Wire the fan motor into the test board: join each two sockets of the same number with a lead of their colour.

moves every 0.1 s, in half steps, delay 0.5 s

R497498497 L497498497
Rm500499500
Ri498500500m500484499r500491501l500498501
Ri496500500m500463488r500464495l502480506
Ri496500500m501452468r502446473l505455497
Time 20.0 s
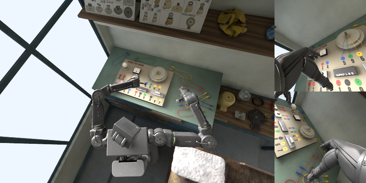C566 R555762352500600500495500600080t513490603i518589604m503590605r489590602l476588586e583750266 L467782395500600500505500400081t513510603i518411604m503410605r489410602l476412586e400721339

Ri497500500m502463463r502455456l506448474
Rm502483472l504465460
Rr501496480
Rm500498494l500499487
Rm500500496r500500498l501500498
Rr500501496l500501497 Lm500501500
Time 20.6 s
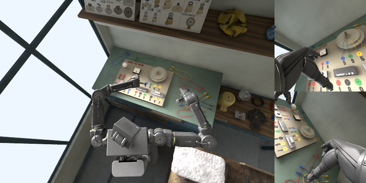C566 R555762352500600500495500600062t513490603i514589604m504541578r491537579l480544584e583750266 L467781395500600500505500400081t513510603i518411604m503410605r489410602l476412586e400721339

Rr500501497l500501497 Li498500500m500516499r500509501l500502501
Li497500500m500537488r500536496l502520506
Rr500500499 Li496500500m501548468r502554473l505545497
Li497500500m502537463r502545457l506552474
Li498500500m502517472r502522461l504535460
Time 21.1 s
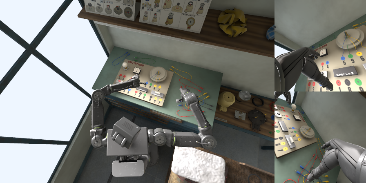C566 R555762352500600500495500600060t513489603i513589604m505536563r492533559l482532553e583750266 L467781395500600500505500400081t513510603i518411604m503410605r489410602l476412586e400721339

Lr501504479
Lm500502494l500501487
Lm500500496l501500498
R486504496509498513500t500506501i500495501 Lr500499497l500499498
R468514493524492534500t500509500i499490498e492548454 Lr500500498l501500498
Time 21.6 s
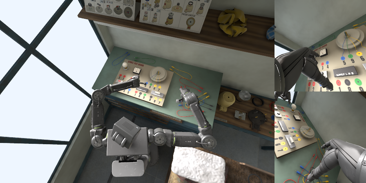C566 R555762352500600500495500600061t513489603i513589604m505537563r492534556l482533550e583750266 L467781395500600500505500400062t513510603i514411604m505462573r491466571l481464575e400721339

R447526490539484554500t500511495i500488494e482584436 Lr500500498
R431534488545476564500t500513489i500487488e471616435 Lr500500499l500500499
R420540490545468567500t500512487i500489488e463620445
R410544493543460566500t500511491i500490493e459612459
R401548496541452560500t501511495i501490497
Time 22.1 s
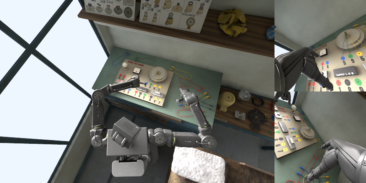C566 R553763352494600504494496600053t513494604i513583605m505537563r492534556l482533550e583752264 L466782395500600500505500400061t513511603i513411604m505463563r492466557l482467551e400721339

R395550495540444553500t501510498i501492500
R388554496537436542500t501505499
R381556497532428531500i500496500
R372556499527422513500
R365554500523420496500i500498500
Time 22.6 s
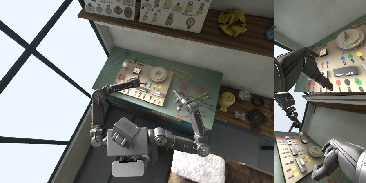C566 R538770351453585524483465592028t513511592i513566592m505537563r492534556l482533550e578770254 L467781395500600500505500400061t513511603i513411604m505463563r492466556l482468550e400721339

R364552499516424476500t500503500
R368550497512430458500t499500500i500499500
R380546495506442442500t500505499i501494498m500500498r500500499l500500499
R394540494504452431500t500502500i500499500m500500499r499500500l501500500
R408532495501466422500t500503500i500497499r500500499
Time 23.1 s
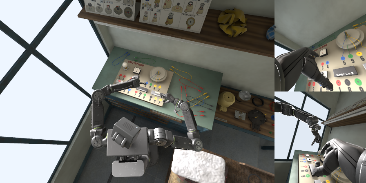C566 R514781351426566511456440566017t514518590i514558592m505537563r492534555l482533550e572786260 L467781395500600500505500400061t513511603i513411604m505463563r492466556l482468550e400721339

R420526496502478416500t500500501i499503501m500500501r500500501l500500501e451474645
R441516498502490429500e454470619
R466508500503496455500e472474575
Ri500501500
hold
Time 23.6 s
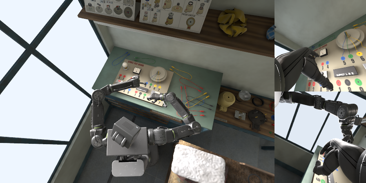C566 R489792350452586485416459535012t514521590i515555591m505537561r491534555l482533550e573781289 L467781395500600500505500400061t513511603i513411604m505463563r492466556l482468550e400721339

hold
hold
hold
hold
R495498497
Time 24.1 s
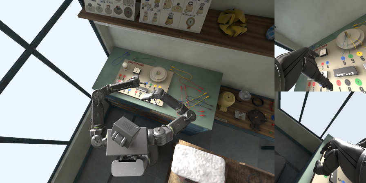C566 R481795350487598484404492528013t514521591i514557592m505537562r492534556l482533550e566777310 L466782395500600500505500400061t513511603i513411604m505463563r492466556l482468550e400721339

hold
hold
R496498495
hold
R497498497
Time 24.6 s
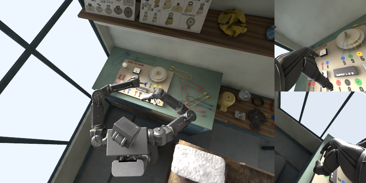C566 R481795350487598484404492528013t514521591i514557592m505537562r492534556l482533550e566777310 L466781395500600500505500400061t513511603i513411604m505463563r492466556l482468550e400721339

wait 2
B501500495
B502500487
B503501478
B504501469
B506501460
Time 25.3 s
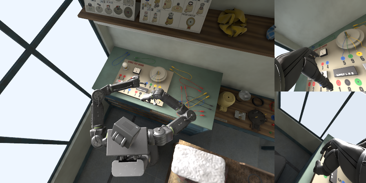C566 R481795350487598484404492528013t514521591i514557592m505537562r492534556l482533550e566777310 L467781395500600500505500400061t513511603i513411604m505463563r492466556l482468550e400721339

B507501452
B508501445
B508501438
B510501432
B510501427
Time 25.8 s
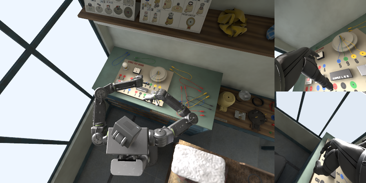C566 R487795349486598485406492534013t514521591i514557592m505537562r492534556l482533550e568777305 L476781395500600500498500400061t513511603i513411604m505463563r492466556l482468550e405721343

B511501422
B512501418
B513502415
B512502413
B512501412
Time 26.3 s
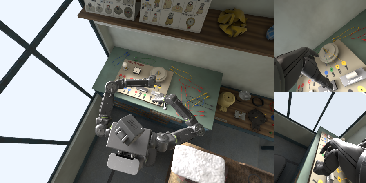C566 R507795344483598488416492553013t514521591i514557592m505537562r492534556l482533550e576777285 L506781392500600500477500403061t513511603i513411604m505463563r492466556l482468550e424721355

B512501412
L497498497 B513501413
B512501415
B512501418
B511502421
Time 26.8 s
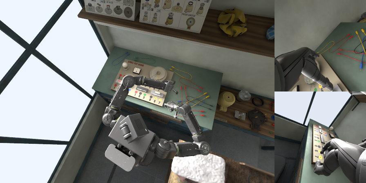C566 R532795331480598493435492576013t514521591i514557592m505537562r492534556l482533550e580777255 L544782377500600500449500414061t513511603i513411604m505463563r492466556l482468550e454721365

B511502426
B510501431
B509501438
B508501445
B507501452
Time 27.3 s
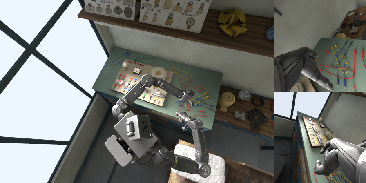C566 R552795311479598500461492592013t514521591i514557592m505537562r492534556l482533550e575777223 L578782350499600500426500433061t513511603i513411604m505463563r492466556l482468550e488721366

B505500460
B504501468
B503501478
B502501486
hold
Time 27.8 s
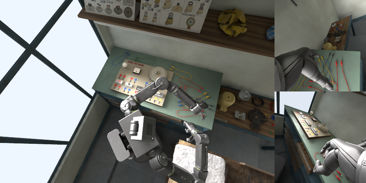C566 R562795292480598504482492598013t514521591i514557592m505537562r492534556l482533550e565777200 L596782325500600500413500451061t513511603i513411604m505463563r492466556l482468550e514721360

hold
hold
hold
hold
R498506501e501508502 L497506503e502510499
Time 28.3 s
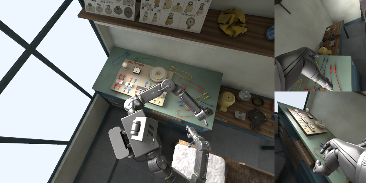C566 R565795284480598506491492599013t514521591i514557592m505537562r492534556l482533550e558777191 L602782314500600500409500460061t513511603i513411604m505463563r492466556l482468550e525721355

R497520503e501522502 L497520503e502524499
R496538501e501540502 L496538501e502542499
R496554501e498554501 L497554500e502556499
R497560500e498558501 L497558500e502560499
R498554501e501556502 L497554500e502558499
R498538501e503544503 L497538503e500544500
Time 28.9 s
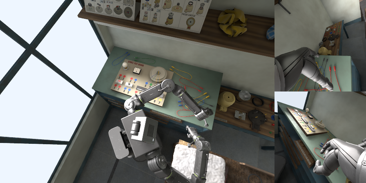C566 R565796284480598506491492599013t514521591i514557592m505537562r492534556l482533550e558778191 L601783314500600500409500459061t513511603i513411604m505463563r492466556l482468550e525722355

hold
hold
hold
hold
L486522533492506497500t500495501i500505501
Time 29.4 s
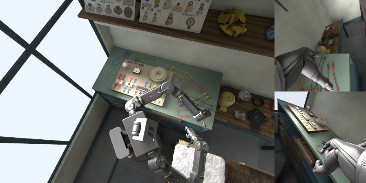C566 R565806284480598506491492599013t514521591i514557592m505537562r492534556l482533550e558787191 L601793314500600500409500459061t513511603i513411604m505463563r492466556l482468550e525731355

L476544571482512492500t500491500i500510499
L465570609472518489500t500489496i500511496
R495498504 L459584633465522488500t500487490i500512489e419562644
L454592643464524489500t500488487i500511488
L454594643461524489500t500489490i500510491
L454594643462524490500t501489494i501510496
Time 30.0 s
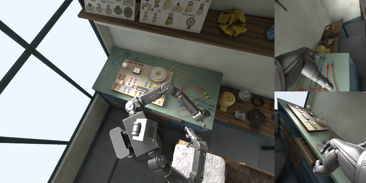C566 R565808284480598506491492599013t514521591i514557592m505537562r492534556l482533550e558790191 L601795315500600499408500460060t513510603i513412604m505463563r492466556l482468550e524734357

L454594643461524491500t501490498i501509499
L457594643462522493500t501495500i501505500
L460592640464522492500t500498500i500505500
L467580627468520493500i500503500
L468568604474516494500
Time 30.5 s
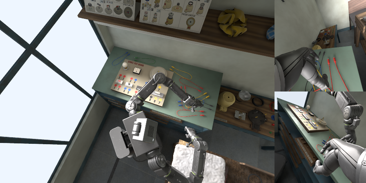C566 R565808284480598506491492599013t514521591i514557592m505537562r492534556l482533550e558790191 L594811339506597477403499474030t513491592i513432592m505463563r492466556l482468550e509747384

L477542565482512494500t500497500
Lt500499499i500502499
Lt500494498i501507497m500500498r500500498l500499498
Lt500499500i500501500m500500499r500500499l500499500
L499498498t501495499i501504499m500500499r500500499l500500499
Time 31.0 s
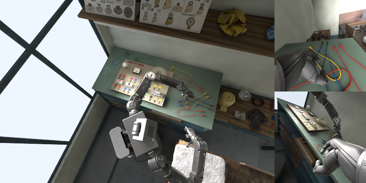C566 R564808284480598506491492599013t514521591i514557592m505537562r492534556l482533550e558790191 L587830367504587451401499490017t514482591i514442592m505463563r492466556l482468550e491769397

Lt500500501i499496502m500500501r500500501l500500501
Re504488499
Re509466492
Re513448484
Re514438485
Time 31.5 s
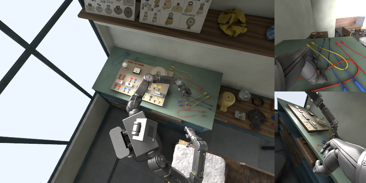C566 R564808284480598506491492599013t514521591i514557592m505537562r492534556l482533550e558790191 L584835375503583444400500495011t514478589i515447590m505463561r492466555l482467549e488778397

Re513434484
Re509440487
hold
hold
hold
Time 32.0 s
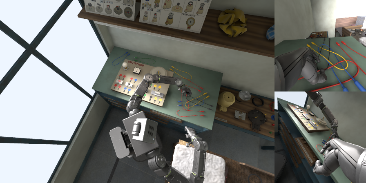C566 R564808284480598506491492599013t514521591i514557592m505537562r492534556l482533550e559786190 L584835375503583444400500495012t514478590i514443592m505463562r492466556l482467550e488778396

hold
R498500504
R502510533498500501500
R505520570497500503500e539522569
R509530608497500505500e553532607
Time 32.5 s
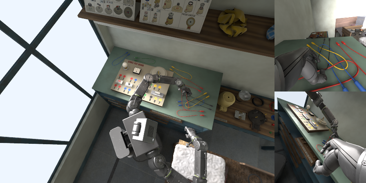C566 R564808284480598506491492599013t514521591i514557592m505537562r492534556l482533550e561775187 L584835375503583444400500495012t514478590i514443592m505463562r492466556l482467550e488778396

R512538633495500507500e554536633
R514542644495500507500e547534647
R512544648495500504500
R512542648495500504500
R510542650495502504500
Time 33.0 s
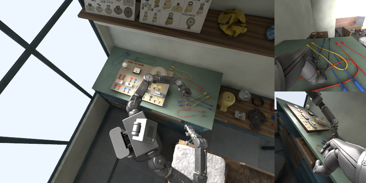C566 R566810293479598505491493599013t514521591i514557592m505537562r492534556l482533550e566778196 L584835375503583444400500495012t514478590i514443592m505463562r492466556l482467550e488778396

R513544650497502505500
R513544650497502505500
R512548646497500505500
R510554634495500504500
R507564603
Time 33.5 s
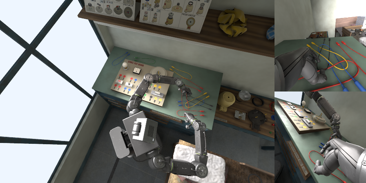C566 R569818320474597501491497600013t514521591i514557592m505537562r492534556l482533550e573783220 L584835375503583444400500495012t514478590i514443592m505463562r492466556l482467550e488778397

R504566565
R502550530502502499500 L499498496
R499528508
hold
hold
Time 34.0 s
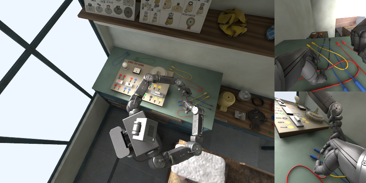C566 R572828349469595497491500600013t514521591i514557592m505537562r492534556l482533550e569787253 L584835375503583444400500495012t514478590i514443592m505463562r492466556l482467550e488778397

hold
hold
hold
hold
R500498494
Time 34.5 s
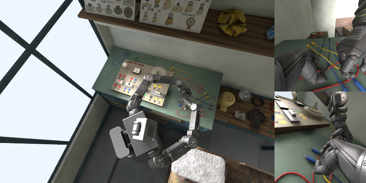C566 R572836355469595497492500600013t514521591i514557592m505537562r492534556l482533550e564789264 L584835375503583444400500495012t514478590i514443592m505463562r492466556l482467550e488778396

R501498492
hold
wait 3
R490520495t500502499i500498499r500500499
R483540493500498500500t501506498i501494498m500500499r500500498l501500499e491516502
R479552491t500502499i500498499m500499500r500500499e490520501
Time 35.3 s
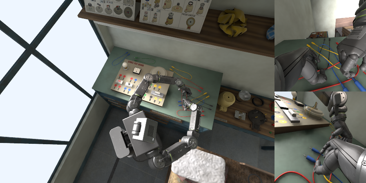C566 R572837355469595497492500600013t514521591i514557592m505537562r492534556l482533550e564790263 L584836375503583444400500495012t514478590i514443592m505463562r492466556l482467550e488778396

R479546491t501506498i501495498m500500498r500500499l500500498
R485528495t500499501i500502501m500500501r500500501l500500501
Rl500500501
hold
hold
Rt500499500
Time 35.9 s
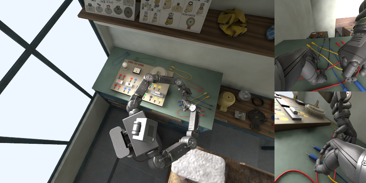C566 R570842354469595497491500600007t514525590i515554590m505537562r492534555l482533550e563792263 L584836375503583444400500495012t514478590i514443592m505463562r492466556l482467550e488778397

hold
R500500497
R500504497
R497508497
R497510497
R497510497
R500510497
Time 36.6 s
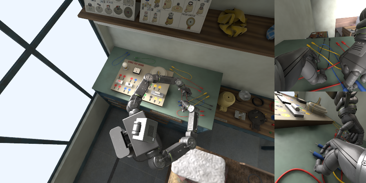C566 R569845354469595497491500600010t514524590i515555591m505537563r492534556l482533550e563793263 L584836375503583444400500495012t514478590i514443592m505463562r492466556l482467550e488778397

R499512496
R499498496
Ri499500501
hold
Rt499499501
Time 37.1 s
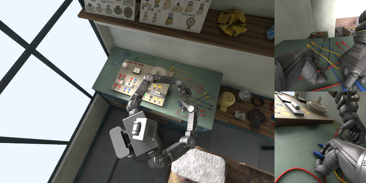C566 R569847354469595497491500600010t515524590i515555591m505537563r492534556l482533550e562794263 L584835375503583444400500495012t514478590i514443592m505463562r492466556l482467550e488778397

hold
Rt500499501
L499504496t501495500i501505500
R499502498500498500500 L499518496
R499504498t500505500i500495500 L500530494i501505500
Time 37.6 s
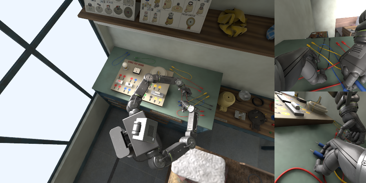C566 R569847354469595497491500600009t514524590i514555591m505537563r492534556l482533550e562794263 L584836375503583444400500495012t514478590i514443592m505463562r492466556l482467550e488778396

L500536494t500498500i500505500
R499504498i501495500 L500534494i500505500
R498504501i501495500 L499532496t500499500
Ri501495500 L499528498t500498500
Rt500499499i500498499 L499524498t500497500
R497504500t500506497i501493496m500500498r500500498l500500498 L500518497t500498500
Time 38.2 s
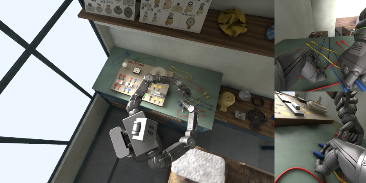C566 R569847354469595497490500600007t515525590i515553592m505537563r492534556l482533550e562794263 L584839375503583444400500495005t515473590i515448592m505463562r492466556l482467550e489780395

Rt501513493i502489492m500500497 L500514497t500497498i501505498m500500499r500500499l501500499
Rt501515493i502488492r500500497l501500498 Lt500499500i500501500m499500500r499500500l501500500
Rt501515493i502487493m500500497l501501498 L497504497t500498499i500503499m499500500r500500499
Rm500500497r500500498 L497502497t500499501i500498501m500500501r500500501
Rr500500498l500500498
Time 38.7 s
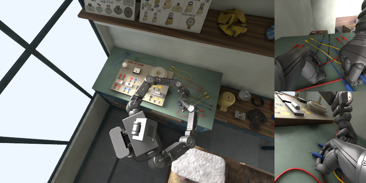C566 R569847354469595497490500599003t515527590i516548591m505537563r492534556l482533550e561794264 L584845375503583444400500495001t515471591i515452592m505463562r492466556l482467550e490784394

Rt502515493m500500497r500500498l500500498 Ll500501500
Li499498501
Ri502487492m500500497r500500498l500500498 Li499498502
R499494498
R499482498 Li499497502
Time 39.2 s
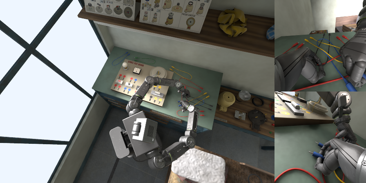C566 R569847354469595497490500599001t515529589i517547590m505537558r492534552l483533547e561794264 L584846375503583444400501495000t515469590i516454591m505463562r492466555l482467550e490785393

R499464498t503515493m500501498r500501498l500501499 Lr500500499
R497448497t502510496i502491495l500501499 Li499497502
R499438496t502505498i501494498 Ll500499500
R499430496r500501499l500501499
R500440497i500494497 Lr500499500l500499501
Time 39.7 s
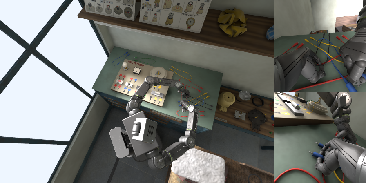C566 R569847355469595497490500599001t514529589i516547591m505537554r492534549l482533545e561794264 L584846375503583444400501495000t515468591i516453591m505463563r492466556l482468550e490785393

R499460498t501506497 Li499496503
Lr500500501
Rr499501499
hold
Ll500501500
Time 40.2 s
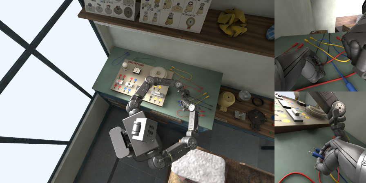C566 R569838354470595497490500599002t515528590i516548592m505538553r492535548l482534543e564790262 L584846375503583444400501495000t515468591i516453591m505463563r492466555l482467550e490785393

hold
Ll500500499
hold
R499502498
Li499496503r500500499
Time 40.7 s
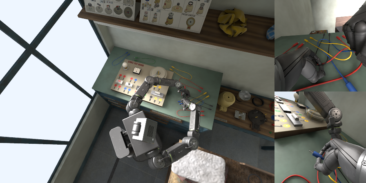C566 R569833355469595497490500599002t516528590i515548592m505538553r491536547l482535543e565788262 L584846375503583444400501495000t515468591i515453592m505463563r492466556l482467551e490785393

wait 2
R496492495501500502500 Li499495502
R482462494508504509500t501509496i502491494
R464426492514508517500t501510496i502490493e518494463
R455394491519516528500t501511495i502489493e523490451 Lr500500501
R457378493522520534500t501514494i502487492
R468370493520526541500t502516492i502485490
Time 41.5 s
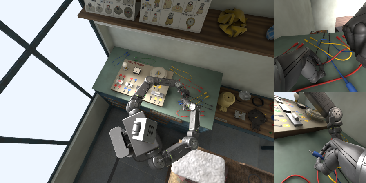C566 R569833355469595497490500599002t516528590i515548592m505538553r491536547l481535543e565789262 L584846375503583444400501495000t515468591i515453592m505463563r492466555l482467550e490785393

R480366496518528542500t502518491i503483489
R492362499518530545500t503520489i504481487
R500362500518530548500t503521487i505480485e513482478 Li499496503
R507362502518532551500t503522486i505479483
R511364504516530555500
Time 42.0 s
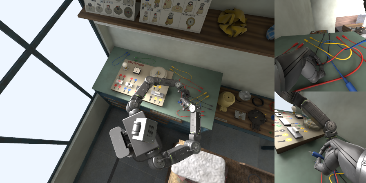C566 R561816354456589510500489599001t515529590i516547591m505538553r491536547l481535543e569787253 L584846375503583444400501495000t515468591i515452592m505463563r492466556l482467550e490785393

R514364504514530556500
R517366504516528558500
R517366504515526561500e506480500
R517368504517522562500e505480503 Li499497503
R514368504517518565500e504480510
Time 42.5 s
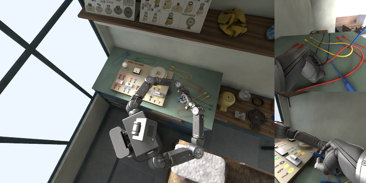C566 R559791355436571530523481595000t515529590i516547591m505538553r491536547l481535543e571784249 L584846375503583444400501495000t515468591i515452592m505463563r492466556l482467550e490785393

R510368505518514567500e502482514
R504368505516508568500e500480521 Lr500500499
R501368504516504568500e500476524
R495366504516500568500 Li499496502
R490366504515496564500
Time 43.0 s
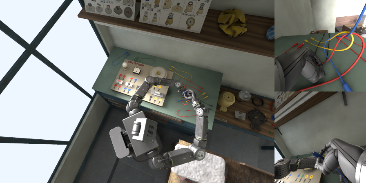C566 R562762357422537550548487587000t515530590i516547591m505538553r491536547l481535543e573780248 L584846375503583444400501495000t515468591i515452592m505463563r492466556l482467550e490785393

R486366502517496544500
R482364500517498523500 Lr500500501
R476362500518502503500 Li499496502
R472360498518504493500
R469360498518504487500e489414533
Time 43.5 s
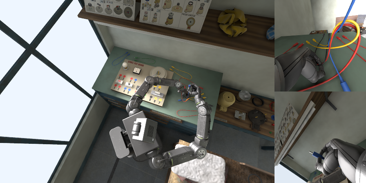C566 R563734359418493556556502583000t514530590i516547591m505538553r491536547l481535543e573775251 L584846375503583444400501495000t515468591i515453592m505463563r492466555l482467550e490785393

R465362496517504486500e485412529
R462362496517506486500e479410531
R461366494516506488500e475412529 Li499497502
R462370496515506490500e470414526
R466382495515506493500
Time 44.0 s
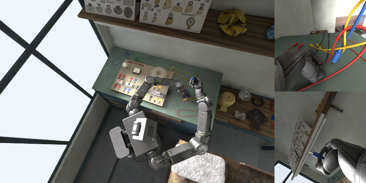C566 R560705360420472553554502584000t514530590i516547591m505538553r491536547l481535543e573764258 L584846375503583444400501495000t515468591i515453592m505463563r492467556l482467550e490785393

R476418494
R486456496
Li499497501
hold
Rt505522486
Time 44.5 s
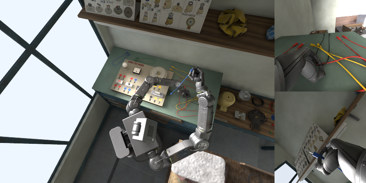C566 R553677360419474552557487582000t514530590i516547591m505538553r491536547l481535543e569745264 L584846375503583444400501495000t515468591i515452592m505463563r492467556l482467550e490785393

R499500496
hold
hold
Li499497502
Lr500499500
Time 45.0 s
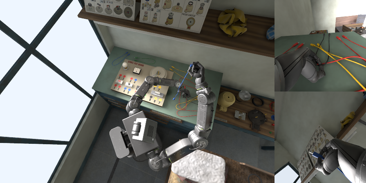C566 R550667360419473553558483580000t514530590i516547591m505538553r491536547l481535543e565738266 L584846375503583444400501495000t515468591i515452591m505463563r492467556l482467550e490785393

hold
hold
hold
Li499497503
hold
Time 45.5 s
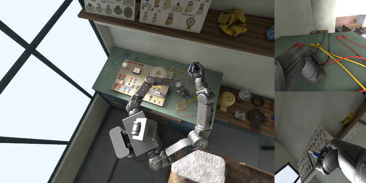C566 R550667360419473553558483580000t516530590i516547591m505538553r491536547l481535543e566738266 L584846375503583444400501495000t515468591i515452591m505463563r492467556l482467550e490785393

Lr499500499
Li499497502
hold
Lr500501500
hold
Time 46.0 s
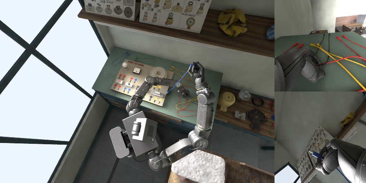C566 R550667360419473553558483580000t516530590i516547591m505538553r491536547l481535543e566738266 L584846375503583444400501495000t515468591i515452591m505463563r492466556l482467550e490785393

hold
hold
R509536487488504486500t503521487i505480484 L494466500501498502500t500503500i499495502
R519576476478508471500t503519489i504481486 L487430500504496502500t499509500i497488501
R531620465465512456500t503518490i504482487 L472390508508494501500t499510501i497486500e459416541
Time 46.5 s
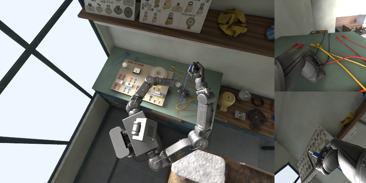C566 R550667360419473553558483580000t516530590i516547591m505538553r491536547l481535543e566738266 L584846375503583444400501495000t515468591i515452592m505463563r491466555l482467550e490785393

R532642457459514446500t503517490 L454370514514490501500i499494498
R533654456456516440500t503517491i504483488 L433362521515488503500t500503500i500500499
R532658457456516437500t503516491e527518421 L423360524515486503500
R533658458458514436500t502516492i504484489e521516424 L419362528517488504500i500502499
R534660460457514434500 L420364530517488504500
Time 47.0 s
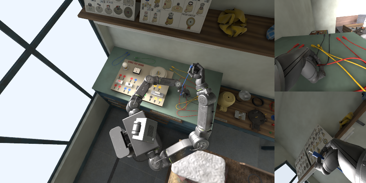C566 R551672359419481555558484580000t516529590i515547591m505538553r491536547l481535543e567739263 L584843375503583445400500494003t515471591i514448594m505463563r491467555l482467550e489782395

R534660460458514433500 L421364528517488504500
R534660460461514433500 L421366528517486504500
R533660461464512434500 L420366527517486504500
R531656463467510434500e504512449 L423372527515488505500e435466498
R527640466469508440500 L432386525515490505500
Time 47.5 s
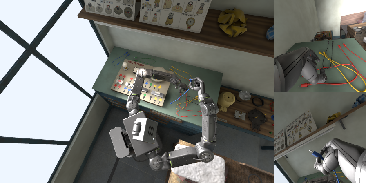C566 R558704351428529563561483578001t517529590i515547591m505538553r491536547l481535543e574744247 L572816380507589454401500486013t514478591i514442592m505463563r491467555l482467550e473762404

R521614472475506450500 L445406519512492505500
R513572481484504466500 L464440510
R506536489t501516492 L480468504
Rt501514493i503486491
Rt500509496i502490494 L497496500
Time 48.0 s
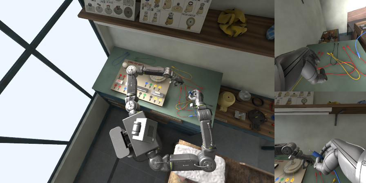C566 R567742343462576553558475578001t517529590i515547591m505538553r491536547l481535543e576748232 L555787387509594467403500476013t514478591i514443591m505463563r491467555l482467550e452752405

Rt500506498i501492496
hold
Rt501507497i501492495
R497498497t501508496 L499498496
R497498497 L498496494
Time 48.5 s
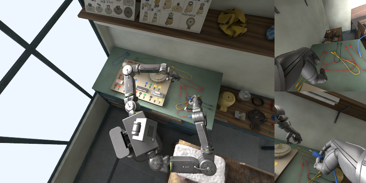C566 R570755340479586546555471579001t516529590i516547591m505538553r491536547l481535543e576749230 L549777390508595471404500473013t514478591i514443591m505463563r491467555l482467550e449751404

hold
hold
L499498496
hold
R497498497
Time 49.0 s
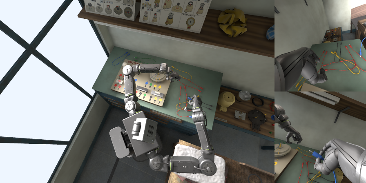C566 R570755340478586546555471579002t516528591i516547591m505538553r491536547l481535543e576749230 L549777390508596471404500473013t514478591i514443591m505463563r491467555l482467550e449751404

hold
hold
B500500505
B501501515
B503501528
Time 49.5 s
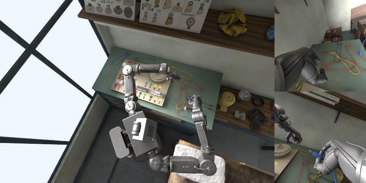C566 R570755340478586546555471579002t516528591i516547591m505538553r491536547l481535543e576749230 L549777389508596471404500473013t514478591i514443591m505463563r491467555l482467550e449751404

B504501540
B504502551
B505503561
B506503569
B506503576
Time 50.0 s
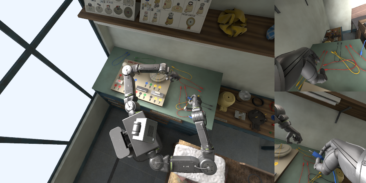C566 R569755342478586546553471580002t516528591i516547591m505538553r491536547l481535543e577748232 L547777391508596472404500472013t514478591i514443591m505463563r491467555l482467550e447751404

B506503580
B507503582
R499498496 B507503583
B507504582
B507504579
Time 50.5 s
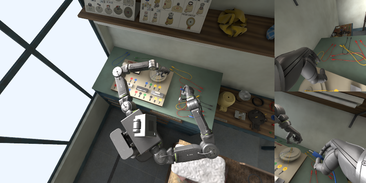C566 R556755362469586541537471588002t516528591i516547591m505538553r491536547l481535543e584748256 L525777406513596474411500454013t514478591i514443591m505463563r491467555l482467550e425751401

B506503573
Rt500508496i501493496 B505502566
B505502557
B504502547
B503502536
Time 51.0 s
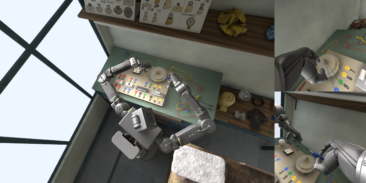C566 R529755388459586530511471595002t516528591i516547591m505538553r491536547l481535543e586748295 L487777422520596478428500431013t514478591i514443591m505463563r491467555l482467550e392751388

B502501525
B501500512
hold
hold
B500500500
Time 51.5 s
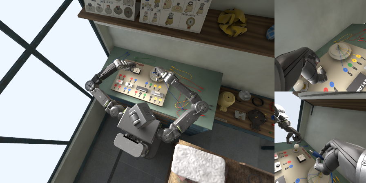C566 R501755403453586520488471595002t516528590i515547591m505538553r491536547l481535543e579748327 L453777426525595484446500416013t514478591i514443591m505463563r491467555l482467550e368751369

hold
hold
hold
hold
hold
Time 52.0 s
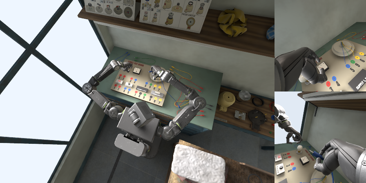C566 R498755404452586519485471595002t516528590i515547591m505538553r491536547l481535543e578748329 L448777425525596485449500414013t514478591i514443591m505463563r491467555l482467550e366751367

hold
hold
R492530507500488482500
R486562517501478465500
R480592525502468448500
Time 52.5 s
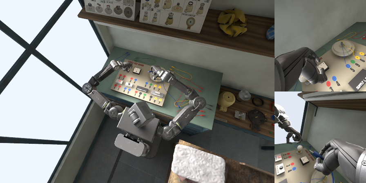C566 R497755405452586518485471595002t516528590i515547591m505538553r491536547l481535543e578748330 L448777426525595485449500414013t514478591i514443591m505463563r491467555l482467550e366751367

R478602530504464444500t500509496i502492496
R477608528509464440500t500511495i502491495
R475608527511464440500t500513494i502489494e449504542
R475610527517466440500t501514493i501487492
R475610527520466440500t502515492i501486491
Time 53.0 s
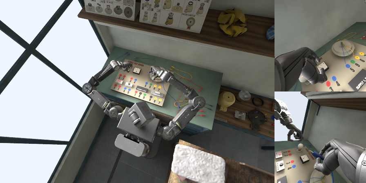C566 R496761406461591515475473593002t516528590i515547591m505538553r491536547l481535543e575749333 L448777425525596485449500414013t514478591i514443591m505463563r491467555l482467550e366751367

R475614527526468441500t503516491i502485490
R477616525530468443500
R476618524535468446500
R477620522538468449500
R479622521543470452500e459558522 Le501498502
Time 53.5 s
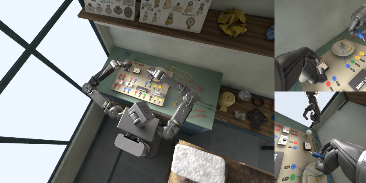C566 R492783413498599517444485581001t514529590i517547592m505538553r491536547l481535543e565751342 L448777426525596485449500414013t514478591i514443591m505463563r491467555l482467550e366751367

R482622519543472458500
R486614512535478467500
R491600505523486480500
R496566498
R499534496506496498500
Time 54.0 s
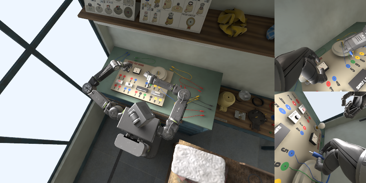C566 R489805419527589537425495566001t515529590i516547591m505538553r491536547l481535543e557757347 L448777426525596485449500414013t514478591i514443591m505463563r491467555l482467550e366751367

Rt502512494i502489493
Rt502507497i501493496
hold
R502498499
hold
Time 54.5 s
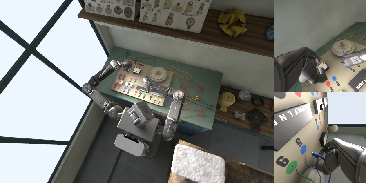C566 R486827423538571559416500554001t515529590i516547591m505538553r491536547l481535543e551771349 L448777426525596485449500414013t514478591i514443591m505463563r491467555l482467550e366751367

hold
R502502499
R500506500
R500510500
R500512500
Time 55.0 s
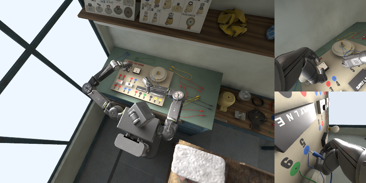C566 R486828423537570560415500553002t516528590i515548592m505538553r491536547l481535543e551772349 L448777426525596485449500414013t514478591i514443591m505463563r491467555l482467550e366751367

R502510499
R500508497
R500504494
R498500491
R495496488
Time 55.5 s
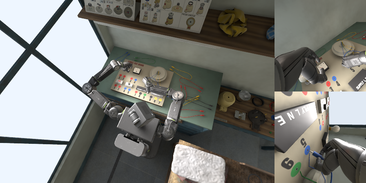C566 R486829423538571560415500553002t516528590i515548592m505538553r491536547l481535543e551773349 L448777426525596485449500414013t514478591i514443591m505463563r491467555l482467550e366751367

R494496487
R494496484
R494496484
R494498484t501508496i502491495
R493498485t501510495i502490494
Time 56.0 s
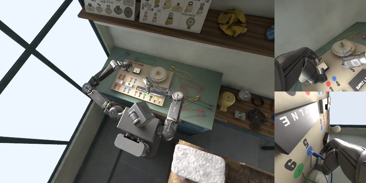C566 R486831423537570560415500553002t516528590i515548592m505538553r491536547l481535543e551774348 L448777426525596485449500414013t514478591i514443591m505463563r491467555l482467550e366751367

R494500487t501512494i502488493
Rt501510495i502490494
Rt500508497i501492496
Rt500509496i500490494
Rt501511495i499488493
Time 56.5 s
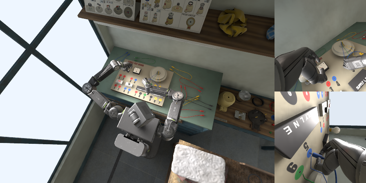C566 R485830420537570560415500553002t515528590i516548592m505538553r491536547l481535543e551774348 L448777426525596485449500414013t514478591i514443591m505463563r491467555l482467550e366751367

Rt502509496i501489494
hold
R502498496t502511495i503488493
R502500493
R503504492t501512494
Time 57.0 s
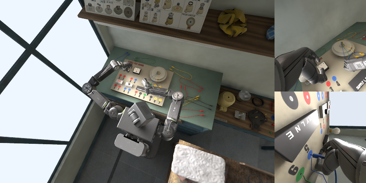C566 R484830419537570560415500553001t514529590i517548592m505538553r491536547l481535543e551775348 L448777426525595485449500414013t514478591i514443591m505463563r491467555l482467550e366751367

R505508493e500498500
R505512496t502513494i503486492
R505516496t502515492i503484490
R505518496t503517490i504482487
R505518496t503519488i505480485
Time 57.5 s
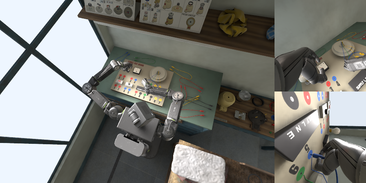C566 R484830419537570560415500553001t514529590i515548592m505538553r491536547l481535543e551775348 L448777426525595485449500414013t514478591i514443591m505463563r491467555l482467550e366751367

R506520495t504521487i505478483
R508520493t505522485i506476480
R507522496
R506522498
R505520496
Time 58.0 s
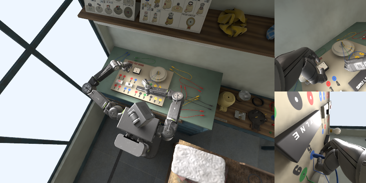C566 R484832419537570561415499553001t514530590i515549593m505538553r491536546l481535543e551775348 L448777426525595485449500414013t514478591i514443591m505463563r491467555l482467550e366751367

R502516493
hold
R503518495
hold
hold
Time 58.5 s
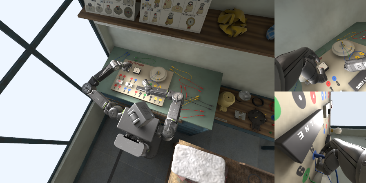C566 R484834419537570561415499553000t513531589i515550593m505538553r491536546l481535543e551777348 L448777425525596485449500414013t514478591i514443591m505463563r491467555l482467550e366751368

R503508497t505520487i506476481
R502498499500500500500t504513493i504483488m500500502r500500501l500500501
R500494497t503500500i501497496m500499503r501498505l501498505
R499486493501502502500t502491502i499507499m500500507r501497506l500499505
R496466471497504503500t501490502i499509499m500499508r500498508l500499503
R500440448494510505500t501490502i499508500m500500508r500500506l500500501
R533420434484522512500t500496500i500504500m500500504l501499503e549448487
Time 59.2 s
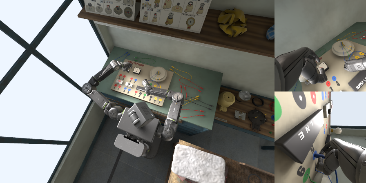C566 R484834419537570560415499553000t512531589i515550593m505538553r491536547l481535543e551777348 L448777425525596485449500414013t514478591i514443591m505463563r491467555l482467550e366751368

R576414432476536518500i500501500l500500501e571442473
R615416438468546525500i500499500l500500501e593444454
R636422443468550527500t500501500r500500499l500500501e602450438
R644426447469550532500e608454423
R646426448472550535500e606456411
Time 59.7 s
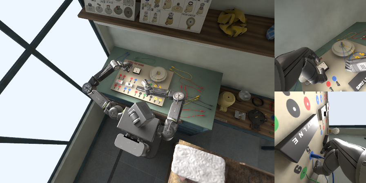C566 R484828414538572558417498556014t514521591i514558591m505537562r492533555l482534547e552775348 L448777426525595485449500414013t514478591i514443591m505463563r491467555l482467550e366751367

R647428447473550536500
R647426447476550537500
R649428446480550538500
R649428446481550540500
R650430444486552541500e565482370
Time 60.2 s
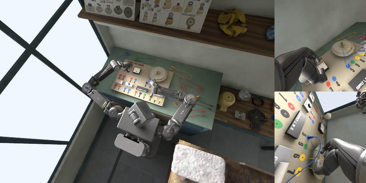C566 R507813401536588530438498579013t514521590i514558591m505537563r492534555l482533550e570764338 L448777426525595485449500414013t514478591i514443591m505463563r491467555l482467550e366750367

R650430444487552543500e554484369
R652430443491552542500e542484368
R652430443495550544500
R649432443498550544500
R644434444500548543500
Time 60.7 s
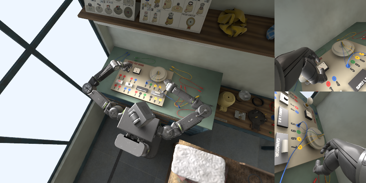C566 R536799390517598506469499595013t514521590i514558591m505537563r492534555l482533550e589758315 L448777426525595485449500414013t514478591i514443591m505463563r491467555l482467550e366751367

R626442450503542537500
R604452458504534529500
R566470472503522519500
R532484485
hold
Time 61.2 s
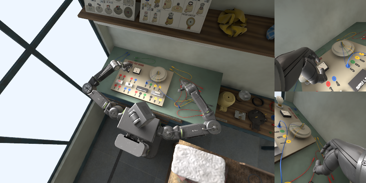C566 R568784378483599502508500600013t514521590i514558591m505537563r492534555l482533550e599756284 L448777425525596485449500414013t514478591i514443591m505463563r491467555l482467550e366751367

hold
R499498498
hold
hold
hold
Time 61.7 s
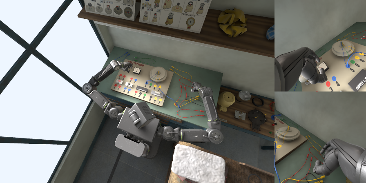C566 R582777372471595507524500597013t514521590i514558591m505537563r492534555l482533550e599757275 L448777425525596485449500414013t514478591i514443591m505463563r491467555l482467550e366751367

R498500501
hold
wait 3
R491510492500492476500
R483520486498482452500
R479528481498472433500
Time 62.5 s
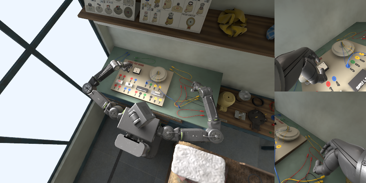C566 R582777373471595507524500597013t514521590i514558591m505537563r492534555l482533550e599757275 L448777425525596485449500414013t514478591i514443591m505463563r491467555l482467550e366751367

R477530480495466427500
R477532480493462427500e501496510
R477534480490458430500e500492513
R479534479487456432500e500496516
R479536479486454435500
R480536477483450438500
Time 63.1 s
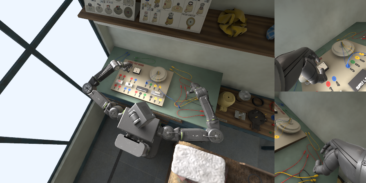C566 R580781371495600504514497599013t514521590i514558591m505537563r492534555l482533550e599757275 L448777425525596485449500414013t514478591i514443591m505463563r491467555l482467550e366751367

R480536477480448440500
R482536476479446445500
R482538476477444446500
R483538475475442450500
R485538476474440454500
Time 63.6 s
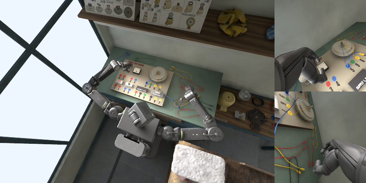C566 R577789366546589503480507598013t514521590i514558591m505537563r492534555l482533550e599756278 L448777426525596485449500414013t514478591i514443591m505463563r491467555l482467550e366751367

R486538475472438458500
R486538475470434462500
R486538472467432468500
R486536472466430473500
R488538471466430479500
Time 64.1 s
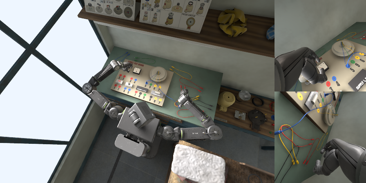C566 R575795363571569513453532582013t514521590i514558591m505537563r492534555l482533550e599758279 L448777426525596485449500414013t514478591i514443591m505463563r491467555l482467550e366751367

R489536472466430485500
R491538474467428492500
R491536474466428498500
R492536472467426507500
R492536472468428515500e497496481 Le500500500
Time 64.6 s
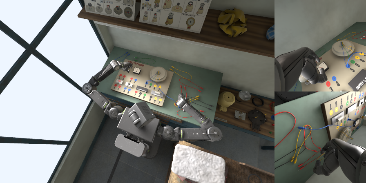C566 R572802359575556535434561544013t514521590i514558591m505537563r492534555l482533550e599759276 L448777425525596485449500414013t514478591i514443591m505463563r491467555l482467550e366751367

R493538474470430523500
R495538476472432532500
R496540477476434539500
R494542478478438548500
R496546480482444555500
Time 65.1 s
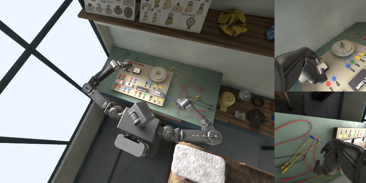C566 R570811354553564555427567492013t514521590i514558591m505537563r492534555l482533550e599760271 L448777426525596485449500414013t514478591i514443591m505463563r491467555l482467550e366751367

R497550481484452561500
R498558486478470566500
R498564489474488565500
R498550494477500547500
hold
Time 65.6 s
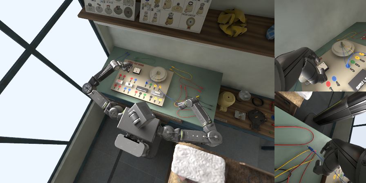C566 R567820349507583556427543446013t514521590i514558591m505537563r492534555l482533550e598761269 L448777425525596485449500414013t514478591i514443591m505463563r491467555l482467550e366751367

R497508497495502510500
R497500497498500501500
hold
hold
Re501490507
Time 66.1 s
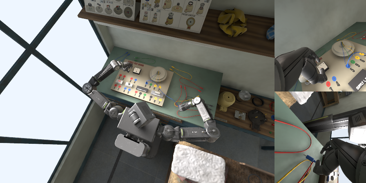C566 R565831347464583542427502432013t514521590i514558591m505537563r492534555l482533550e599766277 L448777426525596485449500414013t514478591i514443591m505463563r491467555l482467550e366751367

Re502478511
Re502470514
Re503464519
Re500462521 Le501500502
Re497460524
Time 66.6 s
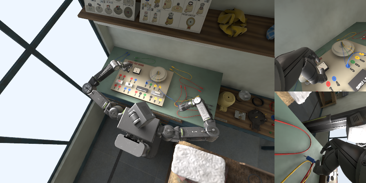C566 R565832347462583541427500432013t514521590i514558591m505537563r492534555l482533550e599767278 L448777425525596485449500414013t514478591i514443591m505463563r491467555l482467550e366751367

Re497458527
Re497460524
hold
R500498497
hold
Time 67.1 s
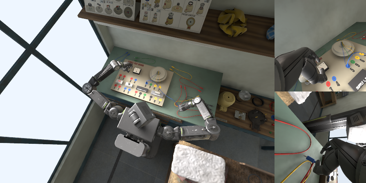C566 R565832347462583541427500432013t514521590i514558591m505537563r492534555l482533550e599760281 L448777425525596485449500414013t514478591i514443591m505463563r491467555l482467550e366751367

hold
hold
R492514507
R483528514e500524524
R480538520e498528531
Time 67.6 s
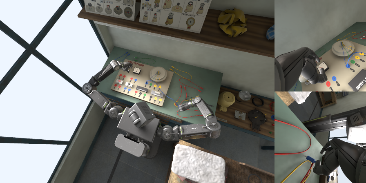C566 R565832346462583541427500432013t514521590i514558591m505537563r492534555l482533550e599755284 L448777425525596485449500414013t514478591i514443591m505463563r491467555l482467550e366751367

R480538517499500498500e499534527
R483532514e498526523
R488524510t500502500i500497500e497524515 Le501500502
R492518507t500504500i500495500e498520510
R496512501e498518504
Rt500503500i500495500
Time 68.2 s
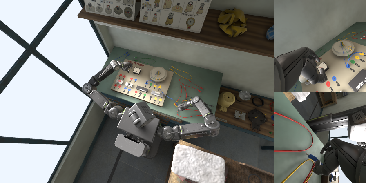C566 R563837349462584540427500432013t514521590i514558591m505537563r492534555l482533550e598758288 L448777426525596485449500414013t514478591i514443591m505463563r491467555l482467550e366751367

Rt500502500i500495500
Rt500502500i501495500
Rt500502500i501495500
Rt500503500i501495500
Ri500495500
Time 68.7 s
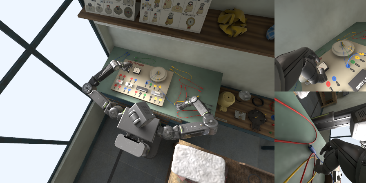C566 R561841351463584540427500432008t514525591i515553592m506537563r492534555l482533550e598762290 L448777426525596485449500414013t514478591i514443591m505463563r491467555l482467550e366751367

Rt500504500i500495500
Rt500504500
Rt500504500
Rt500504500
Rt500505499
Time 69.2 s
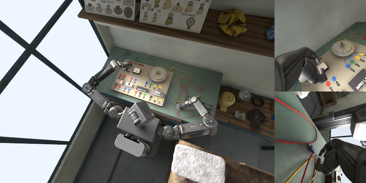C566 R561841351463584540427500432001t515528591i516546592m506537563r492534555l482533550e598763290 L448777426525596485449500414013t514478591i514443591m505463563r491467555l482467550e366750367

Rt500501499i500499499
R499492498t501502498i501497498m500500498r500500499l501500499
R499480498m500500497r500500498l501500498e501506492
R499464498r500500497
R500452497m500500497l500500498
R499440498m500500497r500500498l500500498
R500432500r500501498
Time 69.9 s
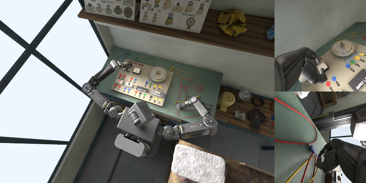C566 R561841351463584540427500432000t514534591i516543592m506537563r492534555l482533550e598763290 L448777425525596485449500414013t514478591i514443591m505463563r491467555l482467550e366750367

R499440498l500501499
R499460498
hold
R499494498
hold
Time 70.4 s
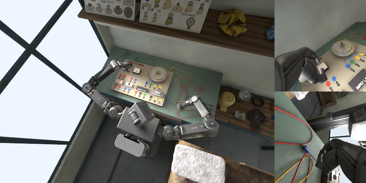C566 R561834351463584540427500432000t515533590i517542592m506537559r492534552l482533547e598762286 L448777425525596485449500414013t514478591i514443591m505463563r491467555l482467550e366750367

hold
R502470496t500501499i500499498
R505452493t499496501i499506500m500500502r500500502l500500501
R517472480t499491501i498513500m500500504r500498503l500499503
R526518469498502501500t500489501i498514501m500500505
R525556471r500499502e502510493
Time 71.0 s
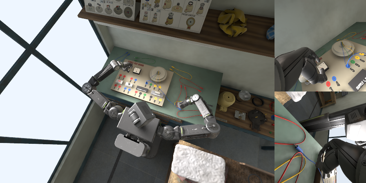C566 R561826351463584540427500432000t515533590i517542592m506537557r492535551l482534546e599760284 L448777426525596485449500414013t514478591i514443591m505463563r491467555l482467550e366750367

R518566481t500496499l500500501
R508548491500500500500l500500501
R502526496r500501501
hold
hold
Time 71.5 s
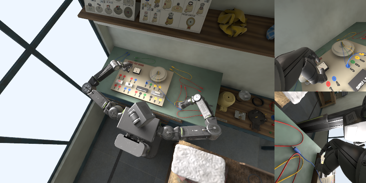C566 R563822349463584540427500432006t514526591i515553592m506537561r492533554l482533549e599759280 L448777425525596485449500414013t514478591i514443591m505463563r491467555l482467550e366750367

hold
hold
R497466497514490480500
R495442494522480468500
R493448492514470485500
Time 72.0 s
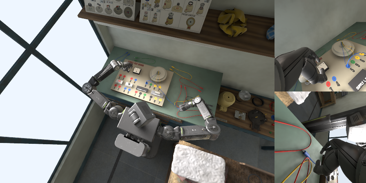C566 R565832346463584540426499432012t514522590i514557592m506537563r492534555l482533550e599761281 L448777426525596485449500414013t514478591i514443591m505463563r491467555l482467550e366750367

R494482490493466514500
R495526494471466509500e495492589 Le501500502
R494550500463470487500e489486607
R494542502472478474500e488482590
hold
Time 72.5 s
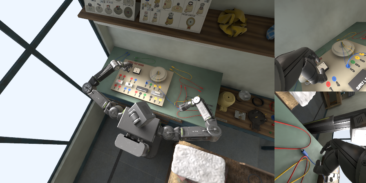C566 R565826346469584544431512428012t514522590i514557592m506537563r492534555l482533550e599759278 L448777426525596485449499414013t514478591i514443591m505463563r491467555l482467550e366750367

R497506497495496491500
hold
hold
hold
hold
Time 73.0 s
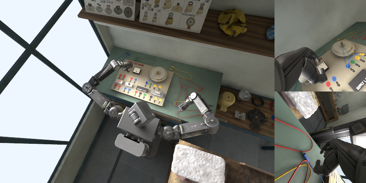C566 R564831345465591522448500415012t514522590i514557592m506537563r492534555l482533550e598757291 L448777426525596484449499414013t514478591i514443591m505463563r491467555l482467550e366750367

R499498498
hold
R499498498
R499500498
hold
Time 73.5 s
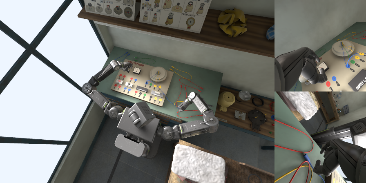C566 R564832345467592520448500414012t514522590i514557592m506537563r492534555l482533550e597756293 L448777426525596485449500414013t514478591i514443591m505463563r491467555l482467550e366750367

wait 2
R500470500503510495500 L527516485499502498500
R501442502505522490500 L557534472499502496500
R502428506507542483500 L590552457498504494500
R504434507504560480500 L609562448496504493500
R505444512503574479500e504482441 L618568443495506491500e554496551
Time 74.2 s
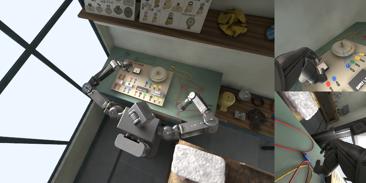C566 R564832345467592520448500414012t514522590i514557592m506537563r492534555l482533550e597757293 L448777426525596485449500414013t514478591i514443591m505463563r491467555l482467550e366750367

R506448516500580479500 L622572442495506491500e561496556
R507452520500580482500 L623574441495506491500
R508452522498582483500 L623572441495506491500
R510454523501582486500 L621572441495506491500
R510454523500582487500 L616568445495506491500
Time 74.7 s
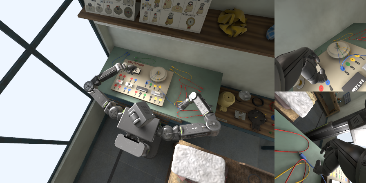C566 R565823346479594528433507426012t514522590i514557592m506537563r492534555l482533550e598754285 L460784420527595483448500415013t514478591i514443591m505463563r491467555l482467550e370750371

R509454526502582490500 L602560449498504491500e586522547
R509454526502582493500 L584548459499504493500e574524537
R511454528502582496500 L552532474499502496500e548516522
R512454526500580500500 L525516486
R514454528501580504500
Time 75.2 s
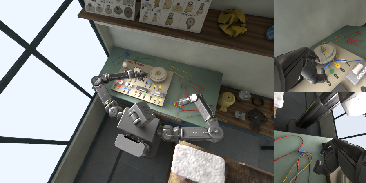C566 R568813351510595531405519473012t514522590i514557592m506537563r492534555l482533550e598751275 L485799409531592478444499417013t514478591i514443591m505463563r491467555l482467550e384751383

R514454528504578507500
R514454528505578512500
R515454527505576515500
R515454527504576520500
R518454527505574524500
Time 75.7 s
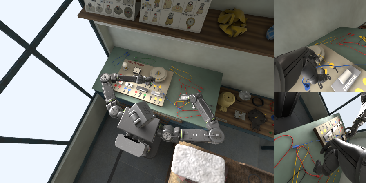C566 R571804356530593519407524529012t514522590i514557592m506537563r492534555l482533550e598750272 L501808401534591475442500419013t514478591i514443591m505463563r491467555l482467550e397755390

R518454527506572529500e500488500
R519454526506570532500e498484501
R519454526507568536500
R521454524506568540500
R521454524505566543500
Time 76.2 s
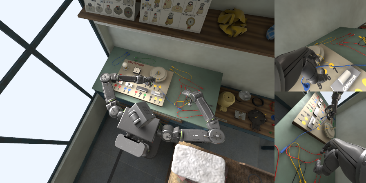C566 R575794362527596503438515577012t514522590i514557592m506537563r492534555l482533550e598748272 L501808401534591475442500419013t514478591i514443591m505463563r491467555l482467550e398755390

R521454524504566547500
R521456524503564550500
R518458521502562548500
R515470514502544536500
hold
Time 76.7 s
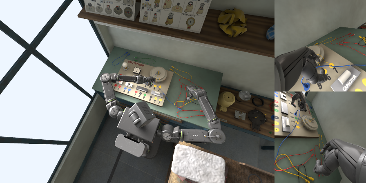C566 R578786367506600499477502597012t514522590i514557592m506537563r492534555l482533550e598746272 L501808401534591475442500419013t514478591i514443591m505463563r491467555l482467550e398755390

R501494502501508507500
hold
hold
hold
hold
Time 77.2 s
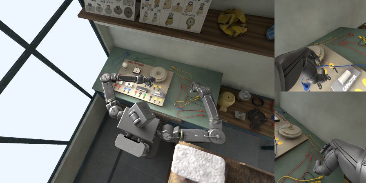C566 R581777372474596506520500598012t514522590i514557592m506537563r492534555l482533550e597745272 L501808401534591475442500419013t514478591i514443591m505463563r491467555l482467550e398755390

R497498497
L494500500
R496498495
hold
R496498498
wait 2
B498499500
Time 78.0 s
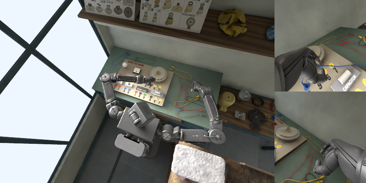C566 R582776372471596507524500597012t514522590i514557592m506537563r492534555l482533550e597746272 L501808401534591475442500419013t514478591i514443591m505463563r491467555l482467550e398755390

B489493500
B476484500
B463475500
B456471500
L504494489 B456471500
B463476500
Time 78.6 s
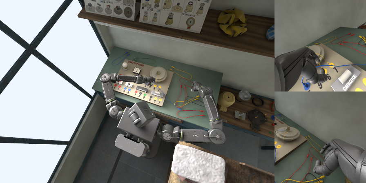C566 R582776372471596507524500597012t514522590i514557592m506537563r492534555l482533550e597746272 L501809401534591475442500419013t514478591i514443591m505463563r491467555l482467550e397755390

B476484500
hold
hold
hold
hold
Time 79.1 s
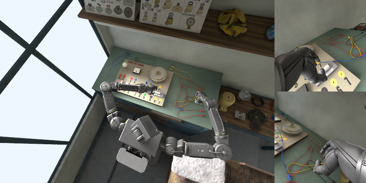C566 R587776345471595508524499597012t514522590i514557592m506537563r492534555l482533550e602746247 L506807374534591476442500419013t514478591i514443591m505463563r491467555l482467550e402755365

hold
hold
hold
hold
hold
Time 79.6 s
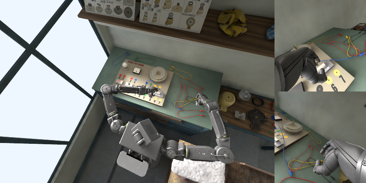C566 R587777346471596506524501597012t514522590i514557592m506537563r492534555l482533550e603745245 L506809375534591475442499419013t514478591i514443591m505463563r491467555l482467550e403755362

hold
hold
L516474488
L540458479
L578478462
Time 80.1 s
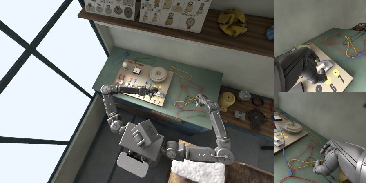C566 R587776345471596507524500597012t514522590i514557592m506537563r492534555l482533550e603746245 L506808374534591475442500419013t514478591i514443591m505463563r491467555l482467550e403755362

L610518447e618514530
L632556436e644538529
L640574432e655554517
L641580431e659564503
L638582431e658568487
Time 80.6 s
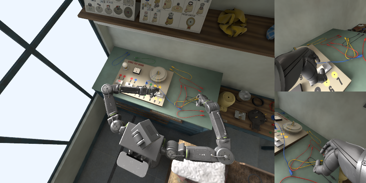C566 R587776344471596507524500597012t514522590i514557592m506537563r492534555l482533550e603746244 L510805372534591475442500419013t514478591i514443591m505463563r491467555l482467550e405754363

L637584432e651572473
L627588436e640572461
L599592449e611574457
L565588465e574564463
L532564483
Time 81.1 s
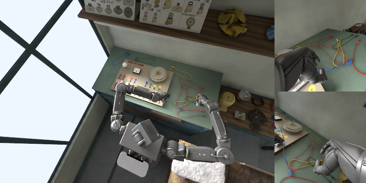C566 R587777345471596507524500597012t514522590i514557592m506537563r492534555l482533550e603746245 L537816359533591475442499419013t514478591i514443591m505463563r491467555l482467550e432760367

hold
hold
L497502500502500499500
hold
hold
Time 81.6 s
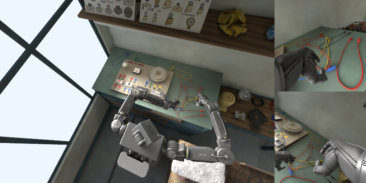C566 R587776344471596507524500597012t514522590i514557592m506537563r492534555l482533550e603746245 L559834349534591475442499419013t514478591i514443591m505463563r491467555l482467550e458774361

hold
L503516495
L511532491
L515544487
L517542486
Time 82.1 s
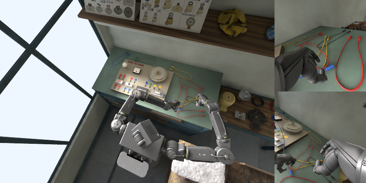C566 R587776344471596507524500597012t514522590i514557592m506537563r492534555l482533550e603746245 L560837348534591476442500419013t514478591i514443591m505463563r491467555l482467550e460777359

L514536488
L511528491t500498500i500502501
L505520496t500496500i500505501
L502514496
L499510496t500497500i500503500
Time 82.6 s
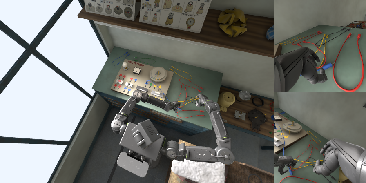C566 R587776344471596507524500597012t514522590i514557592m506537563r492534555l482533550e603746245 L562843347534591475442500419013t514478591i514443591m505463563r491467555l482467550e462782357

Lt500498500i500499500
Li500499500
Lt500498500
Lt500498500i499499501
Lt500498500i499499501
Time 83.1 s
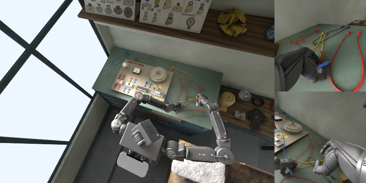C566 R587776345471596507524500597012t514522590i514557592m506537563r492534555l482533550e603745245 L564846346535591476442501419008t514475591i514445591m505463563r491467555l482467550e464784355

Lt500498500
Li500499502
Li500498502
hold
Lt500502499i500500501
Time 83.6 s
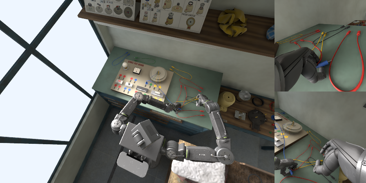C566 R587776344471596507524500597012t514522590i514557592m506537563r492534555l482533550e603746245 L564847346535591476442501419006t514472591i515444590m505463563r491467555l482467550e464785355

Lt500497497i500505499m500500498r500499499l501500499
L499504496t501491495i501511497m500500497r500500498l501500498
L499492496t501486493i502514495r500500497e500488503
L496476495m500500497l500500498e502480506
L496458495t502489495i502511496m500500497r500500498l500500498e501470510
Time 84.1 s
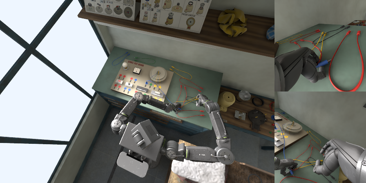C566 R587776344471596507524500597012t514522590i514557592m506537563r492534555l482533550e603746245 L563847346535591476442501419006t515471590i515443590m505463563r491467555l482467550e464785355

L496442498t502488494i502512495r500500498e496462514
L496432498t502487493i502513494m500500497r500500498l501499498e499458514
L497432500i503514493r500500498
L499450498t502486492m500500498r500500498l500499498
Lm500500498r500499498
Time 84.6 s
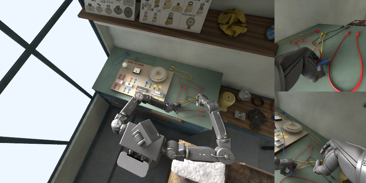C566 R587776345471596507524500597012t514522590i514557592m506537563r492534555l482533550e603746245 L564845346534591476442500419000t514468588i515448589m505463559r491467552l482467547e464784355

hold
Li503515492m500499498r500499498l500499498
hold
L496498498
L489478502510512505500
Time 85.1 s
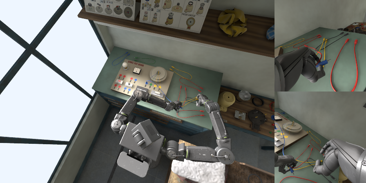C566 R587776345471596507524500597012t514522590i514557592m506537563r492534555l482533550e603745245 L564834346534591476442500419000t514468589i515448591m505463555r492467550l482466545e464776358

L477446507524530516500t503485491r500499500
L447432522534548527500
Re500498503 L408438540532560534500e445388531
L374460556524564534500
L353474566519562531500
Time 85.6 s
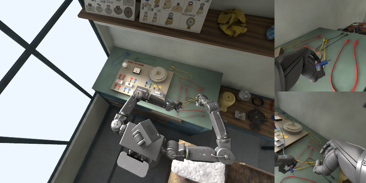C566 R587776345471596507524500597012t514522590i514557592m506537563r492534555l482533550e603745245 L563833346534591476441500419000t514468590i515449591m505462553r492466547l482465543e463775358

L345486568515558524500e375438526
L340490569516554515500e364448517
L339494568517550507500
L338494566520546501500
L338494566523542496500
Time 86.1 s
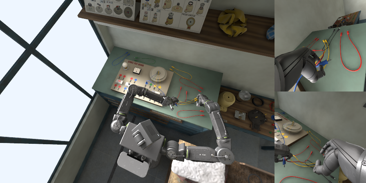C566 R587776344471595507524500597012t514522590i514557592m506537563r492534555l482533550e603745245 L548823353510599487417501444000t514468590i516449591m505462553r492465547l482465543e456759363

L336494567525538492500e339492470
L338496566529534491500e344498457
L341496563532530488500e343514443
L344496561536526490500e349532432
L348498560537522491500
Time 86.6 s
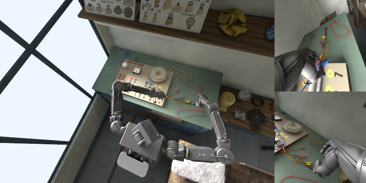C566 R587776345471595507524500597012t514522590i514557592m506537563r492534555l482533550e603745244 L516821368499600499403499477000t514468590i516449591m505462553r492465547l482465543e427749367

L351498557540520497500
L356498556543518500500
L360498555545518503500
L363498555549518508500
L363504555552518511500
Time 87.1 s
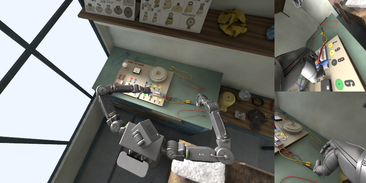C566 R587776345471595507524500597012t514522590i514557592m506537563r492534555l482533550e603745244 L482820384510597522401510502000t515468590i516449591m505462553r492465547l482465543e388752355

L363510555556516515500
L382528547550510509500
L412550533537500500500
L448554519522494492500
L472538511510492494500
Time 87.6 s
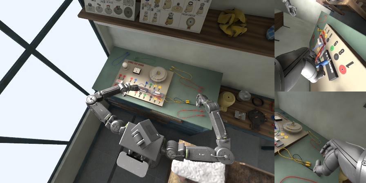C566 R587776345471596507524500597012t514522590i514557592m506537563r492534555l482533550e603745244 L456819395513587547402506516000t515468590i516449591m505462553r492465547l482465543e372758341

hold
L497504500
hold
hold
hold
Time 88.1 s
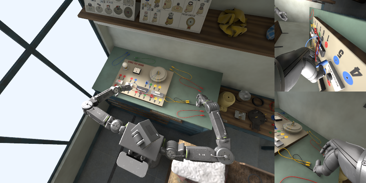C566 R587776345471596507524500597012t514522590i514557592m506537563r492534555l482533550e603745245 L436827404514571569402500519000t515468590i516449591m505462553r492465547l482465543e364762330

hold
L502498499
L503498497
hold
hold
hold
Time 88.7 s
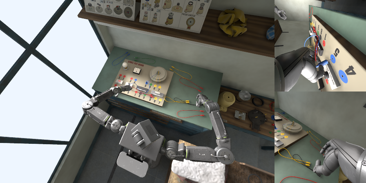C566 R587776345471596507524500597012t514522590i514557592m506537563r492534555l482533550e603745245 L436828404513571569402500518000t515468590i516449591m505462553r492465547l482465543e364762330

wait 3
Re501500502 Le499510498
hold
hold
Le502506499
Le502504499
Le502504499
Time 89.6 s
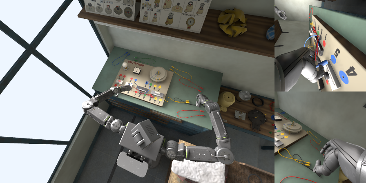C566 R587776345471596507524500597012t514522590i514557592m506537563r492534555l482533550e603745245 L436828404513571569402500518000t515468590i516449591m505462553r492465547l482465543e364762330

hold
Le503502500
hold
Le503504500
Le502504499
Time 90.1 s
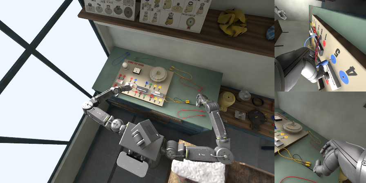C566 R587776345471596507524500597012t514522590i514557592m506537563r492534555l482533550e603745245 L436828404513571569402500518000t515468590i516449591m505462553r492465547l482465543e364764329

hold
hold
hold
L502498499
hold
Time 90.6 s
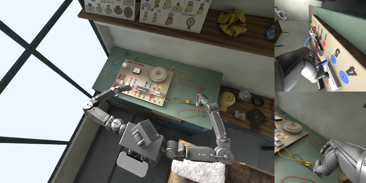C566 R587776345471596507524500597012t514522590i514557592m506537563r492534555l482533550e603745245 L436828404513571569402500518000t515468590i516449591m505462553r492465547l482465543e364764329

hold
L499498498
hold
hold
hold
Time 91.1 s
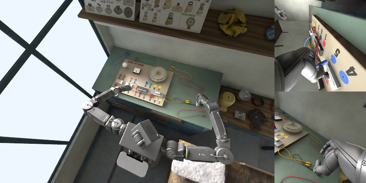C566 R587776345471596507524500597012t514522590i514557592m506537563r492534555l482533550e603745245 L436828404513571569402500518000t515468590i516449591m505462553r492465547l482465543e363764329

L501502502
L501508504
L501512504
L501512502
L499510498
L499506496
L499502493
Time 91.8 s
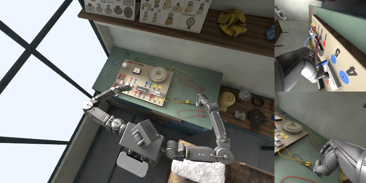C566 R587776345471596507524500597012t514522590i514557592m506537563r492534555l482533550e603745245 L436828404513571569402500518000t515468590i516449591m505462553r492465547l482465543e364764329

L498500489
L497498487
L497500484
L496500483
L496500483
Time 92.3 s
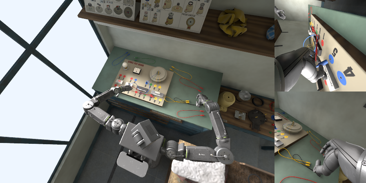C566 R587776345471596507524500597012t514522590i514557592m506537563r492534555l482533550e603746245 L437830405513571569402500518000t515468590i516449591m505462553r492465547l482465543e364765330

L497500487
hold
hold
hold
L498500494t504481488i504518488r500499500
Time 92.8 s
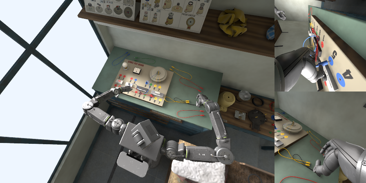C566 R587776345471596507524500597012t514522590i514557592m506537563r492534555l482533550e603746245 L436830402513571570402500518000t514468590i515449591m505462553r492465547l482465543e363765328

Lt504478484i504521485
L496506495i505521484
L496510495t505477483i505522484
L495514497
L496516498
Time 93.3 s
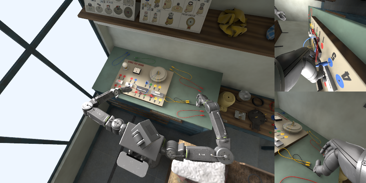C566 R587776345471596507524500597012t514522590i514557592m506537563r492534555l482533550e603746245 L436830402513571570402500518000t514468590i515448592m505462553r492465547l482465543e363764328

L496518498
L496520498
L494520500
L493520501
L494518500
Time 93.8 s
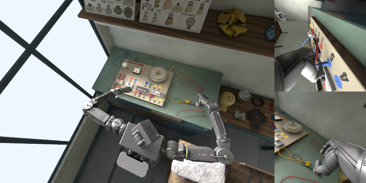C566 R587776345471596507524500597012t514522590i514557592m506537563r492534555l482533550e603746245 L436831401513571570402500518000t514467590i515448592m505462553r492464547l482465543e363764328

L496520501
L496520498
L496522498
hold
hold
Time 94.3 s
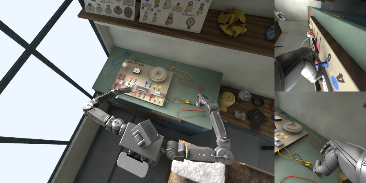C566 R587776344471595507524500597012t514522590i514557592m506537563r492534555l482533550e603745245 L436833401514570570402501518000t513467590i515448592m505462553r492464547l482465543e363765328

L497520500
hold
hold
L497518500
hold
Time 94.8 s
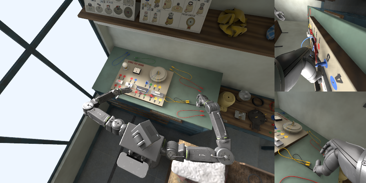C566 R587776344471595507524500597012t514522590i514557592m506537563r492534555l482533550e603745245 L435834401513570570402501518000t511467589i515447592m505462553r492464547l482465543e363766329

hold
L497502503500500500500
hold
hold
hold
L497500500500500500500
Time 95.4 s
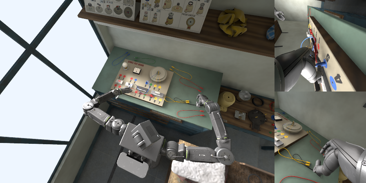C566 R587776344471595507524500597012t514522590i514557592m506537563r492534555l482533550e603745245 L435834401513570570402501518000t510466589i515447592m505462553r492464547l482465543e364766329

hold
Li505524482
hold
L499500498
hold
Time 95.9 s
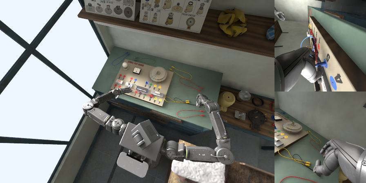C566 R587776344471596507524500597012t514522590i514557592m506537563r492534555l482533550e603745245 L435834401514570570402501518000t511466589i515447593m505462553r492464547l482465543e363766329

hold
hold
Lt507478484
Lt506486493i503517490m500500501r500501501l500500501
Lt503506504i500499500m500501506r500502503l501501503
Lt502524507i498482503m500500507r500502507l501503505
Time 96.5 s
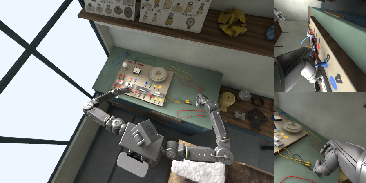C566 R587776345471596507524500597012t514522590i514557592m506537563r492534555l482533550e603745245 L435834401514570570402501518000t511467589i515447593m505462553r492464547l482465543e363765328

Lt501527505i497478503m500500505r500501505l500502504
Lt500523502i498478502m500500505r500500504
Lt500512499i499491500m500500502r500500503l500500501
Lt500504500i500499500m500500503r500500504l500500501
Lm500500503r499500505l501500503
L501504502
L503506500500500503500l500500501
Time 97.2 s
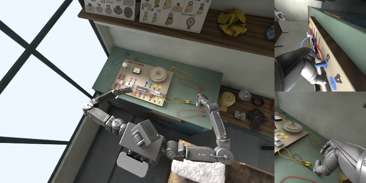C566 R587776345471596507524500597012t514522590i514557592m506537563r492534555l482533550e603745245 L435834401514570570402501518029t513488596i513430596m505463559r492466553l482467547e363765328

L508498501m499500502
L513482500
L517462498
L514446498r501500500
L510436496
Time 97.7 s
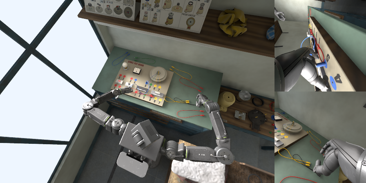C566 R587776344471596507524500597012t514522590i514557592m506537563r492534555l482533550e603745245 L435834401514570570402501518037t513495595i513426596m506463562r491467557l482467550e363765328

L506434495m501500499r500500498
L503450497r500500498
hold
Lm500500499r500500499
hold
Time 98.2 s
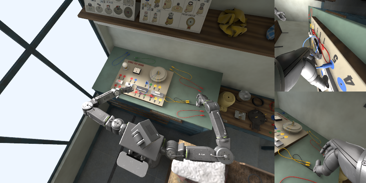C566 R587776345471596507524500597012t514522590i514557592m506537563r492534555l482533550e603745245 L438828401513571570402500518037t513495595i513426596m505463564r491466558l482467550e363764328

L500498497
hold
hold
hold
L504468499494494500500t500497496i500505495
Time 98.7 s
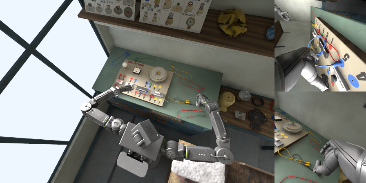C566 R587776345471596507524500597012t514522590i514557592m506537563r492534555l482533550e603745245 L438821401513571570402500518037t513495595i513426596m505463563r492466556l482467550e362763326

L507438499486486502500t501490495i501511496
L514418498473470502500t501489496i501511497
L518420500462456501500t501489498i501510499
L523426502455446500500t500496499
L524430503449442496500i501505500
L525432502448440492500
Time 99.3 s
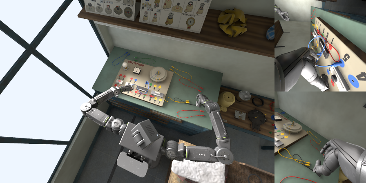C566 R587776345471596507524500597012t514522590i514557592m506537563r492534555l482533550e603745245 L439819400512572569401500517034t513493594i513430593m505463562r492466556l482467550e362762326

L527432501450440488500t500499500
L527434501452442484500t501497500
L528434499453442480500
Re500498503 L527434501455442475500t500497499i500503498m500500499r500500499e529484536
L527436501457442471500t500498500i499500500m500500501
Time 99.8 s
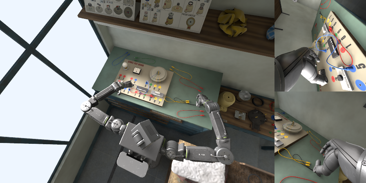C566 R587776345471596507524500597012t514522590i514557592m506537563r492534555l482533550e603745245 L442805400495587550401500490017t514482591i514441592m505463562r492466556l482467550e364761330

L526438499458442467500i500499500m500500501
L524438498461442465500m500500501
L521438497465444462500i500499500
L521442497470446462500r500500501
L514458498478462471500
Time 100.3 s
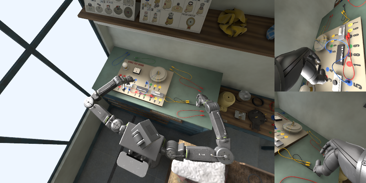C566 R587776345471596507524500597012t514522590i514557592m506537563r492534555l482533550e603745245 L447792399493599513413500450014t514480590i515444592m505463562r492466556l482467550e370760339

L509476498488478484500
hold
hold
hold
hold
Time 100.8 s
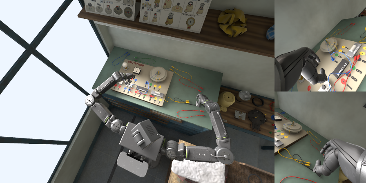C566 R587776345471596507524500597012t514522590i514557592m506537563r492534555l482533550e603745245 L453780399517598488441500420013t514478591i514443592m505463563r492466555l482467550e373757342

hold
L497500497
hold
L497500497
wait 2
B499502498
B497507491
B494514482
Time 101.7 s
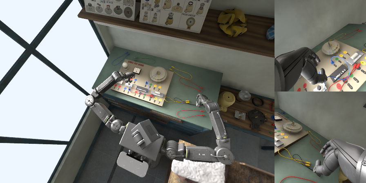C566 R587776345471596507524500597012t514522590i514557592m506537563r492534555l482533550e603745245 L454777398525596485449500414013t514478591i514443592m505463563r492466556l482467550e373757342

B491522471
B488531462
B485538452
B482545444
B480551437
B479556430
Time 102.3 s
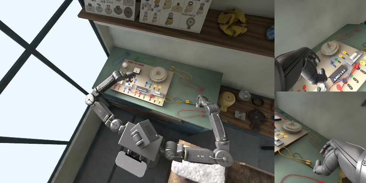C566 R587777341471595508527500596012t514522590i514557592m506537563r492534555l482533550e600745241 L456777399524596484446500416013t514478591i514443592m505463563r492466556l482467550e372757344

B478560424
B477564420
B477569416
B476570414
B475570414
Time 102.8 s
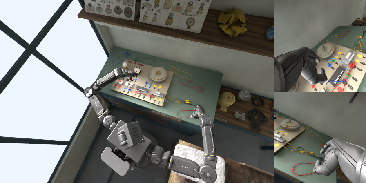C566 R577776319473595513545500589012t514522590i514557592m506537563r492534555l482533550e574745220 L460777400521596480431500428013t514478591i514443592m505463563r492466556l482467550e368757361

B475569414
B476568415
B476566420
B477563423
B480562422
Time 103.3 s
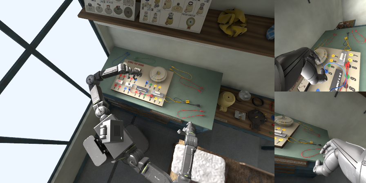C566 R554775290479596520569499573012t514522590i514557592m506537563r492534555l482533550e525745196 L465776402515596474413500451013t514478591i514443592m505463563r492466556l482467550e366757390

B483557429
B482547441
B484538449
B488532458
B491525467
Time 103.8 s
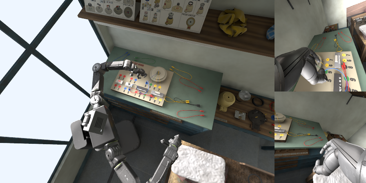C566 R530778270484595525586501550012t514522590i514557592m506537563r492534555l482533550e472745189 L477778403505595471403499478013t514478591i514443592m505463563r492466556l482467550e375757418

B493517477
B495509487
hold
hold
hold
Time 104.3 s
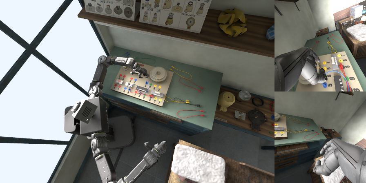C566 R507777261490596527595501533012t514522590i514557592m506537563r492534555l482533550e433745192 L481778402500595470400499497013t514478591i514443592m505463563r492466556l482467550e388757437

hold
hold
hold
hold
hold
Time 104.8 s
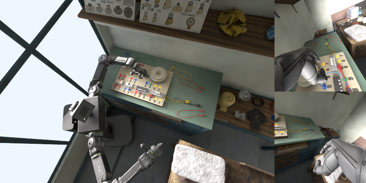C566 R502776259491596528596500529012t514522590i514557592m506537563r492534555l482533550e424745194 L480777400500596470400500500013t514478591i514443592m505463563r492466556l482467550e390757441

hold
L483514536492494507500
L463530574483490514500
L446548615477484520500
L436558637476482521500
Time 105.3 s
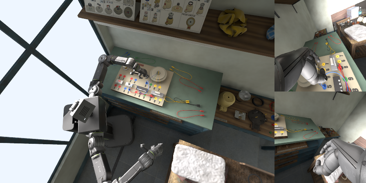C566 R502776259491596528596500530012t514522590i514557592m506537563r492534555l482533550e424745193 L480777400500596470400500500013t514478591i514443592m505463563r492466556l482467550e390757441

L432562648479480521500
L429564651480478520500
L429564651483476517500
L428564649485472516500
L428564649488466513500
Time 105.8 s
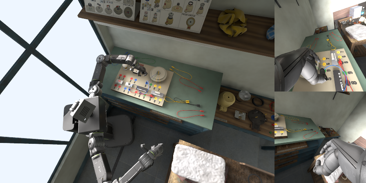C566 R502776258491596528596500530012t514522590i514557592m506537563r492534555l482533550e424745193 L475782412495592462400492495013t514478591i514443592m505463563r492466556l482467550e384758442

L427564648489460515500
L427566648493454517500
L428564646497446521500
L430562642501438526500
L433558634505432527500
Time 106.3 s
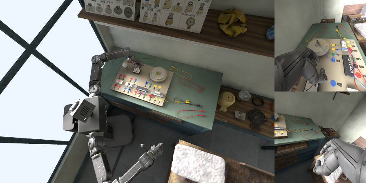C566 R502776259491596528596500530012t514522590i514557592m506537563r492534555l482533550e424745194 L460796445491584447405477478013t514478591i514443592m505463563r492466556l482467550e370759442

L439554622511426528500
L442548611516424528500
L450542598521422527500
L454536587524420524500
L462532578527420519500
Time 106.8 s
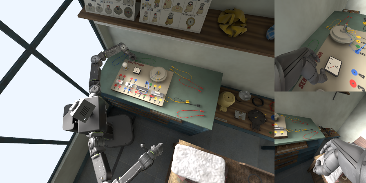C566 R502776259491596528596500530012t514522590i514557592m506537563r492534555l482533550e424745194 L447808472500582442421464450013t514478591i514443592m505463563r492466556l482467550e368760442

L464530571530420516500
L466528564533422514500
L467526560535422510500
L470528557536422506500
L473528555537424500500
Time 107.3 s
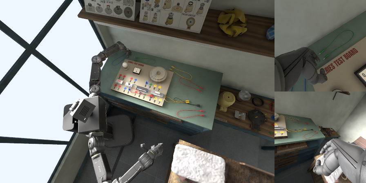C566 R502776259491596528596500530012t514522590i514557592m506537563r492534555l482533550e424745194 L436818495512588454466461415013t514478591i514443592m505463563r492466556l482467550e369761442

L475534551539428496500
L478538548537434494500
L481550540532442494500
L488558529524454495500e555528500
L495548515516470497500e546522498
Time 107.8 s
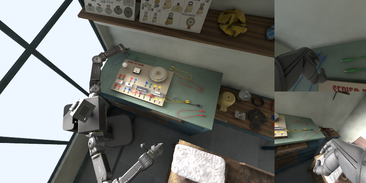C566 R502776259491596528596500530012t514522590i514557592m506537563r492534555l482533550e424745194 L429825511523597488526482405013t514478590i514443592m505463563r492466556l482467550e370762442

hold
hold
hold
hold
hold
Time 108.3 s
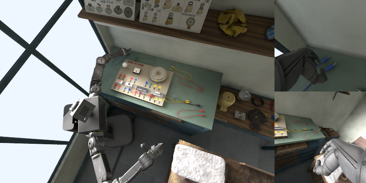C566 R502776259491596528596500530012t514522590i514557592m506537563r492534555l482533550e424745194 L425835519525596515558498419013t514478591i514443592m505463563r492466556l482467550e376766442

hold
hold
L500496497
hold
L500496497
L500498497
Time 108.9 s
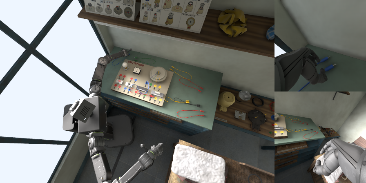C566 R502776259491596528596500530012t514522590i514557592m506537563r492534555l482533550e424746194 L425837520524595519562500421013t514478591i514443592m505463563r492466556l482467550e380767442

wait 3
L496466498500498500500
L495446497
L493470495
L493520495
L495540497
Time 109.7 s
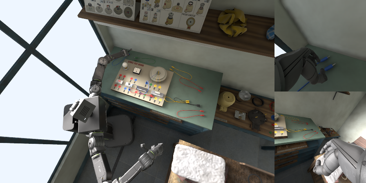C566 R502776259491596528596500530012t514522590i514557592m506537563r492534555l482533550e424746194 L426837520524595519561500421013t514478591i514443592m505463563r492466556l482467550e380767442

L499530498
hold
hold
hold
hold
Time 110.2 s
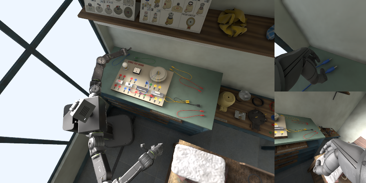C566 R502776259491596528596500529012t514522590i514557592m506537563r492534555l482533550e424746194 L425834519524595519562500422013t514478591i514443592m505463563r492466556l482467550e378767442

hold
L497468500
L497448500
L497472500
L497520500
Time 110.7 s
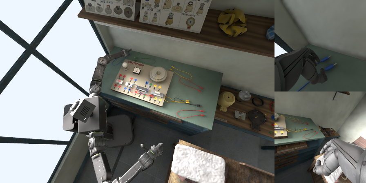C566 R502776259491596528596500530012t514522590i514557592m506537563r492534555l482533550e424746194 L425836519524595519562500422013t514478591i514443592m505463563r492466556l482467550e379767442

L497540500
hold
L499510498
hold
L497498497
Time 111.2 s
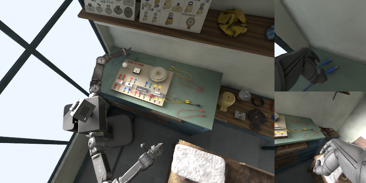C566 R502776259491596528596500530012t514522590i514557592m506537563r492534555l482533550e424746194 L425833519524595519562500422013t514478591i514443592m505463563r492466556l482467550e377766442

hold
hold
L499468498501500502500
L500446497
L499470498
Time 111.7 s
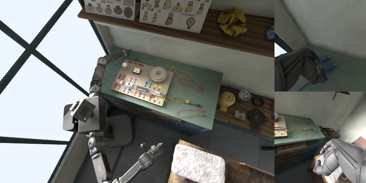C566 R502776259491596528596500530012t514522590i514557592m506537563r492534555l482533550e424746194 L425837520524595519562500422013t514478591i514443592m505463563r492466556l482467550e379767442

L499518498
L499540498
hold
hold
L497500497502500499500
hold
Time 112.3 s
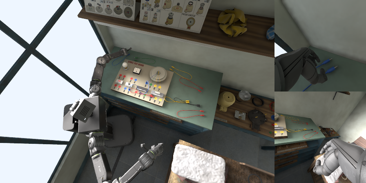C566 R502776259491596528596500530012t514522590i514557592m506537563r492534555l482533550e424745194 L425831520524595519562501422013t514478591i514443592m505463563r492466556l482467550e377766442

hold
hold
L500468500
L497446500
L497470500499498498500
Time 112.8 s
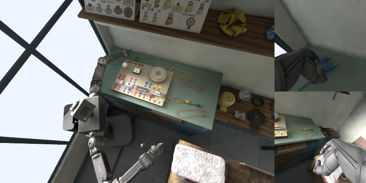C566 R502776259491596528596500530012t514522590i514557592m506537563r492534555l482533550e424746194 L425837520524595520562501422013t514478591i514443592m505463563r492466556l482467550e379767442

L496518498
L499540498
hold
hold
hold
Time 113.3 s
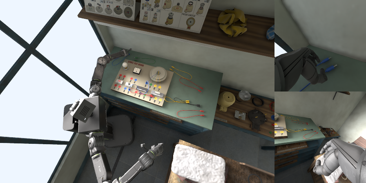C566 R502776259491596528596500530012t514522590i514557592m506537563r492534555l482533550e424745194 L425833520524595520562501422013t514478591i514443592m505463563r492466556l482467550e377766442

L497498497
hold
hold
L499468498
L499446498500502500500
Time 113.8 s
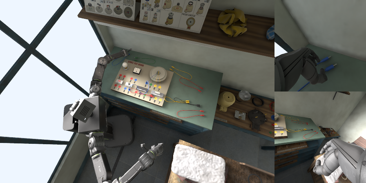C566 R502776259491596528596500530012t514522590i514557592m506537563r492534555l482533550e424745194 L425837520524595519563500422013t514478591i514443592m505463563r492466556l482467550e379768442

L499472498
L497518497
L497540497
L499530498
hold
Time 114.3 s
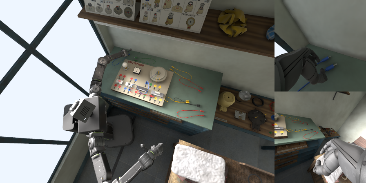C566 R502776259491596528596500529012t514522590i514557592m506537563r492534555l482533550e424746194 L425836520524595520563500422013t514478591i514443592m505463563r492466556l482467550e379767442

hold
hold
hold
hold
L498470501
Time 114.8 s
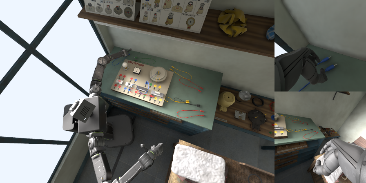C566 R502776259491596528596500529012t514522590i514557592m506537563r492534555l482533550e424745194 L425836520524595519562500422013t514478591i514443592m505463563r492466556l482467550e378767442

L492446507503500497500
L473452526509500489500
L454482542514500483500
L456522541513500484500
L468546527
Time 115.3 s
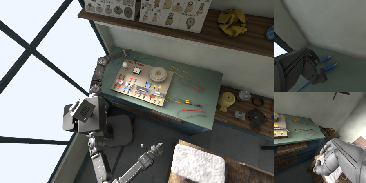C566 R502776259491596528596500530012t514522590i514557592m506537563r492534555l482533550e424746194 L425837520524595519562500422013t514478591i514443592m505463563r492466556l482467550e379768442

L486542512503500495500
hold
hold
hold
L497498497
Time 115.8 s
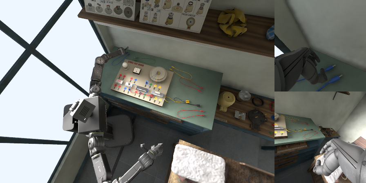C566 R502776259491596528596500530012t514522590i514557592m506537563r492534555l482533550e424746194 L419834526532591525562500422013t514478591i514443592m505463563r492466556l482467550e374766442

hold
L502506506
L509518519
L514528525
L514532525503500500500
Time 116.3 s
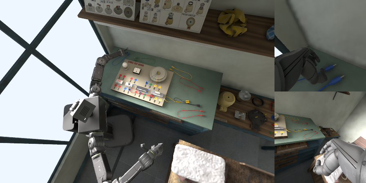C566 R502776259491596528596500530012t514522590i514557592m506537563r492534555l482533550e424746194 L418837527533591526562500422013t514478590i514443592m505463563r492466556l482467550e375767442

L510532518
L504528510
L498520504
L497512503
L494504502
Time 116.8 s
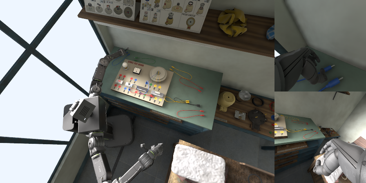C566 R502776259491596528596500529012t514522590i514557592m506537563r492534555l482533550e424745194 L420840530533591525562499422013t514478591i514443592m505463563r492466556l482467550e380771441

L494504505
L492502507
L491502508
L491502505e540532482
L491502502e546534476
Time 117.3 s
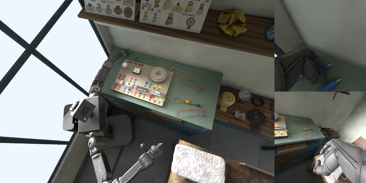C566 R502776259491596528596500530012t514522590i514557592m506537563r492534555l482533550e424746194 L421845532533591526562500422013t514478591i514443592m505463563r492466556l482467550e389778439

L496494501500500500500e519508491
L499482498e476470515
L495462491
L476452473
L465448462
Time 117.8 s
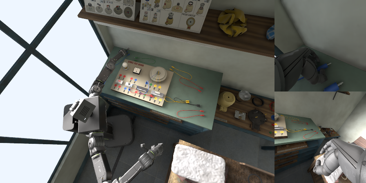C566 R502776259491596528596500529012t514522590i514557592m506537563r492534555l482533550e424745194 L420846534533591526562500422013t514479591i514443592m505463563r492466556l482467550e393782437

L470460468
hold
hold
L500498497
hold
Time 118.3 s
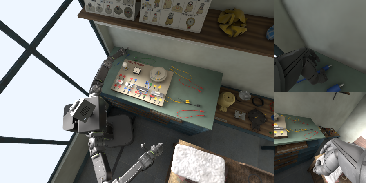C566 R502776259491596528596500530012t514522590i514557592m506537563r492534555l482533550e424745193 L417840532532591527562501422013t514479591i514443592m505463563r492466556l482467550e382771441

L497496497
L496474498
L497444497
L497460497
L497508497499498498500
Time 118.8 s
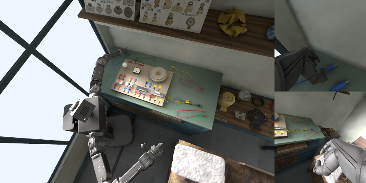C566 R502776259491596528596500530012t514522590i514557592m506537563r492534555l482533550e424745194 L416837529533591526562500422013t514479591i514443592m505463563r492466556l482467550e376767442

L499538498
L499536498
hold
hold
hold
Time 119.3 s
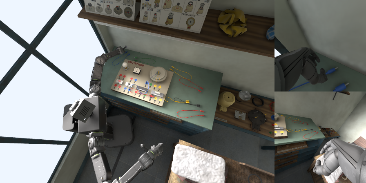C566 R502776259491596528596500530012t514522590i514557592m506537563r492534555l482533550e424745194 L415832529533591526562500422013t514479591i514443592m505463563r492466556l482467550e373765442

hold
hold
L507516505
L515532508
L520542511501498502500
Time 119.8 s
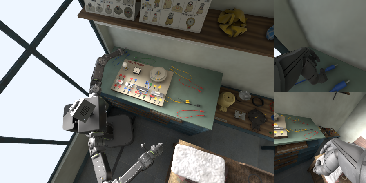C566 R502776259491596528596500530012t514522590i514557592m506537563r492534555l482533550e424745194 L415837529533591526563499422013t514479591i514443592m505463563r492466556l482467550e376767442

L520542511
L516536510
L512528508t500497500i500503500
L505520503t500495500i500505500
L503512500
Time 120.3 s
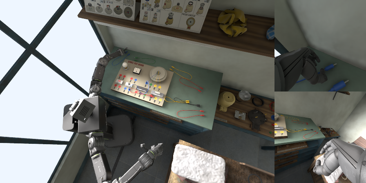C566 R502776259491596528596500529012t514522590i514557592m506537563r492534555l482533550e424745194 L417840530533591526563499422013t514479591i514443592m505463563r492466556l482467550e379769442

Li500505500
L499504498i501505500
Li501505500
Lt500498500i501505500
Lt499497500i500505500
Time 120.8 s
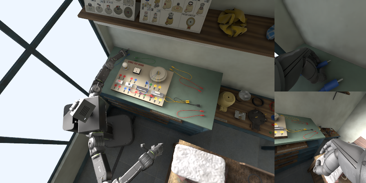C566 R502776259491596528596500530012t514522590i514557592m506537563r492534555l482533550e424745194 L420847532532591527563500423008t515476590i515446592m505463563r492466556l482467550e391779438

Lt500498499i500503498m500500499r500500499
L499502498t500492496i501508495m500500497r500500498l501500499
L500498497t501486492i503513491r500500497l501500498
L499488498t501485492i503513491m500500497
L499476498t502486494i503513493m500500497r500500497l501500498
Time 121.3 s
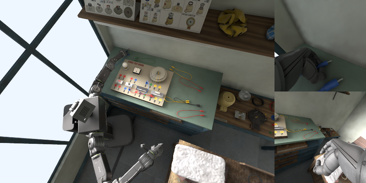C566 R502776258491596528596500529012t514522590i514557592m506537563r492534555l482533550e424745194 L420847532532591527563500423004t515474590i516452592m505463563r492466556l482467550e392780437

L496458498t501491497i502508496l501500498
L497444497t501493498i501506498m500500497r500500498
L497432497r500500498l500500498
L500430497m500500497r500500498l500500498
L499448498i501507496r500500498
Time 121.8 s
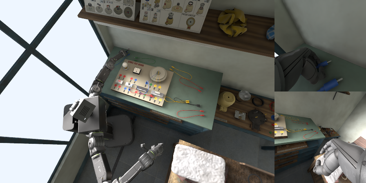C566 R502776259491596528596500530012t514522590i514557592m506537563r492534555l482533550e424745194 L420847532532591527563500423001t515472589i516453590m505463560r492467553l482467548e391780438

L499470498
Lm500499498r500499498l500499499
hold
hold
hold
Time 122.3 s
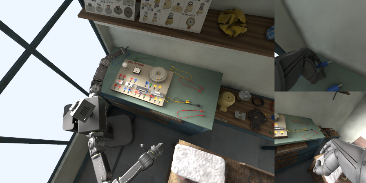C566 R502776259491596528596500530012t514522590i514557592m506537563r492534555l482533550e424745194 L420834532532591527563500423002t515473590i516453592m505463555r492467550l482467545e383769441

hold
hold
hold
Le496510498
hold
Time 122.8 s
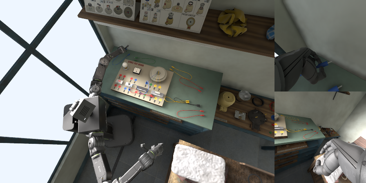C566 R502776259491596528596500530012t514522590i514557592m506537563r492534555l482533550e424745194 L420833532532591527563500423002t515473590i516453592m505462553r492466548l482466544e382769441

Le493518498
hold
L499498498e495522497
Le493522495
Le492526494
Le496526495
Le493528492
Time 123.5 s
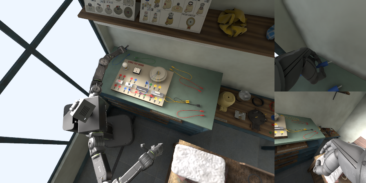C566 R502776259491596528596500529012t514522590i514557592m506537563r492534555l482533550e424745194 L420833532532591527563500423002t515473590i516453592m505462553r492466548l482466544e381770441

L499496498e496530493
Le498534491
Le501536489
Le505542488
Le508544485
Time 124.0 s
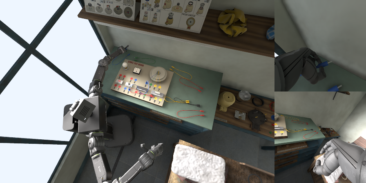C566 R502776259491596528596500530012t514522590i514557592m506537563r492534555l482533550e424745194 L420833532532591527563500423002t515472590i516453592m505462553r492466548l482466544e380774441

L499498498502500499500e514546483
Lt502493498r500499499l500499499e518546481
Lt503491497i501509495e526544481
Lt502490495i501510493e533542480
L497498497t502487494i502512492r499499499e534534481
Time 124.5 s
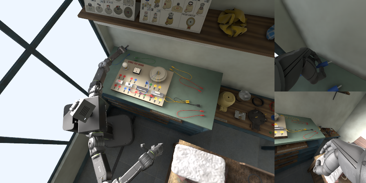C566 R502776259491596528596500530012t514522590i514557592m506537563r492534555l482533550e424745194 L420833532532591526563500422002t515472590i516453592m505462553r492466548l482466544e379781439

Lt502486493i502514491e525524486
Lt502484492i501515490
Lt502487494i502512493r500499500
Lt501492497i501507496m500500499
Lt501494497i501506496
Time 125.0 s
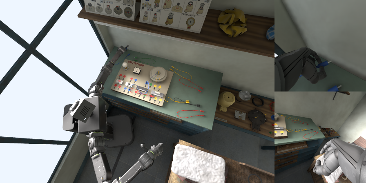C566 R502776259491596528596500530012t514522590i514557592m506537563r492534555l482533550e424745194 L420833532533591527563500422002t516472590i518453592m505462553r492465547l482465543e383790436

hold
L499488496
L504458486506504500500t501493497
L509426471514512498500
L514404459529522496500
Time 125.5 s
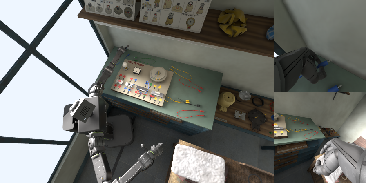C566 R502776259491596528596500530012t514522590i514557592m506537563r492534555l482533550e424745194 L420833532532591527563500422002t516472590i515453592m505462552r492464547l482465543e386793434

L517394449543532495500t501491496i502509495
L517394440551540495500t501489495i502510494
L519396433556542494500t501487494i502512493
L523402425556544494500t501486493i501513492
L526410420556544494500t502485492i502515490e431542454
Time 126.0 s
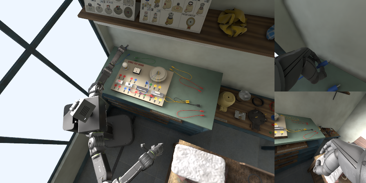C566 R502776259491596528596500530012t514522590i514557592m506537563r492534555l482533550e424745194 L422824529535589531559505420002t516473590i515453591m505462552r492464547l482465543e379797432

L530418413556544494500t502484492i502515490e437538454
L535424409557544493500e442534455
L537430405556544491500i503514491e450532454
L535434406552540492500e459526459
L535438412539530496500e474518470
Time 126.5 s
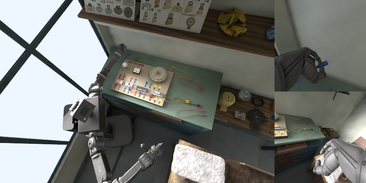C566 R502776259491596528596500530012t514522590i514557592m506537563r492534555l482533550e424745194 L426805518548574548538532413002t516472590i517453591m505462552r492464547l482465543e366806426

L529448427524518498500e490512482
L519466452e499506493
L509482477t502485492
Lt501490495i502510494
L499498498500502497500t500494497i501506497
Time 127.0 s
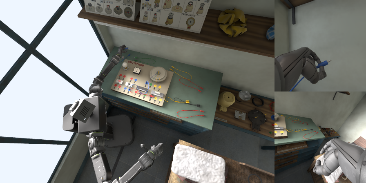C566 R502776259491596528596500530012t514522590i514557592m506537563r492534555l482533550e424745194 L434788498567550556515564425001t516472590i516453591m505462552r492464547l482465543e353814416

hold
hold
Lt501493497
hold
L502498499 B500500501
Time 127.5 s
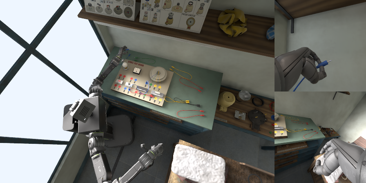C566 R502776259491596528596500530012t514522590i514557592m506537563r492534555l482533550e424745194 L437783492569547555512568427002t516472590i516453591m505462552r492464547l482465543e353815415

L504498499 B500499502
L507498499500502500500 B500499503
L510498496 B500498504
L515498495500504500500 B500498506
L517500496 B500498507
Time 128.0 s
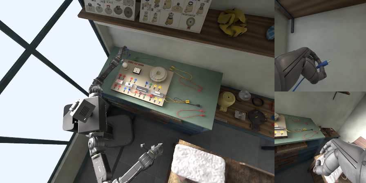C566 R502776259491596528596500530012t514522590i514557592m506537563r492534555l482533550e424745194 L437783492570546555513568427002t516473590i515453591m505462552r492464547l482465543e353815415

L520498496500504500500 B501498509
L523500496500504500500 B501497510
L529498496500506500500 B500496511
L532498494500506500500 B500496511
L535498491500506500500 B500496513
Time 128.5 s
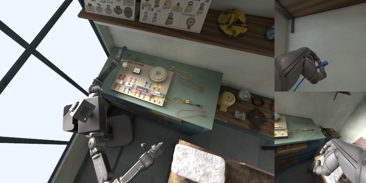C566 R503776260491596528595500531012t514522590i514557592m506537563r492534555l482533550e427745194 L437783492569546555513568427003t516473590i515453591m505462552r492464547l482465543e353815414

L537498491500506500500e517492514 B501496514
L542500493500508500500 B501495515
L544498493500508500500 B501495516
L547498491500510500500 B500494517
L549498489500510500500 B500494518
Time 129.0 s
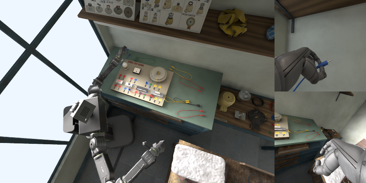C566 R505776263490596528594500534012t514522590i514557592m506537563r492534555l482533550e430745194 L436783492569546555513568427003t516473590i515453591m505462552r492464547l482465543e353814414

L552498490500510500500 B501494519
L555498490500510500500 B501494520
L559500492500510500500 B501493521
L560498490500512500500e530490519 B501493522
L560498487500512500500e530490519 B501493523
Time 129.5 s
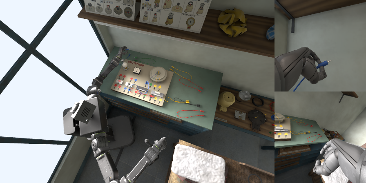C566 R509776270488596527592500540012t514522590i514557592m506537563r492534555l482533550e439745196 L436783492569546555513568427003t516473590i515453591m505462552r492464547l482465543e352813414

L565496486500512500500e533488519 B501493523
L566500488500512500500e536490517 B501492523
L568498487500512500500e538490517 B501492524
L568498487500512500500t500492497i502507496e540492516 B501492525
L569496485500512500500t500491496i502508495e541492514 B501492525
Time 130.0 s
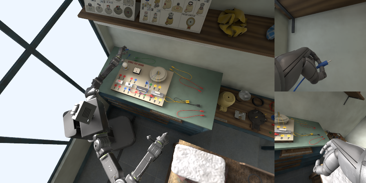C566 R512776276486596526589500546012t514522590i514557592m506537563r492534555l482533550e447745198 L436784493569546556513568427003t516473590i515453591m505462552r492464547l482465543e352812413

L570498487500514500500t499493497i501507496e543492516 B501492526
L573498487500514500500t500493497e544492515 B501492526
L573498487500514500500t501491496i500509495e544492515 B501492526
L573498487500514500500t502490495e546492513 B501491526
L575498486502514499500t502491496e547492512 B501491527
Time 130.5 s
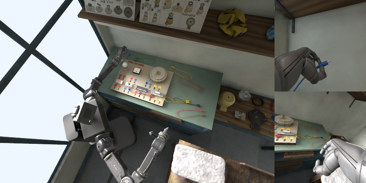C566 R516776285484596525584500554012t514522590i514557592m506537563r492534555l482533550e457745201 L436784492569547556513568427002t516473590i516453592m505462552r492464547l482465543e352810412

L575498486502514499500t502489495i502510494 B501491527
L575498486500514500500t501487494i502512493 B501492527
L575498486500514500500t501490496i502509495 B501491527
L574494478500514500500t501493497i500507496 B502491528
L576490472502514499500 B502490528
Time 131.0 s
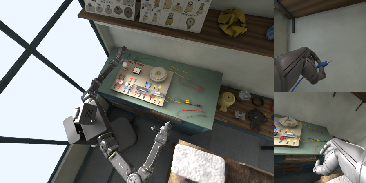C566 R519776296482596523578500562012t514522590i514557592m506537563r492534555l482533550e470745207 L435784492569547556513568427002t515473590i515453591m505462552r492464547l482465543e353808409

L576488469502514499500 B502491527
L574492476502514499500 B501491525
L569496482500512500500 B500493524
L570502487500512500500 B500493524
L569500485500512500500 B500493524
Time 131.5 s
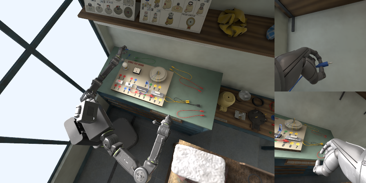C566 R521776308480596521572500569012t514522590i514557592m506537563r492534555l482533550e480747212 L435784494569547556513567427002t514473590i517453591m505462552r492464547l482465543e354807405

L571500484500514500500 B501493524
R502502493 L569498482500512500500 B501493524
L567498482500512500500e547480515 B501493523
L564500485500512500500 B501493522
L560498487500512500500 B500493521
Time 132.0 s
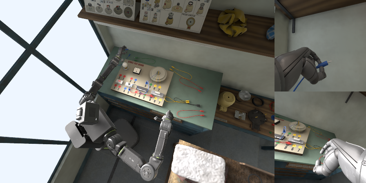C566 R521776317478596519565500576012t514522590i514557592m506537563r492534555l482533550e489747218 L435784493569546556513567427002t515473590i516453591m505462552r492464547l482465543e356806401

L560502493500512500500 B500494520
L556504497500510500500 B500494520
L554504498500510500500 B501494519
L554504495500508500500 B501494519
L552500492500508500500 B501494518
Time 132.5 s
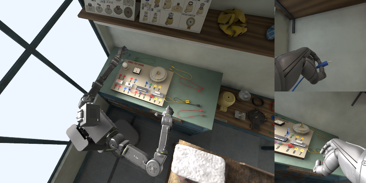C566 R522776324476595518560500580012t514522590i514557592m506537563r492534555l482533550e496747224 L436783492569546556513568428002t515473590i516453591m505462552r492464547l482465543e357804400

L548498488500508500500 B501494517
L542496490500508500500 B501495515
L539498490500508500500 B501495514
L536498493500506500500 B500496513
L532498494500506500500 B500496512
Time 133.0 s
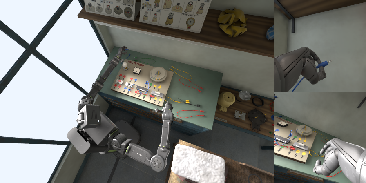C566 R521776333475596516554500584012t514522590i514557592m506537563r492534555l482533550e503745232 L436784493569546556513568428002t515473590i516453591m505462552r492464547l482465543e360801398

L530498492500506500500 B500497511
L526498493 B501497510
L522498494500504500500 B500497508
L520500496500504500500 B500498507
L516498494 B500498506
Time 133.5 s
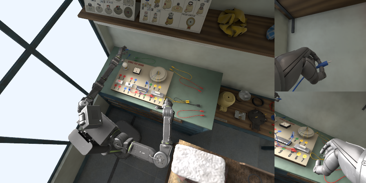C566 R521776339474596514549500587012t514522590i514557592m506537563r492534555l482533550e509746238 L436784492569547556513568428002t515473590i516453591m505462552r492464547l482465543e362799395

L512496495 B501499505
L506498498500502500500
L504498499 B500499502
hold
Lt502492497i501506497
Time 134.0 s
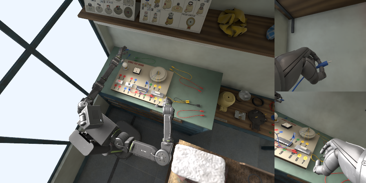C566 R520776342474596514547500588012t514522590i514557592m506537563r492534555l482533550e511746240 L436784492569547555513568428002t515473590i516453591m505462552r492464547l482465543e363798394

hold
hold
hold
hold
hold
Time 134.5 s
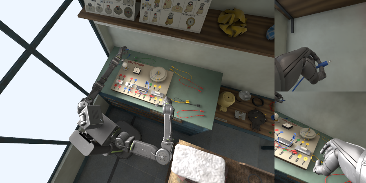C566 R520776343474596514546500589012t514522590i514557592m506537563r492534555l482533550e512746242 L437783492569547555512568428002t515473590i516453591m505462552r492464547l482465543e364797394

L467474486515496493500
L434450475529490485500
L398422464542480487500
L377404458547468494500t501491495i502508495
L367392453545454503500t501489494i502510494
L367386451542442509500t501488494i502511493
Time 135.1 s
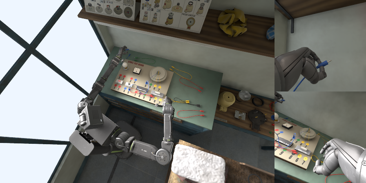C566 R520776343474596514546500589012t514522590i514557592m506537563r492534555l482533550e512746241 L437783492569547555512568428002t516473590i515453592m505462552r492464547l482465543e364797394

L369384446536432514500t501487493i501513492e535534464
L371382442532424515500t501485492i501514490e547522472
L374384434525420513500i502515490e555510481
L378386423521416509500e563500488
L383390411514416501500e547490499
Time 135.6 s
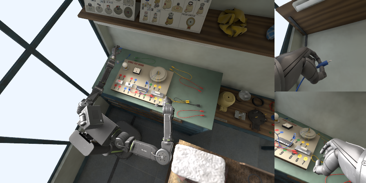C566 R520776343474596514546500589012t514522590i514557592m506537563r492534555l482533550e512746241 L419768486562527574525582449002t516472590i517453592m505462552r492464547l482465543e360809386

L391396398513418494500e538482507
L396406386513424484500e527476513
L404414374512432477500e520474517
L411428363514442467500e526476512
L421440359516454460500e536478508
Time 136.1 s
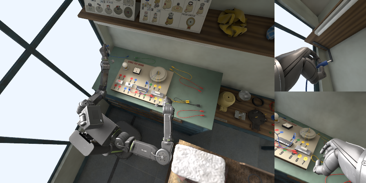C566 R520776343474596513546500589012t514522590i514557592m506537563r492534555l482533550e512746242 L389742474509511599534593486002t515472590i516453591m505462552r492464547l482465543e369813381

L433456370520470456500
L447470390526484457500
L466482427521494469500
L480492462
hold
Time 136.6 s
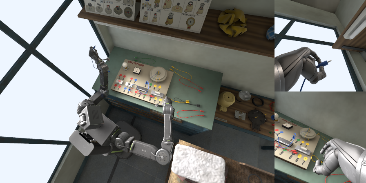C566 R520776343474596514546500589012t514522590i514557592m506537563r492534555l482533550e512745242 L370726453466506594544589510002t515472590i516453591m505462552r492464547l482465543e373810383

L495500497t502489495i502511494
Lt501494498i500506497
Li501506497
Lt501493497
hold
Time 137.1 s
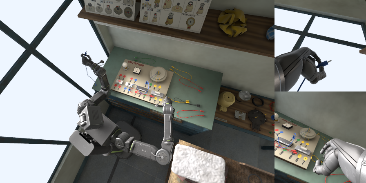C566 R520776342474596514546500589012t514522590i514557592m506537563r492534555l482533550e512746242 L360719432456504590563573527001t515472590i516453591m505462552r492464547l482465543e380808382

L493500498
hold
hold
hold
hold
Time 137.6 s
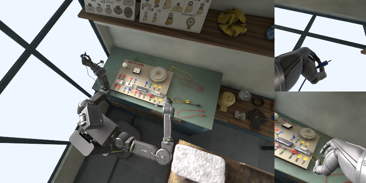C566 R520776342474596514546500589012t514522590i514557592m506537563r492534555l482533550e512746242 L359719432456504590563572528002t516473590i515453592m505462552r492464547l482465543e380808382

L512496535487518503500
L530494572475536508500e504474517
L555494603466552516500e481468533
L574502608466558524500t500491496i502509495e468472533
L596522581470562529500t500490495i502510494e470492518
L613540542472562532500t500488494i502512492e482514497
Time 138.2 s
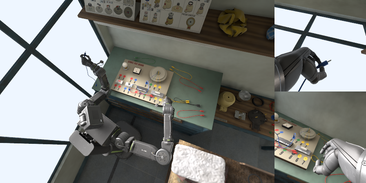C566 R520776343474596514546500589012t514522590i514557592m506537563r492534555l482533550e512746242 L359720432456504590563572528002t516472590i515453592m505462552r492464547l482465543e379808382

L623556492478562535500t501486493i501513491e485536479
L624566457482560537500t502485492i501514490e480546470
L621574438487558540500t503484492i502515490e473554463
L620578436490556543500e476554457
L619582442494554545500
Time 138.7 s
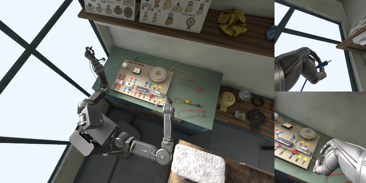C566 R520776343474596514546500589012t514522590i514557592m506537563r492534555l482533550e512745242 L371720450483519597557582494002t515472590i517453592m505462552r492464547l482465543e377803387

L620586449496552548500
L621590456499552551500
L620594465499550554500
L617600470502550557500
L614604473503550561500
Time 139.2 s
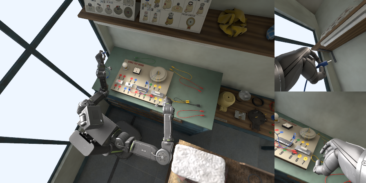C566 R520776342474596514546500589012t514522590i514557592m506537563r492534555l482533550e512745242 L400735443518532593521591464001t515472590i516453591m505462552r492464547l482465543e372814379

L609612477505552564500
L604616479507552566500
L596624486505552567500
L587628491506552569500
L577632497506552569500
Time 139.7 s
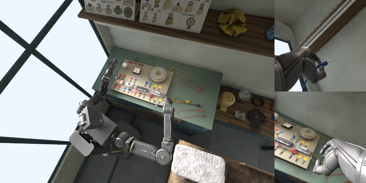C566 R520776342474596514546500589012t514522590i514557592m506537563r492534555l482533550e512745242 L423752435533542585479591464001t515472590i516453591m505462552r492464547l482465543e364818377

L563634506508552570500
L549636513508552570500
L534640518508550570500
L520644517508550570500
L512646514509550566500
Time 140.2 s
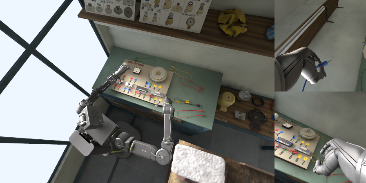C566 R520776343474596514546500589012t514522590i514557592m506537563r492534555l482533550e512745242 L445776431539555574431571483001t515472590i516453591m505462552r492464547l482465543e353813383

L504636507512542553500
L501616502516534537500
L497578497513520521500
hold
Lt502486493i503513492
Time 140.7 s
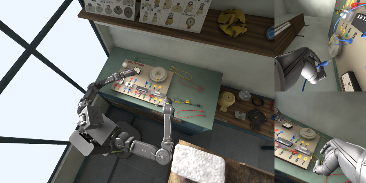C566 R520776343474596514546500589012t514522590i514557592m506537563r492534555l482533550e512745242 L456805433532568565406529516001t515472590i516453591m505462552r492464547l482465543e350800393

Lt501491496i502508495
Lt500494497i501506496
hold
Lt501493497i500507496
hold
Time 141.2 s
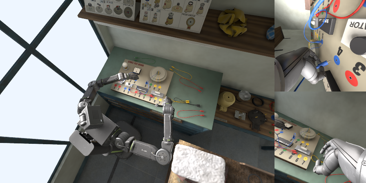C566 R520776343474596514546500589012t514522590i514557592m506537563r492534555l482533550e512745242 L456827434528570565408501538001t515472590i516453591m505462552r492464547l482465543e352797395

L500498500
hold
hold
hold
L494506500
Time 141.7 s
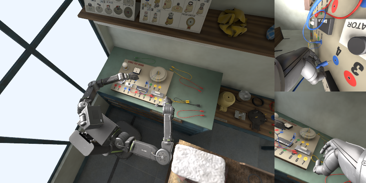C566 R520776343474596514546500589012t514522590i514557592m506537563r492534555l482533550e512745242 L456827434528571565408501538002t515473590i515453591m505462552r492464547l482465543e352797395

L491514502
L491518502
L494518500
L496512498
L497508497
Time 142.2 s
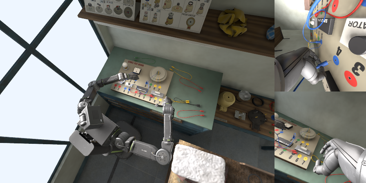C566 R520776343474596514546500589012t514522590i514557592m506537563r492534555l482533550e512745242 L457827434528571565408501538002t515473590i515453591m505462552r492464547l482465543e352797395

L496502495
L495500491
L492498488
L493498485
L493500485t501492497
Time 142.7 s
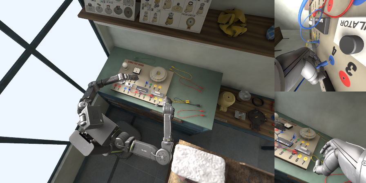C566 R520776343474596514546500589012t514522590i514557592m506537563r492534555l482533550e512745242 L456830434528571565408501538002t515473590i515453591m505462552r492464547l482465543e352798394

L493500485t501490496i502509495
Lt501489495i502511494
Lt502487493i503513492
Lt502485492i502515490
Lt502483491i502516489
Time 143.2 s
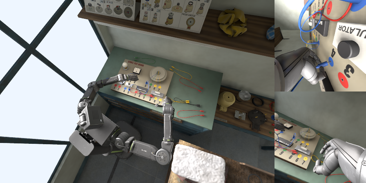C566 R520776342474596514546500589012t514522590i514557592m506537563r492534555l482533550e512745242 L455830432528571565408501538002t515472590i515453591m505462552r492464547l482465543e351799394

hold
hold
hold
hold
L496500498t504478486i505521484m500500501
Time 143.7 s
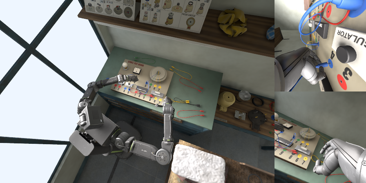C566 R520776343474596514546500589012t514522590i514557592m506537563r492534555l482533550e512745242 L454831431528571565408501538002t514472590i516453591m505462552r492464547l482465543e350799393

L495502497t504477485i505522483
L495506497i505522482
L495510497t504476484
L496514498
L494518500
L496520501
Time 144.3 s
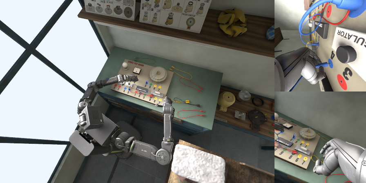C566 R520776342474596514546500589012t514522590i514557592m506537563r492534555l482533550e512745242 L454830431528571565408501538002t514472590i516453592m505462552r492464547l482465543e350799393

L493522501i506523481
L493524501
L491526502
L494526502
L495524504
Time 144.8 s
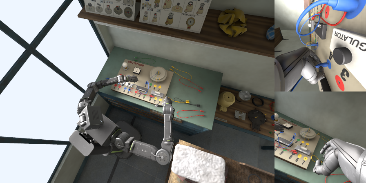C566 R520776342474596514546500589012t514522590i514557592m506537563r492534555l482533550e512745242 L454832431528570565408502538001t513471590i515452592m505462553r492464547l482465543e349800393

L496520501
L497522500
L496522501
L496522501
L496522501
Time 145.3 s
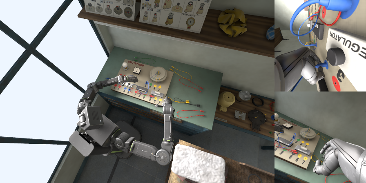C566 R520776342474595514546500589012t514522590i514557592m506537563r492534555l482533550e512745242 L454834431528570565408502538001t512471590i515452592m505462553r492464547l482465543e349801392

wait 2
R500524537 L496510501501500502500t507479487i505521483r500500501l500500501
R505552573 L497498500t505490495i502511492m500501504l501501503
R506582611 L497494497500500500500t504503501i500496498m500500505r500501504l501502506
R508594625 L493488492499504498500t503508502i499491499m500502507r500502505l500501504
R504590618 L483466475491518492500t502509502i496490499
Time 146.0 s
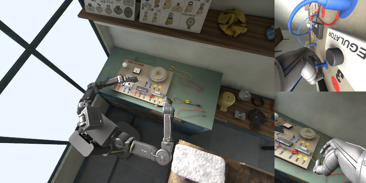C566 R520776342474595514546500589012t514522590i514557592m506537563r492534555l482533550e512745242 L454834431529570565408502538001t511470589i515452592m505462553r492464547l482465543e349801392

R504576600e505502610 L476438460478530487500t501507501m500501505r500501504l500500501
R500548564 L472414455458532488500t500502499i499497500m500499503r500500503l500500501
R499524533 L474400461439524494500t500500499i500500501r500500502
L481396472428512502500r500500502l500500501
L486394478423504509500i500501500
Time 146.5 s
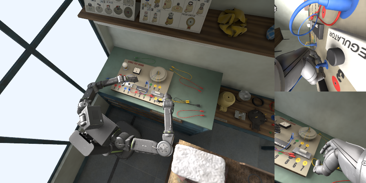C566 R522787357473596513546501589012t514522590i514557592m506537563r492534555l482533550e514743255 L454834430529570565408502538005t514473590i517449591m505463557r492465550l482467547e349801392

L490398482422494514500
L490400485422488517500
L491402487425478520500l501500501
L490404488430470523500
L491404487437460525500
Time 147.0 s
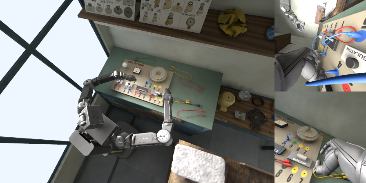C566 R522797370474596513546500589012t514522590i514557592m506537563r492534555l482533550e515744269 L450819423541583537415520549014t514479590i514442592m505463563r492466555l482466549e342791397

L490404485444452527500l500501500e507442515
L490404482453442525500e496436514
L487402482464434523500
L487404479483428520500
L487408479496428517500
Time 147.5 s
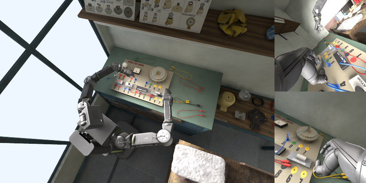C566 R523797370474596513546500589012t514522590i514557592m506537563r492534555l482533550e515744269 L447799418529595492408530526013t514479590i514443591m505463563r492466556l482467550e348782401

L491436484504448510500
L495464491502470506500
hold
hold
hold
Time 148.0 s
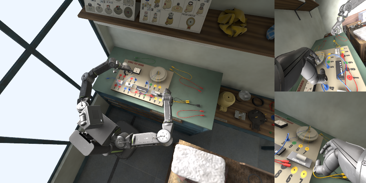C566 R523797370474596514546500589012t514522590i514557592m506537563r492534555l482533550e515744269 L445780415520594472403515479013t514479590i514443591m505463563r492466556l482468550e347769403

hold
hold
R497498497
R499498496 L499500496
hold
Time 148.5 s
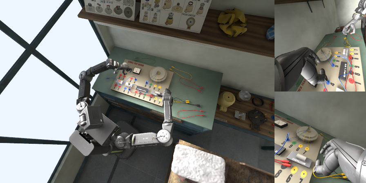C566 R523797370474596514546500589012t514522590i514557592m506537563r492534555l482533550e515744269 L444772413521595478410510457013t514479590i514443591m505463563r492466556l482468550e346763404

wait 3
B501498504
R499498498 B504490515
B508480531
B513470547
B517462560
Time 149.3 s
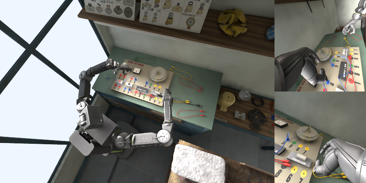C566 R523797370474596514546500589012t514522590i514557592m506537563r492534555l482533550e515744269 L444772413521595478410510458013t514479590i514443591m505463563r492466556l482468550e346763404

B520456569
B521453573
B521454573
B520457569
B517460561
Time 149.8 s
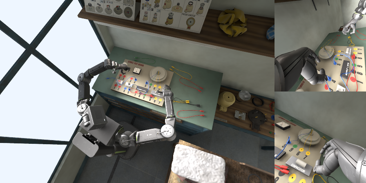C566 R522797381473596511537500593012t514522590i514557592m506537563r492534555l482533550e523744277 L440772416523595480415510449013t514479590i514443591m505463563r492466556l482468550e344763398

B513467548
B509479533
B504491517
B501499508
B500501511
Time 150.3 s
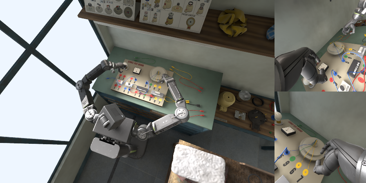C566 R521797408470595504513500599012t514522590i514557592m506537563r492534555l482533550e544743308 L433771421526595486430509429013t514479590i514443591m505463563r492466556l482468550e339763380

B500497523
B499494535
B498492546
B497491556
B497489564
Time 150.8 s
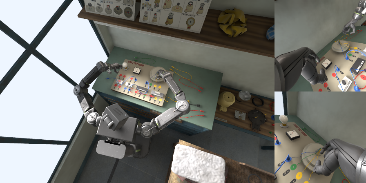C566 R514795416471596502504500600012t514522590i514557592m506537563r492534555l482533550e550743324 L424771421529595489437511423013t514479590i514443591m505463563r492466556l482468550e339764371

B497488571
B497487576
B497486581
B497486583
B497486585
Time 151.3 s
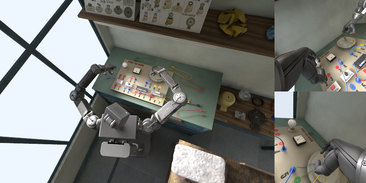C566 R497796426471596497489500599012t514522590i514557592m506537563r492534555l482533550e546743338 L408771418530595493449510415013t514479590i514443591m505463563r492466556l482468550e332764359

B497486584
B497486582
B497487578
B497488573
B497489567
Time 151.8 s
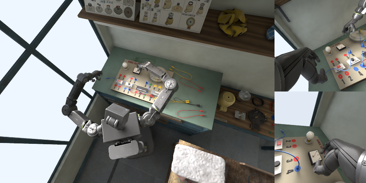C566 R457797438473596488459500591012t514522590i514557592m506537563r492534555l482533550e528743371 L374771403530595503477510403013t514479590i514443591m505463563r492466556l482468550e319764320

B497491559
B498492550
B499494540
B500496530
B501498518
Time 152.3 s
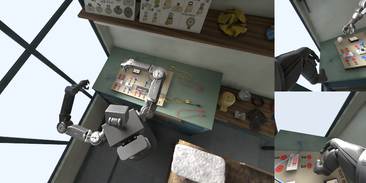C566 R419797437477596481436500577012t514522590i514557592m506537563r492534555l482533550e507743392 L349772381529595511504510401013t514479590i514443591m505463563r492466556l482468550e319764286

hold
hold
hold
hold
hold
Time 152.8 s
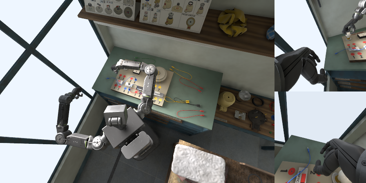C566 R401797433480596478426500568012t514522590i514557592m506537563r492534555l482533550e496743399 L339772368527595515517510402013t514479590i514443591m505463563r492466556l482468550e322763271

R478528506498520501500
R456556514495538504500
R433582521494556508500e428522515
R423594524495564510500e412536515
R420600524496570511500
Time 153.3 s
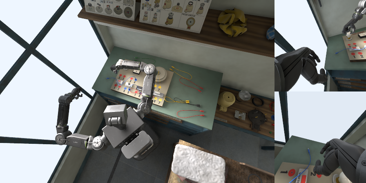C566 R401797433480596478426500568012t514522590i514557592m506537563r492534555l482533550e496744399 L339772369527595515517510402013t514479590i514443591m505463563r492466556l482468550e322763271

R420602524498572513500
R422604523498572513500
R425606520500568513500
R442604516501554510500e403578486
R461594510501538507500e427566483
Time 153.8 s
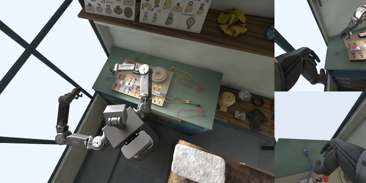C566 R390812438469594483454501589012t514522590i514557592m506537563r492534555l482533550e482748402 L339772369527595515517510402013t514479590i514443591m505463563r492466556l482468550e322763271

R480564504
R492534499
hold
hold
hold
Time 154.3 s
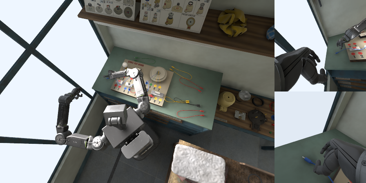C566 R376831442459591496493501600012t514522590i514557592m506537563r492534555l482533550e464760401 L339772369527595515517510402013t514479590i514443591m505463563r492466556l482468550e322763271

hold
hold
R499500498
R497502500
hold
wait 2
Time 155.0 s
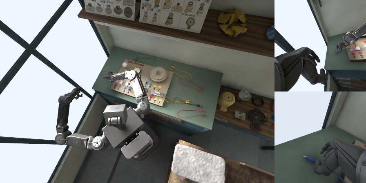C566 R375837443458591499499500600012t514522590i514557592m506537563r492534555l482533550e459765400 L339772369527595515517510402013t514479590i514443591m505463563r492466556l482468550e322763271

hold
R490516498
R483532496
R478542496503502500500
R478540496
R480534496
R485528497t500502500i500497499
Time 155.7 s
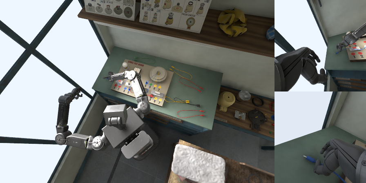C566 R374838443458591499499500600012t514522590i514557592m506537563r492534555l482533550e458766399 L339772369527595515517510402013t514479590i514443591m505463563r492466556l482468550e322763271

R490520498500500500500t501505500i501494499
R496516498i501495500
Rt500503500i500495500
Ri500495500
Rt499501500i500495500
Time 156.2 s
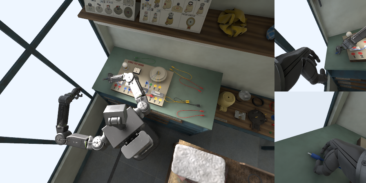C566 R370845442458591500499499600012t514522590i514557592m506537563r492534555l482533550e452772397 L339772369527595515517510402013t514479590i514443591m505463563r492466556l482468550e322763271

Rt500502500i501495500
Rt500501500i501498499
Rt501508496i502492495m500500498r500500498l500500498
R499502498t501515493i503486491m500500497
R499496498t501516492i502485491r500500497l501500498
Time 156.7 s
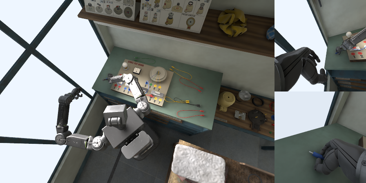C566 R370847442458591500500499600004t515526590i515549591m506537563r492534555l482533550e451773396 L339772368527595515517510402013t514479590i514443591m505463563r492466556l482468550e322763271

R499486498m500500497l501501498
R499476498t501514494i502487493m500500497r499500498
R499460498t501509497i501491496r499500498l500500498e508472509
R500448497t501507497i501493496m500500497r500500498l500500498e512462511
R500436497t501508497i501492496r500500498e518454511
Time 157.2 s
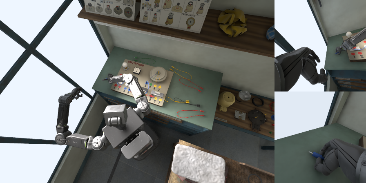C566 R370847442458591500499500600001t515528589i516547590m506537560r492534554l482533548e451774396 L339772369527595515517510402013t514479590i514443591m505463563r492466556l482468550e322763271

R500432497m500500498r500500498l500500498e518458511
R499448498m500500498r500500498e514468507
R499470498
hold
Rm500501498r500501499l500501499
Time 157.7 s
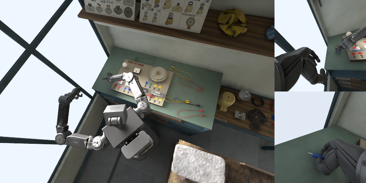C566 R370839442458591500500499600002t514528590i517547592m506537556r492534550l482534545e453768398 L339772369527595515517510402013t514479590i514443591m505463563r492466556l482468550e322763271

hold
hold
R496472495500494494500
R493446492501486489500
R490436488503472476500r500501499
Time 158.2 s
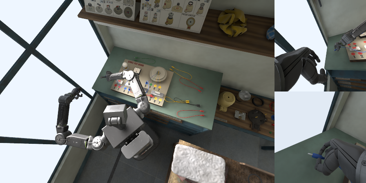C566 R370833442458591500499500600002t514528590i517547592m506538553r492534548l482534544e455764398 L339772369527595514517510402013t514479590i514443591m505463563r492466556l482468550e322763271

R487446482507460465500
R482460476512450458500
R481466474515446456500e467466486
R478470471517446456500
R480472470522446458500
R480474467524446461500
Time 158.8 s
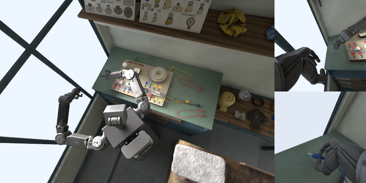C566 R369825441468595497487499599002t514528590i517547592m506538552r492535547l482535543e454758398 L339772369527595515517510402013t514479590i514443591m505463563r492466556l482468550e322763271

R478476466527444464500
R480476464531446465500
R480478464534446468500e485468486
R481478463537446473500
R483480462539444474500e498474494
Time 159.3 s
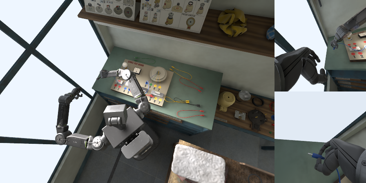C566 R366819437496600501454497589002t514528590i517547592m506538552r492536547l482535543e449753396 L339772369527595515517510402013t514479590i514443591m505463563r492466556l482468550e322763271

R483480462540444479500e507488502
R484482463541446483500e510486502
R484482463542446487500e514486504
R484484463543444489500e517492507
R486484462544444493500e526506515
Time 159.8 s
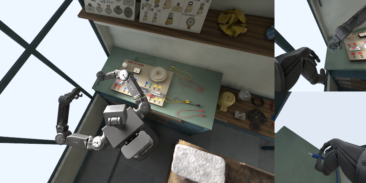C566 R363815431514596526423494563002t514528590i517547592m506538552r492536547l482535543e445748393 L339772369527595514517510402013t514479590i514443591m505463563r492466556l482468550e322763271

R488484465543448497500
R492488475531462499500t502509496i500491495
R495494485t502511495i500490494
Rt502510496i500491495r499501500
Rt502508497i500492496
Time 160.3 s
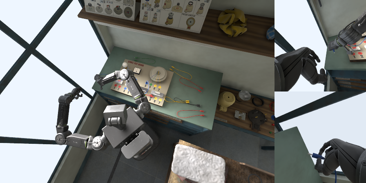C566 R359810424507581558404490526002t514528590i517547592m506538552r492536547l482535543e446745393 L339772369527595514517510402013t514479590i514443591m505463563r492466556l482468550e322763271

Rt501508496
hold
hold
B498501493
B493502481
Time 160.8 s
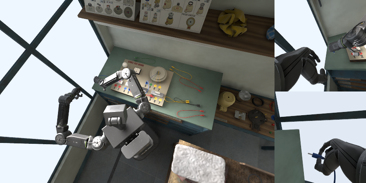C566 R358808421494570571401489504002t514528590i517547592m506538552r492536547l482535543e450746395 L339772369527595514517510402013t514479590i514443591m505463563r492466556l482468550e322763271

B487503465
B482504451
B478505439
B475506431
B473507426
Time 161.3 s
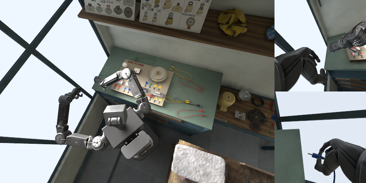C566 R359809422495570571401489505002t514528590i518547592m506538552r491536547l482535543e450746395 L340772370527595514516510402013t514479590i514443591m505463563r492466556l482468550e322763271

B472507423
B472507424
B474507429
B477506437
B482505448
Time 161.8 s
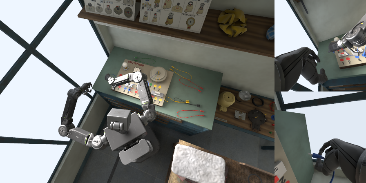C566 R393808427509570570404489524002t514528590i518547592m506538552r491536547l482535543e475745385 L364772380530595509497510401013t514479590i514443591m505463563r492466556l482468550e326763285

B486503461
B492502476
hold
hold
hold
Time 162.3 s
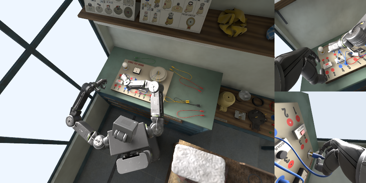C566 R436808424527570566413488547002t514528590i518547592m506538552r491536547l482535543e506745362 L396772385531595501472510405013t514479590i514443591m505463563r492466556l482468550e336763304

R500498497
hold
hold
hold
hold
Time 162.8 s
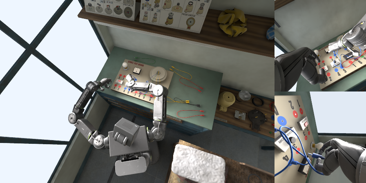C566 R446809422530570564416489552002t514528590i518547592m506538552r491536547l482535543e514745354 L403772386531595499467510406013t514479590i514443591m505463563r492466556l482468550e341763309

R473496481
R445494461
R411502440
R399520432e427536507
R412556441e437578510
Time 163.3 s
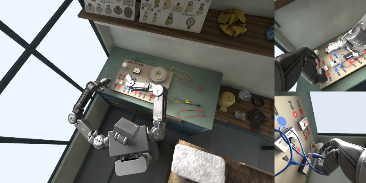C566 R446808422530570564416489552002t514528590i518547592m506538552r491536547l482535543e514745354 L403772385531595499467510406013t514479590i514443591m505463563r492466556l482468550e340763309

R439588457e450602509
R470602478e466594503
R491594489t502510495i500490494
R499562493t502509496i500491495
R502530496
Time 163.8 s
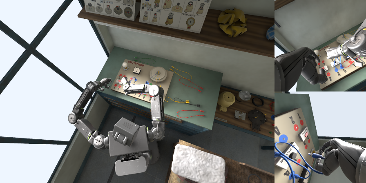C566 R432810413531570564416489553002t514528590i518547592m506538552r491536547l482535543e506747354 L403772385531595499467510406013t514479590i514443591m505463563r492466556l482468550e340763309

Rt501509496
Ri498492495
hold
hold
hold
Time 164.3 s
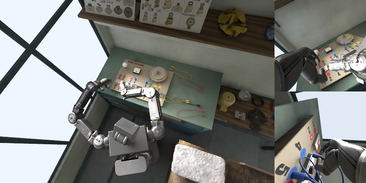C566 R426827410531570564416489553002t514528590i518547592m506538552r491536547l482535543e498763355 L403772386531595499467510406013t514479590i514443591m505463563r492466556l482468550e340763309

R503498497
R506498498
hold
R506498498
hold
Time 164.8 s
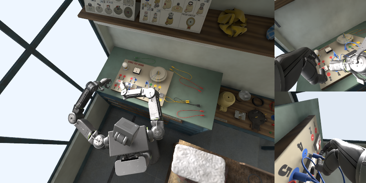C566 R426828409530570564416489552002t513528590i515547592m506538552r491536547l482535543e498764355 L403772386531595499467510406013t514479590i514443591m505463563r492466556l482468550e340763309

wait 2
R503502497
R502508496
R502512496
R502514496
hold
R500508497
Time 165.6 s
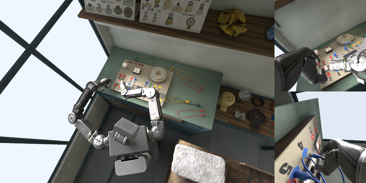C566 R426828409530570564416489552002t513528590i515547592m506538552r491536547l482535543e499764355 L403772386531595499467510406013t514479590i514443591m505463563r492466556l482468550e340763309

R500502494
R498500491
R497498487
R495498485
R495500485
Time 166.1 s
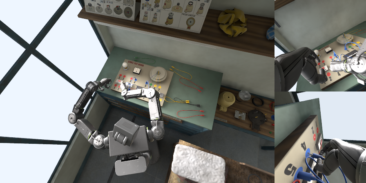C566 R426830409530570564416489552002t513528590i515547592m506538552r491536547l482535543e499765355 L403772386531595499467510406013t514479590i514443591m505463563r492466556l482468550e340763309

R495500485i502491495
Rt503511495i502489494
Rt503513494i503488493
Rt503515492i502486491
Rt503516491i502484489
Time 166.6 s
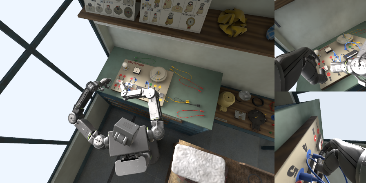C566 R426830408530570564416489552002t513528590i515547592m506538552r491536547l482535543e498766355 L403772386531595499467510406013t514479590i514443591m505463563r492466556l482468550e340763309

Rt504518490i504483489
hold
R502500496t505523485i505479483
R502500493t506525483i506478481
R502502493i506477481
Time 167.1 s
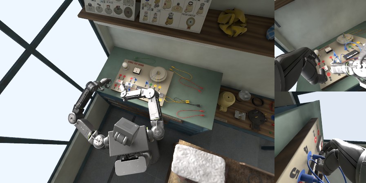C566 R425830406531570564416489552002t512528591i515547592m506538552r491536547l482535543e498766355 L403772386531595499467510406013t514479590i514443591m505463563r492466556l482468550e340763309

R502508493
R502512496
R503516495
R502518496
R503518495
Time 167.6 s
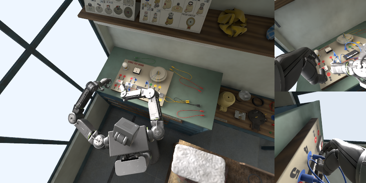C566 R425830406530570564416489552002t512528591i515547592m506538552r491536547l482535543e498766355 L403772386531595499467510406013t514479590i514443591m505463563r492466556l482468550e340763309

R505522496t506525482i506476479e500524497
R507524496e503528497
R507524496e503530497
R504520499e500524497
Re500520497
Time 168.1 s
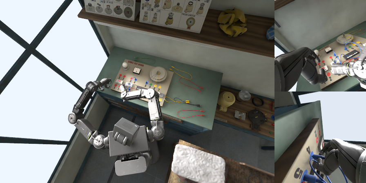C566 R425832405530570565416488552001t512529591i515547593m506538552r491536547l482535543e498767355 L403772385531595499467510406013t514479590i514443591m505463563r492466556l482468550e340763309

R503520497
R503520497
R503522497
hold
Rt509523485
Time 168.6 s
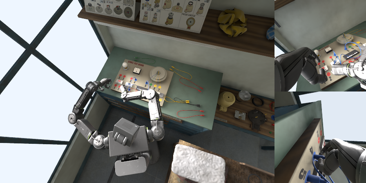C566 R425834405530570565416488552000t510530590i515549593m506538552r491536547l482535543e498771354 L403772385531595499467510406013t514479590i514443591m505463563r492466556l482468550e340763309

hold
hold
R503508497t509520487i506476481m500500501 L473516487497500500500
R502498499500502500500t507509495i503488491m500499504r500498503l501499503 L444536472494500500500
R502494496t505496500i500502497m500498507r500498506l501498506 L414554455490500498500
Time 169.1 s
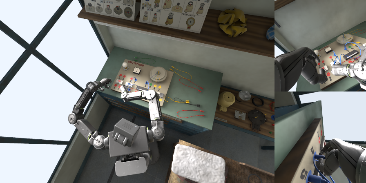C566 R425834405530570565416488552000t509531589i515549593m506538552r491536547l482535543e498772354 L403772385531595499467510406013t514479590i514443591m505463563r492466556l482468550e341763309

R501486492500500503500t504491502i499509499m500500505r500498507l500499504 L400562446490500498500
R505460472486490517500t505490502i499510499m500500503r500499506 L406558446489500499500
R519428455471482530500t503492501m500500504r500500505l500500501e587454506 L420548453492500499500
R559406452454480542500t502497500i500502500e642430499 L453530470
R602396459447486543500t500500499r500500501l501500501e668418484 L478514484496500501500e493504482
R635396473446494539500t499501500l501500501e680416461 Le499500496
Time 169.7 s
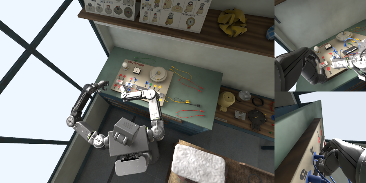C566 R425834405530570564416488553003t512528589i515551591m506536558r491534552l482533548e499772354 L392779380532595496467507406013t514479590i514443591m505463563r492466556l482468550e334767300

R650398481452500531500l500500501e669416444
R656402484460506524500l500500501 L502500499500500500500
R656404484468514517500l500500501
R656406484472522514500
R656408484474530512500
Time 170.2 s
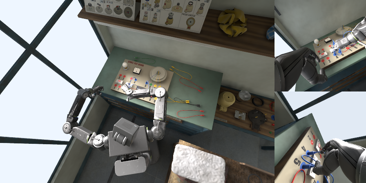C566 R434820397508588547415481549013t515521590i514558592m506536562r491534556l482533549e517762354 L381786374532594492467503406013t514479590i514443591m505463563r492466556l482468550e330768291

R656410484472538514500e605478401
R657410486470544518500e592488399
R657410486466552524500
R653412487460556530500
R637422487455560534500 L500498497
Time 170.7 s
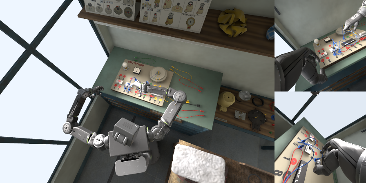C566 R464801393496597524422482560013t514521591i514558592m506536562r491534556l482533550e549748340 L381786374532594491467503406013t514479590i514443591m505463563r492466556l482468550e330768290

R613436490454556532500
R574458494466542522500
R539478496
R513490497493508504500
R503496497
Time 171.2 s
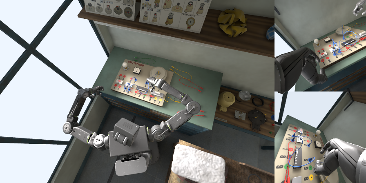C566 R495783390485599504449488585013t514521591i514558592m506536562r491534556l482533550e569747320 L381786374532594491467503406013t514479590i514443591m505463563r492466556l482468550e330768291

hold
hold
B500500499
B501500494
B501500487
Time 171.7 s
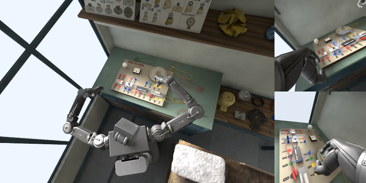C566 R507777389472596491470500595013t514521591i514558592m506536562r491534556l482533550e573749312 L381786374532594491467503406013t514479590i514443591m505463563r492466556l482468550e330768291

B502501479
B503501472
B504501465
B504501459
B505501452
B506501446
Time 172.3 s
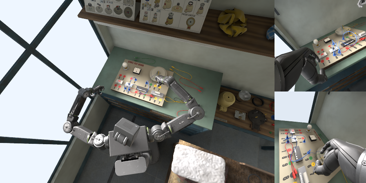C566 R509776388472596492471500596013t514521591i514558592m506536562r491534556l482533550e574749311 L383786375532594491465503406013t514479590i514443591m505463563r492466556l482468550e331768293

B506501440
B507501435
B507501430
B508502426
B508502422
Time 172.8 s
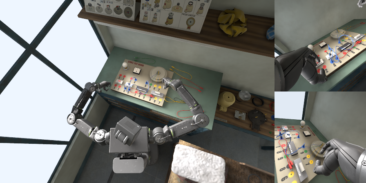C566 R525777382471596495484500599013t514521591i514558592m506536562r491534556l482533550e580749297 L399786386531594487454503412013t514479590i514443591m505463563r492466556l482468550e336768310

B509502419
B509501416
B509502413
B509502411
B509502410
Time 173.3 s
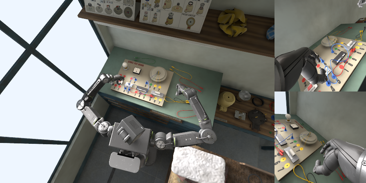C566 R553777366471596502507500600013t514521591i514558592m506536562r491534556l482533550e586749270 L431786399527594480434503425013t514479590i514443591m505463563r492466556l482468550e352768340

B509501410
B510501410
B510502411
R499500498 B509502412
B509502414
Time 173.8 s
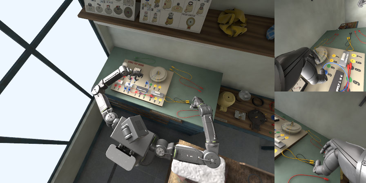C566 R581777336472596511537500593013t514521591i514558592m506536562r491534556l482533550e583749235 L474786404519594473415503448013t514479590i514443591m505463563r492466556l482468550e381768372

B509501416
B508501419
B508501422
B508502427
B507502431
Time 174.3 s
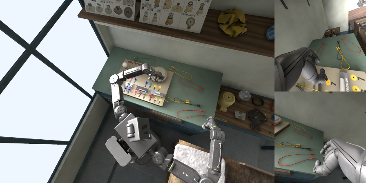C566 R599777298477595519564500577013t514521591i514558592m506536562r491534556l482533550e570749201 L519786395510594468403503477013t514479590i514443591m505463563r492466556l482468550e421768394

B506501436
B506501442
B506501448
B505501454
B504501460
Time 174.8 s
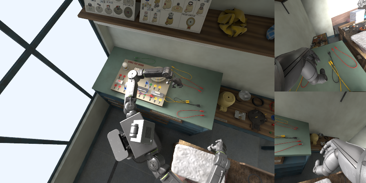C566 R605777259484595525583500556013t514521591i514558592m506536562r491534556l482533550e550749175 L556786376501594467400503506013t514479590i514443591m505463563r492466556l482468550e461768402

B503501467
B503501474
B502500481
B501500488
hold
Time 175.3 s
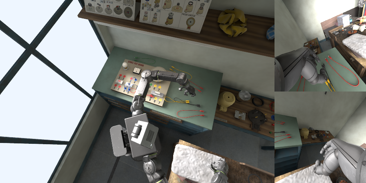C566 R602777232489596528593500538013t514521591i514558592m506536562r491534556l482533550e531749160 L577786356494594467403503526013t514479590i514443591m505463563r492466556l482468550e490768401

hold
hold
hold
hold
hold
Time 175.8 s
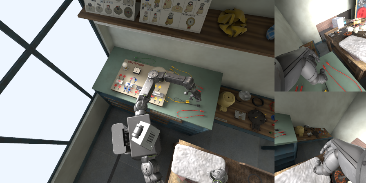C566 R599777221491596528595500530013t514521591i514558592m506536562r491534556l482533550e522749155 L585786346491594468406503534013t514479590i514443591m505463563r492466556l482468550e502768398

L512522526498482501500
L529546555498462501500
L545570583496444501500
L551582596496434501500
L555586600496430501500
L556588602496426501500
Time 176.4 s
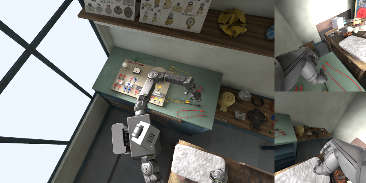C566 R599777221491596528596500530013t514521591i514558592m506536562r491534556l482533550e522749155 L585786346491594468406503534013t514479590i514443591m505463563r492466556l482468550e502768398

L556590602494426500500
L558590603496426498500
L558590603496426498500
L556592602496426498500
L555594598496426495500
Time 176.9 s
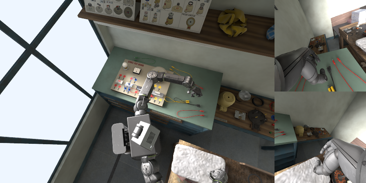C566 R599777221491596528596500530013t514521591i514558592m506536562r491534556l482533550e522749155 L594799361502593464400502499013t514479590i514443591m505463563r492466556l482468550e499771399

L552598590496428495500e552540463
L539596569499444496500
L525588547500462497500
L511562525502480499500
hold
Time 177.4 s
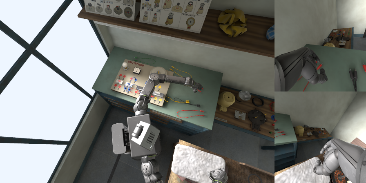C566 R599777221492596528596500530013t514521591i514558592m506536562r491534556l482533550e522749155 L607817382520592465413500450013t514479590i514443591m505463563r492466556l482468550e503777396

hold
hold
L499500498
hold
L503510495t500499500i500501500
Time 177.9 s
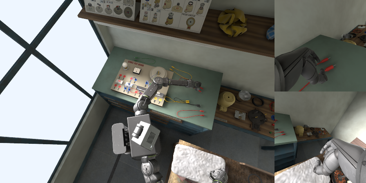C566 R599777221491596528596500530013t514521591i514558592m506536562r491534556l482533550e522749155 L616836395532591473437500423013t514479590i514443591m505463563r492466556l482468550e511785389

L509526487t500493498i501506498m500500498r500500498l500499499
L514540480t500498500i500501500m500500499r500501500l500499500
L516546481t501493498i501506498m500500498r500500499l500500499
L513540484t500502501i500498501m500500501r500500501l500500501
L508534491
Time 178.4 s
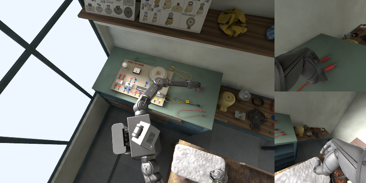C566 R599777221491596528596500530013t514521591i514558592m506536562r491534556l482533550e522749155 L616837396533591474437500422013t514479590i514443591m505463563r492466556l482468550e511785389

L503524495t500499501i500503501
L502516499i500504501
Lt500496500
L501506504t500497500i501505500
hold
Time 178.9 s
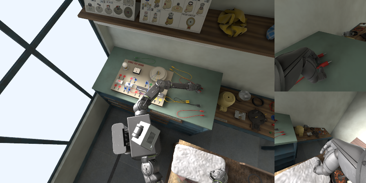C566 R599777221491596528596500530013t514521591i514558592m506536562r491534556l482533550e522749155 L619845392533591474437500422007t515474589i515447591m506463561r492466555l482467549e515789385

L501506504t500502500i499500500
Lt500496498i501504498m500500499r500500499l501500499
Lt501489495i502509494m500500497r500500497l501500498
Lt502484492i503513492
Lt501486493i502512493m500500497l500500498
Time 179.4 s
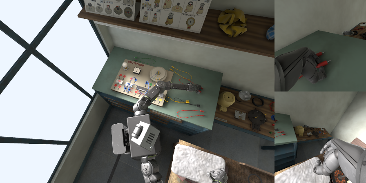C566 R599777220492596528596500530013t514521591i514558592m506536562r491534556l482533550e522749155 L620847392533591474437500422003t515473590i516451591m506463562r492466556l482467550e517790383

L498502501t501485494i502513493m500500497r500500498l500500498
Lr500500498
Lm500500497r500500498l501500498
Lt501486493r500500498
L498502501
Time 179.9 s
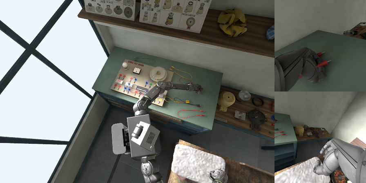C566 R599777220491596528596500530013t514521591i514558592m506536562r491534556l482533550e522749155 L620847392533591474437500422001t516471588i516452590m506463559r492466553l482467548e517790383

L498492501m500500498r500500498l500500498
L498478501
L498458501
L497442500t501490495i502510495m500499498r500499498l500499499
L496430501t501495498i501505498
L497430500e496468517
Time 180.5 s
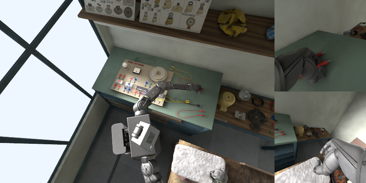C566 R599777220491596528596500530013t514521591i514558592m506536562r491534556l482533550e522749155 L620847392533591474437500422001t515471589i516452590m506463556r492466550l483467545e517790383

L497448500i501506497r499499499l500499499
L499472498
hold
L497496500
hold
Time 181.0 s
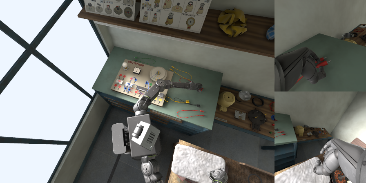C566 R599777221491596528596500530013t514521591i514558592m506536562r491534556l482533550e522749155 L620838393533591474437500422002t515471589i515452591m506462553r492466548l482466543e516788386

hold
hold
L499492498499500498500
L502458490496502495500
L507416481492504491500
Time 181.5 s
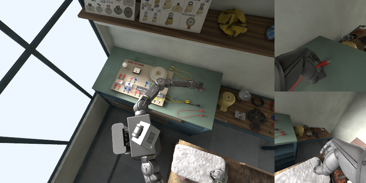C566 R599777221491596528596500530013t514521591i514558592m506536562r491534556l482533550e522749155 L620833393533591474437500422002t515472590i515452591m506462553r491465547l482465543e515784387

L509370474488510486500
L507340468486514483500
L497326469486518481500e484448524
L486320472485518476500t501492497i502508496r500499500e478448527
L476316478486520472500t501491496i502509495e467450529
L469314482487520469500t501489494i502511493e465452527
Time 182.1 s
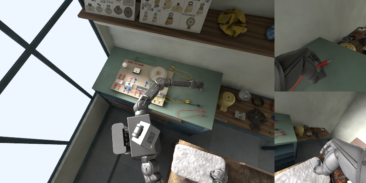C566 R599777221491596528596500530013t514521591i514558592m506536562r491534556l482533550e522749155 L621828392534590472437500423002t515472590i515452591m506462553r491465547l482465543e515783388

L464314486487520466500t501488494i502512492
L465314488488520465500t502486493i502513491
L468312491489520462500t502485492i502514491
L471312488490522461500t502484492i503515491
L471310475491522463500
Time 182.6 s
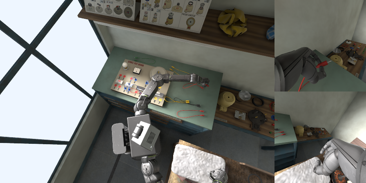C566 R599777221491596528596500530013t514521591i514558592m506536562r491534556l482533550e522749155 L621794385543581459429502430002t515471590i516452591m506462553r491464547l482465543e510773394

L469310461493524461500e515460495
L469310452494524463500e524454488
L468318454493526461500
L459350462494528463500
L446398468494530463500
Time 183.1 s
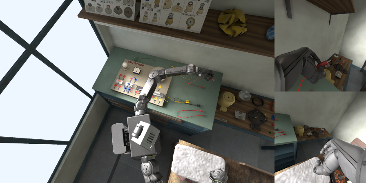C566 R599777221491596528596500530013t514521591i514558592m506536562r491534556l482533550e522749155 L615755382554565447422516440001t515471589i515452591m506462553r491464547l482465543e505765397

L432476467494532463500
L422544459493534464500
L418594444491536465500
L418614433489536469500
L427610434488538476500
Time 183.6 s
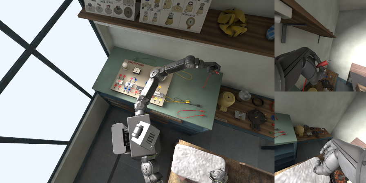C566 R599777221491596528596500530013t514521591i514558592m506536562r491534556l482533550e522749155 L609717374558547434419534453001t515471590i516452591m506462553r491464547l482465543e509757395

L439594442487536482500
L462562462489528491500
L479534479493516495500
hold
L495504497t502489495i502511494
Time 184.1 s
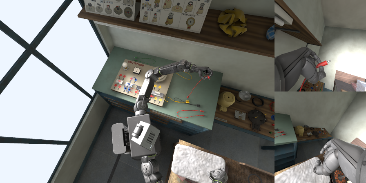C566 R599777221491596528596500530013t514521591i514558592m506536562r491534556l482533550e522749155 L594722364551530419421553469001t515471590i516452591m506462553r491464547l482465543e495769401

Lt502494497i501507496r500499499
hold
Lt501493497
Li501507497 B499500505
B497500515
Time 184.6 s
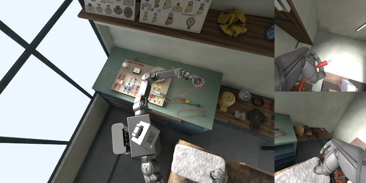C566 R599777221491596528596500530013t514521591i514558592m506536562r491534556l482533550e522749155 L586734356539520410421558479001t515471590i516452591m506462553r491464547l482465543e489780400

B494500528
B491500539
B489500550
B487499560
B485499568
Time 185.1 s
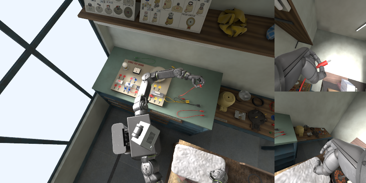C566 R599777222491596528595500530013t514521591i514558592m506536562r491534556l482533550e524749156 L585735357539520410421557478002t516472590i515452592m506462553r491463546l482465542e486780401

B483499574
B482499579
B482499583
B482499584
B482499583
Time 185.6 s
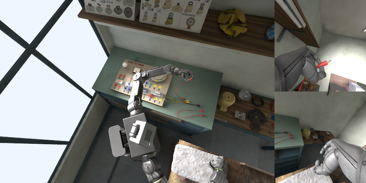C566 R601777241487596527590500544013t514521591i514558592m506536562r491534556l482533550e535749164 L567734373552520417425557467002t516472590i515452592m506462553r491463546l482465542e465780402

B482499580
B483499576
B485499569
B487499561
B489499552
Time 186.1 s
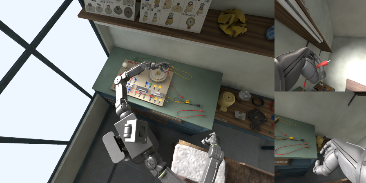C566 R596777278480596522574500567013t514521591i514558592m506536562r491534556l482533550e554749186 L527734395573520434437557448002t515472590i515452592m506462553r491463546l482465542e420780394

B491500541
B493500530
B496500517
hold
hold
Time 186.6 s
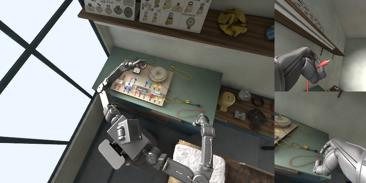C566 R582776309475596516555500584013t514521591i514558592m506536562r491534556l482533550e565749210 L485734405587520455453557433002t515472590i515452592m506462553r491463546l482465542e383780377

hold
hold
Li502508495
hold
hold
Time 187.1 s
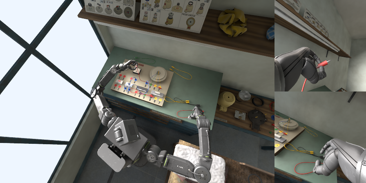C566 R575776320474596514546500589013t514521591i514558592m506536562r491534556l482533550e568749219 L470734406591520464459557429002t515472590i515452592m506462553r491463546l482465542e370780368

hold
L482518500517498504500
L464536502532494507500
L450552503544492515500
L446556502547492518500t501492497
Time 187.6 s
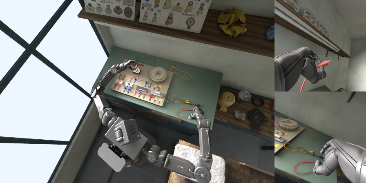C566 R575777319474596514547500588013t514521591i514558592m506536562r491534556l482533550e568749219 L470734406591520464459557429002t515472590i516452592m506462553r491463546l482465542e370780368

L444558503548492525500t501490496i501510494
L442562503548494528500t501488495i501511493
L437568504549494532500t502487494i502513492
L433576505549496535500t502486493i502514491
L430582505550496539500t503484491i502516489
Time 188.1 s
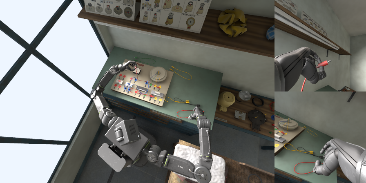C566 R576777320474596514547500589013t514521591i514558592m506536562r491534556l482533550e568749219 L466739407591528469459565436002t515472590i516452592m506462553r491463546l482465542e368783366

L426586506548494540500i503515490
L422590504548492538500e477538451
L417596505547488533500e480550443
L415600505547484530500
L415602505549482532500
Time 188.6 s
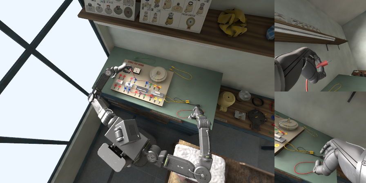C566 R575777320474596514547500589013t514521591i514558592m506536562r491534556l482533550e568749219 L454753408584552488448574458001t515471590i515452591m506462553r491463546l482465542e362787359

L420598505549486542500
L427590505550492555500
L431586506551500565500
L433588505549504569500e476494463
L433600505549510569500e478500459
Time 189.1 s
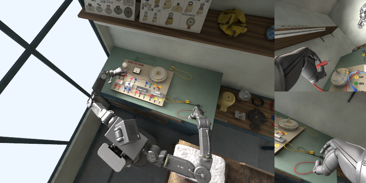C566 R575777320474596514547500588013t514521591i514558592m506536562r491534556l482533550e568749219 L438773411569571515432571479001t516471590i516452591m506462553r491463546l482465542e357796348

L433614505550514568500e482508452
L442632503549520563500e491520447
L456640501546522556500e498524449
L475634498531518539500
L487614498517510523500
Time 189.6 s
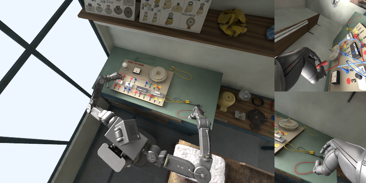C566 R575777320474596514547500588013t514521591i514558592m506536562r491534556l482533550e568749219 L422792414540580545411546497001t516471590i516452591m506462553r491463546l482465542e354802337

L495574497
hold
L500512497t501486493i502513491
L500502497500498500500t501491496i502509494
Lt501494498i501507496
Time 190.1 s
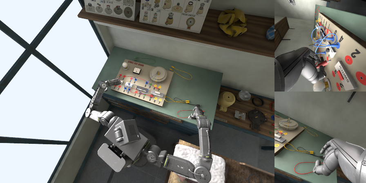C566 R575777320474596514547500588013t514521591i514558592m506536562r491534556l482533550e568749219 L410821416515571569402503518001t516471590i516452591m506462553r491463546l482465542e353807326

Lt501493497
Li497508496
Li499507496
hold
L500498500
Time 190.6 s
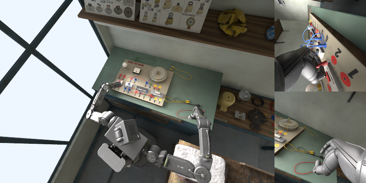C566 R575777320474596514547500588013t514521591i514558592m506536562r491534556l482533550e568749219 L410828415513571569402500519001t515471590i520453591m506462553r491463546l482465542e354809324

L503504503
L508510506
L507514505
L504514502
L500510500
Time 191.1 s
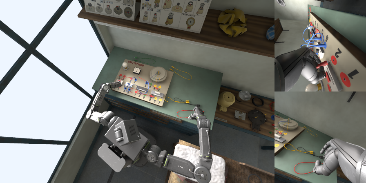C566 R575777320474596514547500588013t514521591i514558592m506536562r491534556l482533550e568749219 L410828415513571569402500518002t515472591i515452591m506462553r491463546l482465542e354809324

L499506498
L498504494t502491496
L495502491t503490495i502509495
L492500488t503488494i502511494
L491500487t503487493i503512493
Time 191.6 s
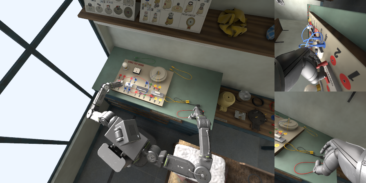C566 R575777320474596514547500588013t514521591i514558592m506536562r491534556l482533550e568749219 L411830416513571569402500518002t515472591i515452591m506462553r491463546l482465542e355809325

L490502485t503485492i502514491
L490502485t503484492i502516490
L491502484
L493502485t501485492
Lt501484491
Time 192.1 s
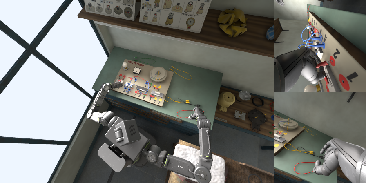C566 R576777319474596514547500588013t514521591i514558592m506536562r491534556l482533550e568749219 L411830416513571570402500518002t515471590i517452591m506462553r491463546l482465542e354809325

hold
hold
hold
hold
hold
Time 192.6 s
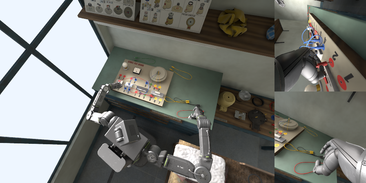C566 R576777319474596514547500588013t514521591i514558592m506536562r491534556l482533550e568749219 L409830413513570570402500518001t516470590i515451592m506462553r491463546l482465542e354810322

hold
L497496497
L497492497
L499486498
L499484498t502489494i503513492
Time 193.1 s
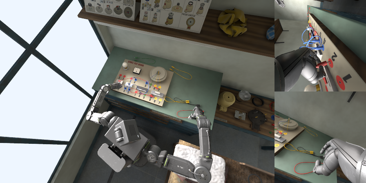C566 R576777320474596514547500588013t514521591i514558592m506536562r491534556l482533550e568749219 L409830413513571570402500518001t515470590i515452592m506462553r491463546l482465542e354810321

L499486498t501493497i502509495
hold
hold
hold
hold
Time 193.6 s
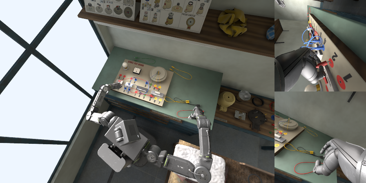C566 R575777320474596514547500588013t514521591i514558592m506536562r491534556l482533550e568749219 L409829412513571569402500518001t515470590i515452592m506462553r491463546l482465542e353809321

hold
hold
L500500500
hold
hold
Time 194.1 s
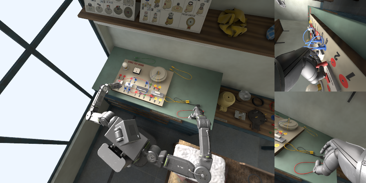C566 R575777320474596514547500588013t514521591i514558592m506536562r491534556l482533550e568749219 L409828412513571569402500518001t515471590i516452592m506462553r491463546l482465542e353809322

L500498500
hold
L499498498
hold
L500500500
L501502504
L501506507
L502508509
L501508507
L501510504
L498510501
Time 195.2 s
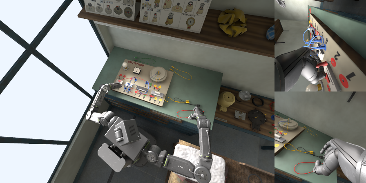C566 R575777320474596514547500588013t514521591i514558592m506536562r491534556l482533550e568749219 L409828413513571569402500518001t515471590i516452592m506462553r491463546l482465542e353809322

L499508498
L499506496
L498502491
L495502488
L494502487t502491496
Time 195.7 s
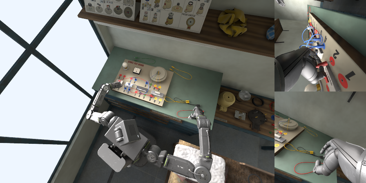C566 R575777320474596514547500588013t514521591i514558592m506536562r491534556l482533550e568749219 L409830415513571569402500518001t515471590i516452592m506462553r491463546l482465542e354809323

L494502490t502489495i501511494
Lt503488494i502512493
Lt502487493i503514491
L497500497t502485492i503515490
Lt502484491i504517489
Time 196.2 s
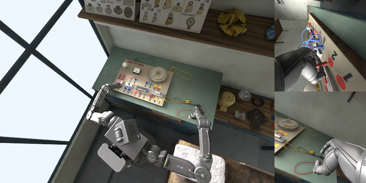C566 R576777319474596514547500588013t514521591i514558592m506536562r491534556l482533550e568749219 L409831414513571570402500518001t514471590i516452592m506462553r491463546l482465542e354810322

hold
hold
hold
L497500497t503481489i504519487r500500501
L498502494t504478485i506522483
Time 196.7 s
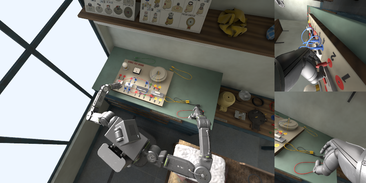C566 R576777320474596514547500588013t514521591i514558592m506536562r491534556l482533550e568749219 L409831413513571570402500518001t514471590i515452592m506462553r491463546l482465542e354810321

L496506495t504477484i506522482
L496510495i506523481
L496514498
L496518498
L496520498
L494520500
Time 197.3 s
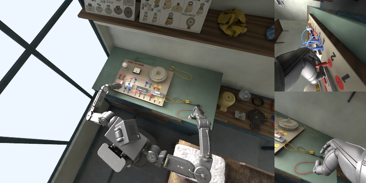C566 R576777320474596514547500588013t514521591i514558592m506536562r491534556l482533550e568749219 L409831412513571570402500518001t514470590i515452592m506462553r492464547l482465542e354810321

L493522498
L493524501
L493526501
L494522502
L494520500
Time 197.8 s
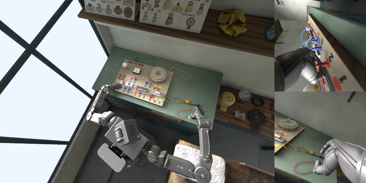C566 R576777319474596514547500588013t514521591i514558592m506536562r491534556l482533550e568749219 L408832412513570570402500518000t513470590i515451592m506462553r492463547l482465542e354810320

L496522498
hold
L494522500
hold
hold
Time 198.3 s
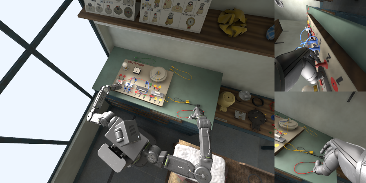C566 R576777319474595514547500588013t514521591i514558592m506536562r491534556l482533550e568749219 L408834412513570570402500518000t512470590i515451592m506462552r492463547l482465542e355811320

L497510500t507478485i506524481
L499500498500500500500t506484491i504518487m500501502r500501501l500500501
L497494497t504497499i501504496m500502506r500501503l501501503
L498486491500500497500t503508501i499493499m500500506r500502504l501502506
L496462471497504487500t503509501i499491499m500500506r500502507l500501504
L501432452492506475500t502510501i499491499m499500506r500501507
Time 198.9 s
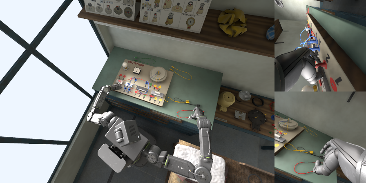C566 R576777319474595514547500588013t514521591i514558592m506536562r491534556l482533550e568749219 L408835412513570570402501518000t511469589i515451592m506462552r492463547l482465542e355811320

L523398451480508470500t501505501i500496500l500500501
L551378464468508472500t500501500r500500502l500500501
L589376484456512483500
L614392497450516491500r500500499l500500501e484412638
L632420503441514490500l500500501
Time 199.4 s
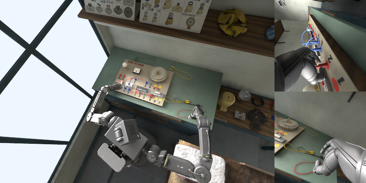C566 R575777320474596514547500589013t514521591i514558592m506536562r491534556l482533550e568749219 L408830409518571568402506519012t514478590i514443591m505464560r492466554l482466548e354811317

L636448504433506484500l501501502
L625472503428496478500l500500501
L610486505424488476500l500500501
L599496507421482479500
L596498510419480486500
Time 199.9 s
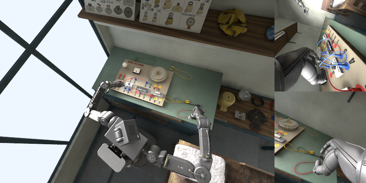C566 R575777320474596514547500588013t514521591i514558592m506536562r491534556l482533550e568749219 L426808404532584543406525522013t514479590i515442591m505464563r492466556l482467549e351799335

L600500509421480494500
L609500507423480503500
L619500506430478513500
L627502504436476521500
L635504503445472529500
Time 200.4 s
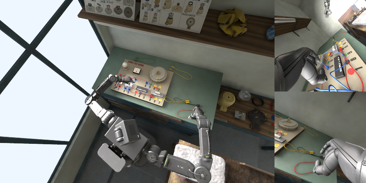C566 R575777319474596514547500588013t514521591i514558592m506536562r491534556l482533550e568749219 L450805403543590497410543497013t514479590i515442591m505464563r492466555l482467550e358788355

L638510500455468534500
L639522499467462539500
L636538496481454543500
L625562495497446545500
L608582494511440543500
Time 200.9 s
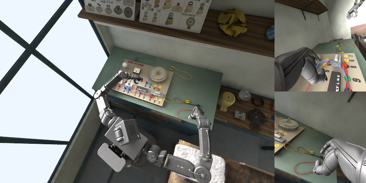C566 R575777320474596514547500588013t514521591i514558592m506536562r491534556l482533550e568749219 L471805404540584462410528467013t514479590i515442591m505464563r492466555l482467550e375792366

L580592492531442536500
L550588491545450527500
L526560493540468516500
L510532494
L505510496511494501500
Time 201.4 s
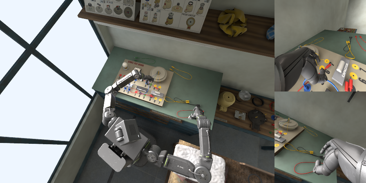C566 R576777320474596514547500588013t514521591i514558592m506536562r491534556l482533550e568749219 L499815403527587458424492436013t514479590i515442591m505464563r492466555l482467550e403792376

hold
hold
hold
L499500498t500499500i500501500
L500504500t501493498i501507498m501500498r500500499l501500499
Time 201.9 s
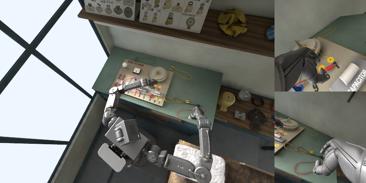C566 R576777319474596514547500588013t514521591i514558592m506536562r491534556l482533550e568749219 L506826403522596482441499419013t514479590i515442591m505464563r492466555l482467550e409795374

L502510499499500498500t500498500i500502500m501500500r500501500l501500500
L503512497t501492497i501507497m500500498r500500499l501500499
L503514497500500497500t499502501i499498501m500500501r500500501l500501500
L503514497t500502501
L504514499i499497502
L504512499499500498500
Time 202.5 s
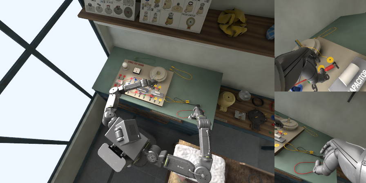C566 R576777319474596514547500588013t514521591i514558592m506536562r491534556l482533550e568749219 L506827403523596483442500419008t515476590i515445591m505464562r492466555l482467550e409796374

L504512499
L503512497499500498500
L503512497
L503512497500500497500
L502514499
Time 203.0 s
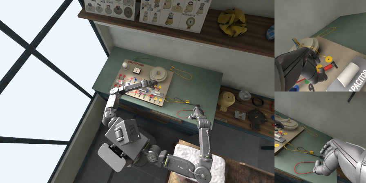C566 R576777319474596514547500588013t514521591i514558592m506536562r491534556l482533550e568749219 L508830403524596483442500419009t515476590i514445591m505464562r492466556l482468550e410797373

L502514499
L502514499
L500512497
L500514497
L500512497
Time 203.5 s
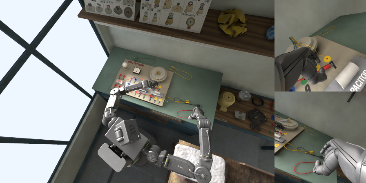C566 R576777319474596514547500588013t514521591i514558592m506536562r491534556l482533550e568749219 L509833402525595483442500419009t515476590i514445592m505464563r492466556l482468550e411799373

hold
hold
hold
hold
L496500498t500497500i500503500
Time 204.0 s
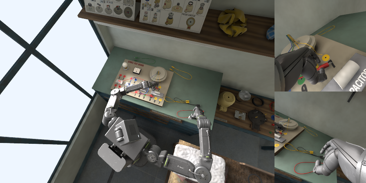C566 R576777319474596514547500588013t514521591i514558592m506536562r491534556l482533550e568749219 L509836402525595483442501419009t515476590i514445592m505464563r492466556l482468550e411800372

L496502498497500500500t500495500i501505500
L495502497
Li501505500
Li500505500
L497498497t500501499i500503499
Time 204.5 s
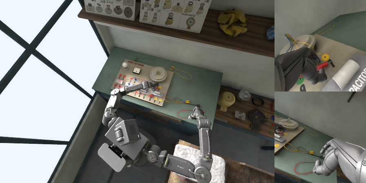C566 R576777319474596514547500588013t514521591i514558592m506536562r491534556l482533550e568749219 L510837402525595483442501419009t515476590i514445592m505464563r492466556l482468550e411801371

Lt501494496i502508495m500500498r500500498l500499499
Lt502487492i503512491m500500497l501500498
L496500498t502485491i503513491r500500497
Lt502484492i502514492m500500497l501500498
Lm500500497r500500498l501500498
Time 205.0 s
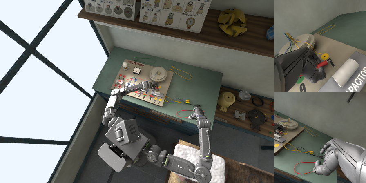C566 R576777319474596514547500588013t514521591i514558592m506536562r491534556l482533550e568749219 L509837402525595481442500419003t515473591i515451592m505464563r492466556l482468550e411801371

L497498500r500500498
Lm500500497r500500498l500500498
hold
Lm500500497r500500498l500500498
L499496498
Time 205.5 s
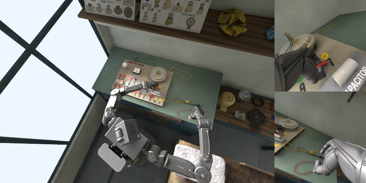C566 R576777319474596514547500588013t514521591i514558592m506536562r491534556l482533550e568749219 L509837402525595481442500419000t515471589i516453590m505464559r492466553l483467547e411801371

L499486498
L499472498m500499499r500499498l500499499
L497456500
L497444500
L497434500
L497432500i502514491m500499499r499499499l500499499
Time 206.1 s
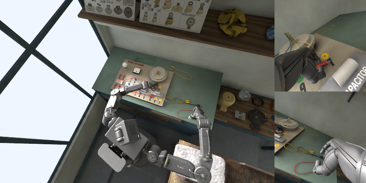C566 R576777319474596514547500588013t514521591i514558592m506536562r491534556l482533550e568749219 L509837402525595481442500419000t515471589i516452591m506464554r492467550l483467544e411801371

L499448498
L497470500
hold
hold
hold
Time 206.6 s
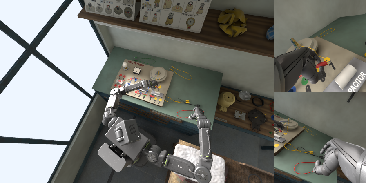C566 R576777319474596514547500588013t514521591i514558592m506536562r491534556l482533550e568749219 L509829402525595482442500419001t515471589i516452591m505463553r492466548l482466544e411798373

L484464506503504503500
L465436514508510509500
L427426534516524518500
L388444551522536526500
L362466564529544530500e406444510
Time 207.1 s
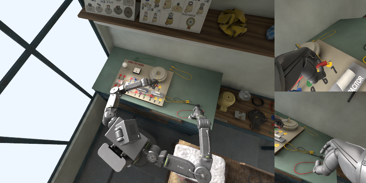C566 R576777319474596514547500588013t514521591i514558592m506536562r491534556l482533550e568749219 L509823402525595481442500419001t515471589i516452591m505462552r491465547l482465543e411796374

L349478570535546531500
L346486572536548530500
L344488571538548528500
L344490571539548524500
L343490569541548523500
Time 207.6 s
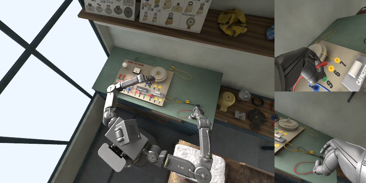C566 R576777319474595514547500589013t514521591i514558592m506536562r491534556l482533550e568749219 L497812408513598488431500428001t515471589i516452591m505462552r491465547l482465543e405789377

L343492569543548519500
L343492569544548517500
L343492569546546513500
L342494568546548510500
L342500568546548508500
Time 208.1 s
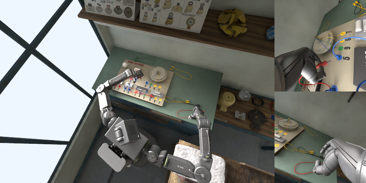C566 R576777320474595514547500588013t514521591i514558592m506536562r491534556l482533550e568749219 L465810424494599514411501455001t515471589i516452591m505462552r491465547l482465543e383780375

L345512568548548504500
L365548558548546501500
L390584547546542498500
L431606530536530498500
L465604514
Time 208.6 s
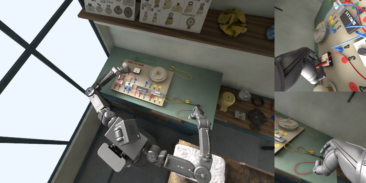C566 R575777320474596514547500589013t514521591i514558592m506536562r491534556l482533550e568749219 L433808439495589545401501487001t515471589i516452591m505462552r491465547l482465543e363771365

L489572502
hold
hold
L502500496
hold
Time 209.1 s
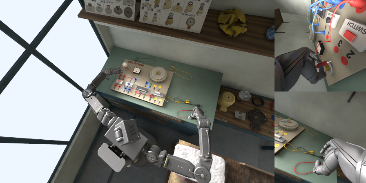C566 R575777320474596514547500588013t514521591i514558592m506536562r491534556l482533550e568749219 L411821451512572568401501517001t515471589i516452591m505462552r491465547l482465543e357769360

hold
hold
hold
hold
hold
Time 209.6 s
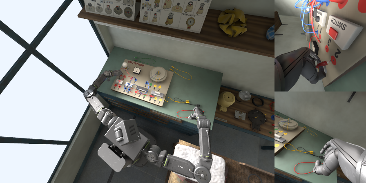C566 R575777320474596514547500588013t514521591i514558592m506536562r491534556l482533550e568749219 L410828451513570570402500518001t515471589i516452591m505462552r491465547l482465543e358773360

hold
hold
hold
L500504500
L503508503t504485492r500499499e508504506
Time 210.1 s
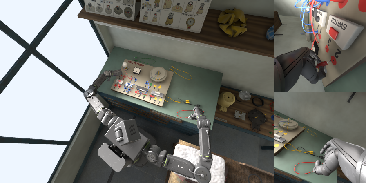C566 R575777320474596514547500588013t514521591i514558592m506536562r491534556l482533550e568749219 L410828451513570570402500518001t515471589i516452591m505462552r491465547l482465543e358773360

L503512503
L501512502
L500510497
L499508496
L499504493
L496504490
L497502487
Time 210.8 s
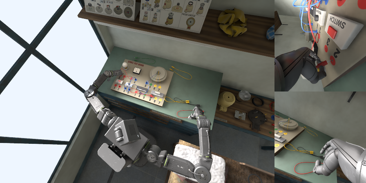C566 R575777320474596514547500588013t514521591i514558592m506536562r491534556l482533550e568749219 L411830452513570570402500518001t516471589i516452591m505462552r491464547l482465543e359774361

L495504485
L494504484
L493504485
L494506487t501485492i503516490
hold
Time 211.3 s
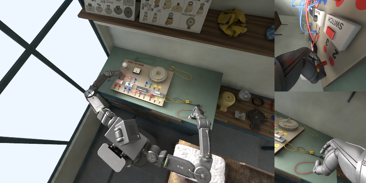C566 R575777319474596514547500588013t514521591i514558592m506536562r491534556l482533550e568749219 L410830451513570570402500518001t516471589i516452591m505462552r491464547l482465543e359774361

hold
hold
hold
hold
hold
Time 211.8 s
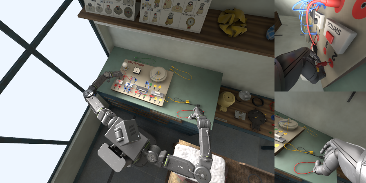C566 R576777319474596514547500588013t514521591i514558592m506536562r491534556l482533550e568749219 L410830449513570570402500518001t514471589i515452591m505462552r491464547l482465543e357772360

L496500498
L496494498
L496490498
L499484498
hold
L500490497
hold
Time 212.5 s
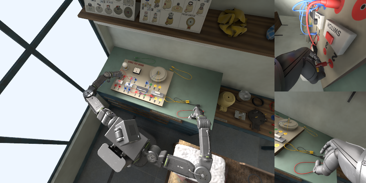C566 R576777319474596514547500588013t514521591i514558592m506536562r491534556l482533550e568749219 L410830448513570570402501518001t514471589i515452591m505462552r491464547l482465543e357772359

hold
hold
L501500504
L504502507
L505504512
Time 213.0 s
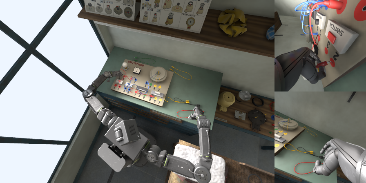C566 R575777320474596514547500589013t514521591i514558592m506536562r491534556l482533550e568749219 L409828448513570570402500518001t514471590i516452591m505462552r491464547l482465543e356770359

L505506512
L502508509
L501510504
L500508500
L500506497
L496504493
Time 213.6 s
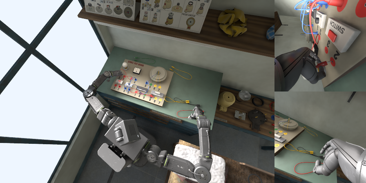C566 R575777320474596514547500588013t514521591i514558592m506536562r491534556l482533550e568749219 L410829450513570570402500518001t514471590i516452591m505462552r491464547l482465543e357772360

L495502488
L494500484
L493500482
L495500485
hold
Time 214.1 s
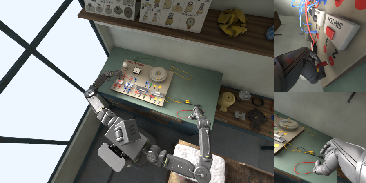C566 R575777320474596514547500588013t514521591i514558592m506536562r491534556l482533550e568749219 L410831451513570570402500518001t514471590i516453591m505462552r491464547l482465543e359774361

Lt503484491
hold
hold
L496500495t504478486i505521484
L495500494t504477485i505522483
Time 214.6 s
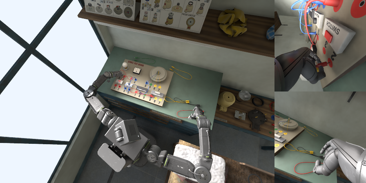C566 R576777320474596514547500588013t514521591i514558592m506536562r491534556l482533550e568749219 L410831449513570570402500518001t514471590i516452592m505462552r491464547l482465543e357772360

L493504492
L495510494t504477484i505523482
L495516494
L495518497
L495518497
L493520498
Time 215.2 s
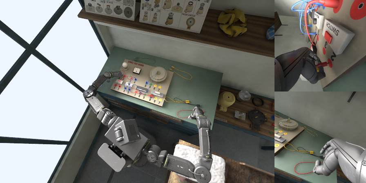C566 R575777320474596514547500588013t514521591i514558592m506536562r491534556l482533550e568749219 L409831449513570570402500518001t514470590i515452592m505462552r491464547l482465543e357772359

L493522498
L492520499
L493518498
L494520500
L496522498
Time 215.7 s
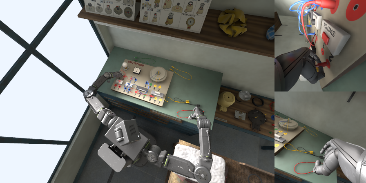C566 R576777319474596514547500588013t514521591i514558592m506536562r491534556l482533550e568749219 L409833448513570570402501518001t513470590i515452592m505462552r491464547l482465543e357773359

L495522497
L495522497
L494522500
Li506525480
hold
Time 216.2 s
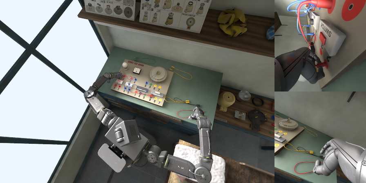C566 R576777319474595514547500588013t514521591i514558592m506536562r491534556l482533550e568749219 L409834448513570570402501518000t512470590i515451593m505462552r491464547l482465543e357774360

hold
hold
L496510498t506480487i505522483m500500501r500500501l500500501
L499500498500500500500t505490495i503512492m500501504r500500503
L499494496t504503501i500497498m500501507r500502507l500501504
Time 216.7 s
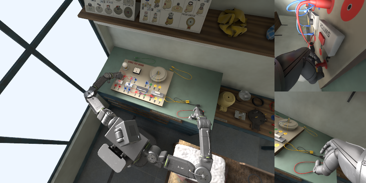C566 R576777319474595514547500588013t514521591i514558592m506536562r491534556l482533550e568749219 L409834448513570570402501517000t511469589i515451593m505462552r491464547l482465543e358775360

L499488490498504501500t503509501i499492499m500501508r500501504l501502506
L502466469481516509500t503510501i499491499m500500507r500501503
L511444446462526520500t501508501i499493500m500500506r500500503
L536434419454532529500t500503500i500497500m500500502
L565440401456530535500i500500501l500500501
L593448396469526535500t499499500i500501500r500500501
L611456396484520530500
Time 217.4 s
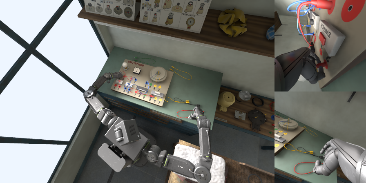C566 R575777320474596514547500589013t514521591i514558592m506536562r491534556l482533550e568749219 L409834448513570570402501518004t514472590i515448591m506463558r492466552l482467546e357773359

L620462397498512523500t500499500r500501501
L624466396509506516500t500503500i500497500
L624466393521500509500t499509501i499491500
L624468393527496501500t499513502i499486503
L624468393532490491500t499516508i499483509
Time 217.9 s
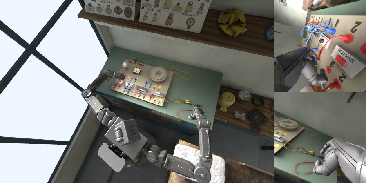C566 R575777320474596514547500588013t514521591i514558592m506536562r491534556l482533550e568749219 L418824432511587547408491537014t514479590i514442592m506463563r492466554l482467550e356768360

L623470394532486483500t499513509i499489509e534534524
L621468395529482472500i500493506
L615468401525480465500i500498502
L601470412516478457500
L580476428509480455500
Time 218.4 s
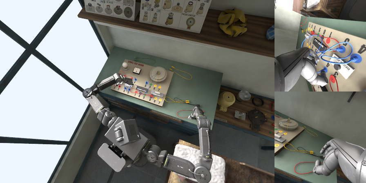C566 R575777320474596514547500588013t514521591i514558592m506536562r491534556l482533550e568749219 L442817411501585553411477540024t513486591i513435592m506463563r492467555l482467550e359769362

L550484454502486466500
L524490476501492480500
hold
hold
hold
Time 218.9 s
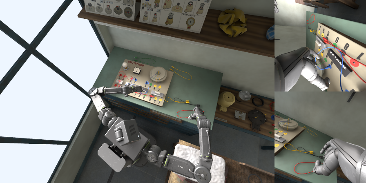C566 R576777320474596514547500588013t514521591i514558592m506536562r491534556l482533550e568749219 L467810391507572569404486524044t512499600i513422601m506463563r492467555l482467550e368779367

hold
hold
hold
L497502500
hold
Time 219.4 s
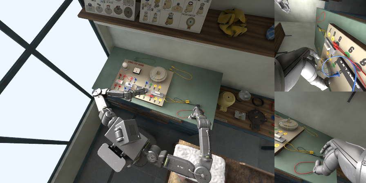C566 R576777319474596514547500588013t514521591i514558592m506536562r491534556l482533550e568749219 L474808385513570570402501518044t512499601i513422601m506463563r492467555l482467550e372785367

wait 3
B500500503
B500500513
B500500529
B501500544
B501500557
B501500567
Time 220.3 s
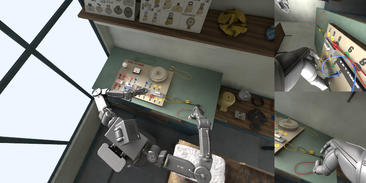C566 R575777320474596514546500589013t514521591i514558592m506536562r491534556l482533550e568749219 L473808385513570570402501518044t512499601i513422601m506463563r492467555l482467550e371785367

B501500574
B501500577
B501500577
B501500574
B501500567
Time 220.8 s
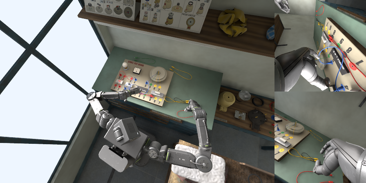C566 R567777337472595510534500594013t514521591i514558592m506536562r491534556l482533550e572749234 L456808389504570571400501504044t512499601i513422601m506463563r492467555l482467550e360785359

B500500558
B500500545
B500500531
B501500515
hold
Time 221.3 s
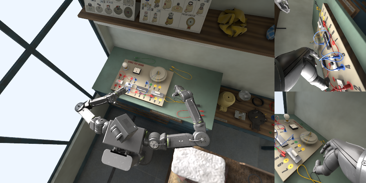C566 R539777370471596502506500600013t514521591i514558592m506536562r491534556l482533550e574749275 L419809388483570570403501475044t512499601i513422601m506463563r492467555l482467550e334785329

hold
hold
hold
hold
hold
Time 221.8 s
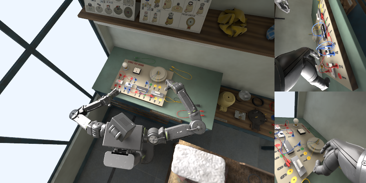C566 R528777379471596499496500600013t514521591i514558592m506536562r491534556l482533550e572749288 L407808385476570568406501466044t512499601i513422601m506463563r492467555l482467550e328785318

hold
L523500496489510481500t500497496i500504495
L547502491476522463500t500490490i500510490
L567502489460526450500t501488491i501511491
L579502490451526450500t501490494i501510495
L586504492442520455500t501491498i501510499
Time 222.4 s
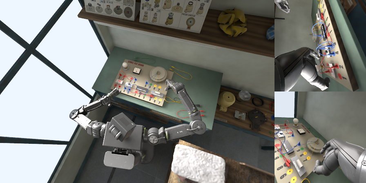C566 R529777379470596499496500600013t514521591i514558592m506536562r491534556l482533550e572749288 L407808385476570568406501466044t512499601i513422601m506463563r492467555l482467550e328785318

L593504491436516463500t500501499i499497499
L598504492428510472500t499510505i499488506
L601506492426504482500t499515509i499484509
L606506491425496493500
L609508488426486503500i500496504
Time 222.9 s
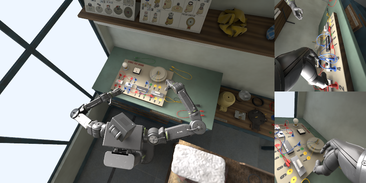C566 R529777379471596499496500600013t514521591i514558592m506536562r491534556l482533550e572749288 L421810383508588548405521477023t513486591i514437592m506463563r492467555l482467550e331786322

L614508486428476512500
L619510485434466515500t500501501e618490578
L623510484442456518500e615472572
L626512484450448519500e610454566
L629514481462440517500e615462554
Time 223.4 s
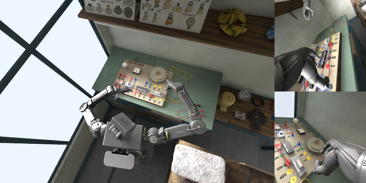C566 R529777379471596499496500600013t514521591i514558592m506536562r491534556l482533550e572749288 L440812380520598503407520469043t513498599i512422601m506463563r492467555l482467550e344792336

L631518480476432515500e613464542
L625522477492428509500e607474529
L614528476507426505500e598474521
L585540479527432495500e574490510
L557548483541442489500e551514498
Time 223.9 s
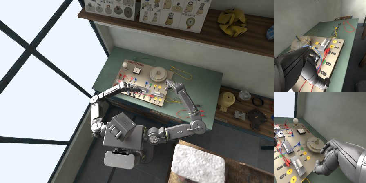C566 R529777379470596499496500600013t514521591i514558592m506536562r491534556l482533550e572749288 L468815376514592462421487439044t513500601i512422601m506463563r492467555l482467550e373788354

L528538486536462487500e528524492
L511520491
hold
hold
hold
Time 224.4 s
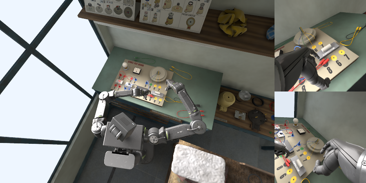C566 R529777379470596499496500600013t514521591i514558592m506536562r491534556l482533550e572749288 L489821372525593473456486411044t513500601i512422601m506463563r492467555l482467550e390784358

hold
hold
hold
L497496497
hold
hold
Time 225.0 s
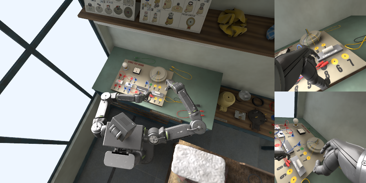C566 R529777379470596499496500600013t514521591i514558592m506536562r491534556l482533550e572749288 L492824371532594488467500406044t513500601i512422601m506463563r492467555l482467550e393787357

hold
L507516496
L516532494
L518542493
L513540494
L506532495
L502524496
hold
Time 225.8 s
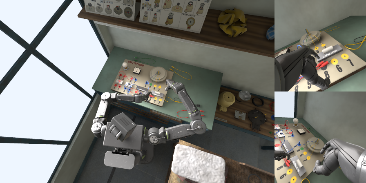C566 R529777379470596499496500600013t514521591i514558592m506536562r491534556l482533550e572749288 L492824371532594488467500406044t513500601i512422601m506463563r492467555l482467550e393787357

L497508497
L495506494
L492508488
L487508479
L484508472
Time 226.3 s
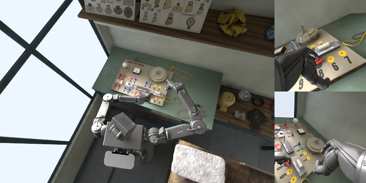C566 R529777379470596499496500600013t514521591i514558592m506536562r491534556l482533550e572749288 L495832370532594488467499406044t513500601i512422601m506463563r492467555l482467550e396791355

L481506466e486504499
L479504463
L479502463i499506501
L481496469i500502500
L486488481i500501500
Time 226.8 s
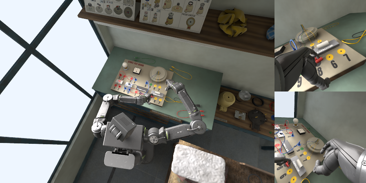C566 R529777379470595499496500600013t514521591i514558592m506536562r491534556l482533550e572749288 L494834369532594489467500406045t513500601i513421601m506463563r492467555l482467550e395792355

L490482495
L496474520
L498472541i500499500
L500476558
L500482564
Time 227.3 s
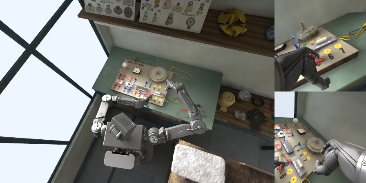C566 R529777379470596499496500600013t514521591i514558592m506536562r491534556l482533550e572749288 L491835363533594489467500406044t513500601i512422601m506463563r492467555l482467550e392794354

L499490548e504482507
hold
hold
hold
hold
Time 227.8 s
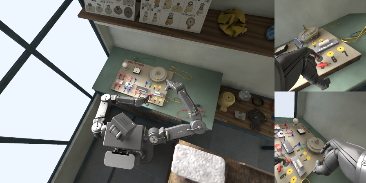C566 R529777379470596499496500600013t514521591i514558592m506536562r491534556l482533550e572749288 L490831367532594488467500406045t513500601i512422601m506463563r492467555l482467550e391791355

L489500481
L481504463
L477510451
L479516455
L485524468
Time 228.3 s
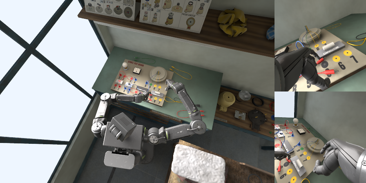C566 R529777379470596499496500600013t514521591i514558592m506536562r491534556l482533550e572749288 L490829373532594488467500406045t513500601i512422601m506463563r492467555l482467550e391789356

L494526481
L502520487
L508512488
L514504483
L517500477e523500502
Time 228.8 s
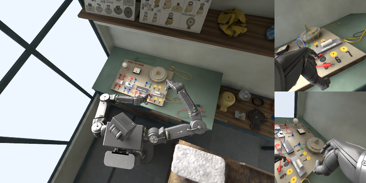C566 R529777379470596499496500600013t514521591i514558592m506536562r491534556l482533550e572749288 L487831367532594489467500406045t513500601i512422601m506463563r492467555l482467550e389791355

L519500476
L519496479
L509488489
L500478503
L489472530
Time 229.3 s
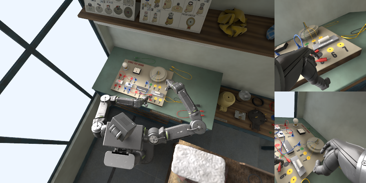C566 R529777379470596499496500600013t514521591i514558592m506536562r491534556l482533550e572749288 L488835364532594488467500406045t513500601i512422601m506463563r492467555l482467550e390794354

L485472556
L485482571
L487492574e489478509
L493504556
L496510535
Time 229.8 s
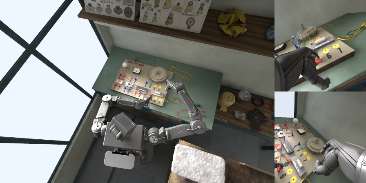C566 R529777379470596499496500600013t514521591i514558592m506536562r491534556l482533550e572749288 L491833361532594488467500406045t513500601i512422601m506463563r492467555l482467550e393794354

L497514515
L498514504
L499510498
L497510497
L498512491
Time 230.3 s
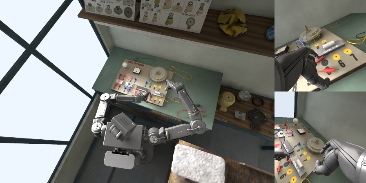C566 R529777379470596499496500600013t514521591i514558592m506536562r491534556l482533550e572749288 L489831374532594488467499406045t513500601i512422601m506463563r492467555l482467550e390789356

L500514487
L501516480498500501500
L503516476i500502501
L503516473i500505502
L503512473i501508502
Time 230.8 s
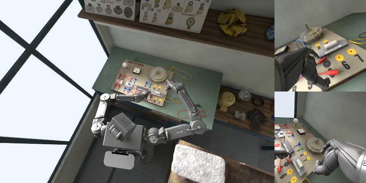C566 R529777379470596499496500600013t514521591i514558592m506536562r491534556l482533550e572749288 L489832376533594489467500406045t513500601i513421601m506463563r492467555l482467550e390790356

L503502479i501512503
L502490487t500498498i502515500
L499484498496500501500t500493492i501516492
L492482507496496498500t501488490i501503500
L488486513498494494500t501488492i500496503
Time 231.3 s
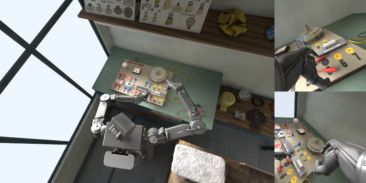C566 R528777379470596499496500600013t514521591i514558592m506536562r491534556l482533550e572749288 L489833373534594491468503405049t513500601i511413599m506463563r492467555l482467550e390792355

L486488515498492494500t501489496
L487490516498492494500
L487490516498492494500
L487490516499492493500e487494500
L486490515500492494500
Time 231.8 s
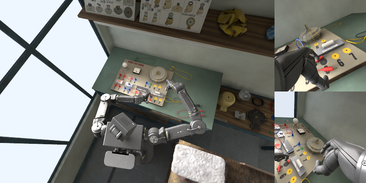C566 R529777379470595499496500600013t514521591i514558592m506536562r491534556l482533550e572749288 L489831372533594489468500405035t513493595i512428596m506463563r492467555l482467550e390791355

L486490515500494494500
L486492515499494496500
L491494511499496496500t499503500i500504500
Lt500495498i501516499m500500498r500499498l500500499
Lt500501500i500504494m499500500r500499500l500500501
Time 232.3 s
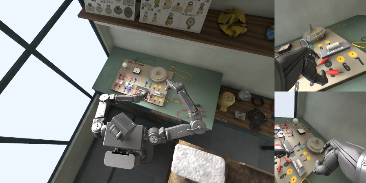C566 R529777379470596499496500600013t514521591i514558592m506536562r491534556l482533550e572749288 L487829375538592490473500404027t514482591i513422602m506463563r492467555l482467550e388791355

Lt501500500i500505490
Lt500501501i500502491m500500501r500500501l500500501
Li501507495
Li501508498
Lt500499500i501505500
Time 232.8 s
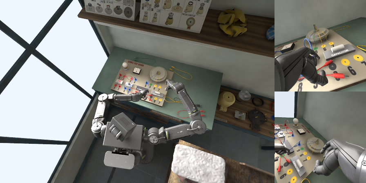C566 R529777379470596499496500600013t514521591i514558592m506536562r491534556l482533550e572749288 L485828378541591491477500403025t513483590i513427602m506463562r492466555l482467550e386790355

Li500505500
Lt500498500
Lt500498500i500503500
Lt500494498i501507497m500500499r500500499l501500499
Lt502486494i503515493m500500497r500500497l501500498
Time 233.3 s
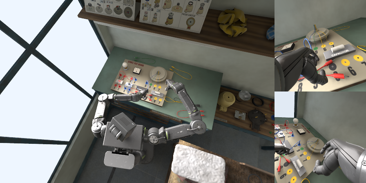C566 R529777379470596499496500600013t514521591i514558592m506536562r491534556l482533550e572749288 L485828378541591491477500403018t514481591i514438591m505463563r492466555l482467550e386791355

Lt500500499i500502500m499500500r500501500l501500500
Lt500504502i499495503m500500501r500500501
L499500498501498502500i499496504l500500501
L503504500501498504500t500502502i499497502r500500501
L506508500501496507500i500499500
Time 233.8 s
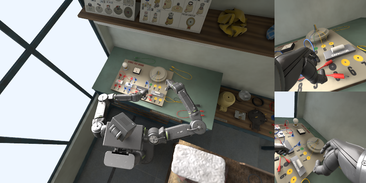C566 R529777379470596499496500600013t514521591i514558592m506536562r491534556l482533550e572749288 L485828378541591491477500403012t514478590i514443591m505463562r492466555l482467550e386791355

L508510501502496509500
L508510501502494509500
L508510501502494509500
L507510502501494510500
L507510502502496511500
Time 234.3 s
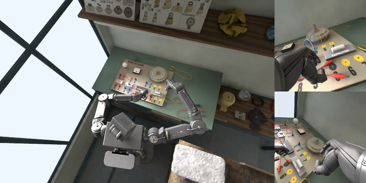C566 R529777379470596499496500600013t514521591i514558592m506536562r491534556l482533550e572749288 L486828378540591491478500402010t514477591i515446592m505463562r492466555l482468550e387791355

L508510501502496511500
L507510499504496510500
L507510499502496509500e527490503
L506510500502494509500e528486505
L507510502501496510500e528484505
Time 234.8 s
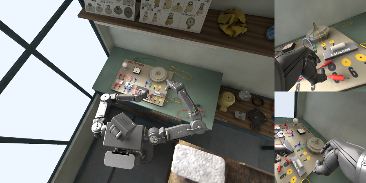C566 R529777379470596499496500600013t514521591i514558592m506536562r491534556l482533550e572749288 L487831379535594494481500402010t514477591i515444591m505463562r492466556l482468550e391791355

L507510502501496510500e530486504
L507510502501496510500e527486503
L506512500502494509500e528488502
L506510500e523490502
L504512499501498504500e518494500
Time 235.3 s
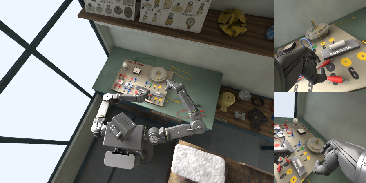C566 R529777379470596499496500600013t514521591i514558592m506536562r491534556l482533550e572749288 L489834380527596496485500401010t514477591i515444591m505463562r492466556l482468550e398789356

L503512500e513496500
L500512500e508496501
hold
L500508497
hold
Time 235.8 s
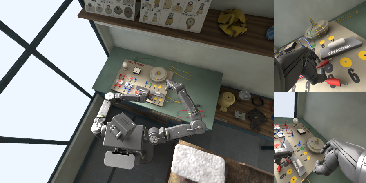C566 R529777379470596499496500600013t514521591i514558592m506536562r491534556l482533550e572749288 L491836380522598497488500401010t514477591i515444591m505463562r492466556l482468550e402787356

hold
hold
L499504498i500501500
L499506498t501496500i500505500
hold
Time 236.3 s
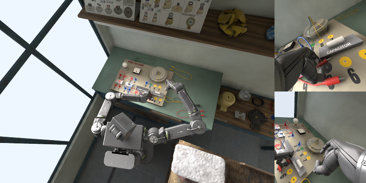C566 R529777379470596499496500600013t514521591i514558592m506536562r491534556l482533550e572749288 L491838381520598497488500401009t514476590i515445591m505463562r492466556l482468550e403786357

L500506500
Li501504501
Li500504501
Lt500502501i500504501
Li500505500
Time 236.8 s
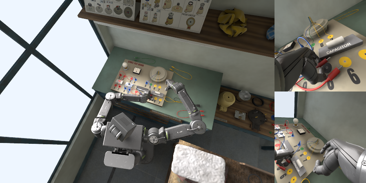C566 R529777379470596499496500600013t514521591i514558592m506536562r491534556l482533550e572749288 L491838381521598498488500401009t514476590i515445591m505463562r492466556l482468550e403786357

L499506498t501495498i501505497m500500499r500500499l500500499
Lt501488495i502510494m500500497r500500498l500500498
Lt502483492i503514490r500500497
Li503513492m500500497l501500498
Li503513492m500500497r500500498l501499498
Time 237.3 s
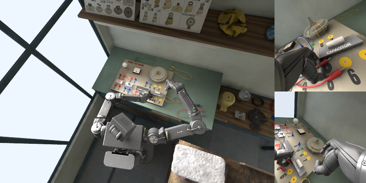C566 R529777379470596499496500600013t514521591i514558592m506536562r491534556l482533550e572749288 L491838381521598498488500401004t514474590i515451592m505463562r492466556l482468550e404786357

Lt502485493r500500498
L497496500m500500497r500500498l500500498
L497484500t502484493r500500498l500500498e501486504
L497468500e499464511
L499450498502500499500t502488496i502511495m500500498r500500498l500500498e503444516
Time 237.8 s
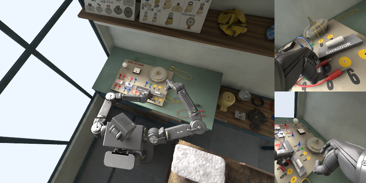C566 R529777379470596499496500600013t514521591i514558592m506536562r491534556l482533550e572749288 L492838381520598498488500401001t514472588i516454590m505463559r492467553l482468548e404786356

L497438497t501493498i501507497m500500498r500500498e503426519
L497428497m500500498r500499498l500499498e504414517
L497438497t502492497i502508496m500499498e506420513
L499458498e504446507
hold
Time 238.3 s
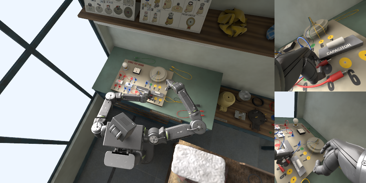C566 R529777379470595499496500600013t514521591i514558592m506536562r491534556l482533550e572749288 L492836381521598497488500401001t514471589i516453591m506463556r492467550l482467545e403782358

Lr499499499l500499500
hold
hold
hold
L493470501501506504500e500458503
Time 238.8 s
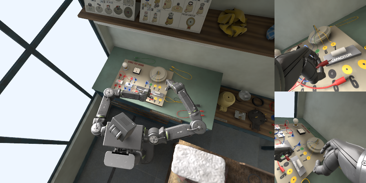C566 R529777379470596499496500600013t514521591i514558592m506536562r491534556l482533550e572749288 L492825381521598498488501401002t514472590i517452592m506462553r492466548l482466543e404769360

L485444505501514510500e494434505
L472432514506528522500e484420503
L460444518509542529500r500499500e473436502
L451460523514552535500e469446501
L446468526517556538500i499509495e463458500
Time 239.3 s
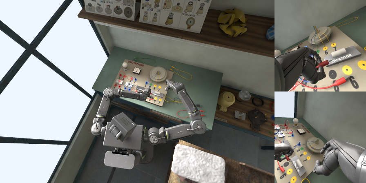C566 R529777379470596499496500600013t514521591i514558592m506536562r491534556l482533550e572749288 L492824381521598498488500401002t514472590i518452592m506462552r491465547l482465543e404768360

L441478527521558537500e457472500
L440482528524558534500
L438484527527558532500
L438486527529558530500
L439488524532558528500
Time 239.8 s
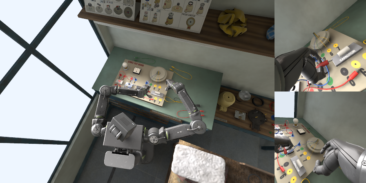C566 R529777379470596499496500600013t514521591i514558592m506536562r491534556l482533550e572749288 L485814385504600501464502407002t514472590i518452592m506462552r491464547l482465543e400755361

L437494522534556524500
L436500524538556520500e429484488
L436508524538556517500
L439520524540558513500
L445536519540558510500t501491496
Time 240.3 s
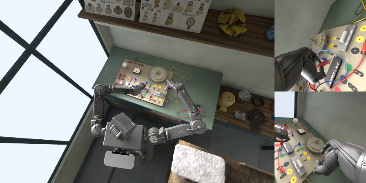C566 R529777379470595499496500600013t514521591i514558592m506536562r491534556l482533550e572749288 L472810391484596522428504430002t514472590i515452592m506462552r491464547l482465543e390749361

L455554512541558507500t501489495i502511494
L468568506538556504500t501488494i503513492
L480582501528540502500t502486493i503514491
L489584499t502485492i501515490
L495564497t503486493i503514491
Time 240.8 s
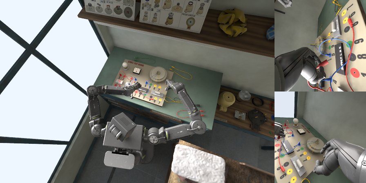C566 R529777379470595499496500600013t514521591i514558592m506536562r491534556l482533550e572749288 L460811398488584553406508466002t514472590i515452592m506462552r491464547l482465543e375747358

Lt502491496i502509494r500499499l500500499
Lt502493497i501508495
hold
Lt502492497
hold
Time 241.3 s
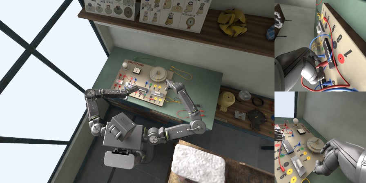C566 R529777379470596499496500600013t514521591i514558592m506536562r491534556l482533550e572749288 L456827400505571571400509498001t512471590i516453592m506462552r491464547l482465543e364764356

L499502498
L499508496
L499512496
L499514496
L497512497
L499510498
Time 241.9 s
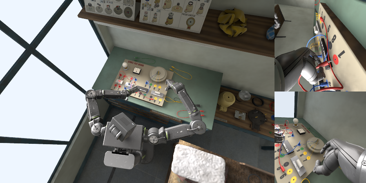C566 R529777379470596499496500600013t514521591i514558592m506536562r491534556l482533550e572749288 L456828400505570571400509497002t513472590i515453592m506462552r491463547l481465542e364766356

L497504497
L498500491
L497496487
L497496484
L496496483t503490496i502510495l500500501e497492500
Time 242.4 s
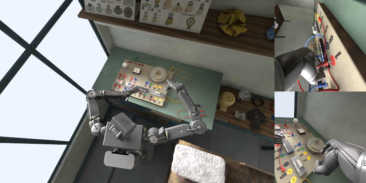C566 R529777379470596499496500600013t514521591i514558592m506536562r491534556l482533550e572749288 L456831399505571571400509497002t513472590i515453592m506462552r491463547l481465542e364768356

L497498481t503488494i502511493
L496500480t504487494i503513492
L496502480t504486493i503514491
L494502484t505484492i502516490
L495500488t505483491i504516489
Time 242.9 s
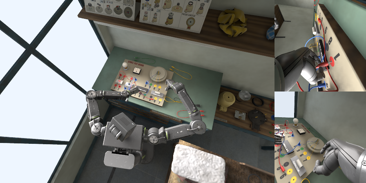C566 R529777379470596499496500600013t514521591i514558592m506536562r491534556l482533550e572749288 L456830398505570571400509497002t512472590i515453592m506462552r491463547l481465542e364768356

hold
hold
hold
hold
hold
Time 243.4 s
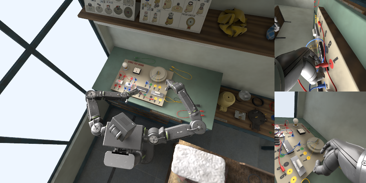C566 R529777379470596499496500600013t514521591i514558592m506536562r491534556l482533550e572749288 L455830395505570571400510497001t512471590i515453592m506462552r491463547l481465543e363768355

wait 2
Lt505480488i504519486
L496502493t506477485i505521483
L496506493t507476484i506522482
L495510494
L495516497
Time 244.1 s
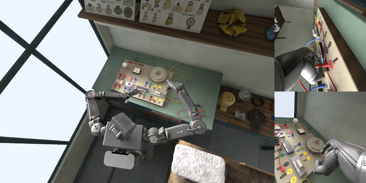C566 R529777379470596499496500600013t514521591i514558592m506536562r491534556l482533550e572749288 L455830394505570571400510497001t512471590i515453592m506462552r491463547l481465543e363768355

L495518497
L495520497
L493520495
L492522497
L492524497
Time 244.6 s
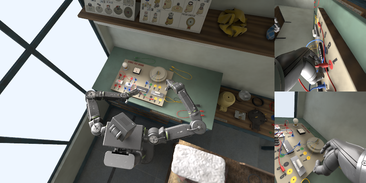C566 R529777379470595499496500600013t514521591i514558592m506536562r491534556l482533550e572749288 L455831394505570571401510497001t511471590i515453592m506462552r491463547l481465543e363769355

L493526498
L494522500
L495520497
L496522495
hold
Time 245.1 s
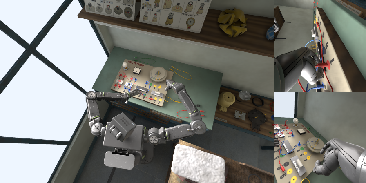C566 R529777379470595499496500600013t514521591i514558592m506536562r491534556l482533550e572749288 L455832394505570571401510497000t510470590i515452592m506462552r491463547l481465543e363770355

L495522497
hold
hold
hold
L496508498t509480488i505521484m500500501r500501501
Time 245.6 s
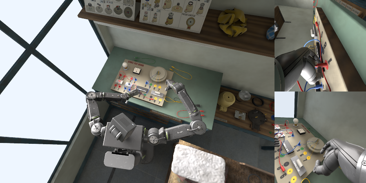C566 R529777379470596499496500600013t514521591i514558592m506536562r491534556l482533550e572749288 L455834394505570571401510497000t509470589i515452592m506462552r491463547l481465543e363772354

L497500497500500500500t508491496i503511492m500501504l500500502
L497494497t506504501i500496498m500500505r500503505l501503504
L498488491t505509502i499491499m500501508r500502508l501503505
L504468470494496500500t505510503i499490500m500500508r500502508l501501505
L513446451486490499500t503508501i499492501r500500506l501500503
L534438442472478498500t501502500i500497501e542442522
L556442446456468495500i500501500r500500501l500500501
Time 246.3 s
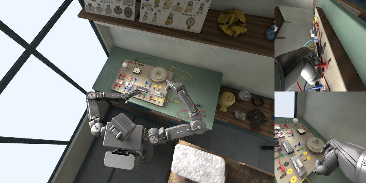C566 R529777379470596499496500600013t514521591i514558592m506536562r491534556l482533550e572749288 L455834394505570571401510497000t508470589i515452592m506462553r491464547l481465543e363772355

L574452454447460493500i500501500r500500499
L584458462441456490500
L588462467440456486500m500500499
L587464470442456482500
L589464471444456475500e573504511
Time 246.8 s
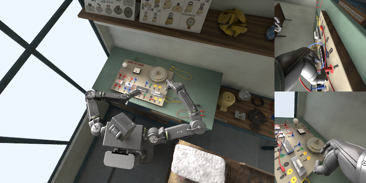C566 R529777379470596499496500600013t514521591i514558592m506536562r491534556l482533550e572749288 L457827388503575566401511492015t515480591i514441592m506463563r492466556l482467549e364767356

L587466472447456472500e567508508
L587468472448458468500
L586468471452458462500
L586470471453458458500
L584470469458456454500
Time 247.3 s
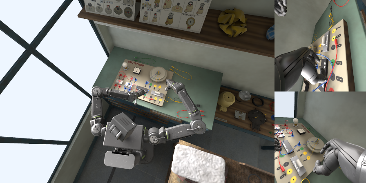C566 R529777379470596499496500600013t514521591i514558592m506536562r491534556l482533550e572749288 L475819378494596527410507456013t514479591i514442592m506463562r492466555l482467550e384760361

L580472470462458453500
L573474471468460457500
L551482480478472469500e526534493
hold
hold
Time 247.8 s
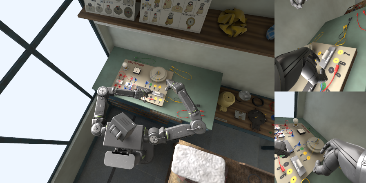C566 R529777379470596499496500600013t514521591i514558592m506536562r491534556l482533550e572749288 L492813372512599495428506431013t514479591i514442592m506463562r492466555l482467550e394764361

hold
hold
L497498497
B499498505
B496494518
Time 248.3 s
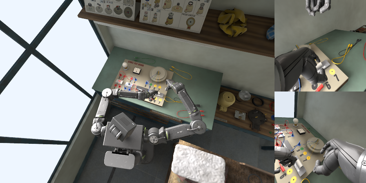C566 R529777379470596499496500600013t514521591i514558592m506536562r491534556l482533550e572749288 L507808367540590481448505415013t514479591i514442592m506463562r492466555l482467550e401772360

B492488537
B489482553
B487478563
B486478564
L499500498 B488480557
B491485543
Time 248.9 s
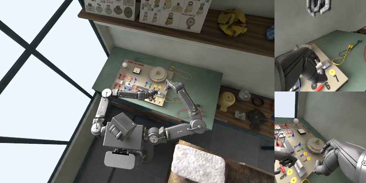C566 R527777380470596498494500600013t514521591i514558592m506536562r491534556l482533550e572749290 L506808368541590482450505414013t514479591i514442592m506463562r492466555l482467550e400772359

B495492524
hold
hold
hold
hold
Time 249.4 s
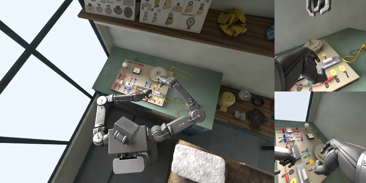C566 R512777387471595493474500597013t514521591i514558592m506536562r491534556l482533550e574749308 L493808371543590491468505405013t514479591i514442592m506463562r492466555l482467550e391772341

hold
hold
hold
hold
L499540498497500503500
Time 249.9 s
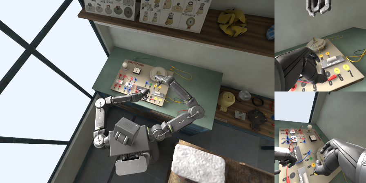C566 R507777389472596491470500595013t514521591i514558592m506536562r491534556l482533550e573749312 L489808372544589492473505404013t514479591i514442592m506463562r492466555l482467550e389772337

L502582499494500505500
L502612499492500507500
L502610499494500505500e518552490
L499576498
hold
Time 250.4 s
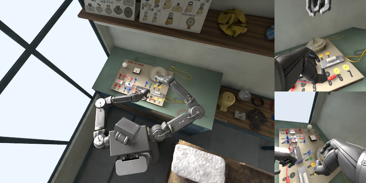C566 R508777389472596491470500595013t514521591i514558592m506536562r491534556l482533550e573749312 L490808372544590492472505404013t514479591i514442592m506463562r492466555l482467550e389773337

hold
hold
hold
L507516496
L515532493
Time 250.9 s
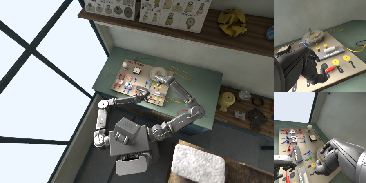C566 R508777389472596491470500595013t514521591i514558592m506536562r491534556l482533550e573749312 L490827372541591489472500404013t514479591i514442592m506463562r492466555l482467550e392782336

L521544490
L522542492
L518536493
L513528494t500497500i500503500
L506520495t500495500i500505500
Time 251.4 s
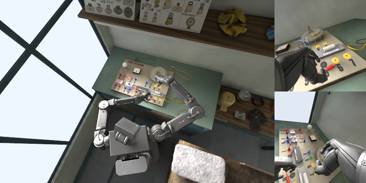C566 R508777389472596491470500595013t514521591i514558592m506536562r491534556l482533550e573749312 L491829372541591489472500404013t514479591i514442592m506463562r492466555l482467550e392782336

L503514497i501505500
L500508497i501505500
Li501505500
Li501505500
Lt500497500i500505500
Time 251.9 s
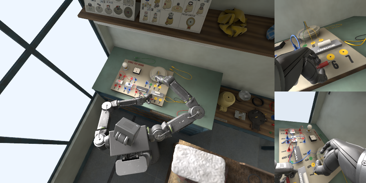C566 R508777389472596491470500595013t514521591i514558592m506536562r491534556l482533550e573749312 L495837371541591489472500404012t514477591i514444592m506463562r492466555l482467550e397787334

Li500505500
Lt500496500i500505500
L499502498t500498499i501503498
L499498496t501491496i502508495m500500498r500500498l500500498
L499490496t501485493i503513491m500500497l501500498
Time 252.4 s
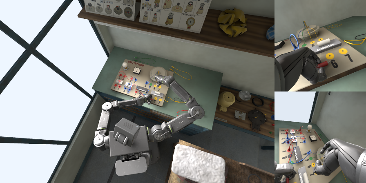C566 R508777389472596491470500595013t514521591i514558592m506536562r491534556l482533550e573749312 L495838370541591489472500404006t515475590i516451592m506463562r492466555l482467550e397788334

L500478497t501484492i502514491r500500497e500484506
L499460498499500498500t501488495i502511494m500500497l501499498e498472510
L497446497t501493497i501507497r500500498
L497434497m500500497r500500498l500500498
L497430497t501493497r500500498l500500498
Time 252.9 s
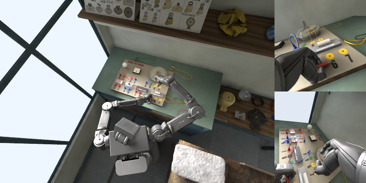C566 R508777389472596491470500595013t514521591i514558592m506536562r491534556l482533550e573749312 L495838370541591489472500404003t515473589i516454591m506463561r492466555l482467549e398788334

L499448498m500500497r500500498
L499470498
Lm500500498r500500498l500499498
hold
Lm500499498r500499498
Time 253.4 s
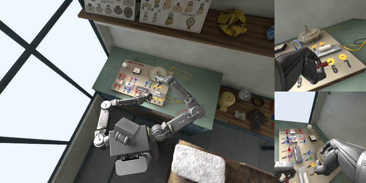C566 R508777389472596491470500595013t514521591i514558592m506536562r491534556l482533550e573749312 L495828370541590488473500404002t515473590i516453592m506463556r492466551l482467546e396782336

hold
L490480501501502504500
L478448508502504509500
L447428524507512518500e471430512
L408434543511522531500
L374452559517530541500t501492497r500499499l500499499
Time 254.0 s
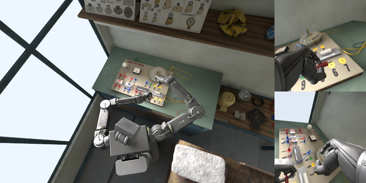C566 R508777389472596491470500595013t514521591i514558592m506536562r491534556l482533550e573749312 L495824370541590488472500404003t515473590i516453592m506462553r492466548l482466543e396780336

L355468567519534547500t501493497
L349478570522536547500t501491496i502509495
L347482571524536546500t501492497i502508496r499499499e430454484
L347484571528536545500t501493497i501507496e431458478
L346486570529536543500t501492496i500508495e435464477
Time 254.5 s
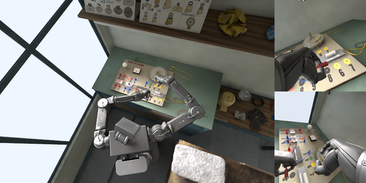C566 R508777389472595491470500595013t514521591i514558592m506536562r491534556l482533550e573749312 L488815374533594489467500406003t515473590i516453592m506462552r492466548l482466543e392772338

L348486568532534541500t501493497i499507496e434472472
L346488570534534539500
L345488568535534538500t502492497i501508496
L345488568538536538500
L343492567540536534500
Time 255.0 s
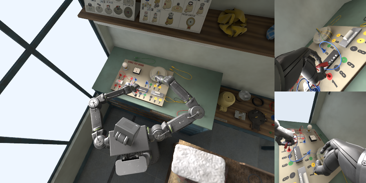C566 R508777389472595491470500595013t514521591i514558592m506536562r491534556l482533550e574749312 L454811391497600503443501418003t515473590i517454592m506462552r491464547l482465542e374759334

L343500567542536533500t501490495i500509494e441504459
L357526560543536529500t501488494i500511493
L377566551545534527500t502486493i501512492
L412596533538528523500t502485492i502513491
L451612516t503484491i503515490
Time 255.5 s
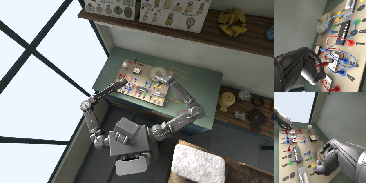C566 R508777389472595491470500595013t514521591i514558592m506536562r491534556l482533550e574749312 L425808405476593528426501433003t515473590i517454592m506462552r491464547l482465542e362757329

L480592504511508506500
L496556498t502483491i503516489
L500524497t501487494i502512493
Lt500492497i501508496
Li501508496
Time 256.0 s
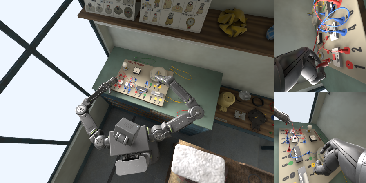C566 R508777389472596491470500595013t514521591i514558592m506536562r491534556l482533550e573750312 L397818419470573561411501455002t515473590i516454591m506462552r491464547l482465542e352766321

hold
Re498490504 L500500497
L502504499
L503510500
L502516499
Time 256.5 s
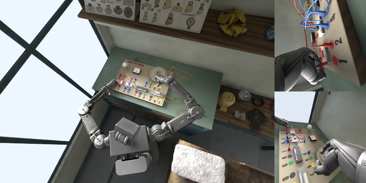C566 R508777389472596491470500595013t514521591i514558592m506536562r491534556l482533550e573750312 L395827420470571564410501457002t514473590i515454592m506462552r491464547l482465542e353770321

L502514499
L502510499
L500506497
L499504493
L501500489
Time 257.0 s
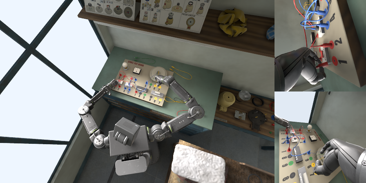C566 R508777389472596491470500595013t514521591i514558592m506536562r491534556l482533550e574749312 L396828420470571564410501457003t514473590i515454592m506462552r491464547l482465542e353770322

L501498486
L501498483
L500500484
L500500484
L500500487t502489495i502510494
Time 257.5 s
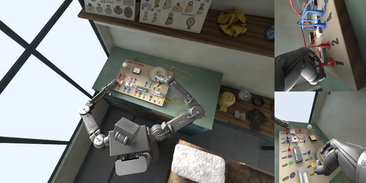C566 R508777389472596491470500595013t514521591i514558592m506536562r491534556l482533550e574749312 L396830420470571564410501457003t514473590i515454592m506462552r491464547l482465542e354772322

Lt502488494i503512493
Lt502486493i503514492
Lt502485492i503515490
L499500496t503483491i504517489
Lt503483490i504517488
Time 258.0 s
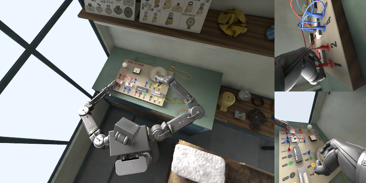C566 R508777389472596491470500595013t514521591i514558592m506536562r491534556l482533550e574749312 L396830418470571564410501457003t514473590i515453592m506462552r491464546l482465542e352773320

Lt504477485i506522482
L499500493t504476484i506523481
L499502493
L498508494t504476483
L496512495
L496516495t504476483i506524480
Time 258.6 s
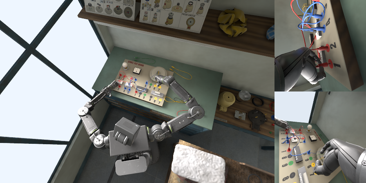C566 R508777389472596491470500595013t514521591i514558592m506536562r491534556l482533550e574749312 L396830417470571564410501457002t514472590i515453592m506462552r491464546l482465542e352773320

L496516495
L496518495
L496520495
L493522495
L493520495
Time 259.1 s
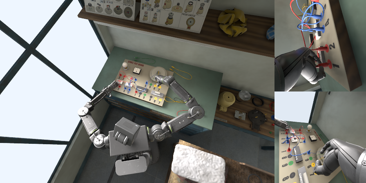C566 R508777389472596491470500595013t514521591i514558592m506536562r491534556l482533550e574749312 L396831417470571564410501457001t514471591i515453593m506462552r491464546l482465542e352774319

L495522497
L496522498
L497522497
L497522497
L496524498
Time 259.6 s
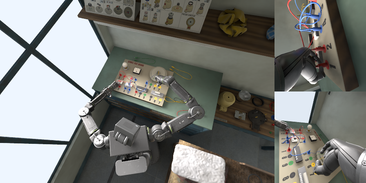C566 R508777389472595491470500595013t514521591i514558592m506536562r491534556l482533550e574749312 L396833416471571564410502457001t513471591i515452593m506462552r491464546l482465542e352776319

hold
hold
hold
hold
L497510497501500502500t507479487i506523482m500500501r500500501l500500501
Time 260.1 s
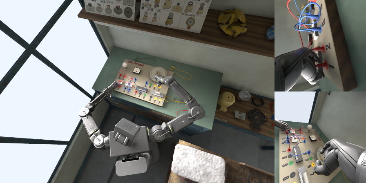C566 R508777389472596491470500595013t514521591i514558592m506536562r491534556l482533550e573749313 L396834416471570565410502457001t511470590i515452593m506462552r491464546l482465542e352776319

L500498497t505490495i503512491m500501504r501502502l500500502
L500494494t504503500i500497497m500502508r500501504l501502504
L501486492500500500500t503508502i499491499m499500507r500501505l501502504
L503454482496496498500t503509502i499490499m500500503r500501505l500501503
L501418470492490494500t501507501i499490500m500500503r500500504
L492394454480474489500t500503500m500500502r500500504l500500501
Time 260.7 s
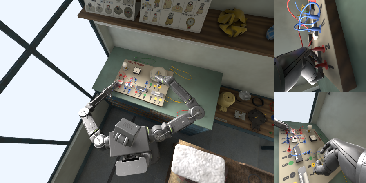C566 R508777389472596491470500595013t514521591i514558592m506536562r491534556l482533550e573749313 L396834416471570565410503457001t511470590i515452593m506462553r491464547l481465543e352776319

L476392442467460481500t500500499r500500504l500500501
L462398432460450472500i500501500m500500501r500500502l500500501
Re497498505 L452406426457446466500i500503501l500500501e462438462
L445410421459446462500l501501502
L441414419460444460500i500502500
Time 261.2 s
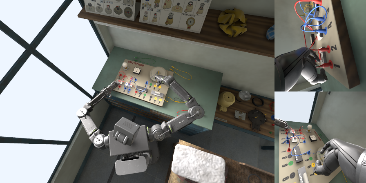C566 R508777389472596491470500595013t514521591i514558592m506536562r491534556l482533550e574749312 L396824412469574560412503452015t514479591i514440591m506463561r492466554l481466547e348771317

L438414416465444456500
L438416416468444454500
L435416416472444453500
L435418416475446450500
L434418414480446449500
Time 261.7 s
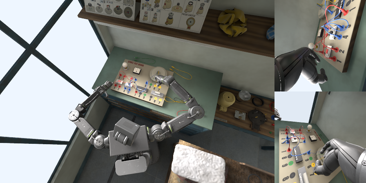C566 R508777389472596491470500595013t514521591i514558592m506536562r491534556l482533550e574749312 L388807399471591529433503426013t514479590i514442592m505463562r492466556l482467549e341762310

L435420413484446448500
L439422418488448449500
L446432425492454454500
L463452448495468467500
L480474470497482481500
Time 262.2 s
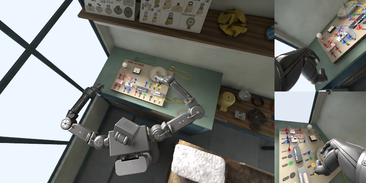C566 R508777389472595491470500595013t514521591i514558592m506536562r491534556l482533550e574749312 L376791381497600503467502406013t514479590i514443591m505463562r492466556l482467550e332756296

hold
hold
hold
hold
hold
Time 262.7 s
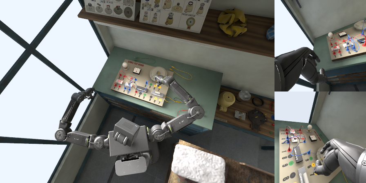C566 R507776389472596491470500595013t514521591i514558592m506536562r491534556l482533550e574749312 L366778367528596500499501400013t514479590i514443591m505463562r492466556l482467550e326755277

hold
L502500499
hold
hold
hold
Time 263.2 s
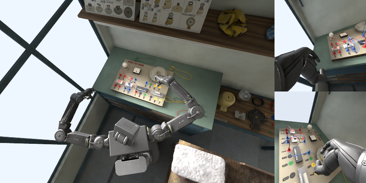C566 R508777389472596491470500595013t514521591i514558592m506536562r491534556l482533550e573749312 L366777366529596500500500400013t514479590i514443591m505463562r492466556l482467550e325755275

hold
B501500496
B501500489
B502500480
B503501472
B505501464
B505501456
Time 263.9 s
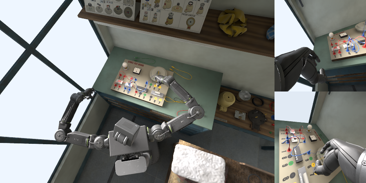C566 R508777389472596491470500595013t514521591i514558592m506536562r491534556l482533550e574749312 L366777366529596500500500400013t514479590i514443591m505463562r492466556l482467550e325755275

B506500449
B507500442
B508500436
B508501430
B509501425
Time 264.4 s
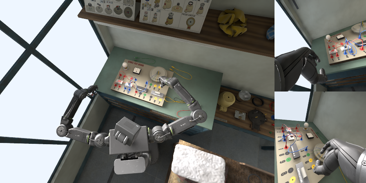C566 R517777386471596494477500597013t514521591i514558592m506536562r491534556l482533550e577749305 L374777374529596498493500400013t514479590i514443591m505463562r492466556l482467550e327755287

B509501421
B510500417
B510500414
B510500412
B510501412
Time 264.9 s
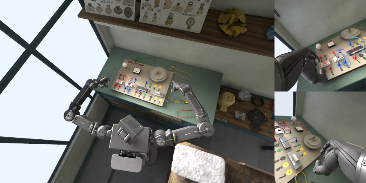C566 R546777372470596500501500600013t514521591i514558592m506536562r491534556l482533550e586749275 L405777394528596491469500405013t514479590i514443591m505463562r492466556l482467550e340755324

L499498496 B510501412
B511501412
B510500413
B510500415
B509500418
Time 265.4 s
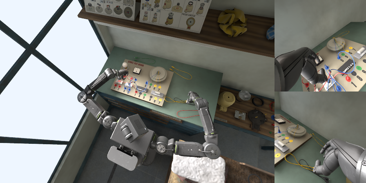C566 R574777348472596508528500596013t514521591i514558592m506536562r491534556l482533550e587749247 L444777407525596484445500417013t514479590i514443591m505463562r492466556l482467550e359755353

B509501422
B509501426
B508501431
B508501437
B507500444
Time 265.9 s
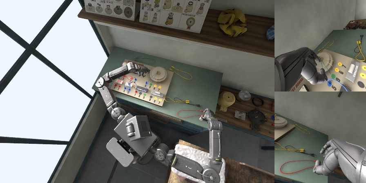C566 R598777308476596517558500581013t514521591i514558592m506536562r491534556l482533550e575749207 L495777408518596477420500440013t514479590i514443591m505463562r492466556l482467550e402755388

B506500451
B504500458
B504501466
B503501474
B502500482
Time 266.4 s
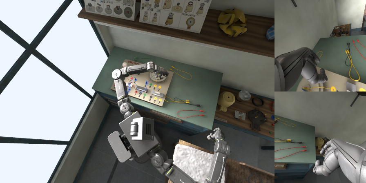C566 R606777279481596522575500566013t514521591i514558592m506536562r491534556l482533550e563749187 L528777399512596473409500459013t514479590i514443591m505463562r492466556l482467550e429755399

B501500490
hold
hold
hold
hold
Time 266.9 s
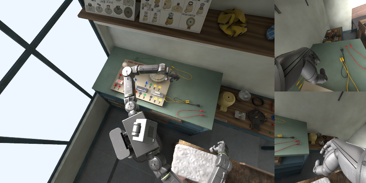C566 R608777259484595525584500555013t514521591i514558592m506536562r491534556l482533550e552749175 L548777389508596472404500473013t514479590i514443591m505463562r492466556l482467550e449755404

hold
L502502496497500500500
L518516487476502500500
L537534473450502501500
L560554462433496505500
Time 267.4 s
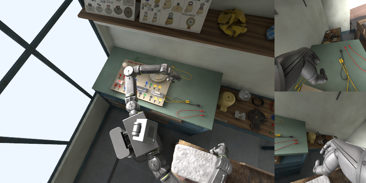C566 R608777257484596525585500553013t514521591i514558592m506536562r491534556l482533550e550749174 L550777388508596472403500474013t514479590i514443591m505463562r492466556l482467550e452755404

L572566451427488513500
L581574444430480523500
L587578435438472532500
L590582430449464542500e613522484
L595584426461458550500e617512476
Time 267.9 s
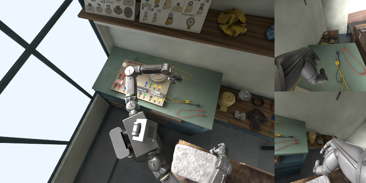C566 R608777257485596525585500553013t514521591i514558592m506536562r491534556l482533550e551749174 L555781384506588452403494476013t514479590i514443591m505463562r492466556l482467550e456757405

L595582423476454555500
L595580423493450556500
L594578422510446555500
L591576422525444550500
L588572421538444541500
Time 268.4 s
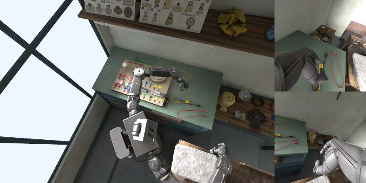C566 R608777257485596525585500553013t514521591i514558592m506536562r491534556l482533550e550749174 L571795372502563422412464468013t514479590i514443591m505463562r492466556l482467550e471762404

L585568424550444531500
L580566428560446517500e628474376
L576566432565450505500e619486363
L566564438566456491500e599500364
Re503498503 L554564446568464478500e582514366
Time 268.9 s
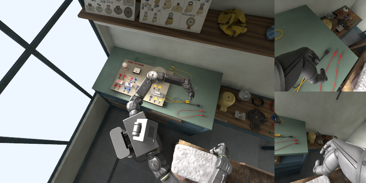C566 R608777257484596525585500553013t514521591i514558592m506536562r491534556l482533550e550749174 L590812356506563423448436443013t514479590i514443591m505463562r492466556l482467550e498761394

Re503500503 L537562457569476467500e559526385
L522558470567486461500e539546411
L511538482549496468500
L503520492
L500504497511500491500
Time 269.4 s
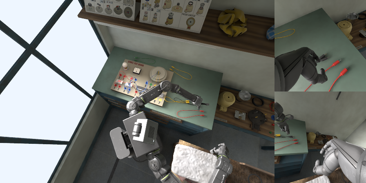C566 R608777257484596525585500553013t514521591i514558592m506536562r491534556l482533550e550749174 L608829342523590463481467408013t514479590i514443591m505463562r492466556l482467550e526758365

hold
hold
hold
L508514503
L518532503502498499500t500496499i501505499m500500499r500500499l500500499
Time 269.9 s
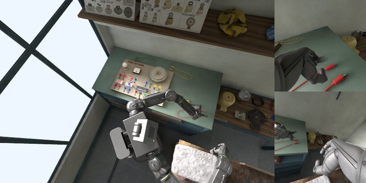C566 R608777257484596525585500553013t514521591i514558592m506536562r491534556l482533550e550749174 L611837339541591492483499401013t514479590i514443591m505463562r492466556l482467550e531764353

L524544503t500499500i500502500m499500500l500500501e504564465
L520544501t500496499i500504499l500499500e501566467
L513536502t501491497i501508496m500500498r500500498l500500498e498558476
L507528502t500497501i500502501m500500501r500500501l501500500e496544480
L501518502t500499501i500503501r500500501l500501501e497532487
L499512498t500504502i500499502e496524490
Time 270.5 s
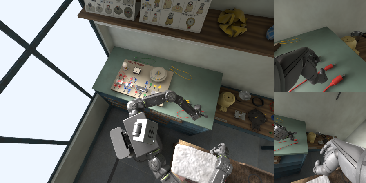C566 R608777257484596525585500553013t514521591i514558592m506536562r491534556l482533550e550749174 L613839339541591493484500401012t514478590i514443591m505463562r492466556l482467550e531766351

Lt500496498i501506497m500500499r500500499l500500499e498518494
Lt501488494i502512493m500500497r500500497l501500498
L497502500t502486493i503514492
Lm500500497l501500498e496514498
Lt502486493i503513493m500500497r500500498l500500498
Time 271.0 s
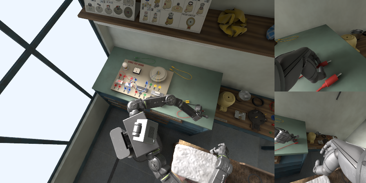C566 R608777257484596525585500553013t514521591i514558592m506536562r491534556l482533550e550748174 L616847339542591494484501401004t515472590i515449591m505464562r492466555l482467550e531777347

L497500500r500500498
Lm500500497r500500498l500500498
Lt501486493r500500498
hold
Lm500500498r500500498l500499498
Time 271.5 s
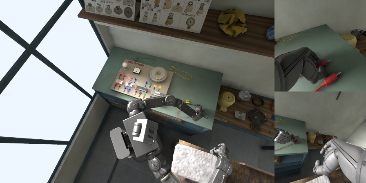C566 R608777257484595525585500553013t514521591i514558592m506536562r491534556l482533550e550749174 L617847339542591494484501401000t515471588i516452590m505464559r492466553l483467548e530779347

hold
hold
L497488500m500499499r500499499l500499499
L497474500e498498510
L497456500t501488494i502512494m500499499r500499499l500499499e499484517
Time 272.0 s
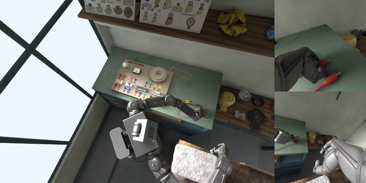C566 R608777257484596525585500553013t514521591i514558592m506536562r491534556l482533550e550748174 L616847339542591494485501401000t515470589i515452590m505464555r492467550l482467545e530780347

L496442501t501493497i502507497m500499499r500499499e500474521
L497432503t501495498i501506498l500499499e501462520
L496430501
L497448503r499499499
hold
hold
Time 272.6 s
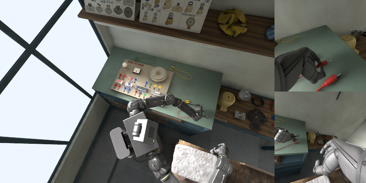C566 R608777257484595525585500553013t514521591i514558592m506536562r491534556l482533550e550748174 L617843338542591494485501401001t515470589i517452591m505463553r492466548l482465543e530779348

L497496500
hold
hold
L503470497502510506500
L509442495504522510500
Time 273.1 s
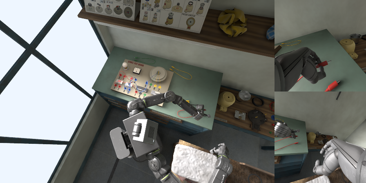C566 R608777257484596525585500553013t514521591i514558592m506536562r491534556l482533550e550748174 L616833339542591494484501401002t515471590i516451591m505462552r491464547l482465542e530773353

L508418493501528504500
L502410493496526493500e488452545
L495406494488518484500e479448555
Re503500503 L489402494483514480500t501493497i501507496
L487386491481514482500t501492496i501508495
L487370488481516484500t502490495i502510494e474434546
Re503502503 L491344487487522488500t502488494i502511494e472406535
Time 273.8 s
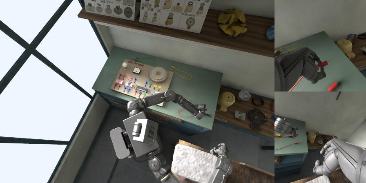C566 R608777257484595525585500553013t514521591i514558592m506536562r491534556l482533550e550748174 L618824337538592491474501403002t515471590i516451591m505462552r491464547l482465542e529766356

L493326485490524488500t502487493i502512493e471398525
L490314485494524490500t502485491i500513491
L485306486495522488500t503487493i499511493r500499500e468412512
L481304487498520486500t503489494i500510494e464404504
L477306488498518483500t503488493e466406498
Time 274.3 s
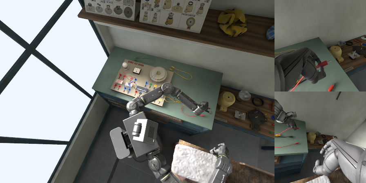C566 R608777257484596525585500553013t514521591i514558592m506536562r491534556l482533550e550748174 L617805335547586478464495407002t515471590i516452591m505462552r491464547l482465542e525758366

L477306488500514482500t502486492i502512493e465412490
L478308490501512480500t503485491i498513491e473428484
L481308493504510478500e475432477
L482310494506508476500i501513492e481438469
L483312496508506475500e482438460
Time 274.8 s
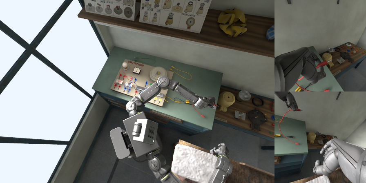C566 R608777257484595525585500553013t514521591i514558592m506536562r491534556l482533550e550749174 L615767332549580466449495414001t515471590i516452591m505462552r491464547l482465542e519738370

L486316496508504472500e485440452
L487328498505502472500
L490342501501502473500
L493366501495504476500
L495386504492506478500
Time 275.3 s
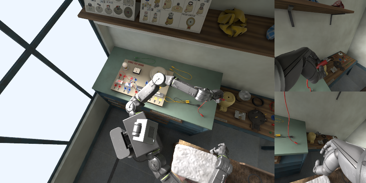C566 R608777257484596525585500553013t514521591i514558592m506536562r491534556l482533550e550749174 L612728330557574463442504419001t516471589i515452591m505462552r491464547l482465542e512721367

L497402505489508478500
L497410505492512478500
L494414505496516474500
L494420502501518473500
L495442504502514477500
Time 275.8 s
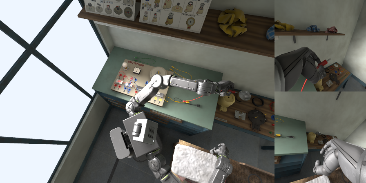C566 R608777257484596525585500553013t514521591i514558592m506536562r491534556l482533550e550749174 L610693329568563463441516421001t516471589i515452591m505462552r491464547l482465542e510711357

L495468504
hold
hold
hold
hold
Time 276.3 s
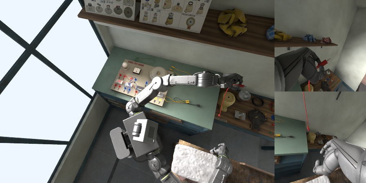C566 R608777257484596525585500553013t514521591i514558592m506536562r491534556l482533550e550749174 L610674329573551454437522425001t516471589i515452591m505462552r491464547l482465542e510708352

hold
hold
L494500502
hold
hold
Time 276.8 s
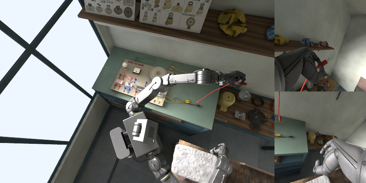C566 R608777257484596525585500553013t514521591i514558592m506536562r491534556l482533550e550749174 L611670329574547451436526428001t516471589i515452591m505462552r491464547l482465542e510708351

hold
L478498493e488494513
L464500486e480490525
L463500487
hold
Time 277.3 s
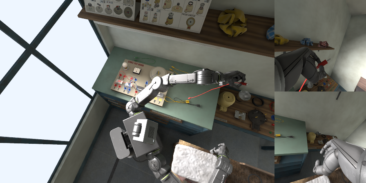C566 R608777257484596525585500553013t514521591i514558592m506536562r491534556l482533550e550749174 L610670329574546451436526428001t516471589i515452591m505462552r491464547l482465542e510708352

hold
Lt500490495i502509495
Lt500495498i501505498
hold
hold
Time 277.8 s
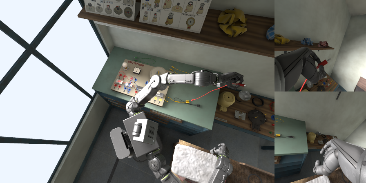C566 R608777257484595525585500553013t514521591i514558592m506536562r491534556l482533550e550749174 L607670328574546451436526427001t516471589i515452591m505462552r491464547l482465542e507707355

Lt500494497 B500501504
B500502511
B499503520
B499504528
B499506536
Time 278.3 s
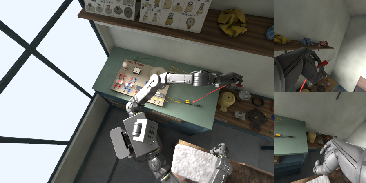C566 R608777257484595525585500553013t514521591i514558592m506536562r491534556l482533550e550749174 L606670327574547451436526428002t516471590i516452591m505462552r491464547l482465542e507707356

B499508543
B499509551
L494498502 B499510557
B498511564
B497512569
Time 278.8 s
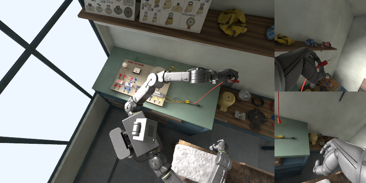C566 R608777265483595524582500557013t514521591i514558592m506536562r491534556l482533550e555748179 L603670335576547455440526425002t515471590i516452591m505462552r491464547l482465542e502707359

B497512575
B498513579
B498514582
B497514585
B497514587
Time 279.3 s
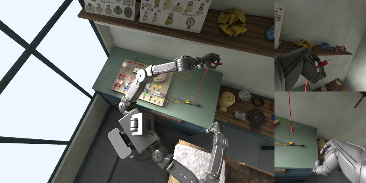C566 R604777296479595521570500571013t514521591i514558592m506536562r491534556l482533550e568748201 L586670364583547470455526415002t515471590i516452591m505462552r491464547l482465542e482707368

B497515588
B497515588
B497515588
B497515587
B497515585
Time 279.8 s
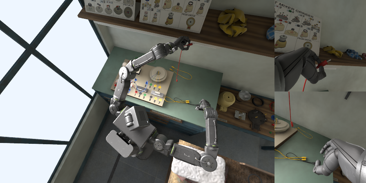C566 R588777339474595514547500588013t514521591i514558592m506536562r491534556l482533550e579748239 L552670400588547494480526405002t515471590i516452591m505462552r491464547l482465542e451707375

B497514582
B497513579
B498512575
Lt501492497i501507496 B498513570
Lt501494497i501505496 B499512564
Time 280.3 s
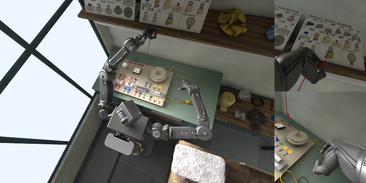C566 R552777384471596504515500599013t514521591i514558592m506536562r491534556l482533550e577749290 L498670428585546524513526404002t515471590i516452591m505462552r491464547l482465542e408707370

Li501505497 B499511557
B499509551
Lt501493497i501506497 B498507543
Lt501492496i502508496 B498505535
Lt501493497i502507497 B499503527
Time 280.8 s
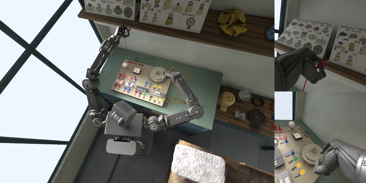C566 R521776404470595498490499600013t514521591i514558592m506536562r491534556l482533550e567748320 L458668433576547545536527411002t515471590i515452591m505462552r491464547l482465542e384707361

Lt501494497i501506497 B499502519
B500501511
hold
hold
hold
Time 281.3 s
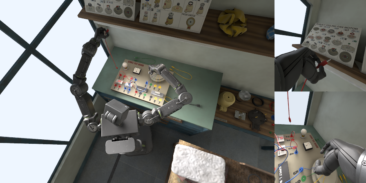C566 R491776417471596492472499596013t514521591i514558592m506536562r491534556l482533550e553748343 L423669434567546558552526419002t515471589i516452591m505462552r491464547l482465542e366708348

hold
hold
hold
hold
hold
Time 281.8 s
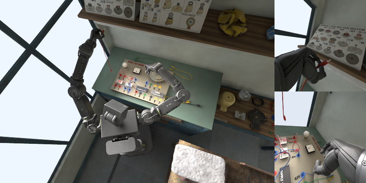C566 R487776419472596491470500595013t514521591i514558592m506536562r491534556l482533550e552747345 L418670435566546559554526420002t515471589i516452591m505462552r491464547l482465542e364708347

hold
hold
hold
hold
hold
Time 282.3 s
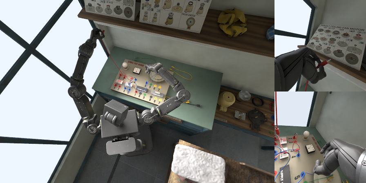C566 R487776419472596491470500595013t514521591i514558592m506536562r491534556l482533550e552747345 L418669435566546560554526420002t516471589i516452591m505462552r491464547l482465542e364708347

hold
hold
hold
hold
hold
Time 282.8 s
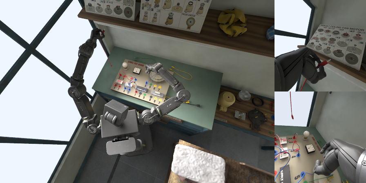C566 R487776419472596491470500595013t514521591i514558592m506536562r491534556l482533550e552747345 L418669435566546560554526420002t516471589i516452591m505462552r491464547l482465542e364708347

hold
L478510511501500504500
L462518520502502506500
L446518526502500506500
L438512530503498500500
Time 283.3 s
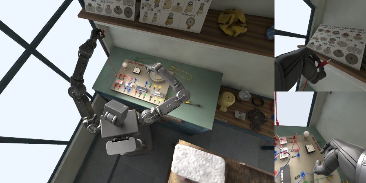C566 R487776419472596491470500595013t514521591i514558592m506536562r491534556l482533550e552747345 L418669435566546560554526420002t516471589i516452591m505462552r491464547l482465542e364708347

L437506528502494493500
L435504529502490487500
L432512532500492484500
L426526537497494487500
L418542542493498492500
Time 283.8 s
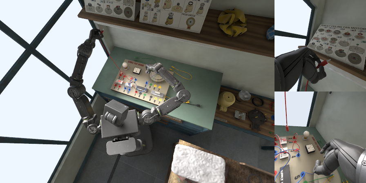C566 R487776419472595491470500595013t514521591i514558592m506536562r491534556l482533550e552747345 L414671437565547560553528420002t516471589i516452591m505462552r491464547l482465542e361709348

L409548544493500498500
L407550546493500504500
L409548544494498505500
L413552543497494508500
L419560541498492507500t500494498e480518504
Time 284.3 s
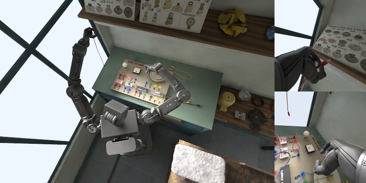C566 R487776419472596491470499595013t514521591i514558592m506536562r491534556l482533550e552747345 L401673443565543563558525423002t516471589i516452591m505462552r491464547l482465542e357713349

L422572538499488511500
L428580536499486511500
L437582531499486508500t500494497
L448578526498488504500
L459568520497490500500
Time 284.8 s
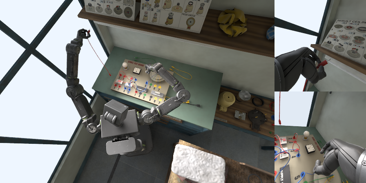C566 R487776419472596491470500595013t514521591i514558592m506536562r491534556l482533550e552747345 L384682451564546562559522422002t516471589i516452591m505462552r491464547l482465542e353718352

L466560516496494495500
L471552515495498494500
L472552516493502498500
L472552516494506505500
L473554515496508511500
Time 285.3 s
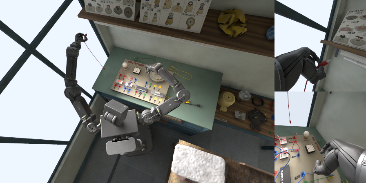C566 R487776419472596491470500595013t514521591i514558592m506536562r491534556l482533550e552747345 L370697458555550567564526428002t515471590i516452591m505462552r491464547l482465542e345726352

L481550511498508510500
L488546508e486510496
L494542505
L495542504
L495540504
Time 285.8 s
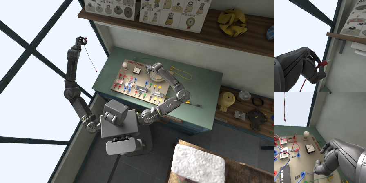C566 R487776419472596491470500595013t514521591i514558592m506536562r491534556l482533550e552747345 L364709461555552565565523427002t515471590i516452591m505462552r491464547l482465542e340732352

L495540504
L495538504
L497536505
L497526503
L495516504
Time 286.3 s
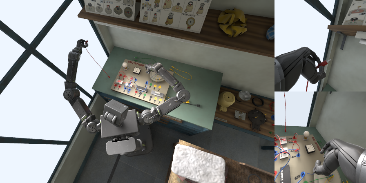C566 R487776419472596491470500595013t514521591i514558592m506536562r491534556l482533550e552748345 L362717461555554564562525426002t515471590i516452591m505462552r491464547l482465542e337735351

hold
hold
hold
hold
hold
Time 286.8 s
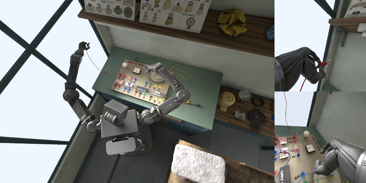C566 R487776419472596491470500595013t514521591i514558592m506536562r491534556l482533550e552748345 L362724462555554564562525426002t515471590i516452591m505462552r491464547l482465542e334739350

hold
L495504510
L494506511
hold
L494504508
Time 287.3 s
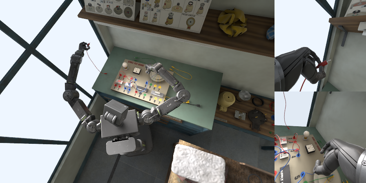C566 R487776419472596491470500595013t514521591i514558592m506536562r491534556l482533550e552748345 L362725462555554564562525425002t515471590i516452591m505462552r491464547l482465542e334739350

hold
hold
hold
L524508495510518515500
L552514484523534530500
L574520476532548541500
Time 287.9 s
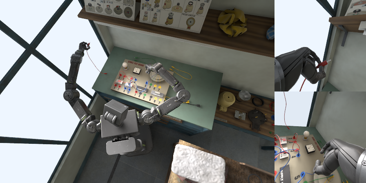C566 R487776419472596491470500595013t514521591i514558592m506536562r491534556l482533550e552748345 L362725463555554563562525425002t515471590i516452591m505462552r491464547l482465542e335739351

L583520471534550542500t502492496i501507496e480518489
L587522470534550539500t502491495i502508495e486516493
L592522468533548538500t502489494i502510494
L594528469531546536500t502488494i502511494
L596530467530542535500t502486493i502513493
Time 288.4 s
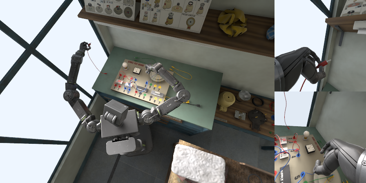C566 R487776419472596491470500595013t514521591i514558592m506536562r491534556l482533550e552748345 L367726461556555562551536422002t515471590i516452591m505462552r491464547l482465542e332742350

L599534468527540532500t502486492i503513492
L600536466526540530500t502484491i503515491
L602542468523538530500i503515491
L600546466523538530500
L602554468523538530500
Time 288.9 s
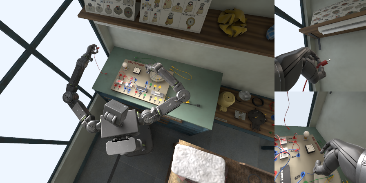C566 R487776419472596491470500595013t514521591i514558592m506536562r491534556l482533550e552747345 L384730454559558556514561422001t515471589i516452591m505462552r491464547l482465542e330746349

L599562468522538529500t502486492i503513492e536530532
Re508508488 L597574469523538530500t501487493i502512493e540540531
L594586471523538530500t501489494i502510494
L587602475525540532500t500493497i501506497
L579612482524540534500i501507497
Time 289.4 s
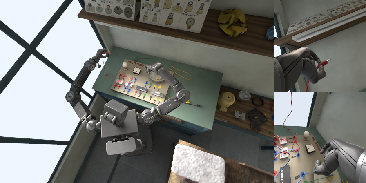C566 R487776419472596491470500595013t514521591i514558592m506536562r491534556l482533550e552747345 L408739446560562550476574438001t516471590i516452591m505462552r491464547l482465542e333754353

L567624489527542537500
L557634493530544540500
L547640496534546542500e572564522
L540642500535548544500t501491496i501509495e572550519
L532642504538550547500t502489495i502510494e575536520
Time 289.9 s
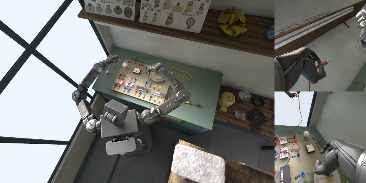C566 R487776419472596491470500595013t514521591i514558592m506536562r491534556l482533550e552747345 L426752439559566546449575458001t515471590i516452591m505462552r491464547l482465542e339763357

L528642505539552548500t502488494i503512493e578522520
L524640503540554550500t502486493i503513492
L520640501540554550500t502485492i503515491
L515638503543552550500t502484491i504515490
L511638501545548549500
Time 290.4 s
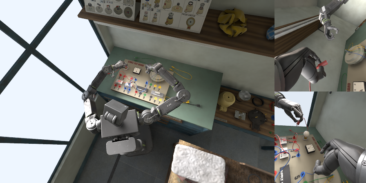C566 R487776419472596491470500595013t514521591i514558592m506536562r491534556l482533550e552748345 L438779437553573543421561494002t515471590i515452592m505462552r491464547l482465542e352779361

L506630500544536539500
L502614499539524524500
L497578500528512511500
hold
Lt501488494i503512493
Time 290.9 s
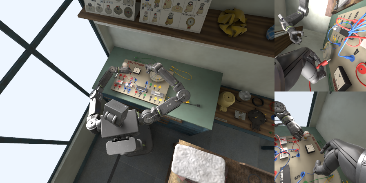C566 R487776419472596491470500595013t514521591i514558592m506536562r491534556l482533550e552748345 L443808437544577546412527539001t516470590i515452591m505462552r491464547l482465542e367784365

Lt500493497i502508496
hold
hold
hold
hold
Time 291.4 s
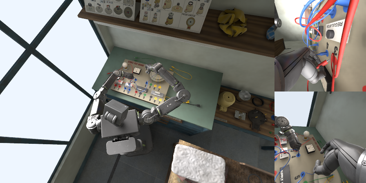C566 R487776419472596491470500595013t514521591i514558592m506536562r491534556l482533550e552747345 L444828437541571557418500557001t516470590i515452591m505462552r491464547l482465542e373790363

hold
hold
L501508504
L504514507
L504518507
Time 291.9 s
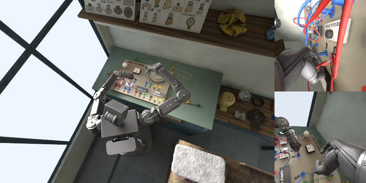C566 R487776419472596491470500595013t514521591i514558592m506536562r491534556l482533550e552748345 L444828437540571558418500557002t515471590i517452592m505462552r491464547l482465542e373790363

L502518506
L498514504
L497510503
L493506498t502492496i500508496
L492504494
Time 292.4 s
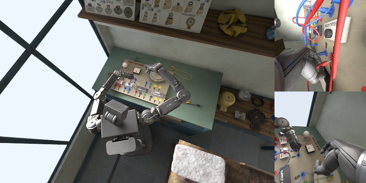C566 R487776419472596491470500595013t514521591i514558592m506536562r491534556l482533550e552748345 L445829438540571558418500557002t515471590i517452592m505462552r491464547l482465542e375790363

L489502491e480500499
L488502489
L487504491t502491495
L487506491t503489494i502510494
L489506494t502487493i502512493
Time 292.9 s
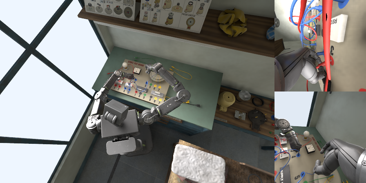C566 R487776419472596491470500595013t514521591i514558592m506536562r491534556l482533550e552747345 L445831438540571558418500557002t515471590i516452592m505462552r491464547l482465542e375790363

Lt503486493i503513492
Lt503484491i502515490
Lt502483490i503516489
Lt501484491i503515490
L498504501t502483490i504516489
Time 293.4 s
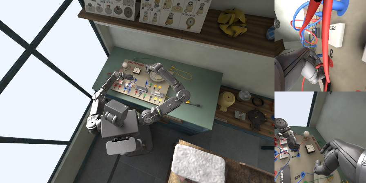C566 R487776419472596491470500595013t514521591i514558592m506536562r491534556l482533550e552748345 L443830435540571558418500557002t515471590i516452592m505462552r491464547l482465542e370791362

hold
hold
Lt502486492i503514491
Lt502490495i502510494
Lt502492496i502508495
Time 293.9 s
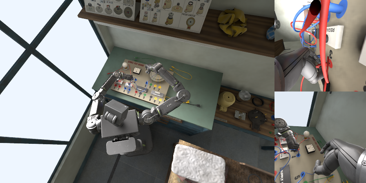C566 R487776419472596491470500595013t514521591i514558592m506536562r491534556l482533550e552748345 L443830435540571558418500557001t514471590i515452592m505462552r491464547l482465542e369792362

hold
Lt502489495i502511494
Lt502485492i503515491
L497506503t502484491i503515490
L497510503t502488494i503512493
L497514503t502487493i503513492
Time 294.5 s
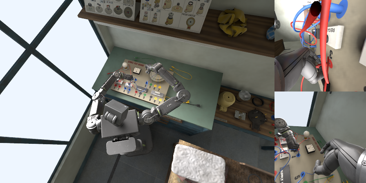C566 R487776419472596491470500595013t514521591i514558592m506536562r491534556l482533550e552748345 L443830435540571558418500557002t514471590i516452592m505462552r491464547l482465542e369792362

L495520504t502485492i503515491
L495524504t503482490i504517489
L494526505t504480488i504519486
L494524505t505478486i505521484
L494526505t506477484i506523482
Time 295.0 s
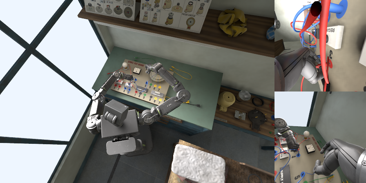C566 R487776419472596491470500595013t514521591i514558592m506536562r491534556l482533550e552748345 L443831435540571558418500557001t514471590i515452592m505462552r491464547l482465542e369792362

L492526507
L495526507
L497524505
L495524504
hold
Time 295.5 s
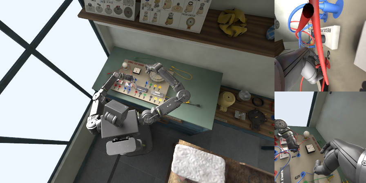C566 R487776419472596492470499595013t514521591i514558592m506536562r491534556l482533550e551748345 L442833435541571558418500557001t512470590i515451592m505462552r491464547l482465542e370793362

L495520504
hold
hold
R506522529498518501500 L497510503t506478486i505522483m500500501
R519542555498536504500 L497504503t505487493i503513490m500501504r500502502l501501503
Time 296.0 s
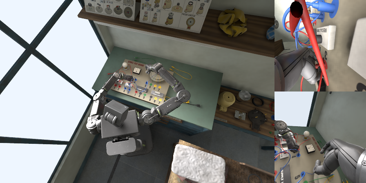C566 R487776419472596491470499595013t514521591i514558592m506536562r491534556l482533550e551748346 L442835435541571558418500557001t511470589i515451592m505462552r491463547l482465542e371793361

R531562579498554507500 L496500501t503501500i500499497m500500506r501503504l501503504
R536568588499562508500 L492492497498500501500t503508501i499492499m500501508r500502507l500501505
R539572591501566507500 L478472477490504501500t503510501i499491499m500499505r500501507l500501503
R539572591501566507500e485508526 L458446457479504500500t502509501i499492500m500500503r500500506
R539574591504566507500e481504530 L434426436466496498500t500504500i499497500m500500502r500500503l500500501
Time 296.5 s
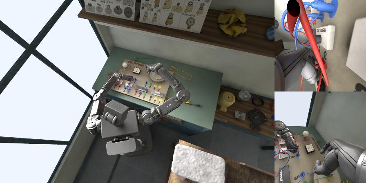C566 R488779422470595493477500597013t514521591i514558592m506536562r491534556l482533550e551748346 L442835435541571558418500557001t511470590i515451593m505462554r491464547l482465543e371793361

R537572592504566507500 L412418423455482497500t499500500i500500501m500501502l500500501e383466474
R537574592504568507500 L396420416448470492500t499499500e368468458
R536572591505566506500 L389422414447462485500l501501502
R532568583505562506500 L383426413448456476500
R527558571507552505500 L382426412448452471500
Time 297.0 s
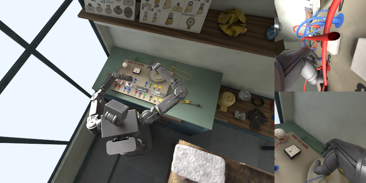C566 R495791439465594505516501599013t514521591i514558592m506536562r491534556l482533550e548749351 L439829430541575552419504558014t515479591i514442591m505463561r492466556l482467548e366792361

R519540550505536503500 L380424413449450465500r500500499
L382426412449450462500e387472381
R504508510 L380426413449452462500
L380426413450454464500
L380426413450458469500
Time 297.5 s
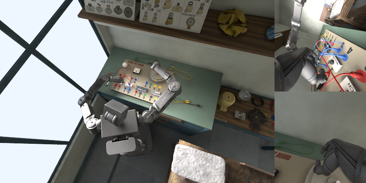C566 R503805457466591523557501582013t514521591i514558592m506536562r491534556l482533550e540750362 L417813413538586534409527532013t514479591i514442592m505463562r492466556l482468550e339788351

L381426415448462476500
L383428416446466486500
L388430419446470499500
L402436429449480518500
L421446442454488529500
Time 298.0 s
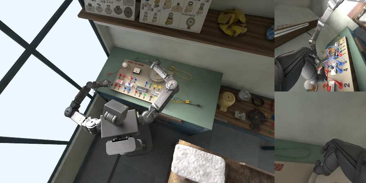C566 R505808461468590528567500575013t514521591i514558592m506536562r491534556l482533550e536752367 L391795392550584518417553483013t514478591i514442592m505463562r492466555l482468550e312780320

L449466465468496527500
L471484485
L487496498492500507500
L493500501
hold
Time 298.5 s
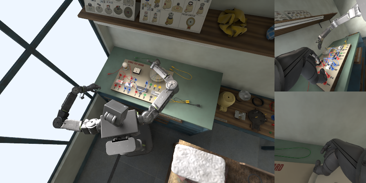C566 R505808461468590528567500575013t514521591i514558592m506536562r491534556l482533550e535753367 L372782377549587500423543452013t514478591i514442592m505463562r492466555l482468550e305768302

hold
hold
hold
R495506504
R494508505
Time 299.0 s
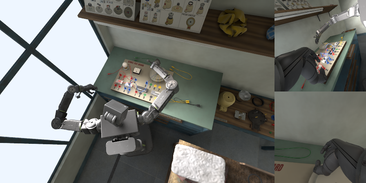C566 R505808461468591528567500575013t514521591i514558592m506536562r491534556l482533550e535753367 L367779373540591491421530447013t514478591i514442592m505463562r492466555l482468550e304765300

R494506505 L497504500
hold
hold
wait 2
B500500503
B499499512
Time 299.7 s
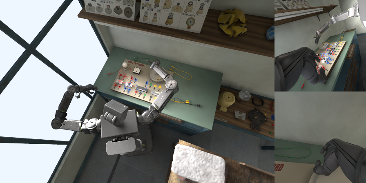C566 R505809462468591528567500575013t514521591i514558592m506536562r491534556l482533550e535753367 L367779373540591491421530447013t514478591i514442592m505463562r492466555l482468550e304765300

B498497524
R496502501 B497495536
B496494547
B495493557
B495493566
B494492573
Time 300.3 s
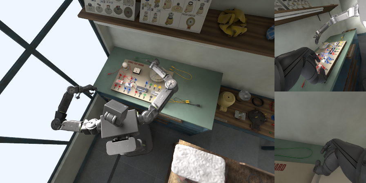C566 R502809463468591528565500576013t514521591i514558592m506536562r491534556l482533550e534753368 L366779371540591492422530445013t514478591i514442592m505463562r492466555l482468550e304765298

B494491579
B493490582
B494490583
B494490582
B494490581
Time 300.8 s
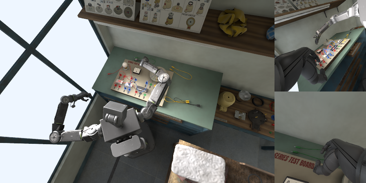C566 R465809471462590520547500588013t514521591i514558592m506536562r491534556l482533550e517753387 L352779352541591501435530430013t514478591i514442592m505463562r492466555l482468550e309765266

L494504502 B494491577
B494492570
B496493561
B497494552
B497495543
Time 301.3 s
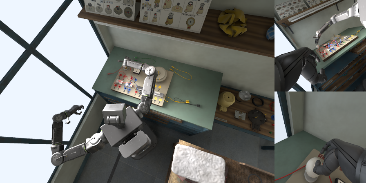C566 R415809470458591508520500598013t514521591i514558592m506536562r491534556l482533550e489753404 L342779324539591513459530414013t514478591i514442592m505463562r492466555l482468550e325765229

B497497532
B498498519
hold
hold
hold
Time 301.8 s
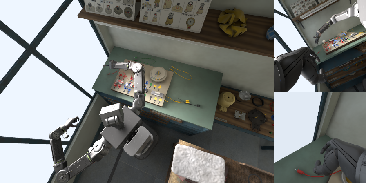C566 R381810461458591500500500600013t514521591i514558592m506536562r491534556l482533550e472753410 L338780303536591520476530407013t514478591i514442592m505463562r492466555l482468550e340764208

hold
hold
R505486496
R507486496
R507524496
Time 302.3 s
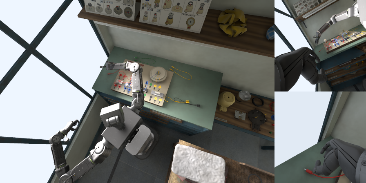C566 R375810458458591498495500600013t514521591i514558592m506536562r491534556l482533550e465753412 L339780298535591522481530406013t514478591i514442592m505463562r492466555l482468550e346764202

R510578496
R512620495
R512634495e474548501
R510620496e475548498
R507598496e472542498
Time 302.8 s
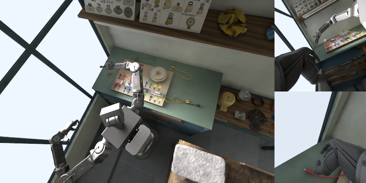C566 R375808458458591498495500600013t514521591i514558592m506536562r491534556l482533550e466752412 L339779298535591522481530406013t514478591i514442592m505463562r492466555l482468550e346764202

R506562498e480532499
hold
hold
hold
hold
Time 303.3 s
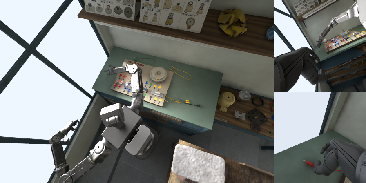C566 R377831457458591498495500600013t514521591i514558592m506536562r491534556l482533550e463760412 L339780298535591522481530406013t514478591i514442592m505463562r492466555l482468550e346764202

R502498499500502500500
R499502498
R492514497500504494500
R483530496501506489500
R478538496501506486500
R478538496501506486500
R482532497
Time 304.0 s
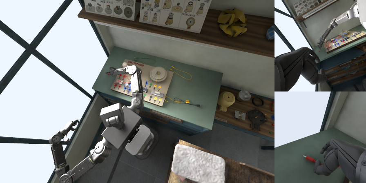C566 R377837457458591498496500600013t514521591i514558592m506536562r491534556l482533550e461764412 L339779298535591522481530406013t514478591i514442592m505463562r492466555l482468550e346765202

R487526498t500503500i500497500
R493520498t500505500i500495500
R499514498
Ri500495500
Ri500495500
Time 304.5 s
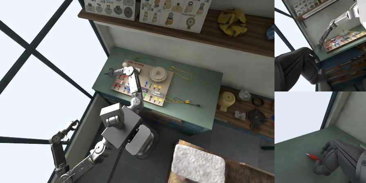C566 R374843457465594500499500600013t514521591i514558592m506536562r491534556l482533550e452767410 L339780298535591522481530406013t514478591i514442592m505463562r492466555l482468550e346765202

Rt500501500i500495500
Rt500502500i500495500
Rt500498500i500499500
Rt501505497i501494496m500500499r500500498l500500499
Rt501511494i502489493m500500497l501500498
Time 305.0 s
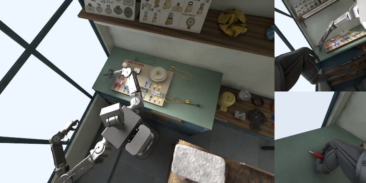C566 R372847457466594500500500600006t514526591i515553592m506536562r491534556l482533550e450769409 L339779298535591522481530406013t514478591i514442592m505463562r492466555l482468550e346765202

Rt502516491i503486490r500500497
Rt501510496i502491495m500500497l501501498
Rt501506498i501494497m500500497r500500498l501500498
Rr500500498
Rm500500497r500500498l500500498
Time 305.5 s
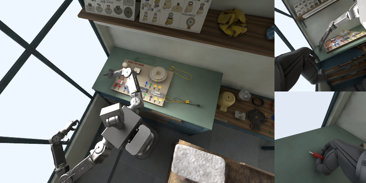C566 R372847457466594500500500600003t514526590i515548592m506536562r491534556l482533550e450770409 L339780298535591522481530406013t514478591i514442592m505463562r492466555l482468550e346765202

Rr500500498l500500498
hold
R504496499m500500498r500500498l500500498
R506494498
hold
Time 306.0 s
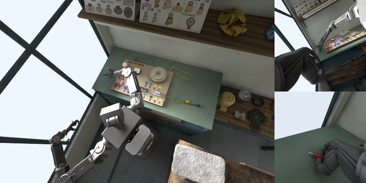C566 R372847457466594500500500600001t514528590i516547591m506537557r491534552l483533547e450770409 L339780298535591522481530406013t514478591i514442592m505463562r492466555l482468550e346765202

Rm500501499r500501498l500501499
hold
hold
R502486499
R502472499
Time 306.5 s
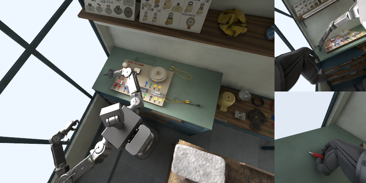C566 R373847457466594500500500600002t514528590i515547591m506537554r492533549l482533544e450769409 L339780298535591522481530406013t514478591i514442592m505463562r492466555l482468550e346765202

R502454499e508472503
R504444499e510464505
R502432499e512462505
R502432499e517466504
R502448499
hold
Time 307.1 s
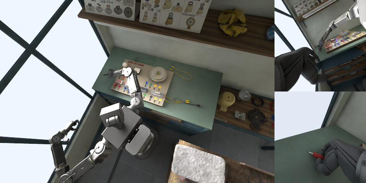C566 R373845457466594500500500600002t514528590i515547591m506538553r492534548l482534543e451768410 L339780298535591522481530406013t514478591i514442592m505463562r492466555l482468550e346765202

hold
R502496499
hold
hold
R505462503499496496500
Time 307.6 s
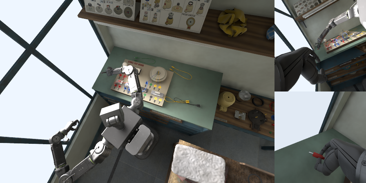C566 R373832457466594500500500600002t514528590i515547591m506538553r492534548l482534543e455761411 L339780298535591522481530406013t514478591i514442592m505463562r492466555l482468550e346764202

R512422511501490492500
R529384528501478480500
R548370543504466470500e535442501
R562366557504458465500e536444498
R573370564507454462500e534450497
R586380566510452462500t502509496i502492496r500501499l500501500e539460496
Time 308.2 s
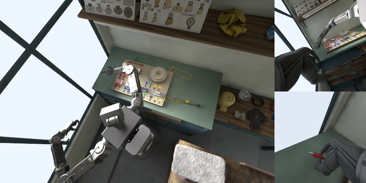C566 R373831457466594500500500600002t514528590i515547591m506538553r492534548l482534543e455761411 L339780298535591522481530406013t514478591i514442592m505463562r492466555l482468550e346764202

R600392564513452463500t502510495i502490495e544468496
R616408561515452463500t502512495i502489494e556478497
R628424556520452465500t502513493i501487492r500501499e568486496
R640442543521452466500t502515493i501486491
R650458524522452468500t503515492
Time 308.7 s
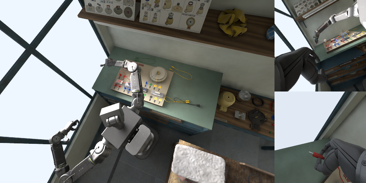C566 R383806465485599497478500597002t514528590i515547591m506538553r492534548l482534543e463750411 L339780298535591522481530406013t514478591i514442592m505463562r492466555l482468550e346764202

R652476490525452468500
R646492455526452469500
R620516415528452471500
R586540389530452474500
R526566377532452475500
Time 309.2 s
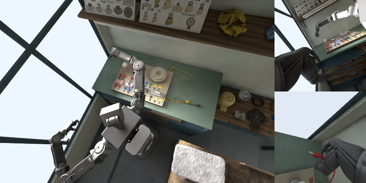C566 R409787479512599509444499583001t515528589i516547591m506538553r492536547l482535543e480746410 L339779298535591522481530406013t514478591i514442592m505463562r492466555l482468550e346764202

R473584380533454477500
R434600396533454480500
R420614410534452484500
R431630430532452488500
R451640447529456491500
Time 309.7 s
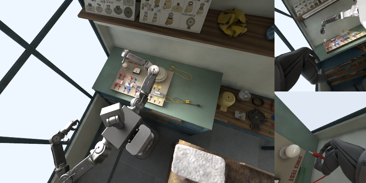C566 R434787470524592531421499561001t515529589i516547591m506538553r492536547l481535543e505756402 L339779298535591522480530406013t514478591i514442592m505463562r492466555l482468550e346764202

R473634465522468494500
R487616479i502485490
R495576488
R499540493500496500500
Rt501514493i502486491m500500499
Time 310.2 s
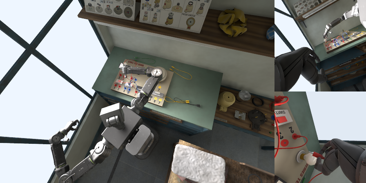C566 R423810450520576562405500530001t515529589i516547591m506538553r492536547l481535543e508762400 L339780298535591521481530406013t514478591i514442592m505463562r492466555l482468550e346764202

Rt500509497i501490495
R502498499t500507498i501492496
hold
hold
Re500506497
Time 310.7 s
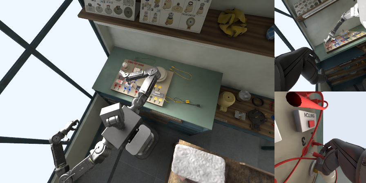C566 R421827447514570570402500520001t515529589i516547591m506538553r492536547l481535543e504762403 L339780298535591521481529406013t514478591i514442592m505463562r492466555l482468550e346764202

hold
hold
Re499504498
hold
Re497502500
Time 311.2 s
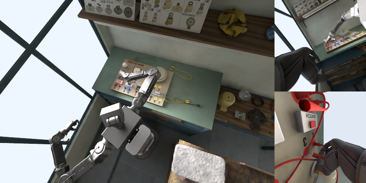C566 R421828447514571569402501519002t514528590i516547592m506538552r492536547l481535543e504762403 L339780298535591522481530406013t514478591i514442592m505463562r492466555l482468550e346764202

Re497502500
Re497502500
Re497502500
Re497502500
Re497502500
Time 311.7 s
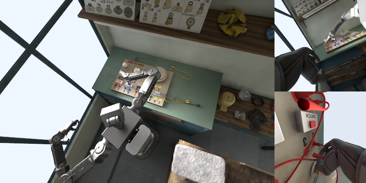C566 R421828447514571569402501519002t514528590i516547592m506538552r492536547l481535543e504763403 L339780298535591522481530406013t514478591i514442592m505463562r492466555l482468550e346765202

Re497502500
Re497502500
hold
Re497500500
hold
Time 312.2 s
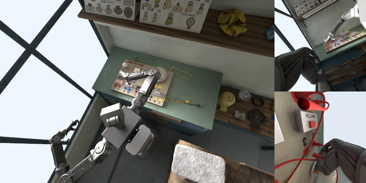C566 R421828447514571569402501519002t514528590i516547592m506538552r492536547l481535543e504763403 L339779298535591522481530406013t514478591i514442592m505463562r492466555l482468550e346765202

hold
Re497502500
Re526598469
Re515550487
Re535658449 Le501496502
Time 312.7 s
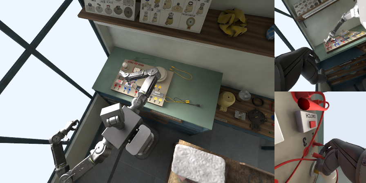C566 R421828447514571569402501519002t514528590i516547592m506538552r492536547l481535543e504764403 L339779298535591522481530406013t514478591i514442592m505463562r492466555l482468550e346765202

Re537660442
Le503484497
Rt502510495i502490494
Rt502512494i502488493
Rt502514493i503487492
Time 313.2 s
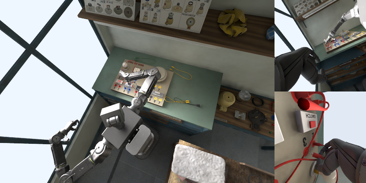C566 R420829447514571569402501519002t514528590i516547592m506538552r492536547l481535543e504766403 L339780298535591522481530406013t514478591i514442592m505463562r492466555l482468550e345766202

Rt502515492i503486491
Rt502516492i503485491
Rt503517491i504484490
Rt503515493i503486491
R500498500t502512494i502488492
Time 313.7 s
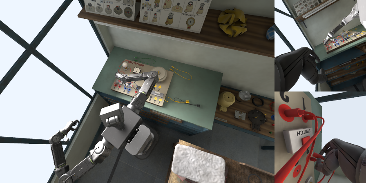C566 R410827442507571570401500511002t514528590i515547592m506538552r492536547l481535543e503779401 L338780298535591522481530406013t514478591i514442592m505463562r492466555l482468550e346764202

Rt502509496i502490495
Rt502508496i502491495
hold
hold
hold
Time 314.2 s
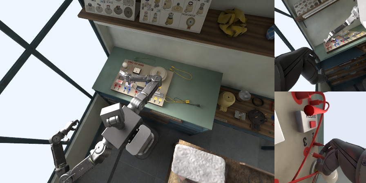C566 R421828447514571569402501519001t514528590i515547592m506538552r492536547l481535543e509784395 L339780298535591522481530406013t514478591i514442592m505463562r492466555l482468550e346764202

hold
hold
R496506498t502508497i496493495
R490512495t502507498i496493496
R490516495
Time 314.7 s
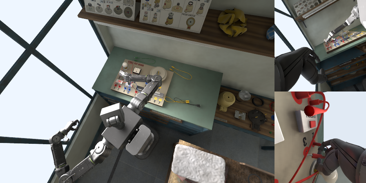C566 R421828447514571569402501519001t514528590i521546592m506538552r492536547l481535543e509784395 L339779298535591522481530406013t514478591i514442592m505463562r492466555l482468550e346764202

R495512497
R498506504
R501502510t501507497
R500500518
R501500526
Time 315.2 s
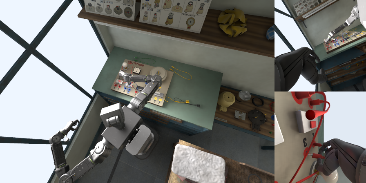C566 R420829447514571569402501519001t514528590i517547593m506538552r492536547l481535543e508786395 L339779298535591522481530406013t514478591i514442592m505463562r492466555l482468550e346764202

R500500534
R500498540
R499498535t502508497
R501496526t502509496i501491494
R500492506t502511495i501489493
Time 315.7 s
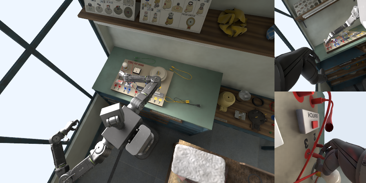C566 R419830448514571569402501519002t514528590i516547593m506538552r492536547l481535543e507788395 L339779298535591522481530406013t514478591i514442592m505463562r492466555l482468550e346764202

R501488489t502512495i501488493
R498490473t502513494i500488492
R497488466i502487492
R498494470
R500496479
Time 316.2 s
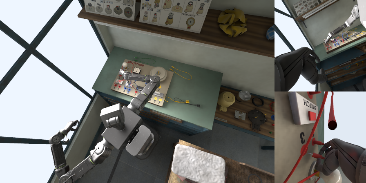C566 R418830453513571570402501518002t514528590i517547593m506538552r492536547l481535543e505788396 L339780298535591522481530407013t514478591i514442592m505463562r492466555l482468550e346764202

Rt502512495i502489493
Rt502508497i502492496
Rt501507497i501493496
hold
hold
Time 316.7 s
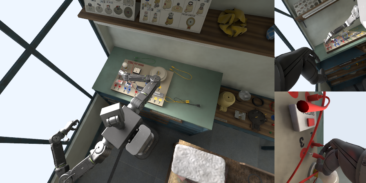C566 R418828449514571570402501519001t514528590i515546593m506538552r492536547l481535543e506787396 L339780298535591521481529406013t514478591i514442592m505463562r492466555l482468550e346764202

hold
R506500495t502508497i502492495
R510502494t502509496i502491494
R515502490t502510496
R515504490
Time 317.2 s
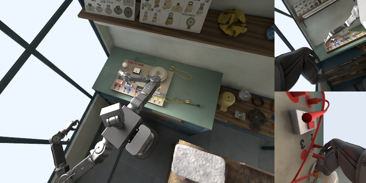C566 R418828448514571569402501519002t513527591i515547593m506538552r492536547l481535543e506788396 L339780298535591522481530406013t514478591i514442592m505463562r492466555l482468550e346764202

R512506492
R507508496
R504510499
hold
R503504495
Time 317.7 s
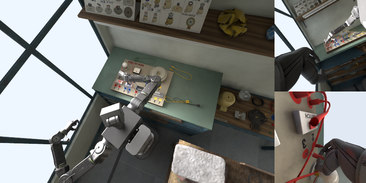C566 R419829447514571569402501519002t514527591i516547592m506538552r492536547l481535543e507787395 L339780298535591522481530406013t514478591i514442592m505463562r492466555l482468550e346764202

R502500490
R501500486
R503500485t502511495i502489493
R503502485t503513494i503487492
R503502485t503514493i503486491
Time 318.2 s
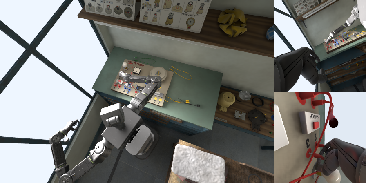C566 R420830447514571569402501519002t514528591i515547592m506538552r492536547l481535543e508787395 L339780298535591522481530406013t514478591i514442592m505463562r492466555l482468550e346764202

Rt502509496i501490494
R502500493t503511496i502489494
Rt503512494i502487492
Rt504514493i503486491
Rt504515492i502484490
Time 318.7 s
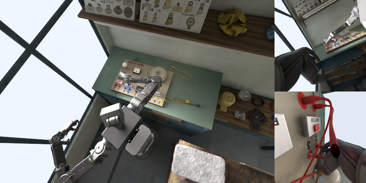C566 R420830444514571569402501519001t513528590i516547592m506538552r492536547l481535543e509787394 L339780298535591522481530406013t514478591i514442592m505463562r492466555l482468550e346764202

Rt504517491i502483488
R504498499
R502494499
R502488499
R502482499t504515492i503484489
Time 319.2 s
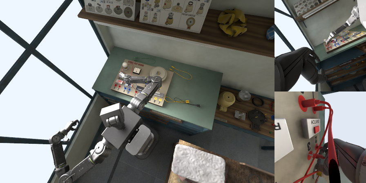C566 R420830443514571569402500519001t513529590i516547592m506538552r492536547l481535543e509787394 L339780298535591522481530406013t514478591i514442592m505463562r492466555l482468550e346764202

R502482499t503510495i502488493
Rt503508497i502490495
hold
hold
hold
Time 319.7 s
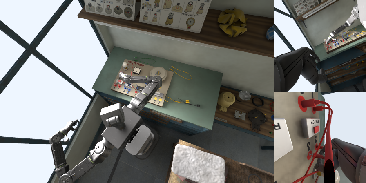C566 R420830443514571569402501519001t512529590i516547592m506538552r492536547l481535543e509787394 L339780298535591522481530406013t514478591i514442592m505463562r492466555l482468550e346764202

hold
R503498500
R504498505t503507497i495494496
R505496512t503506498
R506494516t503505498i496495497m500500501r500500501
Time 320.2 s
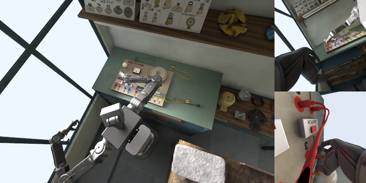C566 R420828443514571569402501519000t513528590i522546593m506538552r492536547l481535543e509785395 L339780298535591522481530406013t514478591i514442592m505463562r492466555l482468550e346764202

R506492519t502505498m500500502
R506494516t501505498r500499502l501499501
R505494512m500500503r500499502l501499502
R504496507t501505498i500495497r500499502
Rr500500502
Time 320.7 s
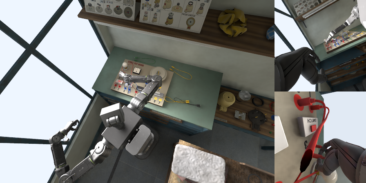C566 R420828445514571569402501519002t513528591i516547593m506538552r492536547l481535543e509785395 L339780298535591522481530406013t514478591i514442592m505463562r492466555l482468550e346764202

Rm500499501l500500501
hold
hold
R499502496t501506498i501493497
R498506494i501493496r500500499
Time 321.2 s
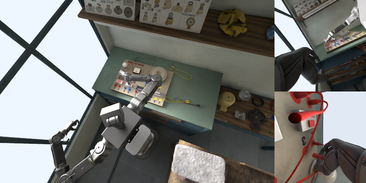C566 R421827448514571569402501519002t514527591i515547593m506537556r492535549l482534545e509783396 L339780298535591522481530406013t514478591i514442592m505463562r492466555l482468550e346764202

R496510495m500501499l500500499
R496510495
Rm500501498r499500499
hold
hold
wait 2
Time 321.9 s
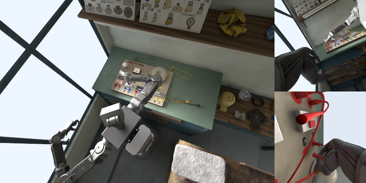C566 R420828447514571569402501519002t514527591i515547593m506537556r492535550l482534545e509784395 L339780298535591522481530406013t514478591i514442592m505463562r492466555l482468550e346764202

R501502502
R501504504
R501508504
R501508502
R502508499
R503506497
R503504495
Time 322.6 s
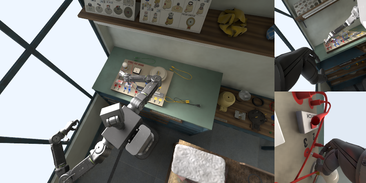C566 R420829447514571569402501519002t514527591i515547593m506538554r491535549l482534545e508785395 L339780298535591522481530406013t514478591i514442592m505463562r492466555l482468550e346764202

R502500490
R502498487
R501496486
R503498485t501507497r500501499l500500499
R503498485t502508497i502492496m500500499
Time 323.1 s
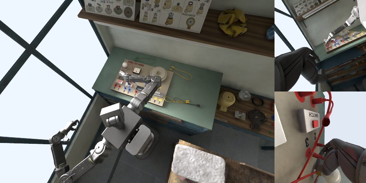C566 R420830448514571569402501519002t514527591i515547593m506538554r491535549l482534545e508787395 L339780298535591522481530406013t514478591i514442592m505463562r492466555l482468550e346764202

R503500485t501507497i501493496r500501498l500501499
R504500486t502508497i502492496
R502500490t501509496i501491495
Rt502510495i502490494l501500499
Rt502511495i502489494
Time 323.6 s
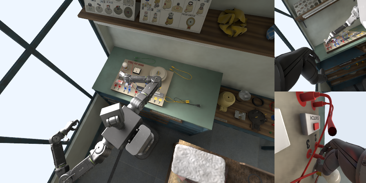C566 R420830446514571570402501519002t514527591i515547593m506538554r491535549l482534544e509787394 L339780298535591522481530406013t514478591i514442592m505463562r492466555l482468550e346764202

Rt501510496i502490495m500500499
Rt501507497i502493496
Rt501506498
Ri501493496m500500501r500500501l500500501
Rt501507497i500492496
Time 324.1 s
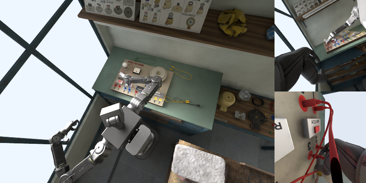C566 R420830443514571569402501519002t514528591i515547593m506538553r491536547l481535543e509787394 L339780298535591522481530406013t514478591i514442592m505463562r492466555l482468550e346764202

Rt501508496i500491495
Rt501506497i501493496
hold
hold
hold
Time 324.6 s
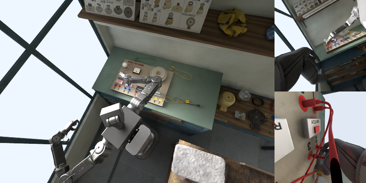C566 R420830443514571569402501519002t514527591i516547593m506538553r491536547l482535543e509787394 L339780298535591522481530406013t514478591i514442592m505463562r492466555l482468550e346764202

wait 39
R503498497t501508497i502492496m500500501
R505500496t501511495i502489494
R506504498t502514493i503487492
R506510498t502515492i502485491m500500499
R506514498t502517490i502483488r500500499
R506516498t502519489i504481487l500500499
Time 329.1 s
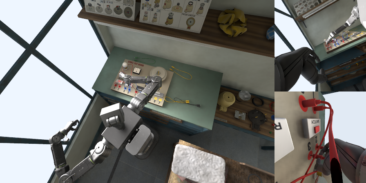C566 R420830443514571569402501519002t514527591i515547593m506538554r491536548l481535543e509787394 L339780298535591522481530406013t514478591i514442592m505463562r492466555l482468550e346764202

R504520499t503521487i505479484
R504520499t504522485i506477482
R506520498t504524483i506476479
R507522496i506476480
R507524499
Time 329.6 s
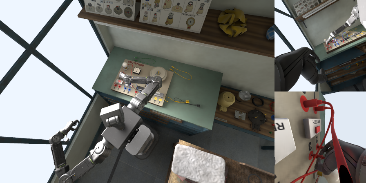C566 R420831443514570570402500519001t515529590i515547593m506538553r491536547l481535543e509788393 L339779298535591522481530406013t514478591i514442592m505463562r492466555l482468550e346764202

R506524500
R504520499
R503516495
R505518496
hold
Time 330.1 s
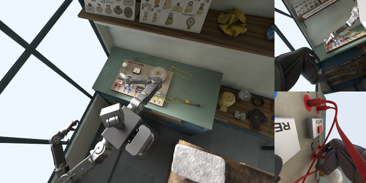C566 R420833443514570570402500519001t513530590i515548593m506538553r491536547l481535543e509789393 L339780298535591522481530407013t514478591i514442592m505463562r492466555l482468550e346764202

hold
R503508497500500500500t506522485
R502500499t505516490i504482486m500500502r500500501l501500501
R502496496t503503498i501496495m499499506r500498505l501499504
R502486493500500500500t502493501i499508498l501497505
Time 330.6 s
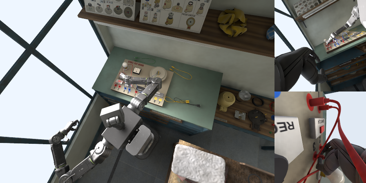C566 R420834443513570570402500519000t512530590i515548593m506538553r491536547l481535543e509790392 L339780298535591522481530407013t514478591i514442592m505463562r492466555l482468550e346764202

R500460484t502491502i499510499r500498507l501498506
R496426477t502491502i499510500m500500504r500499506
R491402484t501495500i499505500r500500504
R487390498t500499499i500501500m500500503
R486388515i500499500e488424532
R487388527e486420530
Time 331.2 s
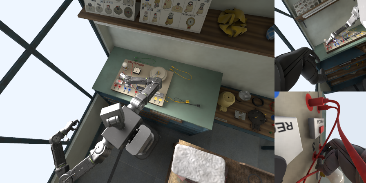C566 R420833443513570570402499519004t513527590i515551591m505537558r491534551l482533547e510789393 L339780298535591521481529406013t514478591i514442592m505463562r492466555l482468550e346764202

R491392532i500499500e488434523
R494402529e485464516
R497432521e491490508
Re493502504
hold
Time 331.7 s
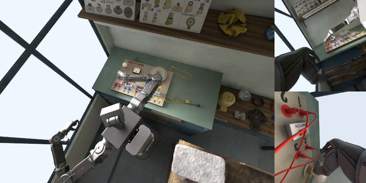C566 R418814442513570570402499519014t514521591i514558591m505536562r492534556l482533550e509775398 L339779298535591522481530406013t514478591i514442592m505463562r492466555l482468550e346764202

hold
R503498497
R503498497
hold
hold
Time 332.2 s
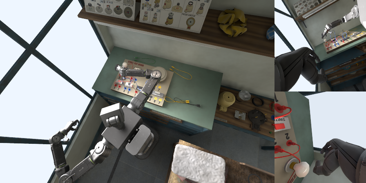C566 R416799447513570570402499519013t514521590i514558591m505536562r492534556l482533550e507771400 L339779298535591522481530406013t514478591i514442592m505463562r492466555l482468550e346764202

R521494521487518503500
R544488544474534509500
R561484564462550514500
R569484570460554518500e497494503
R571482570460556521500
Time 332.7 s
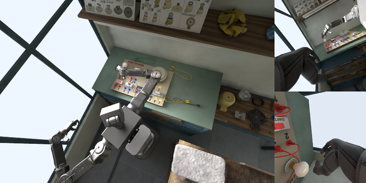C566 R416798447513570570402499519013t514521590i514558591m505536562r492534556l482533550e507771400 L339779298535591522481530406013t514478591i514442592m505463562r492466555l482468550e346764202

R571482570463556524500
R573484569465556527500e498496501
R573484569468556530500e501482502
R576484569472556532500e501484502
R576482569475556535500e501488502
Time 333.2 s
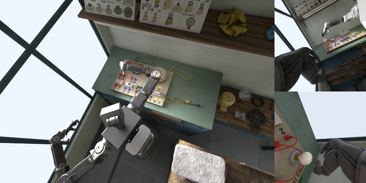C566 R427796458523586546412498548013t514521590i514558591m505536562r492534556l482533550e507770401 L339780298535591522481530406013t514478591i514442592m505463562r492466555l482468550e346764202

R576484569479556537500e500500500
R574484568481556540500e497504503
R574486568484556540500e494510502
R575486565488556542500e493514504
R576486564493558541500
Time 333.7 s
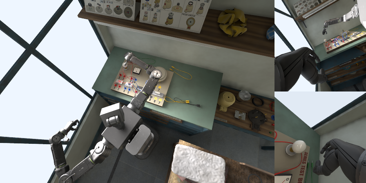C566 R442794472515597516438497579013t514521590i514558591m505536562r492534556l482533550e507768401 L339779298535591522481530406013t514478591i514442592m505463562r492466555l482468550e346764202

R575488562496558541500
R575488562500558543500
R574488561503556543500
R572490559507556542500
R565488554509552537500
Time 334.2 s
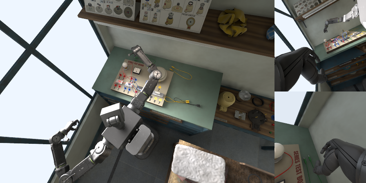C566 R454791484492600503471495596013t514521590i514558591m505536562r492534556l482533550e506769401 L339779298535591522481530406013t514478591i514442592m505463562r492466555l482468550e346765202

R547492539508538525500
R525496520506520513500
hold
hold
hold
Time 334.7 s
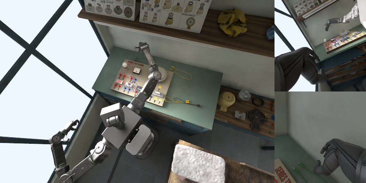C566 R469789497465593511513493599013t514521590i514558591m505536562r492534556l482533550e505773401 L339779298535591522481530406013t514478591i514442592m505463562r492466555l482468550e346764202

hold
R502496496500500500500
B504501500
B515503500
B528506500
B536508500
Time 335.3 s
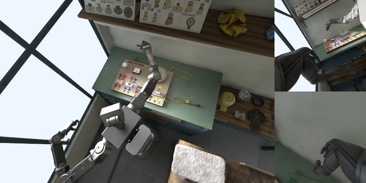C566 R473788502459589519526491596013t514521590i514558591m505536562r492534556l482533550e504774401 L339779298535591521481530406013t514478591i514442592m505463562r492466555l482468550e346764202

B534508499
R483500499 B523505498
hold
R499494490
hold
hold
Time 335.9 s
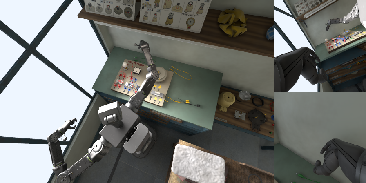C566 R466788505459589519525492596013t514521590i514558591m505536562r492534556l482533550e496774405 L333778302534591522480529406013t514478591i514442592m505463562r492466555l482468550e337764205

hold
hold
hold
hold
hold
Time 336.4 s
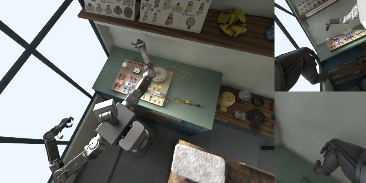C566 R461787507459589519526491596013t514521590i514558591m505536562r492534556l482533550e491774407 L327778303534591522480530407013t514478591i514442592m505463562r492466555l482468550e332765208

hold
hold
hold
hold
R496504498 L497506497
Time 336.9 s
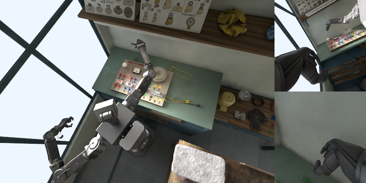C566 R460788508459589519526491596013t514521590i514558591m505536562r492534556l482533550e491774407 L325779304535591522480530407013t514478591i514442592m505463562r492466555l482468550e332765208

R497518497e500518500 L497518497e500514500
R496536498e500536500 L496538498e500530500
R496556498e500554500 L496556501e500548500
R496568501e499564498 L496570501e502554499
R497566500e499564498 L496568501e502556499
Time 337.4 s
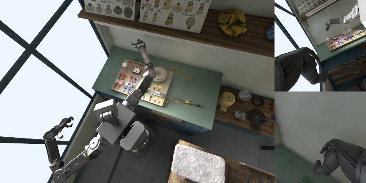C566 R460788508459589519526491596013t514521590i514558591m505536562r492534556l482533550e491774407 L326779304535591522480530407013t514478591i514442592m505463562r492466555l482468550e332765208

R497558500e500558500 L496562498e502554499
R496556498e500556500 L496558498e500554500
R496554498e500554500 L496556498e500554500
R496544498e501550502 L496546498e498552501
R496528498 Le498536501
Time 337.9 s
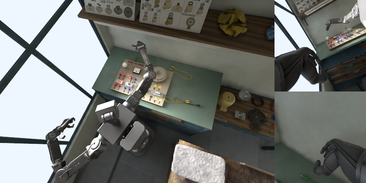C566 R460795507459589519526491596013t514521590i514558591m505536562r492534556l482533550e491781407 L326786304535591522480530407013t514478591i514442592m505463562r492466555l482468550e332771208

hold
L497506500
hold
hold
hold
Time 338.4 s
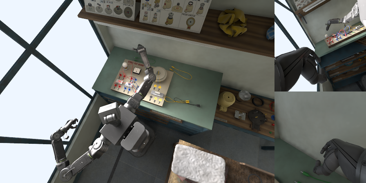C566 R460808507459589519526491596013t514521590i514558591m505536562r492534556l482533550e491794407 L326799304535591522480530407013t514478591i514442592m505463562r492466555l482468550e332784208

hold
R496492498503498497500
R493490498502496493500
R493532501486492493500
R493584504471490494500
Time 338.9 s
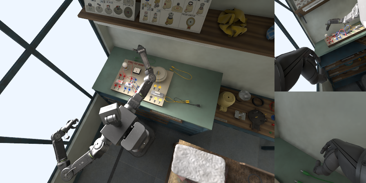C566 R460808507459589519526491596013t514521590i514558591m505536562r492534556l482533550e491795407 L326799304535591522480530407013t514478591i514442592m505463562r492466555l482468550e332785208

R491624505470504484500
R489636502481518474500
R490624498498514489500
R496602495509502513500
R500568494511496525500
R503534497
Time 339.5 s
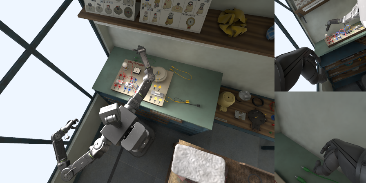C566 R460815507462592510522499598013t514521590i514558591m505536562r492534556l482533550e489793409 L326799304535591522480530407013t514478591i514442592m505463562r492466555l482468550e332785208

hold
hold
hold
hold
hold
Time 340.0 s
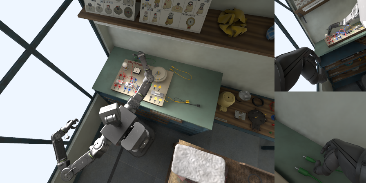C566 R459837508460591511526500597013t514521590i514558591m505536562r492534556l482533550e488801407 L326799304535591522480530407013t514478591i514442592m505463562r492466555l482468550e332785208

hold
R495502497
R493504495
hold
R495502497
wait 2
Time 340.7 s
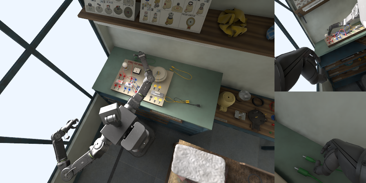C566 R459837508459591511526500597013t514521590i514558591m505536562r492534556l482533550e488801407 L326799304535591522480530407013t514478591i514442592m505463562r492466555l482468550e332785208

hold
Re503490503
Re508476503
Re512462505
Re512456505
Re510458505
Re507462502
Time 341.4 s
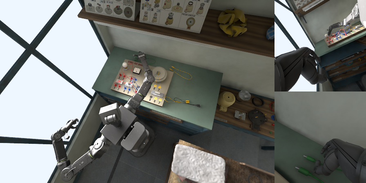C566 R458837508459591511526500597013t514521590i514558591m505536562r492534556l482533550e488801407 L326799304535591522480530407013t514478591i514442592m505463562r492466555l482468550e332785208

hold
hold
hold
hold
R488518505500498500500t500501500i500499500
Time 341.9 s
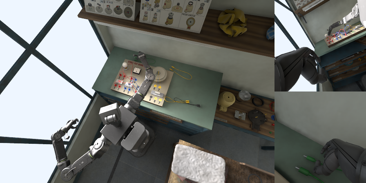C566 R458837508459591511526500597013t514521590i514558591m505536562r492534556l482533550e490794408 L326799304535591522480530407013t514478591i514442592m505463562r492466555l482468550e332785208

R478536511500496500500t500502499i500498499r500500499
R472548514t501507498i501493498m500500498r500500498l500500499
R472546511500496500500t500501500i500499500m500500501r500500499l500500501
R478538506t501506498i501494498m500500499r500500499l500500499
R487530500t500498501i500500501m500500501r500500501l500500501 L496502498
R492522497t500502501i500497501
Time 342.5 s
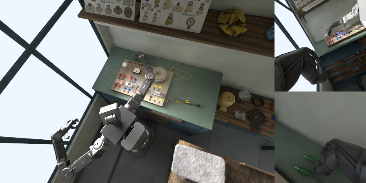C566 R458838508459591511526500597013t514521590i514557591m505536562r492534556l482533550e489794408 L326799304535591522480530407013t514478591i514442592m505463562r492466555l482468550e332785208

Rt500501502i500497502
R495508494t500503501
R495506494t500503500i501495500
R495506494t500501500i500499500
Rt500504498i501494497m500500499r500500499l500500499
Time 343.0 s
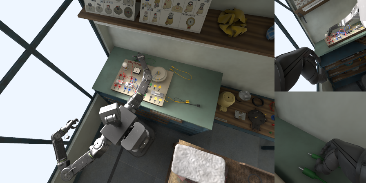C566 R454846510459591510523500597005t515527589i515552590m505536561r492534555l482533549e483800410 L326799304535591522480530407013t514478591i514442592m505463562r492466555l482468550e332785208

Rt501510494i502489493m500500498r500500497l501500498
Rt501515492i503485491m500500497
Rm500500497l501500498
R496504495i503486492m500500497r500500498l501500498
Rm500500497r500500498
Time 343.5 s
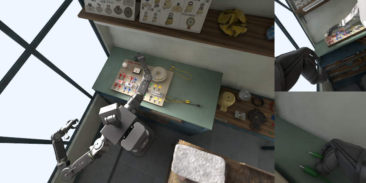C566 R454847510459591510524500597002t515528590i515550592m505536562r492534556l482533550e483800409 L326799304535591522480530407013t514478591i514442592m505463562r492466555l482468550e332785208

Rr500500498l500500498
Rm500500497r500500498l500500498
hold
R496498498t502514493m500500498r500500498l500500498
R496486498
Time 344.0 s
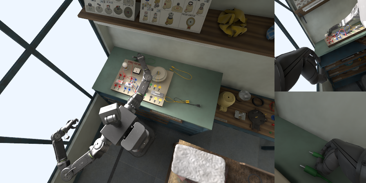C566 R454847509459591510524500597000t515529589i516548590m505536558r492534553l483533548e483800409 L326799304535591522480530407013t514478591i514442592m505463562r492466555l482468550e332785208

R496468498m500501499r500501498l500501499
R497450497t501510495i502490495m500501499l500501499
R496438495t500505498i501494498m500501499
R497432497m500501499r500501499l500501499
R496440498i501493497
R497462497
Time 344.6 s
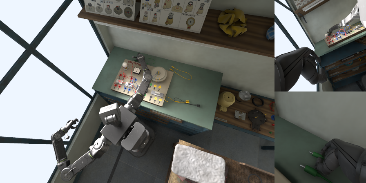C566 R454847509459591510523500597000t515529589i515548591m505536554r492533549l482533544e484800409 L326799304535591522480530407013t514478591i514442592m505463562r492466555l482468550e332785208

hold
R496496498t501506497r499501499l500501500
hold
hold
hold
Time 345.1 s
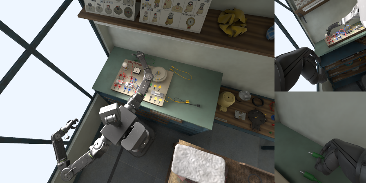C566 R454834509459591510524500597002t515529590i515548592m505538553r492535547l482534543e486794409 L326799304535591522480530407013t514478591i514442592m505463562r492466555l482468550e332785208

hold
hold
R489460499502508496500
R476418500506516495500
R454376495515520495500
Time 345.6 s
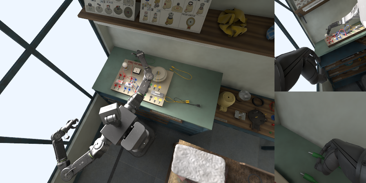C566 R454833509459591510524500597002t515528590i515548592m505538553r491536547l481535543e486794409 L326799304535591522480530407013t514478591i514442592m505463562r492466555l482468550e332785208

R430362489521520500500
R408362482529518506500t501508497i502492495
R391368478537516513500t501510496i502490494
R379378473547514518500t501511495i502489493
R371384466552512521500t501513493i502488492
R368388461558510524500t502514492i503486491
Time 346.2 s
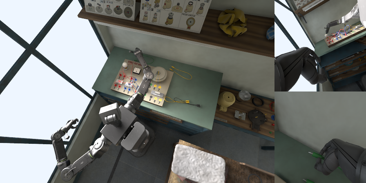C566 R450820510462591517531495595002t515528590i515548592m505538553r491536547l481535543e487791410 L326799304535591522480530407013t514478591i514442592m505463562r492466555l482468550e332785208

R366392455565508526500t502515492
R366396449568506526500t502516492i503485491e454536508
R368398445572502525500e443542507
R370398438573498524500e434542507
R372400431575496523500e428546502
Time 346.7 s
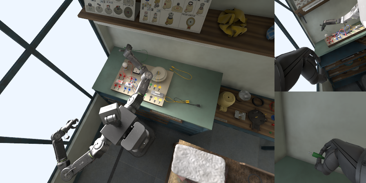C566 R426790505457575550544469584001t515529590i516548591m505538553r491536547l481535543e482792412 L326799304535591521480529407013t514478591i514442592m505463562r492466555l482468550e332785208

R377402421575492520500e426540500
R381406415575488517500e431536496
R389412403573484511500e444526496
R396418392570478508500e458522494
R408428378566474503500e479510497
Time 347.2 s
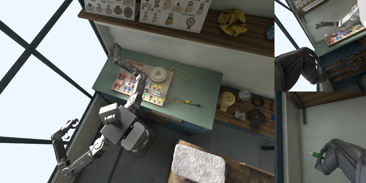C566 R403769496450539577553444563001t515529590i515548591m505538553r491536547l481535543e471799414 L326799304535591521480529406013t514478591i514442592m505463562r492466555l482468550e332785208

R422434367564468500500
R435446358560462496500
R447454350557454490500
R455460346552448484500e554484504
R461464348545442479500
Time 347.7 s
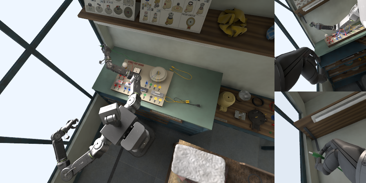C566 R380748477440493580555424534001t515529590i515548591m505538553r491536547l481535543e455805414 L326799304535591521480529407013t514478591i514442592m505463562r492466555l482468550e332785208

R469468366536434474500
R474472390526432472500
R482472431516448478500
R488470465508470485500
R491468489
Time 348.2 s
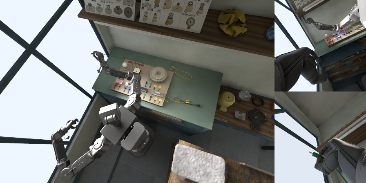C566 R369735447420468551545412515001t515529590i515548591m505538553r491536547l481535543e455806413 L326799304535591522480530407013t514478591i514442592m505463562r492466555l482468550e332785208

R493466498t502511495i502488493r500501500
R494468500t501506497i501493496
R496470498
R496472498t501507497
R496472498e511480504
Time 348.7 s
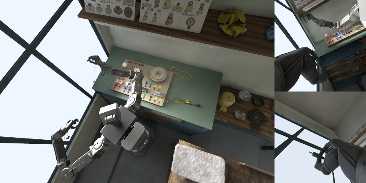C566 R365728428404475515527405515001t515529590i515548591m505538553r491536547l481535543e461800415 L326799304535591522480530407013t514478591i514442592m505463562r492466555l482468550e332785208

R494470500e510476505
R494462500e510472505
R494442500e505460506
R496420498e498444507
R496396498e495426507
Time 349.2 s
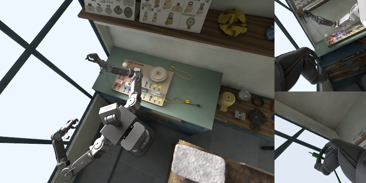C566 R364722428404476515526405514002t515528590i515548591m505538553r491536547l481535543e459796416 L326799304535591522480530407013t514478591i514442592m505463562r492466555l482468550e332785208

R496378498t501509496i501492495
R497368500t501510495i502490494
R499368498t501512494i502489493
R499382498t502514493i503488492
R499400498t502515492i502486491
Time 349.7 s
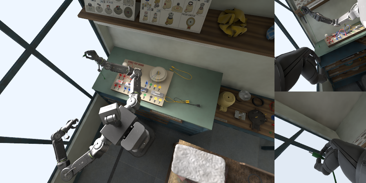C566 R364710428404476515526404514002t515528590i515548591m505538553r491536547l481535543e457789417 L326799304535591522480530407013t514478591i514442592m505463562r492466555l482468550e332785208

R497426500t503516491i502485490
R497452500
R496476498
hold
hold
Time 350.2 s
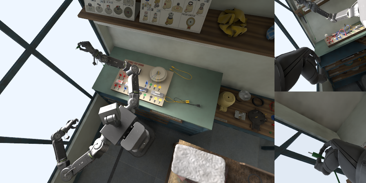C566 R364683428404476514526404514001t515529590i516547591m505538553r491536547l481535543e451767417 L326799304535591522480530407013t514478591i514442592m505463562r492466555l482468550e332784208

hold
hold
hold
R493502501
R491502502
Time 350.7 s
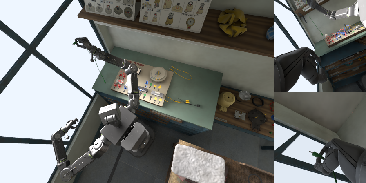C566 R364676428404476515526404514001t516529590i516547591m505538553r491536547l481535543e450762416 L326799304535591522480530407013t514478591i514442592m505463562r492466555l482468550e332784208

hold
hold
hold
hold
hold
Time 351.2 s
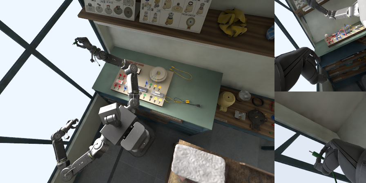C566 R364676428404476515526405514001t516529590i516547591m505538553r491536547l481535543e449762416 L326799304535591522480530407013t514478591i514442592m505463562r492466555l482468550e332784208

hold
hold
hold
Rt500516492
B500500499
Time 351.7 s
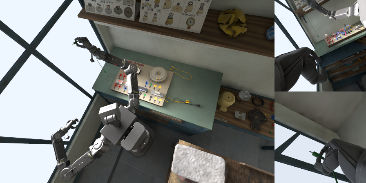C566 R364676428404476515526405514001t516529590i516547591m505538553r491536547l481535543e449762416 L326799304535591522480530407013t514478591i514442592m505463562r492466555l482468550e332784208

B498500493
B496499484
B493499473
Rt502515492i503486491 B490499463
Rt501510496i502490495 B487499454
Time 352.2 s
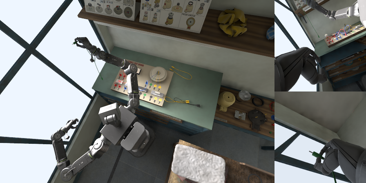C566 R364676428404476515526405514001t515529590i515547591m505538553r491536547l481535543e449762416 L326799304535591522480530407013t514478591i514442592m505463562r492466555l482468550e332784208

Rt501507497i501493497 B485499446
R496502498 B483498438
B482498431
B480498425
B479499421
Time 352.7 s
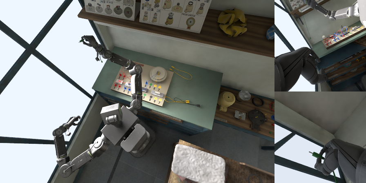C566 R379676432406476523527405512001t515529590i516547591m505538553r491536547l481535543e460762413 L330799312537591518472530409013t514478591i514442592m505463562r492466555l482468550e329784214

B478499417
B478499415
B477499413
B477499414
B477499415
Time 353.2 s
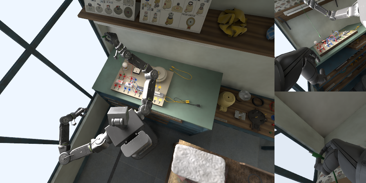C566 R422677437414476544529405506002t515528590i515548592m505538553r491536547l481535543e495762400 L346799331540591509452529418013t514478591i514442592m505463562r492466555l482468550e322784235

B478498417
B479498421
B480498426
B481498432
B483498439
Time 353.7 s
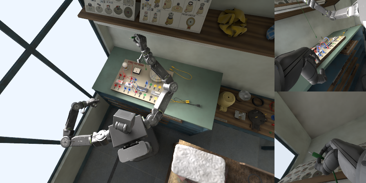C566 R475677429431477568529404497002t515528590i515548592m505538553r491536547l481535543e536763370 L372800350541591497429529436013t514478591i514442592m505463562r492466555l482468550e321784265

B486499447
B489499456
B491499465
B493499475
B496500484
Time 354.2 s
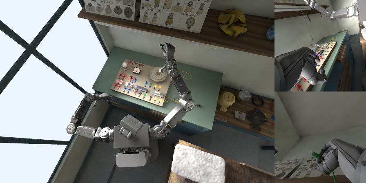C566 R523677405453476585527404488002t515528590i515548592m505538553r491536547l481535543e567763327 L401800359538591485414529459013t514478591i514442592m505463562r492466555l482468550e329784295

hold
hold
hold
hold
hold
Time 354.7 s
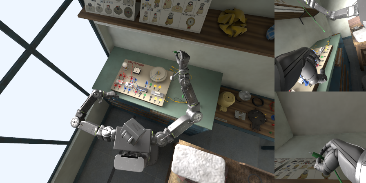C566 R539677392463476590526404485002t515528590i515548592m505538553r491536547l481535543e574763311 L413800360536591481410529468013t514478591i514442592m505463562r492466555l482468550e334784304

hold
hold
hold
hold
hold
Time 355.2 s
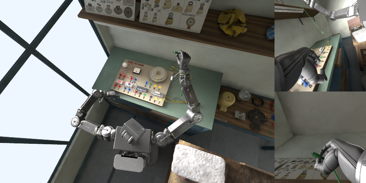C566 R539677392463476590526404485002t515528590i515548592m505538553r491536547l481535543e574763310 L414800361536591481410530469013t514478591i514442592m505463562r492466555l482468550e334784305

hold
hold
hold
hold
hold
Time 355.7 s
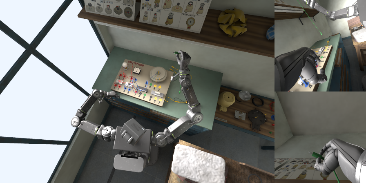C566 R539677392463476590526404485002t515528590i515548592m505538553r491536547l481535543e574763310 L414800361536591481410530469013t514478591i514442592m505463562r492466555l482468550e334784305

hold
hold
hold
hold
hold
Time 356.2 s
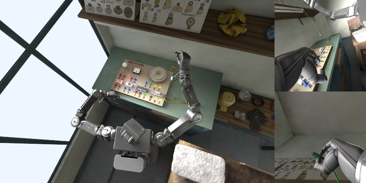C566 R539677392463476590526404485002t515528590i515548592m505538553r491536547l481535543e574763310 L414800361536591481410530469013t514478591i514442592m505463562r492466555l482468550e334784305

hold
hold
hold
hold
hold
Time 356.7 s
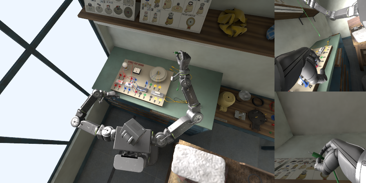C566 R539677392463476590526404485002t515528590i515548592m505538553r491536547l481535543e574763310 L414800361536591481410530469013t514478591i514442592m505463562r492466555l482468550e334784305

hold
hold
hold
hold
hold
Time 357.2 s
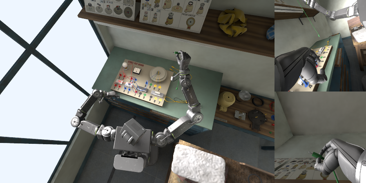C566 R539677392463476590526404485002t515528590i515548592m505538553r491536547l481535543e574763310 L414800361536591481410530469013t514478591i514442592m505463562r492466555l482468550e334784305

hold
hold
hold
hold
hold
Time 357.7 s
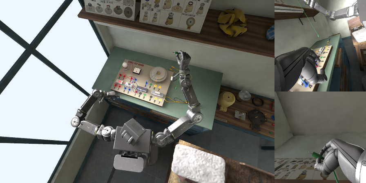C566 R539677392463476590526404485002t515528590i515548592m505538553r491536547l481535543e574763310 L414800361536591481410530469013t514478591i514442592m505463562r492466555l482468550e334784305

hold
hold
hold
hold
hold
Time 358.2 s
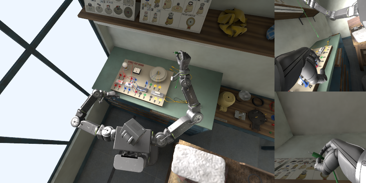C566 R539677392463476590526404485002t515528590i515548592m505538553r491536547l481535543e574763310 L414800361536591481410530469013t514478591i514442592m505463562r492466555l482468550e334784305

hold
hold
hold
hold
hold
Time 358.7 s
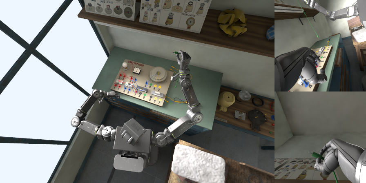C566 R539677392463476590526404485002t515528590i515548592m505538553r491536547l481535543e574763310 L414800361536591481410530469013t514478591i514442592m505463562r492466555l482468550e334784305

hold
hold
hold
hold
hold
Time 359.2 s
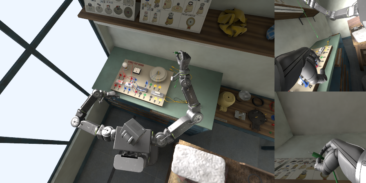C566 R539677392463476590526404485002t515528590i515548592m505538553r491536547l481535543e574763310 L414800361536591481410530469013t514478591i514442592m505463562r492466555l482468550e334784305

hold
hold
hold
Ri502492495
hold
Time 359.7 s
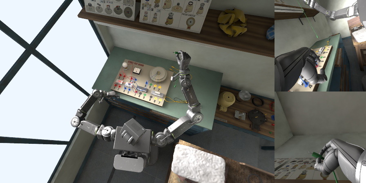C566 R539677392463476590526404485002t515528590i515548592m505538553r491536547l481535543e574763310 L414800361536591481410530469013t514478591i514442592m505463562r492466555l482468550e334784305

hold
hold
hold
hold
R506504498495504507500
R511510498489506512500
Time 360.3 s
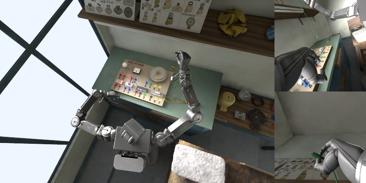C566 R539677392463476590526404485002t515528590i516548592m505538553r491536547l481535543e574763310 L414800361536591481410530469013t514478591i514442592m505463562r492466555l482468550e334784305

R520518499483512517500
R528524499480516517500t501508497
R534532500479520515500
R541538502478524514500
R548546504474526512500
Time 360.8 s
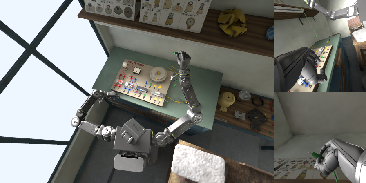C566 R540677392465477591527405486002t515528590i517548592m505538553r491536547l481535543e574763309 L414800361536591481410530469013t514478591i514442592m505463562r492466555l482468550e334784305

R555550505469528511500t501510496i501491495
R561554506467530507500t501511495i501489494
R563558506463530506500t502513494i501488492
R565560508460528506500t502514493i501487491e509490471
R565560508459526504500t503516491i502486490
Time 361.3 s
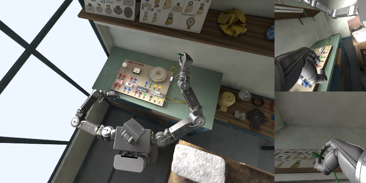C566 R547683392479486597537407495002t515528590i517548591m505538553r491536547l481535543e577760303 L414800361536591481410530469013t514478591i514442592m505463562r492466555l482468550e334784305

R567558508456522504500t503517491i503485490
R567558508453520504500
R565556508451516505500
R562552507451512505500
R556546507454508505500
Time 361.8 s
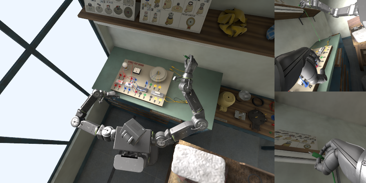C566 R561697395500513599543410511001t515528590i516547591m505538553r491536547l481535543e580759296 L414800361536591481410530469013t514478591i514442592m505463562r492466555l482468550e334784305

R549540508457506505500
R542534506461504507500
R534528505465502509500
R528520502468502509500
R520516501471500509500t501512494i502489494e485474513
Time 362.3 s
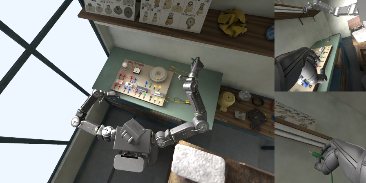C566 R574709396510542590548418532001t516529590i516547591m505538553r491536547l481535543e581757294 L414800361536591481410530469013t514478591i514442592m505463562r492466555l482468550e334784305

R513520500t500507497i501493497
R506526498490500504500
R503534497t501507497i501493496
R500536497
R500538497
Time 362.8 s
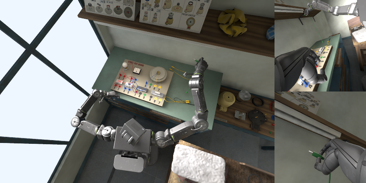C566 R582716398508564576553432551001t516529590i516547591m505538553r491536547l481535543e579754295 L414800361536591481410530469013t514478591i514442592m505463562r492466555l482468550e334784305

R500536497
R500534497
R500530497
R499522498
hold
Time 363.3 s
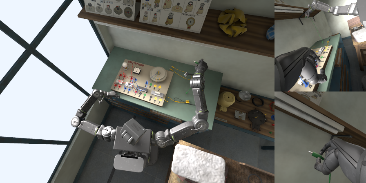C566 R583723398507569572554437556002t516528591i516548592m505538553r491536547l481535543e579754295 L414800361536591481410530469013t514478591i514442592m505463562r492466555l482468550e334784305

hold
R499498496
hold
hold
hold
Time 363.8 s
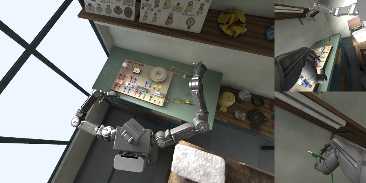C566 R583729398507569572554437555002t516528591i516548592m505538553r491536547l481535543e581758293 L414800361536591481410530469013t514478591i514442592m505463562r492466555l482468550e334784305

hold
R500496494
R502494493
hold
R500496494
hold
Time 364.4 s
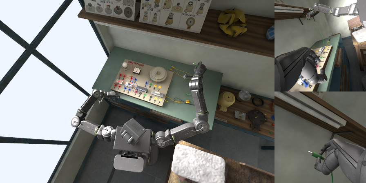C566 R583730398507569572554437556002t516528591i516548592m505538553r491536547l481535543e581758293 L414800361536591481410530469013t514478591i514442592m505463562r492466555l482468550e334784305

hold
R459506493497486497500
R419512488495472494500
R377520482492460488500e503502492
R357524478491456484500t501510495i501491495e502498493
R346530477492456478500t501512494i501490494
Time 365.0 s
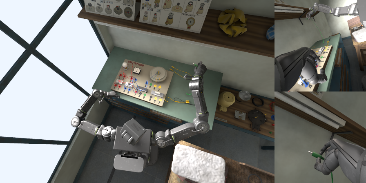C566 R583729397507569572554437556002t516528591i516548592m505538553r491536547l481535543e581758292 L414800361536591481410530469013t514478591i514442592m505463562r492466555l482468550e334784305

R341536478490456477500t502513493i502488493
R341546478491456474500t502515492i503487492
R341554478491456474500t502516491i503486491
R342564476492454472500t502517491i504485490e488492523
R342574476491454471500
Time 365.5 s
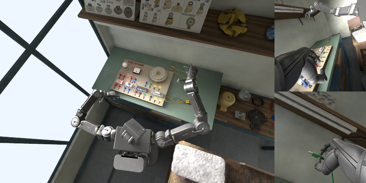C566 R564732395497572570537436568002t516528591i516548592m505538553r491536547l481535543e582759291 L414800360536591481410530469013t514478591i514442592m505463562r492466555l482468550e334784305

R346584475492452470500
R350594476494452468500
R357604478495452467500
R364614477498450464500e475504551
R371624479500450463500e473508555
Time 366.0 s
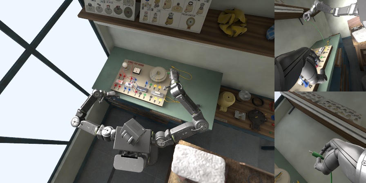C566 R532743391491577563503437577001t516529590i515547591m505538553r491536547l481535543e581758294 L414800361536591481410530469013t514478591i514442592m505463562r492466555l482468550e334784305

R380632480501448462500e469512559
R392642488502450459500e462520567
R407650496500452455500e457522569
R426660506501458449500
R445666513503462445500
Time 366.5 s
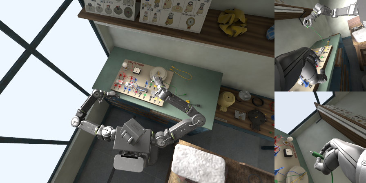C566 R502763387490581557463444574001t516529590i515548591m505538553r491536547l481535543e577758303 L413800361536591481410530469013t514478591i514442592m505463562r492466555l482468550e334784305

R464670513506466439500
R479668510510468436500e450536559
R489652502516472436500e446534554
R493628498520478440500
R496582495516486457500
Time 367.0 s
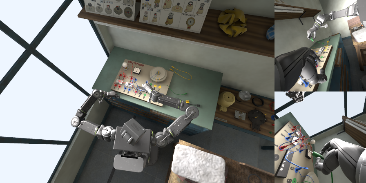C566 R482793386498583555426461555001t516529590i515548591m505538553r491536547l481535543e570762316 L413800361536591481410530469013t514478591i514442592m505463562r492466555l482468550e334784305

R499540496
hold
Rt500511494i502489493
Rt500507497i502493496
Ri501493496
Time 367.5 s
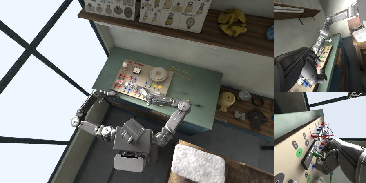C566 R479825388521574564407495536001t516529590i515548591m505538553r491536547l481535543e560769328 L413800361536591481410530469013t514478591i514442592m505463562r492466555l482468550e334784305

hold
hold
R503500497
R504500499
hold
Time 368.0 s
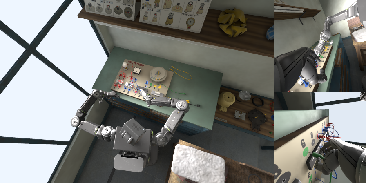C566 R479828388525571566406500534002t515529590i517548592m505538553r491536547l481535543e557771330 L413800361536591481410530469013t514478591i514442592m505463562r492466555l482468550e334784305

hold
hold
hold
hold
hold
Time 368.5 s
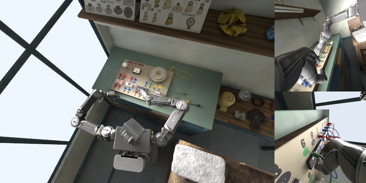C566 R479828388525571566406500534002t515529590i515548592m505538553r491536547l481535543e557771330 L413800361536591481410530469013t514478591i514442592m505463562r492466555l482468550e334784305

hold
hold
hold
hold
hold
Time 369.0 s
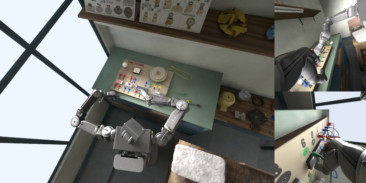C566 R479828388525571566406500534002t515529591i515548592m505538553r491536547l481535543e557771330 L413800361536591481410530469013t514478591i514442592m505463562r492466555l482468550e334784305

hold
R503502497
R505506496
R505512496
R503512497
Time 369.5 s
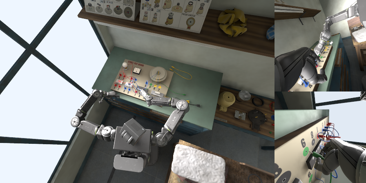C566 R479828388525571566406500534002t515529591i515548592m505538553r491536547l481535543e557771330 L413800361536591481410530469013t514478591i514442592m505463562r492466555l482468550e334784305

R502510499
R500506497
R499504493
R498500489
R498498486
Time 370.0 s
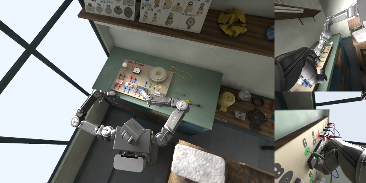C566 R479829388525571566406500534002t515529591i515548592m505538553r491536547l481535543e558772329 L413800361536591481410530469013t514478591i514442592m505463562r492466555l482468550e334784305

R497498484t501508496i502492495
R497500484t501510495i502490494
R497500484t501512494i502489493
Rt502513493i503487492
R501500492t502515492i502486491
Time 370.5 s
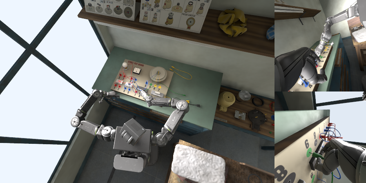C566 R479830387524571566406500534002t515529590i515548592m505538553r491536547l481535543e558773330 L413800361536591481410530469013t514478591i514442592m505463562r492466555l482468550e334784305

Rt502516490i502483489
Rt502515492i503485491
Rt501512493i502487492
Rt502511494i503488493
Rt502509496i502490495
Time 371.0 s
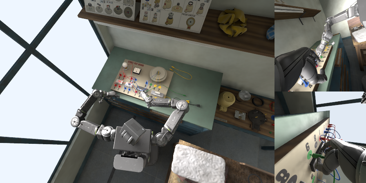C566 R478830385524571566406500534001t515529590i516548592m505538553r491536547l481535543e558773330 L413800361537591481410530469013t514478591i514442592m505463562r492466555l482468550e334784305

Rt501511494i502488493
Rt501510495i502489494
hold
Rt502516491i500484489
Rt504520487i499480485
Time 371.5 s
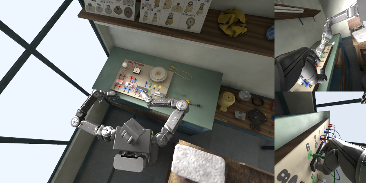C566 R478830385525571566406500534001t514529590i515548592m505538553r491536547l481535543e558773330 L413800361536591481410530469013t514478591i514442592m505463562r492466555l482468550e334784305

R507502496t504522485i499478483
R506506498t505523484i503477481
R503512497t504519488i504480485
R503516497t504520487i504479484
R505518496t505522486i505477482
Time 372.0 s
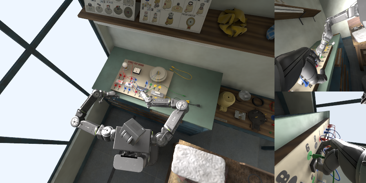C566 R478830385524571566406500534001t513530590i519549593m505538553r491537547l481535543e558773330 L413800361537591481410530469013t514478591i514442592m505463562r492466555l482468550e334784305

R506518498t505523484i506476480
R506520498
R507520496
R507520499
R506520500
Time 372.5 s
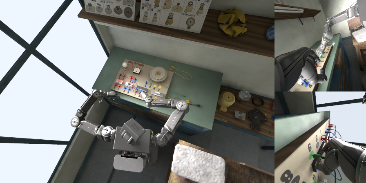C566 R478832385524571566406500534001t513530590i515549593m505538553r491537547l481535543e558774330 L413800360537591481410530469013t514478591i514442592m505463562r492466555l482468550e334784305

R504516499
R503516497
R503518497
R504518499
hold
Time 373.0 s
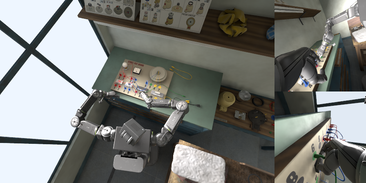C566 R478834385524571567406500534001t511530589i515549593m505538553r491537547l481535543e558777329 L413800360537591481410530469013t514478591i514442592m505463562r492466555l482468550e334784305

hold
hold
hold
hold
hold
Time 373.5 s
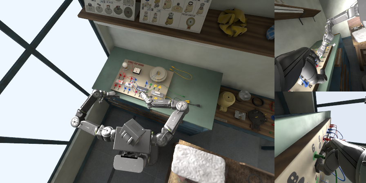C566 R478834384524570567406499534001t511531589i515550593m505538553r491537547l481535543e558777330 L413800360536591481410530469013t514478591i514442592m505463562r492466555l482468550e334784305

hold
hold
hold
hold
hold
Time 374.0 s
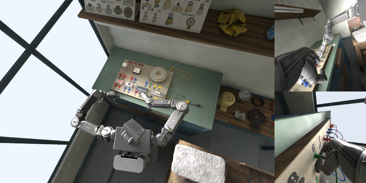C566 R478834384524570567406499534001t510531589i515550593m505538553r491537547l481535543e558777330 L413800360536591481410530469013t514478591i514442592m505463562r492466555l482468550e334784305

hold
hold
hold
hold
hold
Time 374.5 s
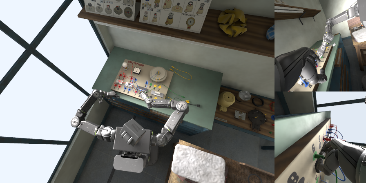C566 R478834384524570567406499534001t510531589i515550593m505538553r491537547l481535543e558777330 L413800360536591481410530469013t514478591i514442592m505463562r492466555l482468550e334784305

hold
hold
hold
hold
hold
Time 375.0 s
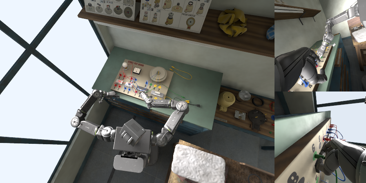C566 R478834384524570567406499534001t510531589i515550593m505538553r491537547l481535543e558777330 L413800360536591481410530469013t514478591i514442592m505463562r492466555l482468550e334784305

hold
hold
hold
hold
hold
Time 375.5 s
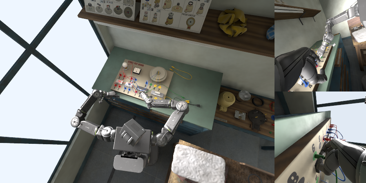C566 R478834384524570567406499534001t510531589i515550593m505538553r491537547l481535543e558777330 L413800360536591481410530469013t514478591i514442592m505463562r492466555l482468550e334784305

hold
hold
hold
hold
hold
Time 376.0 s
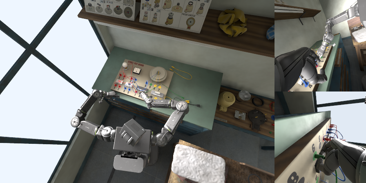C566 R478834384524570567406499534001t510531589i515550593m505538553r491537547l481535543e558777330 L413800360537591481410530469013t514478591i514442592m505463562r492466555l482468550e334784305

hold
hold
hold
hold
hold
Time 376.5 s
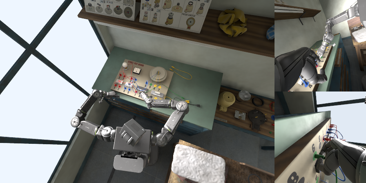C566 R478834384524570567406499534001t510531589i515550593m505538553r491537547l481535543e558777330 L413800360536591481410530469013t514478591i514442592m505463562r492466555l482468550e334784305

hold
hold
hold
hold
hold
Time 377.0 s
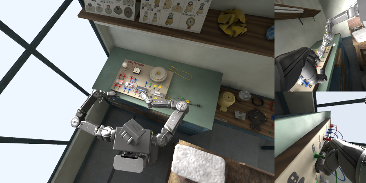C566 R478834384524570567406499534001t510531589i515550593m505538553r491537547l481535543e558777330 L413800360536591481410530469013t514478591i514442592m505463562r492466555l482468550e334784305

hold
hold
hold
hold
hold
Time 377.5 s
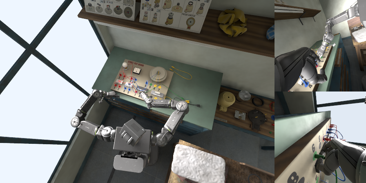C566 R478834384524570567406499534001t510531589i515550593m505538553r491537547l481535543e558777330 L413800360537591481410530469013t514478591i514442592m505463562r492466555l482468550e334784305

hold
hold
hold
hold
hold
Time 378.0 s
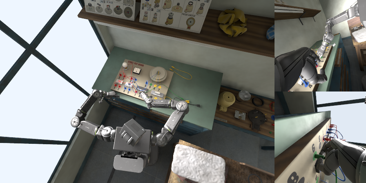C566 R478834384524570567406499534001t510531589i515550593m505538553r491537547l481535543e558777330 L413800360537591481410530469013t514478591i514442592m505463562r492466555l482468550e334784305

hold
hold
hold
hold
hold
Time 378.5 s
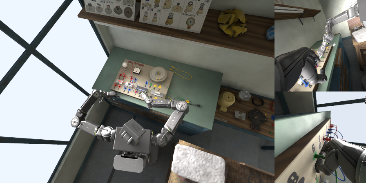C566 R478834384524570567406499534001t510531589i515550593m505538553r491537547l481535543e558777330 L413800360537591481410530469013t514478591i514442592m505463562r492466555l482468550e334784305

hold
hold
hold
hold
hold
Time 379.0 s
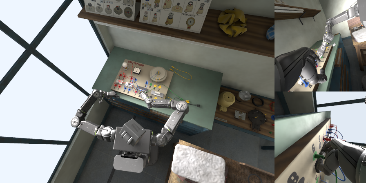C566 R478834384524570567406499534001t510531589i515550593m505538553r491537547l481535543e558777330 L413800360537591481410530469013t514478591i514442592m505463562r492466555l482468550e334784305

hold
hold
hold
hold
R503508497500500500500t507522486i506476481 L538508507498500501500
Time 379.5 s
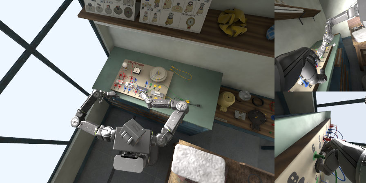C566 R478834384524570567406499534001t510531589i515550593m505538553r491537547l481535543e558777330 L413800360537591481410530469013t514478591i514442592m505463562r492466555l482468550e334784305

R500500497t506515492i504483488m500499503r500499502l501499502 L576514514
R500494497t504501500i501497496m500500505r500499503 L619524521497500503500
R501488492500502500500t504492502i500507499m500499508r500498507l501498506 L640526524495500504500
R502464472496506501500t503490502i499509499m500499504r500498506e500468497 L650528524494500502500
R509440452488514505500t503490502i499509500m500500502r500499506 L650528524
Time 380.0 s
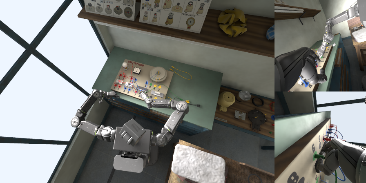C566 R478834384524570567406499534001t510531589i515550593m505538553r491537547l481535543e558777330 L413800360536591481410530469013t514478591i514442592m505463562r492466555l482468550e334784305

R535424451476528512500t500496500i499504500m500500503r500499503 L633524520498498501500e583518593
R564426464465542517500r500500501l500500501 L611520515498498501500
R591432483457552524500i500499500 L572512510
R605438494455556528500
R611440500458556534500i500499500
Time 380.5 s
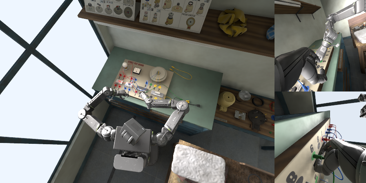C566 R479831383525571566407499536010t514523591i515556592m505537559r491534554l482533549e558776329 L437805365534591477409526468013t514478591i514442592m505463562r492466555l482468550e344791322

R612442501460556537500e557482422 L502500499
R615444501463558540500
R616446500466558543500
R616448500470558545500
R618450499474556546500
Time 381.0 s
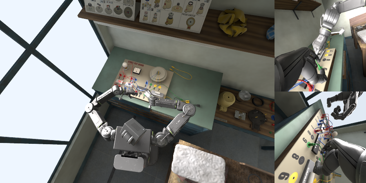C566 R493818376529588537422499563014t514521591i514558592m505537562r491534555l482533550e567766320 L455808368534591476409525467013t514478591i514442592m505463562r492466555l482468550e357794336

R618450499478556548500
R616450497484556548500
R612452495488554547500
R601458495491548545500
R570470495495534531500
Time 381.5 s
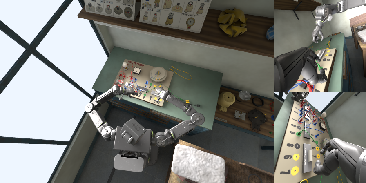C566 R516807375508600505454499589013t514521591i514557592m505537562r491534555l482533550e578765303 L455808368534591476409525467013t514478591i514442592m505463562r492466555l482468550e357794336

R537484497
hold
hold
R497500500500500500500
hold
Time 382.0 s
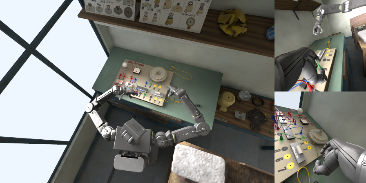C566 R539797375472596498492500600013t514521591i514557592m505537562r491534555l482533550e586771286 L455808368534591476409525467013t514478591i514442592m505463562r492466555l482468550e357794336

hold
R497498497
hold
R496498495 L499496496
R495498497 L500496494
L500496494
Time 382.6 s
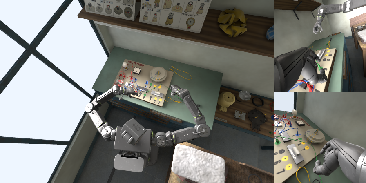C566 R541797375470595498495500600013t514521591i514557592m505537562r491534555l482533550e586771285 L455808368534591476409525467013t514478591i514442592m505463562r492466555l482468550e357794336

hold
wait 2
B500500493
B500500481
B500500466
B500500452
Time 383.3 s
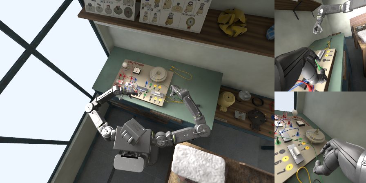C566 R540797375470595498495500600013t514521591i514557592m505537562r491534555l482533550e586771285 L455808368534591476409525467013t514478591i514442592m505463562r492466555l482468550e357794336

B500500440
B499500430
B499500425
B499500422
L497498497 B500500423
B500500426
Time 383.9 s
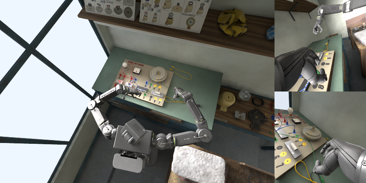C566 R550797367470595501503500600013t514521591i514557592m505537562r491534555l482533550e588771274 L465808367532591474407525475013t514478591i514442592m505463562r492466555l482468550e364794344

B500500434
B500500444
B500500456
B500500470
B500500485
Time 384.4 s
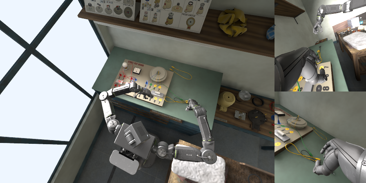C566 R576797339471595509529500596013t514521591i514557592m505537562r491534555l482533550e588771239 L493808361524591466403525500013t514478591i514442592m505463562r492466555l482468550e390794365

hold
hold
hold
hold
hold
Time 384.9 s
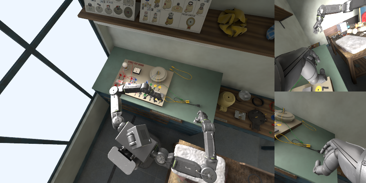C566 R589797315473595514546500589013t514521591i514557592m505537562r491534555l482533550e583771215 L512808352517591463405525518013t514478591i514442592m505463562r492466555l482468550e411794375

L532510509505480503500
L564520522509460508500
L596528531513444512500
L608532533515436514500
L614534534516432515500
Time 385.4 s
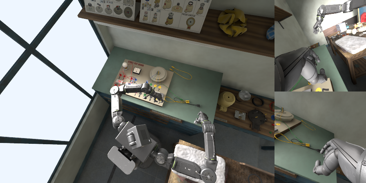C566 R589797315474595514547500588013t514521591i514557592m505537562r491534555l482533550e582771214 L513808352517591462405525519013t514478591i514442592m505463562r492466555l482468550e412794376

L615534535516428515500
L616532537513428515500
L615532538512428516500
L615534538510428518500
L615536538507428520500e654480446
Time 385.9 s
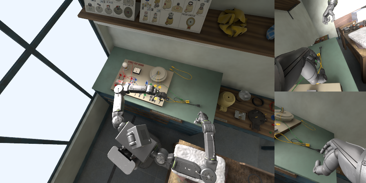C566 R589797315474595514547500588013t514521591i514557592m505537562r491534555l482533550e582771214 L528813358519595474402518491013t514478591i514442592m505463562r492466555l482468550e422792377

L614540537504428520500e657466431
L607544535503430519500e655468414
L583554529505444515500
L557562520505462509500
L528550511504478505500
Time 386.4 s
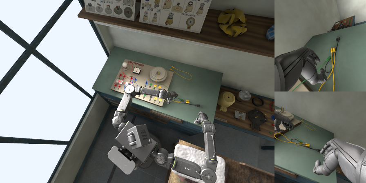C566 R589797315474595514547500588013t514521591i514557592m505537562r491534555l482533550e582771214 L554821366514599491418506442013t514478591i514442592m505463562r492466555l482468550e454789372

L510530505503490500500
hold
hold
hold
L497516497500496500500
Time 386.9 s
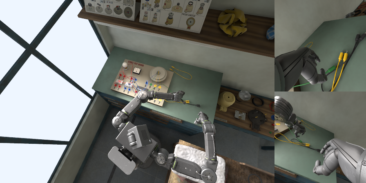C566 R590797314473595514547500588013t514521591i514557592m505537562r491534555l482533550e582771214 L570831372506600495442499418013t514478591i514442592m505463562r492466555l482468550e476786359

L495534494500490500500
L493546492500488500500
L493546492500488500500
L495538494
L495530494t500498500i500503500
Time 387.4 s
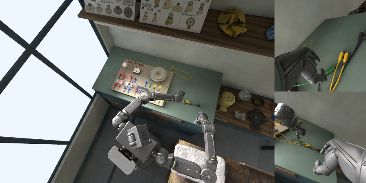C566 R589797315474595514547500588013t514521591i514557592m505537562r491534555l482533550e582771214 L571834372506600496445500417013t514478591i514442592m505463562r492466555l482468550e478788357

L496520495t501495500i501505500
L495514497i501505500
L496508498i501505500
Li500505500
Lt500499500i500505500
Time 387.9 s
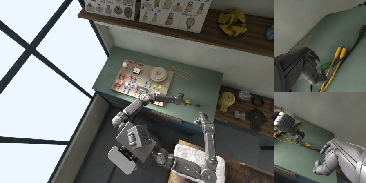C566 R589797315473595514547500588013t514521591i514557592m505537562r491534555l482533550e582771214 L570843371506600496451500413013t514478591i514442592m505463562r492466555l482468550e479792355

Lt500498500i501506500
Lt500498500i501506500
Lt500499500i500501500
Lt500495497i501506496m500500499r500500499l500499499
Lt501488493i502512491m500500497r500500498l500500498
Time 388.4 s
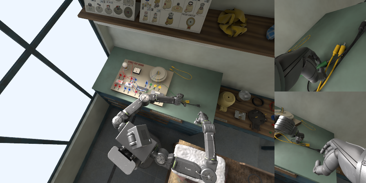C566 R589797315473595514547500588013t514521591i514557592m505537562r491534555l482533550e582771214 L570845371506600497451500413004t515473591i515450592m505463562r492466555l482468550e479794354

Lt502484490i504516488r500500497
Li503516488m500500497l501500498
Lt501483490i503517487m500500497r500500498l501500498
Lt502482490i504517488r500500498
L497492500m500500497r500500498l500500498
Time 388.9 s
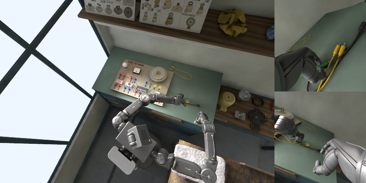C566 R589797315473595514547500588013t514521591i514557592m505537562r491534555l482533550e582771214 L570845371506600496451500413002t515473591i516453593m505463562r492466555l482467549e479794354

L497480500
L497464500m500500497r500500498l500500498
L496450498
L496438498e498462507
L496428498m500499498r500499498l500499499e501448507
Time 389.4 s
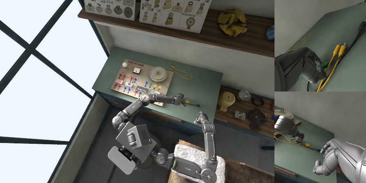C566 R589797315473595514547500588013t514521591i514557592m505537562r491534555l482533550e582771214 L570845371506600496451500413002t515473591i516453593m505463557r492466552l483467547e479794354

L497438500e501446504
L497458500e503468500
Le503488497
hold
hold
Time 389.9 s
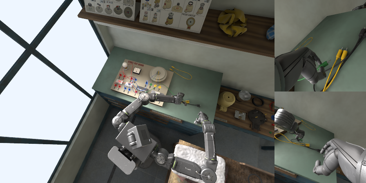C566 R589797315473595514547500588013t514521591i514557592m505537562r491534555l482533550e582771214 L570835370506600497451500413002t515473591i515453593m505463554r492466549l482467544e479788356

hold
Re500500500 L485466507501506502500e492466509
L469434516505514506500e481432521
L436420539512530516500e444416543
L404432557518544524500t501482489r499499499l500499499e421430558
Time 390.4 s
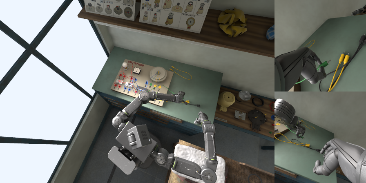C566 R589797315473595514547500588013t514521591i514557592m505537562r491534555l482533550e582771214 L570830371506600496451500413003t515473591i515453593m505462553r492466548l482466544e479784356

L380452572523554530500e396450566
L367464578527558532500e379460565
L364470581530560529500e371470559
L361474581534560527500e363472550
L359476579535560522500e357488542
L359476579537560521500e350496532
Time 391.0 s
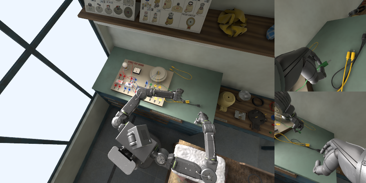C566 R589797314473595514547500588013t514521591i514557592m505537562r491534555l482533550e582771214 L560819377498600503437501423003t515473591i515453593m505462553r492465548l482466543e467771365

L358476580538560517500
L358478580540560513500
L355486580542560509500
L361500578542560506500
L379538565539558503500
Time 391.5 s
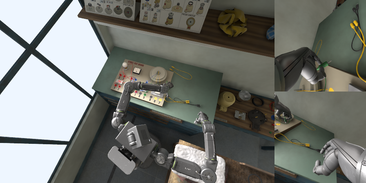C566 R589797315473595514547500588013t514521591i514557592m505537562r491534555l482533550e582771214 L533814394486594530410501455003t515473591i515453593m505462553r491465547l482465543e439766376

L404578551537552500500e397546475
L441602530527538501500
L471600515516522500500
L491570502
hold
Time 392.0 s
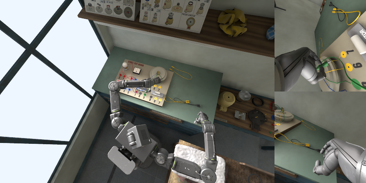C566 R589797315473595514547500588013t514521591i514557592m505537562r491534555l482533550e582771214 L507810410497582557400501493003t515473591i515453593m505462553r491465547l482465543e411769376

hold
hold
hold
hold
hold
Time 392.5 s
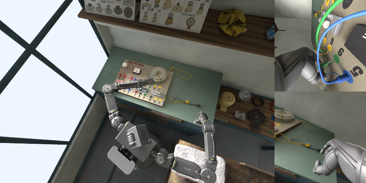C566 R589797315473595514547500588013t514521591i514557592m505537562r491534555l482533550e582771214 L496827418513571569402500519003t515473591i515453593m505462553r491465547l482465543e398778373

L500504500t502484491i504516489r500499500
L502506499t502485492i503515491
L502510499t502486492i503514491
L502512499t501487493i503514492
L500510500
L499508498i503513492
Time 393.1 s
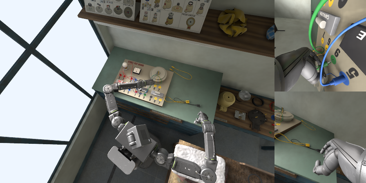C566 R589797315474595514547500588013t514521591i514557592m505537562r491534555l482533550e582771214 L496828418513571569402500519003t515473591i515453593m505462553r491465547l482465543e398778373

L498502494t501487494
L498500489
L497498484
L496498483
L496498483
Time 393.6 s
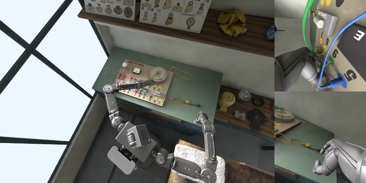C566 R589797315474595514547500588013t514521591i514557592m505537562r491534555l482533550e582771214 L496830418513571569402500519003t515473591i515453593m505462553r491464547l482465543e398779373

L496500483
hold
hold
L499498496t502488494i503512493
hold
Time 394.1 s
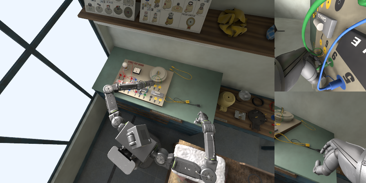C566 R589797315474595514547500588013t514521591i514557592m505537562r491534555l482533550e582771214 L496830416513571569402500519002t514473591i515453593m505462553r491464547l482465543e398780373

hold
hold
hold
hold
hold
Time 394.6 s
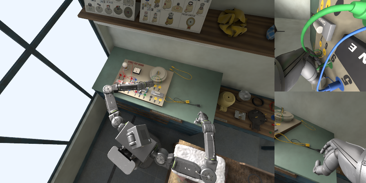C566 R589797315474595514547500588013t514521591i514557592m505537562r491534555l482533550e582771214 L496830414513571569402500519002t514473591i515453593m505462553r491464547l482465543e397780373

hold
L499494498
L499490498
L499484498
L499484498
L499486498
hold
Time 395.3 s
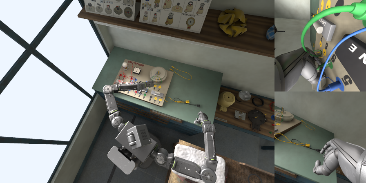C566 R589797315474595514547500588013t514521591i514557592m505537562r491534555l482533550e582771214 L496830414513571569402500519002t514473591i515453593m505462553r491464547l482465543e397780373

hold
hold
hold
hold
L497500500
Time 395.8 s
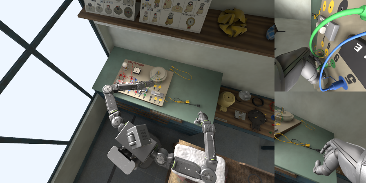C566 R589797315474595514547500588013t514521591i514557592m505537562r491534555l482533550e582771214 L496828414513571569402500519002t515473592i515453593m505462553r491464547l482465543e397779373

L500502506t502483491i504516489
L500506513t502481489i504518487
L503508519i504518486
L504508520t502480488
L502510514
L501514507
L498514501
L499510498
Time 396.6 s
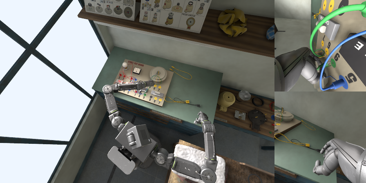C566 R589797315474595514547500588013t514521591i514557592m505537562r491534555l482533550e582771214 L496828415513571569402500519002t515473592i515454593m505462553r491464547l482465543e397779373

L498506494
L495502488
L495500485
L496500483
L494502481
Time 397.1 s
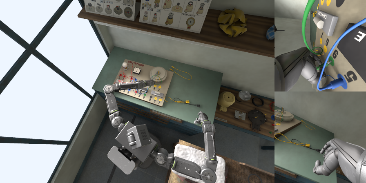C566 R589797315474595514547500588013t514521591i514557592m505537562r491534555l482533550e582771214 L497831418513571569402500519002t514473592i516453593m505462553r491464547l482465543e399780374

L494502481
hold
hold
hold
hold
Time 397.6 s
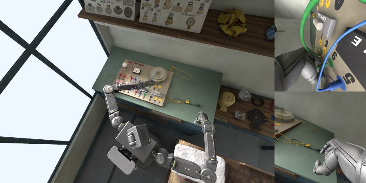C566 R589797315474595514547500588013t514521591i514557592m505537562r491534555l482533550e582771214 L496831416513571569402501519001t512472591i516453593m505462553r491464547l482465543e398780373

hold
hold
hold
hold
hold
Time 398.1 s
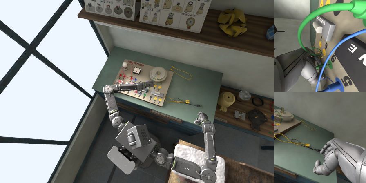C566 R589797315474595514547500588013t514521591i514557592m505537562r491534555l482533550e582771214 L496831414513571569402500519002t512472591i516453594m505462553r491464547l482465543e397781373

hold
L495500497t506476484i506523480
L493502495t506475482i506524478
L493506495
L493510495
L495516497
L493518498
L494518500
L493522501
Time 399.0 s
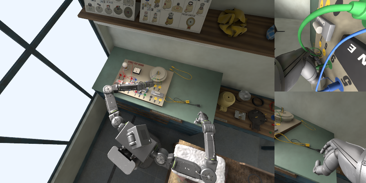C566 R589797315474595514547500588013t514521591i514557592m505537562r491534555l482533550e582771214 L496831414514571569402501519002t513472591i515453594m505462553r491464547l482465543e397781373

L493524501
L491524502
L494522502
L496518501
L496518501
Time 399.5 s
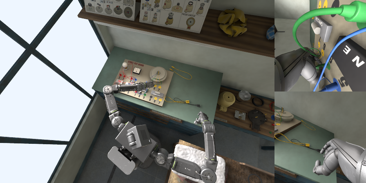C566 R589797314474595514547500588013t514521591i514557592m505537562r491534555l482533550e582771214 L496833413514571570402501519001t512471591i515452594m505462553r491464547l482465543e396782373

L496518498
L494520500
hold
hold
hold
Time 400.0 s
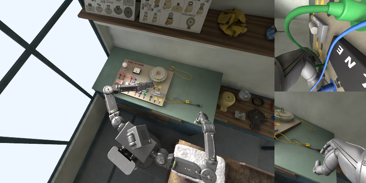C566 R589797314473595514547500588013t514521591i514557592m505537562r491534555l482533550e582771214 L495834413514571569402501519001t512471590i515452594m505462553r491464547l482465543e397783373

R530504482500514500500 L497510500500500500500t506478486i506524480m500500501
R567508461500528500500 L497500500t505489494i503513489m500501504r500500502l500500502
R604514437500544500500 L497496497502500499500t503502500i500497496m500502507r500503505l501502506
R625514424500552500500 L496488493500498500500t503508500i499491497m500500505r500501505l500501504e497490500
R634516416500558500500 L491468474496496501500t503509501i499490498m500500505r500501504e489482496
R638516412500560500500 L485448458489490502500t502509501m500499504r500500503l500500501e483472496
R638518412500562500500 L479438455476478502500i500498501l500500501
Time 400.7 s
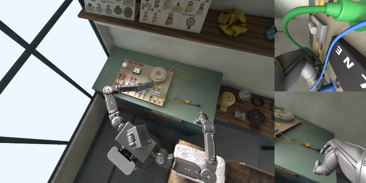C566 R590797314474595515548500588013t514521591i514557592m505537562r491534555l482533550e582771214 L495835413514570570402501519001t511471590i515452594m505462553r491464547l482465543e397783373

R638520412499562498500 L479438463463466503500t500501500m500500502r500500502
R640520414499560498500 L475440474452458502500t499498500r500500502l500500501
R640520414499560498500 L473442481448454500500l500500501
R640518414500560497500 L470442486446454496500
R638518415500562497500 L467440489448454492500l501500501
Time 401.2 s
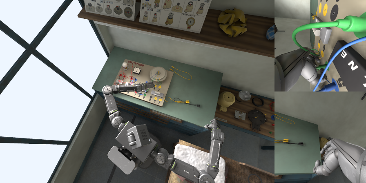C566 R615800300479595523575500566013t514521591i514557592m505537562r491534555l482533550e579775205 L494831411513572568401501517013t515479591i514442591m505463561r491466553l482466547e395781372

R637518416500562497500 L465440493448454489500
R632518420499558498500e519486552 L464442494449454486500
R617516428499552498500e521484558 L464444494450454482500
R597510440500544497500 L461446494452454481500
R561504461499530496500 L458446494453456477500
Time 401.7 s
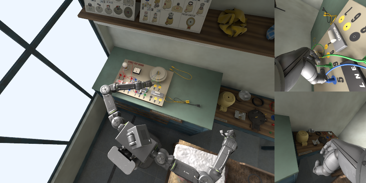C566 R644804283490595529596501529013t514521591i514557592m505537562r491534555l482533550e579776204 L489819404496590544401501489013t514479591i515443592m505463563r492466555l481467549e394775371

R530500480 L458446494455456473500
L458446494457454468500
L459448493460456469500
L469464495472468477500
hold
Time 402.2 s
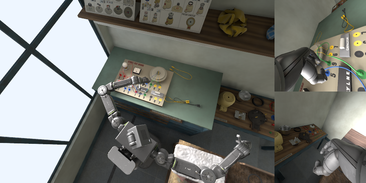C566 R670808267501595531600501491013t514521591i514557592m505537562r491534555l482533550e582774214 L482808402497600508410501456013t514478591i515443592m505463563r492466556l482467549e390772369

hold
L497498500
hold
hold
B500500502
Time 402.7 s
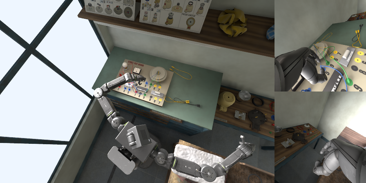C566 R674808264505595530599500484013t514521591i514557592m505537562r491534555l482533550e583774216 L474797400520596480429501430013t514478591i515443592m505463563r492466556l482467549e381773364

B501500508
B502499518
B504499528
B505499538
B506499547
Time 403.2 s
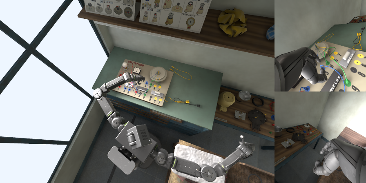C566 R674808264505595530599500484013t514521591i514557592m505537562r491534555l482533550e583774216 L474797400521596480429501429013t514478591i515443592m505463563r492466556l482467549e380773364

L497500500 B506499555
B507498563
B508498569
B509498575
B510499579
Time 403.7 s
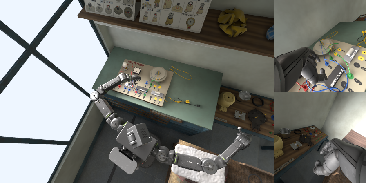C566 R674808285502595531600500493013t514521591i514557592m505537562r491534555l482533550e587774227 L463797402523596482436501423013t514478591i515443592m505463563r492466556l482467549e374773359

R497498500 B510498583
B511498586
B511498587
B511498587
B510498585
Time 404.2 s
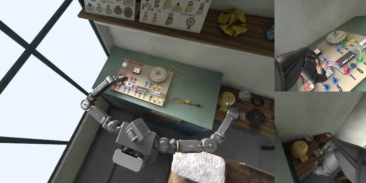C566 R664808338495595530599500517013t514521591i514557592m505537562r491534555l482533550e593774259 L431797402527596488456501410013t514478591i515443592m505463563r492466556l482467549e356773340

B510498583
B509499579
B509499575
B508498569
B507498562
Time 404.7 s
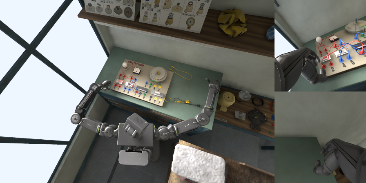C566 R633808401486595527589500546013t514521591i514557592m505537562r491534555l482533550e589774304 L392797391529596496485501401013t514478591i515443592m505463563r492466556l482467549e339773310

B506498554
B506499546
B505499538
B504500528
B502500518
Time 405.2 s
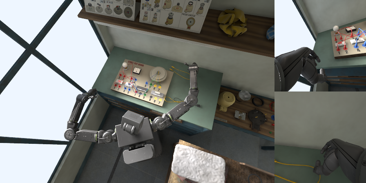C566 R591808446480595523573500568013t514521591i514557592m505537562r491534555l482533550e574774342 L361797372529596504512501401013t514478591i515443592m505463563r492466556l482467549e332773279

B501500508
hold
hold
hold
hold
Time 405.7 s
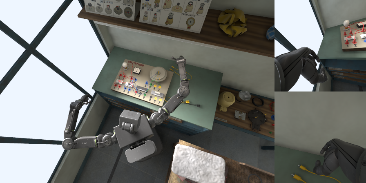C566 R565808464477595519563500578013t514521591i514557592m505537562r491534555l482533550e562774361 L348797360528596508526501403013t514478591i515443592m505463563r492466556l482467549e332773261

hold
hold
hold
R500488497
hold
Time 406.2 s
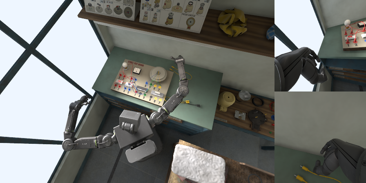C566 R564808465476595519563500578013t514521591i514557592m505537562r491534555l482533550e560774362 L347797359528596508526501404013t514478591i515443592m505463563r492466556l482467549e332773259

R499526498
R500580497
R500622497
R502634499
R500622497
R500600497
R499562496
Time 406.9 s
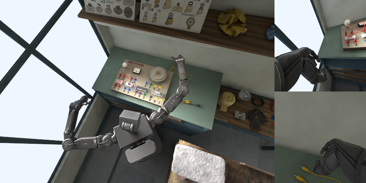C566 R563809465476595519563500578013t514521591i514557592m505537562r491534555l482533550e560775362 L347797359528596508526501404013t514478591i515443592m505463563r492466556l482467549e332773259

R500530497
hold
hold
hold
hold
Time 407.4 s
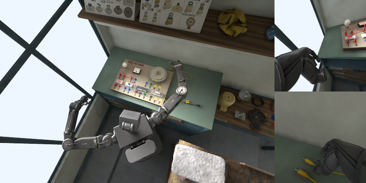C566 R564834465476595519563500578013t514521591i514557592m505537562r491534555l482533550e560781363 L347797359528596508526501404013t514478591i515443592m505463563r492466556l482467549e332773259

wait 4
R494512511
R487524522501500502500
R485536526
R487536522
R494530511500500500500
R495524504
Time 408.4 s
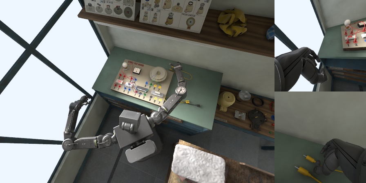C566 R564836465476595519563500578013t514521591i514557592m505537562r491534555l482533550e559781364 L347797359528596508526501404013t514478591i515443592m505463563r492466556l482467549e332773259

R500514500
R501508502
R504504505
R505502506
R507502505
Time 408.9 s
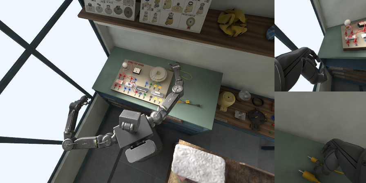C566 R561843470476595520562500578013t514521591i514557592m505537562r491534555l482533550e554784369 L347797359528596508526501404013t514478591i515443592m505463563r492466556l482467549e332773259

R507502505
R507502505
R505500503
R500490500t500501499
R499474493
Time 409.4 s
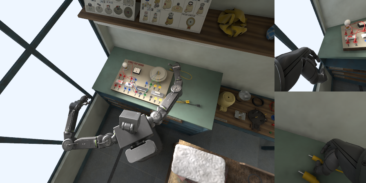C566 R562845471476595519562500578013t514521591i514557592m505537562r491534555l482533550e551786370 L347797359528596508526501404013t514478591i515443592m505463563r492466556l482467549e332773259

R510452481e531464478
R519438470e545460466
R521448472
R513470481
R503488492
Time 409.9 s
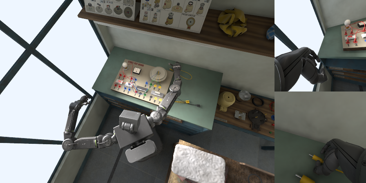C566 R563845472476595519562500578013t514521591i514557592m505537562r491534555l482533550e550787372 L347797359528596508526501404013t514478591i515443592m505463563r492466556l482467549e332773259

hold
R500498497
hold
hold
R503468495505500506500
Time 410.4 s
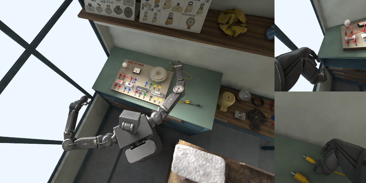C566 R566836468476595520562500578012t514522590i514557592m505537562r491534555l482533550e556781367 L347797358528596508526501404013t514478591i515443592m505463563r492466556l482467549e332773259

R505448493509500513500
R506474492512500516500
R506522492513500515500
R503542495
R502532496
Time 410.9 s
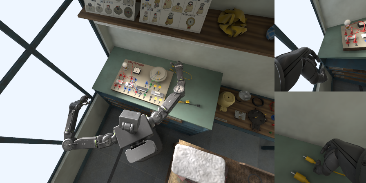C566 R566836468476595519562500578012t514522590i514557592m505537562r491534555l482533550e556781367 L347797359528596508526501404013t514478591i515443592m505463563r492466556l482467549e332773259

hold
hold
hold
hold
R491516502
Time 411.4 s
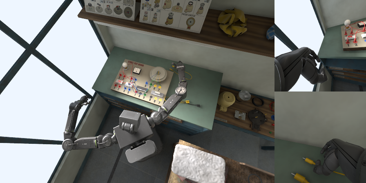C566 R567835467468591526562500578012t514522590i514557592m505537562r491534555l482533550e559782364 L347797358528596508526501404013t514478591i515443592m505463563r492466556l482467549e332773259

R484532506
R478544508498498501500
R478542508
R482534507
R485528505t500502501i500497500
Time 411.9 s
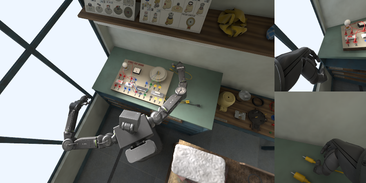C566 R567837467467591527563500578012t514522590i514557592m505537562r491534555l482533550e560783363 L347797359528596508526501404013t514478591i515443592m505463563r492466556l482467549e332773259

R491520502t501504500i501495500
R494512500
R499506498t500503500i500495500
Ri500495500
hold
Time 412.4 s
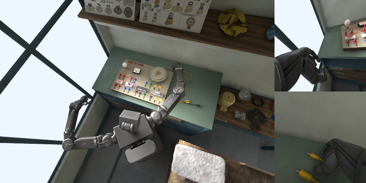C566 R563844469466591526562501579012t514522590i514557592m505537562r491534555l482533550e556786367 L347797359528596508526501404013t514478591i515443592m505463563r492466556l482467549e332773259

Rt500502500i501495500
Rt500503500i501495500
Rt500501499i501498499
R499500498t500508496i501493495m500500498r500500498l500500499
R499496498t501514493i502488492m500500497l500500498
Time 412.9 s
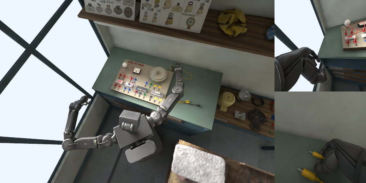C566 R562847470466591526562501579005t515526590i515551591m505537562r491534555l482533550e555787368 L347797358528596508526501404013t514478591i515443592m505463563r492466556l482467549e332773259

R499486498t501515492i502487491r500500497l501500498
R500474497t501513494i502488494m500500497l501500498
R500458497t501508497i501492497m500500497r500500498l501501498
R500444497t501506498i500494498r500500498l500500498
R500434497m500500497r500500498l500500498
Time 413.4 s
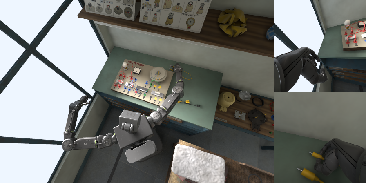C566 R562847470466591526562501579003t515527590i516548591m505537562r491534555l482533550e554787368 L347797359528596508526501404013t514478591i515443592m505463563r492466556l482467549e332773259

R500430497r500500498l500500498
R500448497i501493496m500500498r500500498
R499470496m500500498r500501498l500501498
hold
hold
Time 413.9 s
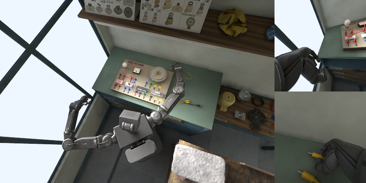C566 R562842470466591526562501579001t514528590i516548591m505537557r492534552l482534546e556785367 L347797359528596508526501404013t514478591i515443592m505463563r492466556l482467549e332773259

Rm500501499r500501499l500501499
hold
R490484495503498497500
R477462488508494493500
R465440480508478488500t502506497r500501499e528476471 Le501500504
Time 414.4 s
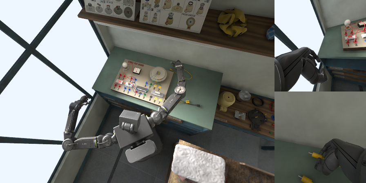C566 R562833470466591526562501579001t515528590i516548592m505537554r492534549l482534544e558782365 L347797359528596508526501404013t514478591i515443592m505463563r492466556l482467549e332773259

R455426473501458480500
R454424465494440478500t502508496i502491495
R455424460490432477500t501510496i502490494
R451420452493430482500t501511495i501489493
R446406444498430486500t502513494i500487492
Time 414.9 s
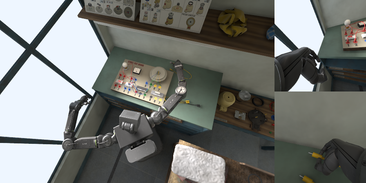C566 R560829469468591527559497581002t515528590i516548592m505538553r492535548l482535543e561780362 L347797359528596508526501404013t514478591i515443592m505463563r492466556l482467549e332773259

R437388433506430492500t503515492i499486490
R428370422515432495500
R421358415521434500500
R420352408525438505500i503486491
R425348407528444511500
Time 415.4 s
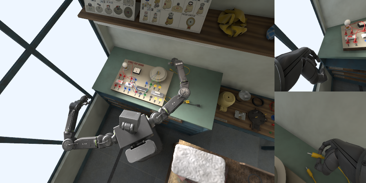C566 R550813460474596511518494598001t515528590i518547591m505538553r492536547l482535543e565777358 L347797359528596508526501404013t514478591i515443592m505463563r492466556l482467549e332773259

R432344406532450515500
R439340408533458519500
R445338412537464524500
R453334421538472525500
R459334427539476527500
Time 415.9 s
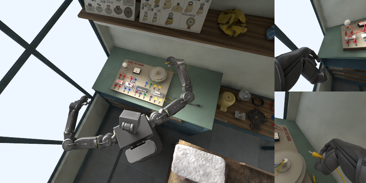C566 R535785444470595512475480595001t516528590i516547591m505538553r492536547l482535543e570776349 L347797359528596508526501404013t514478591i515443592m505463563r492466556l482467549e332773259

R464330436539482530500
R469326442539488530500
R474320451539494530500e483462517
R479314460539498530500
R485318468535502528500
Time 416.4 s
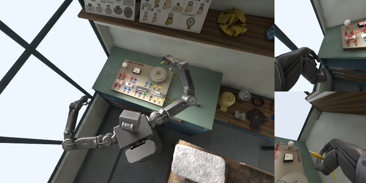C566 R524756429455586525459455579001t516528590i516547591m505538553r492536547l482535543e572776346 L347797359528596508526501404013t514478591i515443592m505463563r492466556l482467549e332773260

R490332477529508528500
R494352484524512527500
R498374491515516527500
R499388493509516526500
R500398494504516526500
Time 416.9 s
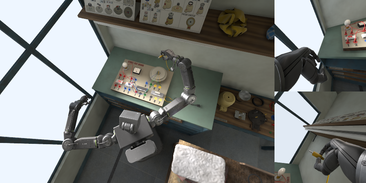C566 R518719420438566542465428561001t516528590i516547591m505538553r492536547l482535543e570770349 L347797359528596508526501404013t514478591i515443592m505463563r492466556l482467549e332773260

R499402496501514523500e468442509
R500406497497512521500
R500422497496510514500
hold
R500478497
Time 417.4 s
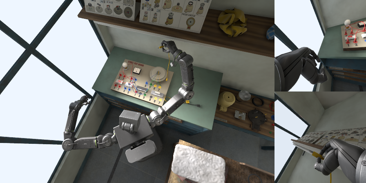C566 R517689418432547556486416553001t516528590i516547591m505538553r492536547l482535543e562756355 L347797359528596508526501404013t514478591i515443592m505463563r492466556l482467549e332773259

hold
hold
R500500497501500502500
hold
hold
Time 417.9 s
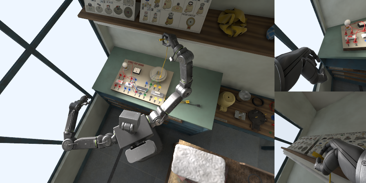C566 R516675418431542559497417555001t516528590i516547591m505538553r492536547l482535543e557747356 L347797359528596508526501404013t514478591i515443592m505463563r492466556l482467549e332773259

hold
R502498496
hold
hold
hold
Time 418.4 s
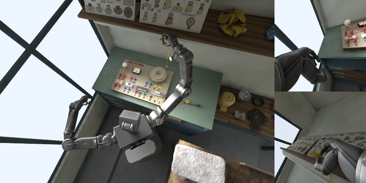C566 R516675418431541560498416555001t516528590i516547591m505538553r492536547l482535543e557747356 L347797359528596508526501404013t514478591i515443592m505463563r492466556l482467549e332773259

hold
hold
hold
hold
hold
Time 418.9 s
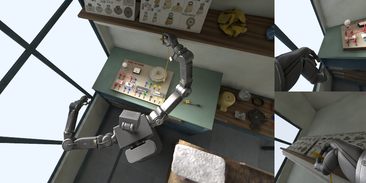C566 R516675418431541560498416555001t516528590i516547591m505538553r492536547l482535543e557747356 L347797359528596508526501404013t514478591i515443592m505463563r492466556l482467549e332773259

hold
hold
hold
hold
hold
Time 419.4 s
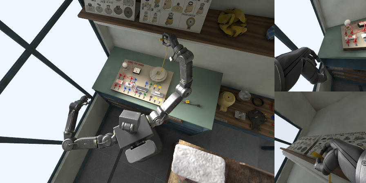C566 R516675418431541559498416555001t516528590i516547591m505538553r492536547l482535543e557747356 L347797359528596508526501404013t514478591i515443592m505463563r492466556l482467549e332773259

hold
hold
hold
hold
hold
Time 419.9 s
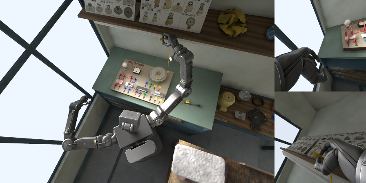C566 R516675418431541559498416555001t516528590i516547591m505538553r492536547l482535543e557747356 L347797359528596508526501404013t514478591i515443592m505463563r492466556l482467549e332773259

hold
Rt500515492
hold
hold
hold
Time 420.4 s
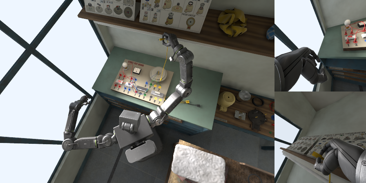C566 R516675418431541559498416555001t516528590i516547591m505538553r492536547l482535543e557747356 L347797359528596508526501404013t514478591i515443592m505463563r492466556l482467549e332773259

hold
hold
hold
hold
hold
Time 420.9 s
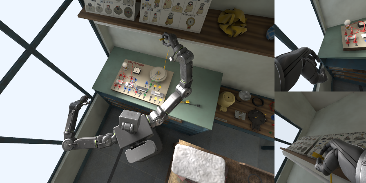C566 R516675418431541559498416555001t515528590i516547591m505538553r492536547l482535543e557747356 L347797359528596508526501404013t514478591i515443592m505463563r492466556l482467549e332773259

hold
hold
hold
hold
hold
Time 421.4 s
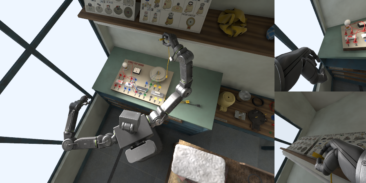C566 R516675418431541559498416555001t515528590i516547591m505538553r492536547l482535543e557747356 L347797359528596508526501404013t514478591i515443592m505463563r492466556l482467549e332773259

hold
hold
hold
hold
hold
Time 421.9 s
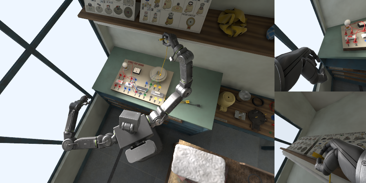C566 R516675418431541559498416555001t515528590i516547591m505538553r492536547l482535543e557747356 L347797359528596508526501404013t514478591i515443592m505463563r492466556l482467549e332773259

hold
hold
hold
hold
hold
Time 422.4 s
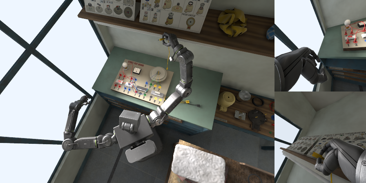C566 R516675418431541559498416555001t515528590i516547591m505538553r492536547l482535543e557747356 L347797359528596508526501404013t514478591i515443592m505463563r492466556l482467549e332773259

R496498498 B500500499
R492498499 B500500497
R486498502500498500500 B500499494
R481498503500496500500 B500498492
R476500505 B500498490
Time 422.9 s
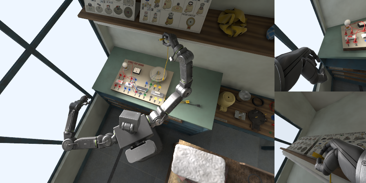C566 R516675418431541559498416555001t515528590i516547591m505538553r492536547l482535543e557747356 L347797359528596508526501404013t514478591i515443592m505463563r492466556l482467549e332773259

R471500506500494500500t503515492 B500498488
R463498506500494500500 B500498486
R456498507500492500500 B500498484
R453498509500492500500 B500497482
R448498510500490500500 B500497481
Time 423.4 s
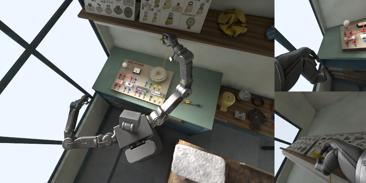C566 R517675418431541560498416555001t515528590i516547591m505538553r492536547l482535543e558746355 L349797361528596508525501403013t514478591i515443592m505463563r492466556l482467549e332773261

R445498513500490500500 B500497480
R440500513500488500500 B500497478
R434498512500488500500 B500496476
R432500513500488500500e476488515 B500496476
R434500515500488500500 B500496476
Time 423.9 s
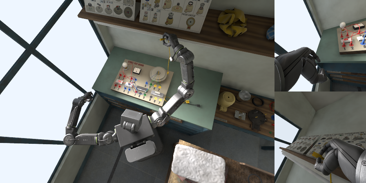C566 R517675418432541560498417555001t516528590i516547591m505538553r492536547l482535543e560745353 L355797367529596506519501402013t514478591i515443592m505463563r492466556l482467549e333773269

R431498515501488502500 B500496475
R428498515501488502500 B500496474
R428498515501488502500 B500496474
R429500516500488500500 B500496475
R431500515500488500500 B500496475
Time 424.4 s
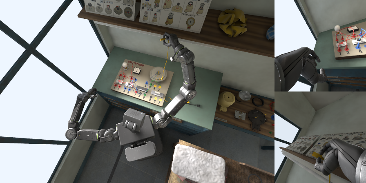C566 R518675418432542560498417555001t516528590i516547591m505538553r492536547l482535543e563743350 L365797377529596504511501401013t514478591i515443592m505463563r492466556l482467549e334773280

R431500515500488500500 B499496476
R434498512500488500500 B499496476
R437498512500488500500e467488520 B500496478
R441498511500488500500e470488518 B500497479
R444500514500490500500 B500497480
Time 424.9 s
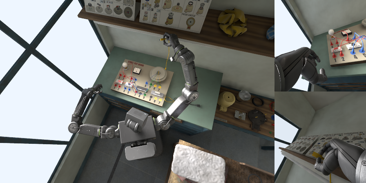C566 R518675418432541560499417555001t516528590i516547591m505538553r492536547l482535543e566741346 L376797386529596501502501400013t514478591i515443592m505463563r492466556l482467549e337773292

R447498512500490500500 B500497481
R453498509503492500500 B500497483
R457498508503492500500 B500498485
R463500506 B500498487
R467498505500494500500 B500498490
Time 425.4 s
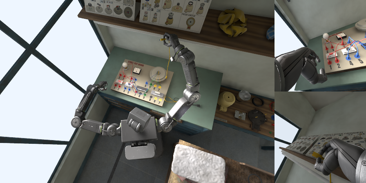C566 R518675417431541560498417555001t516528590i516547591m505538553r492536547l482535543e568739342 L388797393529596499494501400013t514478591i515443592m505463563r492466556l482467549e341773303

R474498504 B500498492
R483498502 B500499494
R489498499500498500500 B500500496
R492500499500498500500
R489498499 B500500498
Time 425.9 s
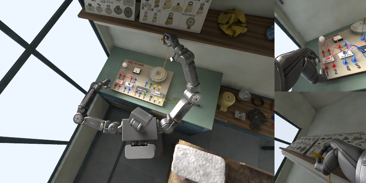C566 R518675418432541560498416555001t516528590i516547591m505538553r492536547l482535543e568738340 L396797398529596497488501401013t514478591i515443592m505463563r492466556l482467549e345773311

R487500500500498500500 B500499497
R486500502500496500500 B501499494
R481500503 B501499492
R474500504500494500500 B501499490
R467498505500494500500 B500498488
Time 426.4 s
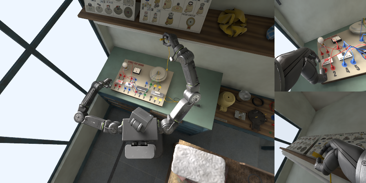C566 R517675418431541560498417555001t516528590i516547591m505538553r492536547l482535543e568737340 L398797399529596497487501401013t514478591i515443592m505463563r492466556l482467549e346773313

R463498503500494500500 B501498486
R459498504501492502500 B501497484
R453498506501492502500 B501497482
R447500509500490500500 B501497480
R444500509500490500500e466490519 B501497479
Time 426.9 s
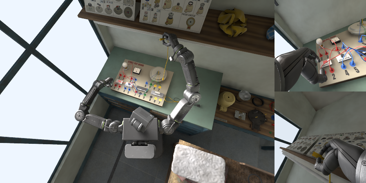C566 R517675418431541560498417555001t516528590i516547591m505538553r492536547l482535543e568737340 L401797401529596496485501401013t514478591i515443592m505463563r492466556l482467549e347773316

R437500510500488500500e463490519 B501497478
R435498511500488500500 B501496477
R434498509500488500500 B502496476
R433498511500488500500 B502496475
R431500512501488502500 B502496475
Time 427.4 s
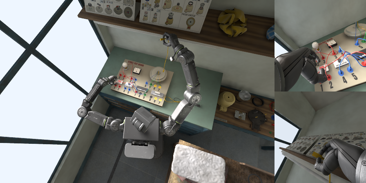C566 R518675418431541560498417555001t516528590i516547591m505538553r492536547l482535543e568736338 L411797406529596494479501402013t514478591i515443592m505463563r492466556l482467549e351773324

R428500512501488502500 B501496475
R428498509501488502500 B501496475
R430498508500488500500 B501497474
R431498509500488500500 B502497475
R433500511500488500500 B502496476
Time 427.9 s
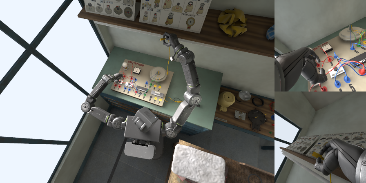C566 R518675418431542560498417555001t516528590i516547591m505538553r492536547l482535543e567734335 L424797411528596492470501405013t514478591i515443592m505463563r492466556l482467549e357773334

R434500512500488500500 B502496477
R440500510500488500500 B501496478
R443498507501490502500 B501497479
R444498506501490502500 B501497481
R449498505503492500500 B501498482
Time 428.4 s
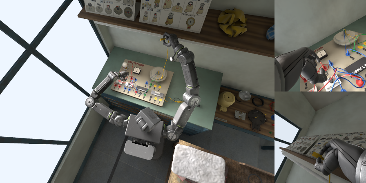C566 R517674418431541560498417555001t516528590i516547591m505538553r492536547l482535543e565733333 L438797415527596489462501408013t514478591i515443592m505463563r492466556l482467549e365773345

R456500507500492500500 B501498484
R461500504500492500500 B501498486
R467500502 B501498488
R472500501500496500500 B500498490
R479498500500496500500 B500499493
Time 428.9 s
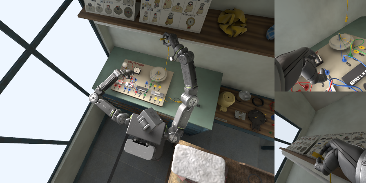C566 R517675418431541560498417555001t516528590i516547591m505538553r492536547l482535543e561732332 L451797418527596487455501411013t514478591i515443592m505463563r492466556l482467549e373773354

R485498497 B500499495
R490500498
hold
R502500496
hold
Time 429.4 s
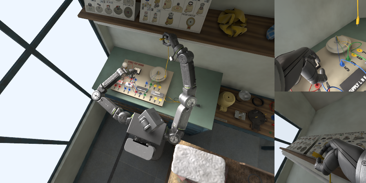C566 R517675418431541560498417555001t516528590i516547591m505538553r492536547l482535543e558732330 L458797420526596486451501413013t514478591i515443592m505463563r492466556l482467549e378773359

hold
hold
hold
R502500496
hold
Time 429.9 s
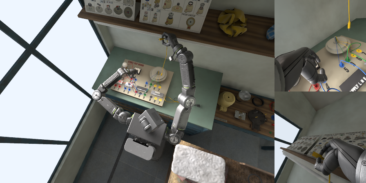C566 R516675418431541559498417555001t516528590i516547591m505538553r492536547l482535543e556731330 L459797420526596486451501413013t514478591i515443592m505463563r492466556l482467549e379773360

hold
hold
hold
hold
hold
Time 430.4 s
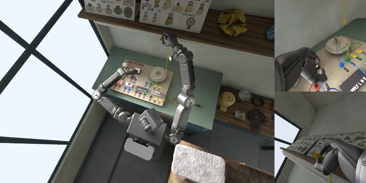C566 R516675418431541559498417555001t516528590i516547591m505538553r492536547l482535543e556731330 L459797420526596486451501413013t514478591i515443592m505463563r492466556l482467549e379773360

hold
R509504492498502494500
R516508488496506490500
R529516485497508484500
R538522483497508481500
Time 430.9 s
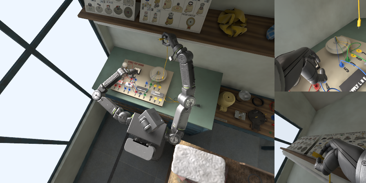C566 R516675418431541559498417555001t516528590i516547591m505538553r492536547l482535543e556731330 L459797420526596486451501413013t514478591i515443592m505463563r492466556l482467549e379773360

R550528478497508479500
R557534477497506479500t501513494i503488492m500500499
R567540474497506479500t500508497i502492495
R577546470497506479500t500509496i502491494
R589554468496506477500t501511495i502489494
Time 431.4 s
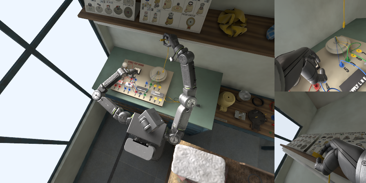C566 R519677417435546561495418557001t516528590i516547591m505538553r492536547l482535543e558731329 L459797420526596486451501413013t514478591i515443592m505463563r492466556l482467549e379773360

R599560465496506477500t501513493i501488492e582532463
R608566463496506477500t502515492i501487491
R614570460494508478500i502486490
R616572460493506482500
R616572460493506485500i503486491
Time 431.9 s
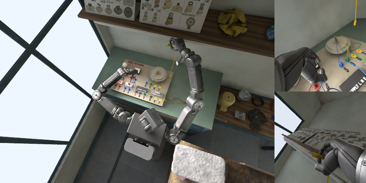C566 R532685413446556563485420559002t515528590i518547591m505538552r492536547l482535543e570734326 L459797420526596486451501413013t514478591i515443592m505463563r492466556l482467549e379773360

R615570462491504489500
R611566463491504492500
R600562466492502494500e545538461
R592556468493502495500
R579548472495502497500
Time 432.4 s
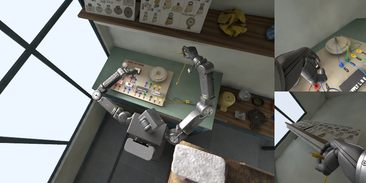C566 R557701406459566563477426563001t514528590i516547591m505538552r492536547l482535543e591744315 L459797419526596486451501413013t514478591i515443592m505463563r492466556l482467549e379773360

R571542475t503513493i503488492
R558536479496502498500t502508497i501492496
R551532482t502506497i501494497
R538524486499502496500
R529520488499504496500t501507497
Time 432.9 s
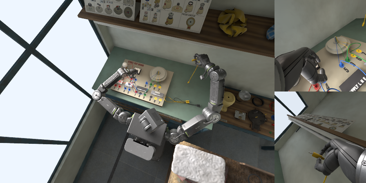C566 R576712400463570561475430567001t514528590i516547591m505538552r492536547l482535543e599752308 L459797419526596486451501413013t514478591i515443592m505463563r492466556l482467549e379773360

R518522490
R508528493500502497500
R502534496
R500536497
R500536497
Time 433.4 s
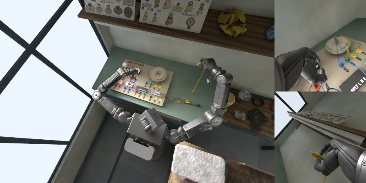C566 R587720396465572560475431568002t516527590i516547591m505538552r492536547l482535543e604757304 L459797419526596486451501413013t514478591i515443592m505463563r492466556l482467549e379773360

R500536497
R497534497
R499532496e508514485
R497522497
hold
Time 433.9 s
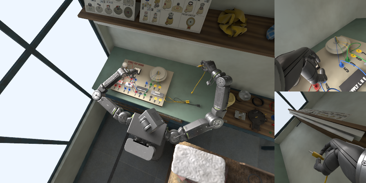C566 R589726395467573560475432568002t516527590i516547591m505538552r492536547l482535543e606761301 L459797419526596486451501413013t514478591i515443592m505463563r492466556l482467549e379773360

hold
hold
R500498497
hold
hold
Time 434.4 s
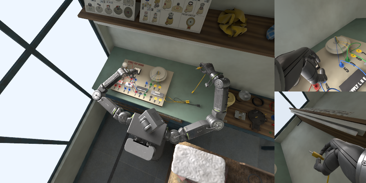C566 R589733395467573560475432568002t516527590i516547591m505538552r492536547l482535543e608765298 L459797419526596486451501413013t514478591i515443592m505463563r492466556l482467549e379773360

hold
R502500496
hold
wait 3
R460504506494486502500
R418510512491472505500
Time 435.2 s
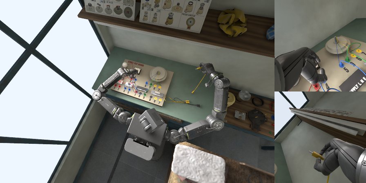C566 R589733395467573560475432568002t516527590i516547591m505538552r492536547l482535543e608765297 L459797419526596486451501413013t514478591i515443592m505463563r492466556l482467549e379773360

R375516521490462504500
R354518523493460501500
R341524524497462497500e470502566
R335530523500464494500t500508496e467504563
R334542522505466490500e466508561
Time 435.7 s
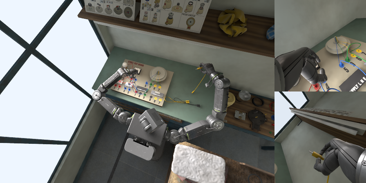C566 R587733395464573558473432568002t516527590i516547591m505538552r492536547l482535543e607765300 L459797419526596486451501413013t514478591i515443592m505463563r492466556l482467549e379773360

R334550522508470491500t500510496i502492495e461512565
R337564522511472488500t501511495i502490494e460520564
R344578521511476485500t501513494i502489493e460524558
R358598519513478481500t502514493i502487492e461528555
R377620519513480475500t502515492i501486490
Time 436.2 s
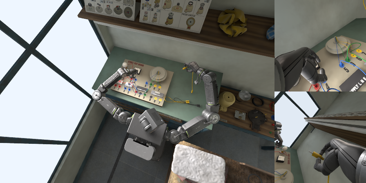C566 R559738400452576545457435563002t516527590i516547591m505538552r492536547l482535543e603766310 L459797420526596486451501413013t514478591i515443592m505463563r492466556l482467549e379773360

R398640519514480470500
R419654520515480466500i503486491
R438662517519478460500e471554533
R452668515522478455500e474552525
R464670513529476448500e476550521
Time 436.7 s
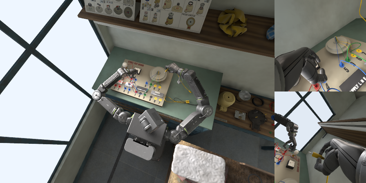C566 R526751405451578540439437549001t515528590i516547591m505538552r492536547l482535543e595769322 L459797420526596486451501413013t514478591i515443592m505463563r492466556l482467549e379773360

R468672509535474443500e476552518
R476670505540472439500e478550514
R480664501543470439500e478544514
R490646498544468441500
R495624494542468448500
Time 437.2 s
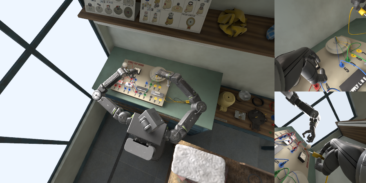C566 R510783410466583543419450532001t515528590i516547591m505538552r492536547l482535543e589779330 L459797420526596486451501413013t514478591i515443592m505463563r492466556l482467549e379773360

R498580494530478464500t502516492i503485491
R500540494517488480500
Rt501512495i502488494
Rt501508497i502492496
Ri501492496
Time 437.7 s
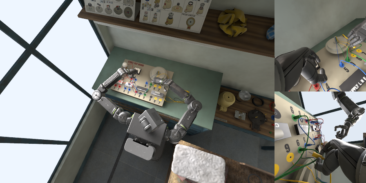C566 R505818413489578561401484504001t515528590i516547591m505538552r492536547l482535543e584789333 L459797420526596486451501413013t514478591i515443592m505463563r492466556l482467549e379773360

hold
hold
R500498497
hold
hold
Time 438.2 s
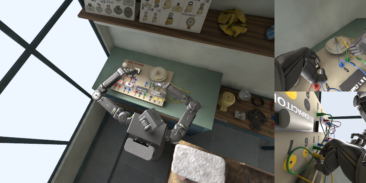C566 R505828413495571571400500493002t514528590i516547592m505538552r492536547l482535543e583792333 L459797420526596486451501413013t514478591i515443592m505463563r492466556l482467549e379773360

hold
hold
hold
hold
hold
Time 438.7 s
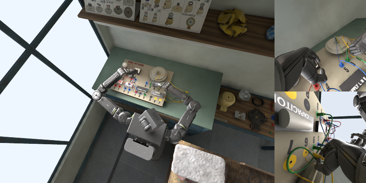C566 R505827413495571571400500493002t514528590i515547592m505538552r492536547l482535543e583792334 L459797420526596486451501413013t514478591i515443592m505463563r492466556l482467549e379773360

hold
hold
hold
hold
hold
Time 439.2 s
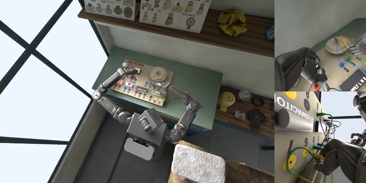C566 R505827413495571571400500493002t514528590i515547592m505538552r492536547l482535543e583792334 L459797420526596486451501413013t514478591i515443592m505463563r492466556l482467549e379773360

hold
hold
hold
hold
hold
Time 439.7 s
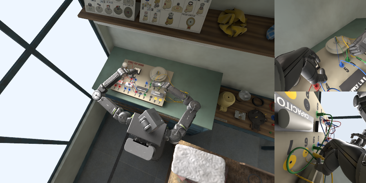C566 R505827413495571571400500493002t514528590i515547592m505538552r492536547l482535543e583792334 L459797420526596486451501413013t514478591i515443592m505463563r492466556l482467549e379773360

hold
hold
hold
hold
hold
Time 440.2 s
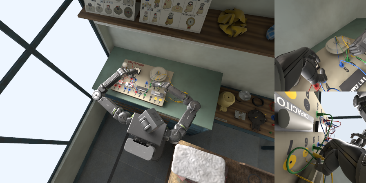C566 R505827413495571571400500493002t514528590i515547592m505538552r492536547l482535543e583792334 L459797420526596486451501413013t514478591i515443592m505463563r492466556l482467549e379773360

hold
hold
hold
hold
hold
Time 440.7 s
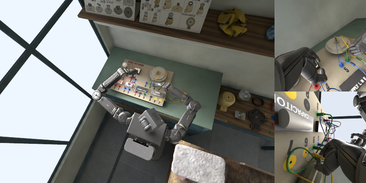C566 R505827413495571571400500493002t514528590i515547592m505538552r492536547l482535543e583792334 L459797420526596486451501413013t514478591i515443592m505463563r492466556l482467549e379773360

hold
hold
hold
hold
hold
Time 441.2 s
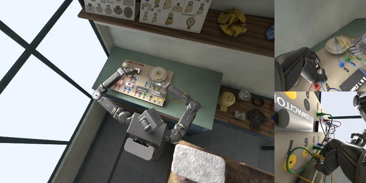C566 R505827413495571571400500493002t514528590i515547592m505538552r492536547l482535543e583792334 L459797420526596486451501413013t514478591i515443592m505463563r492466556l482467549e379773360

hold
hold
hold
hold
hold
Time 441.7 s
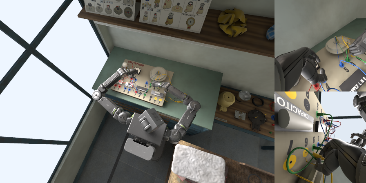C566 R505827413495571571400500493002t514528590i515547592m505538552r492536547l482535543e583792334 L459797420526596486451501413013t514478591i515443592m505463563r492466556l482467549e379773360

hold
hold
hold
hold
hold
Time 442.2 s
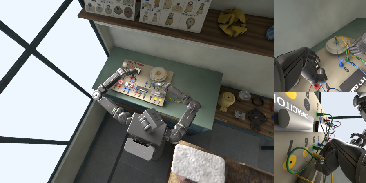C566 R505827413495571571400500493002t514528590i515547592m505538552r492536547l482535543e583792334 L459797420526596486451501413013t514478591i515443592m505463563r492466556l482467549e379773360

hold
hold
hold
hold
hold
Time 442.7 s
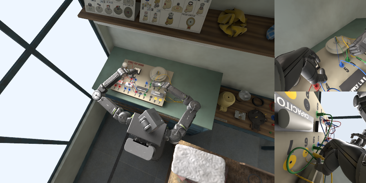C566 R505827413495571571400500493002t514528590i515547592m505538552r492536547l482535543e583792334 L459797420526596486451501413013t514478591i515443592m505463563r492466556l482467549e379773360

hold
hold
hold
hold
R501504502
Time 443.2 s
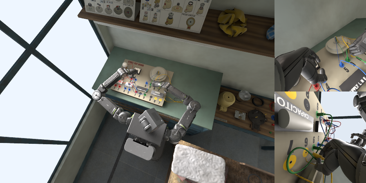C566 R505827413495571571400500493002t514528590i515547592m505538552r492536547l482535543e583792334 L459797420526596486451501413013t514478591i515443592m505463563r492466556l482467549e379773360

R501510504
R501514504
R500514500
R500510497
R502506496
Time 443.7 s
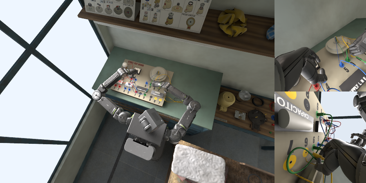C566 R505827413495571571400500493002t514528590i515547592m505538552r492536547l482535543e583792334 L459797420526596486451501413013t514478591i515443592m505463563r492466556l482467549e379773360

R502502493
R504500489
R503498485
R504498483
R506500482t501510496i502491495
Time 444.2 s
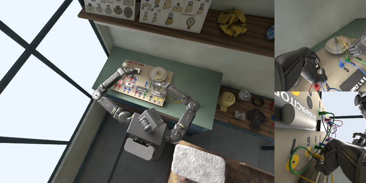C566 R505830414495571571400500493002t514528590i515547592m505538552r492536547l482535543e583793334 L459797420526596486451501413013t514478591i515443592m505463563r492466556l482467549e379773360

R506500482t501511495i502489494
Rt502513494i503488493
Rt502514493i502486491
Rt502516491i502484489
Rt502514493i503486491
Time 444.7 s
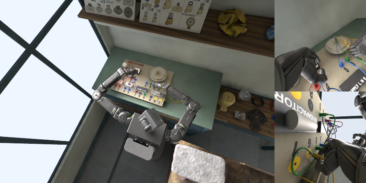C566 R505830412495571571400500493002t514528590i515547592m505538552r492536547l482535543e584793333 L459797420526596486451501413013t514478591i515443592m505463563r492466556l482467549e379773360

Rt502516491i503484489
Rt503517490i504483488
hold
hold
hold
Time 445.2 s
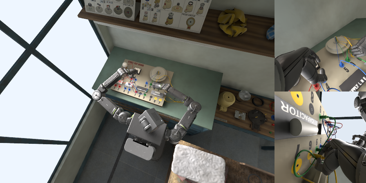C566 R506830410495571571400500493001t514529590i516547592m505538552r492536547l482535543e585794332 L459797420526596486451501413013t514478591i515443592m505463563r492466556l482467549e379773360

hold
R503500495t503522485i505479483
Rt504524484i506478482
R506504495i506477481
R506508495
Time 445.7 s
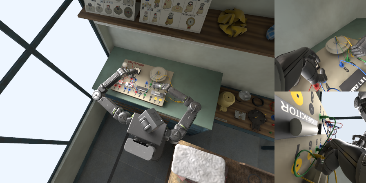C566 R506830410495571571400500493001t514529590i515547592m505538552r492536547l482535543e585794332 L459797420526596486451501413013t514478591i515443592m505463563r492466556l482467549e379773360

R505514496
R505518496
R506520498
R507520496
R507522496
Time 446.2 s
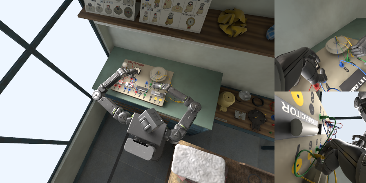C566 R506830410495571571400500493001t514529590i515548592m505538552r492536547l482535543e585794332 L459797420526596486451501413013t514478591i515443592m505463563r492466556l482467549e379773360

R509524498
R507524499
R504522499
R505518496
R505520496
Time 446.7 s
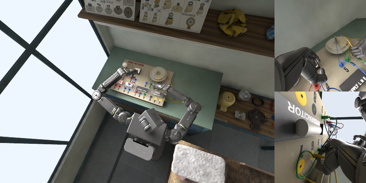C566 R506832410495570571400500493001t513530590i515548593m505538552r492536547l482535543e585795331 L459797419526596486451501413013t514478591i515443592m505463563r492466556l482467549e379773360

hold
R505520496
R506520498
hold
hold
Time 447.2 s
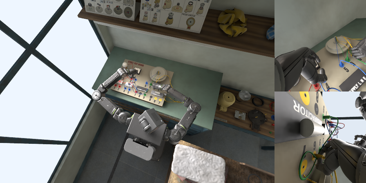C566 R506834410495570571400499493001t512530590i515549593m505538552r492536547l482535543e585796331 L459797419526596486451501413013t514478591i515443592m505463563r492466556l482467549e379773360

hold
hold
hold
hold
hold
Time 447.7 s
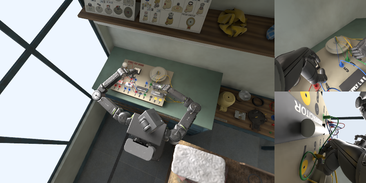C566 R506834410495570571400499493000t511530589i515549593m505538552r492536547l482535543e585796331 L459797419526596486451501413013t514478591i515443592m505463563r492466556l482467549e379773360

hold
hold
hold
hold
hold
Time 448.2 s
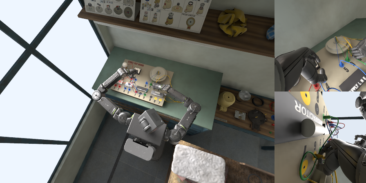C566 R506834410495570571400499493000t511530589i515549593m505538552r492536547l482535543e585796331 L459797419526596486451501413013t514478591i515443592m505463563r492466556l482467549e379773360

hold
hold
hold
hold
hold
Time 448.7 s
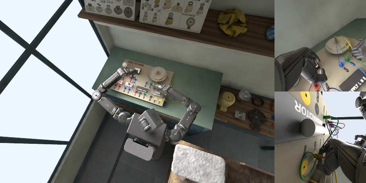C566 R506834410495570571400499493000t511530589i515549593m505538552r492536547l482535543e585796331 L459797419526596486451501413013t514478591i515443592m505463563r492466556l482467549e379773360

hold
hold
hold
hold
hold
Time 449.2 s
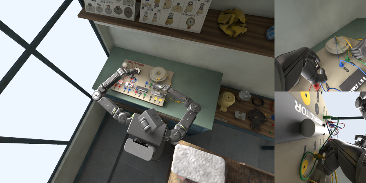C566 R506834410495570571400499493000t511530589i515549593m505538552r492536547l482535543e585796331 L459797419526596486451501413013t514478591i515443592m505463563r492466556l482467549e379773360

hold
hold
hold
hold
hold
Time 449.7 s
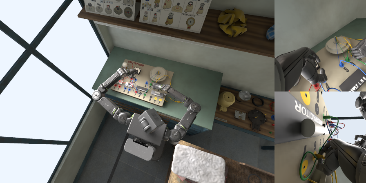C566 R506834410495570571400499493000t511530589i515549593m505538552r492536547l482535543e585796331 L459797419526596486451501413013t514478591i515443592m505463563r492466556l482467549e379773360

hold
hold
hold
hold
hold
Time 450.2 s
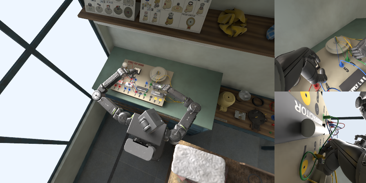C566 R506834410495570571400499493000t511530589i515549593m505538552r492536547l482535543e585796331 L459797419526596486451501413013t514478591i515443592m505463563r492466556l482467549e379773360

hold
hold
hold
hold
hold
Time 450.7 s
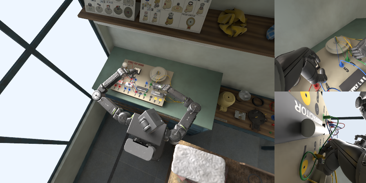C566 R506834410495570571400499493000t511530589i515549593m505538552r492536547l482535543e585796331 L459797419526596486451501413013t514478591i515443592m505463563r492466556l482467549e379773360

hold
hold
R503508497t507522486i506476481m500500501
R500500497500500500500t506514492i504484488m500499503r500499501l500500501
R502494496t504500499i501499496m500498506r500499503l500499503e501490502
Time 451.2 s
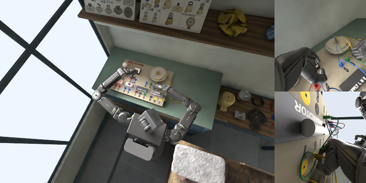C566 R506834410495570571400499493000t511530589i515549593m505538552r492536547l482535543e585796331 L459797419526596486451501413013t514478591i515443592m505463563r492466556l482467549e379773360

R502488490500502500500t503492502i499508499m500500505r500498507l501498506
R509468468497506500500t502490502i499509499m500499505r500499507
R520448446493514501500t502490502i499509500m500500506r500499506
R542436435483530502500t500496500i499504500l500499502
R564440437473546502500t500500499i500501500l500500501
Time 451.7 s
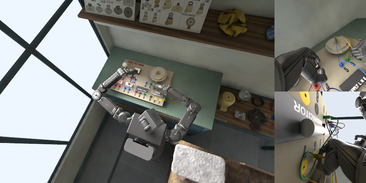C566 R506834410494570571400499493000t512530590i515549592m505537555r492535548l481535544e585796331 L459797420526596486451501413013t514478591i515443592m505463563r492466556l482467549e379773360

R583446447466558503500i500499500l500500501
R594454456463564506500
R601458461463566509500
R605460462464566513500
R606460461465564517500
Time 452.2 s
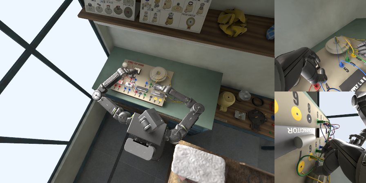C566 R510826402501574567400499503015t515520591i514559591m505536562r492534556l482533549e590792328 L459797419526596486451501413013t514478591i515443592m505463563r492466556l482467549e379773360

R608462463467564520500e540468442
R608462463467564523500
R611462463470566526500
R609462461474566528500
R611462460476566531500
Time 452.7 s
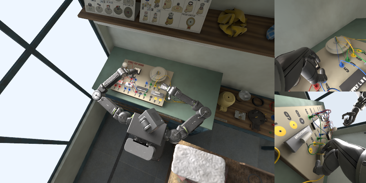C566 R530818393520589541411499546013t514521590i514558591m505536563r492534556l482533550e599785319 L459797420526596486451501413013t514478591i515443592m505463563r492466556l482467549e379773360

R611464460479564531500
R611464460482564534500
R611464460485564534500
R611464460489564536500
R612464459492564536500
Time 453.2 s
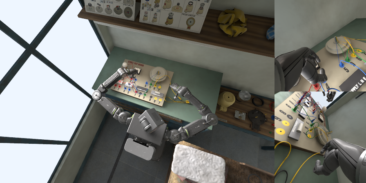C566 R554810383514599510445499583013t514521590i514558591m505536563r492534556l482533550e608779302 L459797420526596486451501413013t514478591i515443592m505463563r492466556l482467549e379773360

R611466457496564535500e512494413
R605468457499560535500e508494417
R594470461501554531500e504494425
R563480472503538521500
R534488484
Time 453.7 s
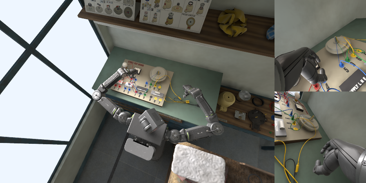C566 R576802375490599499487500599013t514521590i514558591m505536563r492534556l482533550e612779285 L459797419526596486451501413013t514478591i515443592m505463563r492466556l482467549e379773360

hold
hold
hold
hold
hold
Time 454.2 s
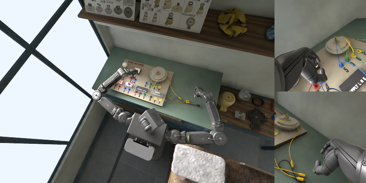C566 R592797368471596506520500598013t514521590i514558591m505536563r492534556l482533550e613778273 L459797419526596486451501413013t514478591i515443592m505463563r492466556l482467549e379773360

hold
R497500500
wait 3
L537506491500506497500
L576514484502512493500
L619524476502520490500
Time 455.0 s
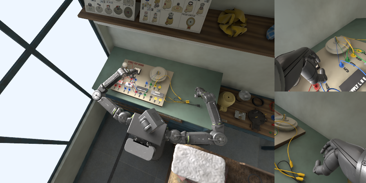C566 R593797368471596506522500598013t514521590i514558591m505536563r492534556l482533550e613778272 L459797419526596486451501413013t514478591i515443592m505463563r492466556l482467549e379773360

L642530472502524487500
L655532469502526487500e574494568
L660532468501528486500
L658532469501526486500
L654530470501526486500
L635528473500522487500
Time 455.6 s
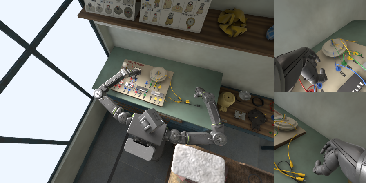C566 R593797368471596506522500598013t514521590i514558591m505536563r492534556l482533550e613778272 L469799418528595485446502416013t514478591i515443592m505463563r492466556l482467549e382773364

L612522477501518489500
L572514483501512492500
hold
hold
hold
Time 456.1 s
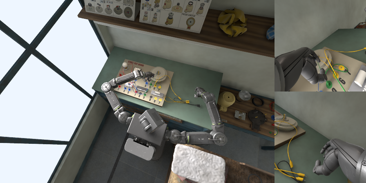C566 R593797368471596506522500598013t514521590i514558591m505536563r492534556l482533550e613778272 L504806411533592479431509429013t514478591i515443592m505463563r492466556l482467549e404774380

hold
hold
B496500500
B483500500
R497498497500500500500 B467500500
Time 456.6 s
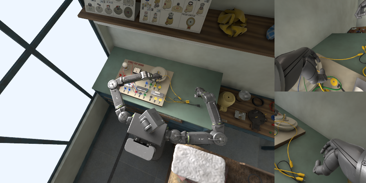C566 R593797368471596506522500598013t514521590i514558591m505536563r492534556l482533550e613778272 L516808408535591477426511434013t514478591i515443592m505463563r492466556l482467549e411775383

B455500500
B453500500
B460500500
B476500500
hold
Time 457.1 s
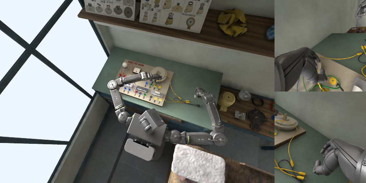C566 R592798366471595506522501598013t514521590i514558591m505536563r492534556l482533550e612778269 L515809406535591476426511433013t514478591i515443592m505463563r492466556l482467549e410775381

hold
hold
hold
hold
R495494491
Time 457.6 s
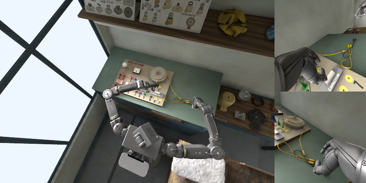C566 R584796346471596507522500598013t514521590i514558591m505536563r492534556l482533550e605778251 L507807386535591478426512434013t514478591i515443592m505463563r492466556l482467549e403775363

hold
hold
hold
hold
hold
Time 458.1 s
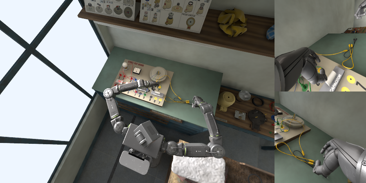C566 R585797347471596506522500598013t514521590i514558591m505536563r492534556l482533550e605778251 L508808388535591477426512434013t514478591i515443592m505463563r492466556l482467549e402775363

L516474494
L542460490498500501500
L585478482497500503500
L619518476494500505500
L642554472494500505500e640512527
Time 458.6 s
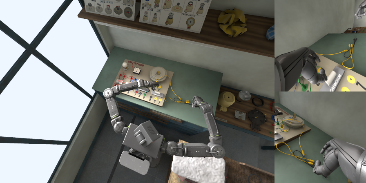C566 R585797348471595506522500598013t514521590i514558591m505536563r492534556l482533550e605778251 L508808388535591477426512434013t514478591i515443592m505463563r492466556l482467549e403775363

L651574470494500505500e650520518
L651580470494500505500e653526506
L650582468493498504500e655534493
L645586470493498504500
L637590472495498504500
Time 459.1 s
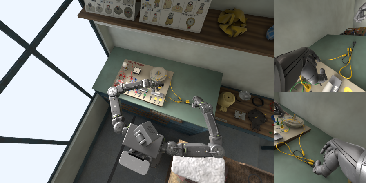C566 R585797348471596506522500598013t514521590i514558591m505536563r492534556l482533550e605778251 L522806385533591475426509433013t514478591i515443592m505463563r492466556l482467549e413773366

L605594478497500503500
L571588484
L533564490
L512534495
hold
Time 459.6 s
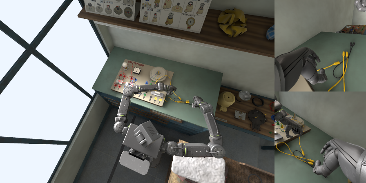C566 R585797348471596506522500598013t514521590i514558591m505536563r492534556l482533550e605778251 L553823379529591470426502433013t514478591i515443592m505463563r492466556l482467549e444778367

hold
hold
L500504494508496509500
L502510490519492518500
L505514488525490526500
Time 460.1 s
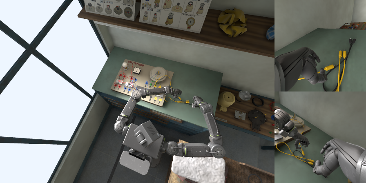C566 R585797348471596506522500598013t514521590i514558591m505536563r492534556l482533550e605778251 L565837377528591469425500433013t514478591i515443592m505463563r492466556l482467549e461788361

L507516486529490528500e547488478
L507514486530490529500e549498474
L507516486528490529500e550510470
L507518486521492521500e537518473
L505522488t500498500i500503500e527524479
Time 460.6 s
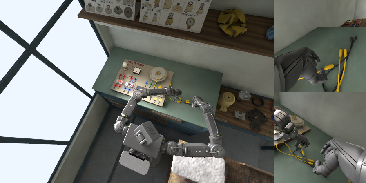C566 R585797348471595506522500598013t514521590i514558591m505536563r492534556l482533550e605778251 L565838376524594474427500431013t514478591i515443592m505463563r492466556l482467549e462787361

L502520490t500495500i500505500e518526487
L499516496i500505500e506524492
Li500505500
Li501505500
Li501505500
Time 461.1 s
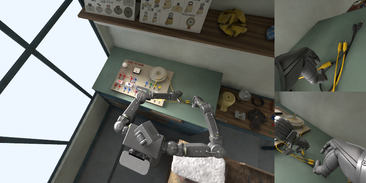C566 R585797348471595506522500598013t514521590i514558591m505536563r492534556l482533550e605778251 L567843374506600494432500427012t514478591i515443592m505463563r492466556l482467549e472787355

Lt501498500i501505500
Lt500498500i500505500
Lt500496499i500505499
Lt500497498i500504498
Lt501491494i502509493m500500498r500500498l500500499
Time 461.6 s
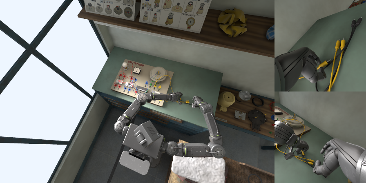C566 R585797348471595506522500598013t514521590i514558591m505536563r492534556l482533550e605778251 L567845374506600494432500427004t514473591i515450592m505463563r492466556l482467549e473790354

Lt502485491i503515489m500500497l500500498
Lt503483490i504516488r500500497
Lt502487493i502511494m500500497l501500498
Lt502488494i502511494m500500497r500500498l501500498
L496496498t500501503i500499503m500500503r500500502l500501503
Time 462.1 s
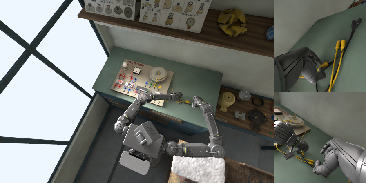C566 R585797348471595506522500598013t514521590i514558591m505536563r492534556l482533550e605778251 L567845374506600494432500427002t514473591i515453593m505464562r492466556l482467549e473790354

L496486498t500497502r500500503e500504500
L496472498e498504501
L499456498t500495500e500500500
L499446498t501494496i501506496m500500499r500500499l500499499e501486502
L497456500t502489492i502512491m500500497r500500497l501500498
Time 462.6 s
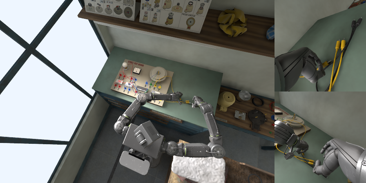C566 R585797348471595506522500598013t514521590i514558591m505536563r492534556l482533550e605778251 L567844374506600494432500427000t515468589i517459589m505463558r492466552l483467547e473790354

Lt503484488i503516487l501500498
Li501515488m500500497l501500498
Lt503486491i502514490m500500497r500500498l501500498
L497496500t503490494i502510493m500500498
L496468498t502494495i501505495l500500499
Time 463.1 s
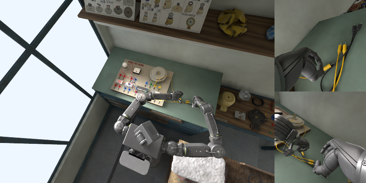C566 R585797348471595506522500598013t514521590i514558591m505536563r492534556l482533550e605778251 L567837374506600494432500427000t514466590i518458591m505463561r492466554l482467549e472789355

L496436498t501505500i500494499m500500503r500500501l500500501
L493452501t500513500i498484501m500501503r500499503l500500503
L491500502t500515502i498483502m500500505
L491530502t500511501r500500503l500500502
L496528501i499495500
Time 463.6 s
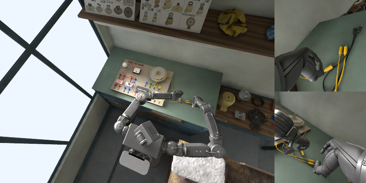C566 R585797348471595506522500598013t514521590i514558591m505536563r492534556l482533550e605778251 L567835374506600494432500427000t513465590i516459591m505463557r492467552l483467547e472788355

Li500499500
Lt500499500i500501500
Lt500499500i500501500
hold
L496506498497502497500i500501500
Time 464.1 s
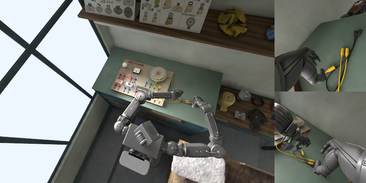C566 R585797348471595506522500598013t514521590i514558591m505536563r492534556l482533550e605778251 L566833375506600494432500427015t514480591i515441592m505464562r492466555l482467550e471787356

L497524500488504486500
L497542500480504477500
L497554500474506470500
L497554500476504473500e470552505
L500548497483504480500
L500538494t501496500i500505500
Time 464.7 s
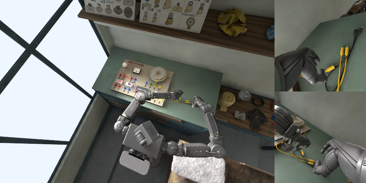C566 R585797348471595506522500598013t514521590i514558591m505536563r492534556l482533550e605778251 L566833375506600494432500427014t514479590i514442592m505464563r492466556l482467550e471788356

L499524496
L497514497499500498500i500505500
L497506500t500497500i501505500
Li501505500
Li501506500
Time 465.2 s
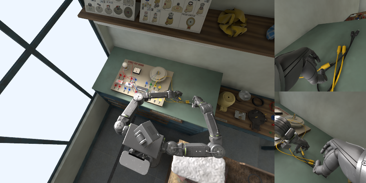C566 R585797348471595506522500598013t514521590i514558591m505536563r492534556l482533550e605778251 L567843374521595479430500429013t514479590i515443592m505464563r492466556l482467550e465797357

Lt499497500i500506499
Lt499500500i500501499
Lt500495498i501506497m500500499r500500499
Lt501488495i503512493m500500497r500500498l500500498
Lt502483491i504516489r500500497
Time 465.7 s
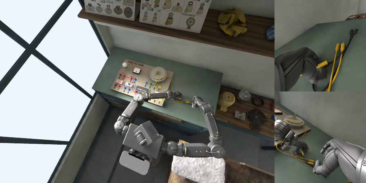C566 R585797348471595506522500598013t514521590i514558591m505536563r492534556l482533550e605778251 L567846374523595477429500429005t515474590i515450592m505464563r492466556l482467550e465799357

Lm500500497l501500498
Lt501483491i503515490m500500497r500500498l501499498
Lt501483492r500500498
Lm500500497r500500498l500500498
L499496498r500500498l500500498
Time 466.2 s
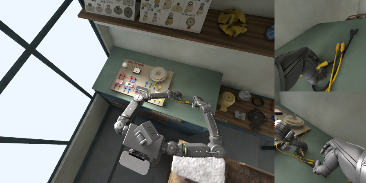C566 R585797348471595506522500598013t514521590i514558591m505536563r492534556l482533550e605778251 L567847374523595477429500429002t515474590i516454591m506464561r492466554l482467549e465799357

L499484498
L499468498t502483491i503516489m500500498r500500498l500500498
L497452497
L496440498
L496430498t502483491m500499498r500499499l500499499
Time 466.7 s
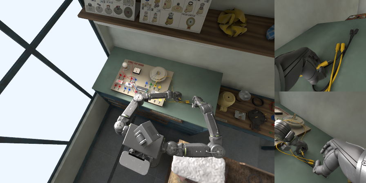C566 R585797348471595506522500598013t514521590i514558591m505536563r492534556l482533550e605778251 L567846374523595477429500429001t515473590i516454591m506463557r492467551l483467546e465799357

L496432498
L497454497
Lr499499499l500499499
hold
hold
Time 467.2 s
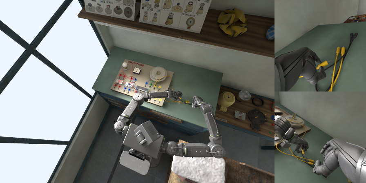C566 R585797348471595506522500598013t514521590i514558591m505536563r492534556l482533550e605778251 L567841374523595477429500429001t515473590i516454592m506463554r492467549l482467544e465796358

hold
L489466499504508505500r500499499e495476504
L476436500509516508500e489452512
L456422501519532516500e476442518
L436432500528544521500
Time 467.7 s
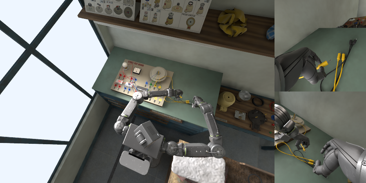C566 R585797348471595506522500598013t514521590i514558591m505536563r492534556l482533550e605778251 L567832374523595477429500429002t515472590i516454592m506462553r491465548l482465543e465793359

L422450499535554525500
L414460498539558524500
L409468499542558522500
L406472499544558517500
L404474499544558515500
L404476499545558512500
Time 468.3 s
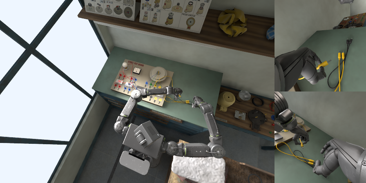C566 R585797348471595506522500598013t514521590i514558591m505536563r492534556l482533550e605778251 L562822374514598483420501440002t515472590i516454592m506462553r491464547l482465542e461785361

L402476497546558508500e404482511
L402478497547558502500e395484506
L401480498547558499500
L399484500546558495500
L399498500546558492500
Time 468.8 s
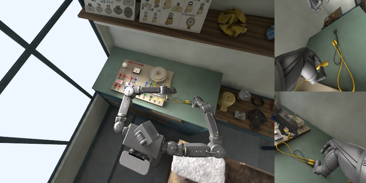C566 R585797348471595506522500598013t514521590i514558591m505536563r492534556l482533550e605778251 L544815375499599511403501477002t515472590i516454592m506462553r491464547l482465542e446779366

L402516500543558489500
L418546500542558485500
L436570500540554482500
L462590499527540485500
L480592499516524491500
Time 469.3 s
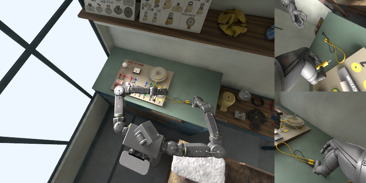C566 R585797348471595506522500598013t514521590i514558591m505536563r492534556l482533550e605778251 L525811376508590542402501517002t515472590i516454592m506462553r491464547l482465542e424776368

L493568498
L497538497
hold
hold
hold
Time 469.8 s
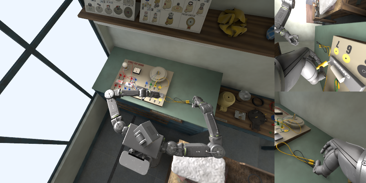C566 R585797348471595506522500598013t514521590i514558591m505536563r492534556l482533550e605778251 L510819377537573558416500554002t515472590i516454592m506462553r491464547l482465542e401785362

hold
L503506500
L506512500
L504516499
L502514499
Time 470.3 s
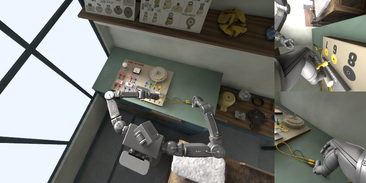C566 R585797348471595506522500598013t514521590i514558591m505536563r492534556l482533550e605778251 L510828377541571558418500557002t515472590i516454592m506462553r491464547l482465542e400789361

L499512498
hold
L496502495
L493498492
L491496489
L490496488
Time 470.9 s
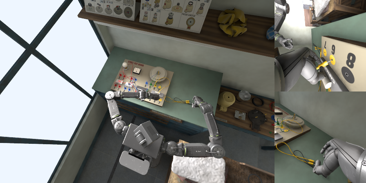C566 R585797348471595506522500598013t514521590i514558591m505536563r492534556l482533550e605778251 L511830377540571558418500557002t515472590i516454592m506462553r491464547l482465542e401791361

L490498485
L488498486
L488500486
L488500486
L490502488
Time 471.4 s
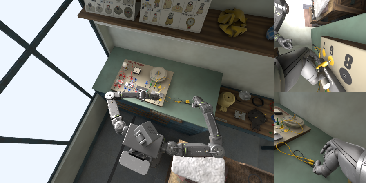C566 R585797348471595506522500598013t514521590i514558591m505536563r492534556l482533550e605778251 L510831376540571558418500557002t514472590i516454592m506462553r491464547l482465542e400791361

hold
hold
hold
hold
L493500498t504477485i505521482
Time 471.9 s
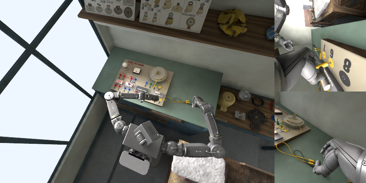C566 R585797348471595506522500598013t514521590i514558591m505536563r492534556l482533550e605778251 L508830374541571558418500557002t514472590i516454592m506462553r491464547l482465542e398791360

L492502497t505476484i506522480
L492506497i506523480
L493510498
L493516501
L493520501
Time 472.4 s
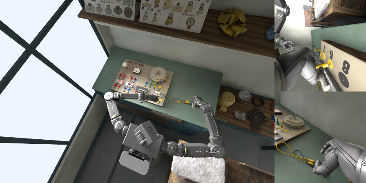C566 R585797348471595506522500598013t514521590i514558591m505536563r492534556l482533550e605778251 L508830373541571558418500557002t513472590i516454592m506462553r491464547l482465542e398791360

L494520502
L493522501
L491522502t505475483i506524479
L493524504
L494524502
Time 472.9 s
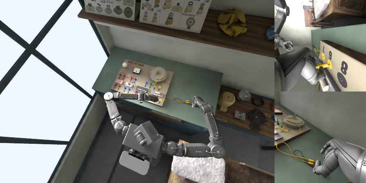C566 R585797348471595506522500598013t514521590i514558591m505536563r492534556l482533550e605778251 L507832373541570558418500557002t514472591i515453593m506462553r491464547l482465542e397792359

L497522503
L496520501
L494520500
L494520500
L496520501
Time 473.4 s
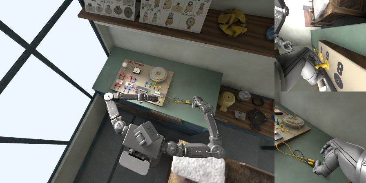C566 R585797348471595506522500598013t514521590i514558591m505536563r492534556l482533550e605778251 L507833373541570558418500557001t512471590i515452593m506462553r491464547l482465542e397793359

hold
hold
L497508500t508477486
L497500500500500500500t507483491i505519486m500500502r500500501l500500501
L497494497t505497499i501504494m500501506r500501505l501501504
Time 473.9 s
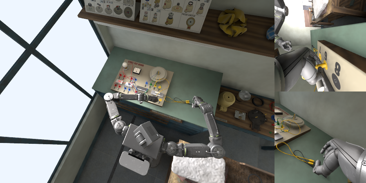C566 R585797348471595506522500598013t514521590i514558591m505536563r492534556l482533550e605778251 L507834373541570558418501557001t510471589i515452593m506462553r491464547l482465542e397794359

L493488492t504506502i499492498r500503506l501503505
L486466472t504509502i499490498m500500505r500502507l501502506e489484496
L484438451t503509502i499490500m500500502r500501505e483472496
L505412429t501504500i500495500m500500504e505466509
L530396419i500499500l500500501
L559392415t499499499
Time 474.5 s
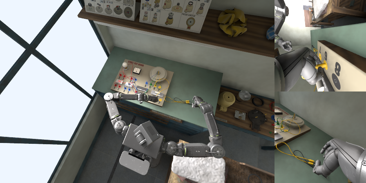C566 R585797348471595506522500598013t514521590i514558591m505536563r492534556l482533550e605778252 L507834373541570558418501557001t512471589i515451592m506463556r492465549l482466545e397794359

L577390415
L585392418
L587392417
L585392418
L582396421
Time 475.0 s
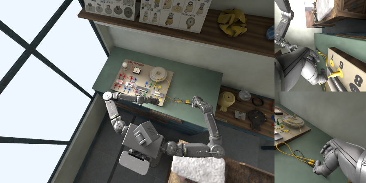C566 R585797348471596506522500598013t514521590i514558591m505536563r492534556l482533550e605778251 L508820362541570558418501557014t515479591i514442591m506463562r492467555l482468550e397789360

L572408430e612430498
L558426442e590438491
L535452461
hold
L503492495
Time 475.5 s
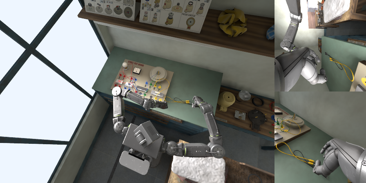C566 R585797348471596506522500598013t514521590i514558591m505536563r492534556l482533550e605778251 L527795344541570558418500557013t514479590i514442591m506463562r492467556l482468550e427775368

hold
hold
hold
R499494498 L497494497
R497482497e500486503 L496482498e500484500
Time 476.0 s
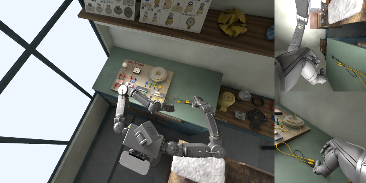C566 R585797348471595506522500598013t514521590i514558591m505536563r492534556l482533550e605778251 L535786336541570558418500557013t514479590i514442591m506463562r492467556l482468550e439767366

R496464498e500466503 L496464498e500466500
R496444498e500448503 L497444500e500448500
R496432498e500440506 L496432498e500440500
R499428498e500438506 L497428497e502436499
R499434498e501442504 L499436498e500440500
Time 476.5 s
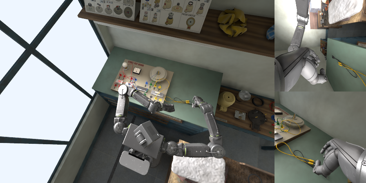C566 R585797348471595506522500598013t514521590i514558591m505536563r492534556l482533550e605778251 L535785336541570558418500557013t514479590i514442591m506463562r492467556l482468550e439767366

R499442498e500444503 L497442500e500444500
R497452500e500446500 L497452500e498450501
R496466498e500456500 L496466498e498464501
R496482498 Le497480503
hold
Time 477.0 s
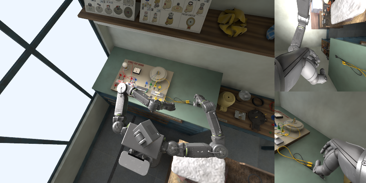C566 R585785348471595506522500598013t514521590i514558591m505536563r492534556l482533550e605768252 L535774336541570558418501557013t514479590i514442591m506463562r492467556l482468550e439757366

hold
hold
hold
B502503494
B508509480
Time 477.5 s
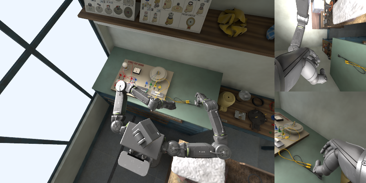C566 R585778348471595506522500598013t514521590i514558591m505536563r492534556l482533550e605758251 L535766336541570558418501557013t514479590i514442591m506463562r492467556l482468550e439747366

B516517461
B522523446
B526527437
L497500503 B526528437
B523525444
B517518458
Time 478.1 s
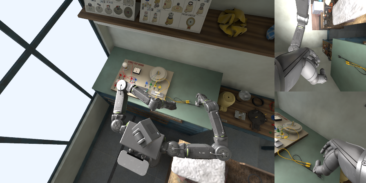C566 R587777346471595508525500597013t514521590i514558591m505536563r492534556l482533550e604758250 L537766335543570557420500560013t514479590i514442591m506463562r492467556l482468550e440747369

B509509478
hold
hold
hold
hold
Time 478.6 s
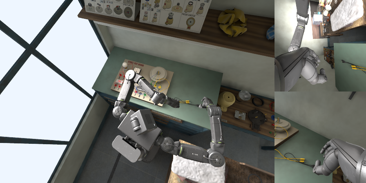C566 R596778338473596513544500590013t514521590i514558591m505536563r492534556l482533550e594758240 L545766339554570546434501575013t514479590i514442591m506463562r492467556l482468550e457747389

hold
hold
hold
hold
hold
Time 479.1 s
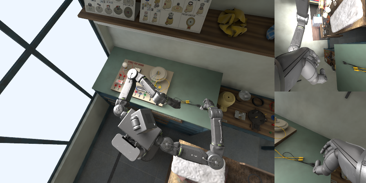C566 R597778336474595514547500589013t514521590i514558591m505536563r492534556l482533550e592758237 L546766337555570546436500577013t514479590i514442591m506463562r492467556l482468550e461747392

hold
hold
R496536514502490506500
R498578528504478510500
R498622544506468516500
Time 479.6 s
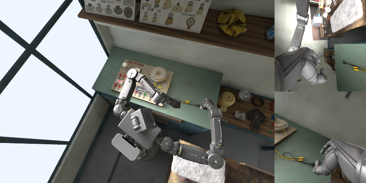C566 R597778336474595514546500589013t514521590i514558591m505536563r492534556l482533550e592758238 L546766338555570545436500577013t514479590i514442591m506463562r492467556l482468550e461747392

R499646554509462519500
R498658559508460522500
R497664561508458522500
R497664561506458522500e501578605
R497660558504460520500e493582620
R498640552503464519500
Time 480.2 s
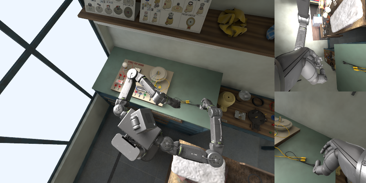C566 R597787340468594512538501593013t514521590i514558591m505536563r492534556l482533550e592761240 L546766338555570545436500577013t514479590i514442591m506463562r492467556l482468550e461747392

R497616545503470516500 L498502501496500501500
R495574528501480510500 L507514508479498513500
L517528517457496527500
R495510504 L527538525442492537500
L531546526437486544500
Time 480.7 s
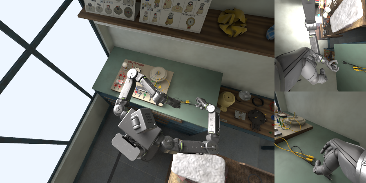C566 R597820352451587504509501600013t514521590i514558591m505536563r492534556l482533550e593775257 L546766338555570545436500577013t514479590i514442591m506463562r492467556l482468550e461747392

L532548528440480547500
L533550529444474548500
L533550529448466550500
L532552528452460549500
L532552528458454549500
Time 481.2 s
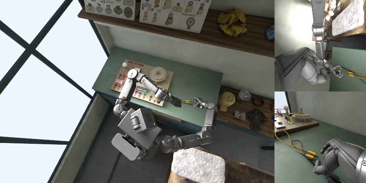C566 R597835358444583497495500600013t514521590i514558591m505536563r492534556l482533550e590784272 L549771340542586529433508574013t514479590i514442591m506463562r492467556l482468550e462753393

L531554526465450549500
L531554526471444546500e541504478
Re498502504 L531554526475440545500e536490477
Re498502504 L529554528480436541500e533478480
L529554528483434538500e536482477
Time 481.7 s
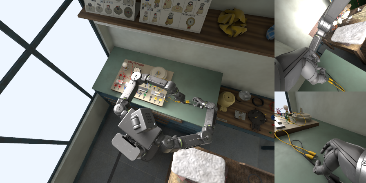C566 R597835358444583497495500600013t514521590i514558591m505536563r492534556l482533550e590784272 L555782345506600497416506554013t514479590i514442591m506463562r492467556l482468550e469760390

L526552527489430536500
L527554525493428532500
L525554526498426528500
L525554526501424523500
L524552524506422519500
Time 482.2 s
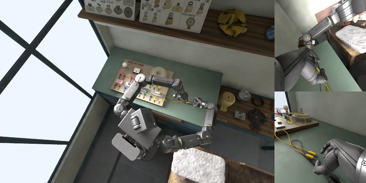C566 R597835358444583497495500600013t514521590i514558591m505536563r492534556l482533550e590784272 L561794350479594473403483517013t514479590i514442591m506463562r492467556l482468550e477758385

L524552524510422512500e524496479
L522552523514422507500
L522554523515422503500e526510478
Re499502508 L523554520517422496500e524532479
L523554520521422490500e524544476
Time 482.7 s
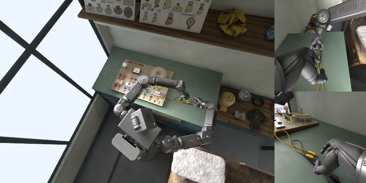C566 R597835358444583497495500600013t514521590i514558591m505536563r492534556l482533550e590784272 L567804354476588458411463474013t514479590i514442591m506463562r492467556l482468550e481758382

L521554519524424485500
L520556517526426478500e522544473
L517558514529430472500e525554468
L516560513529434467500e521568466
L512568508531446465500e517584462
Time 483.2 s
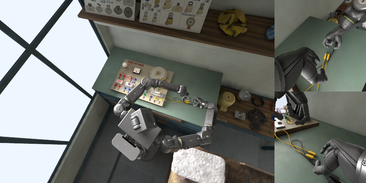C566 R597835358444583497495500600013t514521590i514558591m505536563r492534556l482533550e590784272 L573815359495590457440463429013t514479590i514442591m506463562r492467556l482468550e486759378

L507570505532458467500e510592460
L501554502524474476500
L499530498
L496510498506496495500
hold
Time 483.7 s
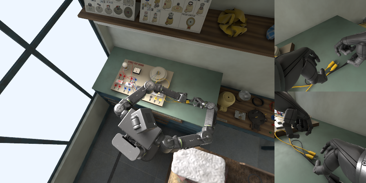C566 R597835358444583497495500600013t514521590i514558591m505536563r492534556l482533550e590784272 L579829364529594482485486402013t514479590i514442591m506463563r492467556l482468550e491772371

L497498500
hold
hold
hold
hold
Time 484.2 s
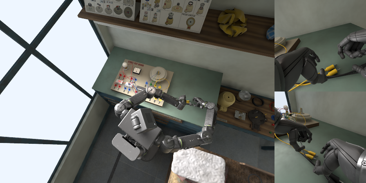C566 R597835358444583497495500600013t514521590i514558591m505536563r492534556l482533550e590784272 L580837365542591499499500400013t514479590i514442591m506463563r492467556l482468550e492781367

R494498500 L496496498
hold
hold
L497498500
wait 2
Le506490498
Le511470498
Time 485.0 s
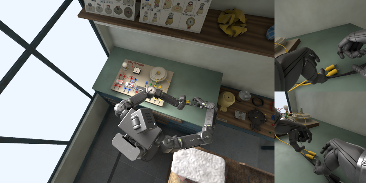C566 R596835358444583497495500600013t514521590i514558591m505536563r492534556l482533550e590784272 L580837365542591499498500400013t514479590i514442591m506463563r492467556l482468550e492781367

Le516450497
Le520436493
Le522442489
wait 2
R497496500
hold
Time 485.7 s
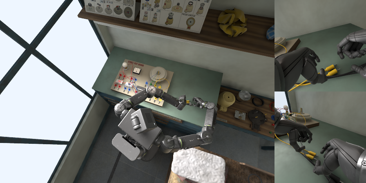C566 R596835358444583497495500600013t514521590i514558591m505536563r492534556l482533550e590784272 L581837365542591500498500400013t514479590i514442591m506463563r492467556l482468550e493777367

hold
hold
L513506502500498503500
L526514506500496506500e520536462
L533522508501496507500e521548450
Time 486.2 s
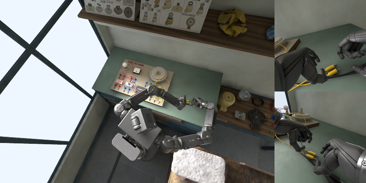C566 R596835358444583497495500600013t514521590i514558591m505536563r492534556l482533550e590784272 L580837365542591499498500400013t514479590i514442591m506463563r492467556l482468550e495770366

L525526508500498506500e516548457
L512526505e512538468
L503522503e504530480
L498514507e499524490
L496508511e500522494
L496504520e497520500
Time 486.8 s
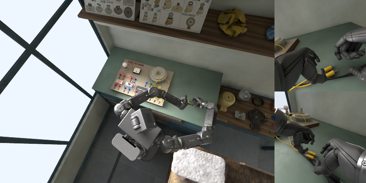C566 R596835358444583497495500600013t514521590i514558591m505536563r492534556l482533550e590784272 L584839366540592500500500400013t514479590i514442591m506463563r492467556l482468550e497773362

L495504525e494516502
L496502530e494516502
L496502530e496514501
L497502527e499514498
L496500522e499514498
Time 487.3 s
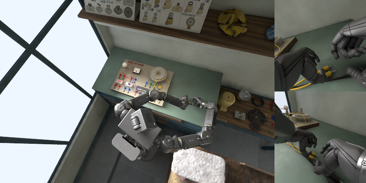C566 R596835358444583497495500600013t514521590i514558591m505536563r492534556l482533550e590784272 L586843367538592500500499400013t514479590i514442591m506463563r492467556l482468550e498779359

L495488512e497508503
L492476499e495502510
L475456492500500500500e481496533
L458442488
L459450493
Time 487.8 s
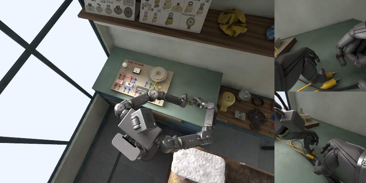C566 R596835358444583497495500600013t514521590i514558591m505536563r492534556l482533550e590784272 L586844373538592500500499400013t514479590i514442591m506463563r492467556l482468550e496782360

L472468495
L489488496
hold
hold
hold
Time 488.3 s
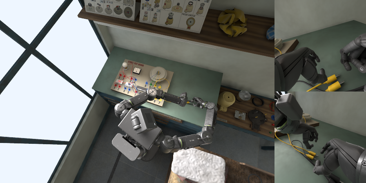C566 R596835358444583497495500600013t514521590i514558591m505536563r492534556l482533550e590784272 L583839373538592500500500400013t514479590i514442591m506463563r492467556l482468550e493782365

hold
hold
L496500498
hold
hold
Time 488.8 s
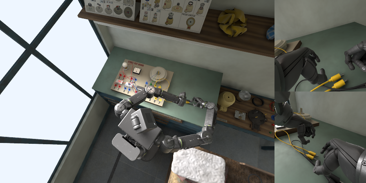C566 R596835358444583497495500600013t514521590i514558591m505536563r492534556l482533550e590784272 L580835373538592500500500400013t514479590i514442591m506463563r492467556l482468550e491781368

R497474497
R497458497
R497478497
R497516497501502502500 L497492500
R497532497 L497466500
L498448501501498502500e508460506
R499508498502500499500 L497476500e507468502
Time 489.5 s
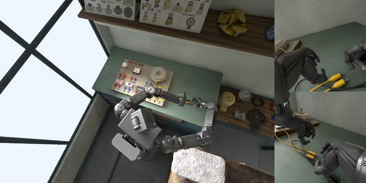C566 R596834358444583497495500600013t514521590i514558591m505536563r492534556l482533550e591783271 L580835373538592500500499400013t514479590i514442591m506463563r492467556l482468550e491781368

L497520500
L496540498
R497498500
hold
hold
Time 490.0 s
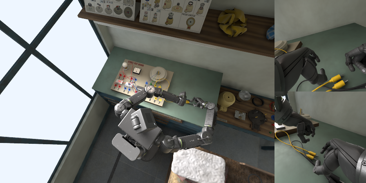C566 R597835358444583498496500600013t514521590i514558591m505536563r492534556l482533550e590784271 L580831373538592500501500400013t514479590i514442591m506463563r492467556l482468550e491777369

hold
hold
Le506488498
Le509472498
Le513454497
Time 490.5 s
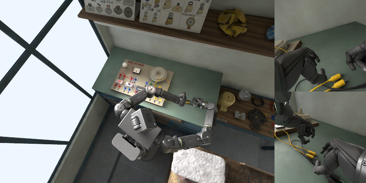C566 R597836358444583498495499600013t514521590i514558591m505536563r492534556l482533550e590784271 L580835373538593500501500400013t514479590i514442591m506463563r492467556l482468550e492779368

Le519444491
Le519446489
hold
L496498501500500500500
L497498500
hold
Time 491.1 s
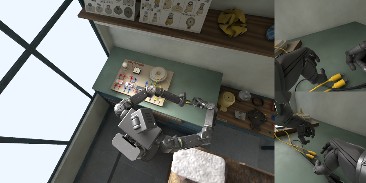C566 R597836358444583498495499600013t514521590i514558591m505536563r492534556l482533550e590784271 L580836373538593501501500400013t514479590i514442591m506463563r492467556l482468550e494773368

hold
hold
R497472500
R497456500
R497476500499500498500
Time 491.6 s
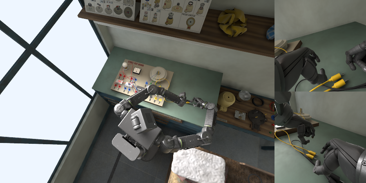C566 R597836358444583498495499600013t514521590i514558591m505536563r492534556l482533550e590784271 L580835373538593501501500400013t514479590i514442591m506463563r492467556l482468550e495768367

R496514498 L496494498
R496530498 L496470498e495496507
R497522500498500501500 L496448493500502500500e489500515
Re499498511 L498454470500504500500e491514508
L500482448499506498500e495536497
R496498498 L500518448e503552485
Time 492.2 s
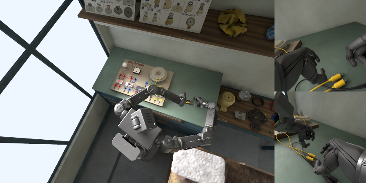C566 R597831358444583498496500600013t514521590i514558591m505536563r492534556l482533550e591783270 L580835373538593501501500400013t514479590i514442591m506463563r492467556l482468550e495768367

L498542464e500562482
L498540486502502499500e497548487
hold
hold
hold
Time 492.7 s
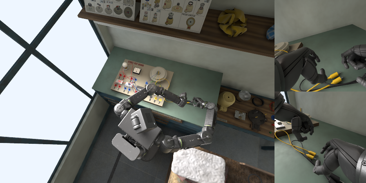C566 R596835358444583497495500600013t514521590i514558591m505536563r492534556l482533550e590784272 L581830367538592499498500400013t514479590i514442591m506463563r492467556l482468550e494772368

L496498498
hold
Le507492496
Le510474496
Le518456493
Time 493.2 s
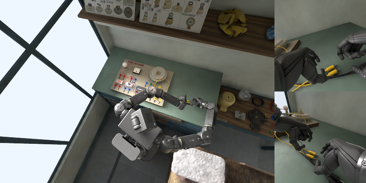C566 R596835358444583497495500600013t514521590i514558591m505536563r492534556l482533550e590784272 L581835365538592499497500400013t514479590i514442591m506463563r492467556l482468550e493778367

Le516444491
hold
hold
hold
hold
R494510500t500501500i500498500 L507516496
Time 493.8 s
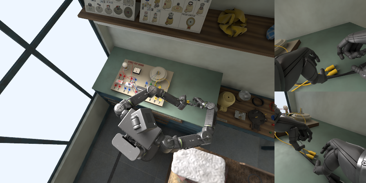C566 R597835358444583497495500600013t514521590i514558591m505536563r492534556l482533550e590784272 L581835365539592499497500400013t514479590i514442591m506463563r492467556l482468550e494774366

R496524498502498499500t500504500i500495500 L516534494498498501500e511544470
R496534498 L520546493e516560460
R496538498t500504500i500495500 L519544494e511562461
R496536498i500495500 L510536496e506548471
R496530498t500502500 L504528499t500498500i500502500e502542477
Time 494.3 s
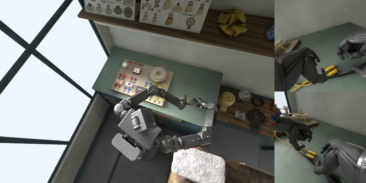C566 R597835358444583497495500600013t514521590i514558591m505536563r492534556l482533550e590784272 L581835365539592499497500400013t514479590i514442591m506463563r492467556l482468550e496769366

R496524498t500502500i500496500 L500518500t500496500i500504500e500530484
R496520498t500502500i500497500 L497512500i500504500e501524489
R499516498t500503500 L498510501i501504500e499520490
R500512500t500503500i500499500 Lt500499502i501504501e499516493
Rt500500499i500498499 Li500499500
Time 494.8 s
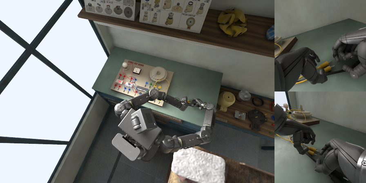C566 R596842357444583497495500600005t514526590i515551592m505536563r492534556l482533550e589787273 L585843364538593499498499400013t514479590i514442591m506463563r492467556l482468550e498778360

R498504501t500505497i501493497m500500498r500500498l500500499 Lt499499502e498518494
Rt499500500i500499500m500500499r500500499l500499500 L498508504
Rt501505498i501496498m500500498r500500499l500500499 Lt499499502
Rt500500502i499504502m500500501r500500501l500500501 Lt499502502i500502500
Lt500497500i501507497m500500498r500499498l500499499
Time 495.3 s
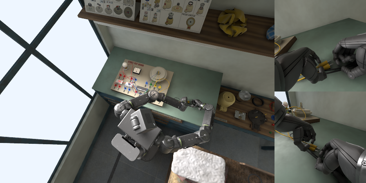C566 R596846357444583497495500600000t515529590i515548592m505536563r492534556l482533550e588789275 L585844364538592499498499400005t515473588i515448592m506463563r492467556l482468550e497783358

Lt500491498i502513494m500500497r500500497l500500498
Rt499499502 Lt501487496i503514492l501500498
Lt500493499i502509496m500500497r500500498l501500498
Lt500495500i501505499m500500497r500500498l501500498
L497498500i501506499r500500498l500500498
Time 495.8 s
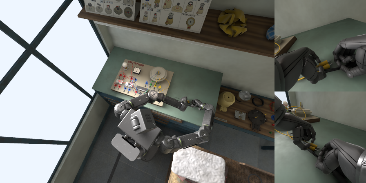C566 R596846357444583497495500600000t515532589i516545591m506536562r492534555l482533550e588789275 L585845364538592499498499400005t515472587i515446591m506463562r492467556l482468550e497784358

L497488500t499505505i499498504m499500504r500500503l500500503e500504500
Rt499499502 L498476501t499501504i499500504e500504503
L500458500t499500504i499501503
Rt498499502 L497444500t499497502i500503501m500500502
L497432500t499496500i500505499
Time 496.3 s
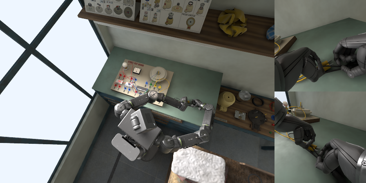C566 R596846357444583497495500600000t515532590i515548592m506536562r492534556l482533550e588789275 L585845364538593499498500400000t516464586i517455588m506463558r492466552l483467547e497784358

L497432500t500495500i501505499
Rt498499501 L497450500t500497499i500503499
Lt501497498i501504498m500500499
Li501503498m500500498r500500499l500500499
Rt497499501 Lt501496498i501504498
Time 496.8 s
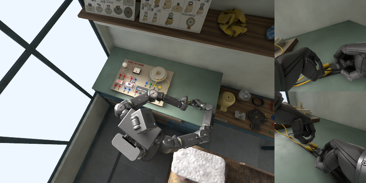C566 R596846357444583497495500600000t515532591i515548592m506536562r492534556l482533550e588789275 L585837364538593499498500400000t514465591i516455592m505464562r492466555l482467550e496782361

L497498500t501496498i501504497m500500498r500500498l500500498
Rt497498501 Lm500500498
R497486500t497492501i499506500 Lt500499498i500502498
R497462500t497486500i499509499 Lt500506499i499495499m500500501r500500501l500500501
R498442501t498485500 Lt499513501i498488500m500500503
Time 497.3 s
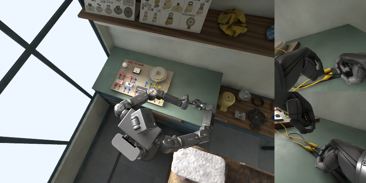C566 R596846357444583497495500600000t515532591i515548592m506536562r492534556l482533550e588789275 L585831364538593499498500400000t514464591i516456593m505464561r492466555l482467549e495780363

R497432503t501493499 Lt500514500i498487500m500500502r500500502
R496446501t502500499i500502500 L490484498m500500502l500500501e502470509
Rt502503500 L479466500e497442524
R497486500t501503500 L471484504
L471530504500498500500t500499500
L477556501t500499500e492540499
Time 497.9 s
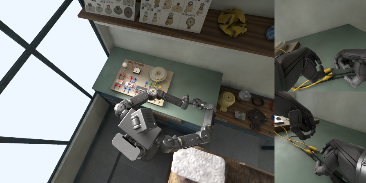C566 R597841358444583497495500600015t512519591i514556591m506536562r492534556l482533550e589787273 L585831364538593499498500400003t514472591i515449592m505464561r492466554l482467549e495780363

L486546499i500501500e495540494
L493520498
hold
hold
hold
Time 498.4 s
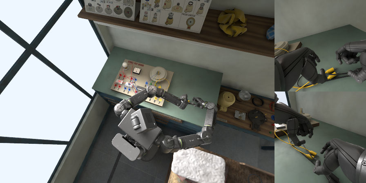C566 R596835358444583497495500600012t514521591i514557591m506536562r492534556l482533550e590784272 L581832365538592499499500400013t514478590i514442592m505464562r492466555l482467550e494776366

Le506488498
Le509470498
Le516448494
Le518438490
Le518444487
hold
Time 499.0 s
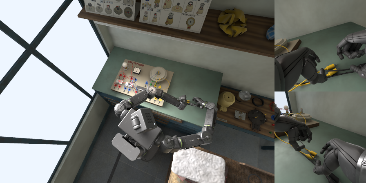C566 R596835358444583497495500600012t514522590i514557591m506536562r492534556l482533550e590784272 L581835364538592500499500400012t514478590i514443592m505464562r492466555l482467550e493779366

hold
hold
hold
R496456493500506497500
R497412484499512493500
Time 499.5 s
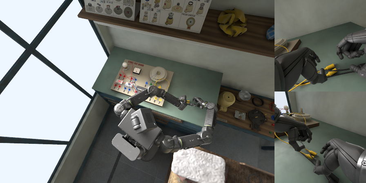C566 R596835358444583497495500600012t514522590i514557591m506536562r492534556l482533550e590784272 L581835364538592500499500400012t514478590i514443592m505464562r492467555l482467550e496769365

R497366466500526484500e528426413
R497346447499536480500e522412388
R495336433499544477500e512408376
R493334424498546476500
R494336423495548476500
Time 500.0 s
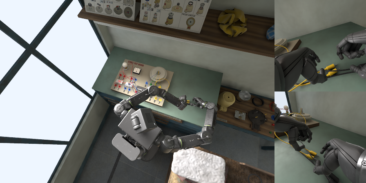C566 R596835358444583497495500600012t514522590i514557591m506536562r492534556l482533550e590784271 L581835364538592499499500400012t514478590i514443592m505464562r492466555l482467550e497767365

R496342425493546477500
R496360432493542480500
R497384444493534482500 L496494501502502496500
R497424463494524490500 L487468509513508478500e475496535
L476438521524518458500e441502572
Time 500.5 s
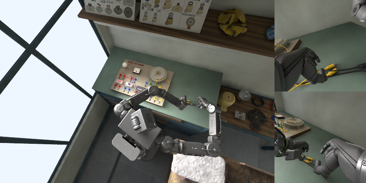C566 R597802347459591510522500597012t514522590i514557591m506536562r492534556l482533550e593764245 L581835364538592500499500400012t514478590i514443592m505464562r492466555l482467550e497767365

R498484494 L449420552524528448500e394510613
L425416581515536453500e359494630
L404422606499536472500e341466624
L396428619489532494500e341440603
L398434620482514516500e364420569
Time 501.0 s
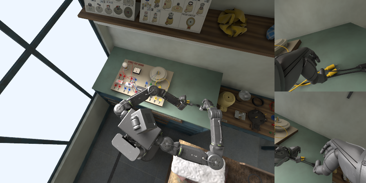C566 R597779335474595514545499589012t514522590i514557591m506536562r492534556l482533550e591758236 L580834365540591501498502400012t514478590i514443592m505464562r492467555l482467550e496767366

L402438616481494533500e402416540
L416446599487470543500e460410508
L433456579494454548500e509422487
L457470548500458537500e528444481
hold
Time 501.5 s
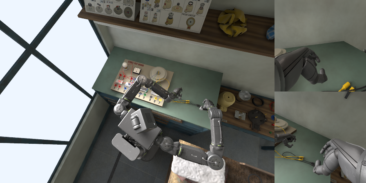C566 R597777335474596514547500588012t514522590i514557591m505536562r492534556l482533550e591757236 L565817383561579494477510403012t514478590i514443592m505464562r492466555l482467550e464760392

L490492506
hold
L496498501
hold
B499499497
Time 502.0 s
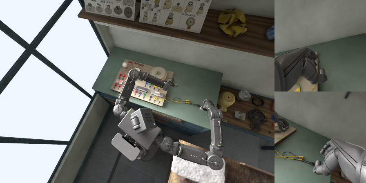C566 R597777335474596514547500588012t514522590i514557591m506536562r492534556l482533550e591758236 L551809401540592498496500400012t514478590i514443592m505464562r492466555l482467550e461746392

B496498486
B491495471
B486493456
L498496491500500500500 B482491444
L499496493 B479489433
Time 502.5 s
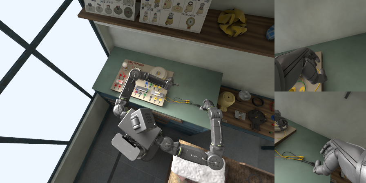C566 R597777335474596514547500588012t514522590i514557591m506536562r492534556l482533550e591758236 L550808401538592500499500400012t514478590i514443592m505464562r492466555l482467550e462746392

B477488426
B475488423
B475488423
L494498502 B477489426
B479490433
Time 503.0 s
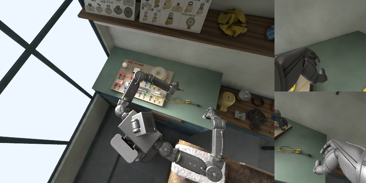C566 R602777314476596516557500582012t514522590i514557591m506536562r492534556l482533550e585758216 L563808385538592495488500401012t514478590i514443592m505464562r492466555l482467550e473745386

B482491444
B486492457
B491495471
B496498486
hold
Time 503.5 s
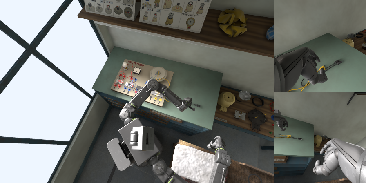C566 R603777263481596523577500564012t514522590i514557591m506536562r492534556l482533550e561758174 L585808342535593486462500408012t514478590i514443592m505464562r492466555l482467550e499746367

hold
hold
hold
hold
hold
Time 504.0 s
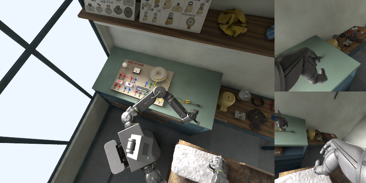C566 R599777237484596525585500553012t514522590i514557591m506536562r492534556l482533550e545758155 L591808318533593481449500414012t514478590i514443592m505464562r492466555l482467550e510746354

hold
hold
L492514536485510479500
L484528570469520464500
L473544610460518472500e396554609
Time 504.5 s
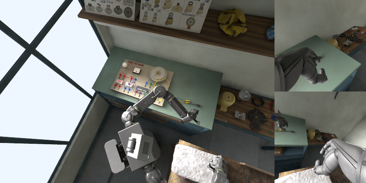C566 R599777237484596525585500553012t514522590i514557591m506536562r492534556l482533550e545758155 L591808318533593481449500414012t514478590i514443592m505464562r492466555l482467550e510746354

L469552635459510498500e406536584
L474554641471492530500e453508538
L480550633485476553500e494492502
L484546617500462561500e533490474
L484544601514454562500
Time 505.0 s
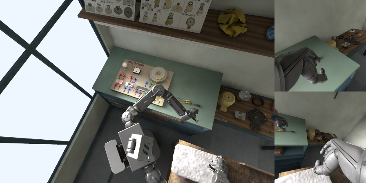C566 R599777237484596525585500553012t514522590i514557591m505536562r492534556l482533550e545758155 L591810322539588474446499416012t514478590i514443592m505464562r492466555l482467550e505749360

L482546587526446554500
L485548574537442542500
L485554553547438523500
L489554533551440507500
L492540515543458497500
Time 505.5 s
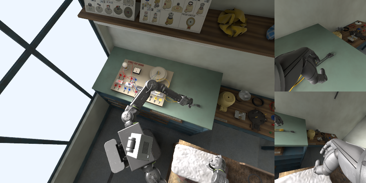C566 R599777238484596525585500553012t514522590i514557591m506536562r492534556l482533550e545758155 L587821349527587459454475415012t514478590i514443592m505464562r492466555l482467550e496752369

L497520505526476496500
hold
hold
L496500501502500499500
hold
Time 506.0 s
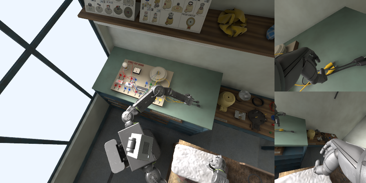C566 R599777238484596525585500553012t514522590i514557591m505536562r492534556l482533550e545757155 L584833364513599492501492400012t514478590i514443592m505464562r492466555l482467550e510757356

L497498500
hold
hold
L500518503t500498500i500502500e511512488
L501538507t500497499i501504498
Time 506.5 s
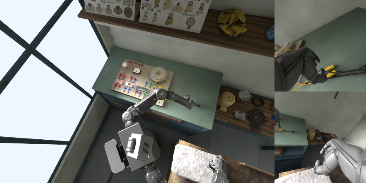C566 R599777238484596525585500553012t514522590i514557591m506536562r492534556l482533550e545757155 L584835365515599501508500400012t514478590i514443592m505464562r492466555l482467550e511758354

L502550509t500499500i500501500
L504546507500502500500t500497499i500504499m500500499
L501538504t500500501i500499501m500499500
L500528503t500499500i500502500
L497518500500500500500t500497501i500504501m500500501
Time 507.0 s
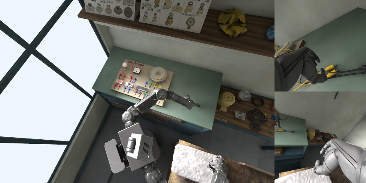C566 R599777237484596525585500553012t514522590i514557591m505536562r492534556l482533550e545757155 L584836365515599501508500400011t514477590i514444592m505464562r492466555l482467550e512758354

L497512500t500496500
L497506497i501505500
Li501506499
L497504497t500499501i501506500
L497504497t500501500i500503498
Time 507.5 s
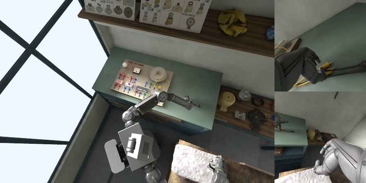C566 R599777237484596525585500553012t514522590i514557591m506536562r492534556l482533550e545757155 L585845366515599501507500400007t514475590i515447592m505463562r492466555l482467550e513765351

Lt500498499i501506497m500500498r500500499l500500499
Lt500496498i501507496r500499498
Lm500500497r500500498l500500498
Lt500494498i501507496r500500498
hold
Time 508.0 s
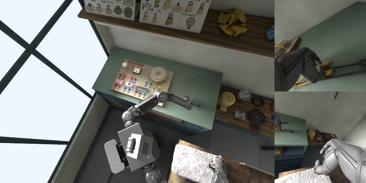C566 R599777237484596525585500553012t514522590i514557591m506536562r492534556l482533550e545757155 L585845366515599501507500400001t515472590i515452593m505464563r492466555l482467550e514765351

Lt501493497i502509495m500500498r500499498l501499498
hold
Lt501491497i502510495m500500498r500499498
L499498498
L499486498t501490496i501511494m500499498l500500499
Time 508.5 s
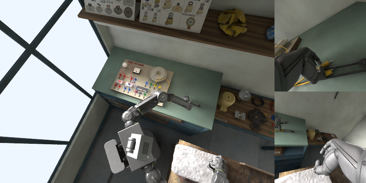C566 R599777237484596525585500553012t514522590i514557591m506536562r492534556l482533550e545757155 L585845366515599501507500400002t515472590i515452592m505464560r492466553l482467548e514765351

L499468498t501489495i501512493r500500499
L497452500
Re501502502 L496436501t501492497i501506497m500500499e495458510
L496430501t501492496i500507496r500499499e494454508
L497448500t501491496i501508496l500499499
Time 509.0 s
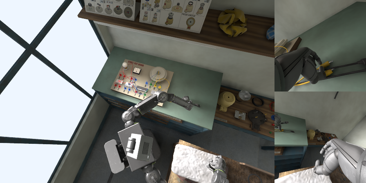C566 R599777237484596525585500553012t514522590i514557591m506536562r492534556l482533550e545757155 L585845366515599501507500400001t515472590i516453592m505464557r492465551l482466546e514765351

L498470501t502489494i502510494
Lt502488494m500500499r499500499
Li502511493l500500499
Lt501493496i501506496m500500498r500499498l500500498
Lt501495497i501504497r500500499l500500499
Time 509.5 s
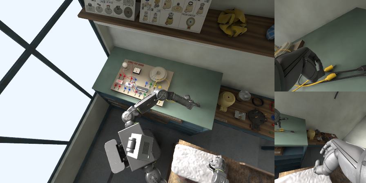C566 R599777237484596525585500553012t514522590i514557591m506536562r492534556l482533550e545758155 L585834365515599501507500400000t515467589i517459590m505463555r492465550l482466545e512758353

Lt500500499i500497499m500500501r500500501l500500501
Lt499508501i498488501m500501506r500502505l500501503
Lt499513501i497483501m500502507r500503505l501502506
Lm500501506r500501506
Lm500499504l500501503
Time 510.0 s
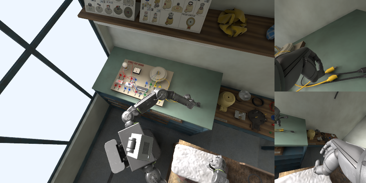C566 R599777238484596525585500553012t514522590i514557591m506536562r492534556l482533550e545757155 L585832366515599501507500400000t515467590i517459591m505463554r492464548l482465543e512756353

Lt500502500l500500502
hold
Lt501499500i500501500
hold
hold
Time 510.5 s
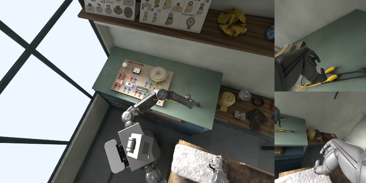C566 R599777237484596525585500553012t514522590i514557591m506536562r492534556l482533550e545757155 L585832366515599501507500400012t514478590i515443591m505465561r492467554l482467549e512756353

L505518506501506486500
L513538509501512473500
L516554513501516465500
L515556511500518463500e478548527
L509548508501514473500e483550520
L504540505500508484500e486546512
L500526503e491536505
L497518505e494526502
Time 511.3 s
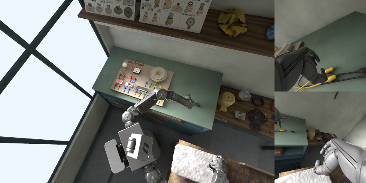C566 R599777237484596525585500553012t514522590i514557591m506536562r492534556l482533550e545757155 L587836366523597501504500400013t515479590i515443591m505463562r492466555l482467550e511759355

L492512507e497518503
L492510509t499500500e493512504
L489510509e497510503
L489512509t499498500i500502500
L488512508t499495500i500504500
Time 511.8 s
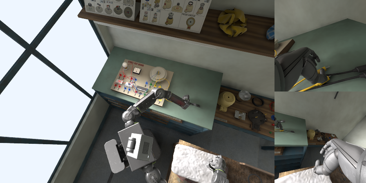C566 R599777238484596525585500553012t514522590i514557591m506536562r492534556l482533550e545757155 L589844368536593499496500400013t515478590i515443591m505463562r492466555l482467550e508767358

L488514505i500504500
Li500504500
Li501504500
Lt498499500i500504500
Li500504500
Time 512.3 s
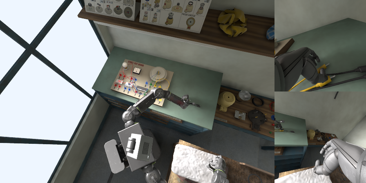C566 R599777237484596525585500553012t514522590i514557591m506536562r492534556l482533550e545757155 L588845369537593498496500400013t516479590i515443591m505463562r492466555l482467550e507768359

Lt499501500i499500500
Lt500496498i501506498m500500499r500500499l500500499
Lt500489495i502512494m500500497r500500497l500500498
Lt501484492i503516491l501500498
Lt501486493i503513492m500500497l501500498
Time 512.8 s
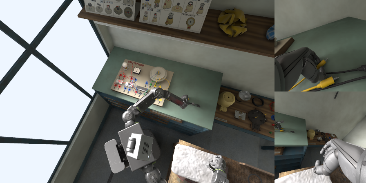C566 R599777238484596525585500553012t514522590i514557591m506536562r492534556l482533550e545757155 L587847370536593498496500400005t516473590i515449591m505463562r492466555l482467550e506768360

Lt501491496i502508496m500500497r500500498l501499498
Lt501493498i501506497r500500498
Lm500500497r500500498l500500498
Li500507497r500500498l500500498
Lt501491496i502509496m500500498r500500498
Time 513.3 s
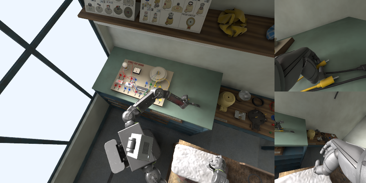C566 R599777237484596525585500553012t514522590i514557591m506536562r492534556l482533550e545757155 L587847369536593499496500400001t515472589i516453591m505463560r492466553l482467548e506768360

Lt501489495i502510494m500500498r500500498l500500498
L496496501t501487493i502513492m500500498r500499498l500499498
L496486501t501488494i500512493m500500498
L497472503t502487494m500499498
L498454501t501491497i500509496r500499499l500499499
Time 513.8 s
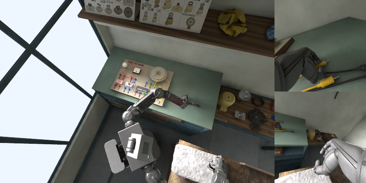C566 R599777237484596525585500553012t514522590i514557591m506536562r492534556l482533550e545757155 L587847369536593499496500400002t515472590i515452591m506463556r492466551l482467546e506768360

L498442501t502493497i500507496
L497430500
L497440500r499499499e492462509
L497458500
hold
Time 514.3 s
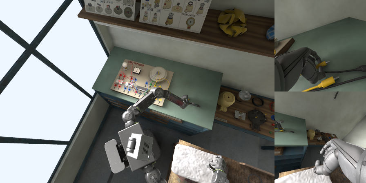C566 R599777238484596525585500553012t514522590i514557591m505536562r492534556l482533550e545757155 L587845370536593499496500400001t514471590i517452591m506463553r492465548l482466543e506767361

hold
hold
hold
L502472499503508497500
L507444496506518495500
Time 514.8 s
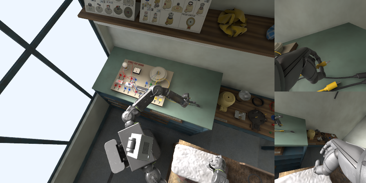C566 R599777237484596525585500553012t514522590i514557591m506536562r492534556l482533550e545757155 L587834370536593499496500400002t514471590i517452592m506462552r491464547l482465543e504760363

L507420496499538498500
L506410498487554503500
L497408500478566506500e437452544
L493404498473568499500t502491496i500509495e432458543
L489392496474568488500t502489495i500511494
L488376495478568477500t502487494i501512493
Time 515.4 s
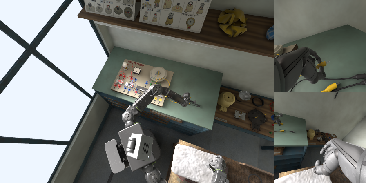C566 R599777238484596525585500553012t514522590i514557591m506536562r492534556l482533550e545757155 L588830369537593499493501400002t514471590i517452592m506462552r491464547l482465543e503758364

L488352492481566463500t502486493i501514491
L488332492487564451500t504484491i499514490e415488536
L488318492492556441500i501515490
L485312495495548433500
L483312496500538426500
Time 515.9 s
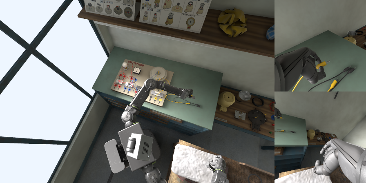C566 R599777238484596525585500553012t514522590i514557591m506536562r492534556l482533550e545757155 L588809367531590470449489415001t514471590i519453592m506462552r491464547l482465543e487748374

L481314503504530420500
L486322515509520416500e458522513
L494336529514510412500
L505358546518500411500
L514380559522490409500
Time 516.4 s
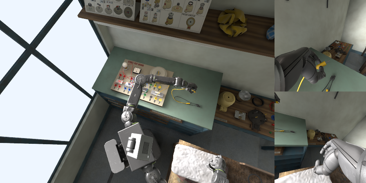C566 R599777238484596525585500553012t514522590i514557591m506536562r492534556l482533550e545757155 L586774365543574449418509443001t514471590i515453592m506462552r491464547l482465543e471747381

L517400559525478412500
L513412555523466417500
L509418545521456424500
L507420533518450429500e586596452
L514438538516446439500e592584442
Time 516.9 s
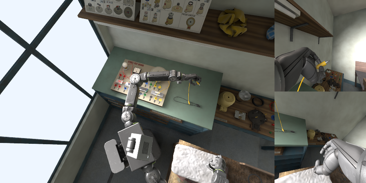C566 R599777238484596525585500553012t514522590i514557591m506536562r492534556l482533550e545758155 L586742368570547447429555455001t514471590i515453592m506462552r491464547l482465543e466752383

L521460545514448446500e588554445
L529482555515446453500
L533496559517446456500
L529508549515454466500
L518522530510470478500
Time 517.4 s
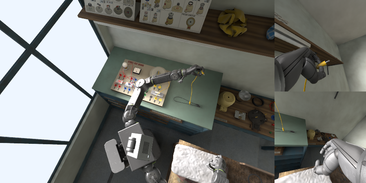C566 R599777238484596525585500553012t514522590i514557591m506536562r492534556l482533550e545757155 L590719380596503473486591460001t515471590i515453592m506462552r491464547l482465543e482776376

L508532512
L500536503t502486492i503513492
L497538500t502490495i502509495
L497538500t501493497i501507497
L497536500i501507496
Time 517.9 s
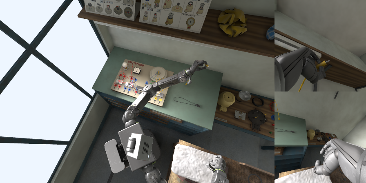C566 R599777238484596525585500553012t514522590i514557591m506536562r492534556l482533550e545757155 L596715392596474507527592473001t515471590i515453592m506462552r491464547l482465543e494777368

L497534500
L497528500
hold
hold
hold
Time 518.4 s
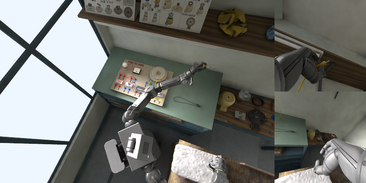C566 R599777238484596525585500553012t514522590i514557591m506536562r492534556l482533550e545757155 L597722393595471511530592475001t515471590i516452592m506462552r491464547l482465543e494780367

hold
hold
hold
L496498498
hold
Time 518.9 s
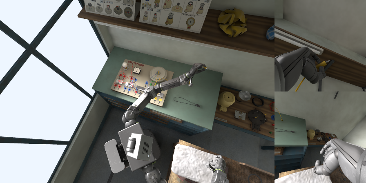C566 R599777238484596525585500553012t514522590i514557591m506536562r492534556l482533550e545757155 L597727393595471511530592475002t515471590i515452592m506462552r491464547l482465543e493782367

hold
L496498498
hold
hold
hold
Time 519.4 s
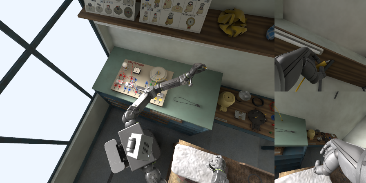C566 R599777238484596525585500553012t514522590i514557591m506536562r492534556l482533550e545757155 L597727393595471511530592475002t515471590i515452592m506462552r491464547l482465543e493782367

L497486500
L497472500
L496462498
L496462498
L494466500
L496470501
L496474501
L497478500
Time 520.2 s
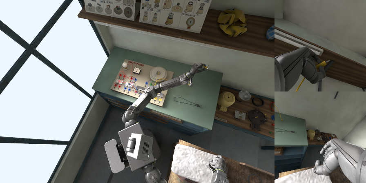C566 R599777238484596525585500553012t514522590i514557591m506536562r492534556l482533550e545757155 L597725393595472511530592475002t515471590i515452592m506462552r491464547l482465543e494782367

L496482498
L496482498
L494484500
L494484500
L496486498
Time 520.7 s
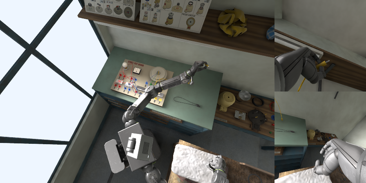C566 R599777238484596525585500553012t514522590i514557591m506536562r492534556l482533550e545757155 L597719393595471511530592475002t515471590i515452592m506462552r491464547l482465543e495779367

L496488498
L497506500
L497526500t500492497
L497544500e491514502
L497552500e489516502
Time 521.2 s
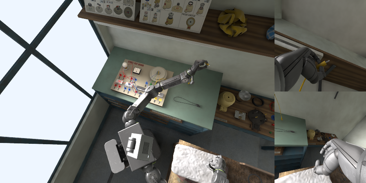C566 R599777238484596525585500553012t514522590i514557591m505536562r492534556l482533550e545757155 L597715393595471511530592475002t515471590i515452592m506462552r491464547l482465543e496778367

L496552501
L496546501
L496530498
hold
hold
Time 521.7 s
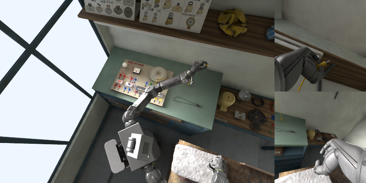C566 R599777238484596525585500553012t514522590i514557591m506536562r492534556l482533550e545757155 L597719393595471511530592475002t514471590i515452592m506462552r491464547l482465543e495779367

hold
hold
hold
hold
hold
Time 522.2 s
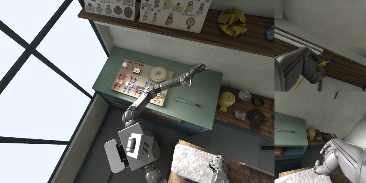C566 R599777238484596525585500553012t514522590i514557591m505536562r492534556l482533550e545757155 L597727393595472511530592475002t513471590i515452592m506462552r491464547l482465543e493782368

hold
hold
hold
hold
hold
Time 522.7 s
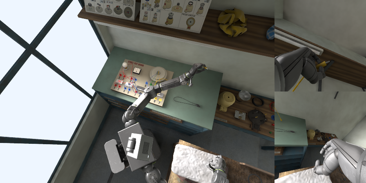C566 R599777238484596525585500553012t514522590i514557591m506536562r492534556l482533550e545757155 L597727393595472511530592475002t513471590i515452592m506462552r491464547l482465543e493782368

hold
hold
hold
L458506507500504513500
L420512514501508528500
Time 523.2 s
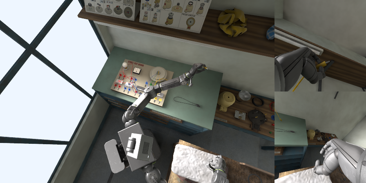C566 R599777238484596525585500553012t514522590i514557591m506536562r492534556l482533550e545757155 L597727393595472511530592475002t513471590i515452592m506462552r491464547l482465543e493782368

L375518521504512544500t501491496i502509495
L350520522508512552500t501490495i502510494e325516561
L338526518514512556500t502488494i503512493e309486557
L340530511520512557500t503487493i503513492e314480539
L343538508524512558500t503485492i503514491e340496514
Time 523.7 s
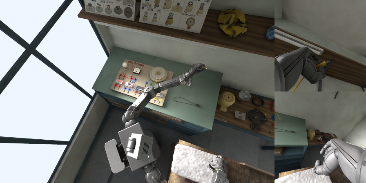C566 R599777237484596525585500553012t514522590i514557591m506536562r492534556l482533550e545757155 L595727393596475510527593474002t513471590i515452592m506462552r491464547l482465543e492782368

L348544510525510560500t503484491i504515490e359504495
L350554513528508560500
L356564514531508558500
L367580514534506558500
L381598515537502558500
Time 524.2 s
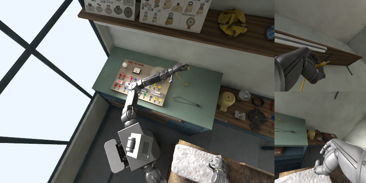C566 R599777238484596525585500553012t514522590i514557591m506536562r492534556l482533550e545757155 L562735398599514502486597482001t514471590i515453592m506462552r491464547l482465543e451785380

L401616517540498558500
L422632517541496560500
L443646517543494558500
L462654517544492560500e459508477
L478658514545490559500e464498483
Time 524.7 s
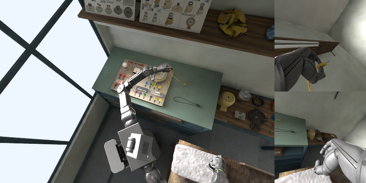C566 R599777238484596525585500553012t514522590i514557591m505536562r492534556l482533550e545757155 L536748401588548504452588502001t514471590i515453592m506462552r491464547l482465542e431787377

L486660512545488559500e468488491
L492662507547486557500
L495662507548484556500
L497660503547484554500
L498654501545484549500
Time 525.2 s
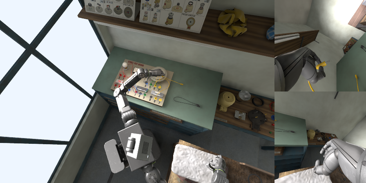C566 R599777238484596525585500553012t514522590i514557591m506536562r492534556l482533550e545757155 L522777405562574526421558522001t513471590i515453592m506462552r491464547l482465542e421793371

L499636498537484534500
L499612498528486518500
L499572496
L499536496508496501500
Lt503486492i503513491
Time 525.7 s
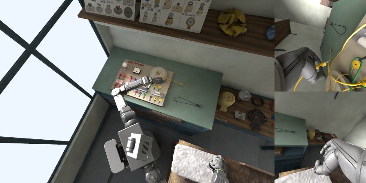C566 R599777238484596525585500553012t514522590i514557591m506536562r492534556l482533550e545757155 L520811408526578556404514524001t513471590i515453592m506462552r491464547l482465543e417791369

Lt502490495i502509495
Lt501493496i501507496
L498498501
Li501507496
Lt502492497
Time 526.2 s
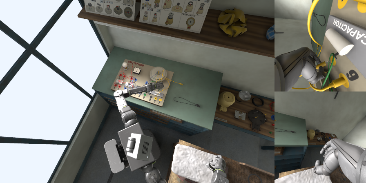C566 R599777238484596525585500553012t514522590i514557591m506536562r492534556l482533550e545757155 L520829408513571570402500518001t513471590i515453592m506462552r491464547l482465542e419798367

hold
hold
L499502498
L499508498
L497512497
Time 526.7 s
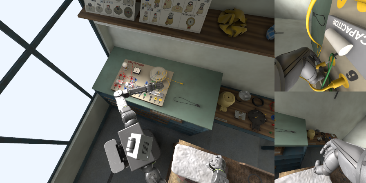C566 R599777238484596525585500553012t514522590i514557591m506536562r492534556l482533550e545757155 L520829408513571570402500518002t513471590i515452592m506462552r491464547l482465542e419799367

L499514498
L499510498
L499508498
L496504495
L495500491
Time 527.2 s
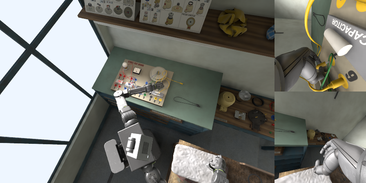C566 R599777238484596525585500553012t514522590i514557591m506536562r492534556l482533550e545757155 L520830408513571570402500518002t513471590i515452592m506462552r491464547l482465542e419799366

L495498488
L494498487
L494500487t503491496i502509495
L494502487t503489495i502511494
Lt503488494i502512492
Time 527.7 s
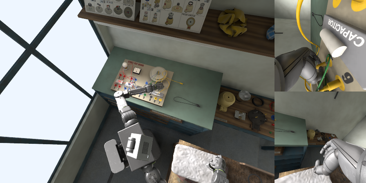C566 R599777238484596525585500553012t514522590i514557591m506536562r492534556l482533550e545757155 L520832408513570570402500518002t513471590i515452592m506462552r491464547l482465542e419800366

Lt503486493i502514491
Lt503484492i501516490
Lt504483491i502517488
hold
Lt504483490i504517488
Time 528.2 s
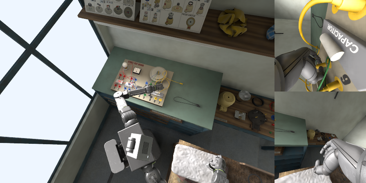C566 R599777238484596525585500553012t514522590i514557591m506536562r492534556l482533550e545757155 L519832406513570570402500518002t513471590i517452592m506462552r491464547l482465542e418801365

hold
hold
L496498498t505478485i505522482
L495500497t506477484i506523481
L495502497t506476484
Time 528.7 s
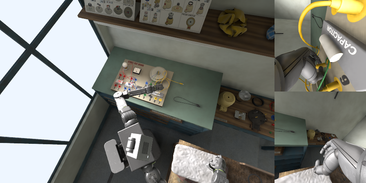C566 R599777238484596525585500553012t514522590i514557591m506536562r492534556l482533550e545757155 L519832405513570570402500518001t513471590i516452593m506462552r491464547l482465542e418801364

L495508497
L495512497
L495518497
L494520500
L494520500
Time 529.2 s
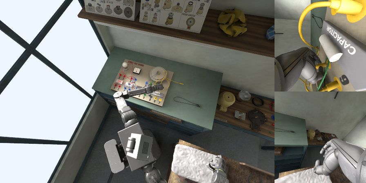C566 R599777238484596525585500553012t514522590i514557591m506536562r492534556l482533550e545757155 L519832405513570570402500518001t513471590i515452593m506462552r491464547l482465542e418801364

L493522501
L493524501
L493524501
L496522501t506476483i506525480
hold
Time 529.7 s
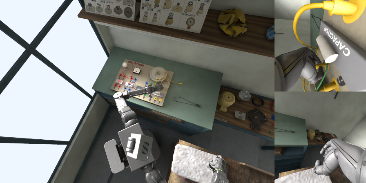C566 R599777237484596525585500553012t514522590i514557591m505536562r492534556l482533550e545757155 L518833405514570570402501518001t512470591i515451593m506462552r491464547l482465542e418802363

L496522498
L496522498
L494522500
L494522502
hold
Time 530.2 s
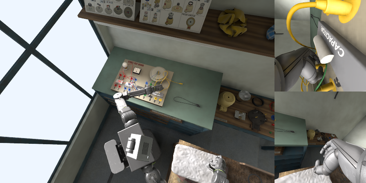C566 R599777237484596525585500553012t514522590i514557591m505536562r492534556l482533550e545757155 L518835405514570570402501518001t512470590i515451593m506462552r491464547l482465542e418803363

hold
hold
L496518501i506525479
L497508503498500501500t508480487i506522482m500500501r500500501l500500501
L498498501500500500500t506491494i503511491m500501504r501502503l501502502
L499494498t505505500i500497497m500500507r501503505l501503505
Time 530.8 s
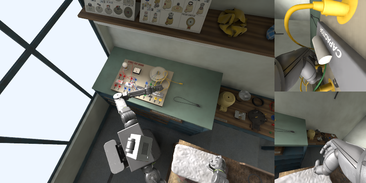C566 R599777237484596525585500553012t514522590i514557591m506536562r492534556l482533550e545757155 L518835405514570570402501518000t510469590i515451594m506462552r491464547l482465542e418803362

L496488493499502498500t504509501i499492498m500501509r500502508l501502506
L495462473492514497500t503510502i495491499r500500507
L499438456480524496500t501509501
L522434465460520490500t501504500i499498500l500500501
L549444489442504484500l500500501e534434555
L567460516426486482500t500499500e561458553
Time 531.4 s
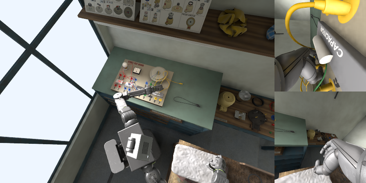C566 R599777238484596525585500553012t514522590i514557591m506536562r492534556l482533550e545758155 L518835405514570570402501518002t513471589i517450591m506463557r492466550l482467546e417803363

L570474529422476483500t499498500e573482542
L566484533420472487500e579506530
L563488533421468491500e587528518
L564492532425464496500
L566494530431462499500
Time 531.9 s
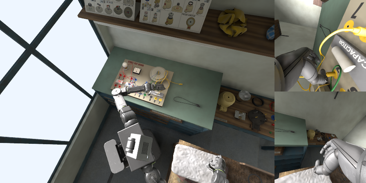C566 R599777238485596525585500553012t514522590i514557591m506536562r492534556l482533550e545757155 L523825399524583551404513525015t515480591i514442591m506463562r492466556l482467550e416792369

L567498529437458504500
L569498528443454507500
L568500526450450509500
L568500526455444509500
L568502526463440509500
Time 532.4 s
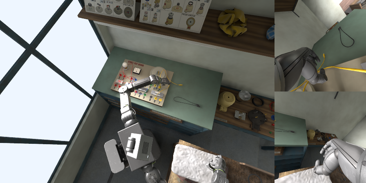C566 R599777238485596525585500553012t514522590i514557591m506536562r492534556l482533550e545757155 L536823404524597505403525492013t514479591i514442591m506463562r492466556l482467550e433793375

L566504528467434507500
L568510526476430505500
L566516525481426503500
L561526521487420500500
L554538520494418500500
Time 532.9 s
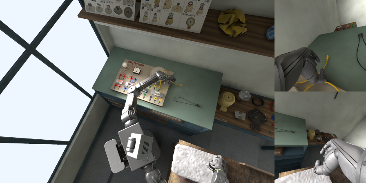C566 R599777238484596525585500553012t514522590i514557591m506536562r492534556l482533550e545757155 L551823409523594474412509453013t514479591i514443591m506463562r492466556l482467550e453797375

L540558513504424499500
L526570506511436498500
L513558500514456498500
hold
hold
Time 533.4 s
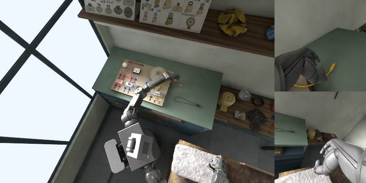C566 R599777238484596525585500553012t514522590i514557591m506536562r492534556l482533550e545757155 L566827415535590474450494413013t514479591i514443591m506463562r492466556l482467550e472798371

hold
hold
hold
hold
L503516492500494500500
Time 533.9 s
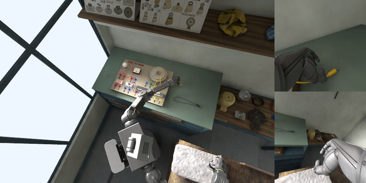C566 R599777238484596525585500553012t514522590i514557591m506536562r492534556l482533550e545757155 L570836416541590490478499402013t514479591i514443591m506463562r492466556l482467550e477803366

L508532482500486500500
L513546475500482500500
L515544474500482500500
L513538478
L510530484t500498500i500502500
L505522490500498500500t501496500i501505500
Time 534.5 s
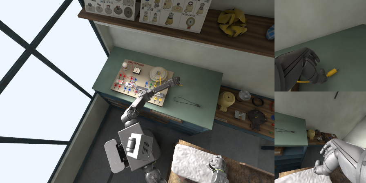C566 R599777238484596525585500553012t514522590i514557591m506536562r492534556l482533550e545757155 L571839415542591492481500402013t514479591i514443591m506463562r492466556l482467550e478804364

L500514494
Lt500497500i500505500
Li500505500
L498504501t499498500
Lt500498500i501505500
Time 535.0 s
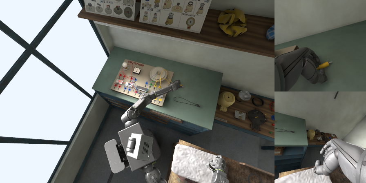C566 R599777238484596525585500553012t514522590i514557591m506536562r492534556l482533550e545757155 L574846411542591495489500401012t514478591i514443591m506463562r492466556l482467550e481806361

Lt500497500i501505500
Lt500501500i500501500
L497502500t500494498i501506497m500500499r500500499l500500499
L497498500t501487494i502511493m500500497r500500497l500500498
L497488500t501483491i503515490l501500498
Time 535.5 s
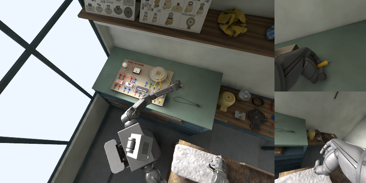C566 R599777237484596525585500553012t514522590i514557591m506536562r492534556l482533550e545757155 L574847411542591495489500401005t515474590i515450591m506463562r492466556l482467550e482807360

L497476500m500500497l501500498
L497460500t501488495i502511494m500500497r500500498l501499498
L497446500t501493498i501507497r500500498
L497434500m500500497r500500498l500500498
L498430501t501492497r500500498l500500498e502478517
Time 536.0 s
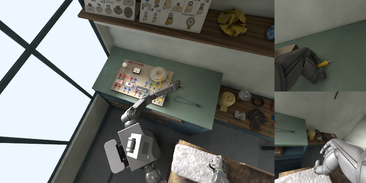C566 R599777238484596525585500553012t514522590i514557591m506536562r492534556l482533550e545757155 L574847411542591495489500401002t515472590i516453591m506463561r492466554l482467549e482807360

L500448500i502508496m500500497r500500498e502480514
hold
L497490500m500500498r500500498l500499498
hold
hold
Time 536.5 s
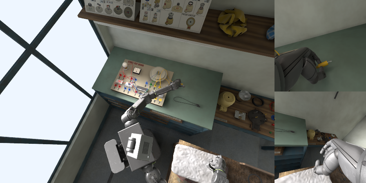C566 R599777238484596525585500553012t514522590i514557591m506536562r492534556l482533550e545757155 L574836411542591495489500401002t515472590i515453592m506463556r492466551l482467546e481805362

Lm500499499r499499499l500499499
L496488498508502488500
L495470497522504470500
L492448497532510457500
L492426497530520453500t502491496i500509494r500499499
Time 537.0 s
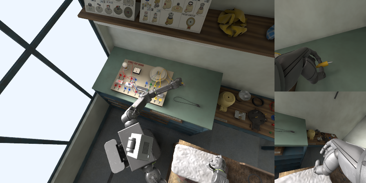C566 R599777238484596525585500553012t514522590i514557591m506536562r492534556l482533550e545757155 L574833411542591495489500401002t514472590i517453592m506463554r492466549l482466543e481803363

L493408498517532462500t502490495i500511493
L495390504500540479500t503488494i501512492
L498384507486532496500t503486493i502513492e491432550
L500386506478516511500t503485492i502515491
L500400500481490521500t502483491i503516490
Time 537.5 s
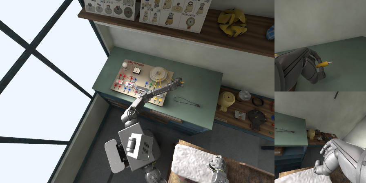C566 R599777238484596525585500553012t514522590i514557591m506536562r492534556l482533550e545757155 L574826411558581505486515402002t514472590i517453592m506462553r491465548l482465543e472807364

L500418494495464528500
L501438492507456523500t501488494i502512493
L499462493509466516500t502487493i503513492
L497482497t503485492i503514490
Lt502486493i502513491
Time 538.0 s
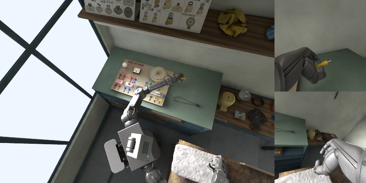C566 R599777238484596525585500553012t514522590i514557591m506536562r492534556l482533550e545757155 L574806411562578490470512405002t515472590i515453592m506462553r491464547l482465543e469799371

Lt501491496i502509495r500499499
Lt501492497i502507496
hold
Li500508495
L499500498
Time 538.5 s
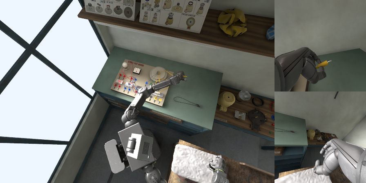C566 R599777238484596525585500553012t514522590i514557591m506536562r492534556l482533550e545757155 L574797411552585504490511401002t515472590i515453592m506462553r491464547l482465543e479792371

L499500498
hold
hold
hold
L499498498e497486508
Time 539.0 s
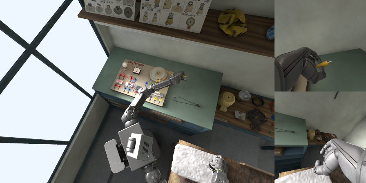C566 R599777238484596525585500553012t514522590i514557591m505536562r492534556l482533550e545757155 L574797411552585504490511401002t515472590i516453592m506462553r492464546l482465542e479792371

Le486464523
Le476444534
Le473432536
Lt501490495i502510494e476428534
Lt501488494i502511493e482426528
Lt502487493i503513492e486428523
Lt502486493i502514491e489430518
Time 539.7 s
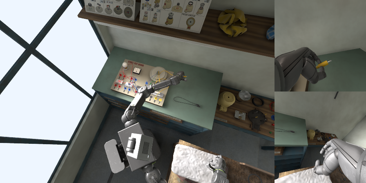C566 R599777238484596525585500553012t514522590i514557591m505536562r492534556l482533550e545757155 L574797411552585504490511401002t515472590i515453592m506462553r492464546l482465542e478791372

L497500500500500500500t503484491i502515489e495434512
Li503516489e498430510
Lt502485493i503514491e498430507
L496498501t501491496i502510495e501434504
Re501498502 Lt501489495i502511493e503450500
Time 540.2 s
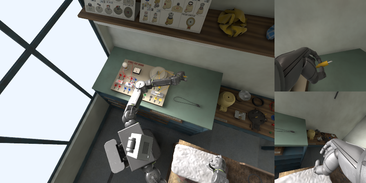C566 R599777238484596525585500553012t514522590i514557591m506536562r492534556l482533550e545757155 L574797411552585504490511401002t515472590i517453592m506462553r492464546l482465542e473776379

Lt501491496i502509494
Lt501493497i502508495
hold
hold
Lt501492497 B500500501
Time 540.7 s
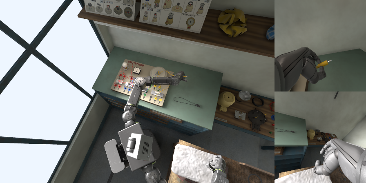C566 R599777238484596525585500553012t514522590i514557591m506536562r492534556l482533550e545757155 L574797411553585504490511401002t515472590i515453592m506462553r492464546l482465542e472760381

B500502509
B499504522
B497508538
B496510551
B496513563
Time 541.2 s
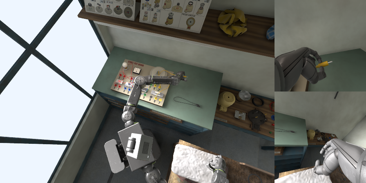C566 R599777238484596525585500553012t514522590i514557591m506536562r492534556l482533550e545757155 L574797411552585504490511401002t515472590i518453592m506462553r492464546l482465542e472759381

B496514571
B495515576
Lt503492496 B495515577
B495515575
B495514570
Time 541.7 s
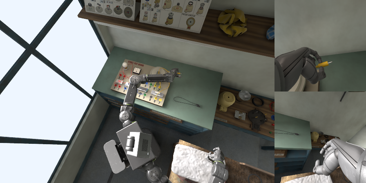C566 R597777257482596523578500563012t514522590i514557591m506536562r492534556l482533550e555757171 L552797426551585510501511401002t514472590i518453592m506462553r492464546l482465542e451759385

B496512562
B497510550
B498508536
B498505521
hold
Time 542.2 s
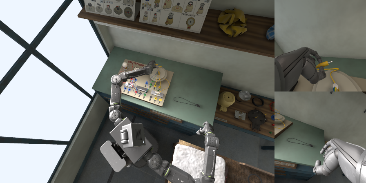C566 R585777300476596517559500581012t514522590i514557591m506536562r492534556l482533550e567757206 L497797451547585523527511404002t515472590i518453592m506462553r492464546l482465542e410759385

hold
hold
hold
hold
hold
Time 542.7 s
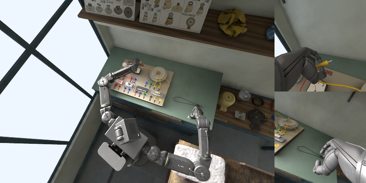C566 R574777320474596513547500588012t514522590i514557591m506536562r492534556l482533550e569757221 L466797458544585529540511409002t516472590i518453592m506462553r492464546l482465542e393759382

hold
hold
hold
L518500472496518511500
L535504446491538521500
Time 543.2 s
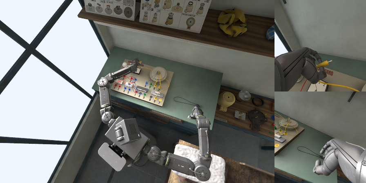C566 R575777320474596514547500588012t514522590i514557591m506536562r492534556l482533550e569757221 L467797458543585530540511409002t516472590i518453592m506462553r492464546l482465542e393759382

L551504422488554532500
L557506413489560536500t502491496i499509494
L559504409493562538500t503489495i500511493e520484504
L561506408496562538500t503488494i501512492e525480505
L562506407499562538500t502486493e531480505
L562508407501560538500t501485492i503514491e536482506
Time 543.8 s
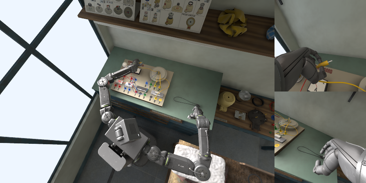C566 R575777320474596514547500588012t514522590i514557591m506536562r492534556l482533550e569757221 L469798454541588525533511406002t516472590i518453592m506462553r492464546l482465542e393758381

L562508407506560537500t500483491i503515490e542484506
L561508405509560537500t500484492
L561508405513562536500
L560508404517562535500t501486493i503514491
L558508402520562533500t500490496i502510494
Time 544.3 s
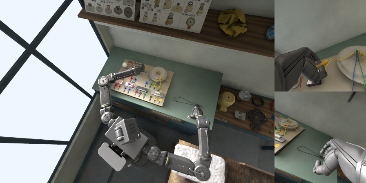C566 R575777320474596514547500588012t514522590i514557591m506536562r492534556l482533550e569757221 L480799436523597506488509401002t518472590i515453591m506462553r492464546l482465542e396755382

L560510401523560530500t499493497i501508496e554486501
L560510401525560529500e560482499
L557510401528560526500e558482497
L557510401531560524500e560488496
L554510400533560519500e559490494
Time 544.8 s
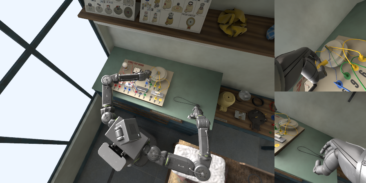C566 R575777320474596514547500588012t514522590i514557591m506536562r492534556l482533550e569757221 L493801417499600509446507416001t517471590i516453592m506462553r492464546l482465542e404752383

L554514400534560515500e560494493
L553518402535562512500e559498492
L551530406536562508500e560510490
L546546413536562506500e552520492
L534570429538560501500e543542495
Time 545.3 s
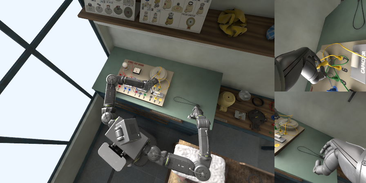C566 R575777320474596514547500588012t514522590i514557591m505536562r492534556l482533550e569757221 L505803397487594531415506448002t516472590i515453592m506462553r492464546l482465542e416749383

L521590448536556498500e526562499
L508600469524540498500t500490496i502510494e515570503
L501596486514524498500t500489495i502511493e510568499
L498568494t501487494i503513492
Lt501488494i502512492
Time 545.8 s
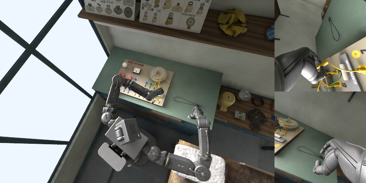C566 R575777320474596514547500588012t514522590i514557591m506536562r492534556l482533550e569757221 L516808379499582558401505491002t516472590i515453592m506462553r492464546l482465542e428749381

Lt501493497i500509495
Li502508495
Li502508495
hold
hold
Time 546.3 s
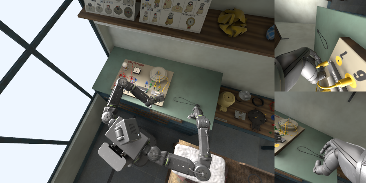C566 R575777320474596514547500588012t514522590i514557591m506536562r492534556l482533550e569757221 L520827372516570569402505519002t515472590i516453592m506462553r492464546l482465542e432762381

hold
L497498503
hold
hold
hold
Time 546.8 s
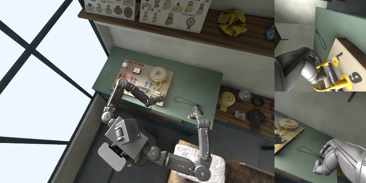C566 R575777320474596514547500588012t514522590i514557591m506536562r492534556l482533550e569757221 L520828372516570569402505519002t515472590i517453592m506462553r492464546l482465542e432762381

hold
L495504504
L495510507
L494516508
L495516504
L496512501
L497506497
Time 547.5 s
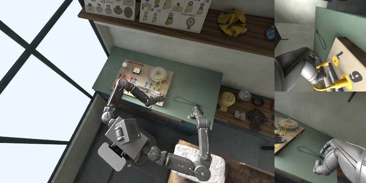C566 R575777320474596514547500588012t514522590i514557591m506536562r492534556l482533550e569757221 L520827372516571569402505518002t515472590i517453592m506462553r492464546l482465542e432762381

L496502493
L495500488
L494498487
L493498485
L491498484t502490496i501510494
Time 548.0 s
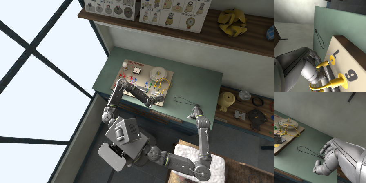C566 R575777320474596514547500588012t514522590i514557591m506536562r492534556l482533550e569757221 L519830374516571569402505518002t515472590i517453592m506462553r492464546l482465542e431764381

L494500484t502488495i501511493
L495500488t502487494i502513492
L496500493t501485492i503514491
Lt502483491i503516490
Lt502483490
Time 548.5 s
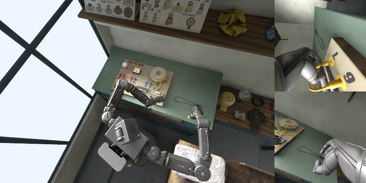C566 R575777320474596514547500588012t514522590i514557591m506536562r492534556l482533550e569757221 L519830372516570569402505518002t515472590i517453592m506462553r492464546l482465542e431764381

Li504517489
Lt503483490
L496500498t504477485i505521483
L496500495t504476484i505522482
L496502495i506523481
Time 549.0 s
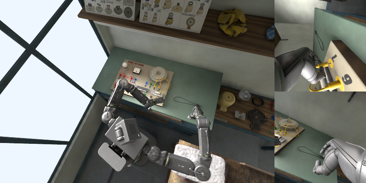C566 R575777320474596514547500588012t514522590i514557591m506536562r492534556l482533550e569757221 L518830370516570569402505519002t514472590i516453592m506462553r492464546l482465542e432765381

L496506495
L495512497
L493516498t505476483
L493518498e506508498
L494518500
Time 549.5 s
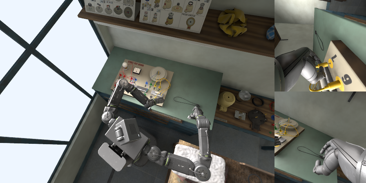C566 R575777320474596514547500588012t514522590i514557591m505536562r492534556l482533550e569757221 L518830370516570569402505518001t514471591i515453592m506462553r492464546l482465542e432765381

L492520499
L491522502
L491524502
L495522504
L496518501
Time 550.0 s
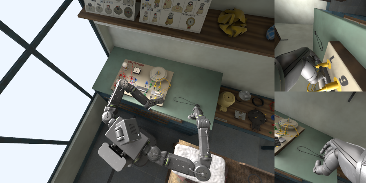C566 R575777320474596514547500588012t514522590i514557591m506536562r492534556l482533550e569757221 L518832369517570569402505518001t513471590i515452593m506462553r492463546l482465542e432766380

L494520500
hold
L494520500
L494520500
hold
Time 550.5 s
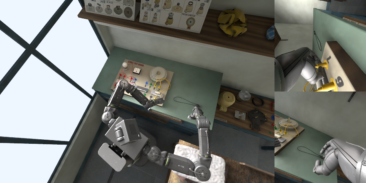C566 R575777320474596514547500588012t514522590i514557591m505536562r492534556l482533550e569757221 L518834369517570569402505519001t512470590i515452593m506462553r491463546l482465542e432767380

hold
hold
L496508501500500500500t508479487i506523482m500500501r500501501l500500501
L497498500t506490495i503512491m500501504
L496494498t505503501i500497497m500501507r500503505l501502504
L495488494497502500500t504508501i499491498m500499506r500502508l501502506
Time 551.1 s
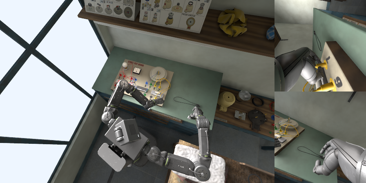C566 R575777320474596514547500588012t514522590i514557591m506536562r492534556l482533550e569757221 L518834369517570569402506518000t510470589i515451593m506462553r491463546l482465542e432768380

L490466485480514499500t504509501i499490499m500500504r500501508
L486444481459524496500t501508501m499500505r500500506e441442517
L489434499439516497500t500503501i500498501m499501503r500500504
L494438524426498500500t499500500r500500501l500500501
L504450547423476506500
L510458557425462512500r500500499
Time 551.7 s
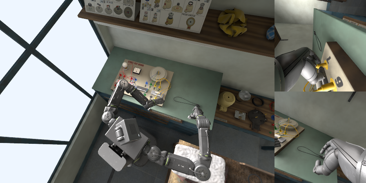C566 R575777320474596514547500588012t514522590i514557591m506536562r492534556l482533550e569757221 L518833368518571568402506519007t514474590i515447591m506463559r492466552l482467547e432768380

L511464559432450513500
L511466559439442515500e534434484
L508470559448434516500
L507474557456428517500
L506478556465424514500
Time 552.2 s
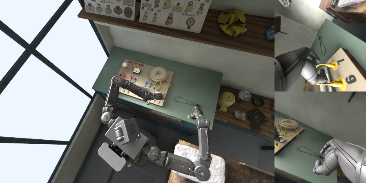C566 R575777320474596514547500588012t514522590i514557591m506536562r492534556l482533550e569757221 L517823371516595527402513512013t514479591i515442592m505463562r492466556l482467550e422752382

L506480553474420512500e532486488
L503480550481418506500e534482487
L502480548490416501500
L502480546498414494500
L501480547502414487500
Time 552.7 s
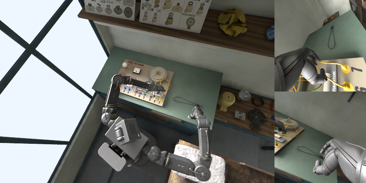C566 R575777320474596514547500588012t514522590i514557591m506536562r492534556l482533550e569757221 L519817383500600494407498464013t514479590i515442592m505463562r492466556l482467550e428743380

L501482547506416479500
L500482545509420474500e520498493
L498482544512424465500e517502496
L500482543513428460500e513506497
L500480545504432459500e508514501
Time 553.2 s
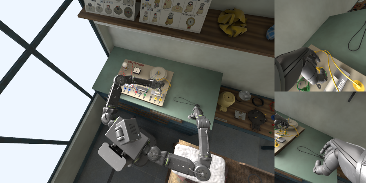C566 R575777320474596514547500588012t514522590i514557591m506536562r492534556l482533550e569757221 L520814391505599486438492422013t514479590i515442592m505463562r492466556l482467550e432740378

L500482543491438463500e505518503
L499486533488456474500
hold
hold
hold
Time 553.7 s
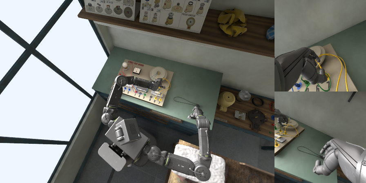C566 R575777320474596514547500588012t514522590i514557591m506536562r492534556l482533550e569757221 L522810401530595501488505401013t514479590i515443592m505463562r492466556l482467550e435739377

hold
hold
B500500499
B502499492
B506499480
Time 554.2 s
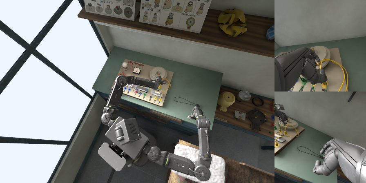C566 R575777320474596514547500588012t514522590i514557591m506536562r492534556l482533550e569757221 L522808407542590505513500401013t514479590i515443592m505463562r492466556l482467550e436741377

B511498464
B515496450
B519495438
B521494429
B522494424
B522494422
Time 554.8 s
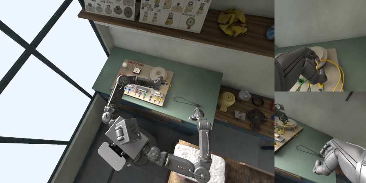C566 R579777314475596515551500586012t514522590i514557591m506536562r492534556l482533550e569757216 L531808404543590503507500400013t514479590i515443592m505463562r492466556l482467550e443741379

B522494424
B521494428
B519495437
B516496448
B512497461
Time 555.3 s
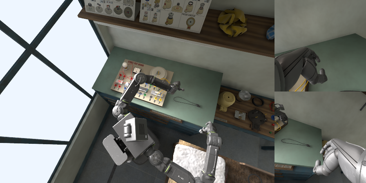C566 R597777286479596521571500570012t514522590i514557591m506536562r492534556l482533550e562757193 L573808384542591492482500402013t514479590i515443592m505463562r492466556l482467550e481741381

B507498476
hold
hold
hold
hold
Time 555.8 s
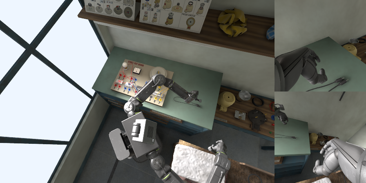C566 R606777260484596525583500555012t514522590i514557591m506536562r492534556l482533550e554757177 L602808361539591484463500407013t514479590i515443592m505463562r492466556l482467550e509741377

hold
hold
hold
hold
hold
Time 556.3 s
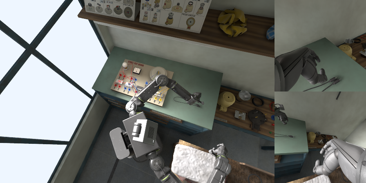C566 R606777256485596525585500553012t514522590i514557591m506536562r492534556l482533550e552757173 L604808358539590483461500408013t514479590i515443592m505463562r492466556l482467550e515741376

hold
hold
L499534498
L499572498
L499612496
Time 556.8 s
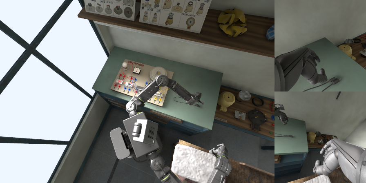C566 R606777256484596525585500553012t514522590i514557591m506536562r492534556l482533550e552757174 L605808357539590483461500408013t514479590i515443592m505463562r492466556l482467550e515741376

L499630496e522594492
L499624496
L497606500
L497568500
hold
hold
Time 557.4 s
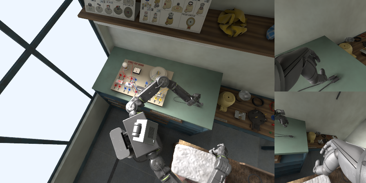C566 R606777256485596525585500553012t514522590i514557591m506536562r492534556l482533550e552757174 L605817357539591483461500408013t514479590i515443592m505463562r492466556l482467550e517747375

hold
hold
L511516504
L522532504501502502500
L524542506
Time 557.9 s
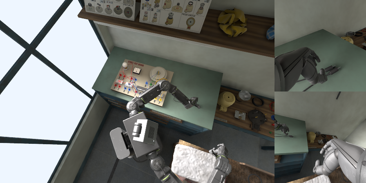C566 R607777256484596525585500553012t514522590i514557591m506536562r492534556l482533550e552757174 L605837357539590483461500408013t514479590i515443592m505463562r492466556l482467550e520761373

L514538504
L504528505
L500518506
L501512507
L501510507
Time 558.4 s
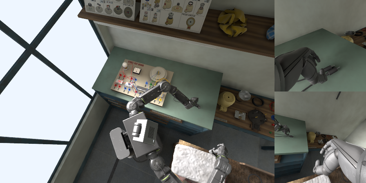C566 R606777256485596525585500553012t514522590i514557591m506536562r492534556l482533550e552757174 L608840357539591483460500408013t514479590i515443592m505463562r492466556l482467550e521763372

L502510506e505508490
L502510506t501498500i500503500e505506490
L501510504t500500501i500505500e502508493
L501510504t500501501i500505500e499512496
Li501505500e502516496
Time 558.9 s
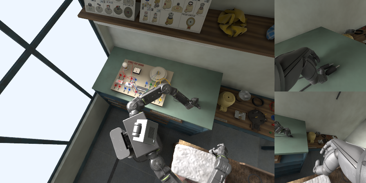C566 R606777256485596525585500553012t514522590i514557591m505536562r492534556l482533550e552757174 L609845358538591483460500408013t514479590i515443592m505463562r492466556l482467550e522768369

Li501505500
Li501505500
Li500505500
Li500505500
Li500505500
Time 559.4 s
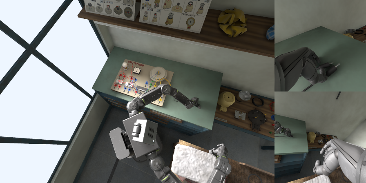C566 R606777256485596525585500553012t514522590i514557591m506536562r492534556l482533550e552757174 L610846359538591483460500408010t514478590i515447592m505464562r492466556l482467550e522769369

Li501505499
Li501505499
Lt500497500i500503499
Lt501490497i502508495m500500498r500500498l500500499
Lt502484494i503513490m501500497l500500498
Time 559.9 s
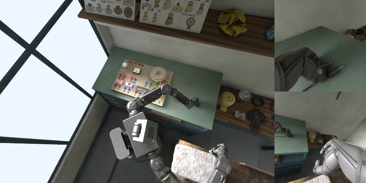C566 R606777256484596525585500553012t514522590i514557591m506536562r492534556l482533550e552757174 L610847359538591483460500408007t514478590i516454592m505464562r492466556l482467550e522770369

Lt502483492i504516488r500500497
Lt502483492m500500497l501500498
Lm500500497r500500498l501499498
Lr500500498
hold
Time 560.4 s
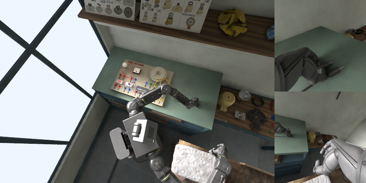C566 R606777256485596525585500553012t514522590i514557591m506536562r492534556l482533550e552757174 L610847359538591483460500408003t515476590i516456592m505464561r492466555l482467549e522770369

L497498500t501483491i504517488m500500497r500500498l500500498
L497488500
L497472500
L497454503i504518487m500499498r500500498l500500498
L497438503
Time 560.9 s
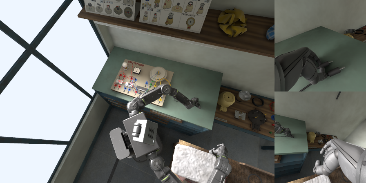C566 R606777256485596525585500553012t514522590i514557591m506536562r492534556l482533550e552757174 L610847359538591483460500408002t515474590i516456592m506463557r492466552l483466546e522770368

L497430500
L497440500e497462508
L497462500t502483490i504518486r500499499l500499500
hold
hold
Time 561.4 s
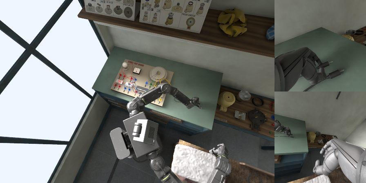C566 R607777256484596525585500553012t514522590i514557591m506536562r492534556l482533550e552757174 L610843359538591483460500408002t515474591i516456592m506463554r492467549l482466544e522768370

hold
L497492500r499499499
L503458495500500497500
L511416488499502496500
L515370484498506494500e494434505
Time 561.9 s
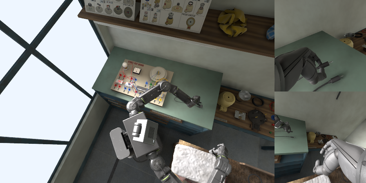C566 R607777256484596525585500553012t514522590i514557591m506536562r492534556l482533550e552757174 L610834359538591483460500408002t515474591i516456592m506462553r492466548l482465543e521761372

L513342481498510494500e487420509
L504326483496514493500e472408516
L493322485495518491500e463410521
L481320490493520492500
L472320492492522491500
L468318493494522490500e443432528
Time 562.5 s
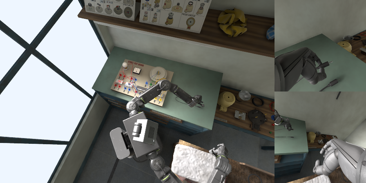C566 R607777256484596525585500553012t514522590i514557591m505536562r492534556l482533550e552757174 L612823357540590483459501409002t515474591i516456592m506462553r491465547l482465543e520756373

L466318495494520487500e445434521
L469316495495520485500e449436512
L473316497495518485500e457444505
L479316497497516484500e466448495
L483316499498512483500e477450486
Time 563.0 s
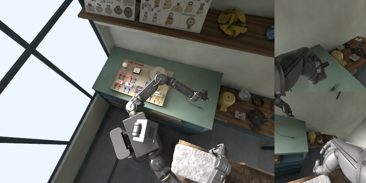C566 R607777256484596525585500553012t514522590i514557591m506536562r492534556l482533550e552757174 L611787354542587475449500414002t515474591i516456592m506462553r491465547l482465543e512738378

L486316499500510482500e486450475
L485326497501508483500e491452471
L468376493501516489500e479470491
L450444491499526493500
L438530490496536501500
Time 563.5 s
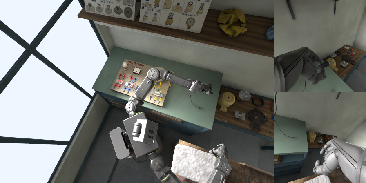C566 R606777256484596525585500553012t514522590i514557591m506536562r492534556l482533550e552757174 L606750353546582466438503422002t515474591i516456592m506462553r491465547l482465543e502725381

L438596493492544507500
L444640493491546511500e459584575
L447660490489548512500e461590568
L447664488491546511500e463590558
L446660486492542509500e468588549
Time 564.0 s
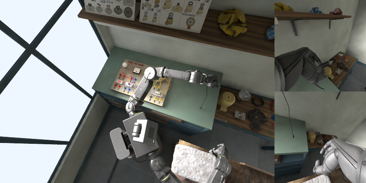C566 R607777256484596525585500553012t514522590i514557591m506536562r492534556l482533550e552757174 L602720351550578462431509428002t515474591i516456592m506462553r491465547l482465543e497717378

L451642487497534508500e473574536
L458620488499524508500e481556524
L472578492502514506500
L485540495501508504500
hold
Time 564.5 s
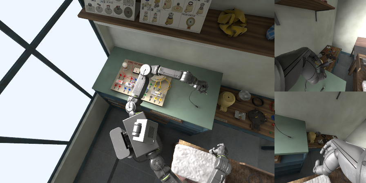C566 R607777256484596525585500553012t514522590i514557591m505536562r492534556l482533550e552757174 L590744349531577445412502453002t515474591i516456592m506462553r491465547l482465543e488732392

hold
hold
hold
hold
hold
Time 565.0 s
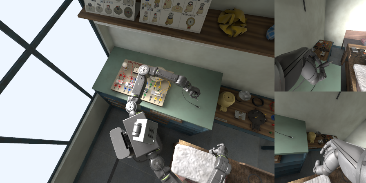C566 R606777256484596525585500553012t514522590i514557591m506536562r492534556l482533550e552757174 L582766347518578440405497468002t515474591i516456592m506462553r491465547l482465543e484743398

B497502507
B492504519
L494498502 B486507535
B480510549
B474513561
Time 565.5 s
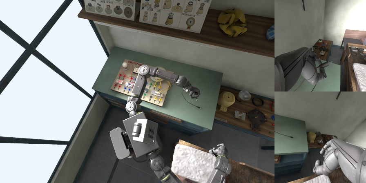C566 R606777256484596525585500553012t514522590i514557591m506536562r492534556l482533550e552757174 L582767347517578440405497469002t515474591i516456592m506462553r491465547l482465543e484743398

B470515569
B468515575
B467515577
B468515577
B469516571
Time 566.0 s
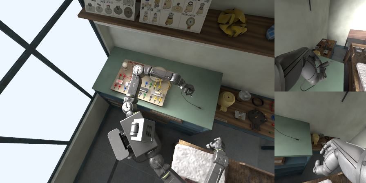C566 R602777269482596524580500560012t514522590i514557591m505536562r492534556l482533550e555757182 L570767357522578441408497461002t515474591i516456592m506462553r491465547l482465543e467743399

B473515564
B477512554
B483508541
B490504525
B496501510
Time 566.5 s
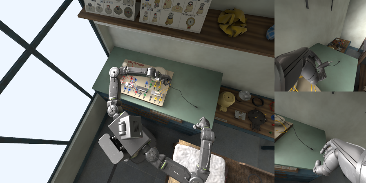C566 R582778304476595518562501579012t514522590i514557591m506536562r492534556l482533550e557757208 L529767380536578449422496438002t515474591i516456592m506462553r491465547l482465543e416743395

hold
hold
hold
hold
hold
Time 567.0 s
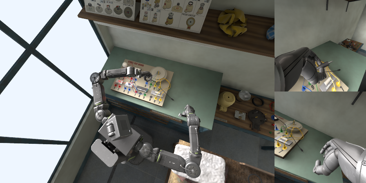C566 R560776324475596514547500588012t514522590i514557591m505536562r492534556l482533550e555757225 L494766390546578456433497425002t515474591i516456592m506462553r491465547l482465543e382743385

hold
hold
hold
hold
R494500500 L495504497501502502500
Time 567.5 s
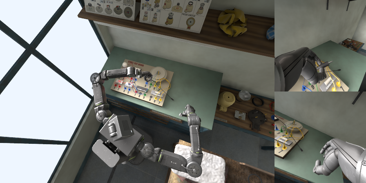C566 R561777324474596514547500588012t514522590i514557591m506536562r492534556l482533550e555757225 L494766390545578456434497425002t515474591i516456592m506462553r491465547l482465543e381743385

L499520493512516511500
L505538488524532522500
L510552484535544528500
L510558481540550531500
L507560481543550529500
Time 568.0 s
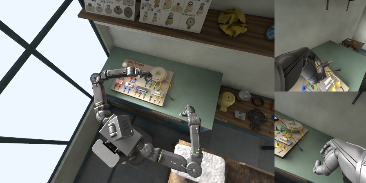C566 R561777324474596514547500588012t514522590i514557591m506536562r492534556l482533550e555757225 L495766390545578456434497425002t515474591i516456592m506462553r491465547l482465543e381743385

L506562479545550525500
L504562478547550520500
L504562478548552519500e562498502
L504562478550552515500
L504562478550552512500
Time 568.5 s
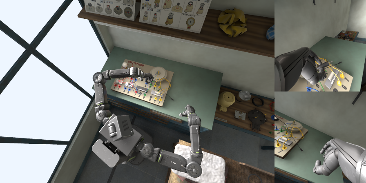C566 R561777324474596514547500588012t514522590i514557591m505536562r492534556l482533550e555757225 L496774388525589463420498440002t515474591i516456592m506462553r491465547l482465543e387743386

L502562477551550507500
L500564479551550504500
L499564480551550501500
L499566480551550498500
L497566481550550494500
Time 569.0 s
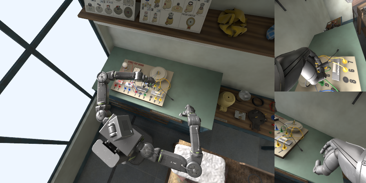C566 R561777324474596514547500588012t514522590i514557591m506536562r492534556l482533550e555757225 L497787385502600490404499472002t515474591i516456592m506462553r491465547l482465543e395743386

L497568484549552489500e520532504
L494566487548552485500
L492570488548552482500
L491572489545550479500
L491578492544548478500
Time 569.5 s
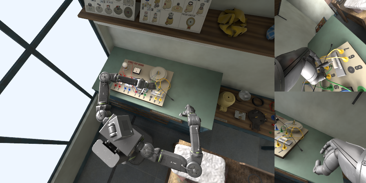C566 R561777324474596514547500588012t514522590i514557591m505536562r492534556l482533550e555757225 L498800382502596526400500508002t515474591i516456592m506462553r491465547l482465543e398746387

L492586494531536484500
L492588497
R496500498 L494566500507508496500
L496536498
hold
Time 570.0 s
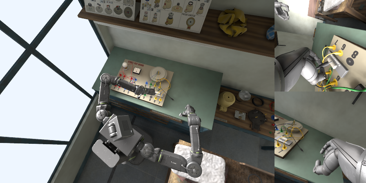C566 R561777324474596514547500588012t514522590i514557591m505536562r492534556l482533550e555757225 L499814380529579554411501546002t515474591i516456592m506462553r491465547l482465543e394758388

hold
hold
hold
hold
hold
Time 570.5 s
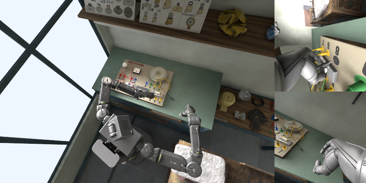C566 R561777324474596514547500588012t514522590i514557591m506536562r492534556l482533550e555757225 L498827380540571558418500557002t515474591i516456592m506462553r491465547l482465543e392768388

L496504498
hold
hold
hold
L496506501
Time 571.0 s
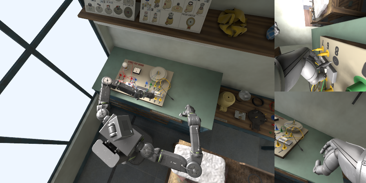C566 R561777324474596514547500588012t514522590i514557591m506536562r492534556l482533550e555757225 L499827380540570558418500557002t515474591i516456592m506462553r491465547l482465543e392769388

L497510503
L498514501
L497516500
L497514500
L496510498
L493504495
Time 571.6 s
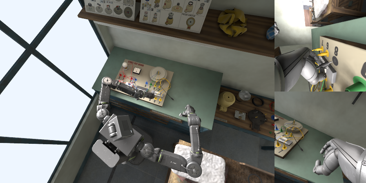C566 R561777324474596514547500588012t514522590i514557591m506536562r492534556l482533550e555757225 L498828380540570558418500557002t515474591i516456592m506462553r491465547l482465543e392769388

L491502492
L488502489
L487502488
L484502487
L484504487
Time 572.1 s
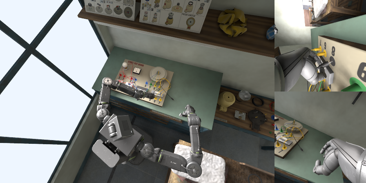C566 R561777324474596514547500588012t514522590i514557591m506536562r492534556l482533550e555757225 L499830380540570558418500557002t515474591i516456592m506462553r491465547l482465543e393771387

hold
hold
hold
hold
L492502497t503477485i506523479r500499500
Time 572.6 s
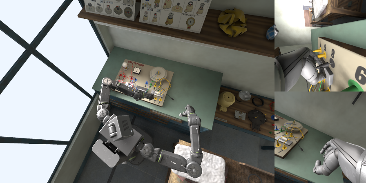C566 R561777324474596514547500588012t514522590i514557591m506536562r492534556l482533550e555757225 L497830379540570559418500557002t515474591i516456593m506462553r491465547l482465543e392771387

L490504495t503476484i506523478
L490508495
L492512497
L492516499
L492518499
L492520499
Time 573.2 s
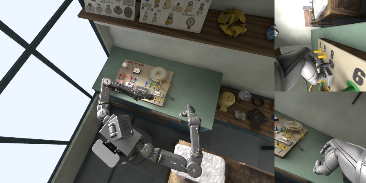C566 R561777324474596514547500588012t514522590i514557591m506536562r492534556l482533550e555757225 L496830378540570559418500557002t515474591i516456593m506462553r491465547l482465543e391772387

L492522499
L491522502
L491522502
L491522502
L493524501
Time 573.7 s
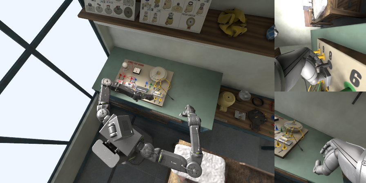C566 R561777324474596514547500588012t514522590i514557591m506536562r492534556l482533550e555757225 L496831377541570559418500557002t514473591i515455593m506462553r491464547l482465543e390773387

hold
L493522498
L494522500
L493522501
hold
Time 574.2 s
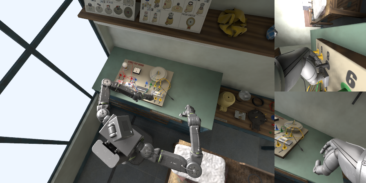C566 R561777324474596514547500588012t514522590i514557591m506536562r492534556l482533550e555757225 L496833377541570559418500557002t513473590i515454593m506462553r491464547l482465543e390775386

hold
L496510501500500500500t505483490i505521484
L494502500t502494498i502508496
L496498498t500501500i500499500
L492490494500498500500t500502500
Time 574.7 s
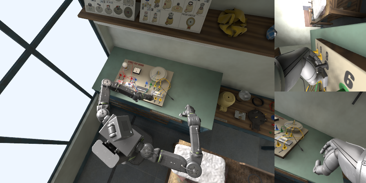C566 R561777324474596514547500588012t514522590i514557591m506536562r492534556l482533550e555757225 L495834377541570559418500557002t511472590i515453593m506462553r491464547l482465543e390775386

L483470477496494501500t500502500i499498500e515478505
L476446463493486504500t500502499i499498499e517468507
L482430460482470507500t500505500i499494499m500500501r500501501l500500501e536458508
L496426471474456512500t502507501i499490499m500501505r500501504l500501503
L515430487465446512500t502504501i499492499m500502506r500501503
L531434499462442511500t503500501i500496499m500501506r500501506l501502503
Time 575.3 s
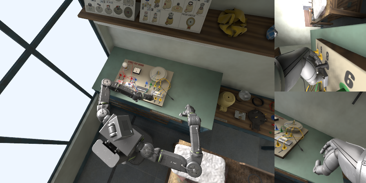C566 R561777324474596514547500588012t514522590i514557591m506536562r492534556l482533550e555757225 L495833377541570558418501557004t511474590i515452594m506462553r491464547l482465543e390775386

L545444506460442508500m500500505l501501503
L556454510460442506500l501501503
L564466513460440500500r500500502l500500503
L568476515461440497500
L570486516461440491500e595510481
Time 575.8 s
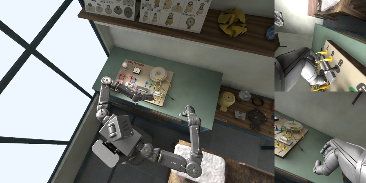C566 R561777324474596514547500588012t514522590i514557591m506536562r492534556l482533550e555757225 L495818371519583553405503530014t512480591i514442592m506464559r491466551l482466546e396766388

L570492516463440487500e590516478
L570496516464440483500e587518475
L568498518466440482500
L568496518468440478500
L565494518469440476500
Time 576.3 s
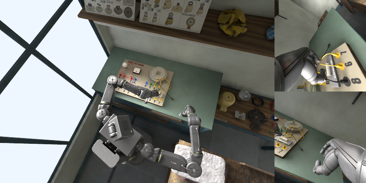C566 R561777324474596514547500588012t514522590i514557591m506536562r492534556l482533550e555757225 L506811373500594533400503491013t514478591i514443592m506464562r492466555l482467550e409764387

L564490516471440472500
L558488516475444471500
L540488510485460479500
L520494504492478488500
hold
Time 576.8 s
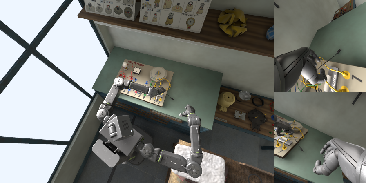C566 R561777324474596514547500588012t514522590i514557591m506536562r492534556l482533550e555757225 L521810376502600507414506449013t514478591i514443592m506464562r492466555l482467550e423767383

hold
hold
hold
B502496500
B506486500
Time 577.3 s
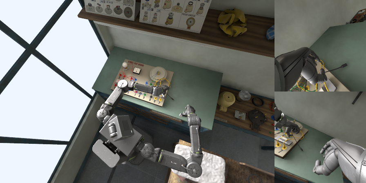C566 R561777324474596514547500588012t514522590i514557591m506536562r492534556l482533550e555757225 L532808378516599496434507425013t514478591i514443592m506464562r492466555l482467550e431771379

B511473500
B514465500
B513468499
B508480499
hold
hold
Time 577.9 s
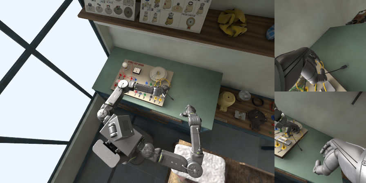C566 R563776324475596514547500588012t514522590i514557591m506536562r492534556l482533550e557757224 L534808377517599496435508425013t514478591i514443592m506464562r492466555l482467550e434771379

L491498505
hold
hold
hold
hold
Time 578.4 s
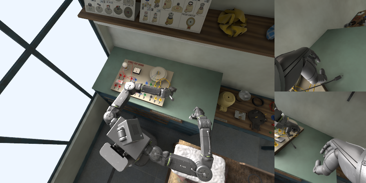C566 R576777320474596514547500588012t514522590i514557591m506536562r492534556l482533550e570757222 L546809374516599496434508425013t514478591i514443592m506464562r492466555l482467550e448771375

hold
hold
hold
hold
L499496498
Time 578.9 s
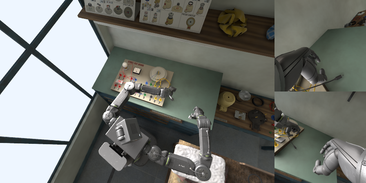C566 R576777320474596514547500588012t514522590i514557591m506536562r492534556l482533550e570757222 L547809374516599496434508425013t514478591i514443592m506464562r492466555l482467550e449771374

L497486500e501484502
L497482500498500501500e504470502
L497522500497500505500e510488496
L500572500497500508500e512518490
L500616500496500511500e518548481
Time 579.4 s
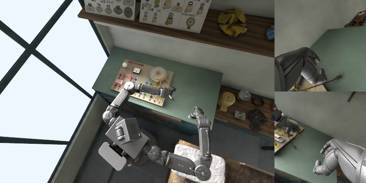C566 R576777320474596514547500588012t514522590i514557591m506536562r492534556l482533550e570757222 L546808374516599496434508425013t514478591i514443592m506464562r492466555l482467550e449771374

L498628501496500511500e519556479
L497614500e513560478
L496594498498500504500e509556479
L496558498
L497530497
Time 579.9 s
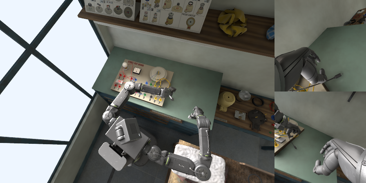C566 R576777320474596514547500588012t514522590i514557591m506536562r492534556l482533550e570757222 L547816374512599494434504425013t514478591i514443592m506464562r492466555l482467550e450771373

hold
hold
L497498500
hold
hold
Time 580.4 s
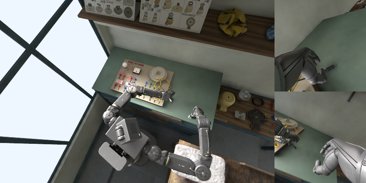C566 R576777320474596514547500588012t514522590i514557591m505536562r492534556l482533550e570757222 L546834374508599493434500425013t514478591i514443592m506464562r492466555l482467550e452780370

hold
L497496500
L497494500
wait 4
L499518498
L500536497
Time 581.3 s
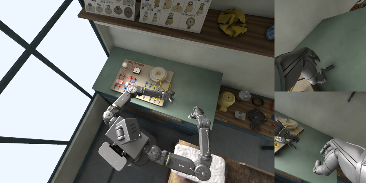C566 R576777320474596514547500588012t514522590i514557591m506536562r492534556l482533550e570757222 L547834374508599493434500425013t514478591i514443592m506464562r492466555l482467550e452781370

L500550494
L502548496499502498500
L500540494
L500530497t501498500i500503500
L499522498500500500500t501496500i501505500
L497514500t501496500i501505500
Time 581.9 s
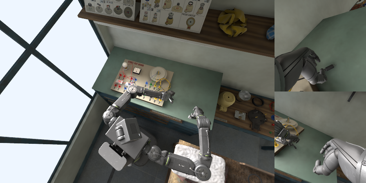C566 R576777320474596514547500588012t514522590i514557591m506536562r492534556l482533550e570757222 L547836374508599493434500425013t514478591i514443592m506464562r492466555l482467550e452782369

L497508500t500497500i500505500
Lt500498500i500505500
Lt500498500i500505500
Lt500498500i501505500
Lt500502499i500501499
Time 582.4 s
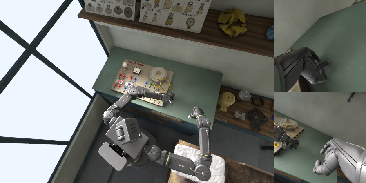C566 R576777320474596514547500588012t514522590i514557591m506536562r492534556l482533550e570757222 L548844373509599492433500425010t514477591i515445592m506464562r492466555l482467550e453786367

Lt500495497i501506496m500500499r500500499l500500499
Lt501489493i502511492m500500497r500500497l501500498
Lt502484491i503514490
Li502513492m500500497l501500498
Lt503485493i501514492m500500497r500500498l501500498
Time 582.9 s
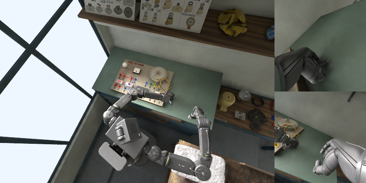C566 R576777320474596514547500588012t514522590i514557591m505536562r492534556l482533550e570757222 L548846373508599492434500425003t515473591i515451593m506464562r492466555l482467550e453787366

Lr500500498
Li503515491m500500497r500500498l500500498
L497494500t502485492r500500498l500500498
L497484500
L497470500i503515490m500500498r500500498l500500498
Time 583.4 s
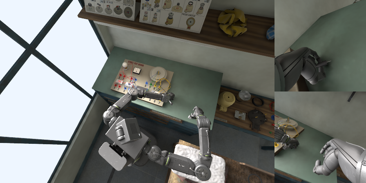C566 R576777320474596514547500588012t514522590i514557591m506536562r492534556l482533550e570757222 L548846373508599492434500425000t514471588i517454590m506464559r492466553l482467548e453787366

L497454500
L497442500e500468513
L496434498m500499499r500499499l500499499
L497432500
L496450498
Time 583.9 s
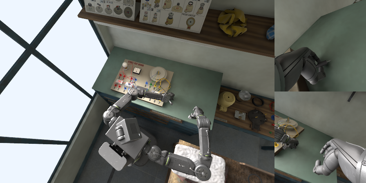C566 R576777320474596514547500588012t514522590i514557591m506536562r492534556l482533550e570757222 L548845373508599492434500425000t514471589i516454591m506463555r492466550l482467545e453787367

L497472500
Lr500499499l500499499
hold
hold
L493462501503506503500
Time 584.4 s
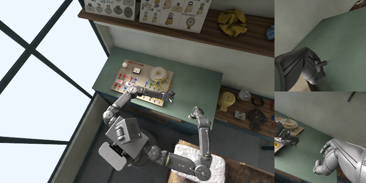C566 R576777320474596514547500588012t514522590i514557591m506536562r492534556l482533550e570757222 L547834373508599492434500425000t514471589i516454591m506463553r492466548l482466543e453781369

L481428503505514506500
L453408509513530512500
L422418514521546519500e437438546
L394438521528556521500
L378456524531560521500
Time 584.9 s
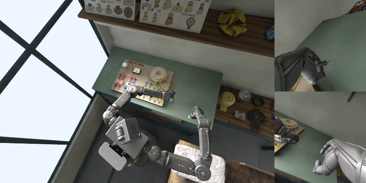C566 R576777320474596514547500588012t514522590i514557591m505536562r492534556l482533550e570757222 L547831373508599492434500425000t514471589i516454591m506462553r492465547l482465542e452780370

L369472526533562519500
L366480526534562518500
L363484525536562514500e359472527
L362488524536562511500e353472516
L361488525538562507500
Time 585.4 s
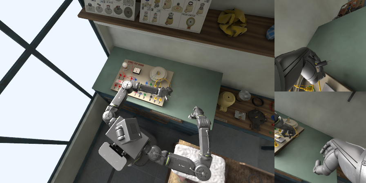C566 R576777320474596514547500588012t514522590i514557591m506536562r492534556l482533550e570757222 L535816376498600505417501445000t514471589i516454591m506462553r492465547l482465542e444770377

L361490525538562504500
L359488527538562501500
L359490527537562497500
L359494527536562493500
L366508526536562490500
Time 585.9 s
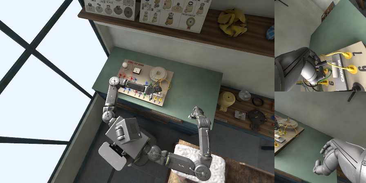C566 R576777320474596514547500588012t514522590i514557591m506536562r492534556l482533550e570758222 L506811383498594534401501490000t514471589i516454591m506462553r492465547l482465542e410763385

L395546519535560486500e379506430
L431586512532554485500e428514454
L464608507522538489500e478518484
L483604502
L493570498505508496500
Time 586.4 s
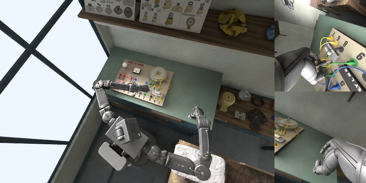C566 R576777320474596514547500588012t514522590i514557591m506536562r492534556l482533550e570758222 L481809389517583553404501529000t514471589i516454591m506462553r492465547l482465542e382762378

L496536495
hold
L497500497500500500500
hold
hold
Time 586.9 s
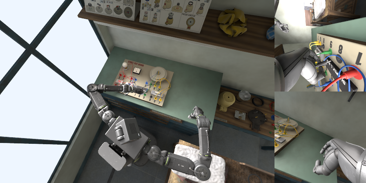C566 R576777321474596514547500588012t514522590i514557591m506536562r492534556l482533550e570757222 L470827392540571558417501556000t514471589i516454591m506462553r492465547l482465542e367765370

hold
L503504500
L507510502
L505514503
L504516502
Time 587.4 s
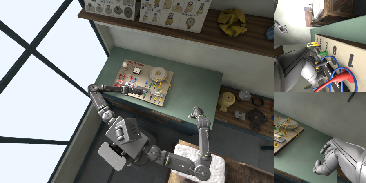C566 R575777320474596514547500588012t514522590i514557591m505536562r492534556l482533550e570757222 L470829392541571558418501557000t514471589i516454591m506462553r492465547l482465542e367766370

L500510500
L497508497
L493502495
L491500492
L489498491
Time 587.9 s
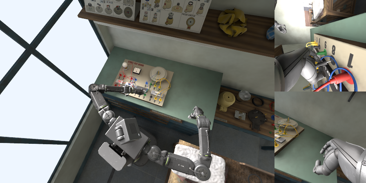C566 R575777320474596514547500588012t514522590i514557591m506536562r492534556l482533550e570757222 L471830392541571558418501557000t514471589i516454591m506462553r492465547l482465542e368767371

L488498489
L487500488
L485502489
hold
hold
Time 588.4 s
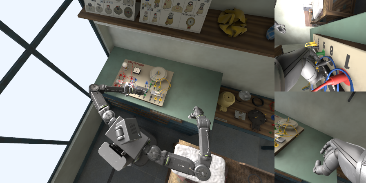C566 R576777320474596514547500588012t514522590i514557591m506536562r492534556l482533550e570757222 L470831392541571558418501557000t514471589i516454591m506462553r492465547l482465542e368767370

L493504495t503484492i503517489r499499500
hold
hold
hold
L492502497t505479487i505522483
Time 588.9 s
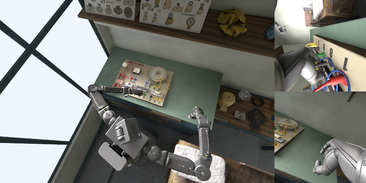C566 R576777320474596514547500588012t514522590i514557591m506536562r492534556l482533550e570757222 L469831390541570558418501557000t513471589i516453592m506462552r492465547l482465542e366767369

L489504494t505478485i505523481
L489508494t505477485
L490512495
L490516498
L492520499
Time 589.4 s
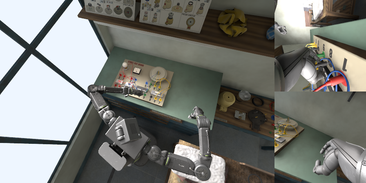C566 R576777320474596514547500588012t514522590i514557591m506536562r492534556l482533550e570757222 L469831390541570558418501557000t513470590i516453592m506462552r491464547l482465542e366767369

L492520499
L492524499
L490526501
L489528502
L490524501
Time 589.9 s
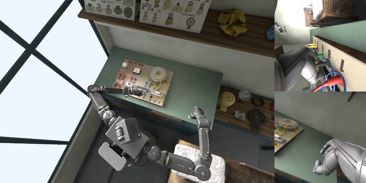C566 R576777320474596514547500588012t514522590i514557591m506536562r492534556l482533550e570757222 L468832389541570558418501557000t513470590i515453592m506462552r491464547l482465542e365768368

L490522501
L492524499
L490524498
L489524499
hold
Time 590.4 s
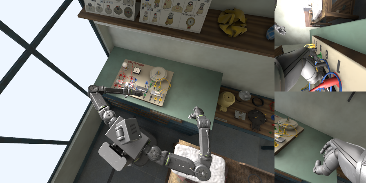C566 R576777320474596514547500588012t514522590i514557591m506536562r492534556l482533550e570757222 L468834390541570558418502557000t511470590i515453592m506462551r491464547l482465542e366769369

L490522501
hold
L490520501
hold
hold
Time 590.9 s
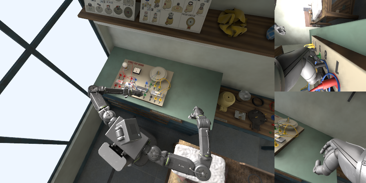C566 R576777320474596514547500588012t514522590i514557591m506536562r492534556l482533550e570757222 L468835389541570558418502557000t509470589i515453592m506461551r491464547l482465542e366769369

L494510500
L499500498t508484491i504517487m500502503r500500501l500500501
L499496498500500500500t506497498i501502496m500502507r500501503l501501503
L495488494500500500500t505507501i499491499r501502507l501502506
L483464477493500504500t505508501i499489499m499501510r500501505l500501504
L473434463484498509500t505509501i499490500m499500509r500501504l500501502
L470410460468494515500i499495500r500500503l500500501
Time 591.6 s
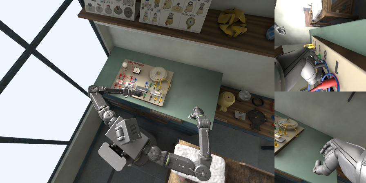C566 R576777320474596514547500588012t514522590i514557591m506536562r492534556l482533550e570757222 L468835389541570558418501557000t509470589i515453592m506462551r491464547l482465542e366769369

L474398461452492521500i500499500m500499501r500500502l500500501
L481388469437492522500t499499500i500501500r500500502
L486382475429492522500t498501500i500498500l500500501
L489378481425488517500t498507500i499492500l501500501
L491376484424486513500t498512501i499487502
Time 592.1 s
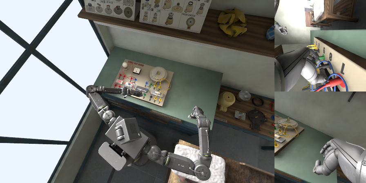C566 R576777321474596514547500588012t514522590i514557591m505536562r492534556l482533550e570757222 L465828386539574555417502556013t515479591i514442591m505464562r491466553l482467547e363766367

L490376485424484510500t499515507i499485507l501500501
L488378486423484506500t499511506
L488384489426482503500
L488392489431480499500
L491422492449484499500
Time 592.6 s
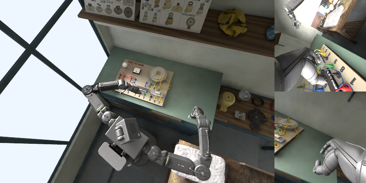C566 R576777321474596514547500588012t514522590i514557591m506536562r492534556l482533550e570757222 L461804380522596515411513544024t514486591i513435592m505463562r492466555l482467549e360759365

L493456495
L497482497487496500500
hold
hold
hold
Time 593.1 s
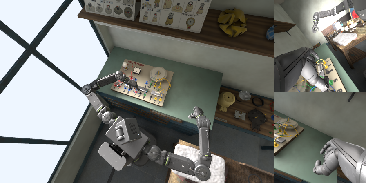C566 R576777321474596514547500588012t514522590i514557591m505536562r492534556l482533550e570757222 L459783376520594473407527525041t513497597i513424598m505463562r492466556l482467550e362757366

hold
hold
L499502498
L500502497
hold
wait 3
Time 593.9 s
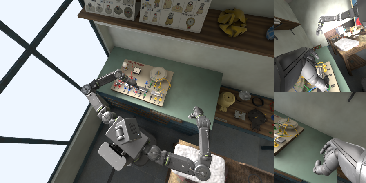C566 R575777320474596514547500588012t514522590i514557591m506536562r492534556l482533550e570757222 L458779375521591465406529519041t513497597i513424598m505463562r492466556l482467550e362757366

hold
hold
hold
hold
hold
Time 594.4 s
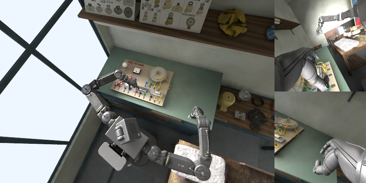C566 R575777320474596514547500588012t514522590i514557591m506536562r492534556l482533550e570757222 L459780375521591465406529519041t513497597i513424598m505463562r492466556l482467550e362757366

hold
hold
hold
hold
hold
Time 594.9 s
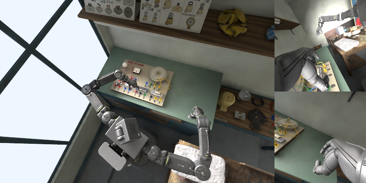C566 R575777320474596514547500588012t514522590i514557591m506536562r492534556l482533550e570757222 L459780375521591465406529519041t513497597i513424598m505463562r492466556l482467550e362757366

done
